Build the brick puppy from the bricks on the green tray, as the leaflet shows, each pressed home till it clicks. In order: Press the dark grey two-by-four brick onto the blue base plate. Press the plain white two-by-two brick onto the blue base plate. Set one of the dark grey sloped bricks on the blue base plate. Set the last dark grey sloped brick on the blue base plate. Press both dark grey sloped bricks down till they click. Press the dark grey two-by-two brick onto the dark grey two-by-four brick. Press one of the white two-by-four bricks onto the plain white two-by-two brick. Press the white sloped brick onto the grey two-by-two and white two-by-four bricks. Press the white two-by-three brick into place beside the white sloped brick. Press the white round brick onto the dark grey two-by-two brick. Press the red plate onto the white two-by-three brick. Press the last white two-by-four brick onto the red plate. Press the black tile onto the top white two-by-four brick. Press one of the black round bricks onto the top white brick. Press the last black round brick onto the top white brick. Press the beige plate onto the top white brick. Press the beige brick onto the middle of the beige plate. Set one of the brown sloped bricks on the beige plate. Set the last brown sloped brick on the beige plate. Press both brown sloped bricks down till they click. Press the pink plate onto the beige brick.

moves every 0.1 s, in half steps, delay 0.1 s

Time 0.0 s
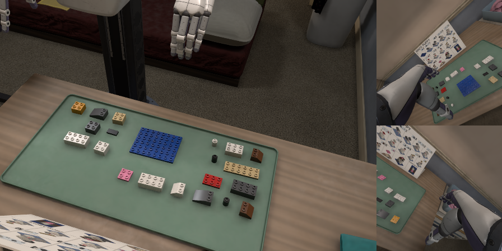C547 R403612438500600500469500405096t515488623i521606624m504606625r487607622l472604602e330577480 L506607418500600500530500595096t515512623i521394624m504394625r487393622l472396602e558587505

hold
B500500506
B500500521
B500500540
B500500552
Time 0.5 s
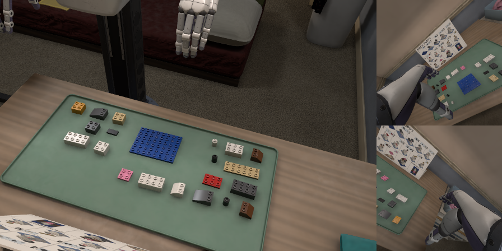C547 R407612438500600500473500404096t515488623i521606624m504606625r487607622l472604602e332577478 L510607421500600500527500596096t515512623i521394624m504394625r487393622l472396602e559587508

B500500553
B500500543
B500500524
hold
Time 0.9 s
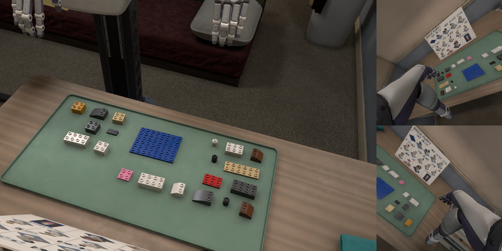C547 R422612436500600500485500401096t515488623i521606624m504606625r487607622l472604602e343577465 L526607432500600500514500599096t515512623i521394624m504394625r487393622l472396602e563587526

hold
hold
hold
hold
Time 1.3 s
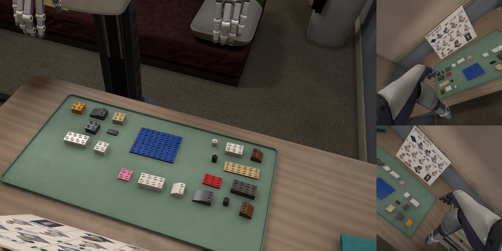C547 R422612436500600500486500401096t515488623i521606624m504606625r487607622l472604602e344577464 L527607433500600500513500599096t515512623i521394624m504394625r487393622l472396602e563587528

hold
Li499500500m500510500r500504501
Li497500500m500534493r500524499l501512505
Li495500500m501554471r501557481l505543504
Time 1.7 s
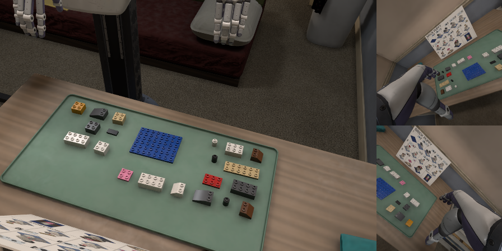C547 R423612436500600500486500401096t515488623i521606624m504606625r487607622l472604602e344577464 L527607433500600500513500599096t515512623i521394624m504396625r487394622l472396602e563587528

Li495500500m502548457r502559455l507562480
Lm502525463r502536452l505548456
Lr501510469l502520458
Lm500502493l500502477
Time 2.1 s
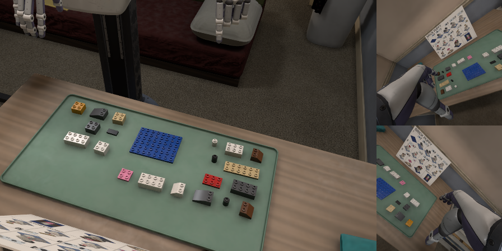C547 R423612436500600500486500401096t515488623i521606624m504606625r487607622l472604602e344577464 L527607433500600500513500599072t515512623i515395624m506456581r489460576l479462574e563587528

Lm500500495l501500495
Lm500500496r501500498l501500498
Lr501500498l501500498
Lr500500498
Lr500500498l500499499
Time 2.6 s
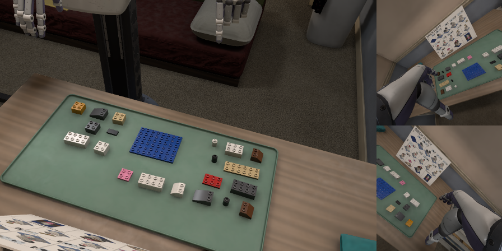C547 R423612436500600500486500401096t515488623i521606624m504606625r487607622l472604602e344577464 L527607433500600500513500599072t515512623i515395624m506456575r490461569l479462561e563587528

hold
hold
Lr500499499
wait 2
Le505516491
Le509532484
Lt500499501i500502501e509536480
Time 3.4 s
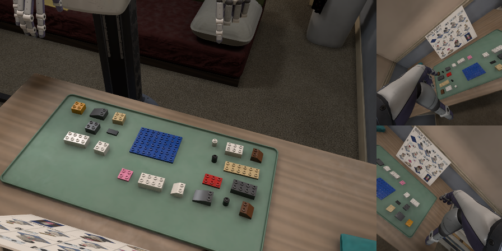C547 R423612436500600500486500401096t515488623i521606624m504606625r487607622l472604602e344577464 L527607433500600500513500599072t515512623i515395624m506456575r490460567l479461560e563588527

L501494498t500488501i500517499
L499484497e504518477
L506488478500502500500t500487501i500513495e504528456
L516506447500504500500i501513483
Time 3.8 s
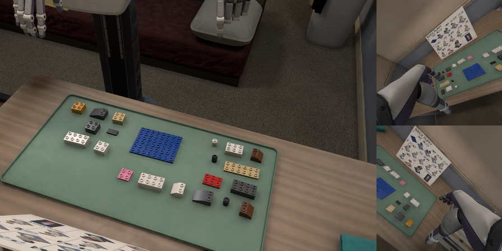C547 R423612436500600500486500401096t515488623i521606624m504606625r487607622l472604602e344577464 L527605433500600500513500599052t515501626i515411623m506456575r490460567l479461560e565593523

L528532422500506500500t500496497i501511485
L532548410500506500500t500494493i501509490e487612385
L532556410500506500500t500489484i501509498e477606393
L527560412500508500500t501490484i501505500e472580411
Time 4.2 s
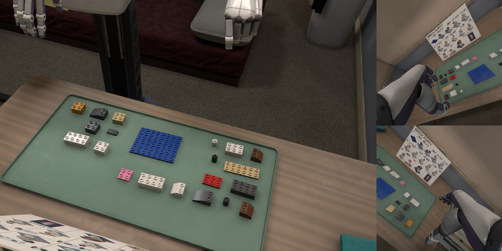C547 R423612436500600500486500401096t515488623i521606624m504606625r487607622l472604602e344577464 L532611418499600500517500598036t516492620i516425608m506456575r490460567l479461560e564607507

L526562416499508497500t501490489i501505500
L526564416499506497500t501490496i500504500
L527568419499506497500t501489499i500503500
L527572419498506499500t500497499i501504498m500500499r500500499l500500499
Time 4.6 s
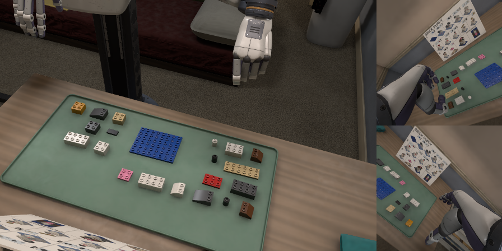C547 R423612436500600500486500401096t515488623i521606624m504606625r487607622l472604602e344577464 L538624401499600501522500598019t517478607i517432608m506456575r490460567l479461560e559621492

L527576423498506499500i500501500
L527578428498506499500t500499500
L525582431t501497500m500500501
L524584433497504498500t501496499i501504498m500500499
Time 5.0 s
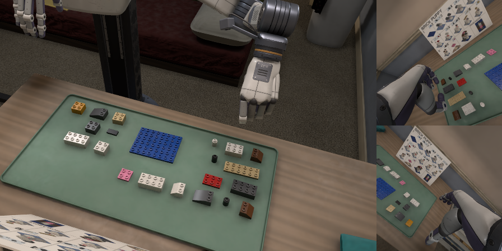C547 R423612436500600500486500401096t515488623i521606624m504606625r487607622l472604602e344577464 L543639386499600501526500596015t517475606i517434608m506456574r490460566l479461559e553627482

L522588437497504498500t500499500i500499500m500500501l500500501
L519592442498504499500i500499500
L517592450498504499500m500500501
L515588460
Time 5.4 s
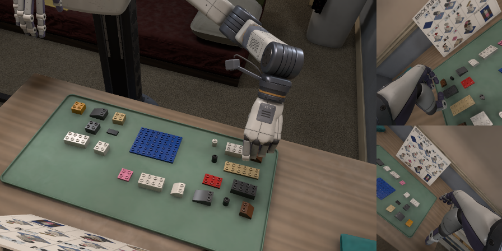C547 R423612436500600500486500401096t515488623i521606624m504606625r487607622l472604602e344577464 L547657375499600501529500596013t517473606i518434607m506457575r490460566l478461560e546633474

L512588470
L510586478499502497500
L506578485
L504564493
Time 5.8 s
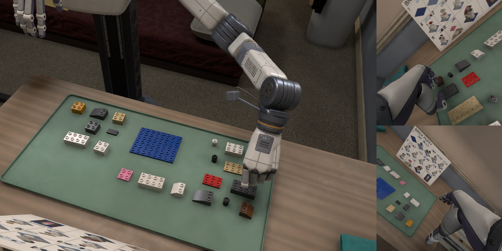C547 R423612436500600500486500401096t515488623i521606624m504606625r487607622l472604602e344577464 L549675369500600500531500595013t517473606i518434607m506457575r490460566l478461560e540637469

L502544497
L500526500
L500510500
hold
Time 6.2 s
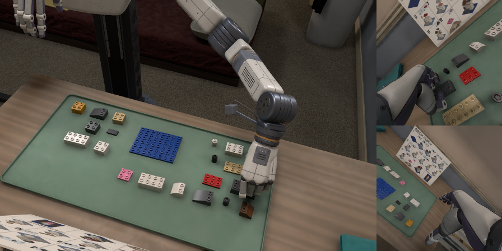C547 R423612436500600500486500401096t515488623i521606624m504606625r487607622l472604602e344577464 L549683368500600500531500595013t517473606i518434607m506457575r490460566l478461560e538640468

hold
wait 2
L502506501500498500500
L503512499
L503514499
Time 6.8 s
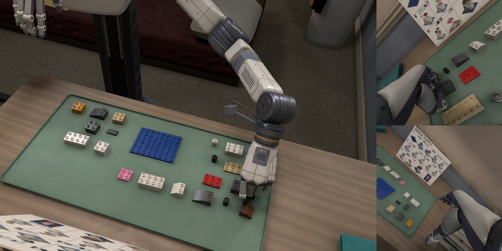C547 R423612436500600500486500401096t515488623i521606624m504606625r487607622l472604602e344577464 L549684368500600500530500595013t517473606i518434607m506457575r490460566l478461560e538640469

L500510500t500495500i500505500
L500506500
L500504500
Li500503500
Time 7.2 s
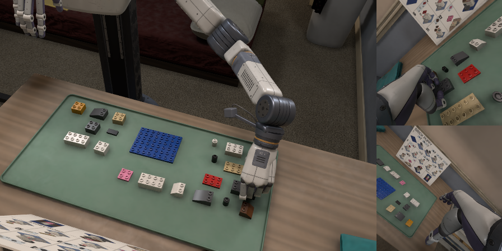C547 R423612436500600500486500401096t515488623i521606624m504606625r487607622l472604602e344577464 L549685368500600500530500595008t517470607i518437608m506457574r490460566l478461560e538641469

Lt500501499i500502499m500500499l501500499
Lt501498498i501504498m500500497r500500498l501500497
Lm500500497r500500497
Lt500498499i500503499m500500497r500500497l500500497
L497494501m500500497r500500497l500500498
L494482503m500500497r500499498l500499498
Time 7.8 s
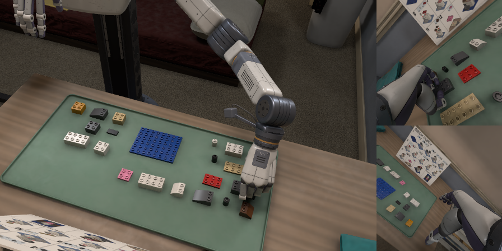C547 R423612436500600500486500401096t515488623i521606624m504606625r487607622l472604602e344577464 L549685368500600500530500595008t518470606i518438607m506457571r490460563l479461557e538641469

L478470515
L451464530499498502500
L423468547e544510561
L405476559500498500500e543508566
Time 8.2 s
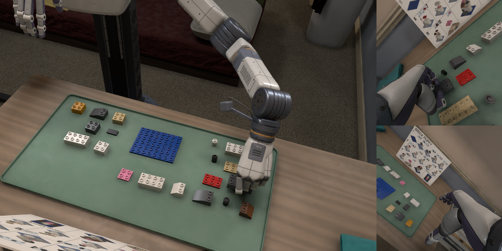C547 R423612436500600500486500401096t515488623i521606624m504606625r487607622l472604602e344577464 L545681371500600500530500596007t517470606i518438608m506457568r490459561l479460555e541642473

L395484565500498500500t500498499r499499499
L389490566i501504499m500499499r499499498l500500499
L390494565501496503500i501505498m500499498l500499498
L393498564t500497498m500500497r500499498
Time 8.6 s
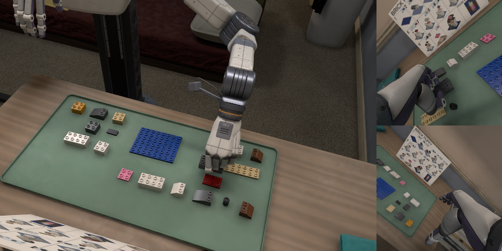C547 R423612436500600500486500401096t515488623i521606624m504606625r487607622l472604602e344577464 L525677383501600499528501596007t517469606i518438608m506456568r490458560l479460555e549643485

L393502564m500500497r500499498l500499498
L396508563502498501500t500496498i501506497r500499498
L408514554m500499498r500499498l500500498
L425522543500498500500
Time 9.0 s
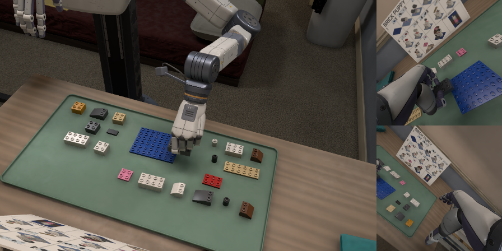C547 R423612436500600500486500401096t515488623i521606624m504606625r487607622l472604602e344577464 L504677396500600499526501597008t517469607i518438608m506456564r490457558l478458552e550645490

L452522528
L479520513
L496510503502500501500
L500506500t500498499i501504498m500500501r500501501l501500501
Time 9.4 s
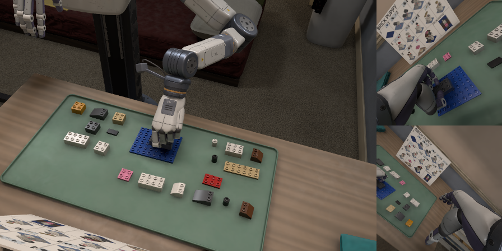C547 R423612436500600500486500401096t515488623i521606624m504606625r487607622l472604602e344577464 L493681402500600499525501597008t517469607i518438608m506455563r490457556l478459551e549649491

Lm500501502r500501502l501501502
Lm500501503r500501503l501501503
Lm500501503
hold
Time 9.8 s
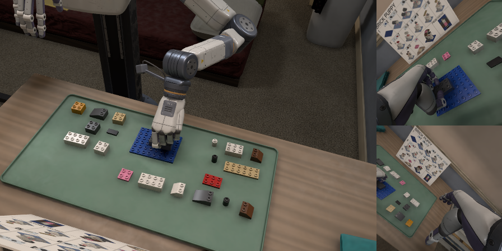C547 R423612436500600500486500401096t515488623i521606624m504606625r487607622l472604602e344577464 L493682402500600500525500597008t518469607i518438608m506456565r490458558l479460553e548649491

hold
L502502501500502500500
L501504503503504499500
L502506501
L500506500500502500500
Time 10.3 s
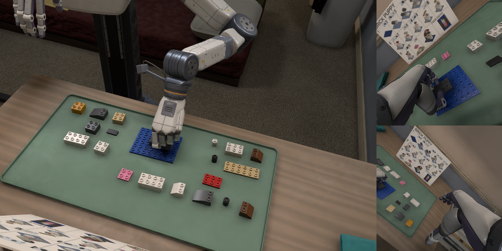C547 R423612436500600500486500401096t515488623i521606624m504606625r487607622l472604602e344577464 L493682402500600500526500596007t518469607i518438608m506456567r490458560l479460554e549649491

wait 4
Lm500500501r500501501l500500501
Li501505498
Lt500497498m500500499r500500499l500500499
Lt500496498i501506498m500499498
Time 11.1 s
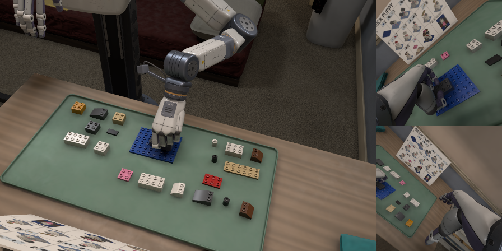C547 R423612436500600500486500401096t515488623i521606624m504606625r487607622l472604602e344577464 L493683402500600500527500596007t518469607i518438608m506456568r490459560l478460555e549649491

Lm500499497r500499498l500499498
L500504500i501506497r500499498
L502510501m500500498r500499498l500499498
L502516501m500500498r500499498
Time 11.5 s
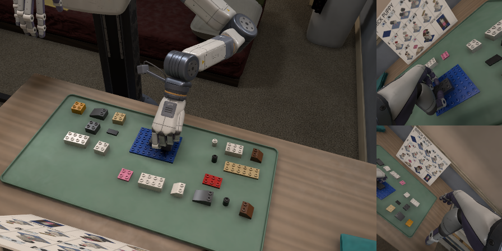C547 R423612436500600500486500401096t515488623i521606624m504606625r487607622l472604602e344577464 L493683402500600500527500596008t518469607i518438608m506455565r490458558l478459553e549649491

L503520502
L503526502
L503530502
L503532502
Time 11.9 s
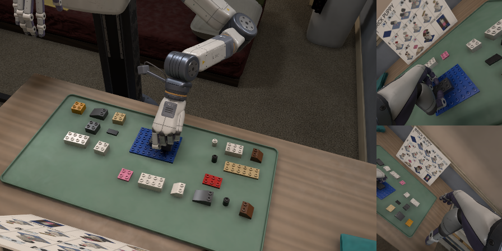C547 R422611436500600500486500401096t515488623i521606624m504606625r487607622l472604602e344577464 L494684403500600499527501596008t518469606i518437607m506455563r490457556l478458551e549649492

hold
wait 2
L502518501503500499500t500498500i500504500
L502508501500500500500t500499500i500501500
L502504501t500503501i500498500
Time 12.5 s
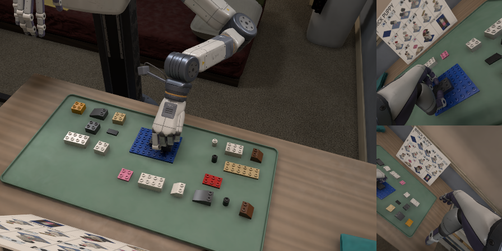C547 R422612436500600500486500401096t515488623i521606624m504606625r487607622l472604602e344577464 L494684403500600499527501596008t517469606i518437607m506455563r490457556l478458551e549650492

L500498500
L500488500i500498500
L492476498t500501500
L467468493t500501500m500501504r500501502l500501501
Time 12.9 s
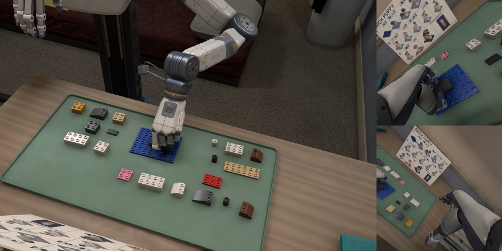C547 R423612436500600500486500401096t515488623i521606624m504606625r487607622l472604602e344577464 L494684403499600499527501596011t517471606i518435607m506455563r490457556l478458551e549649492

L437470490500502500500i500499501m500501507r500503504l501502505
L413478488500504500500m500501507r500502506l500501504
L403486485m500500506r500501503l500501503
L399494484500504500500m500500504r500500502l500500502
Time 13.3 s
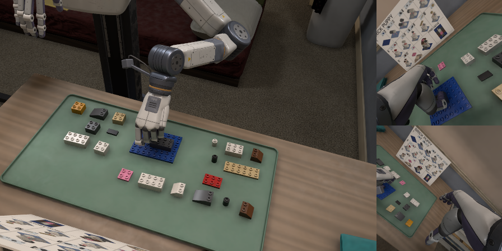C547 R423612436500600500486500401096t515488623i521606624m504606625r487607622l472604602e344577464 L481678401499600499529501596012t518472606i518434607m506457570r490460561l478460555e543652485

L399498484m500500503r500500502
L400504485501504498500l501500502
L405510486r500500502
L426522488r500500502l500500502
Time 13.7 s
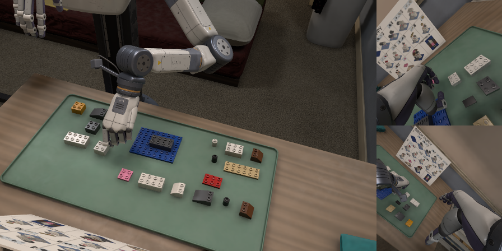C547 R423612436500600500486500401096t515488623i521606624m504606625r487607622l472604602e344577464 L461678398500600500531500595012t518472606i518434607m506457574r490460564l478460558e529658474

L449528492500502500500r500500502
L474524497l500500501
L491516500
hold
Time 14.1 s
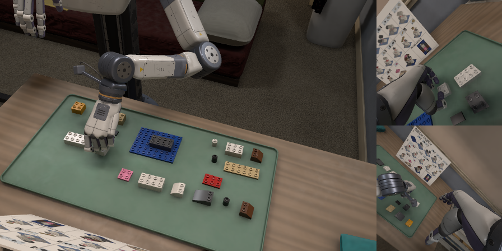C547 R423612436500600500486500401096t515488623i521606624m504606625r487607622l472604602e344577464 L452682396500600500532500595012t518472606i518434607m506457574r490460566l478460559e520661469

hold
hold
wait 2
L500508500
L503514499500498500500
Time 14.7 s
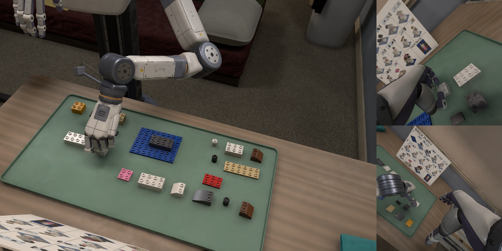C547 R423612436500600500486500401096t515488623i521606624m504606625r487607622l472604602e344577464 L452683396500600500532500595012t518472606i518434607m506457574r490460566l478461559e520662470

L503516499
L500510500t500495500i500505500
L499506502
Li500505500
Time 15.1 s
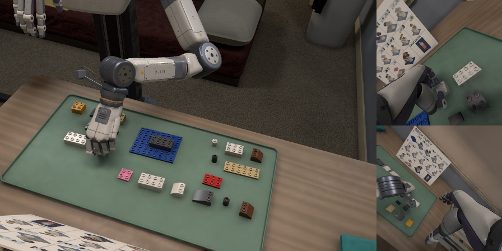C547 R423612436500600500486500401096t515488623i521606624m504606625r487607622l472604602e344577464 L452685396500600500531500595008t518470606i518436608m506457574r490460566l478461559e520662471

L500502500t500501500i500501500
Lt500500499i500503499m500500499r500500499
Lt500497498i501505498m500500497r500500497l501500497
Li501504498m500500497
Lt501495498i501505498m500500497r500500497
L500496500m500500497r500500497l501500498
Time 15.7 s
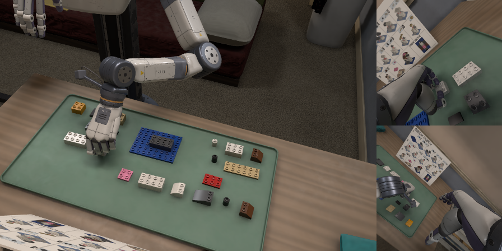C547 R423612436500600500486500401096t515488623i521606624m504606625r487607622l472604602e344577464 L452685396500600500531500595007t518470606i518438608m506457571r490460563l479460557e520663471

L502484501t500496498m500500497l500500498
L514466503m500500497r500500497l500500498
L535452511500498500500m500500497l500500498
L561452518500496500500m500500497r500499497l500499498
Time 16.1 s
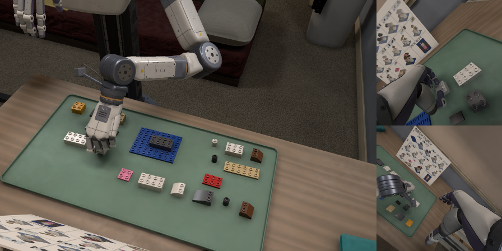C547 R423612436500600500486500401096t515488623i521606624m504606625r487607622l472604602e344577464 L453682397500600500531500595007t518469606i518438608m506457568r491460560l479460555e521662470

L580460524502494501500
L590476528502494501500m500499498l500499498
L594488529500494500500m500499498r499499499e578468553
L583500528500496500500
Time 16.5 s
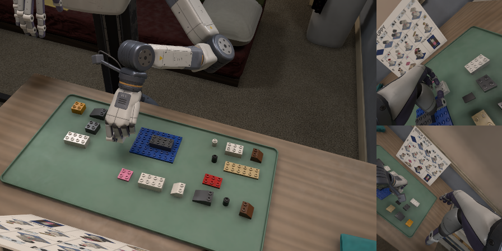C547 R423612436500600500486500401096t515488623i521606624m504606625r487607622l472604602e344577464 L465675400500600500528500596007t518469606i518438608m506457565r491459558l479459553e532657476

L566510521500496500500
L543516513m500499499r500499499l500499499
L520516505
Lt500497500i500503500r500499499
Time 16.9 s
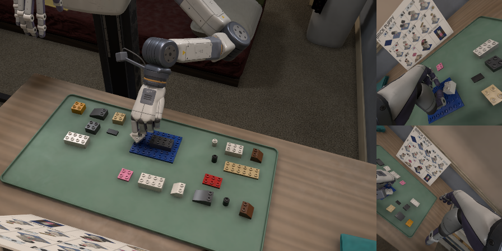C547 R423612436500600500486500401096t515488623i521606624m504606625r487607622l472604602e344577464 L481676405500600499525501597003t518466605i519442606m506455563r490458557l478459551e543652485

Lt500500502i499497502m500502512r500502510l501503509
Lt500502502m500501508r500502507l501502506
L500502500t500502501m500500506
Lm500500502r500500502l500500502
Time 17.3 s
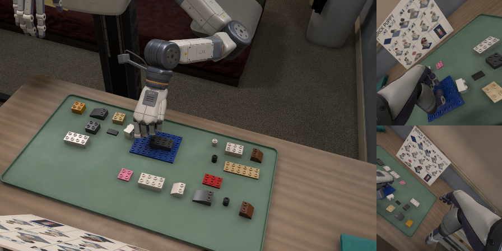C547 R423612436500600500486500401096t515488623i521606624m504606625r487607622l472604602e344577464 L481677405500600500525501597001t518465606i518442607m507457569r490459561l479461555e544652486

L500500500t500502500i500498500m500500502
L500488500t499511501i498489500m500500502r500500502
L500476500i499489500m500500502r500500502l500500501
L500464500t499508501
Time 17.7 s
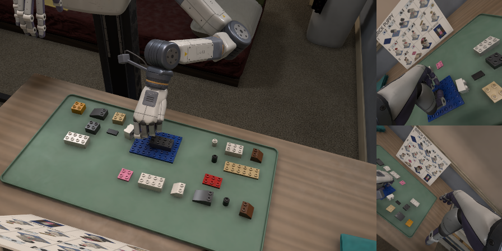C547 R423612436500600500486500401096t515488623i521606624m504606625r487607622l472604602e344577464 L481677405500600500525500597009t517470607i518436608m507456573r490460565l479461559e544652486

L500460500t500503499
L500462500
L500472500
L500486500
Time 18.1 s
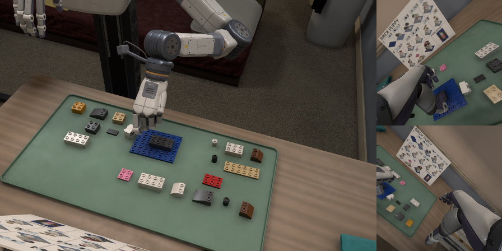C547 R423612436500600500486500401096t515488623i521606624m504606625r487607622l472604602e344577464 L481669405500600499525501597020t517478606i517428608m507457574r490460566l478461559e544650483

L500494500
hold
hold
hold
L498490499499500497500t499503500i499497499
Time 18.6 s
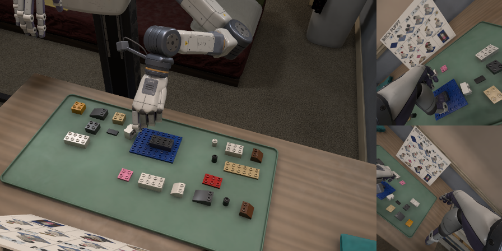C547 R423612436500600500486500401096t515488623i521606624m504606625r487607622l472604602e344577464 L481667405500600500525501597021t517478606i517428608m507457574r490460566l478461559e544649483

L496482503498502492500
L485484506493506475500i500498500
L474494513486512455500
L464504514481514439500
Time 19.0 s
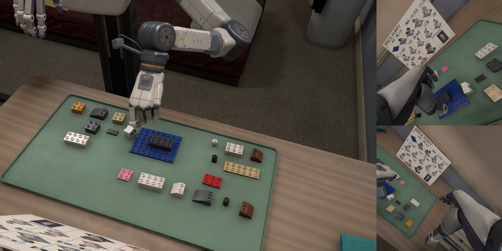C547 R423612436500600500486500401096t515488623i521606624m504606625r487607622l472604602e344577464 L480665406510599496528501596025t516481606i516425607m507457574r490460566l478461559e543649480

L462510518478516433500
L463520516477516434500
L465528517475516438500
L470540517475514442500
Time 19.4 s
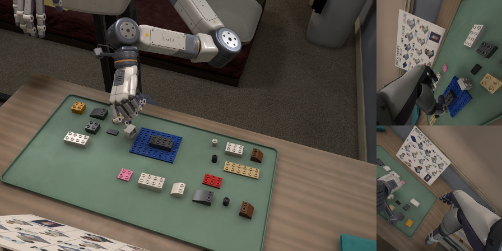C547 R423612436500600500486500401096t515488623i521606624m504606625r487607622l472604602e344577464 L475666408546587481537500593025t516481606i517425608m507457574r490460566l478461559e534650471

L475546516476512448500
L482554511484510463500
L490552506491506479500
L496540503496502491500
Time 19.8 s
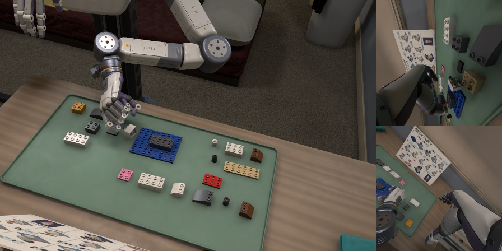C547 R423612436500600500486500401096t515488623i521606624m504606625r487607622l472604602e344577464 L471674411570562465545500589025t516481606i517425608m507457574r490460566l478461559e528654469

L497522501
L498508499
L500502500
hold
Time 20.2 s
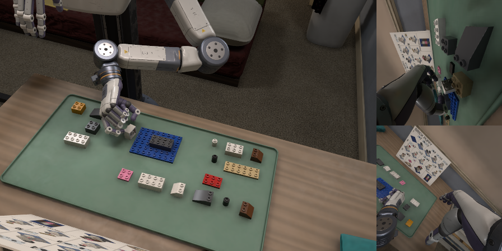C547 R423612436500600500486500401096t515488623i521606624m504606625r487607622l472604602e344577464 L470679411572559463546500589025t516481606i517425608m507457574r490460566l478461559e527657470

hold
hold
L500510500
L500518500
L500522500e503500502
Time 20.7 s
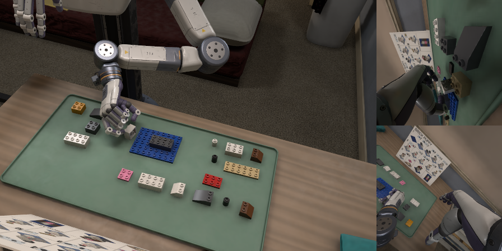C547 R423612436500600500486500401096t515488623i521606624m504606625r487607622l472604602e344577464 L471680411572559463546500589025t516481606i517425608m507457574r490460566l478461559e527657470

L500516500
L501510498
L500508500t501496500i500505500
hold
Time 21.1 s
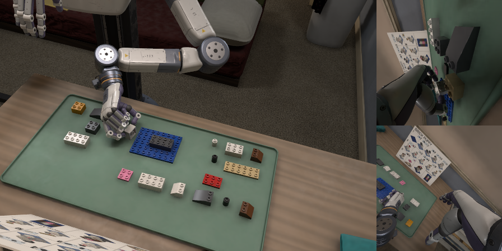C547 R423612436500600500486500401096t515488623i521606624m504606625r487607622l472604602e344577464 L471683411572559463546500589025t516481606i517425608m507457574r490460566l478461559e527657471

L500504500i500505500
L500502500i500505500
Lt500498500
Lt500497500i500501500
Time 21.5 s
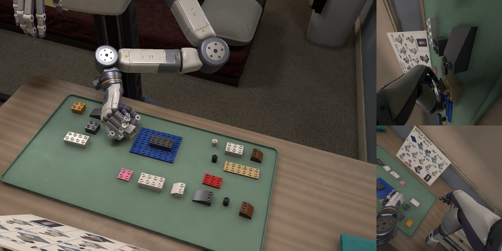C547 R423612436500600500486500401096t515488623i521606624m504606625r487607622l472604602e344577464 L471684411572559463546500589017t517477606i517432608m507457574r490460566l478461559e527657471

Lt500498500i501503499r500500499
Lt500495498i501506497m500500497r500500497l501500498
L500494500499500502500t501493497i502509496
L499484497502498505500m500500497r500500497l501499497
L494476490507492516500t501491497i502511496m500500497r500500497
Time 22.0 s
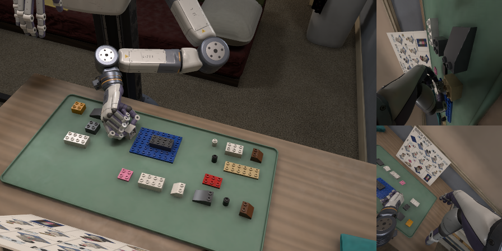C547 R423612436500600500486500401096t515488623i521606624m504606625r487607622l472604602e344577464 L471684411572559463546500589016t517475606i517433607m507457572r490460564l479461558e527657471

L485474478515484534500m500500497r500500497l500500498
L479480468522476551500m500500497r500500497l500500498
L478484462522472563500
L478490462521470569500i501510496m500500497r500499497l500499498
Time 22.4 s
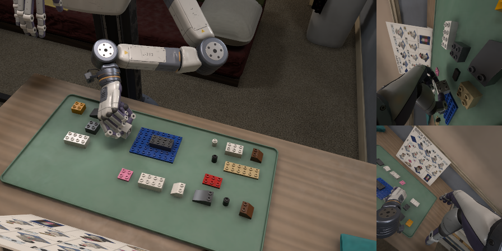C547 R423612436500600500486500401096t515488623i521606624m504606625r487607622l472604602e344577464 L468680408561575476537500593015t518475607i518433608m507457568r490460561l479460555e525657469

L479494463518470570500
L478498465515470571500t500492497m500500497r500499498l500499498e491518511
L478500465510468572500
L480504466506468572500m500499498r499499498l500499498
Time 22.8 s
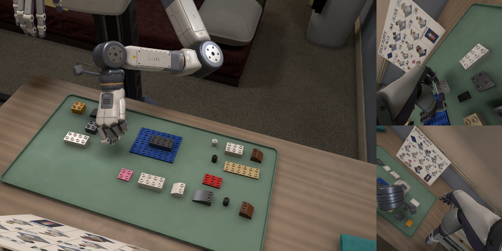C547 R423612436500600500486500401096t515488623i521606624m504606625r487607622l472604602e344577464 L462679401522597496517500599015t518475607i517433608m507457565r490459558l479459553e521661469

L482508467502470570500
L483512470498470570500i502509496m500499499r500499499
L480518470495470570500t500493497r500499499
L482524474494474561500
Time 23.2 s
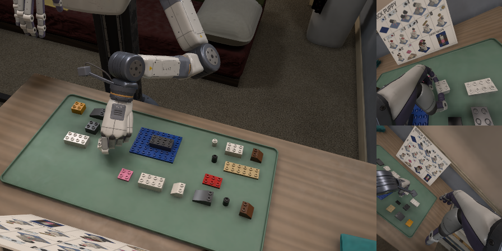C547 R423612436500600500486500401096t515488623i521606624m504606625r487607622l472604602e344577464 L456681395474596498495500600016t518475607i517433608m507455563r490458556l478458551e520668476

L486528481491480548500
L491528488494486531500
L496520495497492514500
L498510499498498503500
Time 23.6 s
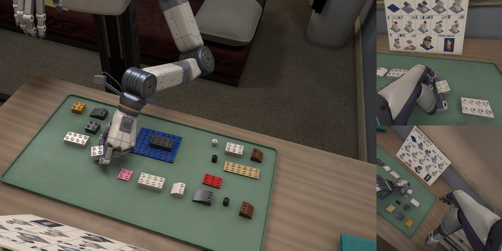C547 R423612436500600500486500401096t515488623i521606624m504606625r487607622l472604602e344577464 L452685390445583489481500598016t518475607i518433608m507455563r490457556l478458551e517676486

hold
hold
hold
hold
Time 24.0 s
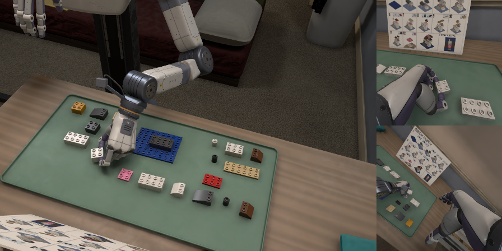C547 R423612436500600500486500401096t515488623i521606624m504606625r487607622l472604602e344577464 L452687390442581488479500598016t518475607i518433608m507455563r490457556l478458551e516677487

hold
L500504500499498506500
L502508501498498512500
L502510501
L502508501500500504500
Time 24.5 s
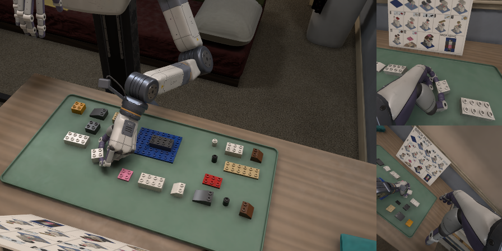C547 R423612436500600500486500401096t515488623i521606624m504606625r487607622l472604602e344577464 L452687390438578486478500598016t518475607i518433608m507455563r490457556l478458551e516678488

hold
hold
hold
Lt500494498i501507498
Lt500498499i500503499
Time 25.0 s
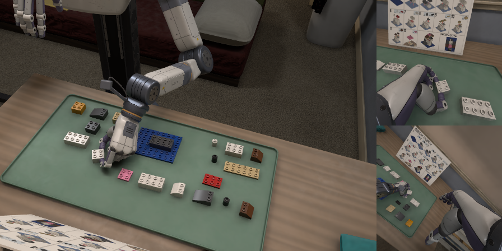C547 R423612436500600500486500401096t515488623i521606624m504606625r487607622l472604602e344577464 L452688390438577486479500598016t518475607i518433608m507455563r490457556l478458551e517678489

Lt500501500i500499500
Lt500504501i500497500
Lt499506500i500495500
Lt498507501i499493499m500501505r500501504l500502504
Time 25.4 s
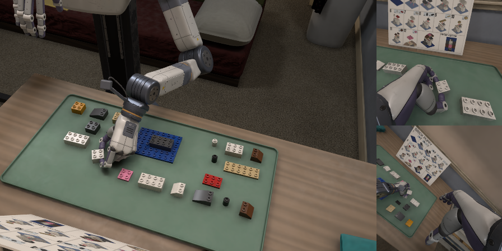C547 R423612436500600500486500401096t515488623i521606624m504606625r487607622l472604602e344577464 L452688390438577486479500598020t518477607i518431608m507455563r490457556l478458551e517678489

Lt499503499i499495499m500502507l500501503
Li499498500m500502507r500502506l501502506
Lt500499499m500500506r500501503l501500503
Lm500499504l500500503
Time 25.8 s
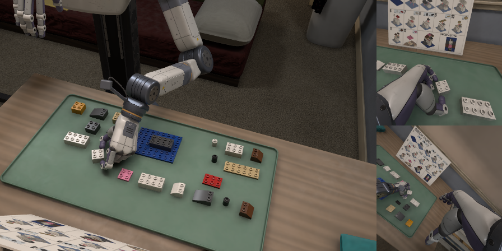C547 R423612436500600500486500401096t515488623i521606624m504606625r487607622l472604602e344577464 L452688390438577486479500598026t516482607i517425608m507458570r490459561l478460556e516678489

L500498500m500499503r500500502l500500502
L500496500
L500492500r500500502
L500484500501500498500r500500502l500500501
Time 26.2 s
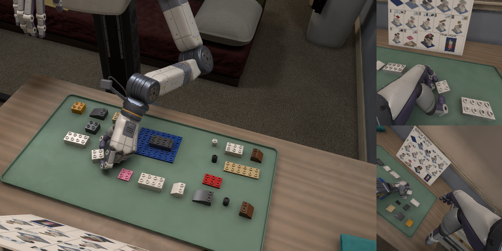C547 R423612436500600500486500401096t515488623i521606624m504606625r487607622l472604602e344577464 L452688390438577486479500598026t516481606i516425608m507457574r490459563l478460558e517678489

L498474499502500492500r500500502
L494468499507500472500r500500502
L489468499511500447500t501495500i501505500l501501501
L489474496514500430500
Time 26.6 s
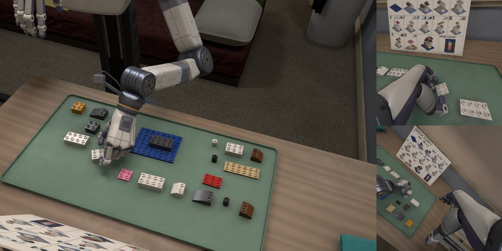C547 R423612436500600500486500401096t515488623i521606624m504606625r487607622l472604602e344577464 L451683390448584489478500598025t516481606i517425608m507456574r490460566l478460559e516676485

L489484496515500424500i500505500
L490496497515500433500i500505500
L492504498512500450500e463464443
L496510500507500472500t500498500i500502500
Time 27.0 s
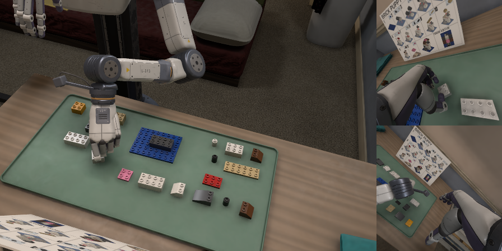C547 R423612436500600500486500401096t515488623i521606624m504606625r487607622l472604602e344577464 L451681390487599497478501598017t517476606i517432608m507456574r490460566l479461560e508667468

L500512500t500497500
L500508500501500498500t500499499i501502499
L500504500t500498500i500500499
Lt500498499i500503499r500500499l500500499
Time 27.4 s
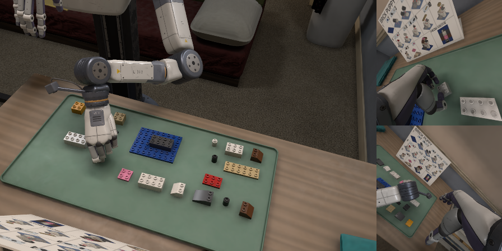C547 R423612436500600500486500401096t515488623i521606624m504606625r487607622l472604602e344577464 L451683390500600500478500598014t517474606i517434608m507456574r490460566l479461560e506665464

Lt500499501i499499501r500501500l500499500
Li500499501r500501500l500499500
Lt500501500r500500501l500500501
Lr500499500
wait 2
L500508500l500500499
L502514501500498500500
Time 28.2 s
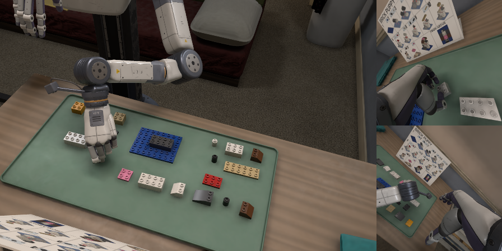C547 R423612436500600500486500401096t515488623i521606624m504606625r487607622l472604602e344577464 L451683390500600500478500598013t517473606i518434608m507456574r490460566l479461560e505665464

L502516501
L500510500t500496501i500505500
hold
L499502502t501496500i501505500
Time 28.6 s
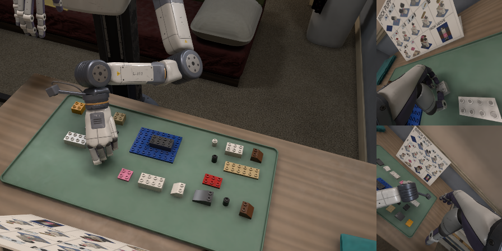C547 R423612436500600500486500401096t515488623i521606624m504606625r487607622l472604602e344577464 L451685390500600500477500597012t517472606i517435608m507456574r490459566l478461559e505666465

L500502500t500499500i500501500
Lt500499498i500502498r500500499
Lt501497498i501504498m500500497r500500497l501500497
L500502500
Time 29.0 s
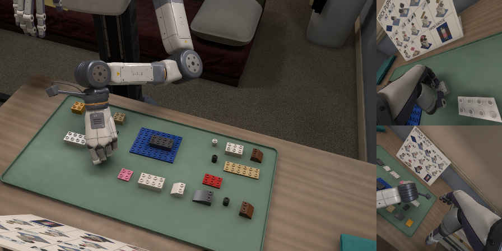C547 R423612436500600500486500401096t515488623i521606624m504606625r487607622l472604602e344577464 L451685390500600500478500597008t517470607i518438608m507456574r490459566l478461559e505666465

Lt500497499m500500497r500500497
L500494500t500498499m500500497r500500497l500500498
L502480501500502500500t500499499i500503499m500500497l500499498
L516464509500508500500m500500497r500499498
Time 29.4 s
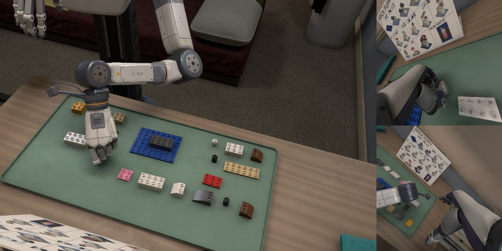C547 R423612436500600500486500401096t515488623i521606624m504606625r487607622l472604602e344577464 L451685390500600500477500597008t518470607i518438608m507456570r490460562l479461556e505666465

L541450521500518500500m500500499
L568452534500528500500
L586462543500538500500
L593478547500542500500
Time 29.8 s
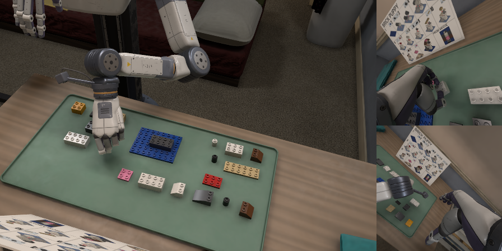C547 R423612436500600500486500401096t515488623i521606624m504606625r487607622l472604602e344577464 L458677394500600500488500599008t518470607i518438608m507456568r490459560l479460555e514663467

L593490547500542500500t500498499i501504499m500500499
L584500542502538501500i501505498r499499499l500500499
L568512534502532501500t500497498m500499498r499499498l500499498e581466564
L543516522502520501500t500498498i501503498
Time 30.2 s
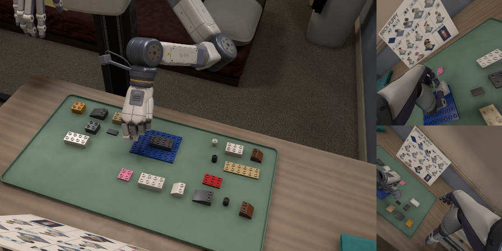C547 R423612436500600500486500401096t515488623i521606624m504606625r487607622l472604602e344577464 L476674403500600499516501599008t518470607i518438608m507456567r490459560l479460554e535659480

L520516509t499499499i500503499m499500500l501500500
L505510503500502500500m500501501r500500501
L500506500t500499499l500501501
Lm500500501
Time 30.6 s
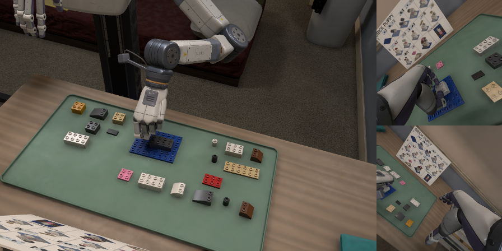C547 R423612436500600500486500401096t515488623i521606624m504606625r487607622l472604602e344577464 L481677406500600500525500597008t517470607i518438608m506456566r490458559l479459553e542656486

hold
hold
hold
L498510499497502501500
L500518500496506503500
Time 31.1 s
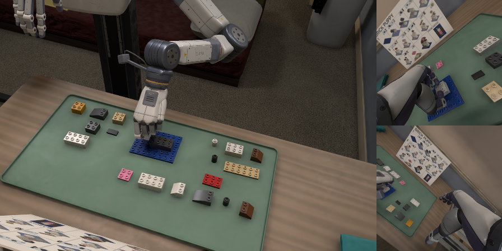C547 R423612436500600500486500401096t515488623i521606624m504606625r487607622l472604602e344577464 L481677406500600500525500597008t518470607i518438608m506456567r490458560l478460554e542656486

L502522501496504503500
L503520499
L501516498
L501514498
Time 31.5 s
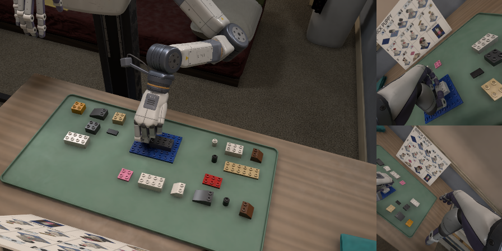C547 R423612436500600500486500401096t515488623i521606624m504606625r487607622l472604602e344577464 L482681405499600498527503596008t518470607i518438608m506456567r490458560l478460554e542657489

L503510499
L503506499
L502504501
hold
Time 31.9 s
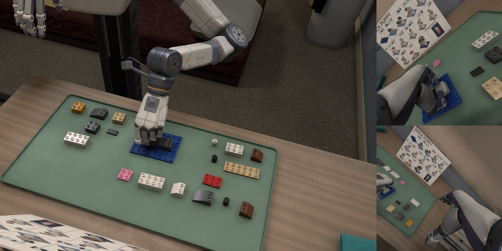C547 R423612436500600500486500401096t515488623i521606624m504606625r487607622l472604602e344577464 L482683405499600497527503596008t518470607i518438608m506456567r490458560l478460554e543657490

hold
Li501504498l501500501
Ll501500500
Lt500498499i501505498m500500499r500500499
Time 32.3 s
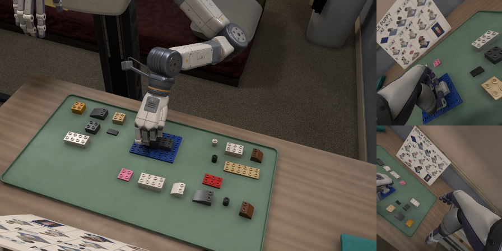C547 R423612436500600500486500401096t515488623i521606624m504606625r487607622l472604602e344577464 L482683405499600497527503596008t518470607i518438608m506456567r490458560l478460554e543657490

Li501505497m500500498r500500498l500499498
Lt500497498i501506497m500500497
Lr500499498l500499498
L500504500m500499498r500499498
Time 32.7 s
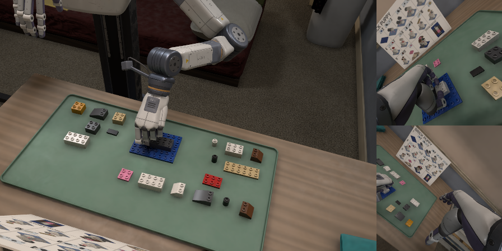C547 R423612436500600500486500401096t515488623i521606624m504606625r487607622l472604602e344577464 L482683405499600498527503596008t518470607i518438608m506456565r490458558l478459553e543657490

L500508500
L502512501
L502516501
L503520499
L503524499
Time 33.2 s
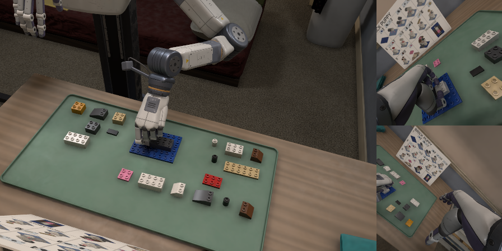C547 R423611436500600500486500401096t515488623i521606624m504606625r487607622l472604602e344577464 L482683405499600497527503596008t518470606i518438607m506455563r490457557l478459551e543657490

L502522501
hold
hold
L503514499t500499500i501505499
L500508500500500500500i500502500
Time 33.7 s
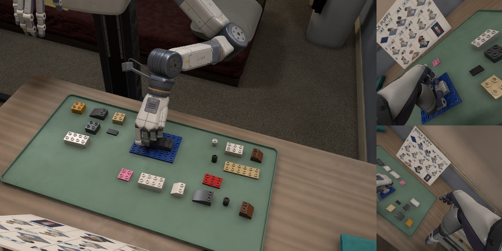C547 R423611436500600500486500401096t515488623i521606624m504606625r487607622l472604602e344577464 L482684405498600497527504596008t518469605i518437607m506455563r490457557l478459551e543658491

L500504500t500501500i500499500
L500500500
L501488498t500503500i500497500
L507476492501500503500t499505500i499495500
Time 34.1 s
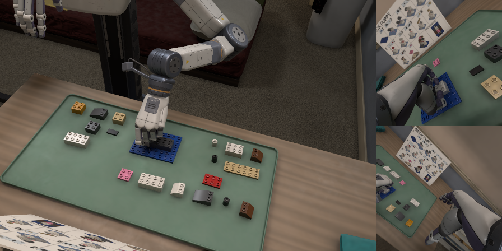C547 R423612436500600500486500401096t515488623i521606624m504606625r487607622l472604602e344577464 L482684406499600497527504596009t518469605i518437607m506455563r490457557l478459551e543657491

L527468472501500507500t499506501i499494500m500501505r500501502l500501502
L550470448505500512500m500502507r500502506l501502506
L568476428507500516500m500501507
L577484419508500518500m500500506l500501503
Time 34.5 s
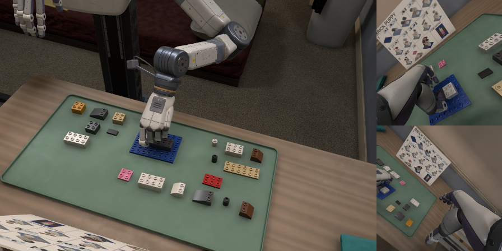C547 R423611436500600500486500401096t515488623i521606624m504606625r487607622l472604602e344577464 L486679401495600498527503596017t517476606i517430607m506456568r490459559l478460554e544655489

L579492416505500519500r500500502l500500502
L579494416505498519500r500500502
L578498418505498519500m500500501r500500502l501500502
L579502420506498517500r500500502
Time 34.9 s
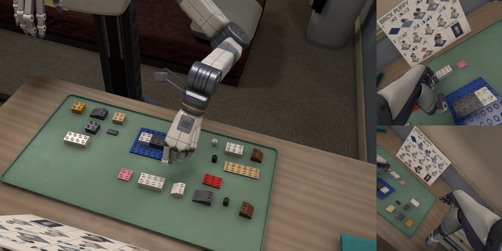C547 R423612436500600500486500401096t515488623i521606624m504606625r487607622l472604602e344577464 L500677387483599503527502596018t517476606i517430607m506457573r490459563l478461558e541652481

L575508423506500517500
L570510429506500515500r500501501
L559514439504498514500
L548516451504498509500
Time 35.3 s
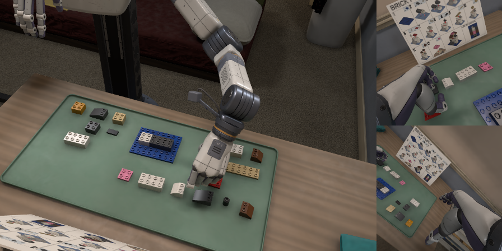C547 R423612436500600500486500401096t515488623i521606624m504606625r487607622l472604602e344577464 L516677369469595508527501596018t517476606i517430607m506457574r490459565l479461559e534647468

L533522466503498506500
L520524477
L510524490500500500500
L505516496
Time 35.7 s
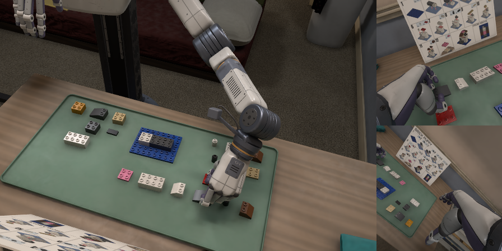C547 R423612436500600500486500401096t515488623i521606624m504606625r487607622l472604602e344577464 L522681362464593510526500597018t517476606i517430607m506457574r490460566l479461559e526639458

hold
hold
hold
hold
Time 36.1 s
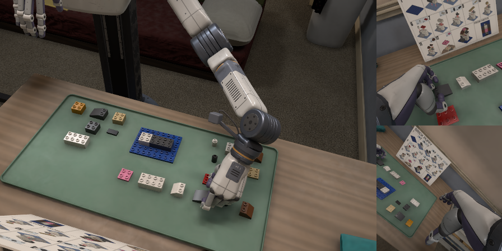C547 R423612436500600500486500401096t515488623i521606624m504606625r487607622l472604602e344577464 L523683361464593510526500596018t517476606i517430607m506457574r490460566l479461559e525638457

hold
L503510502500498500500
L503518502
L503518502500498500500
Lt501495500i501504501
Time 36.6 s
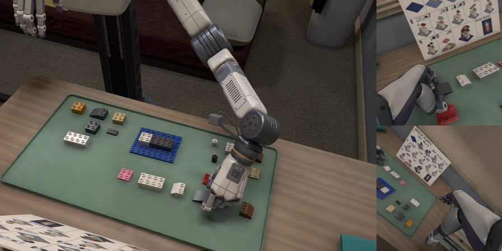C547 R423612436500600500486500401096t515488623i521606624m504606625r487607622l472604602e344577464 L524685362464593509525500597018t517476606i517430607m506457574r490460566l479461559e525639457

L500504500
L500502500i500505500
Lt500500499i500502499
Lt500498499i500504498m500500499r500500499l500500499
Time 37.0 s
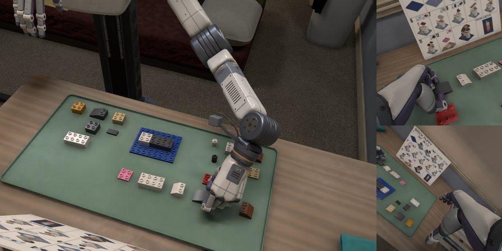C547 R423612436500600500486500401096t515488623i521606624m504606625r487607622l472604602e344577464 L524686362464593509525500597015t517474607i517432608m506457574r490460566l479461559e525639457

Lt500495498i501506497m500500497r500500497l500500497
L500502500t500494498l501500497
Lt500493498i501507498m500500497r500500497
L500494500m500500497r500500497l501499498
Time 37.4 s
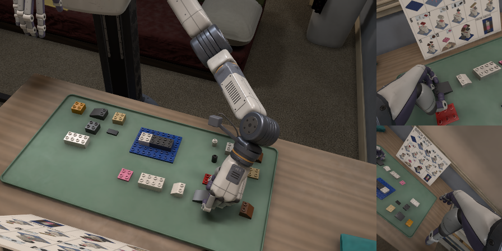C547 R423612436500600500486500401096t515488623i521606624m504606625r487607622l472604602e344577464 L524686362464593509525500597015t517474607i517432608m506457572r490460563l479461557e525639457

L499482502m500500497l500500498
L490466510i501507497m500500497r500500497l500500498
L475456525m500500497l500500498
L457456545m500500497r500499497l500499498
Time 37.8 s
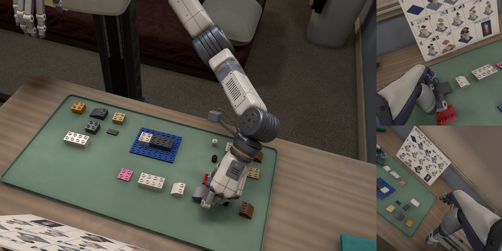C547 R423612436500600500486500401096t515488623i521606624m504606625r487607622l472604602e344577464 L522682363464593509525500597015t517474607i517433608m506456567r490460560l479461554e527640459

L440460563
L427470574m500499497l500499498
L415478583r500499499
L413490586
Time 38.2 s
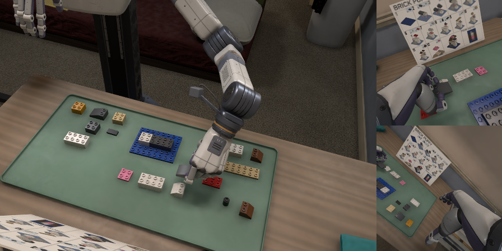C547 R423612436500600500486500401096t515488623i521606624m504606625r487607622l472604602e344577464 L510674375465593509525500597015t517474607i517433608m506456564r490459557l478459552e535649471

L414498585501500503500e533520564
L423508576r499499499l500499500
L442516559
L462522539
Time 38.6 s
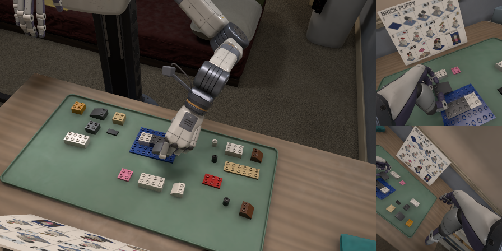C547 R423612436500600500486500401096t515488623i521606624m504606625r487607622l472604602e344577464 L494674391464593509524500597016t517474607i517433608m506455563r490458556l478459551e542653484

L481518517
L495512504
hold
L501502498
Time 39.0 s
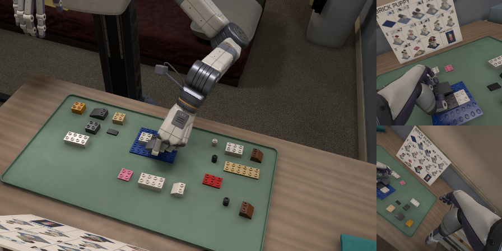C547 R423612436500600500486500401096t515488623i521606624m504606625r487607622l472604602e344577464 L490678395464593509525500597016t517474607i517433608m506455563r490458556l478458551e543655488

hold
hold
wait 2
L499500497
L499508497
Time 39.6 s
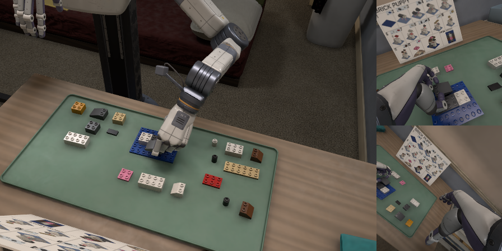C547 R423612436500600500486500401096t515488623i521606624m504606625r487607622l472604602e344577464 L491678394463593509525500597016t517475607i517433608m506455563r490458556l478458551e542656488

L498516499
L499522502
L502520501
L502516501
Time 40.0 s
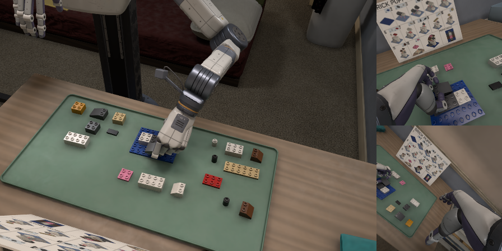C547 R423612436500600500486500401096t515488623i521606624m504606625r487607622l472604602e344577464 L490680394464593509525500597016t517475607i517433608m506455563r490458556l478458551e542656488

L501512503
L499508502
L499504502
L500502500
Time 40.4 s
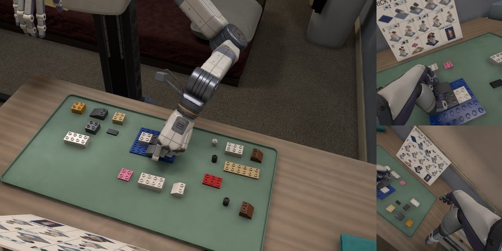C547 R423612436500600500486500401096t515488623i521606624m504606625r487607622l472604602e344577464 L491683395464593509525500597016t517475607i517433608m506455563r490458556l478458551e542657489

hold
hold
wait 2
L502500501500502500500
L501500503
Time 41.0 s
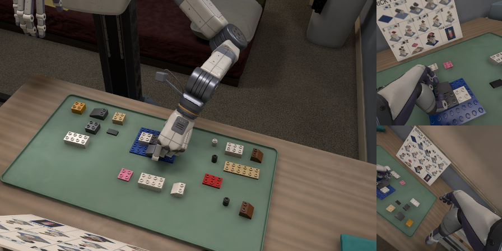C547 R423612436500600500486500401096t515488623i521606624m504606625r487607622l472604602e344577464 L491683395464593509525500597016t517474607i517433608m506455563r490458556l478458551e542657489

hold
hold
L500502500
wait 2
Lt500497499i501504499
L500500500t500500501i500501500
Lt500502500i500498500
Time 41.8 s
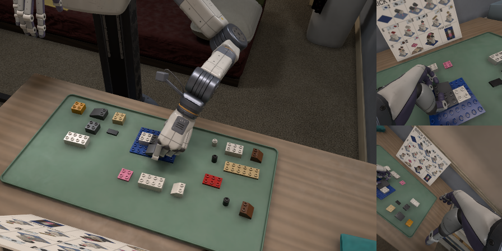C547 R423612436500600500486500401096t515488623i521606624m504606625r487607622l472604602e344577464 L491683395464593509525500597016t517475607i517433608m506455563r490458556l478458551e542657489

hold
hold
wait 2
Lt499501500
L500492500t499502500i500499500
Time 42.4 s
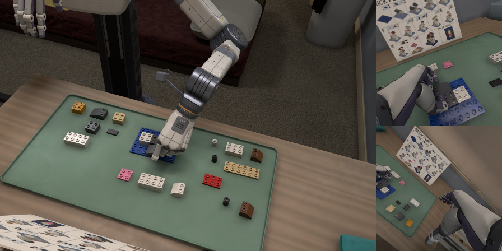C547 R423612436500600500486500401096t515488623i521606624m504606625r487607622l472604602e344577464 L491683395464593509525500597018t518476607i517431608m506455563r490458556l478458551e542657489

L498482503
L481472514t500501500m500501502r500501502l500501501
L455472535t500499500m500501506r500500504l501502503
L430476550501502498500r500501503l501502505
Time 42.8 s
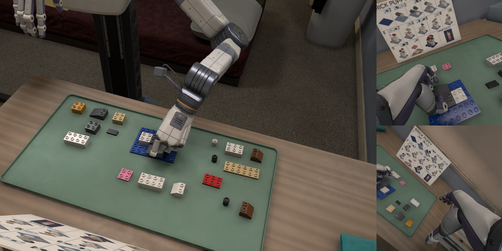C547 R423612436500600500486500401096t515488623i521606624m504606625r487607622l472604602e344577464 L489680396464593509525500597020t517478607i517430608m506456563r490458557l478459551e543656489

L417484561m500500506r500501506l500500504
L410492566m500500506l500500502
L408498570501502503500r500500504l500500502
L408498570r500500502
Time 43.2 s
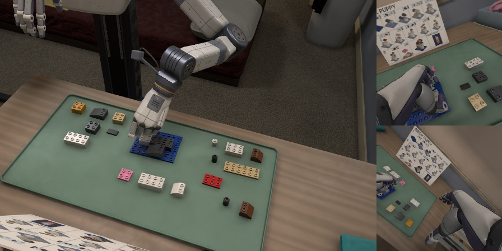C547 R423612436500600500486500401096t515488623i521606624m504606625r487607622l472604602e344577464 L472676409465593510526500597019t517477607i517430608m506457573r490460564l478460556e542658491

L409502568500504500500i500500499r500500502l500500502
L410506566
L412512563l501500501
L426518555
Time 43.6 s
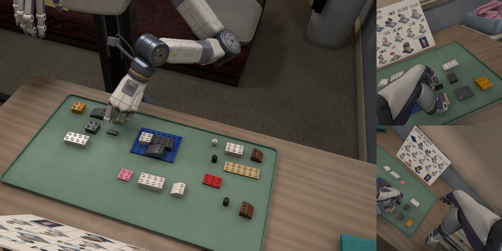C547 R423612436500600500486500401096t515488623i521606624m504606625r487607622l472604602e344577464 L454677422464593510528500596018t517476607i517430607m506457574r490460566l478460558e538664491

L444526542l501500501
L467528525l500501501
L484522512
L496512503
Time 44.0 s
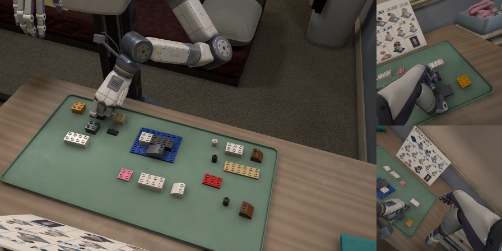C547 R423612436500600500486500401096t515488623i521606624m504606625r487607622l472604602e344577464 L445681430464593510528500596018t517476607i517430607m506457574r490460566l479461559e532670492

L500506500
hold
hold
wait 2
L503508499500502500500
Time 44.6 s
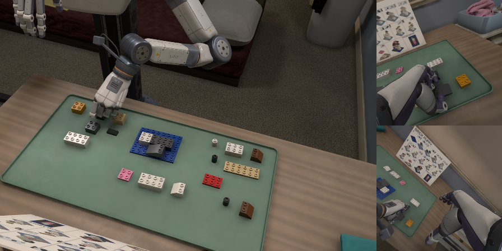C547 R423612436500600500486500401096t515488623i521606624m504606625r487607622l472604602e344577464 L444683430464593510528500596018t517476607i517430607m506457574r490460566l478461560e531670493

L503516499
L502518501502502501500
L500512500t500495500i500505501
hold
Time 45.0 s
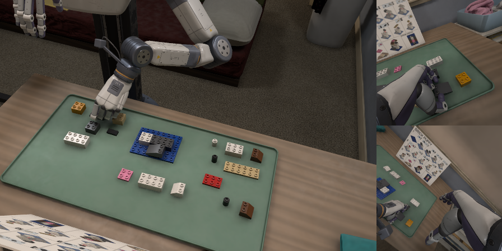C547 R423612436500600500486500401096t515488623i521606624m504606625r487607622l472604602e344577464 L444686430464593511529499596018t517476607i517430607m506457574r490460566l478461560e532671494

L500502500i501505500
Lt500500499i500502499
Lt501498498i501504498m500500499r500500498l501499499
L500502500t501495498i501506497m500500497r500500497l501499497
Lt500494498
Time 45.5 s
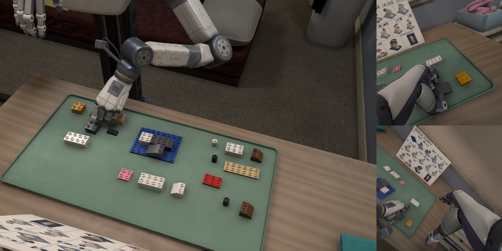C547 R423612436500600500486500401096t515488623i521606624m504606625r487607622l472604602e344577464 L444686430464593511529499596015t517475607i517433608m506457574r490460566l478461559e532671495

Lt500493497i501507497m500500497r500500497l501500497
L501494498m500500497r500500497
L503482499m500500497l500500498
L516466493t500493498m500500497r500500497l500500498
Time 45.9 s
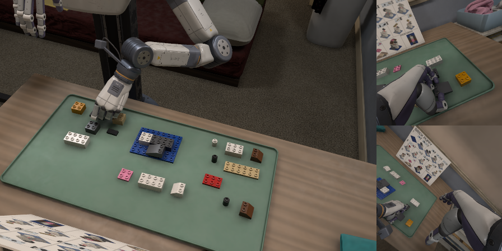C547 R423612436500600500486500401096t515488623i521606624m504606625r487607622l472604602e344577464 L444686430464593512529499596015t517475607i517433608m506457570r490460562l479460556e532671495

L538454485
L564452476500498500500m500500497r500499497l500499498
L584460469
L596470464500498500500t500493497m500500497r500499498l500499498
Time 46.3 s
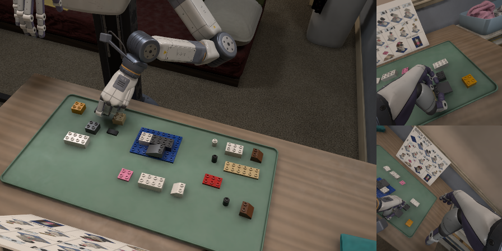C547 R423612436500600500486500401096t515488623i521606624m504606625r487607622l472604602e344577464 L451678427464593511529500596015t517475607i517433608m506457566r490460559l479460553e536666493

L601478463500498500500
L601486463500496500500
L599494462m500498499r500499499l500499499e537464528
L599500462e531470527
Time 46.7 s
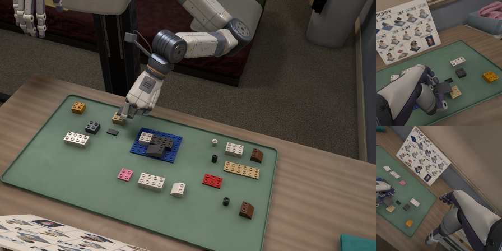C547 R423612436500600500486500401096t515488623i521606624m504606625r487607622l472604602e344577464 L470673420464593510527500596015t517475607i517433608m506457563r490459557l478459552e547656497

L598506463500498500500e526474524
L588512467r499499499
L567520475500498500500
L543522485
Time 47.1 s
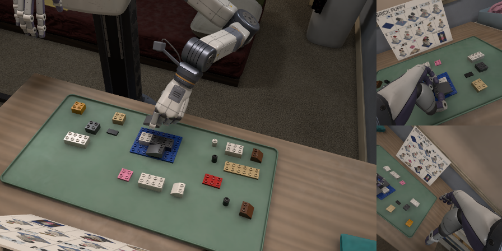C547 R423612436500600500486500401096t515488623i521606624m504606625r487607622l472604602e344577464 L487673414464593510526500597016t517475607i517433608m506455563r490458556l478458551e552650502

L520518493
L505510498
hold
hold
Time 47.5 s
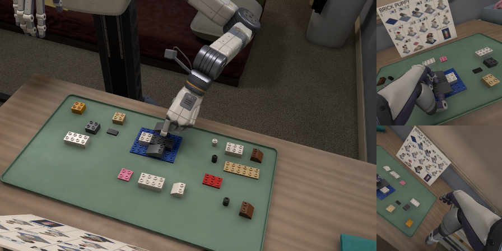C547 R423612436500600500486500401096t515488623i521606624m504606625r487607622l472604602e344577464 L495677411463593510525500597016t517475607i517433608m506455563r489457556l478458551e553650503

hold
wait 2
L498510499
L498520499
L498526499502500501500
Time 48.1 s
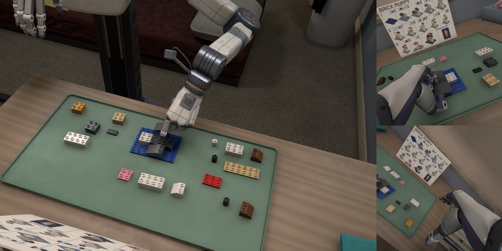C547 R423612436500600500486500401096t515488623i521606624m504606625r487607622l472604602e344577464 L495678411464593510525500597016t517475607i517433608m506455563r489457556l478458551e553650503

L499522497
L499518497
L499512497
hold
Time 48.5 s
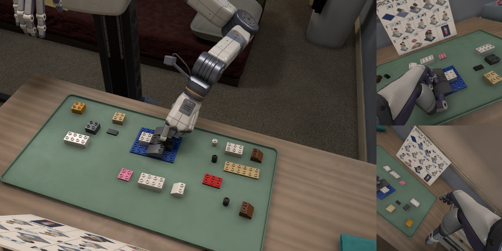C547 R423612436500600500486500401096t515488623i521606624m504606625r487607622l472604602e344577464 L495682411463592510525499597016t517475607i517433608m506455563r489457556l478458551e551652503

L501504498
hold
hold
hold
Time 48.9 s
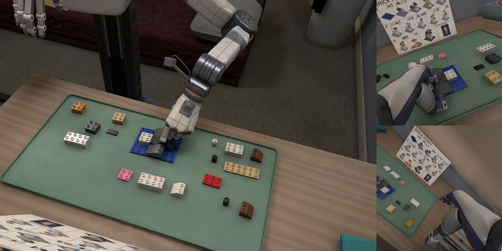C547 R423612436500600500486500401096t515488623i521606624m504606625r487607622l472604602e344577464 L495683410463592510525499597016t517475607i517433608m506455563r489457556l478458551e551653504

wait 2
L500502500t500496499i501504499
Lt500501500i500501500
Lt500502500i500498500
Lt500502500
hold
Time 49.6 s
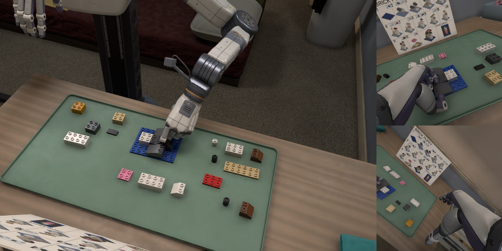C547 R423612436500600500486500401096t515488623i521606624m504606625r487607622l472604602e344577464 L495683410463592510525499597017t517476607i518433608m506455563r489457556l478458551e551653504

hold
Li499498501
hold
L499496497499500497500i499497501
L497488496498500495500
L495484493497500489500t498510502i497485503m500501504r500502502l500501501
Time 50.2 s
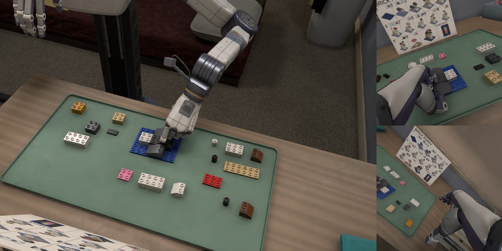C547 R423612436500600500486500401096t515488623i521606624m504606625r487607622l472604602e344577464 L495683410464593510525499597019t517477607i517431608m506455563r489457556l478458551e551653503

L492486489495500484500t497511506i498487506m500501506r500502506l501502505
L490490485494500478500t498509505i499491505m500500506r500501505l501501504
L490494485492500477500t499504503m500500506r500500503l501502504
L489496487493498475500t499502501m500501505r500500502l501502503
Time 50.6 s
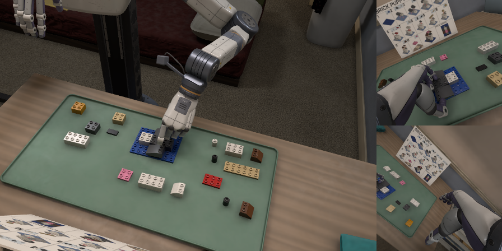C547 R423612436500600500486500401096t515488623i521606624m504606625r487607622l472604602e344577464 L494681409471595508525500597035t515486611i515417613m506456567r490460560l478460554e551651500

L490500485493498475500t500501500m500501504
L490500485492500477500r500500502l500500502
L490504485492500477500r500500502
L491506488495500481500r500500502l500500501
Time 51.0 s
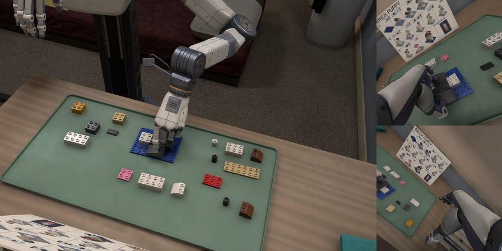C547 R423612436500600500486500401096t515488623i521606624m504606625r487607622l472604602e344577464 L492680406487599503524500597037t515489613i515417614m506456573r490460563l479462557e549652495

L493508492496500486500r500500502l501500501
L496510495498500492500r500500502
L500514500
L501522503
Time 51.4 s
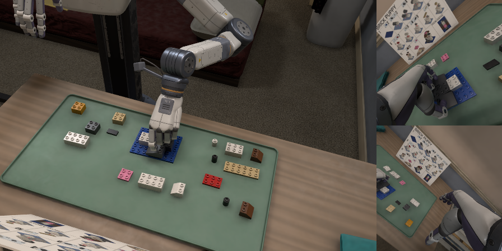C547 R423612436500600500486500401096t515488623i521606624m504606625r487607622l472604602e344577464 L491681403499600499524501597038t515489613i515417614m506456574r490460565l479461559e546653492

L503528502500500500500
L505536503500500500500t500500501i500501500
L505542503i500501500
L506544501504500500500
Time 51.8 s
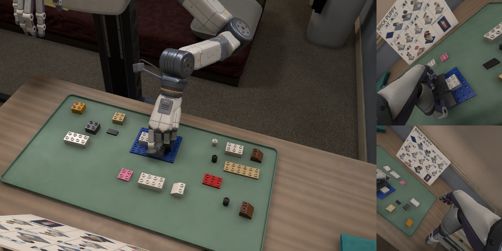C547 R422611437500600500486500401096t515488623i521606624m504606625r487607622l472604602e344577464 L491682403500600497524503597037t515488612i515417613m506456574r490460566l479461559e546654492

L504542500512500500500
L505540498517500498500t499502503
L505540498521500496500t498502503i500502502
L506538501518500496500t498502503i500501503
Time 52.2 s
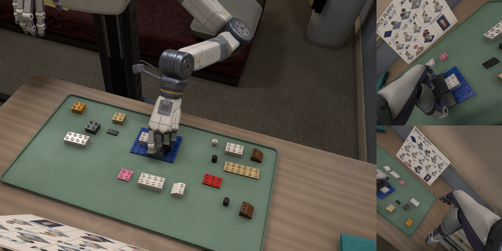C547 R422611437500600500486500401096t515488623i521606624m504606625r487607622l472604602e344577464 L491683403500600499524501597036t516488611i515417612m506456574r490460566l479461559e545654491

L507538504i500500504
hold
Lt498500502i500499505
Li499499505
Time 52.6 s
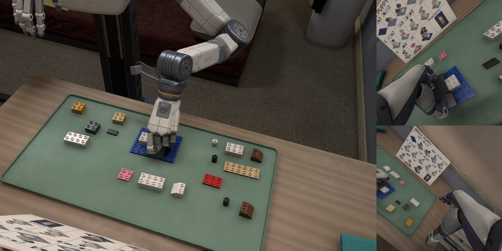C547 R422611437500600500486500401096t515488623i521606624m504606625r487607622l472604602e344577464 L491683403502600505525495597037t516489613i515419611m506456574r490460566l479461559e544654488

L509538505t497500502i499498505
L506532506500500500500t497500501
L504524505492500502500
L503518502491500504500t497500500i499497504
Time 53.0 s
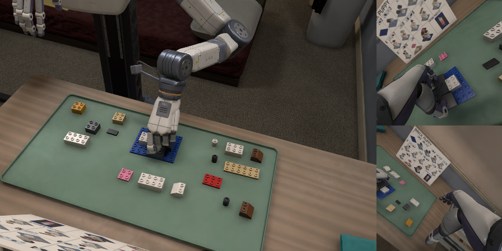C547 R422611437500600500486500401096t515488623i521606624m504606625r487607622l472604602e344577464 L491683403502600504525496597036t516489614i515419613m506456574r490460566l479461559e544654489

L503512499496500503500i500497502
L502506497497500501500i500496501
L500498496i500496500
L501488498t498500500
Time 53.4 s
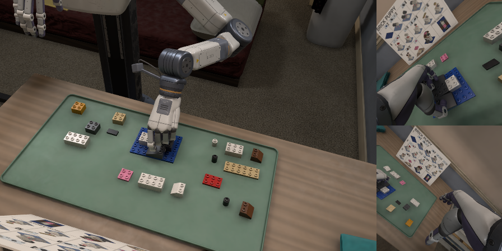C547 R423611436500600500486500401096t515488623i521606624m504606625r487607622l472604602e344577464 L491682403500600497525502597037t514489613i515417617m506456574r490460566l479461559e546654492

L495478502t499500500i500501498
L467472509t501500499i500502497
L438474516500502500500t503495494i501505492
L416480519502504501500t504488493i502512493
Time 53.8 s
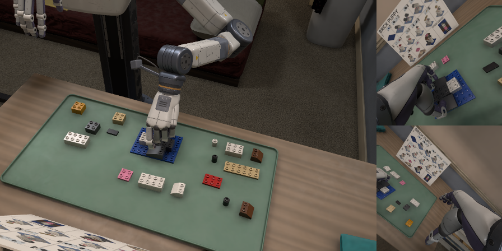C547 R423611436500600500486500401096t515488623i521606624m504606625r487607622l472604602e344577464 L489679403500600497524503597038t513489613i515417615m506456574r490460566l479461559e545654490

L408488522502504501500t503489495i502512496
L404494524502504501500t502490498i502510499
L403500526503504499500t500498499
L404502524503504499500i500503500
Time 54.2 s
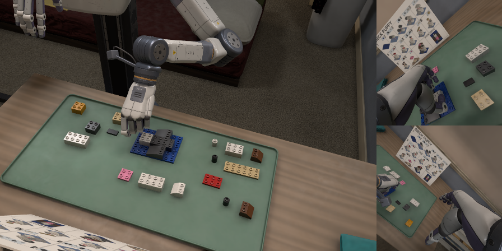C547 R423612436500600500486500401096t515488623i521606624m504606625r487607622l472604602e344577464 L471676408500600498527502596019t517477607i517430608m506456574r490460566l479461559e536659483

L402506523502506501500t500501500
L405512522t501497500
L409518523500504500500t501496500
L430526518501502498500t500498499i501503499
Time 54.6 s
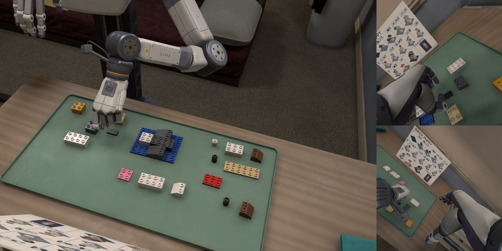C547 R423612436500600500486500401096t515488623i521606624m504606625r487607622l472604602e344577464 L452677412499600499530501595016t517476607i517433608m506456574r490460566l479461559e524665475

L457532511501502498500t500498500i500501500
L481528505t500499500i500502499
L494518503i500499500
Li500499500
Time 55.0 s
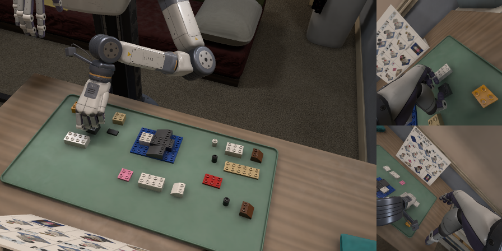C547 R423612436500600500486500401096t515488623i521606624m504606625r487607622l472604602e344577464 L442682415501600500531500595012t517473606i517435608m506456574r490460566l479461559e516668474

hold
hold
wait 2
L501506498502500501500
L501512498
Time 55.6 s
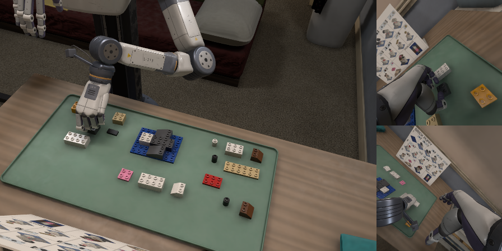C547 R423612436500600500486500401096t515488623i521606624m504606625r487607622l472604602e344577464 L442683415500600499531500595012t517472606i518434608m506456574r490460566l479461559e516669474

L503514499
L502512501t500495500i500505500
hold
L500504500i500505500
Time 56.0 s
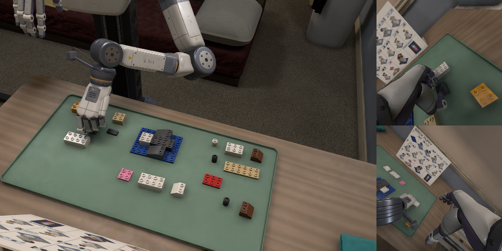C547 R423612436500600500486500401096t515488623i521606624m504606625r487607622l472604602e344577464 L442685415500600500531500595011t517472606i517435608m506456574r490460566l479461559e517669475

Lt500501500i500501500
Lt501499498i501503498m500500499r500500499l500499499
Lt501497498i501504498m500500497r500500497l500500497
Ll501500497
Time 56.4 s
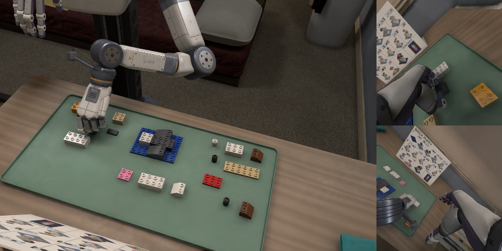C547 R423612436500600500486500401096t515488623i521606624m504606625r487607622l472604602e344577464 L442685415500600500531500595008t517470607i518437608m506456574r490460566l479461559e517669476

Lm500500497r500500497l501500497
L500494500t500499499i500502499m500500497r500500497
L503482499m500500497l500499499
L517466494i500503499r500499498l500499499
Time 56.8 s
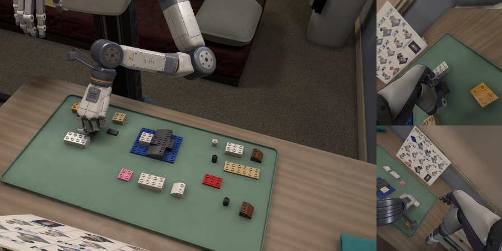C547 R423612436500600500486500401096t515488623i521606624m504606625r487607622l472604602e344577464 L442685415500600500531500595008t518470606i518438608m506456570r490460562l479461556e517669475

L545454489
L574452482500498500500
L595458478499496502500
L604472474500496500500
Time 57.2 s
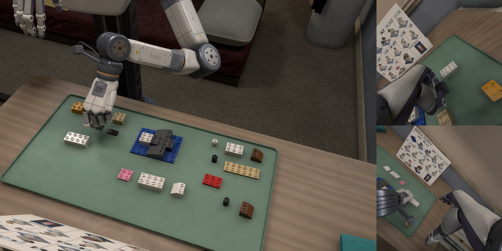C547 R423612436500600500486500401096t515488623i521606624m504606625r487607622l472604602e344577464 L448678414500600500531500595008t518470606i518438608m506456568r490459560l479460554e522665475

L610482472500496500500
L610488472500496500500
L611494473500496500500
L611498473500496500500
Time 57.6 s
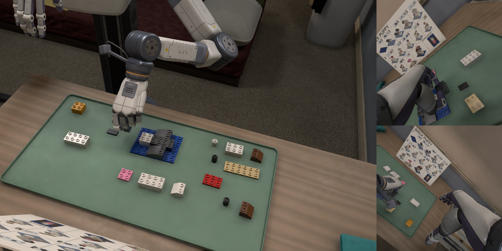C547 R423612436500600500486500401096t515488623i521606624m504606625r487607622l472604602e344577464 L468673408500600500528500596008t518470606i518438608m506456568r490459560l479460554e535659481

L609504474500496500500
L595512478500496500500
L575520480500496500500t500498499i501504498
L548522488m500499499r500499499l500499499
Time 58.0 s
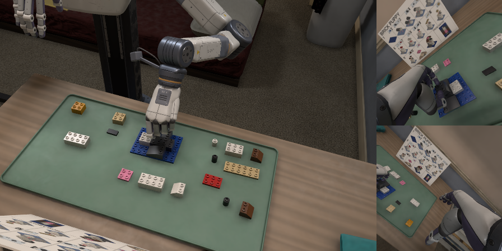C547 R423612436500600500486500401096t515488623i521606624m504606625r487607622l472604602e344577464 L490673403499600500526500597008t518470606i518438608m506456568r490459560l479460554e546652489

L522518494t500497499i501505498m500499498r500499498
L505512498t499499499i500503498
Li500503499r500500499
Lm500501501r500500501l500501501
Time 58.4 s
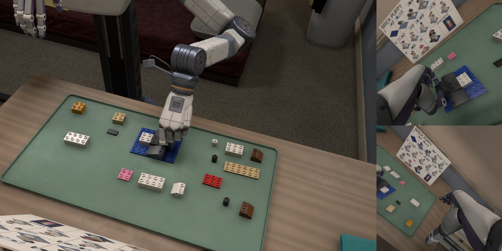C547 R423612436500600500486500401096t515488623i521606624m504606625r487607622l472604602e344577464 L498677401499600500525500597008t518469606i518438608m506455566r490458559l478459553e548651492

hold
Lm500500502
hold
hold
L499502502498504499500
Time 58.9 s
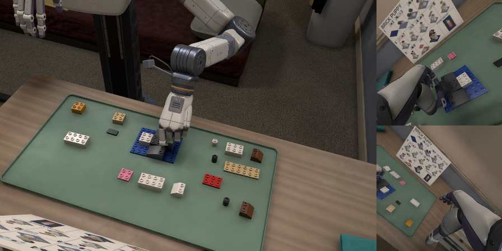C547 R423612436500600500486500401096t515488623i521606624m504606625r487607622l472604602e344577464 L498677401499600500525500597008t518469606i518438608m506456567r490458560l478460554e547651492

L498502503497506501500
L498504503497506501500
L499504502
L500504500
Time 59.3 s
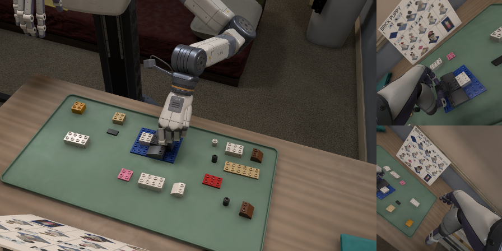C547 R423612436500600500486500401096t515488623i521606624m504606625r487607622l472604602e344577464 L498677401499600499527501596008t518469606i518438608m506456568r490458560l478460554e548651493

L500504500
L500504500
hold
hold
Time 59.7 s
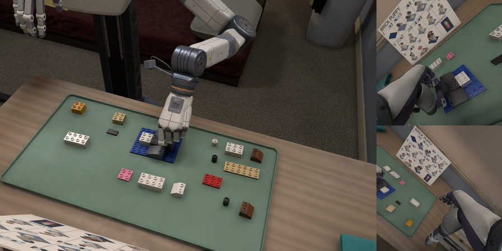C547 R423612436500600500486500401096t515488623i521606624m504606625r487607622l472604602e344577464 L498678401499600498528502596008t518469606i518438608m506456568r490458560l478460554e548651493

Li501504498
Lm500500499
Lt500498499m500500498r500500499l501499499
Lt500497499i501505498r500500498
L500502500m500500497r500499498l500499498
Lr500499498
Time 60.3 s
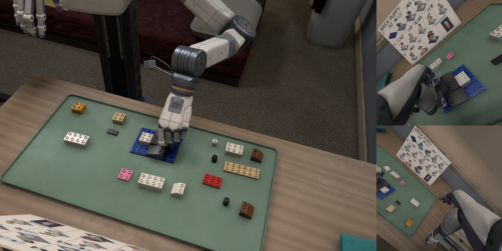C547 R423612436500600500486500401096t515488623i521606624m504606625r487607622l472604602e344577464 L498678402499600498528502596008t518469606i518438608m506456567r490458559l479459554e548651493

L500504500i501505497m500499498l500499498
L502508501r500500498
L502512501
L502516501
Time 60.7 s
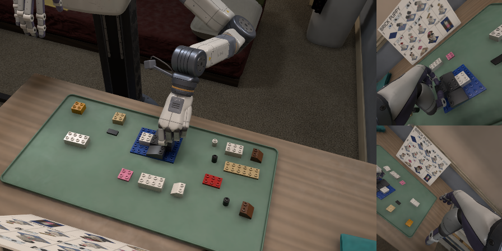C547 R423612436500600500486500401096t515488623i521606624m504606625r487607622l472604602e344577464 L498678402499600498528502596008t518469606i518438608m506455564r490457557l478458551e548652493

L502520501
L502522501
L502520501
L502520501
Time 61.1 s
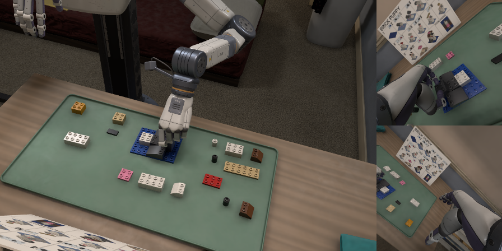C547 R423612436500600500486500401096t515488623i521606624m504606625r487607622l472604602e344577464 L498679402499600498528503596008t518469606i518437607m506455564r490457556l478458551e548652494

hold
hold
L502512501t500499500i501503499
L500508500t500500501i500501500
L499504502500500500500t500503501i500498500
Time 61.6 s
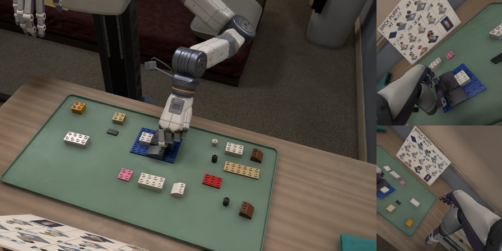C547 R423612436500600500486500401096t515488623i521606624m504606625r487607622l472604602e344577464 L498679402499600498528502596008t518469605i518436607m506455564r490457556l478458551e548652494

L499500502
L498490499
L496478491t500502500
L489474462500498500500m500501503r500501502l500501501
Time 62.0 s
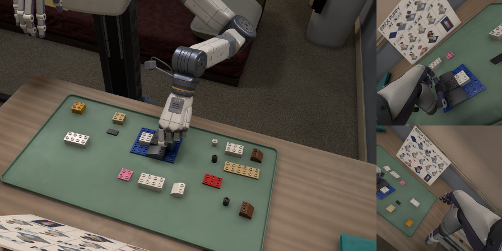C547 R423612436500600500486500401096t515488623i521606624m504606625r487607622l472604602e344577464 L498678402499600498528502596012t518471606i518435607m506455564r490457556l478458551e548652494

L482480435501496498500t500501500i500499501m500501505r500503503l500500503
L475490410m500500506r500502506l500501503
L471500401501496498500i499499501m500500506r500501504l501502506
L469510400503496499500m500501505r500500503
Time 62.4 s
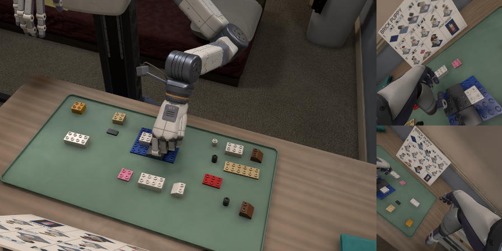C547 R423612436500600500486500401096t515488623i521606624m504606625r487607622l472604602e344577464 L494675388499600499526501597013t518472606i518434607m506456569r490460561l478459554e541653483

L472520411503496499500m500501504r500500502l500500503
L479530431r500500502l500500502
L488538456498498499500r500500502
L496532479498498499500r500500502
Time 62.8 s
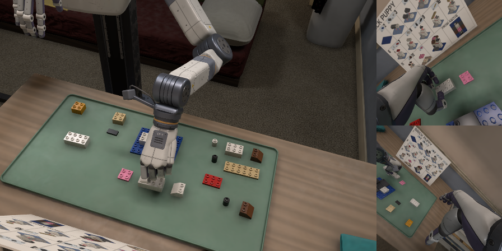C547 R423612436500600500486500401096t515488623i521606624m504606625r487607622l472604602e344577464 L489679372500600501524499597012t518472606i517433608m506457574r490460564l478460559e528654468

L500520496r500500502
L500508500
hold
hold
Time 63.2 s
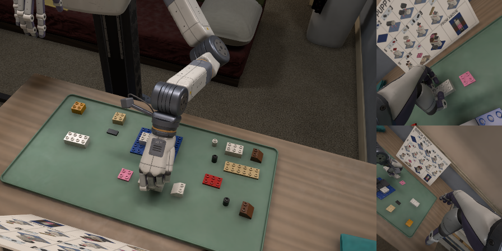C547 R423612436500600500486500401096t515488623i521606624m504606625r487607622l472604602e344577464 L489683371500600500523500597012t518472606i517433608m506457574r490460566l479460559e526655468

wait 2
L503506499
L503512499
L503514499
L500510500t500496501i501505500
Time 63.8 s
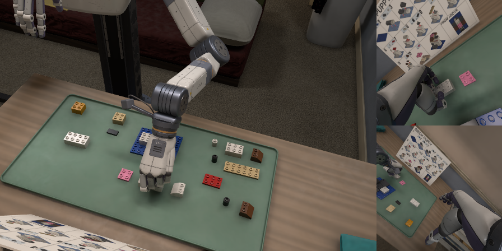C547 R423612436500600500486500401096t515488623i521606624m504606625r487607622l472604602e344577464 L489684371500600500523500597012t518472606i517433608m506457574r490460566l479460559e526655468

hold
L500502500t500496500i501505500
L500502500t500501499i500501499
Lt500499498i500503498m500500498r500499499l500500499
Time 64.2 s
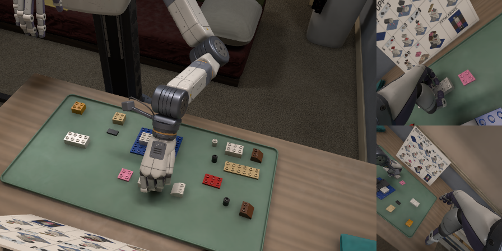C547 R423612436500600500486500401096t515488623i521606624m504606625r487607622l472604602e344577464 L489685371500600500523500597008t518469607i518437608m506457574r490460566l479460559e526656468

Lt500497498m500500497r500500497l500500497
Lt500498499m500500497
Li500502500m500500497r500500497
L500494500m500500497l501499498
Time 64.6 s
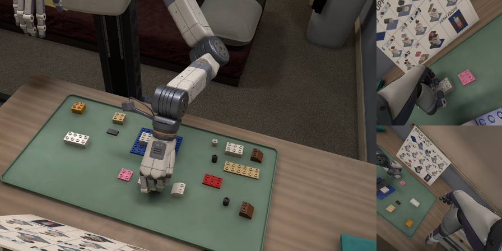C547 R423612436500600500486500401096t515488623i521606624m504606625r487607622l472604602e344577464 L489685371500600500523500597008t518469606i518437607m506457571r490460563l478460557e525656468

L501480503r500499498
L499460513t500499500
L497438535
L493432562t500498500i501504499
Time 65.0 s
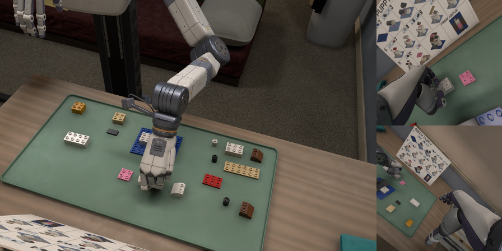C547 R423612436500600500486500401096t515488623i521606624m504606625r487607622l472604602e344577464 L489682372500600500523500597007t518469606i518437608m506457568r491459561l479459555e526655468

L491442589500502500500
L490462604t500497499i501504498e557494555
L490478611m500499499r499499499l500500499
L492494601502502501500t500496498i501504498m500499498r499499498
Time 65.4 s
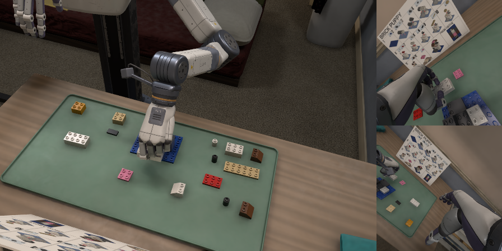C547 R423612436500600500486500401096t515488623i521606624m504606625r487607622l472604602e344577464 L488671384500600499524501597007t518470607i518438608m506457568r491459561l479459555e535653475

L492510583i501505498m500500497l500500498
L493516553t500495497m500500497r500499498l500499498
L497516526m500500497r500499498
L499512506t500496498m500499498r500499498l500499499
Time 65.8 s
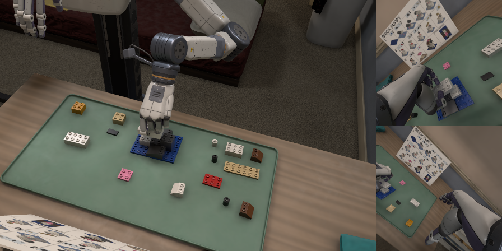C547 R423612436500600500486500401096t515488623i521606624m504606625r487607622l472604602e344577464 L486671404500600499525501597008t518469607i518438608m506456565r490458559l478459553e543653486

Lt500498499i500504498m500499500r500500499
Li500503498m500500502r500501501l500501501
Lm500501503r500501502l501501502
Lm500501503r500501502l501501502
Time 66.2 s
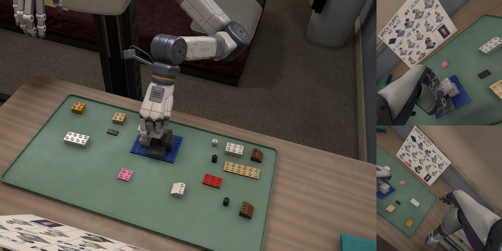C547 R423612436500600500486500401096t515488623i521606624m504606625r487607622l472604602e344577464 L486672404500600500525500597008t518469607i518438608m506455564r490458557l478458552e543653486

hold
hold
L500508500500504500500
L500516500499508502500
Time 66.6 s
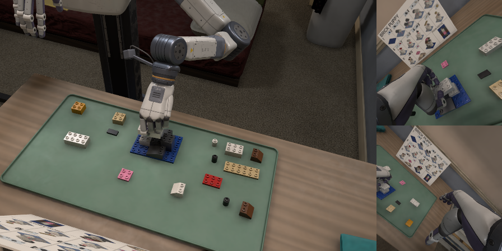C547 R423612436500600500486500401096t515488623i521606624m504606625r487607622l472604602e344577464 L486672404500600500525500597007t518469607i518438608m506456567r490459560l479459554e543653486

L501522498
L503520499
L503516499
L502512501
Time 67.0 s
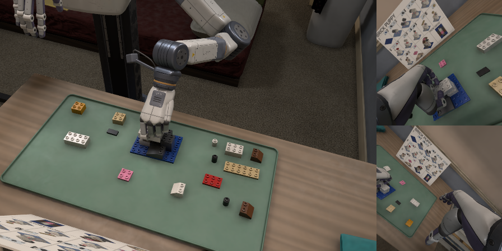C547 R423612436500600500486500401096t515488623i521606624m504606625r487607622l472604602e344577464 L486676404499600500528501596007t518469607i518438608m506456567r490459560l479459554e544654488

L501508498
L500508500
hold
hold
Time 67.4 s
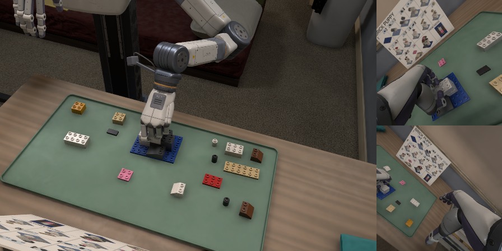C547 R423612436500600500486500401096t515488623i521606624m504606625r487607622l472604602e344577464 L486678404499600499528501596007t518469607i518438608m506456567r490459560l479459554e544655489

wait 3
L502508501
L502512501
L502518501t500497499i501505498
L503522502m500500499r500499499
L503528502t500496499m500500498l500500499
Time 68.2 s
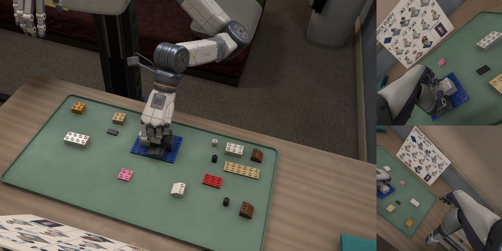C547 R423611436500600500486500401096t515488623i521606624m504606625r487607622l472604602e344577464 L486678404499600499528502596008t518469606i518437607m506456567r490459560l479459554e544655489

L503532502i501506499m500500497r500499498l500499498
Lt500495499r500499498
L503526502m500499498r500499498l500499498
hold
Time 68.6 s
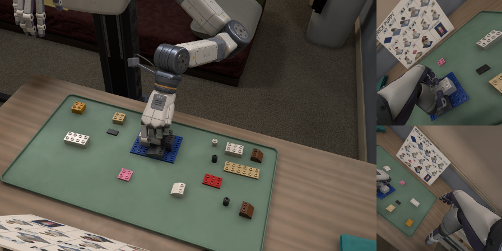C547 R422611436500600500486500401096t515488623i521606624m504606625r487607622l472604602e344577464 L486679404499600498528502596008t518469606i518437607m506456565r490458558l478459552e544655490

hold
L503518502503500499500t500498500i500503500
L502510501501500498500t500501500i500501500m500501501l500500501
L502504501500500500500t500503501i500498500
L500498500t500501500i500499500
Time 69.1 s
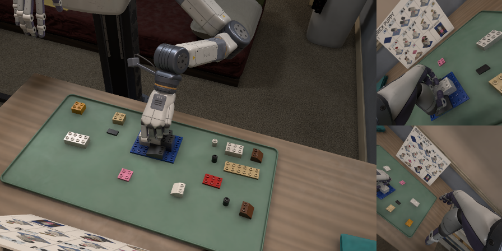C547 R423612436500600500486500401096t515488623i521606624m504606625r487607622l472604602e344577464 L486679404499600498528502596008t518469605i518437607m506456564r490457557l478458551e544655490

L501488498t500503501i500497501
L505476491498500499500t499505500i499495500r500500501
L519472467498498495500t499509501i499492500m500500504r500500503l500500501
L532476440499498490500i499493500m500500506r500502506l501503503
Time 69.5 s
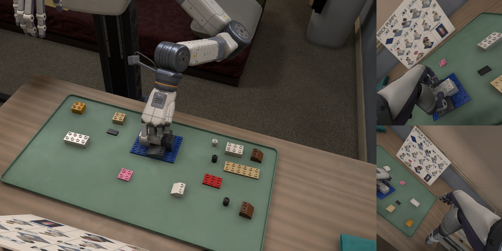C547 R423612436500600500486500401096t515488623i521606624m504606625r487607622l472604602e344577464 L487676403499600497528503596014t517474606i517432607m506456565r490457557l478458552e544654490

L542486418499496490500m500501507r500501504l500501503
L547492407498496487500m500500505r499500503l501503504
L549500404498496487500m500500504r500500502
L549506404496496486500r500500502l501501503
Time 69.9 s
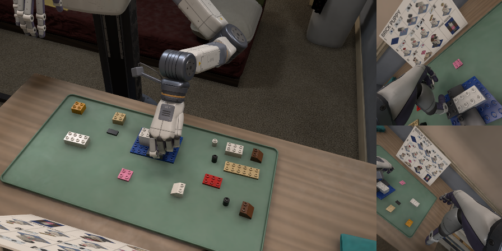C547 R423612436500600500486500401096t515488623i521606624m504606625r487607622l472604602e344577464 L494674390505600497526501597022t517479607i517427607m506457572r490458562l478460556e540652481

L546516409498496487500r500500502
L545524415498496487500r500500502
L534532434497498489500i500500501r500501501l500500501
L522540457497498494500r500501501
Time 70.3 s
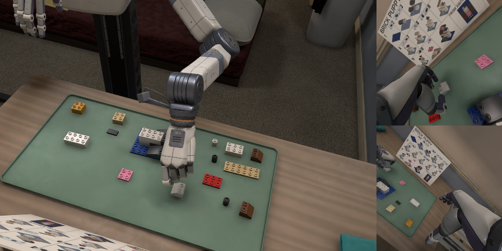C547 R423612436500600500486500401096t515488623i521606624m504606625r487607622l472604602e344577464 L505677370515599497523499597023t517479607i517427607m506457574r490458565l479461558e533650470

L511532481
L504520493
hold
hold
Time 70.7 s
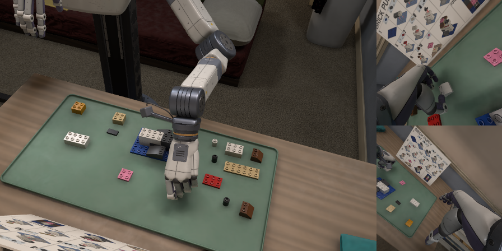C547 R423612436500600500486500401096t515488623i521606624m504606625r487607622l472604602e344577464 L507682366517599496523500597023t517479607i517427608m506457574r490459566l479462559e530651468

hold
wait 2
L500514500
L499526502501500498500
L499532502
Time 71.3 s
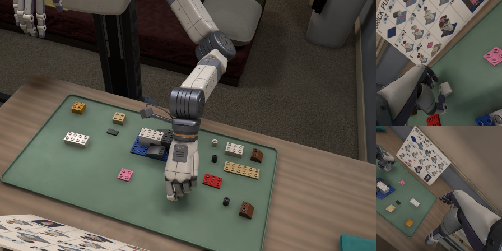C547 R423612436500600500486500401096t515488623i521606624m504606625r487607622l472604602e344577464 L507684366517599496523500597023t517479607i517427608m506457574r490459566l479462559e530651468

L500524500
L500518500
L500510500t500495500i500505500
hold
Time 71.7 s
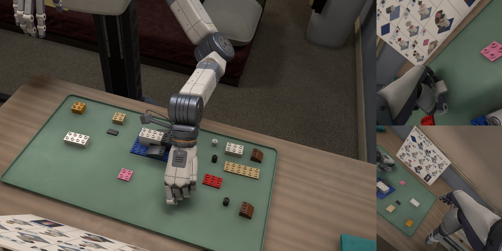C547 R423612436500600500486500401096t515488623i521606624m504606625r487607622l472604602e344577464 L507688366517598496523500597023t517479607i517427608m506457574r490459566l479462559e529653469

L500502500i500505500
L500502500t500499500i500504500
Lt500500499i501503499m500500499l500499500
Lt500496498i501506497m500500497r500500497l500499498
Lt500493497i501508496m500500497l501500497
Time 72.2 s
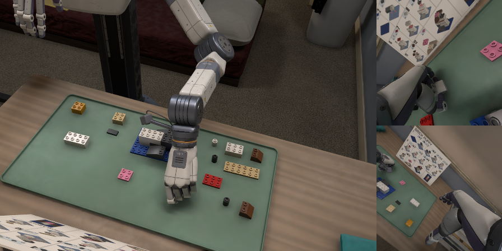C547 R423612436500600500486500401096t515488623i521606624m504606625r487607622l472604602e344577464 L507689366517598496523500597017t517476607i517432608m506457574r490459566l479461559e529653469

Lt501493498i501507497m500500497r500500497l501499497
L500494500t501491498i501509497m500500497r500500497l501499498
L499482502500502500500m500500497l501499498
L497466505500514500500m500500497r500500497l500500498
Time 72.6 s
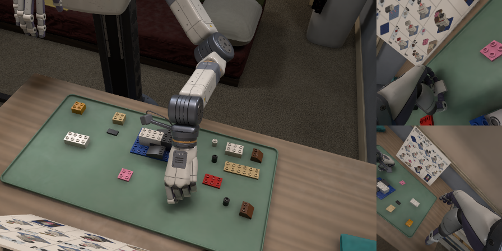C547 R423612436500600500486500401096t515488623i521606624m504606625r487607622l472604602e344577464 L507689366517598496523500597016t517475606i517433608m506456570r490459562l479460556e529653469

L496456516500534500500m500500497l500500498
L494456524500552500500m500500497r500499497l500500498
L492464527499564502500
L491474529499568502500m500499497r500499498l500499498
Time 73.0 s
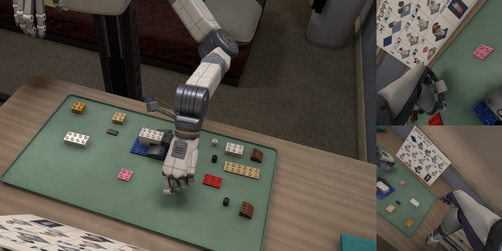C547 R423612436500600500486500401096t515488623i521606624m504606625r487607622l472604602e344577464 L506681369517598493542500591015t517475607i517433608m507456566r490459559l479460553e533650470

L491478529500570500500
L490482531502572501500r499499498
L491484529502574501500
L490488531502576501500
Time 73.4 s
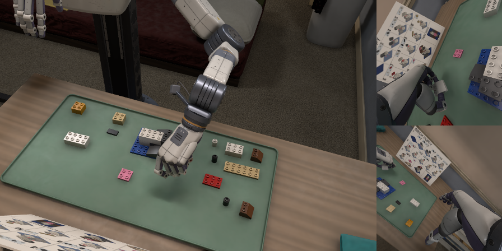C547 R423612436500600500486500401096t515488623i521606624m504606625r487607622l472604602e344577464 L504677374513598486575500567016t517475607i517433608m507455563r490458557l479459551e536647471

L490488531502578501500
L489490533502578501500
L487490532502578501500
L487494532500578500500
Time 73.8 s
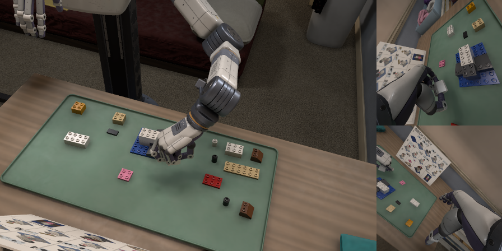C547 R423612436500600500486500401096t515488623i521606624m504606625r487607622l472604602e344577464 L502674380504598482598500521016t517475607i517433608m507455563r490458556l478459551e534644467

L490494531500580500500
L490496531502578501500
L488494530503580499500e469466462
L487496532503580499500e478456465
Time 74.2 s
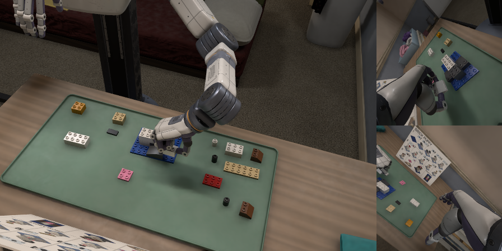C547 R423612436500600500486500401096t515488623i521606624m504606625r487607622l472604602e344577464 L499673387493598483592500462016t517475607i517433608m507455563r490458556l478459551e529640460

L488496530501580498500e484450471
L490500531501578498500e487450474
L489500528501576498500e489442475
L489500528500574500500e493434475
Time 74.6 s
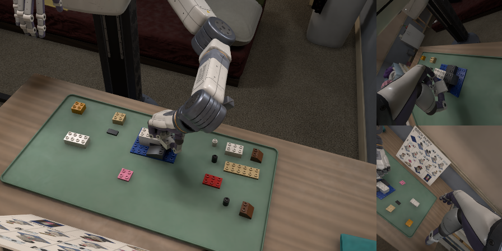C547 R423612436500600500486500401096t515488623i521606624m504606625r487607622l472604602e344577464 L496672393486598489559499419016t517475607i517433608m507455563r490458556l478459551e525631454

L489502528502576501500e492428482
L488504530502576501500e487440481
L488508530501576498500e485450482
L490510526501566498500e491468492
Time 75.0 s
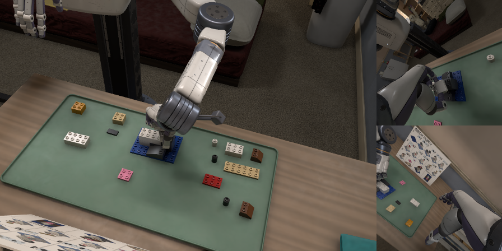C547 R423612436500600500486500401096t515488623i521606624m504606625r487607622l472604602e344577464 L494672399482598497511499401016t517475607i517433608m507455563r490458556l478459551e524618451

L495512518501546498500e493484496
L497512510502526501500e495498497
L498512503
L499510502500504500500
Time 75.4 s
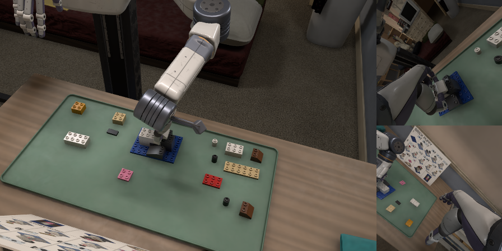C547 R423611436500600500486500401096t515488623i521606624m504606625r487607622l472604602e344577464 L492674403483598504477500403016t517475607i517433608m507455563r490458556l478459551e522614449

hold
L500502500
hold
hold
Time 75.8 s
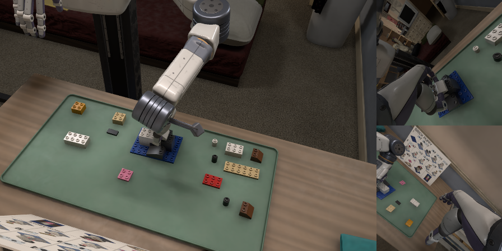C547 R423612436500600500486500401096t515488623i521606624m504606625r487607622l472604602e344577464 L492676403483598504475500403016t517475607i517433608m507455563r490458556l478459551e522614449

hold
L500502500
L500504500499502502500
L500506500
L500506500
hold
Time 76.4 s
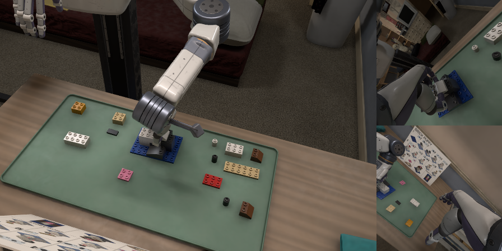C547 R423612436500600500486500401096t515488623i521606624m504606625r487607622l472604602e344577464 L492676403482598504474499403016t517475607i517433608m507455563r490458556l478459551e522615449

hold
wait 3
L500504500t501487494i502513494r500499500
L500508500t501483493i503516492
L500512500i503517492
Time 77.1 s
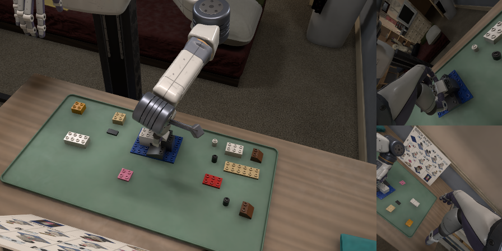C547 R423612436500600500486500401096t515488623i521606624m504606625r487607622l472604602e344577464 L492677403482598504474499403016t517475606i517433608m507455563r490457556l478459551e522615449

L500518500t501482493i503518492l500499500
L500524500
L500526500
L500526500
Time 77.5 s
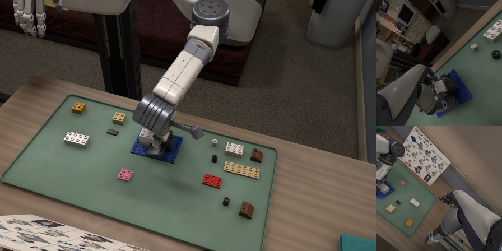C547 R423611436500600500486500401096t515488623i521606624m504606625r487607622l472604602e344577464 L492678403482598504474499403016t517475606i517433608m507455563r490457556l478458551e522616449

hold
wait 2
L500514500t501491497i502510496
L498508499t500499500i500501500
L498504499500500500500t500502500i500498500
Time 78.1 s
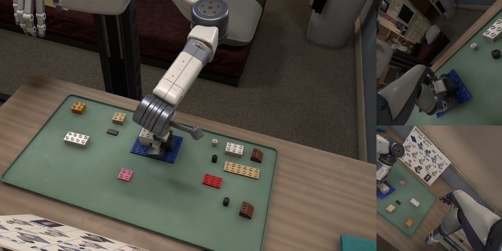C547 R423612436500600500486500401096t515488623i521606624m504606625r487607622l472604602e344577464 L492679403482598504474499403016t517475606i517433608m507455563r490457556l478458551e522616449

L498500499t499505501i499496500
L498498499t499505500i499496500
L498496499500498500500
L501484498500496500500t500500499
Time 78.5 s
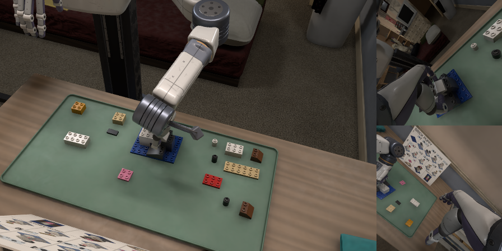C547 R423612436500600500486500401096t515488623i521606624m504606625r487607622l472604602e344577464 L492678403482598504474499403023t516480606i517428608m507455563r490457556l478458551e522616449

L505472498500492500500i500498500m500501504r500501502l500501501
L516468500498472499500m500501507r500502506l501502505
L529470502499450497500t500500501i500499500m500501507r500501504l500501503e534486517
L540478502500430496500m500500506r500503504l501501505e546488528
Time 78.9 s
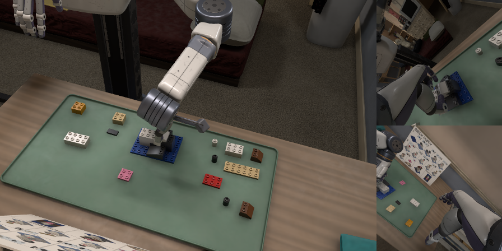C547 R423612436500600500486500401096t515488623i521606624m504606625r487607622l472604602e344577464 L494673403482598501487498401023t516479606i517426608m507457568r490459560l478460554e524615450

L544484499500422496500t501495501i501505500m500500505r500501505l501501505e551494536
L544490499502420497500t501495500e552502538
L544494499502420497500i501505500e553502544
L544496499502420497500t500498500i500503500r500500501e554500546
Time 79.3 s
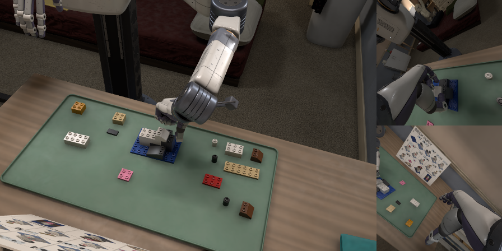C547 R423612436500600500486500401096t515488623i521606624m504606625r487607622l472604602e344577464 L501671402486599494532499405018t517476607i517430608m507457574r490460565l479461559e533613456

L544498499502420497500t500499500i500502500e554500551
L546500500504420497500t500498500e554496555
L544502499504420497500t500499499i500504499m500500499
L545502498503418499500t500499500i500501500m499500500
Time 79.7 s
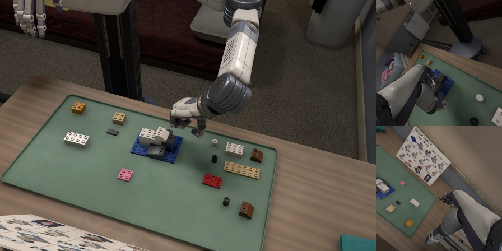C547 R423612436500600500486500401096t515488623i521606624m504606625r487607622l472604602e344577464 L511670402494599490581499442013t517473607i517433608m507457574r490460566l479461560e544613466

L543502497503420499500
L547504499504418500500i500498500m500500501
L545506498504420500500
L545506498504418500500
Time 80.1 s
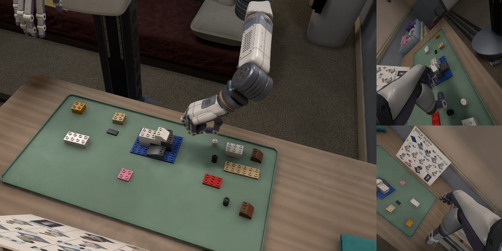C547 R423612436500600500486500401096t515488623i521606624m504606625r487607622l472604602e344578464 L520671402500600492600499494012t517472607i518434608m506457574r490460566l479461560e553613478

L545508498503418502500e533488560
L545510498503420502500
L545512498503420502500
L542514498503422502500
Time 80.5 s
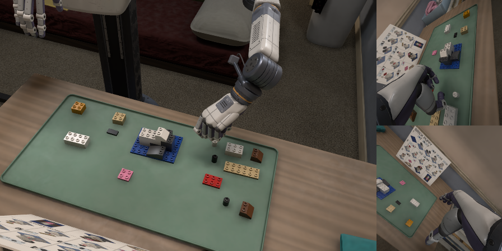C547 R423612436500600500486500401096t515488623i521606624m504606625r487607622l472604602e344577464 L528672401503600496591499541012t517472607i518433608m506457574r490460566l479461560e559611490

L540514497503426504500
L540514497501430503500
L538516498501434503500
L533520498501440503500
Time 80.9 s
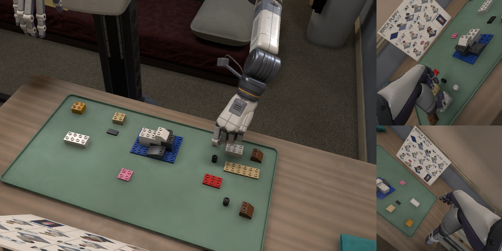C547 R423612436500600500486500401096t515488623i521606624m504606625r487607622l472604602e344577464 L538675401502600499554499584012t517472607i518433608m506457574r490460566l479461560e562611498

L529526498501448503500
L522528498501464503500
L512526500499478502500
L504522500
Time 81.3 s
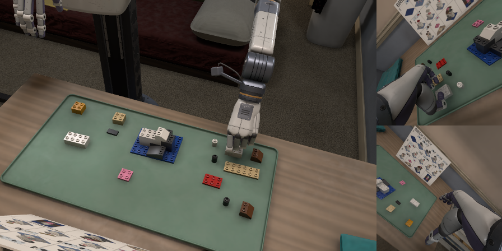C547 R423612436500600500486500401096t515488623i521606624m504606625r487607622l472604602e344577464 L543680400500600500526500597012t517472607i518433608m506457574r490460566l479461560e563611501

L502516501
hold
L500502500
hold
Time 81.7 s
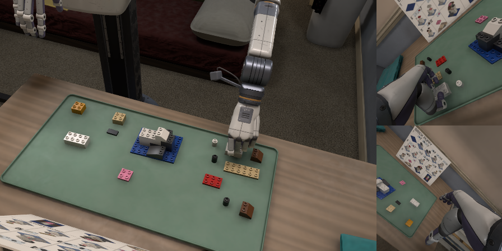C547 R423612436500600500486500401096t515488623i521606624m504606625r487607622l472604602e344577464 L543683401500600500524500597012t517472607i518433608m506457574r490460566l479461560e563611501

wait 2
L500506500
L502514501502500501500
L502516501
L502510501t500495500i500505500
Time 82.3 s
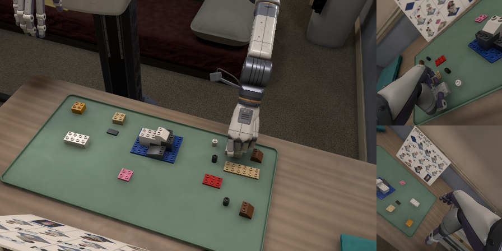C547 R423612436500600500486500401096t515488623i521606624m504606625r487607622l472604602e344577464 L543684401500600500524500597012t517472607i518433608m506457574r490460566l479461560e563611501

L500504500
L499504502i500505500
Lt500499500i500501500
Lt500501499i500502499m500500499
L500502500t501498498i501504498m500500497r500500497l500500497
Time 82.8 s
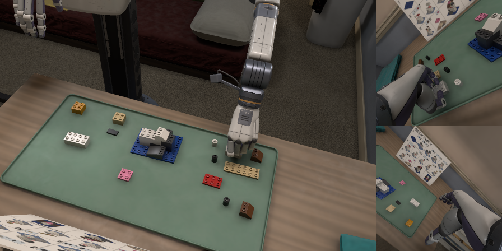C547 R423612436500600500486500401096t515488623i521606624m504606625r487607622l472604602e344577464 L543685401500600500524500597007t517469607i518437608m506457574r490460566l479461560e563612501

Lt501499498
Li500503500m500500497r500500497
L500494500t500498499m500500497r500500497l501500498
L498482499m500500497r500499498
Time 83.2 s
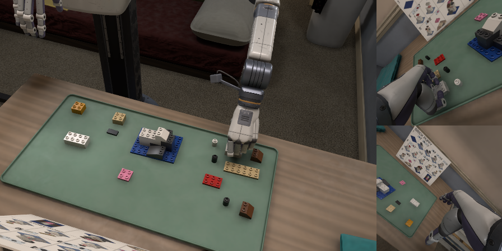C547 R423612436500600500486500401096t515488623i521606624m504606625r487607622l472604602e344577464 L543685401500600501524500597007t518469606i518437607m506457571r490460563l479461557e563612501

L488462500l500499498
L471438502
L450430504
L431436505
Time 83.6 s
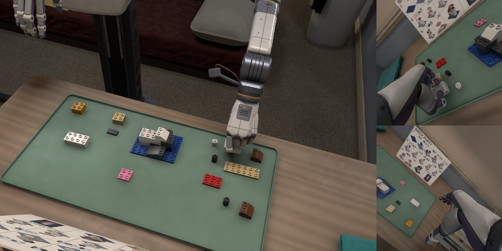C547 R423612436500600500486500401096t515488623i521606624m504606625r487607622l472604602e344577464 L541679401500600501524500597007t518469606i518438608m506457568r490459561l478460555e563611502

L414450507
L402460507
L396468506i501504498m500499499r500499499
Re500500500 L393476507t500498499m500499498e488494464
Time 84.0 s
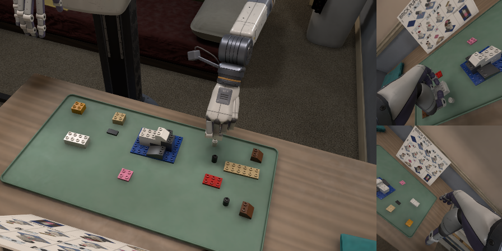C547 R423612436500600500486500401096t515488623i521606624m504606625r487607622l472604602e344577464 L525668402500600500524500597007t518469606i518438608m506457568r490459561l478460555e563610501

L389482506500502500500i501504497r500499498l500500499e484492454
L389488509t500497498i501505497m500500497r500499498l500499498
L389496509r500499497
L392500508t500497499i501504498m500499498l500499498
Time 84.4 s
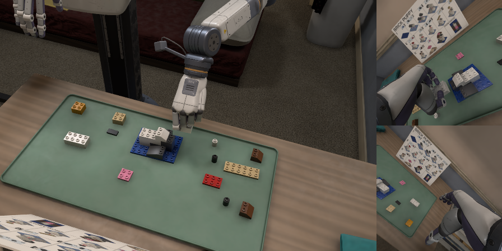C547 R423612436500600500486500401096t515488623i521606624m504606625r487607622l472604602e344577464 L506664403500600500524500597008t518469607i518438608m506456566r490458559l478460554e560609493

L405508506i501505498
L425518506i501504498
L451520505t499499499i500503499l501500500
L478516502m500501502r500501502l501501502
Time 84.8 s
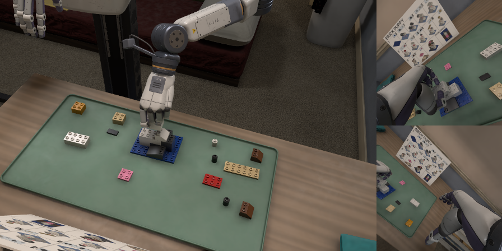C547 R423612436500600500486500401096t515488623i521606624m504606625r487607622l472604602e344577464 L485665405500600500524500597008t518469607i518438608m506455564r490457557l478458552e555610482

L496510500t500499499m500501503
Lr500501502l500501502
hold
L500500500
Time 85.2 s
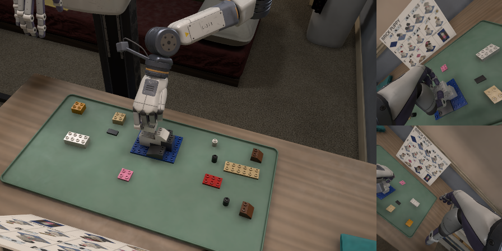C547 R423612436500600500486500401096t515488623i521606624m504606625r487607622l472604602e344577464 L482668405500600500524500597008t518469607i518438608m506456567r490459559l479459554e554611480

hold
hold
L502508501499504502500
L502518501497506501500
L502522501497506501500
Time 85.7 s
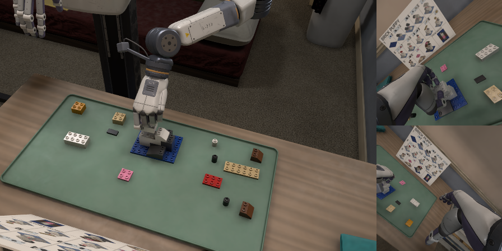C547 R423612436500600500486500401096t515488623i521606624m504606625r487607622l472604602e344577464 L482668405499600500526500597008t518469607i518438608m506456567r490459559l478460554e554611480

L500522500
L503516499e500498500
L503512499
L501508498
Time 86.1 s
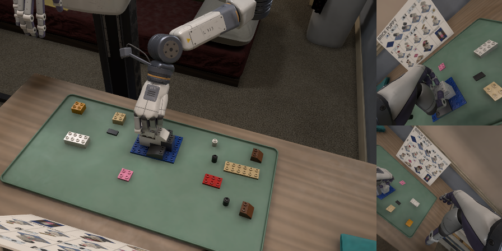C547 R423612436500600500486500401096t515488623i521606624m504606625r487607622l472604602e344577464 L482672405499600499528501596008t518469607i518438608m506456567r490459559l478460554e554612480

L500508500
hold
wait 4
L502508501
L502514501
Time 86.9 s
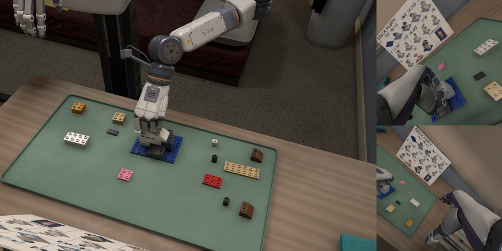C547 R423612436500600500486500401096t515488623i521606624m504606625r487607622l472604602e344577464 L482673405499600499528501596008t518469607i518438608m506456567r490459559l478460554e554612480

L503520502
L503524502
L506528501t499498499i501504498
L508532502m500500499
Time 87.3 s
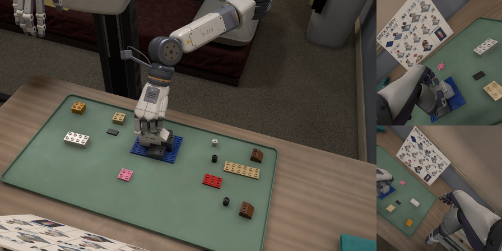C547 R422611436500600500486500401096t515488623i521606624m504606625r487607622l472604602e344577464 L482674405499600498528502596008t518469606i518437607m506456567r490459559l478460554e554613480

L506532501t499498500i501506499r500499499l501499499
Lt500497500m500500498r500499498l500499498
Lm500499497
Lr499499498l500499498
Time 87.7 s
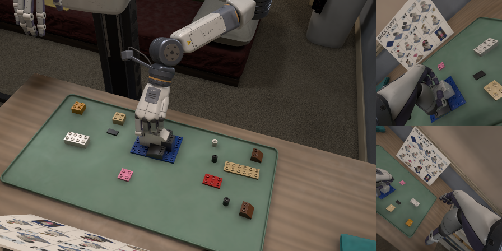C547 R422611437500600500486500401096t515488623i521606624m504606625r487607622l472604602e344577464 L483675405499600497528503596008t518469605i518436606m506456566r490458558l479459553e554613481

hold
L503524502t500498500i500503500
L502514501503500499500t500499500i500501500m500501501r501501501l500501501
L502508501500500500500t500503501i500498500
L500502500
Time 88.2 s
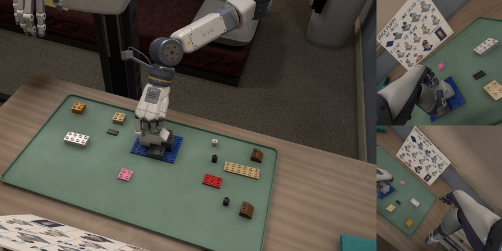C547 R422611436500600500486500401096t515488623i521606624m504606625r487607622l472604602e344577464 L483675405499600498528503596008t518469605i518436606m506455563r490457557l478458551e555613481

L502494501t500503501
L504480500t500502500
L523470499500494500500t500501500m500500502r500500501l500500501
L553468500500484500500i500499501m500500505r500501502
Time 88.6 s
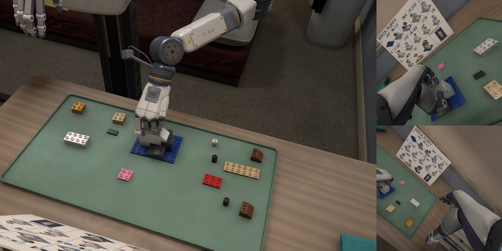C547 R423612436500600500486500401096t515488623i521606624m504606625r487607622l472604602e344577464 L483674406499600498528503596011t518471605i518435606m506456564r491458558l478459552e555613482

L584474501500476500500t500501501m500500506l501502503
L602482502501470498500m500500506r500503504l501502504
L606492502503468499500m500500505l500501503
L609500502503468499500r499500502l500500502
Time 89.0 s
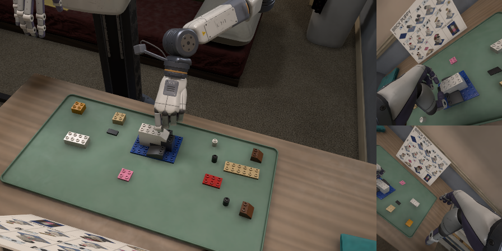C547 R423612436500600500486500401096t515488623i521606624m504606625r487607622l472604602e344577464 L497668406499600497514503599012t518472606i518434607m506456571r491460560l479461555e559611490

L605510501503470499500r499500502l500500502
L602516502501470498500
L589524501501474498500r500500502l501500502
L572528502500480500500
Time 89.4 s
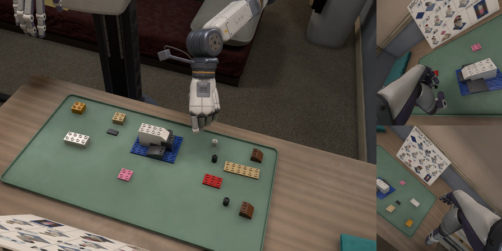C547 R423612436500600500486500401096t515488623i521606624m504606625r487607622l472604602e344577464 L518669406500600499493501600012t518472606i518434607m506456574r490461564l478461558e563610500

L552532502502486501500r500499501
L537536500501488498500r500499501
L525538500501492498500r500499501
L515542502
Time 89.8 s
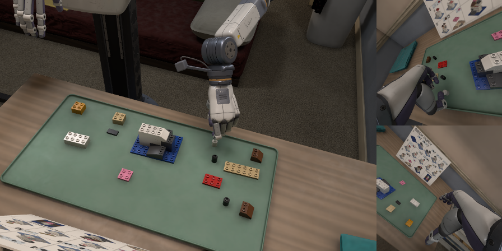C547 R423612436500600500486500401096t515488623i521606624m504606625r487607622l472604602e344577464 L530675406500600500481500598012t518472606i518434607m506456574r490460565l479461559e564610503

L507536499500498500500
L503526499
L500512500
hold
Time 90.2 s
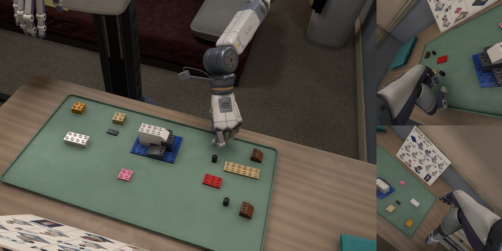C547 R423612436500600500486500401096t515488623i521606624m504606625r487607622l472604602e344577464 L532682406500600500479500598012t518472606i518434607m506456574r490460566l479461559e563611502

hold
L500500500
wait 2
L501512498
L501524498
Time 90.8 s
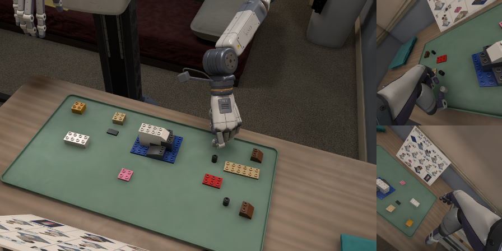C547 R423612436500600500486500401096t515488623i521606624m504606625r487607622l472604602e344577464 L532683407500600500479500598012t518472606i518434607m506456574r490460566l479461559e563611502

L500528500
L500522500499500502500
L500512500
L500508500t500495501i500504501
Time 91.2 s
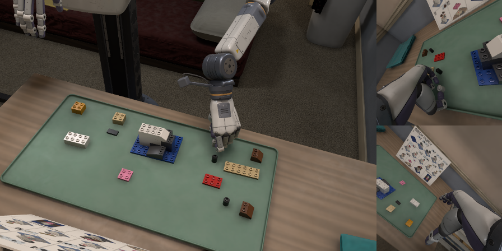C547 R423612436500600500486500401096t515488623i521606624m504606625r487607622l472604602e344577464 L532687406500600500479500598012t518472606i518434607m506456574r490460566l479461559e563612501

L500504500
L500504500t500496500i500505500
Li501505500
Lt500499500
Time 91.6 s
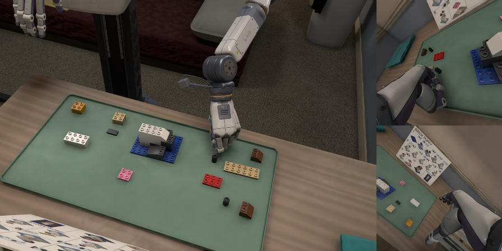C547 R423612436500600500486500401096t515488623i521606624m504606625r487607622l472604602e344577464 L532688406500600500479500598006t518468607i518438608m506456574r490460566l479461559e563612501

Lt500502499i500501499
Lt500498498i500503497m500500499r500500499l500500499
Lt501494497i501506496m500500497r500500497l500500497
L500494500t501493497i501507497
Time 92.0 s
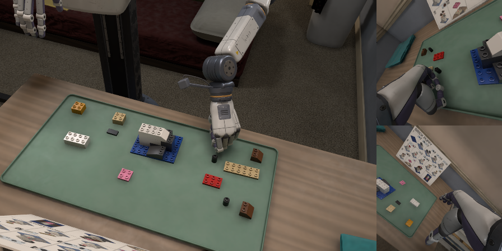C547 R423612436500600500486500401096t515488623i521606624m504606625r487607622l472604602e344577464 L532688406500600500479500598006t518469606i518440608m506456574r490460566l479461559e563612501

L500482500t500493497i501508497m500500497r500500497l501500497
L496466500t500493497m500500497r500500497l501499498
L489454499t500492497m500500497l501499498
L479446497500498500500i502508496m500500497r500500497l500500498
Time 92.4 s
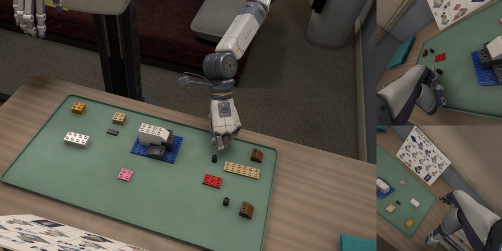C547 R423612436500600500486500401096t515488623i521606624m504606625r487607622l472604602e344577464 L532686406500600500479500598003t518467605i518441607m507456570r490460562l479461556e563612501

L466444495m500500497l500500498
L447446493500496500500t501493497m500500497r500499497l500500498
Re502500501 L425448490500496500500e487494458
L407458489502496501500i501509496m500500497l500499498
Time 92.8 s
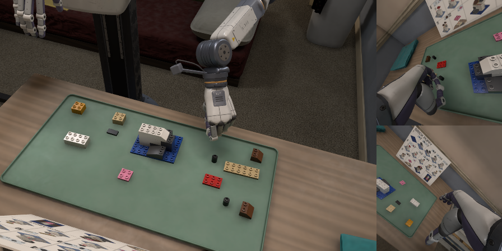C547 R423612436500600500486500401096t515488623i521606624m504606625r487607622l472604602e344577464 L525675406500600499477501597003t518466606i519441608m507456566r490460559l479460553e563611500

L404472487501494498500m500499498r499499499
L411492491
L427506491500496500500
L455514495i501508496r500499499l500499500
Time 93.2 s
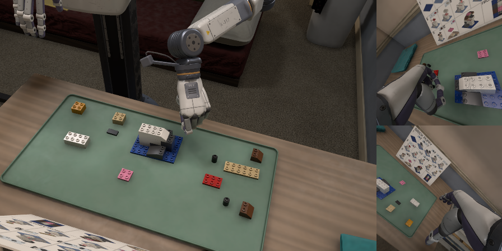C547 R423612436500600500486500401096t515488623i521606624m504606625r487607622l472604602e344577464 L507668403500600499474501597004t518467606i519441608m507455563r490458557l478459551e558611488

L479514497
L496510500t501494497r500499499
Li501507496
hold
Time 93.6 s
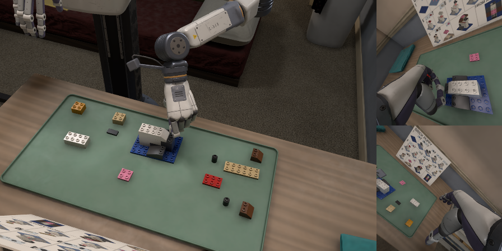C547 R423612436500600500486500401096t515488623i521606624m504606625r487607622l472604602e344577464 L501671403500600500473500596004t518467606i519441608m507455563r490458556l478458551e556612483

L500500500
hold
hold
L500508500498500499500
L501516503
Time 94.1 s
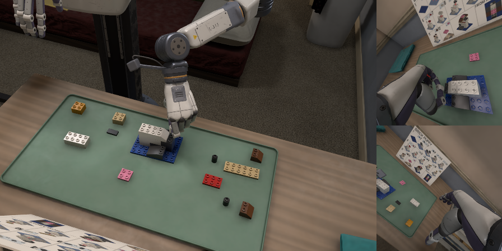C547 R423612436500600500486500401096t515488623i521606624m504606625r487607622l472604602e344577464 L501671403500600500473500596004t518467606i519441608m507455563r490457556l478458551e556612483

L501522503497498501500
L500520500
L498516499
L497512501
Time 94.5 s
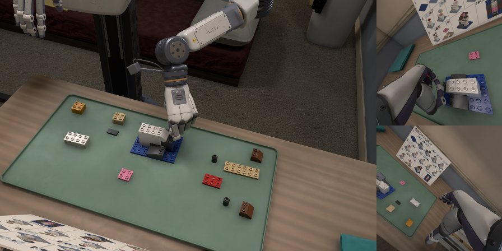C547 R423612436500600500486500401096t515488623i521606624m504606625r487607622l472604602e344577464 L501674403500600498472502596004t518467606i519441608m507455563r490457556l478458551e556613483

L497508501
L497508501
hold
hold
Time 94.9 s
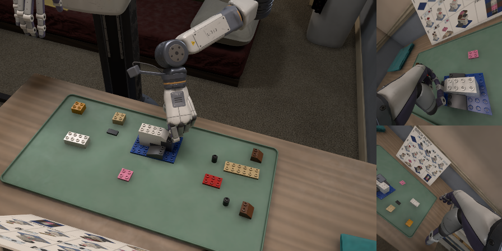C547 R423612436500600500486500401096t515488623i521606624m504606625r487607622l472604602e344577464 L501676403500600498472502596004t518467606i519441608m507455563r490457556l478458551e556613483

hold
Lt501493497i501508496
hold
hold
L502504501
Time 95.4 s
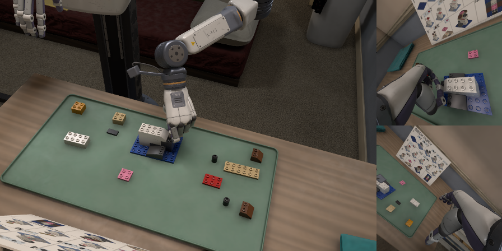C547 R423612436500600500486500401096t515488623i521606624m504606625r487607622l472604602e344577464 L501677403500600498472502596004t518467606i518441608m507455563r490457556l478458551e556613483

L502508501
L502512501
L502514501
L502512501
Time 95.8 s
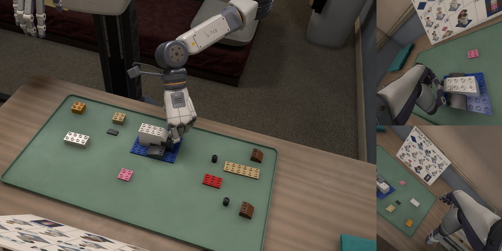C547 R423612436500600500486500401096t515488623i521606624m504606625r487607622l472604602e344577464 L501677403499600498472502596004t518467606i518441608m507455563r490457556l478458551e556614483

hold
Li502509496
hold
hold
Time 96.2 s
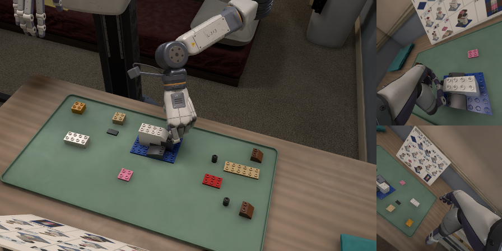C547 R423612436500600500486500401096t515488623i521606624m504606625r487607622l472604602e344577464 L501678403499600497472502596004t519466605i518441608m507455563r490457556l478458551e556614483

L500506500t500497499i500505498
L500504500t499500500i499500500
L500502500t500502500i500498500
L500498500t500505500i500496500
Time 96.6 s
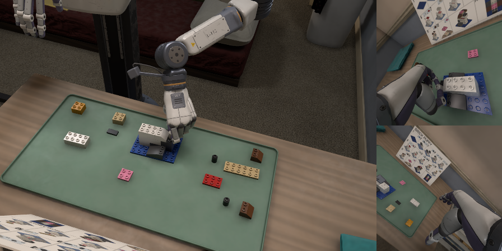C547 R423612436500600500486500401096t515488623i521606624m504606625r487607622l472604602e344577464 L501678403499600498472502596004t518467606i518441608m507455563r490457556l478458551e556614483

L500486500t500507502i499493500m500501503r500501502l500501501
L502470497500502500500t499505501m500501507r500503503l501502505e504486505
L517454482500510500500t499502500i499497500m500502507r500502506l500501503e508480511
L534448464500520500500m500500506r500501504l501502504
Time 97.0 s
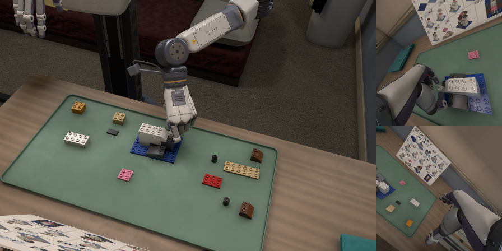C547 R423612436500600500486500401096t515488623i521606624m504606625r487607622l472604602e344577464 L501675403500600498472502596013t518473607i517434608m507456566r490459558l478459553e556613483

L550464448500530500500t500499500m500500504l501502503
L558484438502536501500m500500503r500500502l501501503
L560504437501536498500r500500502
L557512440500534500500m500500501r500500502l500500502
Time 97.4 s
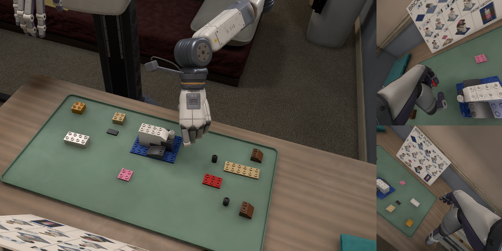C547 R423612436500600500486500401096t515488623i521606624m504606625r487607622l472604602e344577464 L511668393499600499493500600013t517473606i517433608m507457573r490460563l479461557e557610486

L552522444500534500500r500500502
L548526447500532500500r500500502
L545534452499528497500
L541538456499526497500
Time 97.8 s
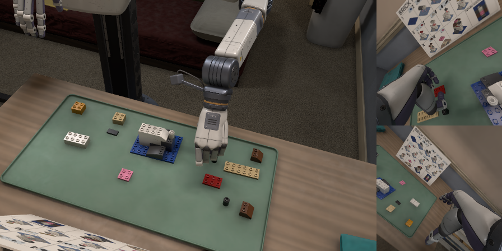C547 R423612436500600500486500401096t515488623i521606624m504606625r487607622l472604602e344577464 L520672383499600500513500599013t518472606i517433608m507457574r490460565l479461559e555611482

L532546467499520497500
L522546478498514499500
L510538490
L505520496500502500500
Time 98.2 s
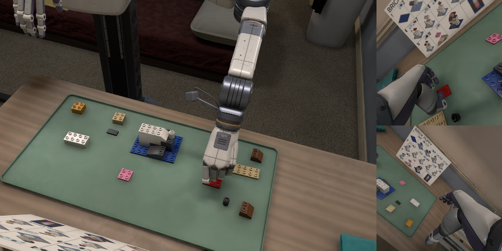C547 R423612436500600500486500401096t515488623i521606624m504606625r487607622l472604602e344577464 L527681376500600500528500596013t518472606i517433608m507457574r490460566l479461559e552615477

L500508500
hold
hold
hold
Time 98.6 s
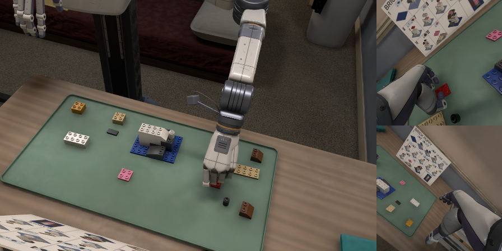C547 R423612436500600500486500401096t515488623i521606624m504606625r487607622l472604602e344577464 L527683375500600500528500596013t518472606i517433608m507457574r490460566l479461559e551616476

hold
L500512500e498496499
L502522501
L500526500
L502524501
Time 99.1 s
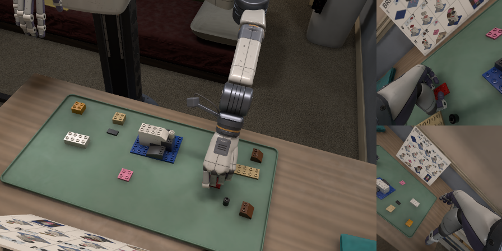C547 R423612436500600500486500401096t515488623i521606624m504606625r487607622l472604602e344577464 L527685375500600500528500596013t518472606i517433608m507457574r490460566l479461559e551616476

L501514498
L503510499t500495500i501505500
L500506500
Li501505500
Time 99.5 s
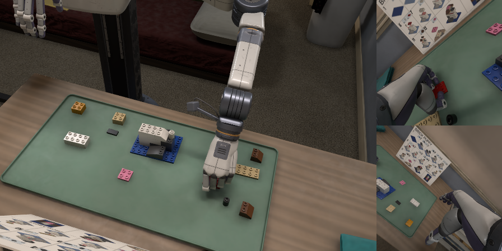C547 R423612436500600500486500401096t515488623i521606624m504606625r487607622l472604602e344577464 L527688375500600500528500596009t518470606i518436608m507457574r490460566l479461559e550617475

Lt500502500i500501500
Lt500500498i500503498m500500499r500500499l500499499
Lt500499498m500500497r500500497l501499498
Lt500499499l501500497
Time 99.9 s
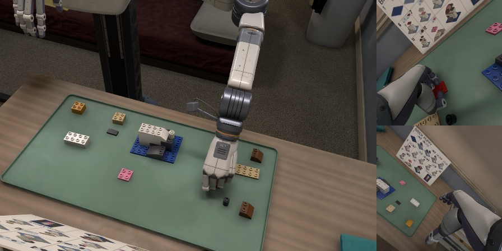C547 R423612436500600500486500401096t515488623i521606624m504606625r487607622l472604602e344577464 L527689375500600500528500596008t517470606i518438607m507457573r490460565l478461559e550617475

Lt500498500m500500497r500500497l501500497
L500492500i500503499m500500497r500500497
L500480500t500498499m500500497l500499498
L490460506m500500497r500499498
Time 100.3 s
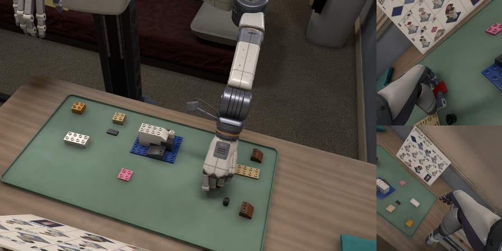C547 R423612436500600500486500401096t515488623i521606624m504606625r487607622l472604602e344577464 L527688375500600500528500596008t517470607i518438607m507457569r490460561l479461555e551617475

L477438517m500499498l500499499
L456426530m500499498r500499499l500499499
L435428542i501504499r500499499
L418442553500498500500t500497498i501505498m500500499r500499498l500500499
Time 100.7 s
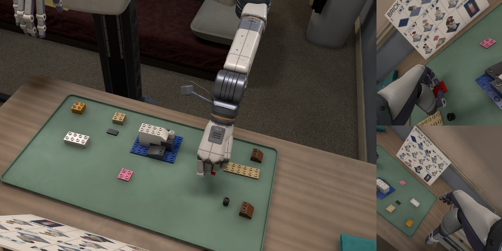C547 R423612436500600500486500401096t515488623i521606624m504606625r487607622l472604602e344577464 L521676379500600500528500596008t517469606i518438608m507456566r490459560l478459554e553614479

L412458559m500500498l500500498
L408470561500498500500r500499498l500499498e509486512
L405478564502498501500t500496498i501506497m500499498e503488506
L405488564502496501500r499499498e499494497
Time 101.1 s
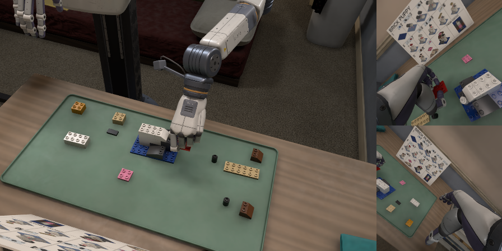C547 R423612436500600500486500401096t515488623i521606624m504606625r487607622l472604602e344577464 L504668391501600499527501596008t518469606i518438608m507456564r490458557l478459552e556610483

L405498564e494498490
L417508554
L433516542
L459522528500498500500
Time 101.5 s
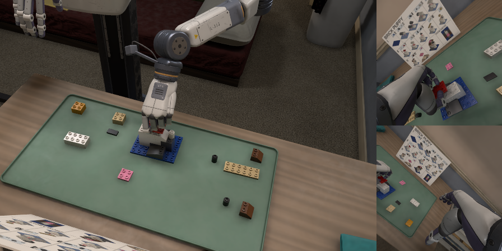C547 R423612436500600500486500401096t515488623i521606624m504606625r487607622l472604602e344577464 L486667403500600500525500597008t518469606i518438608m507455563r490457556l478458551e555610482

L481520514
L495512504502500501500
hold
hold
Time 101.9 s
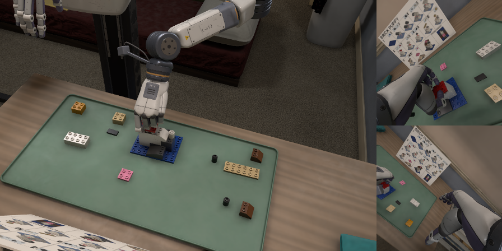C547 R423612436500600500486500401096t515488623i521606624m504606625r487607622l472604602e344577464 L482671405500600500524500597008t518469606i518438608m507455563r490457556l478458551e554611480

hold
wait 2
L500502500498504503500
L498504499497506505500
L500506500498506503500
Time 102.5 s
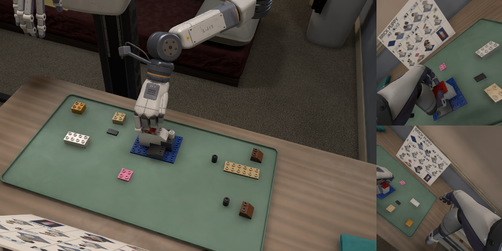C547 R423612436500600500486500401096t515488623i521606624m504606625r487607622l472604602e344577464 L482671405499600500525500597008t518469606i518438608m507455563r490457556l478458551e554611480

L500506500
hold
hold
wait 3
L500508500
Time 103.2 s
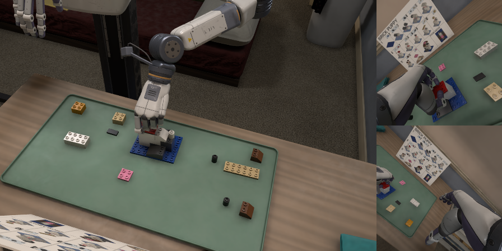C547 R423612436500600500486500401096t515488623i521606624m504606625r487607622l472604602e344577464 L482672405498600499528501596008t518469606i518438608m507455563r490457556l478458551e555611481

L502514501
L502520501
L503524502
L503528502
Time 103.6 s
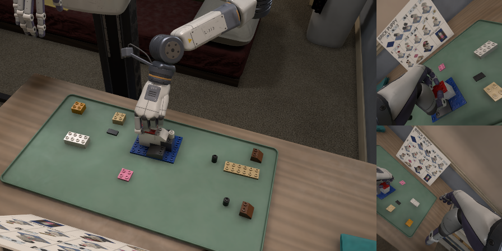C547 R423611436500600500486500401096t515488623i521606624m504606625r487607622l472604602e344577464 L482673405498600498528502596008t518469606i518437607m507455563r490457556l478458551e555612481

L505532503
L505532503
hold
hold
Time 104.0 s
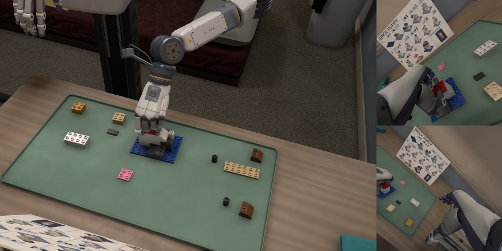C547 R422611437500600500486500401096t515488623i521606624m504606625r487607622l472604602e344577464 L482673405497600497528503596008t518468605i518436606m507455563r490457556l478458551e555612481

L502520501501500498500t500498500i500504500
L502510501t500500501i500501500
L500504500500500500500t500503501i500498500
L500498500
L498486499
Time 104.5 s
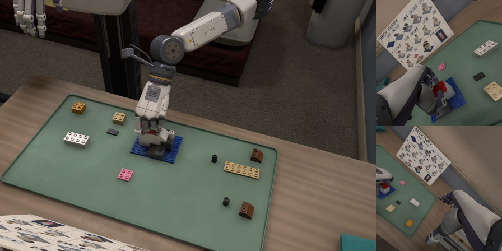C547 R423612436500600500486500401096t515488623i521606624m504606625r487607622l472604602e344577464 L482673405497600497528503596008t518469605i518436606m507455563r490457556l478458551e555612482

L491472500t500501500
L461464496t500501500m500501504r500500503l501502502
L428466494501498498500i500499501m500500506r500501504l500501502e465488444
L397478491t500502501m500500506r501503505l501502505e443488418
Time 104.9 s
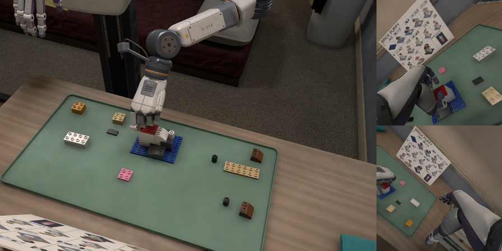C547 R423611436500600500486500401096t515488623i521606624m504606625r487607622l472604602e344577464 L478668405497600497528503596012t518471605i518434606m507455565r490458558l478459552e554611480

L384496490501496498500m500500506r500502505l500500504
L377516491501496498500m500501505r500501505l500501502
L381526491501496498500r500499503l500500502
L390542491502498497500r500500502
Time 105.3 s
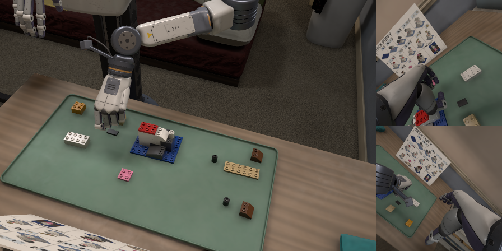C547 R423612436500600500486500401096t515488623i521606624m504606625r487607622l472604602e344578464 L455668403499600498525502597013t518473606i518433607m507456573r490460564l478460557e541611463

L404554492501498498500r500500502
L430562495501498498500r500500501l500500502
L460560498e457528478
L487542499l501500501e482516492
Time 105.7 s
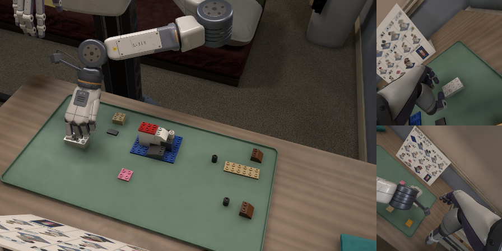C547 R423612436500600500486500401096t515488623i521606624m504606625r487607622l472604602e344578464 L439677402500600499524501597013t518473606i518433607m507456574r490460566l478460558e524617451

L497522501e494510499
L500510500l501501500e500504500
hold
hold
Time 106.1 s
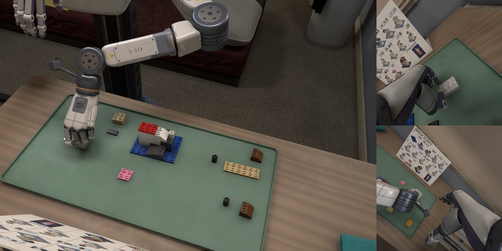C547 R423612436500600500486500401096t515488623i521606624m504606625r487607622l472604602e344577464 L437683402500600499524501597013t518473606i518433607m507456574r490460566l479461559e522619450

L500498500
hold
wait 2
L503508499
L504514500502500501500
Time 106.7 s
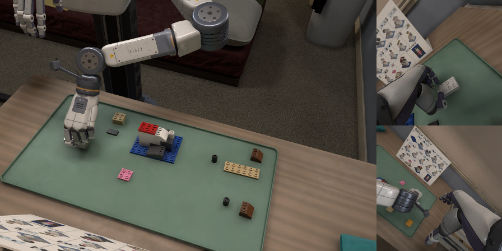C547 R423612436500600500486500401096t515488623i521606624m504606625r487607622l472604602e344577464 L437683402500600499524501597013t518473606i518433607m507456574r490460566l479461559e522619450

L504514500
L500510500t500495500i500505500
hold
L499504502i500505500
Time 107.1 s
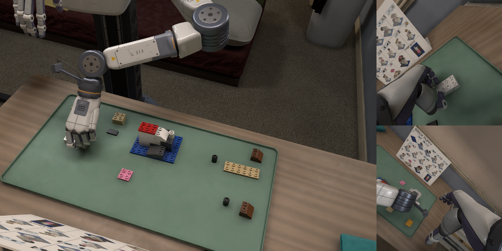C547 R423612436500600500486500401096t515488623i521606624m504606625r487607622l472604602e344577464 L438685402500600500524500597012t518472606i518434607m507456574r490460566l479461559e522620450

L500502500
Lt500501499
L500502500t500498498i501504498m500500498r500500497l500499498
Lm500500497l501500497
Lt500495498i501505498m500500497r500500497l501500497
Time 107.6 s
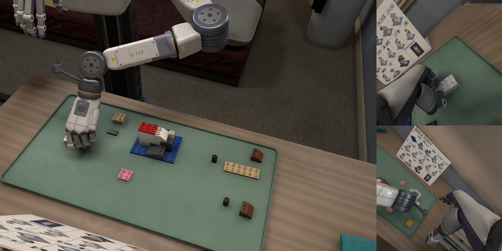C547 R423612436500600500486500401096t515488623i521606624m504606625r487607622l472604602e344577464 L437685402500600500524500597008t518470606i518438608m507456573r490460565l479461559e522620450

L500494500m500500497r500500497l501500498
L500482500m500500497r500500497l500500498
L509460500m500500497r500500497l500500498
L522438501
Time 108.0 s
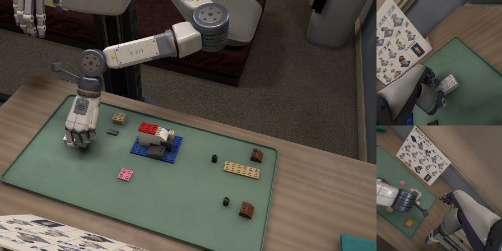C547 R423612436500600500486500401096t515488623i521606624m504606625r487607622l472604602e344577464 L437683402500600500524500597008t518469606i518438608m507456568r490460561l479461555e522620450

L546424500m500500497r500499497l500499498
L565426502e560456536
L585440504m500500497l500499498
L597452504m500499497r499499498
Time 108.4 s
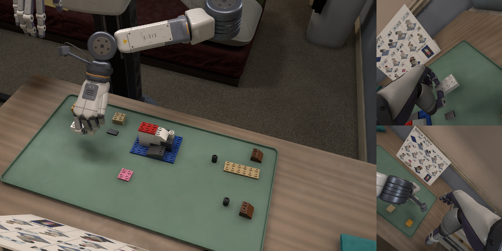C547 R423612436500600500486500401096t515488623i521606624m504606625r487607622l472604602e344577464 L447669402500600500524501597008t518469606i518438608m507456565r490459558l479460553e530613454

L603464505
L607474505
L607484505r500498499l500499499
L605494504
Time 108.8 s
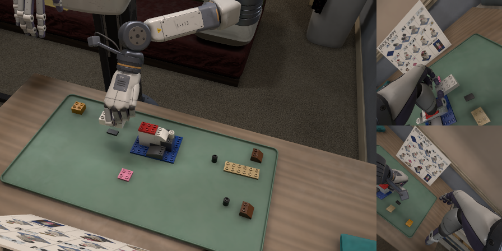C547 R423612436500600500486500401096t515488623i521606624m504606625r487607622l472604602e344577464 L465663403500600500524500597008t518469606i518438608m507455563r490459557l479459552e545610467

L594504504
L573516504e535498552
L546520503
L521516500
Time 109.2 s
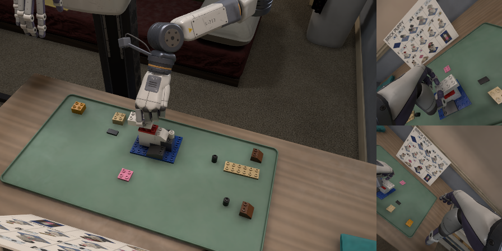C547 R423612436500600500486500401096t515488623i521606624m504606625r487607622l472604602e344577464 L485664404500600500524500597008t518469606i518438608m507455563r490457556l478458551e554610480

hold
L498504499
hold
hold
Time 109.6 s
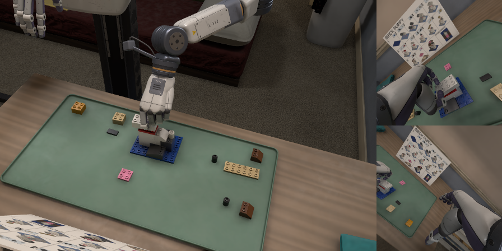C547 R423612436500600500486500401096t515488623i521606624m504606625r487607622l472604602e344577464 L486666404500600500524500597008t518469606i518438608m507455563r490457556l478458551e555610482

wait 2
L500502500497506501500
L500506500497510501500
L502508501497508501500
L502508501
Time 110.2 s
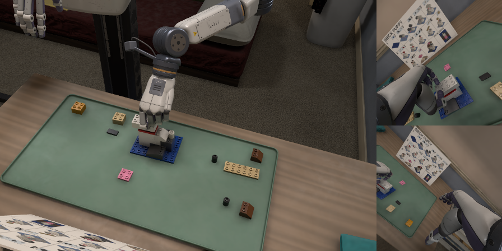C547 R423612436500600500486500401096t515488623i521606624m504606625r487607622l472604602e344577464 L486666404499600499528501596008t518469606i518438608m507455563r490457556l478458551e556610483

L500504500
Lt500498499i501505498m500500501l500500501
Lr500500501
Lt500497499i501506497
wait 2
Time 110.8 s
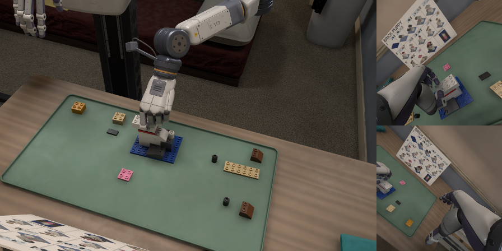C547 R423612436500600500486500401096t515488623i521606624m504606625r487607622l472604602e344577464 L486667404499600498528502596008t518469606i518438608m507455563r490457557l478458552e556610483

L500510500m500500499r500500499l501500499
L502516501
L503520502
L503526502
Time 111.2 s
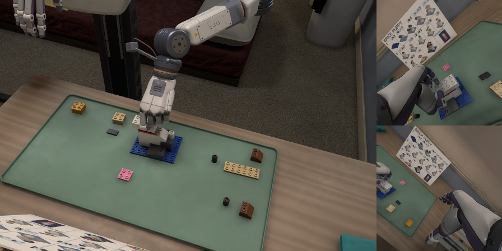C547 R423611436500600500486500401096t515488623i521606624m504606625r487607622l472604602e344577464 L486667404499600498529503596008t518469606i518438607m507455563r490457556l478458551e556610483

L503532502
L503532504
L503532502
L503532502
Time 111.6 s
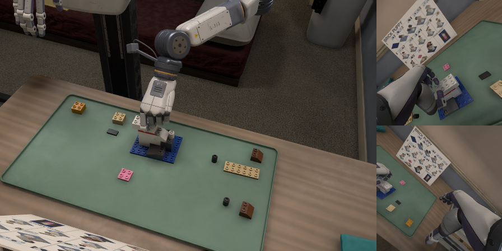C547 R422611437500600500486500401096t515488623i521606624m504606625r487607622l472604602e344577464 L486668404499600497529504596008t518469605i518437607m507455563r490457556l478458551e556611483

hold
hold
L503520502503500499500t500499500i500504500
L502512501500500500500t500500501i500501500
L500506500t500503501i500498500
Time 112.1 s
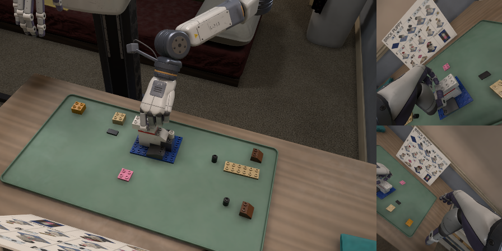C547 R422611437500600500486500401096t515488623i521606624m504606625r487607622l472604602e344577464 L486668404499600497529503596008t518469605i518436606m507455563r490457556l478458551e556611484

L500500500t500501500i500499500
L500486500500502500500t500504501i500497500
L497472501500504500500t499505500i499495500
L489456503501518503500t499509501i499492501m500501505r500502504l500500503
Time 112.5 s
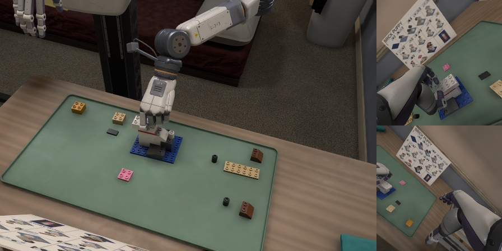C547 R423612436500600500486500401096t515488623i521606624m504606625r487607622l472604602e344577464 L486667404499600497529504596012t518471605i518434606m507455563r490457556l478458551e556611484

L478450506503534504500m500501506r500501504l500501503
L471458507503546506500t499505501m500500506r500502507l501502506
L466472508503550506500m499500506l500501503
Re500500500 L466484508506552506500m499500505r500501505e491492483
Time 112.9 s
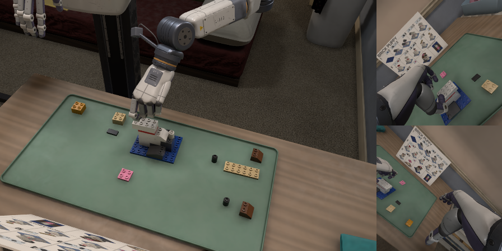C547 R423611436500600500486500401096t515488623i521606624m504606625r487607622l472604602e344577464 L482659406496600498547503588022t517479606i517427607m507456568r490459561l479460555e557609484

L466490508506554506500m500501504r500500502l500500502e488494477
L465496510506554506500r500500502
L464502512507556504500m500500501
L459508512508562502500l500500501
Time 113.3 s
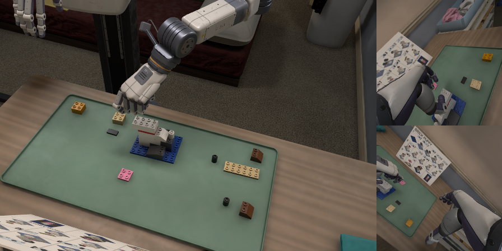C547 R423612436500600500486500401096t515488623i521606624m504606625r487607622l472604602e344577464 L475657408493600505578503563023t516480606i517427607m506457574r490460566l478460558e554608480

L456514510510566503500l500500501
L453522510510570503500
L452530512511570501500e441518433
L454540513510570499500l501501501e433516431
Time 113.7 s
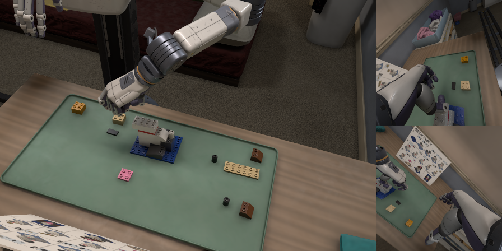C547 R423612436500600500486500401096t515488623i521606624m504606625r487607622l472604602e344577464 L466660410495599514598501522023t516480606i517427607m506456574r490460566l478460559e547611469

L455552511510564499500
L459568512508556498500
L467578509505546498500
L480578507504530497500
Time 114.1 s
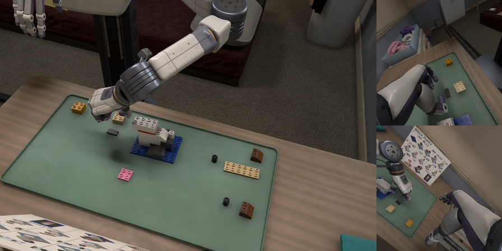C547 R423612436500600500486500401096t515488623i521606624m504606625r487607622l472604602e344577464 L458671413504598521598500480023t516480606i517427607m506456574r490460566l479461560e533616457

L492568502503516499500
L497544501
L500524500e495502497
Le500496500
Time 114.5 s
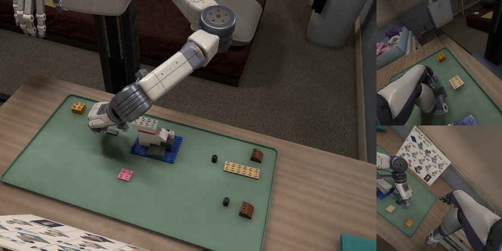C547 R423612436500600500486500401096t515488623i521606624m504606625r487607622l472604602e344577464 L456682414506597522595500470023t516480606i517427607m506456574r490460566l479461560e527623453

L500502500
hold
hold
hold
L500514500
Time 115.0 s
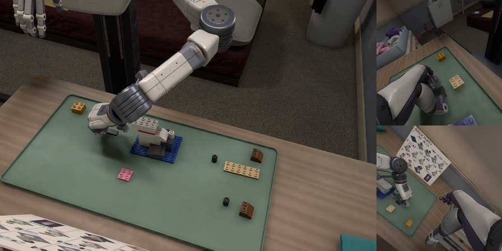C547 R423612436500600500486500401096t515488623i521606624m504606625r487607622l472604602e344577464 L456683414506597522595500470023t516480606i517427607m506456574r490460566l479461560e526622453

L502528501498500499500
L502532501
L501526498
L501516498
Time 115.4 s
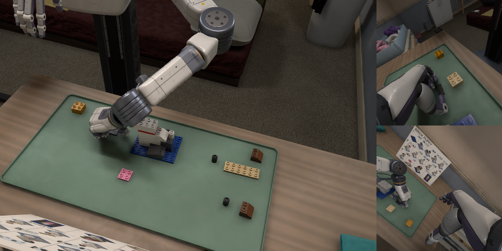C547 R423612436500600500486500401096t515488623i521606624m504606625r487607622l472604602e344577464 L456688414507598521595500470023t516480606i517427607m506456574r490460566l479461560e526624453

L500510500t501495500i500505500
L500504500
L500504500i500505500
L500502500t500498500i500505500
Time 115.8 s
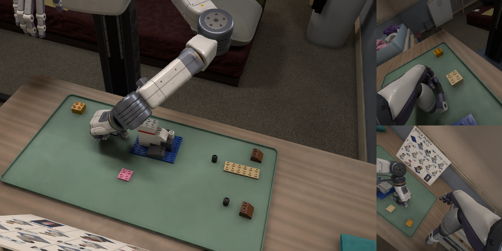C547 R423612436500600500486500401096t515488623i521606624m504606625r487607622l472604602e344577464 L456689414507598521595500470018t517476606i517431607m506456574r490460566l479461560e526625453

Lt500500501
Lt499501499i500501499l500500499
Lt500498498i501503498m500500497r500500497l500500498
Lt500498499i500502499l500500497
Lt500496499i500504499m500500497r500500497
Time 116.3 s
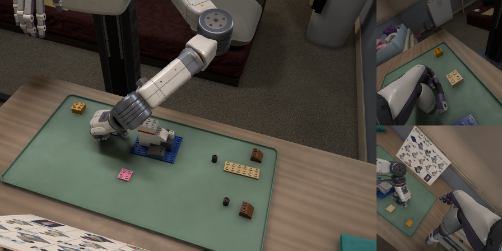C547 R423612436500600500486500401096t515488623i521606624m504606625r487607622l472604602e344577464 L456690414507598521595500470016t517476606i517433607m506456573r490460565l479461559e526625453

L500498500t500496499i500505499m500500497r500500497l501500497
L500488500500498500500t500495498i501507498m500500497r500500497
L500472500t500494498m500500497r500500497l501499498
L504444497500492500500i501508497m500500497r500500497l500499498e516472504
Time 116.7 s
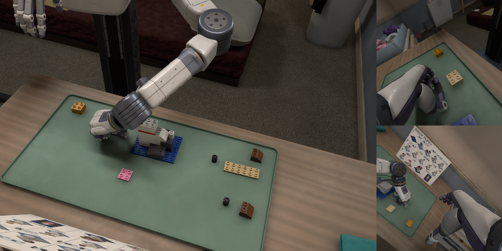C547 R423612436500600500486500401096t515488623i521606624m504606625r487607622l472604602e344577464 L456689414507598521595500470015t517475607i517433608m506456569r490460561l479461555e526625453

L508422498500484500500e526460510
L515410494500468500500m500500497r500499498l500499498e544456524
L520416493500452500500e552460534
L528432491502440501500e560466545
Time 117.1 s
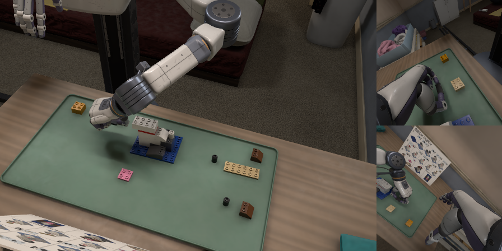C547 R423612436500600500486500401096t515488623i521606624m504606625r487607622l472604602e344577464 L457678413505598521597499477015t517475607i517433608m506456566r491460559l479460553e531618455

L531448490502432501500m500499498r499499499l500499499
L533464491500428500500
L532470488500426500500
L531482490500430500500r500499499
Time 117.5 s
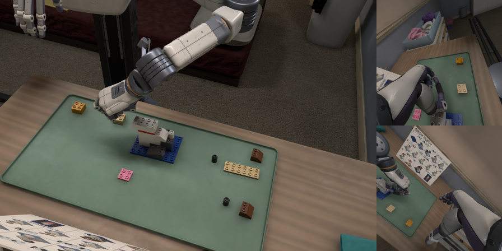C547 R423612436500600500486500401096t515488623i521606624m504606625r487607622l472604602e344577464 L463664411495598522597499525016t517475607i517433608m506455563r490459557l479459552e543613465

L528488491500434500500
L527496492500438500500
L525498491499442502500e528486536
L525502493500444500500e521486532
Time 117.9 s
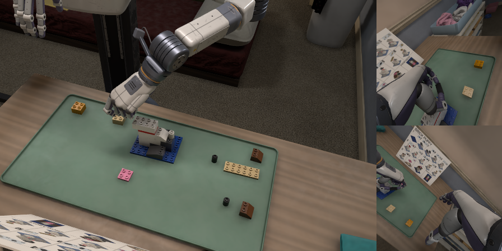C547 R423612436500600500486500401096t515488623i521606624m504606625r487607622l472604602e344577464 L468661409486598517575499566016t517475607i517433608m506455563r490458556l479459551e551610475

L524504495500446500500
L522508494500448500500
L520510493500450500500
L517512494500458500500
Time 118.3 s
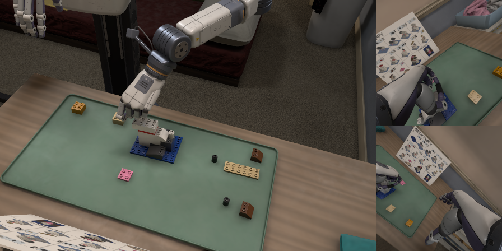C547 R423612436500600500486500401096t515488623i521606624m504606625r487607622l472604602e344577464 L473662407480598510546500589016t517475607i517433608m506455563r490458556l479459551e554608480

L514514496500466500500
L508514498500480500500
L503512499
L500508500
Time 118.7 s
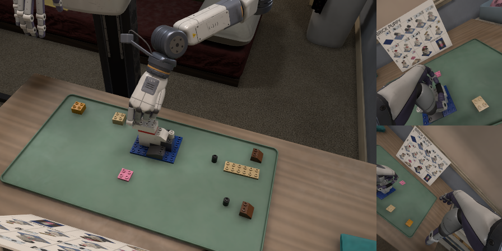C547 R423612436500600500486500401096t515488623i521606624m504606625r487607622l472604602e344577464 L475664406478597506525500597016t517475607i517433608m506455563r490458556l479459551e555609482

hold
hold
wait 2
L502502501502500505500
L502504501503502511500
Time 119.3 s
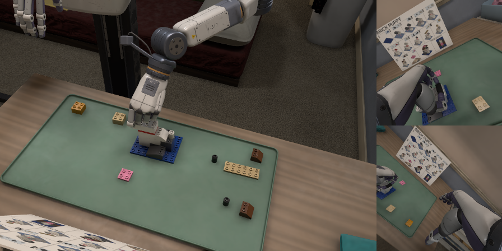C547 R423612436500600500486500401096t515488623i521606624m504606625r487607622l472604602e344577464 L476665406478598505524500597016t517475607i517433608m506455563r490458556l479459551e555609482

L502504501
L500504500
hold
hold
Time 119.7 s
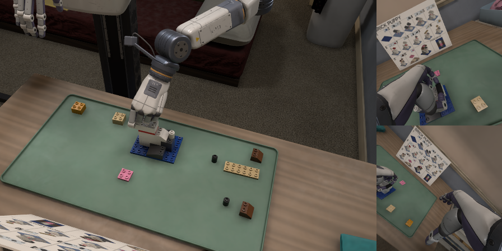C547 R423612436500600500486500401096t515488623i521606624m504606625r487607622l472604602e344577464 L476666407474596507525500597016t517475607i517433608m506455563r490458556l479459551e556610483

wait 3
L500506500
L500510500
L502514501
L502516501
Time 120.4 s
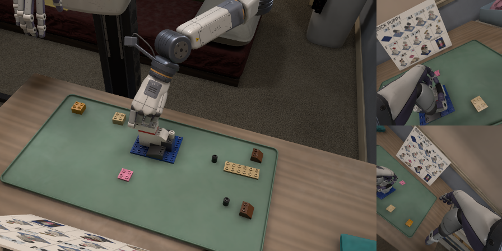C547 R423612436500600500486500401096t515488623i521606624m504606625r487607622l472604602e344577464 L476666407474596506525500597016t517475607i517433608m506455563r490458556l479459551e556610483

hold
L502512501
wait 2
L502508501t500497499i500504499
L500504500t499500500i500501500
L500502500t500502500i500498500
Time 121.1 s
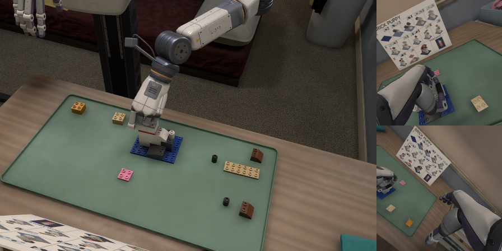C547 R423612436500600500486500401096t515488623i521606624m504606625r487607622l472604602e344577464 L476667407474596506525501597016t517475607i517433607m506455563r490458556l479459551e556610483

L500498500500500500500t499505501i499496500
L503488499t499505500i499495500
L510476499498498499500i500496500m500501502r500501502l500501502
L534472492498492495500t500501499i500498500m500501506
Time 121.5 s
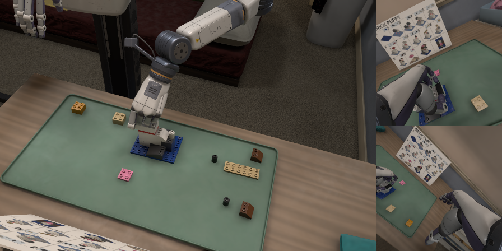C547 R423612436500600500486500401096t515488623i521606624m504606625r487607622l472604602e344577464 L476667407474596507525500597022t517479607i517429608m506455563r490458556l479459551e556610483

L563476485499484490500t501495500i501505500m500501511r500502509l500502508
L586486477498480487500i500505500r500501508
L594496475498478487500i500505500e515494527
L597504474499476486500t500497500e511494525
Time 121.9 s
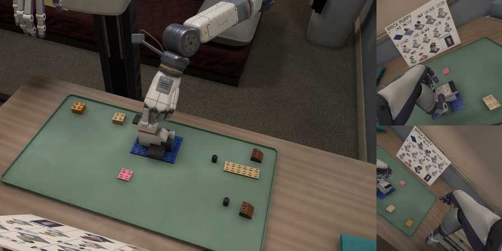C547 R423612436500600500486500401096t515488623i521606624m504606625r487607622l472604602e344577464 L484662405478597504518500598019t517478607i517430608m506457571r490460563l478461557e558609487

L597508474499474486500e509496521
L596514476499476486500t500498500e507502516
L597520474501476487500t500500499i501503499l501500499e507504513
L594528475501478487500t500499500i500501500l501500500e503504506
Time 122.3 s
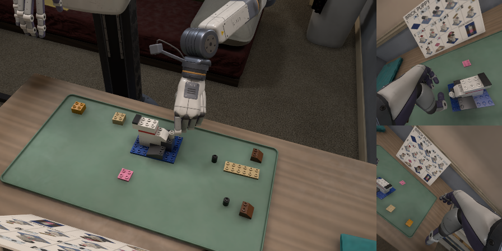C547 R423612436500600500486500401096t515488623i521606624m504606625r487607622l472604602e344577464 L506664399488599500500500600014t517473607i517433608m506457574r490460566l478461560e560608492

L592538476502476485500t500499499i500502499e502504501
L581550479501480487500t500499500i499499500e499504493
L571560480501482489500
L546562487502488492500i500499501
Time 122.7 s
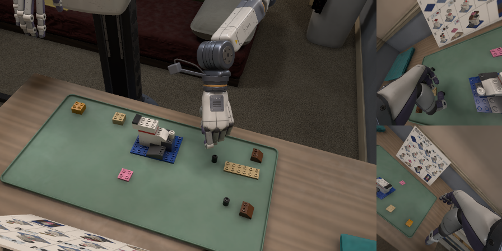C547 R423612436500600500486500401096t515488623i521606624m504606625r487607622l472604602e344577464 L524671394497600500484500599012t517472606i518435607m506457574r490460566l479461560e560609492

L525560493
L508542498499498497500
L503522499
hold
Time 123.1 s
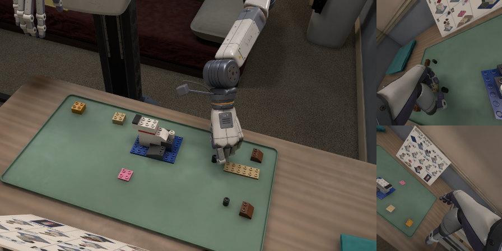C547 R423612436500600500486500401096t515488623i521606624m504606625r487607622l472604602e344577464 L531682392500600501479499598012t517472606i518433608m506457574r490460566l479461560e559611489

L499502502
hold
hold
hold
L500512500500496500500
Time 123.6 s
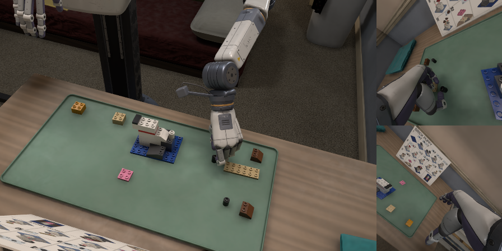C547 R423612436500600500486500401096t515488623i521606624m504606625r487607622l472604602e344577464 L531683392500600500479500598012t517472606i518433608m506457574r490460566l479461560e559611489

L500522500499494502500
L500526500
L500520500
L500514500
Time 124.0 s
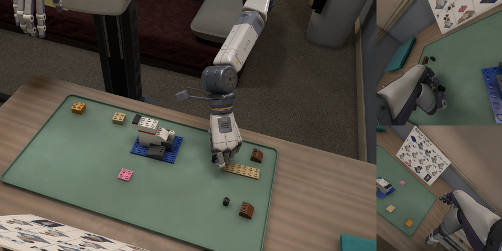C547 R423612436500600500486500401096t515488623i521606624m504606625r487607622l472604602e344577464 L531686392500600500476500597012t517472606i518433608m506457574r490460566l479461560e559612489

L500508500t500495500i500505500
L500504500
L500504500i500505500
L500502500i501505500
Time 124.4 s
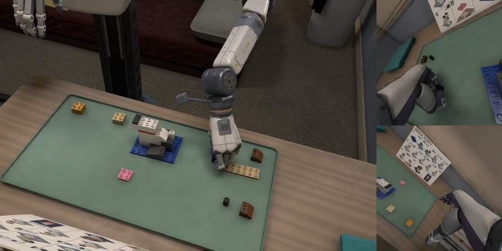C547 R423612436500600500486500401096t515488623i521606624m504606625r487607622l472604602e344577464 L531688392500600500476500597006t517468606i518437608m506457574r490460566l479461560e558613488

hold
Lt500502500i500502499
Lt501498498i501504497m500500498r500500498l500500498
Lt501494497i501506496m500500497r500500497
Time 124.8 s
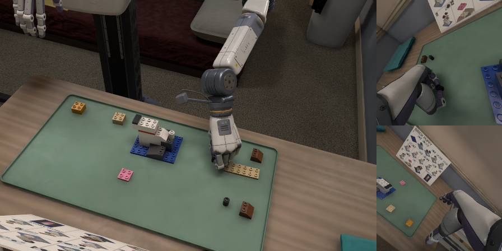C547 R423612436500600500486500401096t515488623i521606624m504606625r487607622l472604602e344577464 L531688392500600500476500597005t517469606i518440608m506457574r490460566l479461560e558613488

L500492500t501493496i501506496m500500497r500500497l501500497
L500478500t501492497i501508497m500500497r500500497
L492452502500496500500m500500497r500500497l501500497
L478428506500492500500m500500497r500500497
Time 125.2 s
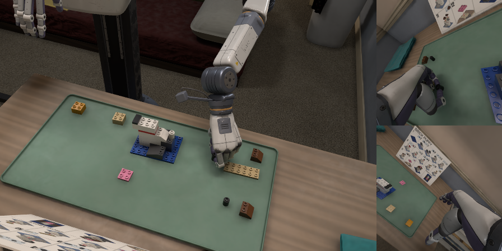C547 R423612436500600500486500401096t515488623i521606624m504606625r487607622l472604602e344577464 L531686392500600500476500597003t518467605i518441608m506457570r490460562l479461556e559612489

L455412511500486500500m500500497r500500497l500500498
L432414515500480500500m500500497r500499497l500500498
L411426519503472499500e483482461
Re497496501 L400444522503468499500m500500497r500499498l500499498e471480445
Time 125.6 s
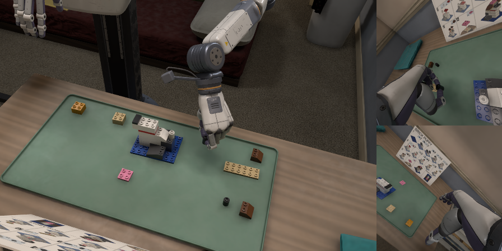C547 R423612436500600500486500401096t515488623i521606624m504606625r487607622l472604602e344577464 L521669395499600499465501594003t518466606i518441608m506456566r491460559l479461553e559610489

L393456523501466498500e464480434
L388470524500466500500
L387480526502464501500t500494497m500499499r499499499l500499499
L387490526502464501500
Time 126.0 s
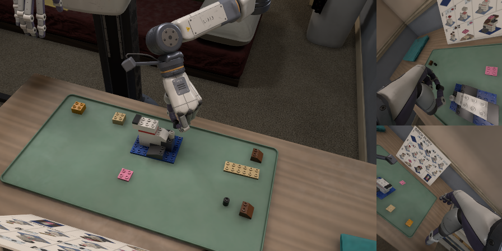C547 R423612436500600500486500401096t515488623i521606624m504606625r487607622l472604602e344577464 L501661400500600499445501583003t518466606i518441608m506456564r491459557l479460552e552607477

L398502523503468499500
L420516517501476498500r500498499e438498435
L448520512500484500500l500499500
L476516505500492500500
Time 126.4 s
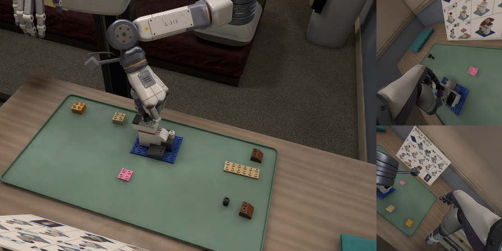C547 R423612436500600500486500401096t515488623i521606624m504606625r487607622l472604602e344577464 L482662404500600499430501571003t518466606i518441608m506456563r490457556l478459551e539606462

L495512502
L500506500502500501500
hold
hold
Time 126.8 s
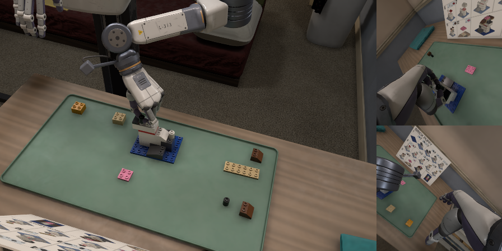C547 R423612436500600500486500401096t515488623i521606624m504606625r487607622l472604602e344577464 L481664404500600500428500569003t518466606i518441608m506456563r490457556l478458551e537607459

hold
hold
L502504501498500499500
L501508503497500496500
L499508502
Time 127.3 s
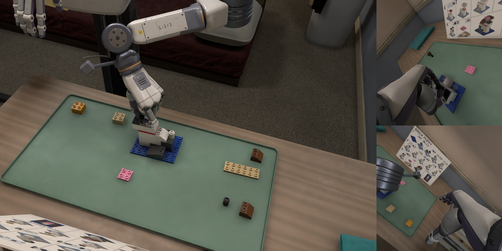C547 R423612436500600500486500401096t515488623i521606624m504606625r487607622l472604602e344577464 L481664404500600499428500569003t518466606i518441608m506456563r490457556l478458551e537607459

L496504500
L497504501
hold
hold
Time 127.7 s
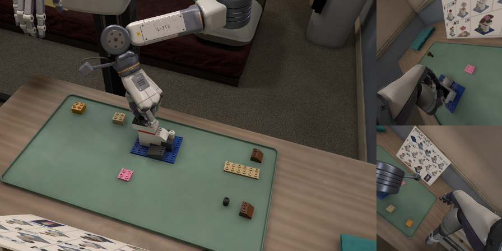C547 R423612436500600500486500401096t515488623i521606624m504606625r487607622l472604602e344577464 L480665404501600499428502569003t518466606i518441608m506456563r490457556l478458551e536607459

L500502500
hold
hold
hold
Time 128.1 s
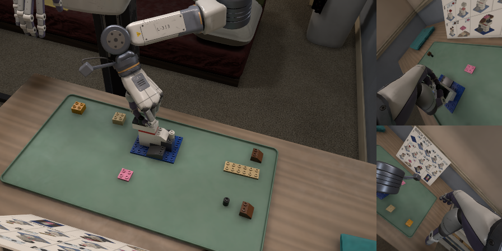C547 R423612436500600500486500401096t515488623i521606624m504606625r487607622l472604602e344577464 L480665405501600499428502569003t518466606i518441608m506456563r490457556l478458551e536608459

L502506501
L502510501
L502514501
L500512500
L502510501
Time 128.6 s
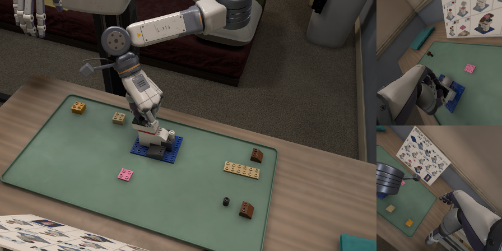C547 R423612436500600500486500401096t515488623i521606624m504606625r487607622l472604602e344577464 L480666405501600499428502569003t518466605i518441608m506456563r490457556l478458551e536608459

L502510501i502509496
hold
hold
L500506500t500497499i501505498
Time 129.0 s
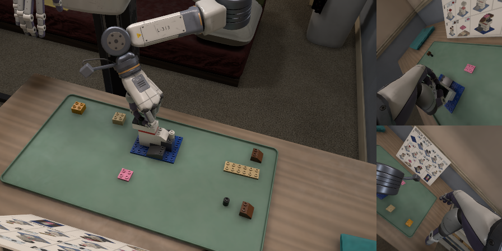C547 R423612436500600500486500401096t515488623i521606624m504606625r487607622l472604602e344577464 L480666405501600498428502569003t518466605i519441608m506456563r490457556l478458551e536608459

L500504500t499500500i499500500
L500502500500500500500t500502500i499498500
L500498500t500505500i499496500
L502488501t499506502i499494500m500501503r500501502l500501501
L504472497t499507503i499494500m500500506r500504504l501502505
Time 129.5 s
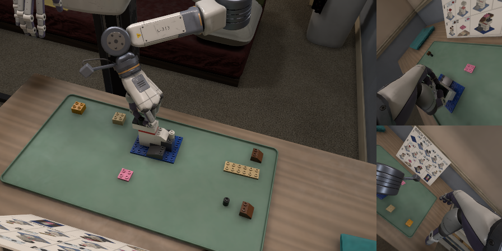C547 R423612436500600500486500401096t515488623i521606624m504606625r487607622l472604602e344577464 L480666405501600499428502569007t518468605i518438608m506456563r490457556l478458551e536608459

L514448487500504500500t500502501i500497500m500501507r500501505l500501503
L530434475500510500500m500500506r500501503l501502504
L553442459500516500500t500499499m500500505r500499504l501502503
L570462445500520500500l501501503e539480540
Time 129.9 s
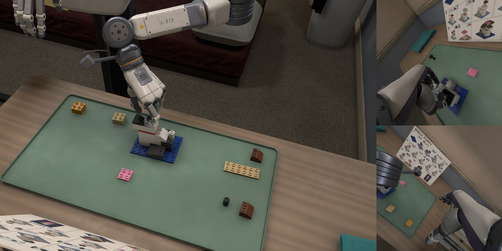C547 R423612436500600500486500401096t515488623i521606624m504606625r487607622l472604602e344577464 L483658403501600498430502571014t518473607i518433608m506457571r490459561l478460555e538605461

L582482436500524500500m500500502r500500503
L584494432500526500500r500500502l500500502
L583508434500524500500
L582518436500524500500r500501501l500500501
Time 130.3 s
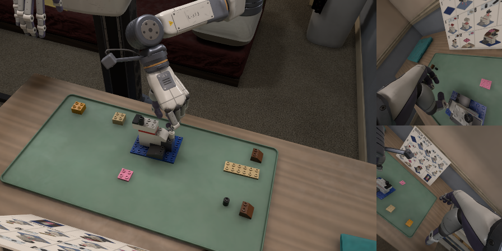C547 R423612436500600500486500401096t515488623i521606624m504606625r487607622l472604602e344577464 L498653391501600499442501581013t517473606i518433608m506456574r490459564l479461558e545603468

L582526436499524502500r500501501
L580532435499524502500
L580538435500524500500e502512501
L576544437500524500500e495512493
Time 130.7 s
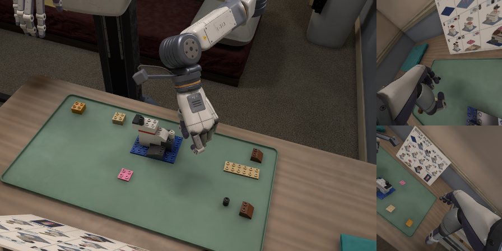C547 R423612436500600500486500401096t515488623i521606624m504606625r487607622l472604602e344577464 L514657378500600500456500590013t517473606i518433608m506456574r490460566l479461559e548606471

L573550440498522499500e491514488
L571560443498522499500e485524482
L563568448500520500500e479528477
L555576455499516502500e474530472
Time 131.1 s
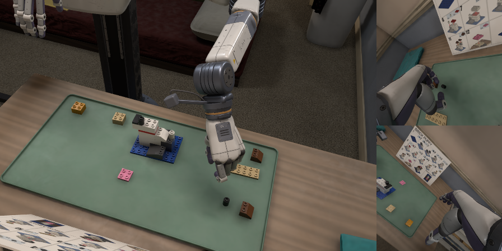C547 R423612436500600500486500401096t515488623i521606624m504606625r487607622l472604602e344577464 L529666366500600500470500595013t517473606i518433608m506456574r490460566l479461559e546609469

L538574469497510501500e478530478
L519564483498506499500e482530483
L503544495
L500526500
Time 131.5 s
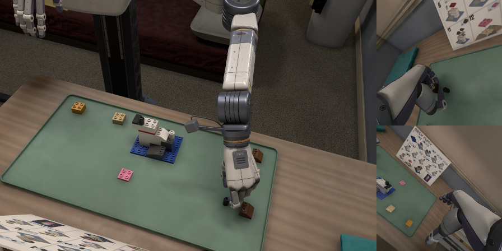C547 R423612436500600500486500401096t515488623i521606624m504606625r487607622l472604602e344577464 L537679359500600500479500598013t517473606i518433608m506456574r490460566l479461559e542615464

hold
hold
L498500499
hold
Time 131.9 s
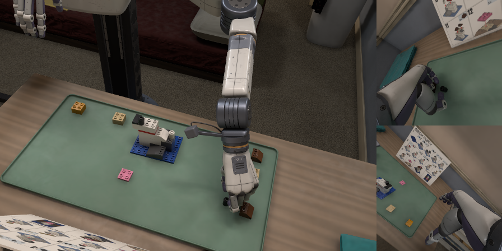C547 R423612436500600500486500401096t515488623i521606624m504606625r487607622l472604602e344577464 L537683359500600500479500598013t517473606i518433608m506456574r490460566l479461559e541616464

hold
L500512500
L499522497500502500500
L499526497
L501522498
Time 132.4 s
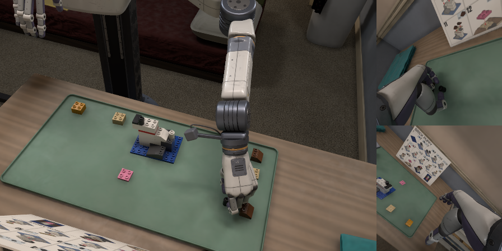C547 R423612436500600500486500401096t515488623i521606624m504606625r487607622l472604602e344577464 L537685359500600500479500598013t517473606i518433608m506456574r490460566l479461559e541617463

L502514501
L500508500t500495500i500505500
L500504500
L500504500i500505500
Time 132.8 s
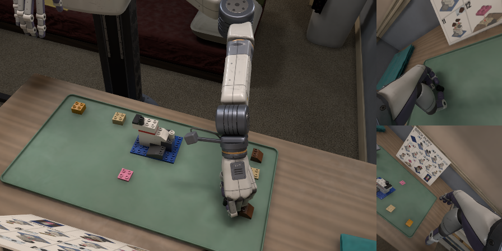C547 R423612436500600500486500401096t515488623i521606624m504606625r487607622l472604602e344577464 L537688359500600500480500598010t517471607i518436608m506457574r490460566l479461559e540619463

Lt500498500i501505500
hold
Li500501500
Lt500499498i500503498
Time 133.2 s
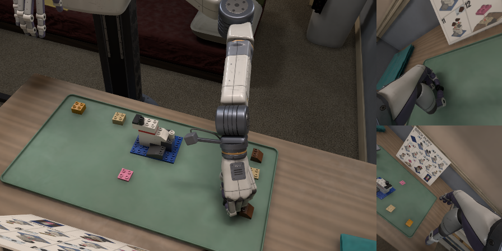C547 R423612436500600500486500401096t515488623i521606624m504606625r487607622l472604602e344577464 L537688359500600500480500598005t517468607i518440608m506457574r490460566l479461559e540619463

Lt501496497i501506496m500500497r500500497l500500498
L500494500t501493496i502508495l501500497
L499480502m500500497r500500497
L492454507499498502500t500493497i501509496m500500497r500500497l501499497
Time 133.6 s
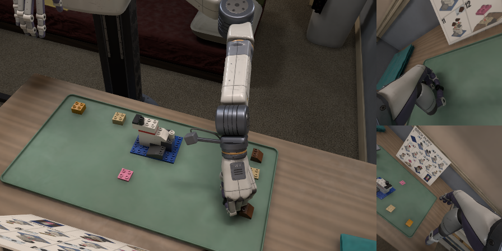C547 R423612436500600500486500401096t515488623i521606624m504606625r487607622l472604602e344577464 L537688359500600500480500598004t518467605i519441607m506456572r490460563l479461558e540619463

L482428515499494502500m500500497r500500497
L467412530500490500500m500500497r500500497l500500498
L450414545502484501500m500500497r500500497l500500498e531456531
L435424558502480501500e529460530
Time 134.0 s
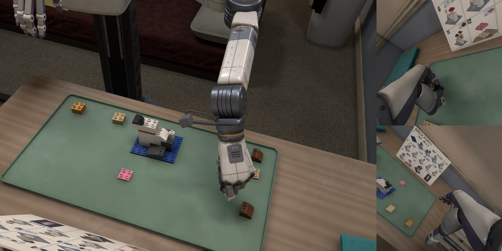C547 R423612436500600500486500401096t515488623i521606624m504606625r487607622l472604602e344577464 L533674363500600499475501597003t518467606i518441608m506456567r490460560l479461554e544614467

L426438566502478501500m500500497r500499498l500499498e523468529
L421452571501476498500
L418460573503474499500
L415468574502474501500m500499498r499499499l500499499
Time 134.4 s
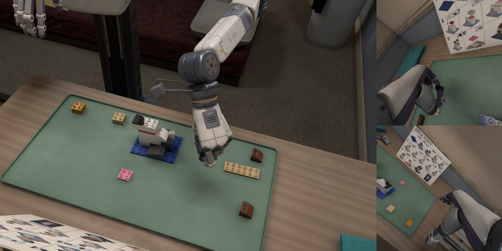C547 R423612436500600500486500401096t515488623i521606624m504606625r487607622l472604602e344577464 L518662376500600499460501592003t518467606i518441608m506456564r491459557l479460552e549607472

L411474576502474501500
L411482576502474501500
L411486576503474499500r500499499l500499499e480484475
L413492577503474499500
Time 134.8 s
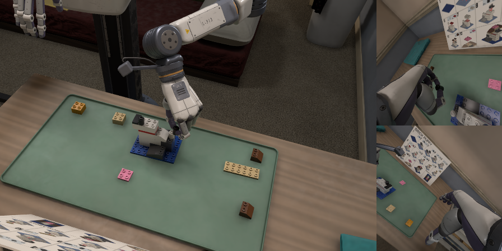C547 R423612436500600500486500401096t515488623i521606624m504606625r487607622l472604602e344577464 L501657391500600498444501583004t518467606i518441608m506455563r490458557l478459551e548606471

L413498577503474499500
L422508569502476501500
L437516554502482501500
L457520536504488500500
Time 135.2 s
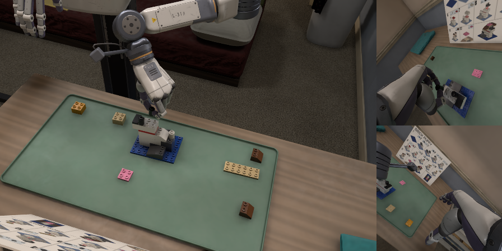C547 R423612436500600500486500401096t515488623i521606624m504606625r487607622l472604602e344577464 L486656405500600498431501572004t518467606i518441608m506455563r490458556l478458551e543604465

L479518518
L494512503502498501500
hold
L500502500
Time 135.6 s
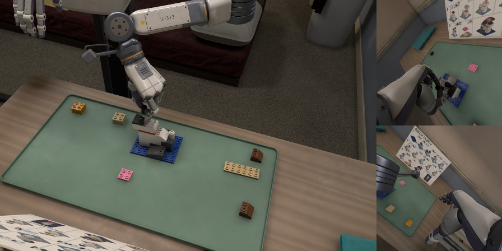C547 R423612436500600500486500401096t515488623i521606624m504606625r487607622l472604602e344577464 L482659409500600499428500570004t518467606i518441608m506455563r490458556l478458551e539606461

hold
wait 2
L498498499502498492500
L495498497503498483500
L493506496
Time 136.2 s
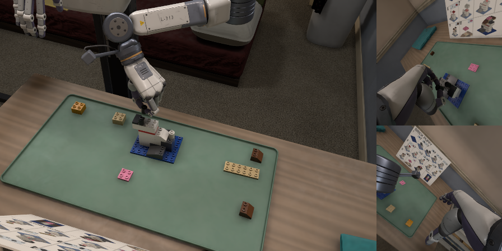C547 R423612436500600500486500401096t515488623i521606624m504606625r487607622l472604602e344577464 L482659409501600500428501569004t518467606i518441608m506455563r490458556l478458551e539606461

L496516500e485498489
L500522500
L500520500500500500500
L498516499
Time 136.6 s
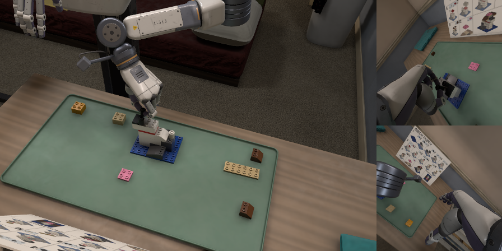C547 R423612436500600500486500401096t515488623i521606624m504606625r487607622l472604602e344577464 L481662408507600501428505569004t518467606i518441608m506455563r490458556l478458551e535605458

L497512498
L497508498
L498506499
hold
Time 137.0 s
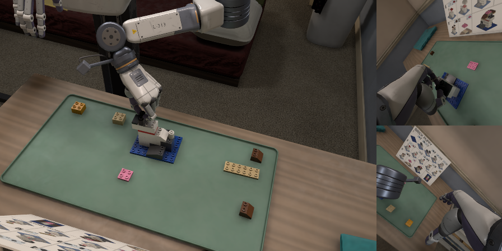C547 R423612436500600500486500401096t515488623i521606624m504606625r487607622l472604602e344577464 L481664408507600501428505569004t518467606i518441608m506455563r490458556l478458551e535606458

hold
hold
hold
L500500500
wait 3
L499502497
hold
hold
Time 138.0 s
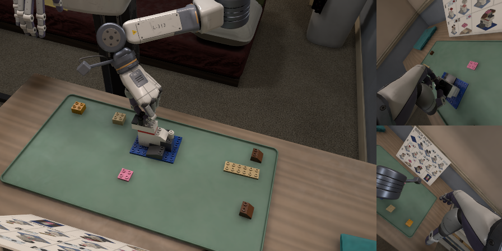C547 R423612436500600500486500401096t515488623i521606624m504606625r487607622l472604602e344577464 L481665408507600501428505569004t518467606i518441608m506455563r490458556l478458551e535607458

hold
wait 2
L500504500
L502508501
L501512503
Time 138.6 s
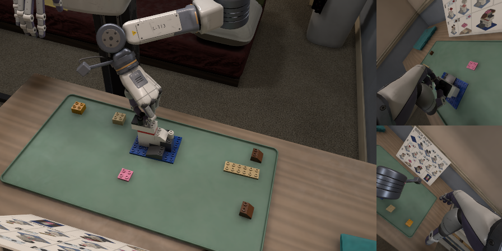C547 R423612436500600500486500401096t515488623i521606624m504606625r487607622l472604602e344577464 L480665408507600501428505569004t518467606i518441608m506455563r490458556l478458551e535607457

L501514503
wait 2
L500506500t500495498i501507496r500499500
L500504500t500498500i500503499r500499500
L500502500t500501500i500499500r500501500
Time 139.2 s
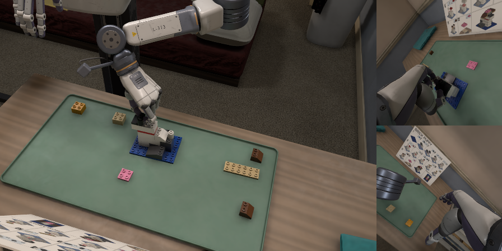C547 R423612436500600500486500401096t515488623i521606624m504606625r487607622l472604602e344577464 L480666408507600500428505569004t518467606i518441608m506455563r490458556l478458551e535607457

L500498500t500504500i500497500r500501500
L500486500t500506500i500495500
L505472498500502500500t500507501i499493500m500501505r500501504l500502504
L525458491500512500500t500503501i499495500m500502507l500501503
L551452483499524502500i500498500m500501509r500501507l501502505
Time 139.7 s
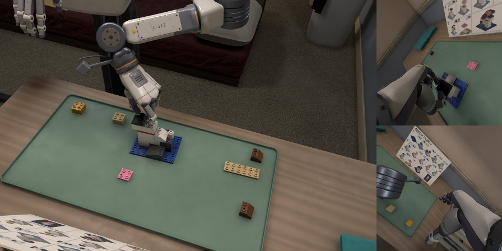C547 R423612436500600500486500401096t515488623i521606624m504606625r487607622l472604602e344577464 L481664408507600501428505569012t518473606i518435608m506456564r490458557l478459551e535607458

L573462477501536503500t500499500m500500506l501501502
L584478474501542503500i500501500m500499504r500500504l500500502e575490583
L587494471501544503500r500500502l500500502
L588502469498542503500r500500502
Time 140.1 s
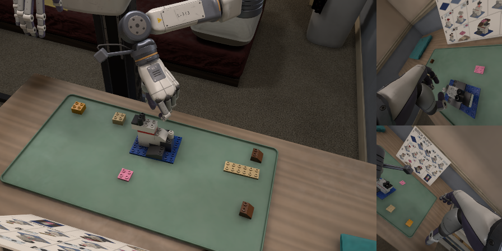C547 R423612436500600500486500401096t515488623i521606624m504606625r487607622l472604602e344577464 L493656404506600500444503583013t518473607i518433608m506457573r490460564l478460556e547604469

L587510468500542504500m500500501l500500502
L586518470501542503500l500500502
L588522469501544503500
L586528470501542503500
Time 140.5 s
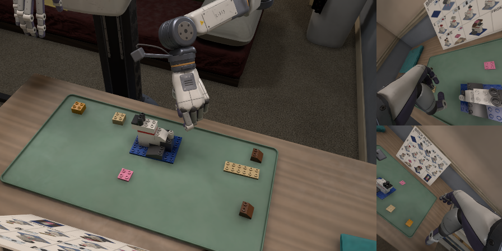C547 R423612436500600500486500401096t515488623i521606624m504606625r487607622l472604602e344577464 L510658397504600499471502596013t518473606i517434608m506456574r490460566l478460558e557606484

L582532473501540503500l501501501
L577534472501538503500e509504521
L572538474501536503500e504502514
L568544476499532502500e502504501
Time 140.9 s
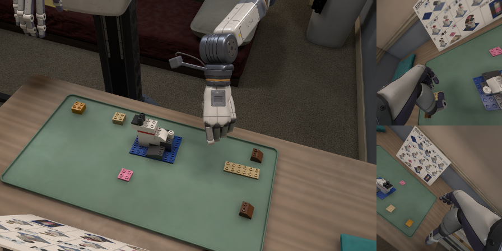C547 R423612436500600500486500401096t515488623i521606624m504606625r487607622l472604602e344577464 L524663392502600500495501600013t518473606i517434608m506456574r490460566l479461560e560608492

L562554480500530500500e498508492
L554558482500526500500
L537562487500520500500
L523562492500512500500
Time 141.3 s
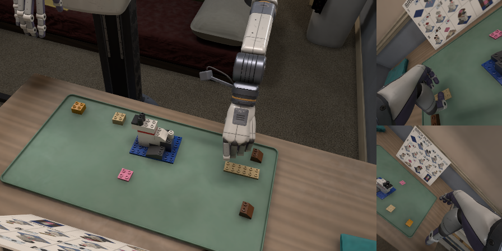C547 R423612436500600500486500401096t515488623i521606624m504606625r487607622l472604602e344577464 L538673387501600500519500598013t518473606i517434608m506456574r490460566l479461560e559610490

L509544496
L503524499
L500508500
hold
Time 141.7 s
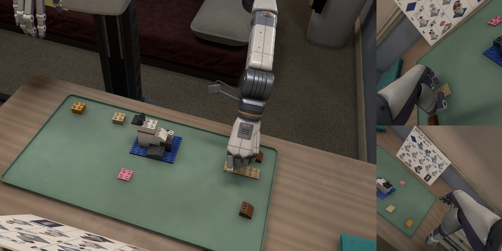C547 R423612436500600500486500401096t515488623i521606624m504606625r487607622l472604602e344577464 L541682386500600500524500597013t518473606i517434608m506456574r490460566l479461560e558612488

L500500500
hold
hold
L500512500
L502522501499502502500
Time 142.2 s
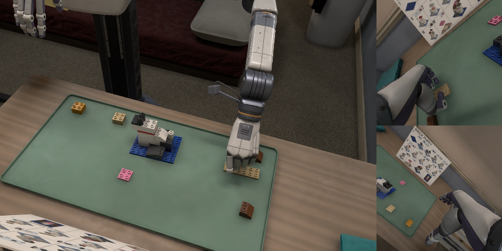C547 R423612436500600500486500401096t515488623i521606624m504606625r487607622l472604602e344577464 L541683386501600500524500597013t518473606i517434608m506456574r490460566l479461560e558612488

L502526501
L500520500
L498516499
L500510500t500495500i501505500
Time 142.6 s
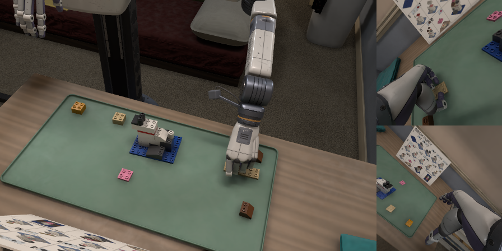C547 R423612436500600500486500401096t515488623i521606624m504606625r487607622l472604602e344577464 L541687386500600500525500597013t518473606i517434608m506456574r490460566l479461560e558613487

hold
L502504501i501505500
Lt500499500i500501500
Lt500500499i500502499m500500499l500500499
Lt500498498i500505498m500500497r500500497l500500497
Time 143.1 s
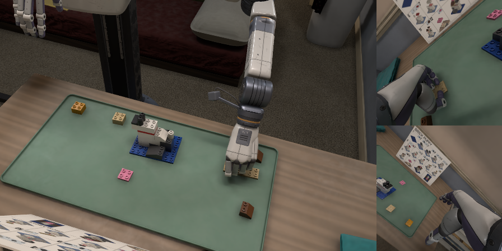C547 R423612436500600500486500401096t515488623i521606624m504606625r487607622l472604602e344577464 L541688386500600499525501597007t518469607i518437608m506456574r490460566l479461560e558614487

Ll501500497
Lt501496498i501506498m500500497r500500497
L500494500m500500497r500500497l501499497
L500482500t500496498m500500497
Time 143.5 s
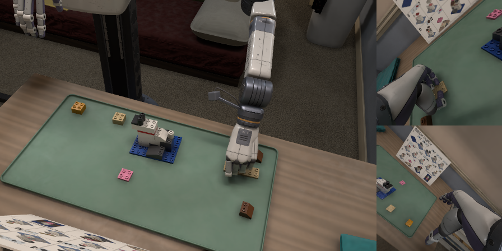C547 R423612436500600500486500401096t515488623i521606624m504606625r487607622l472604602e344577464 L542688386500600499525501597007t518470606i518438608m507456571r490460563l479461557e558614487

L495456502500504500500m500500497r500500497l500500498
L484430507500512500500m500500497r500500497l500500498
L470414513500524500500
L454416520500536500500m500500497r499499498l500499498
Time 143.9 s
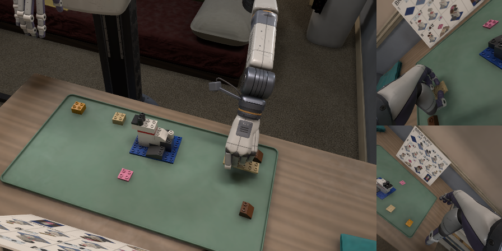C547 R423612436500600500486500401096t515488623i521606624m504606625r487607622l472604602e344577464 L540681387500600500528500596007t518469607i518438608m507456567r491460559l479461554e559612488

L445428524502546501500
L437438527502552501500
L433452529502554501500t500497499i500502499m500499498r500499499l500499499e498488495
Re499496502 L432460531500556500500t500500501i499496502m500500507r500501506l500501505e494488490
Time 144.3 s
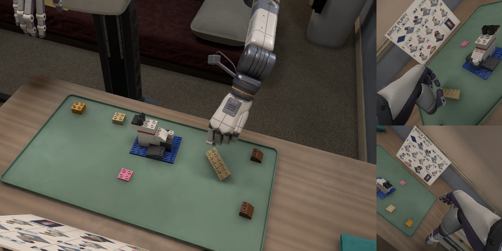C547 R423612436500600500486500401096t515488623i521606624m504606625r487607622l472604602e344577464 L529665392500600500558500582001t518466605i519444606m507456564r490459557l479459552e559610491

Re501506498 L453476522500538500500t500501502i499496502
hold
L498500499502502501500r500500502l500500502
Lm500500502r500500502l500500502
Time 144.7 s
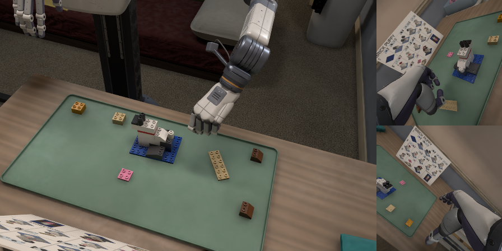C547 R423612436500600500486500401096t515488623i521606624m504606625r487607622l472604602e344577464 L521661396500600500574500567003t518466606i518440608m507456571r490460563l478461557e559608489

Lr500500502
Lt500502500i500498500m500500502r500500502
L500494500500498500500t499507502i499494500m500500502l501500501
L500486500500496500500
L503482499500482500500t500504500
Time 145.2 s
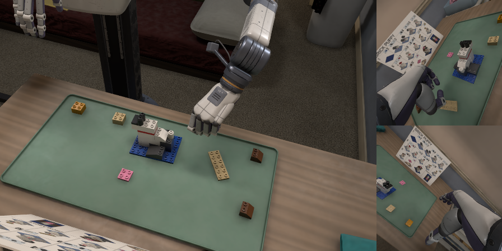C547 R423612436500600500486500401096t515488623i521606624m504606625r487607622l472604602e344577464 L521661396500600500574500567005t518467606i518439608m507457573r490460566l478461559e559608489

L504488500500464500500
L506496501500450500500
L508500502500446500500t500500499
L506502501500446500500
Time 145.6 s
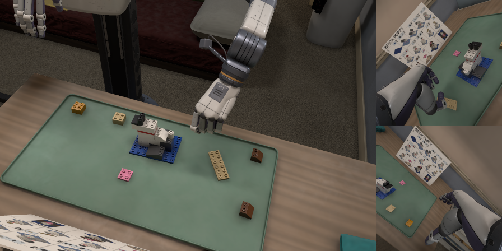C547 R423612436500600500486500401096t515488623i521606624m504606625r487607622l472604602e344577464 L522658396500600500562500579012t517473607i517434608m507457574r490460566l479461559e560608492

L506502501500446500500
L506502501498446499500
L507502499498444499500
L507506499500442500500
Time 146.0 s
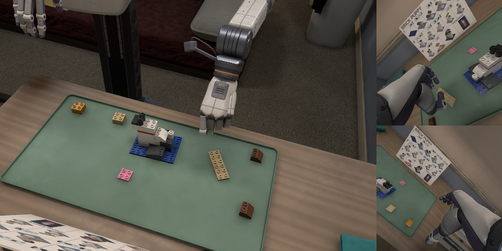C547 R423612436500600500486500401096t515488623i521606624m504606625r487607622l472604602e344577464 L523658396500600500525500597012t517472606i517434608m507457574r490460566l479461559e561608495

L506506501502440501500
L508508502500436500500
L509508500500432500500
Re500500500 L509510500500426500500e485492462
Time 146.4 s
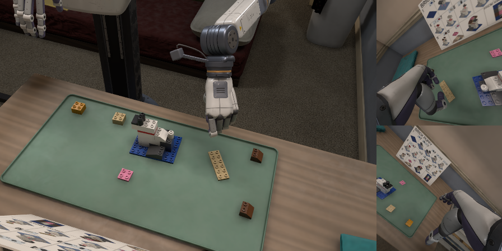C547 R423612436500600500486500401096t515488623i521606624m504606625r487607622l472604602e344577464 L525660396500600500484500599012t517472606i517434608m507457574r490460566l479461559e561608494

L509512500500420500500
L509514500500416500500
L509518500501414498500
L512520500503414499500
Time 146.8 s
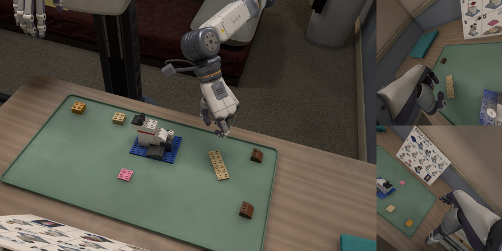C547 R423612436500600500486500401096t515488623i521606624m504606625r487607622l472604602e344577464 L527662396500600499436500577012t517472606i517434608m507457574r490460566l479461559e557607486

L511524501503416499500e458502435
L511528501502416501500e457502437
L509534500500416500500
L509542500500420500500
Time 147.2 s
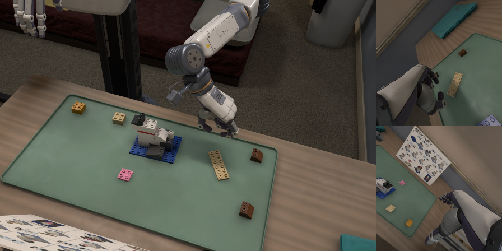C547 R423612436500600500486500401096t515488623i521606624m504606625r487607622l472604602e344577464 L529666397500600500404500530012t517472606i517434608m507457574r490460566l479461559e550608474

L509552500501428498500
L508558502503444499500
L503560502502464501500
L502548501500484500500
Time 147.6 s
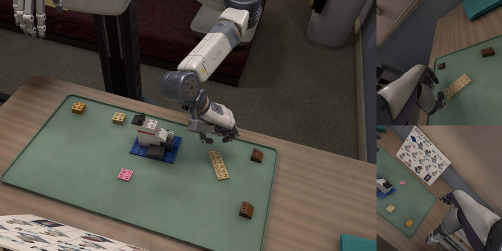C547 R423612436500600500486500401096t515488623i521606624m504606625r487607622l472604602e344577464 L531674397500600500401500485012t517472606i517434608m507457574r490460566l479461559e542613465

L500528500
L500510500
L500504500500500500500
hold
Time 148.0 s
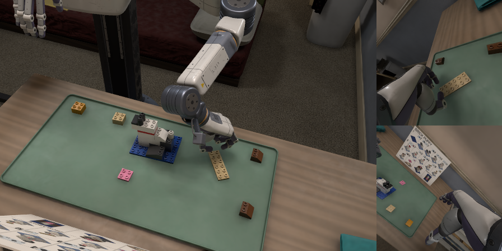C547 R423612436500600500486500401096t515488623i521606624m504606625r487607622l472604602e344577464 L531682397500600500404500474012t517472606i517434608m507457574r490460566l479461559e540616463

hold
hold
L500512500
L499522497499500502500
L499528497e494504494
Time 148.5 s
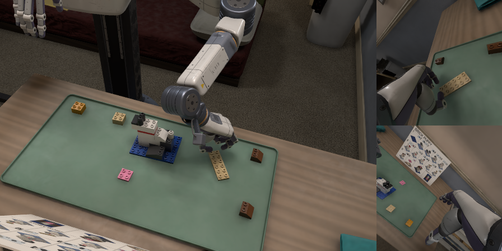C547 R423612436500600500486500401096t515488623i521606624m504606625r487607622l472604602e344577464 L531683397500600500404500474012t517472606i517434608m507457574r490460566l479461559e540616463

L499522497
L500514500
L499508502t500495500i501505500
L500506500
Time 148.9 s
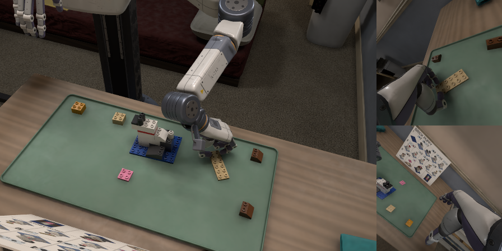C547 R423612436500600500486500401096t515488623i521606624m504606625r487607622l472604602e344577464 L531688396499600500404499473012t517472606i517434608m507457574r490460566l479461559e539617462

Li500505500
Lt500501500i500501500
Lt501500499i501503499m500500499r500500499l500500499
Lt501497498i501505497m500500497r500500497l500500497
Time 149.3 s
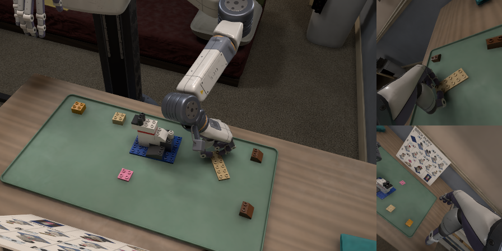C547 R423612436500600500486500401096t515488623i521606624m504606625r487607622l472604602e344577464 L531688396500600500404499474008t517469607i518437608m507457574r490460566l479461559e539617462

Lt500498499i500503499
Lm500500497r500500497l500500497
L500494500m500500497r500499497l500499498
L499482502
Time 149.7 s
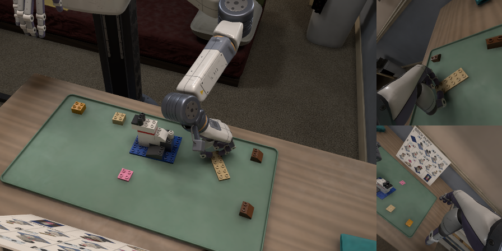C547 R423612436500600500486500401096t515488623i521606624m504606625r487607622l472604602e344577464 L531688396499600500404499474007t517470606i518438608m507457571r490460563l479461557e539617462

L495456502
L485426506500504500500
L469406510500510500500
L451404518500516500500
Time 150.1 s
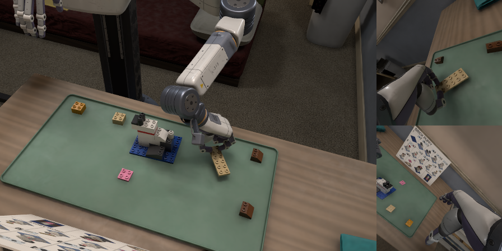C547 R423612436500600500486500401096t515488623i521606624m504606625r487607622l472604602e344577464 L530681397499600500403499474007t517469606i518438608m507457569r490459561l478460555e541615463

Re500502500 L432416524500522500500e503456502
L419428530503528499500t500498499i501504498m500499499r500499499e497440498
L411444533503530499500i501505498m500499498l500500499e490432494
L403454535502532501500t500497498m500500498r500499498l500500498e479430488
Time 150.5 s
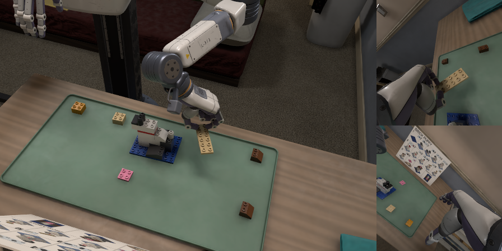C547 R423612436500600500486500401096t515488623i521606624m504606625r487607622l472604602e344578464 L517664401500600499401499489007t517469606i518438608m507456568r490459561l478460555e542606464

L400468536500534500500i501506497m500500497r500499498l500499498e470432483
L400480536500534500500t500496498m500500497r500499497l500499498e465442480
L412496533502530501500l500499498e468466480
L428510526502524501500t500498499i501504498
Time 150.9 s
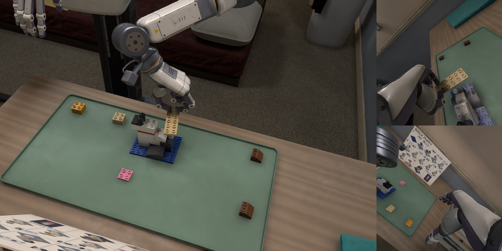C547 R423612436500600500486500401096t515488623i521606624m504606625r487607622l472604602e344577464 L498656408500600499401500511008t517469607i518438608m507456565r490458558l478459553e537593461

L454518518502516501500t500497498i501505498l501500500
L478516506t500499499i501503499m500500501r500500501l501501501
L495510502m500500502r500501502l501501502
Lm500500503r500501502l500501502
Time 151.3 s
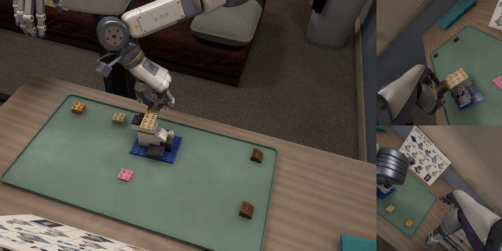C547 R423612436500600500486500401096t515488623i521606624m504606625r487607622l472604602e344577464 L488659412500600500403500523008t517469607i518438608m507456564r490458557l479459552e533592458

L500502500r500501502
hold
hold
hold
L502510501
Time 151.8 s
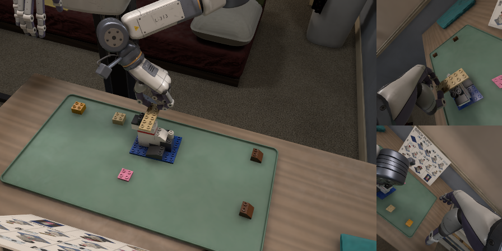C547 R423612436500600500486500401096t515488623i521606624m504606625r487607622l472604602e344577464 L488659412500600500403500523008t517469607i518438609m507456567r490459560l478460554e532592458

L502518501498502499500
L501524503
L499520502
L497516501
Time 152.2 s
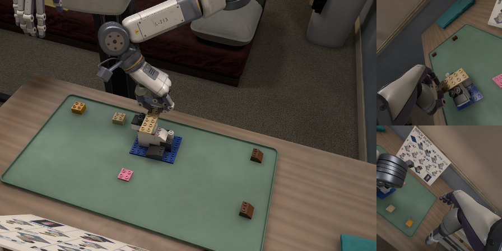C547 R423612436500600500486500401096t515488623i521606624m504606625r487607622l472604602e344577464 L488663412500600499403500524008t517469607i518438609m507456567r490459560l478460554e533594458

L497512501
L497508501
L498506499
L500504500
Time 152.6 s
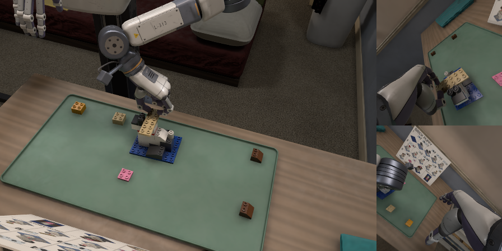C547 R423612436500600500486500401096t515488623i521606624m504606625r487607622l472604602e344577464 L487665413500600499403500524008t517469607i518438609m507456567r490459560l478460554e532595457

hold
L500502500
hold
hold
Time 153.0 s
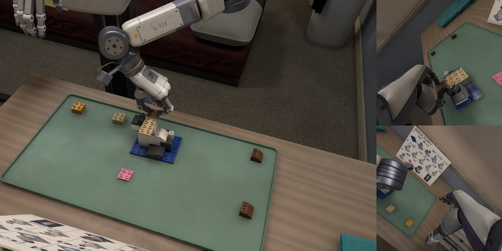C547 R423612436500600500486500401096t515488623i521606624m504606625r487607622l472604602e344577464 L487665412500600499403500524008t517469607i518438609m507456567r490459560l478460554e532595457

Lm500500501l500500501
Li500501500m500500501l500500501
Lt500501500i500499500m500500499l500500499
Lt500504501i500497500m500500499l500500499
Li500497500
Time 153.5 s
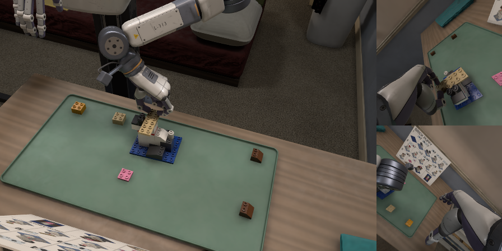C547 R423612436500600500486500401096t515488623i521606624m504606625r487607622l472604602e344577464 L487665412500600499403500524008t517470607i518437609m507456567r490459560l478460554e532595457

Lt500501500
hold
hold
L500498500500502500500
L499492497500514500500
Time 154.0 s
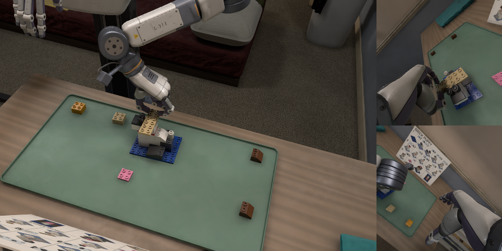C547 R423612436500600500486500401096t515488623i521606624m504606625r487607622l472604602e344577464 L487665412500600499403500524012t517472607i518435609m507456567r490459560l478460554e532595457

L498486495500530500500i500499500m500500502r500500501l500500501
L499488490500554500500m500501504r500501503l501501503e527488525
L499492486500572500500t500495499i500506499m499501507r500501506l501501506e538490535
L499496486500582500500i500506499e546496544
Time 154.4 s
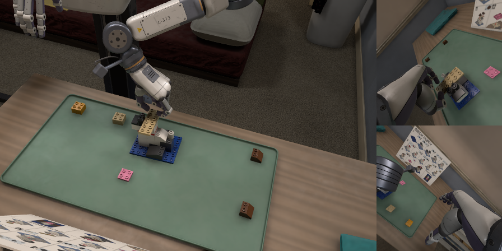C547 R423612436500600500486500401096t515488623i521606624m504606625r487607622l472604602e344577464 L487664411500600500409500542012t517472607i518434609m507456569r490459561l478460555e535594459

L497498485500584500500t500496500i500506500e552506550
L497500485500586500500t500498500i500503500e552510554
L498500483499584502500e549516555
L498502483499584502500t500498500e547516556
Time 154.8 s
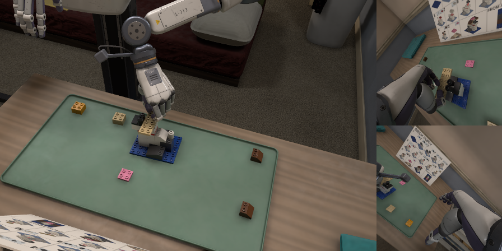C547 R423612436500600500486500401096t515488623i521606624m504606625r487607622l472604602e344577464 L486663408500600500446500584003t517467606i518440608m506457574r490460566l479461560e544594468

L497502485499580502500t500501500i500502499l500500499
L499504486500574500500t501498499i501505498m500500498r500500497l500500498
L498506487499566502500t500500499i500501499m500499500r499500500l501500500
L499508490499548502500t500499500i500499500r500500501l500500501
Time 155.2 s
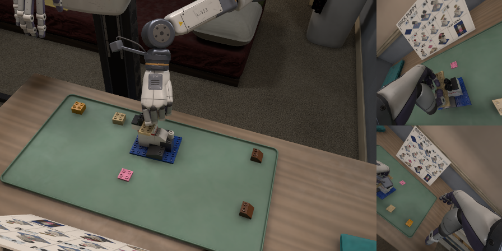C547 R423612436500600500486500401096t515488623i521606624m504606625r487607622l472604602e344578464 L486664405501600500504499600000t518465606i519444607m506457573r490460565l479461558e552597478

L499510493499532502500
L502512497m500500501
L503516499500506500500
L502520501i499498502
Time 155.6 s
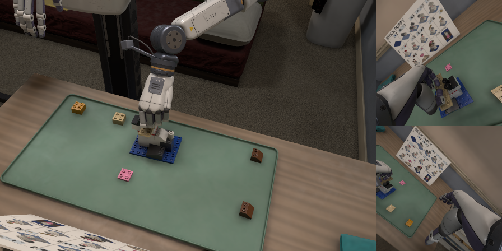C547 R423611436500600500486500401096t515488623i521606624m504606625r487607622l472604602e344577464 L486665404500600499523501597000t518465605i519442607m506457574r490460566l478461560e554599480

L503526502
L506528501t499500502
L506532501i499497503
L503530502t500500501i500499502
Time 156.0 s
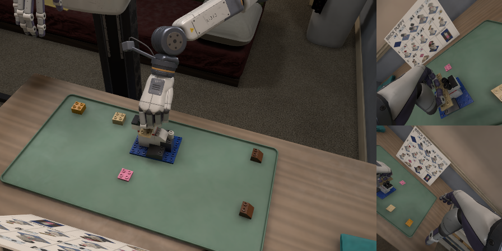C547 R423611436500600500486500401096t515488623i521606624m504606625r487607622l472604602e344577464 L486666404500600498524502597000t518464605i519443606m506457574r490460566l478461560e554600481

Lt500497500i500501501m500500497r500500497l501500498
Lt500497499i500502500
Li500502501m500500497r500500497l501500497
L504528505t500499501m500500497r500500497
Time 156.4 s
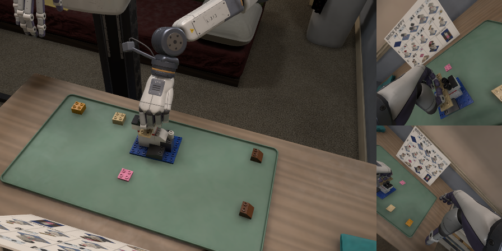C547 R423612436500600500486500401096t515488623i521606624m504606625r487607622l472604602e344578464 L486666404499600498524502597000t518462604i519443604m506457572r490460564l479461558e554600481

L503522504
L503512504503500499500t499503502i499498503m500500501r500500501l500500501e498494499
L501506503t499506503i499495504
L499502502500500500500t499508504i499494504m500500502r500500502l500500503
L500494500t499512503i498488504m500500502r500500502l500500502
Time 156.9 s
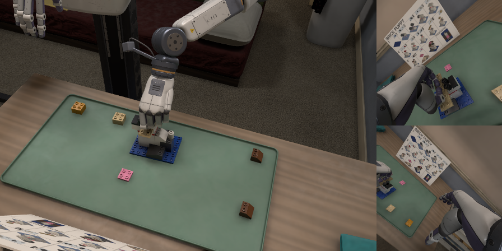C547 R423612436500600500486500401096t515488623i521606624m504606625r487607622l472604602e344578464 L486666403499600498524502597000t518461603i519444604m506457570r491460563l479461557e554599481

L500484500t499510502i498488503m500500502
L488468509t499509502i498490502m500500502r500500502
L469454526t500502500i500499500m500500502
L445462545501498498500t500499499i500503499
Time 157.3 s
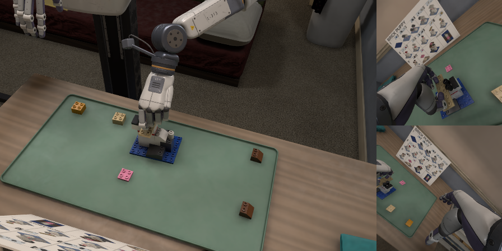C547 R423612436500600500486500401096t515488623i521606624m504606625r487607622l472604602e344578464 L486664404499600498524502597014t517473607i517431608m506457573r491460565l479461559e554598481

L426490562503496499500t500497499
L419524567503496499500e472488459
L422552566503496499500i500501500e465498448
L434570557e458508444
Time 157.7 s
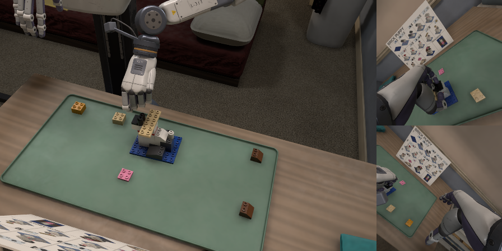C547 R423611436500600500486500401096t515488623i521606624m504606625r487607622l472604602e344578464 L474659413500600499522501597014t517473606i517433608m506457574r491460566l479461559e551596477

L444582547502498501500e458522444
L460584535502498501500e465528453
L476576519
L491558509
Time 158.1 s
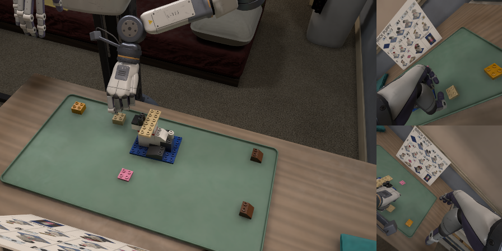C547 R423611436500600500486500401096t515488623i521606624m504606625r487607622l472604602e344577464 L461674424500600500520500598012t517472606i517433608m506457574r491460566l479461559e543599466

L499534502
L500514500
hold
hold
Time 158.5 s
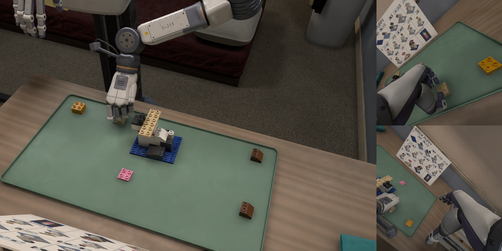C547 R423612436500600500486500401096t515488623i521606624m504606625r487607622l472604602e344577464 L460683425500600500520500598012t517472606i517433608m506457574r491460566l479461559e541603464

hold
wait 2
L502506501
L502512501
L503514499
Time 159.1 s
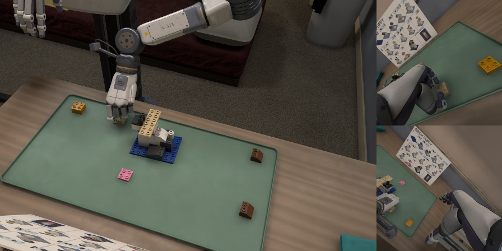C547 R423612436500600500486500401096t515488623i521606624m504606625r487607622l472604602e344577464 L459683425500600500520500598012t517472606i517433608m506457574r491460566l479461559e541603464

L501510498t501496500i501505500
L500506500
Li500505500
Lt500498500i500503500
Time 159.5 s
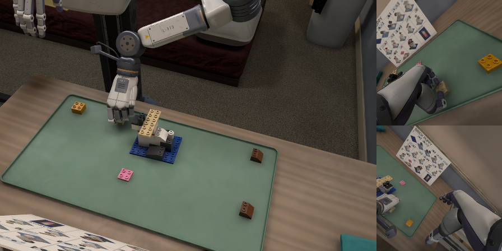C547 R423612436500600500486500401096t515488623i521606624m504606625r487607622l472604602e344577464 L460685425500600500520500598008t518470607i518437608m506457574r491460566l479461559e541604463

Lt500501499i500502499
Lt500498498i501504498m500500497r499499498l500500498
Li501505497r500500497
Lt500495498i501505498m500500497r500500497l501500497
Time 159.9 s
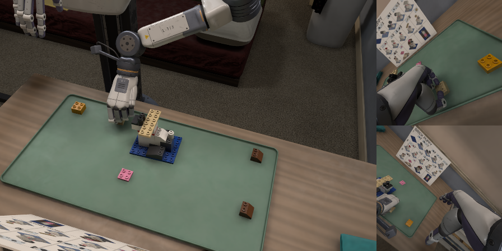C547 R423612436500600500486500401096t515488623i521606624m504606625r487607622l472604602e344577464 L460685426500600500520500598008t518470606i518438608m506457573r490460566l479461559e541605463

L500494500i501506498m500500497r500500497
L500480500m500500497r500500497l501499498
L505454496m500500497r500500497l500500498
L509424491e517460523
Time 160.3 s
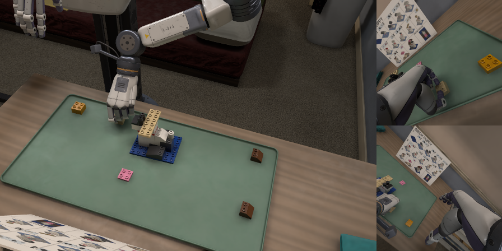C547 R423612436500600500486500401096t515488623i521606624m504606625r487607622l472604602e344577464 L460684425500600500520500598007t518469606i518438608m506457569r490460562l479460556e541604464

L521404482m500500497r500500497l500500498e528452536
L536396472e533452548
L551402458500502500500i501506497m500500497r500499498l500499498
L565412445
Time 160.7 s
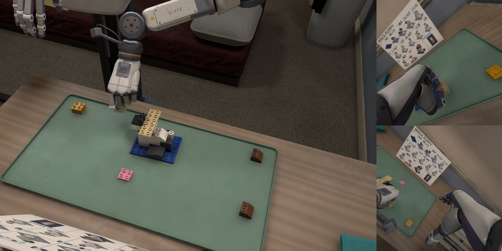C547 R423612436500600500486500401096t515488623i521606624m504606625r487607622l472604602e344577464 L464667422500600500520500598007t518469606i518438609m506457566r491460559l479460553e546596470

L575434436500502500500
L584452432500502500500m500499499r499499499l500499499
L576482437
L560508451500502500500
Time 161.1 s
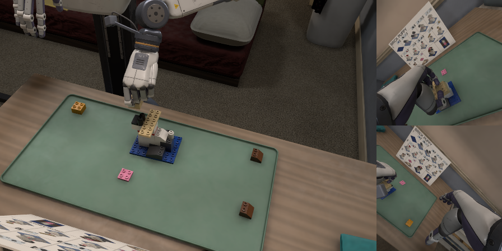C547 R423612436500600500486500401096t515488623i521606624m504606625r487607622l472604602e344578464 L478653411500600500522500598007t518469606i518438609m506456564r490459557l479459552e553594480

L538526469m500499499r500499499
L518524485
L504512497498500499500
L499504502
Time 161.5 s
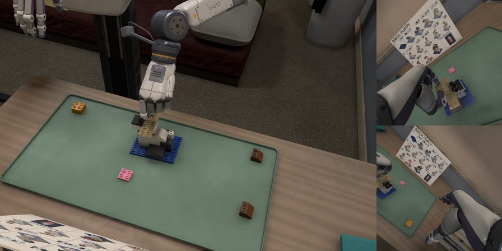C547 R423612436500600500486500401096t515488623i521606624m504606625r487607622l472604602e344578464 L487655403500600500523500597008t518469606i518438609m506455563r490458556l478459551e554597482

hold
hold
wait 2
L498504499497506501500
L497508501496510503500
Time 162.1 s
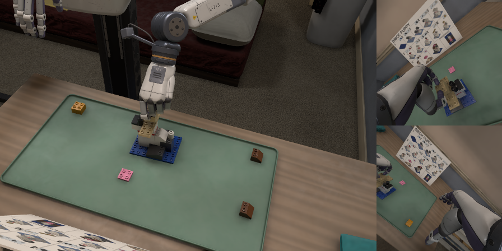C547 R423612436500600500486500401096t515488623i521606624m504606625r487607622l472604602e344578464 L487656404500600500523500597008t518469606i518438609m506455562r490458556l478459551e555597482

L499514502496508503500
L499516502e503498504
L497516501
L497512501
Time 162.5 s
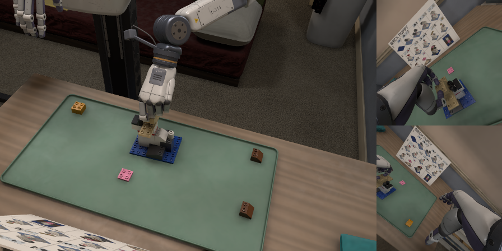C547 R423612436500600500486500401096t515488623i521606624m504606625r487607622l472604602e344578464 L486658404499600498527503596008t518469606i518438609m506455562r490458556l478459551e555598483

L497510501
L500508500
hold
hold
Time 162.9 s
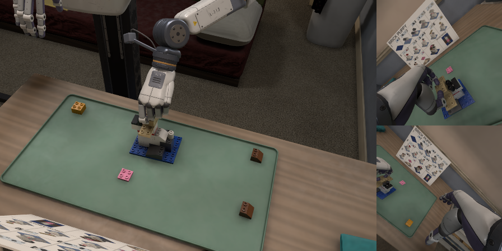C547 R423612436500600500486500401096t515488623i521606624m504606625r487607622l472604602e344578464 L486660404499600498527503596008t518469606i518438609m506455562r490458556l478459551e555598483

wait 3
L500506500
L500510500
L502514501
L502518501502500501500
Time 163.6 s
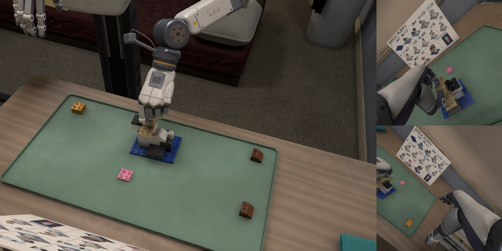C547 R423612436500600500486500401096t515488623i521606624m504606625r487607622l472604602e344578464 L486660404499600497527503596008t518469606i518438608m506455562r490458556l478459551e555598483

L504522500t500497499r500499499
L504524500
hold
hold
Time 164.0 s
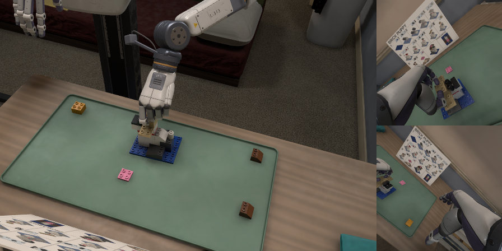C547 R423611436500600500486500401096t515488623i521606624m504606625r487607622l472604602e344578464 L486662404498600497527503596008t518469606i518437608m506455562r490457556l478459551e555599483

hold
L502512501t500499500i501504499
L500506500500500500500t500500501i500501500
L500504500t500503500i500498500
L500500500t500501500i500499500
L503488499t500503500i500497500
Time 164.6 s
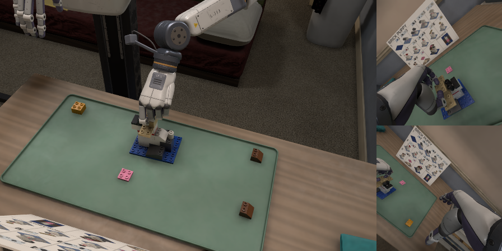C547 R423612436500600500486500401096t515488623i521606624m504606625r487607622l472604602e344578464 L486662404498600497527504596009t518469606i518437607m506455562r490457556l478459551e555599483

L510478499t499505501i499495501
L541474496499502497500t499509501i499491500m500501505r500502504l500501502
L575480494498502495500t499507501m500502507r500501503l500502505
L602486490499502493500t499504500i499495500m500501508r500502507l500501504
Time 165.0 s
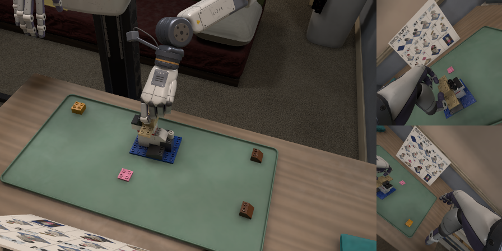C547 R423612436500600500486500401096t515488623i521606624m504606625r487607622l472604602e344578464 L489658404499600497528503596017t517475606i517431608m506455564r490458556l478459552e556599485

L612496489500502491500m500500506r500501504
L614504488500502491500m500500504l501500502
L612510489499500490500m500500503r500500502
L614514488498500492500l500500502
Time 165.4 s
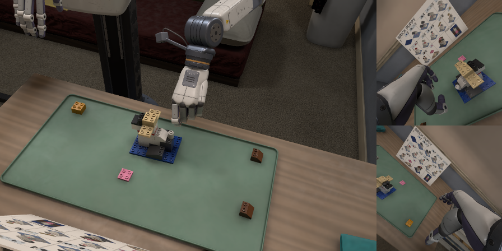C547 R423612436500600500486500401096t515488623i521606624m504606625r487607622l472604602e344578464 L507657402503600497529502596023t516479606i516427608m506456572r490460562l478460556e561603495

L614518488498502492500r500500502l500500502
L613524490498502492500r500500502
L612530489499502490500
L607536489499500490500l500501501
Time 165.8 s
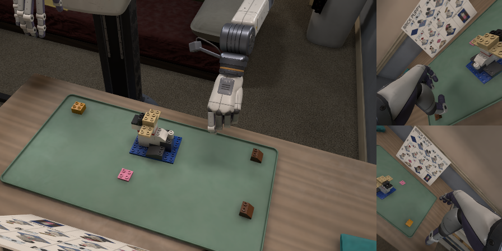C547 R423612436500600500486500401096t515488623i521606624m504606625r487607622l472604602e344578464 L532660399509599496530502595023t516479606i516426608m506457574r490460565l478460558e563607502

L600546489499500493500
L592560492499500493500
L577570493498502495500
L551572494498502495500l501500500
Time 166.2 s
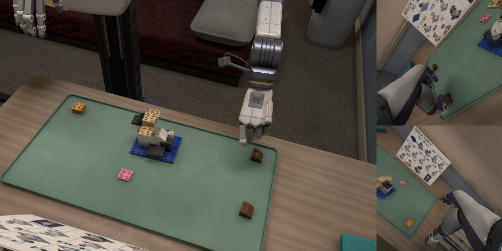C547 R423612436500600500486500401096t515488623i521606624m504606625r487607622l472604602e344578464 L553669397514599495531500595023t516479606i516426608m506457574r490460566l478461559e564608502

L527564497499500497500
L510544499
L503522499
hold
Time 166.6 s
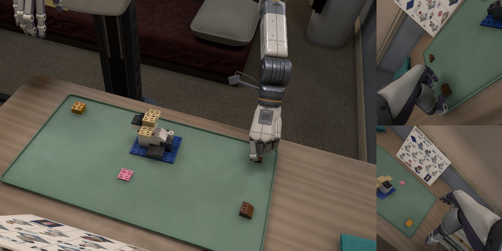C547 R423612436500600500486500401096t515488623i521606624m504606625r487607622l472604602e344578464 L560682397516599495531500595023t516479606i516426608m506457574r490460566l479461559e563609499

L499502502
hold
hold
hold
L500512500
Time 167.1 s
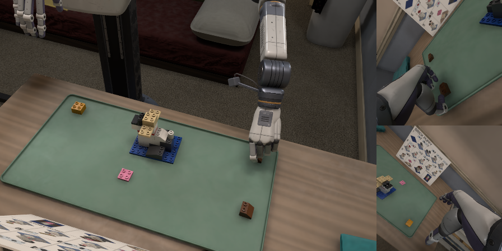C547 R423612436500600500486500401096t515488623i521606624m504606625r487607622l472604602e344578464 L560683397516599495531500595023t516479606i516426608m506457574r490460566l479461559e563609499

L499524502500498500500
L499530502
L500524500
L500516500
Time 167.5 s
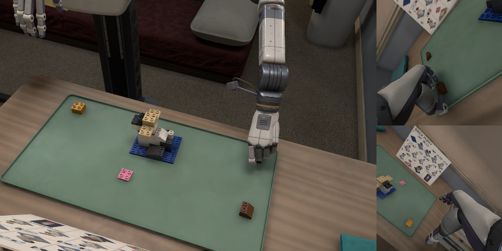C547 R423612436500600500486500401096t515488623i521606624m504606625r487607622l472604602e344578464 L560687397516599495530500595023t516479606i516426608m506457574r490460566l479461559e562610498

L500508500t501495500i501505500
L500504500
Li501505500
Lt500498500i500504500
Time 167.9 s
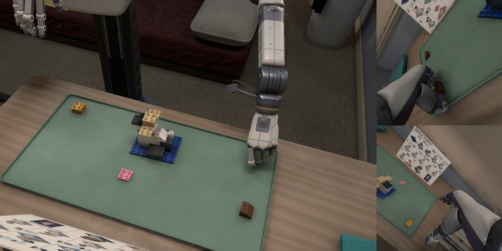C547 R423612436500600500486500401096t515488623i521606624m504606625r487607622l472604602e344578464 L560689397516599495530500595017t517475606i517431608m506457574r490460566l479461559e562610498

Lt500501499i500502499
Lt500498499i501505498m500500497r500500498l500499498
Lt500494498i501507497r500500497l500500497
Lt500493498m500500497
L498494499t501491497i501509497m500500497r500500497l501500498
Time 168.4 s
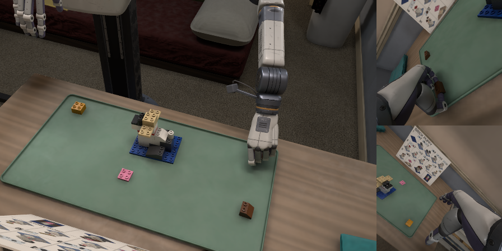C547 R423612436500600500486500401096t515488623i521606624m504606625r487607622l472604602e344578464 L560689397516599495530500595016t517475606i517433607m506456572r490460564l479461558e562610498

L498480499m500500497r500500497l501499498
L493458501500504500500m500500497l501499498
L483434502500510500500m500500497r500500497l500500498
L467420502500520500500
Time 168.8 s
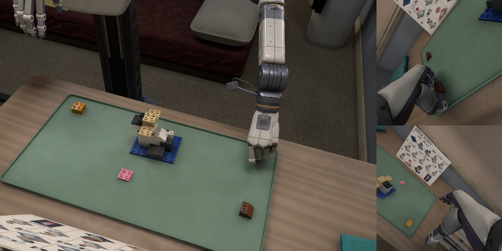C547 R423612436500600500486500401096t515488623i521606624m504606625r487607622l472604602e344578464 L560685397516599495531500595015t517475606i517432608m506456568r490460561l479460555e562609499

L448420498500528500500m500500497r500499497l500500498
L436430499500536500500
L431442500500540500500
L429454499500540500500t500492497m500499498r499499499l500499499
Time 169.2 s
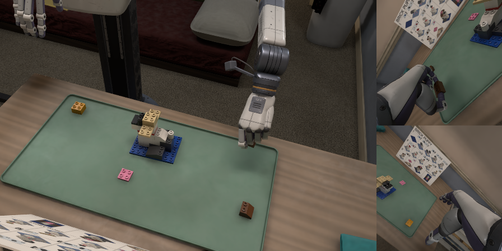C547 R423612436500600500486500401096t515488623i521606624m504606625r487607622l472604602e344578464 L551670397515598491547500588015t518475606i517432608m506456565r491459557l479460553e563608501

L429462499500540500500
L429470499502540501500e490486476
L428472501502540501500r500499499l500499499e490484476
L431478500502538501500e489482471
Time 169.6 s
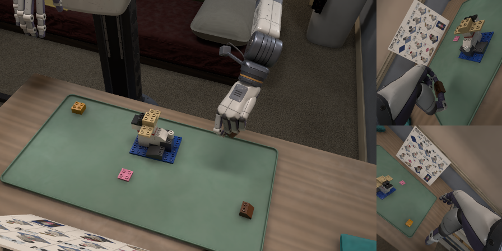C547 R423612436500600500486500401096t515488623i521606624m504606625r487607622l472604602e344577464 L536662397513598487570500572016t518475606i517432608m506455563r490458557l479459552e562607498

L428480501500540500500e488486468
L429482499500540500500e487492465
L429484499500540500500e484490463
L429488499502540501500
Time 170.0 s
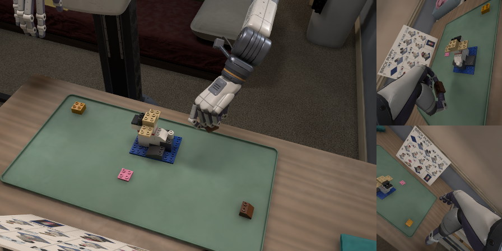C547 R423612436500600500486500401096t515488623i521606624m504606625r487607622l472604602e344577464 L522657397509598484586500551016t518475606i517432608m506455563r490458556l478458551e560604492

L429488499502540501500
L429490499502540501500
L429492499499540502500
L431496500499540502500
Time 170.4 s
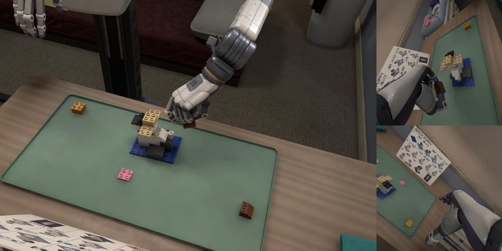C547 R423612436500600500486500401096t515488623i521606624m504606625r487607622l472604602e344578464 L508655397505598483597500525016t518475606i517432608m506455563r490458556l478458551e556602484

L429498499500540500500
L429500499500540500500
L432504499500538500500e464492450
L440508501502534501500
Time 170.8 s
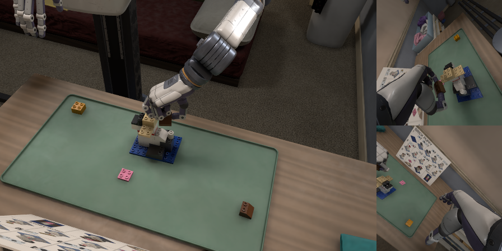C547 R423612436500600500486500401096t515488623i521606624m504606625r487607622l472604602e344578464 L494654396500598482600500498016t518475606i517432608m506455563r490458556l478458551e550601475

L450514499500528500500
L468516500500520500500
L485514498
L496510500
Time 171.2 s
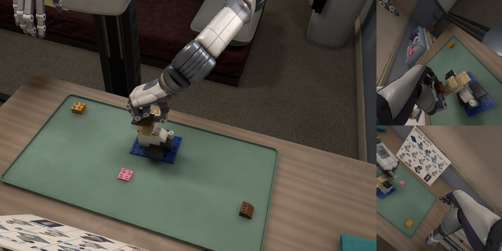C547 R423612436500600500486500401096t515488623i521606624m504606625r487607622l472604602e344577464 L484656396496598483598500479016t518475606i517432608m506455563r490458556l478458551e545601468

hold
hold
hold
hold
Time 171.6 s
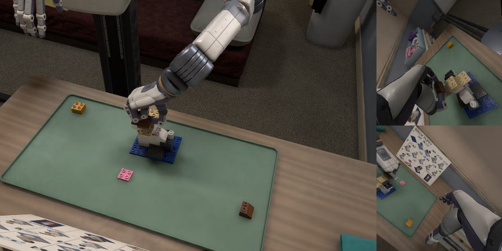C547 R423612436500600500486500401096t515488623i521606624m504606625r487607622l472604602e344577464 L483658396496598483597500477016t518475606i517432608m506455563r490458556l478458551e544602467

hold
L502508501
L502516501500502500500
L502522501
L502520501
L501516503
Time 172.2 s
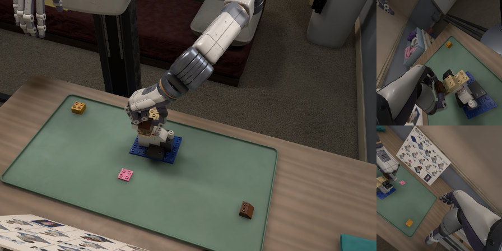C547 R423612436500600500486500401096t515488623i521606624m504606625r487607622l472604602e344577464 L483660397496598483597500476016t518475606i517432608m506455563r490458556l478458551e544603467

L501512503
L501510503
L500508500
hold
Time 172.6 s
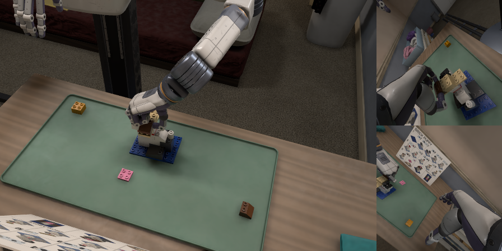C547 R423612436500600500486500401096t515488623i521606624m504606625r487607622l472604602e344577464 L484663397496598483597500476016t517475606i517432608m506455563r490458556l478458551e544604467

L500502500
hold
hold
hold
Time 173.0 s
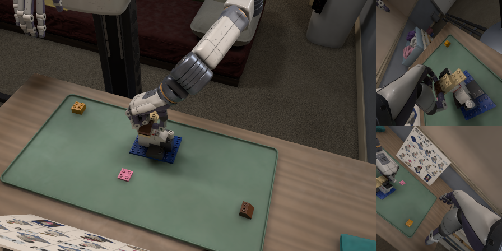C547 R423612436500600500486500401096t515488623i521606624m504606625r487607622l472604602e344577464 L483664397496598483597500476016t517475606i517432608m506455563r490458556l478458551e544604467

L499500502
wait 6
Lt500496499i501505498
Lt500500499i500501500
Lt500502500i500498500
Lt500505501i500496500
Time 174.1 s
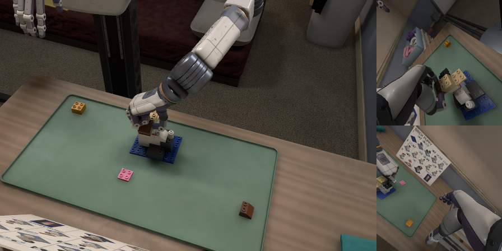C547 R423612436500600500486500401096t515488623i521606624m504606625r487607622l472604602e344577464 L483664397496598483597500476016t517475606i517432608m506455563r490458556l478458551e545604467

hold
Lt500502500i500497500m500500501r500500501l500500501
Lm500501505r500500503l500502504
Lt499499499m500502507r500501504l500501503
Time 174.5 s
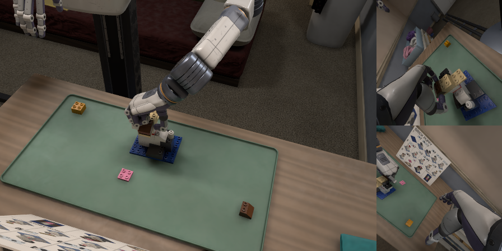C547 R423612436500600500486500401096t515488623i521606624m504606625r487607622l472604602e344577464 L483664397496598483597500476023t517479607i517428608m506455563r490458556l478458551e545604467

Lm500501507r500502507l501502505
L500498500m500500506r500500504l500500503
L500492500t500501500i499499500r500500503l500500503
L500480500r500500502l500500502
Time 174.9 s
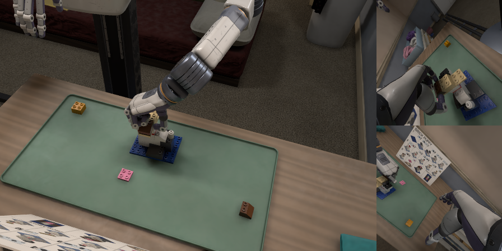C547 R423612436500600500486500401096t515488623i521606624m504606625r487607622l472604602e344577464 L483664397496598483597500476021t516479606i517427608m506457572r490459563l478460557e545604467

L510466494500494500500m500500501r500501503
L527456481500482500500r500500502e505478507
L544460470500472500500r500500501l501500501
L555470464500464500500
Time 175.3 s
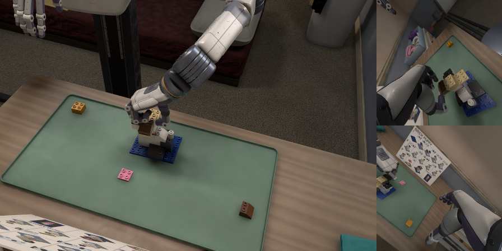C547 R423612436500600500486500401096t515488623i521606624m504606625r487607622l472604602e344577464 L486658396497598483598500481023t516479606i516426608m506457574r490460566l478460558e545602468

L560486463500462500500
L560492458500460500500
L560498458500460500500
L560500458500460500500
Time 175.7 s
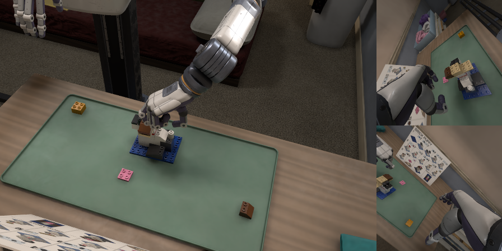C547 R423612436500600500486500401096t515488623i521606624m504606625r487607622l472604602e344577464 L497654388501599483600500505023t517480606i516426608m506457574r490459566l479460559e547601471

L559504460498460499500e505496507
L559508460498460499500e503496504
L559510460498460499500e500496500
L559514460501460498500
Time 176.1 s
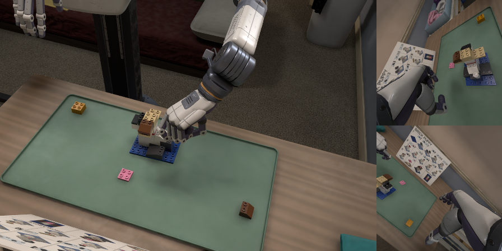C547 R423612436500600500486500401096t515488623i521606624m504606625r487607622l472604602e344577464 L507654381505598483596500530023t517480606i516426608m506457574r490459566l479460559e548600472

L560514458500460500500
L559518460500460500500
L562520459498460499500
L560522458499460497500
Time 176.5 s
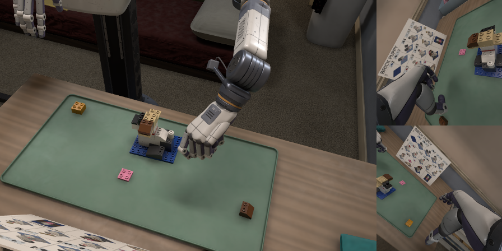C547 R423612436500600500486500401096t515488623i521606624m504606625r487607622l472604602e344578464 L521657372509599486582500557023t517480606i516426608m506457574r490459566l479460559e547601470

L560526458498462499500
L559530460498460499500e482502479
L559534460498460499500
L557538459498460499500
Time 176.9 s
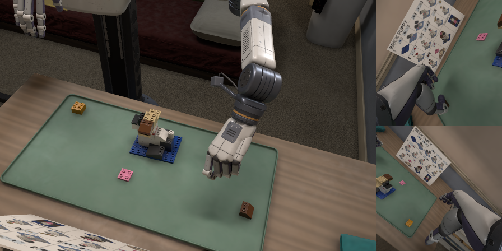C547 R423612436500600500486500401096t515488623i521606624m504606625r487607622l472604602e344577464 L533662364513599489564500577023t517480606i516426608m506457574r490459566l479460559e544603467

L557552459501462498500
L556560461501464498500
L545566468498470499500
L527566481498482499500
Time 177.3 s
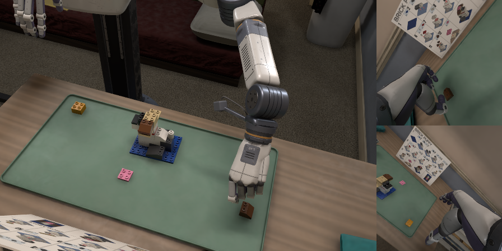C547 R423612436500600500486500401096t515488623i521606624m504606625r487607622l472604602e344577464 L545672356516599493541499591023t517480606i516426608m506457574r490459566l479460559e537608459

L512552491498492499500
L504532497
L501514498
hold
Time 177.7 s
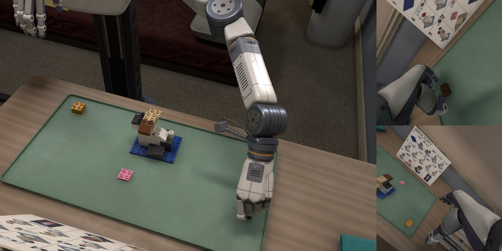C547 R423612436500600500486500401096t515488623i521606624m504606625r487607622l472604602e344577464 L549682354516598494533500594023t517480606i516426608m506457574r490459566l479460559e532615456

L500502500
hold
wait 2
L500512500
L501526503502500501500
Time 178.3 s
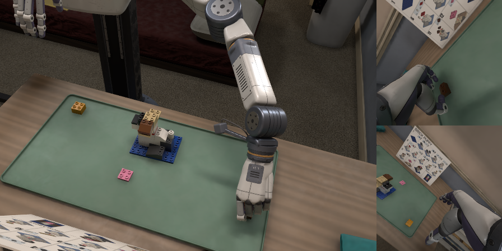C547 R423612436500600500486500401096t515488623i521606624m504606625r487607622l472604602e344577464 L549683354517598494533500594023t517480606i516426608m506457574r490459566l479460559e532616455

L499530502
L500524500
L501514498
L500510500t501495500i501505500
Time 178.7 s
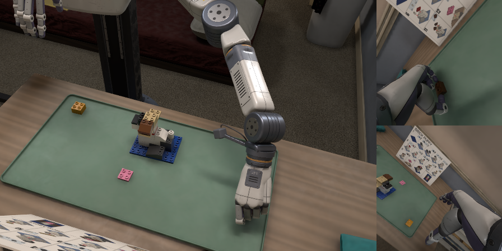C547 R423612436500600500486500401096t515488623i521606624m504606625r487607622l472604602e344577464 L549688354516599495533500594023t517480606i516426608m506457574r490459566l479460559e529619454

hold
L500504500i501505500
Lt500498500i500504500
Lt499501500i500502499
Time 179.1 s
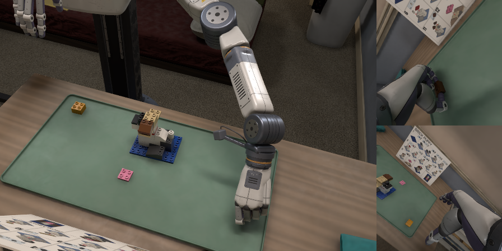C547 R423612436500600500486500401096t515488623i521606624m504606625r487607622l472604602e344577464 L549689354516599494533500594017t517475606i517431608m506457574r490459566l479460559e529621454

Lt500498499i501505498m500500498r500500498l500500499
Lt500494498i501507497m500500497r500500497l500500497
Lt501493498i501507497m500500497
L500492500t501491498i502509497m500500497r500500497l501500498
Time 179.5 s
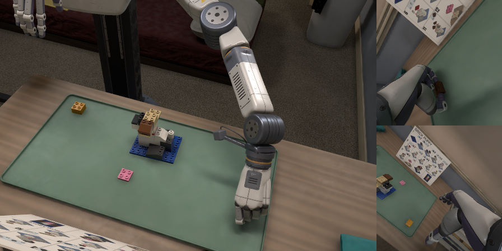C547 R423612436500600500486500401096t515488623i521606624m504606625r487607622l472604602e344577464 L549689354516599495533500594016t517475606i517433607m506457572r490459564l479460557e528621454

L499478502m500500497r500500497l501499498
L495458504500496500500i501509497m500500497l501499498
L488440509500490500500m500500497r500500497l500500498e542432528
L481432517500484500500m500500497l500500498
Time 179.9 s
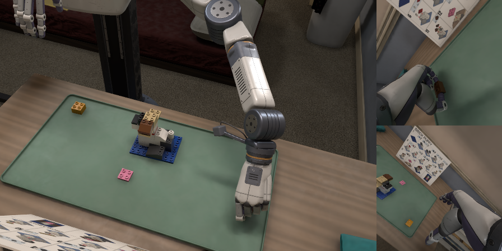C547 R423612436500600500486500401096t515488623i521606624m504606625r487607622l472604602e344577464 L548684354516599495532500595015t517475607i517433608m506457568r490459561l479459555e531617455

L475440525500480500500m500500497r500499497l500500498
L471450527500478500500e537444537
L470458529502476501500t500492497m500499498l500499498e530458533
L467462530502474501500r499499498e525466530
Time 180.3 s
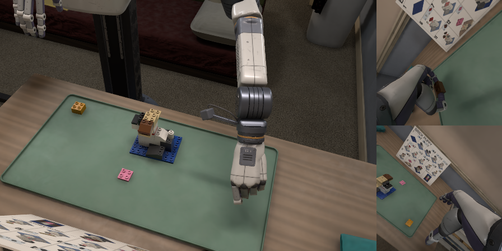C547 R423612436500600500486500401096t515488623i521606624m504606625r487607622l472604602e344578464 L543672359518598497519500598015t517475607i517433608m506457564r491459557l479460552e539603462

L466466532502474501500e520472525
L463470534500472500500e520482525
L459470537500468500500e520492525
L454472541500464500500e515496518
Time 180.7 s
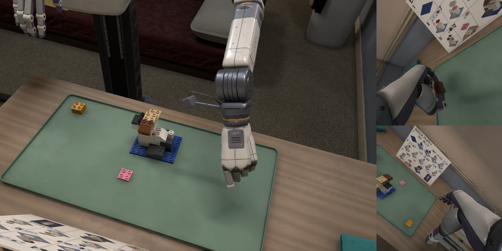C547 R423612436500600500486500401096t515488623i521606624m504606625r487607622l472604602e344577464 L536666366518598500500500600016t517475607i517433608m506456563r490458556l478459551e544597468

L452472544500460500500e509494512
L449474547500458500500e503490506
L445476549500458500500i501508497m500499499r500499500e497486501
L445478549502458501500e489480491
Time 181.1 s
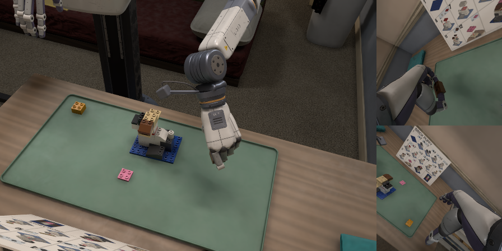C547 R423612436500600500486500401096t515488623i521606624m504606625r487607622l472604602e344577464 L527660375517598504474500596016t517475607i517433608m506456563r490458556l478459551e547596471

L444482551502456501500
L447486550502456501500
L444488551503458499500
L445490549503458499500
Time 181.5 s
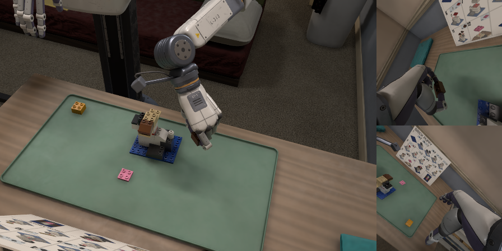C547 R423612436500600500486500401096t515488623i521606624m504606625r487607622l472604602e344577464 L516656385514599508447501585016t517475607i517433608m506455563r490457556l478459551e545593469

L445492549503458499500
L447494550503456502500
L447496550503458502500e464484471
L444498551503458502500e459476470
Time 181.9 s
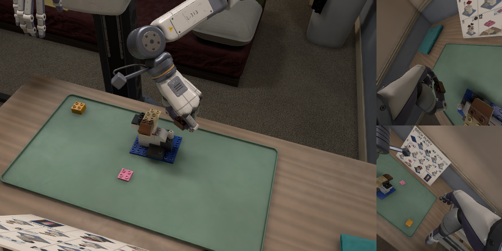C547 R423612436500600500486500401096t515488623i521606624m504606625r487607622l472604602e344577464 L505654395511599512425500566016t517475607i517433608m506455563r490457556l478459551e540590465

L444500551503458499500e458478469
L447500550503456499500e459488470
L447506550504458500500e461496471
L451510546503462502500
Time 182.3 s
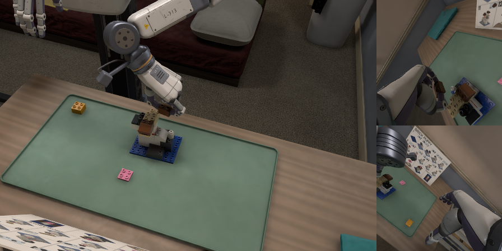C547 R423612436500600500486500401096t515488623i521606624m504606625r487607622l472604602e344577464 L495654405508599515409501542016t517475607i517433608m506455563r490457556l478459551e532587459

L461516538502468501500
L472518526502478501500
L486516513
L496510503
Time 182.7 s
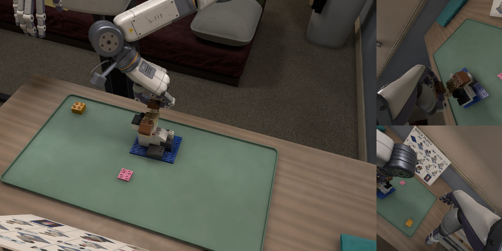C547 R423612436500600500486500401096t515488623i521606624m504606625r487607622l472604602e344577464 L488657412504599516403500525016t517475607i517433608m506455563r490457556l478459551e527588455

hold
hold
hold
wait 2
L498510499
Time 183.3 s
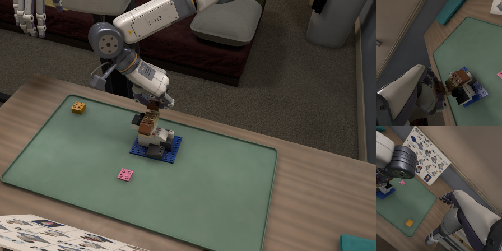C547 R423612436500600500486500401096t515488623i521606624m504606625r487607622l472604602e344577464 L487658412504598517403500524016t517475607i517433608m506455563r490457556l478459551e527588455

L498520499499500502500
L498524499
L501520498
L499516497
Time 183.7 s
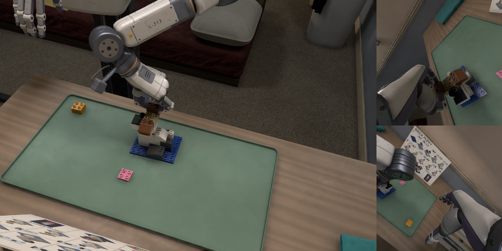C547 R423612436500600500486500401096t515488623i521606624m504606625r487607622l472604602e344578464 L487661412503599517403499524016t517475607i517433608m506455563r490457556l478459551e526590454

L499512497
L498510499
hold
L500504500
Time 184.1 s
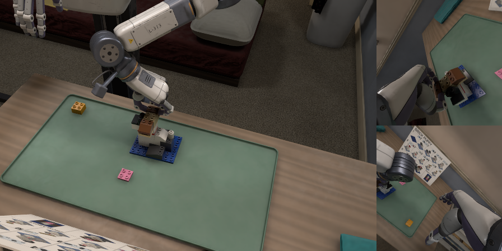C547 R423612436500600500486500401096t515488623i521606624m504606625r487607622l472604602e344578464 L487663411503599517403499524016t517475607i517433608m506455563r490457556l478459551e526591454

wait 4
Lt500496499i501504499
Lt499500500i500501500
Lt500502500i500498500
Lt499505501i499496500
Lt500505501i500496500
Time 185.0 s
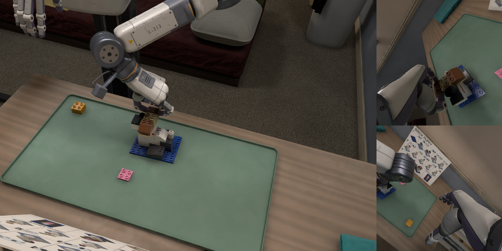C547 R423612436500600500486500401096t515488623i521606624m504606625r487607622l472604602e344578464 L487664411503599517403499524017t517475607i517432609m506455563r490457556l478459551e526591453

Lt500502500i500497500m500500501r500500501l500500501
Lt500500499i500498499m500501505r500501502l500501503
Lm500502507r500502506
Li500500499m500502508r500501504l501502505
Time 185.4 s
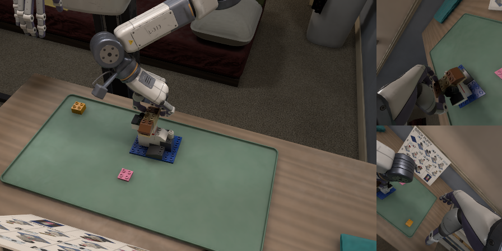C547 R423612436500600500486500401096t515488623i521606624m504606625r487607622l472604602e344578464 L487664411503599517403499524023t517479607i517427608m506456566r490458558l478459553e526591453

Lm500500506l500500503
L498492499500506500500t499507503i499493503m500500504r500500502l500500503
L499480497498518499500l500500502
L498470495495538502500t499506502m500500501r500500502e519476520
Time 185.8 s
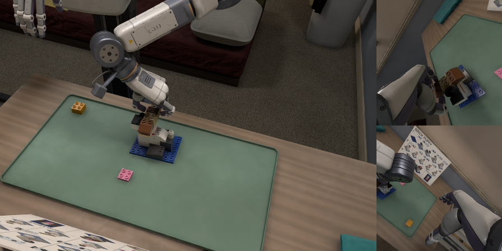C547 R423612436500600500486500401096t515488623i521606624m504606625r487607622l472604602e344578464 L487663411504599517404499526028t516483608i516423609m506457573r490459562l478460557e526591454

L497472494494560503500r500500502l500500501
L496476491493574505500r500500502l501500501
L496482491493582505500r500500502
L497486489493582508500e562504553
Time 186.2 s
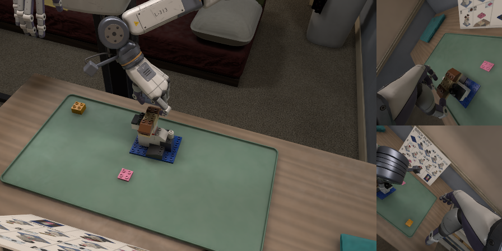C547 R423612436500600500486500401096t515488623i521606624m504606625r487607622l472604602e344578464 L486658409507599510422499563033t516487609i516420610m506457574r490459565l479460559e532588459

L497490489493582508500r500501501l500501501e563510559
L497494489495582509500e563516563
L497496489495582509500e559528563
L500500488497576510500e552530559
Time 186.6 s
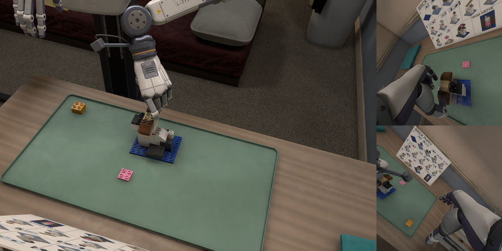C547 R423612436500600500486500401096t515488623i521606624m504606625r487607622l472604602e344578464 L485656407506600503468499595033t516487609i516420610m506457574r490460566l479461560e544589470

L500506488499574511500e542530551
L500514491500560509500e532524541
L499518493499540506500
L500522496501520503500
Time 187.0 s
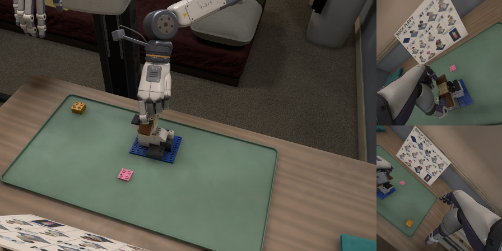C547 R423612436500600500486500401096t515488623i521606624m504606625r487607622l472604602e344577464 L485658405501600500513499599033t516487609i516420610m506457574r490460566l479461560e552594479

L501522498
L503524502504502500500
L504528505
L505536503
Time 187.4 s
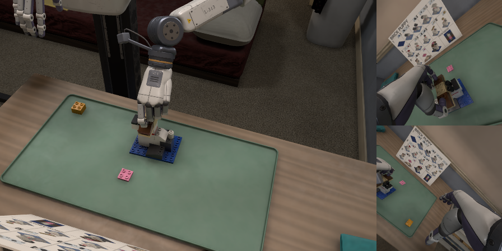C547 R423611436500600500486500401096t515488623i521606624m504606625r487607622l472604602e344578464 L485660405501600500520499598033t516486609i516420609m506457574r490460566l479461560e553596480

L507544504507498499500i499500501
L508546502
L507544504i499500503
Lt500501502
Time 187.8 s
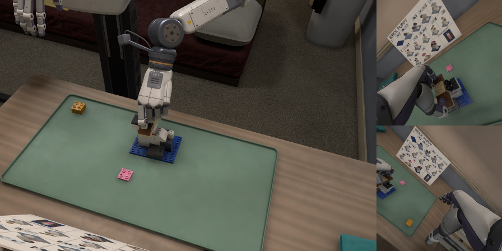C547 R422611437500600500486500401096t515488623i521606624m504606625r487607622l472604602e344578464 L485661405500600501520499598032t515486608i516420608m506457574r490460566l479461560e553597480

Li499500504
Lt500502503
Li499500504
Li499500505
Lt500502504
hold
Lt500502504i499499505
hold
Lt500503503i499498504
Lt500503503
hold
L507540504
L504532505503500499500
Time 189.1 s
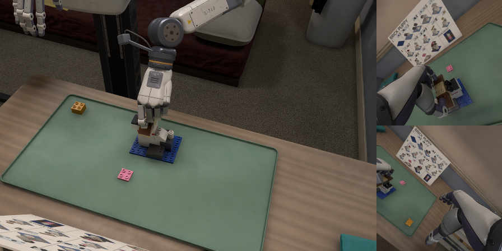C547 R422611437500600500486500401096t515488623i521606624m504606625r487607622l472604602e344578464 L485661405500600500519500598032t515486609i515421610m506457574r490460566l479461560e553597480

L504524505497500501500i499497503
L503518504497500501500
L501512503498500499500t501504503
L499504502500500500500i499497501
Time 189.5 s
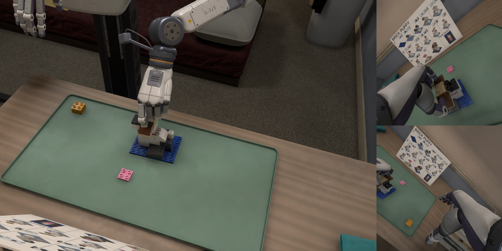C547 R423611436500600500486500401096t515488623i521606624m504606625r487607622l472604602e344578464 L485660405500600497520503598032t515485609i515420612m506457574r490460566l479461560e554598481

L498496499499498502500t501505502
L498484499
L493472487500500500500i500501498e491482491
L481460460501504498500t500499498i501502497e475468467
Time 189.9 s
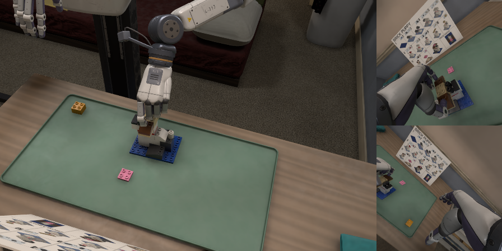C547 R423612436500600500486500401096t515488623i521606624m504606625r487607622l472604602e344578464 L484659405499600497519503598037t516489612i515418613m506457574r490460566l479461560e554597482

L466464430503506499500t501490495i502509495e456464443
L455492408503508499500t501487495i502512497e439472425
L453526405503508499500t501489497i501511498
L456560411503508499500t500496499
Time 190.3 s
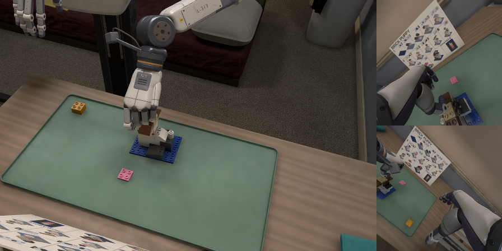C547 R423611436500600500486500401096t515488623i521606624m504606625r487607622l472604602e344577464 L478654391500600499524501597022t517479607i517428608m506457574r490460566l479461560e547591472

L465584428502506501500i501504500
L477604451500504500500i500502500e450538447
L487606470500502500500t500497500e465538464
L494594485t501496500
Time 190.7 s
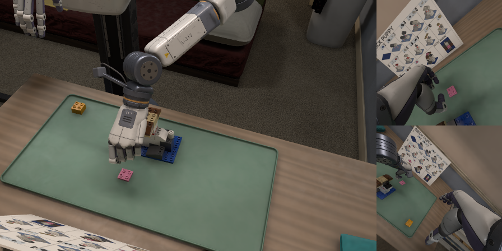C547 R423612436500600500486500401096t515488623i521606624m504606625r487607622l472604602e344577464 L472667378500600500528500596017t516477607i517433608m506457574r490460566l479461560e535595459

L498570495t500498499i500503499
L500542500t500499500i500501500
L500520500t500499500i500499500
hold
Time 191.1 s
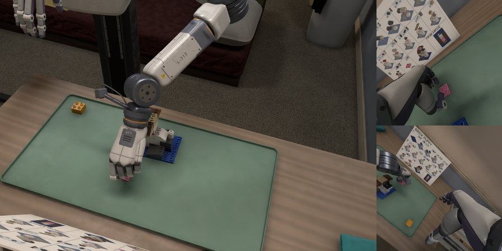C547 R423612436500600500486500401096t515488623i521606624m504606625r487607622l472604602e344577464 L471682377500600500528500596013t517474607i517435608m506457574r490460566l479461560e531602455

Li500499500
L500500500
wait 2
L502512501
L503524502500502500500
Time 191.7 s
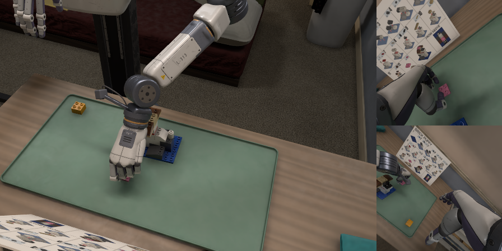C547 R423612436500600500486500401096t515488623i521606624m504606625r487607622l472604602e344578464 L471683376500600500528500596013t517473607i517433608m506457574r490460566l479461560e531602455

L503528499
L501522498
L500516500
L499510502t501495500i501505500
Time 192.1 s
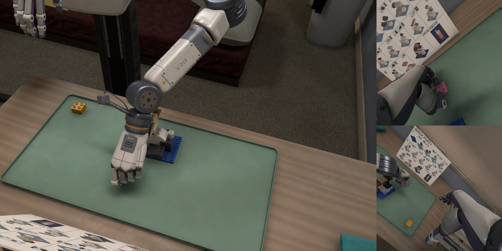C547 R423612436500600500486500401096t515488623i521606624m504606625r487607622l472604602e344578464 L471688376500600500529500596013t517473607i517433608m506457574r490460566l479461560e530604454

L500506500
Li500505500
Lt500499500i500501500
Lt500500499i500502499
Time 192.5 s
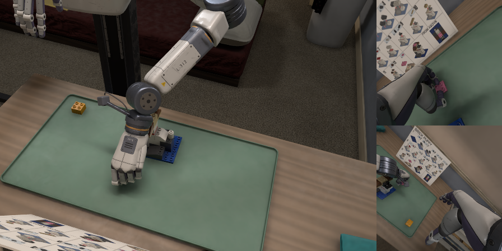C547 R423612436500600500486500401096t515488623i521606624m504606625r487607622l472604602e344578464 L471688376500600500529500596007t518469607i518437608m506457574r490460566l479461560e530605454

Lt500498498i501504498m500500497r500500497l501499498
hold
Lt501496498i501505498m500500497r500500497l501500497
L500494500t500496498m500500497r500500497l501500497
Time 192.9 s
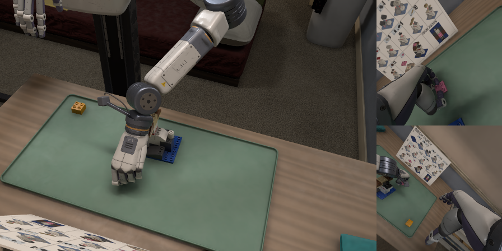C547 R423612436500600500486500401096t515488623i521606624m504606625r487607622l472604602e344578464 L471689376500600500529500596007t518469606i518438608m506457571r490460563l479461558e530605454

L500480500t500497499i500504499m500500497r500500497
L501454503t499498499i500503499m500500497r500500497l500500498e510470510
L503422506t500498499r500499498l500499498
L507400516m500499499
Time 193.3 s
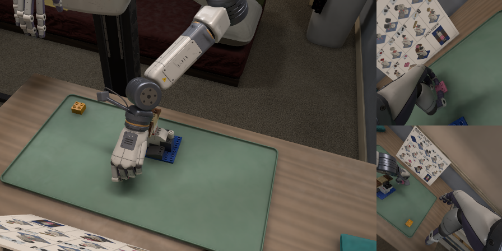C547 R423612436500600500486500401096t515488623i521606624m504606625r487607622l472604602e344577464 L471685377500600500529500596007t518469607i518438608m506457568r490460560l479461555e531603455

L513390526500498500500i501504499r500498500
L522392542i501504498r499499500e544456548
L531402559500496500500t500497498m500500499r499499499e554462560
L541428578500496500500i501505497m500500498l500499499e561478571
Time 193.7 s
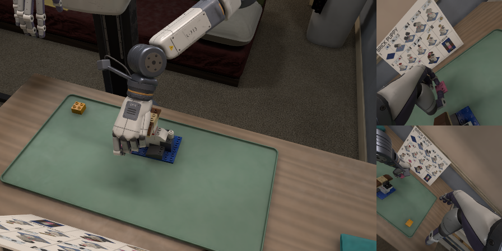C547 R423612436500600500486500401096t515488623i521606624m504606625r487607622l472604602e344577464 L475662383500600499528501596008t518469607i518438608m506456567r490459559l479460554e538594462

L548456594500494500500t500496498r500499498
L549488592m500500498r500499498l500499498
L540512573503496499500m500499498r500499498
L526524547
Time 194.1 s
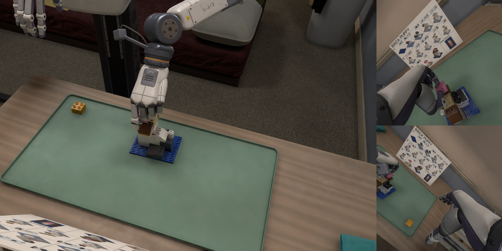C547 R423612436500600500486500401096t515488623i521606624m504606625r487607622l472604602e344578464 L482654398500600499525501597008t518469607i518438608m506456565r490458558l478459552e550593477

L511522522
L502514505
hold
hold
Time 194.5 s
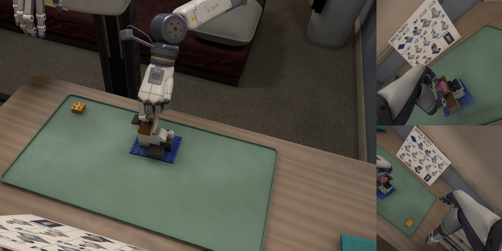C547 R423612436500600500486500401096t515488623i521606624m504606625r487607622l472604602e344577464 L486658404500600500524500597008t518469607i518438608m506455563r490457557l478458551e554596482

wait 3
L500502500501504503500
L502504501501506503500
L503506499
L500506500
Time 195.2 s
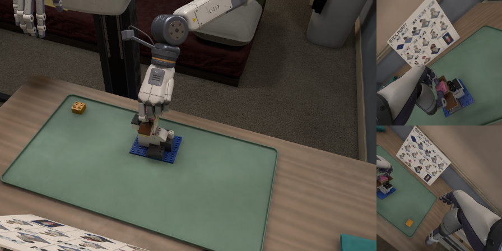C547 R423612436500600500486500401096t515488623i521606624m504606625r487607622l472604602e344577464 L486658404499600500526500597008t518469607i518438608m506455563r490457557l478458551e554597482

L500504500
hold
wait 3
L500506500
L502510501
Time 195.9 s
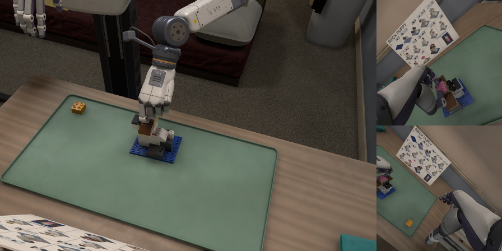C547 R423612436500600500486500401096t515488623i521606624m504606625r487607622l472604602e344577464 L486659404499600500526500597008t518469607i518438608m506455563r490457557l478458551e555597482

L502514501
L502518501
L503520502
L503520502
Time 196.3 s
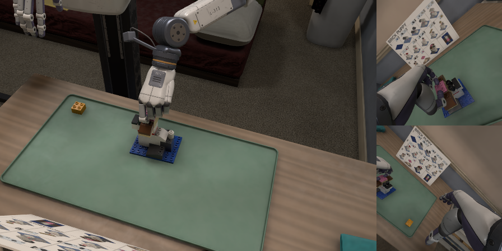C547 R423611436500600500486500401096t515488623i521606624m504606625r487607622l472604602e344577464 L486659404499600500526500597008t518469606i518437607m506455563r490457557l478458551e555597482

hold
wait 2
L502512501t499498500i500503500
L502506501500500500500t500500501i500501500
L500504500t500503500i500498500
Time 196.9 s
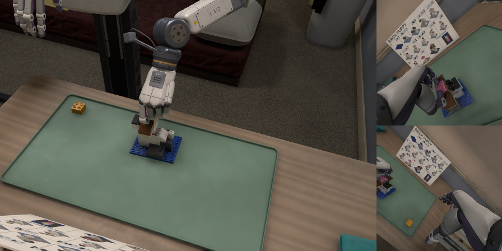C547 R423612436500600500486500401096t515488623i521606624m504606625r487607622l472604602e344577464 L486660404499600499526501597008t518469606i518437607m506455563r490457557l478458551e555598482

L500498500t500501500i500499500
L500486500t500503500i500497500
L502470501t500505500i500495500e500486504
L506442501t498516504i498484505m500501505r500501502l500501501
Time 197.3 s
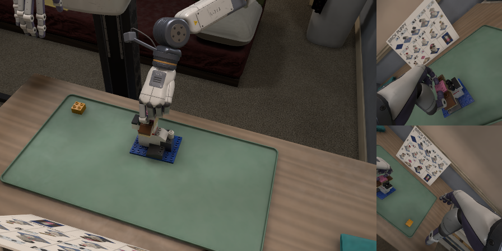C547 R423612436500600500486500401096t515488623i521606624m504606625r487607622l472604602e344577464 L486659404499600499526501597011t518471606i518435607m506455563r490457557l478458551e555598483

L515420506t496516510i497482511m500500506r500502506l501502505
L529406514t497513509m500500506l500501504
L547408522t498506505i499494505m500501505l500501502
L564420529t500504502m500501504r500500502l500500502
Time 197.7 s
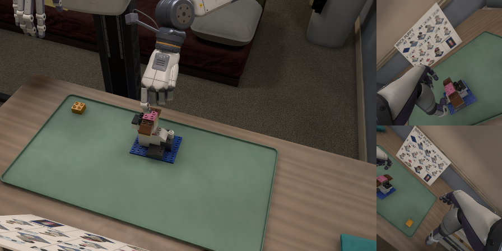C547 R423612436500600500486500401096t515488623i521606624m504606625r487607622l472604602e344577464 L489645406499600499526501597037t515487614i515417617m506455569r490459561l479460555e557595487

L575436533503500499500m500501503r500500502
L571458533m500500502r500500502l500500503
L561478527r500500502
L547492519r500500502
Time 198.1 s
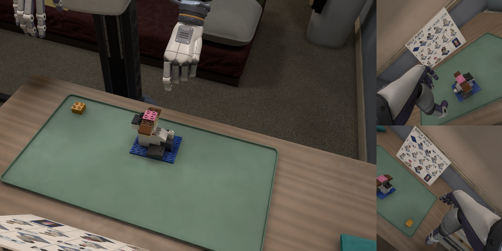C547 R423612436500600500486500401096t515488623i521606624m504606625r487607622l472604602e344577464 L502632412499600500526501597041t515491616i515415618m506456573r490459564l478460558e562600498

L533500514l501500501
L522504510
L515504506l501501501
L508504502
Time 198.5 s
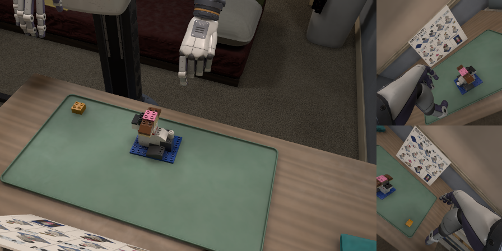C547 R423612436500600500486500401096t515488623i521606624m504606625r487607622l472604602e344577464 L510631415499600500526500597041t515491616i515415618m506456574r490459566l479460559e564604503

L503506502
hold
hold
hold
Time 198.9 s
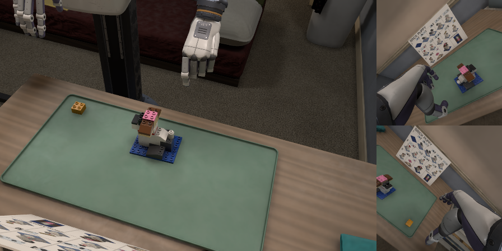C547 R423612436500600500486500401096t515488623i521606624m504606625r487607622l472604602e344577464 L511632416499600500526500597041t515491616i515415618m506456574r490459566l479461560e564605505

hold
hold
hold
hold
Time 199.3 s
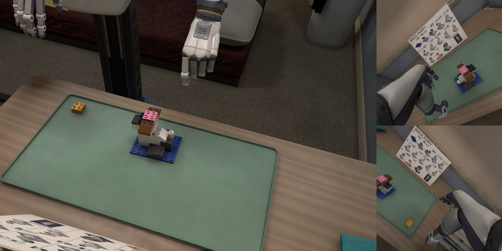C547 R423612436500600500486500401096t515488623i521606624m504606625r487607622l472604602e344577464 L511632416499600500526500597041t515491616i515415618m506456574r490459566l479461560e564605505

hold
hold
hold
hold
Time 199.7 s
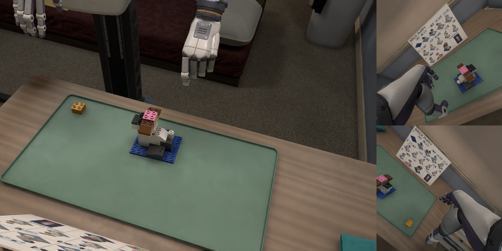C547 R423612436500600500486500401096t515488623i521606624m504606625r487607622l472604602e344577464 L511632416499600500526500597041t515491616i515415618m506456574r490459566l479461560e564605504

done
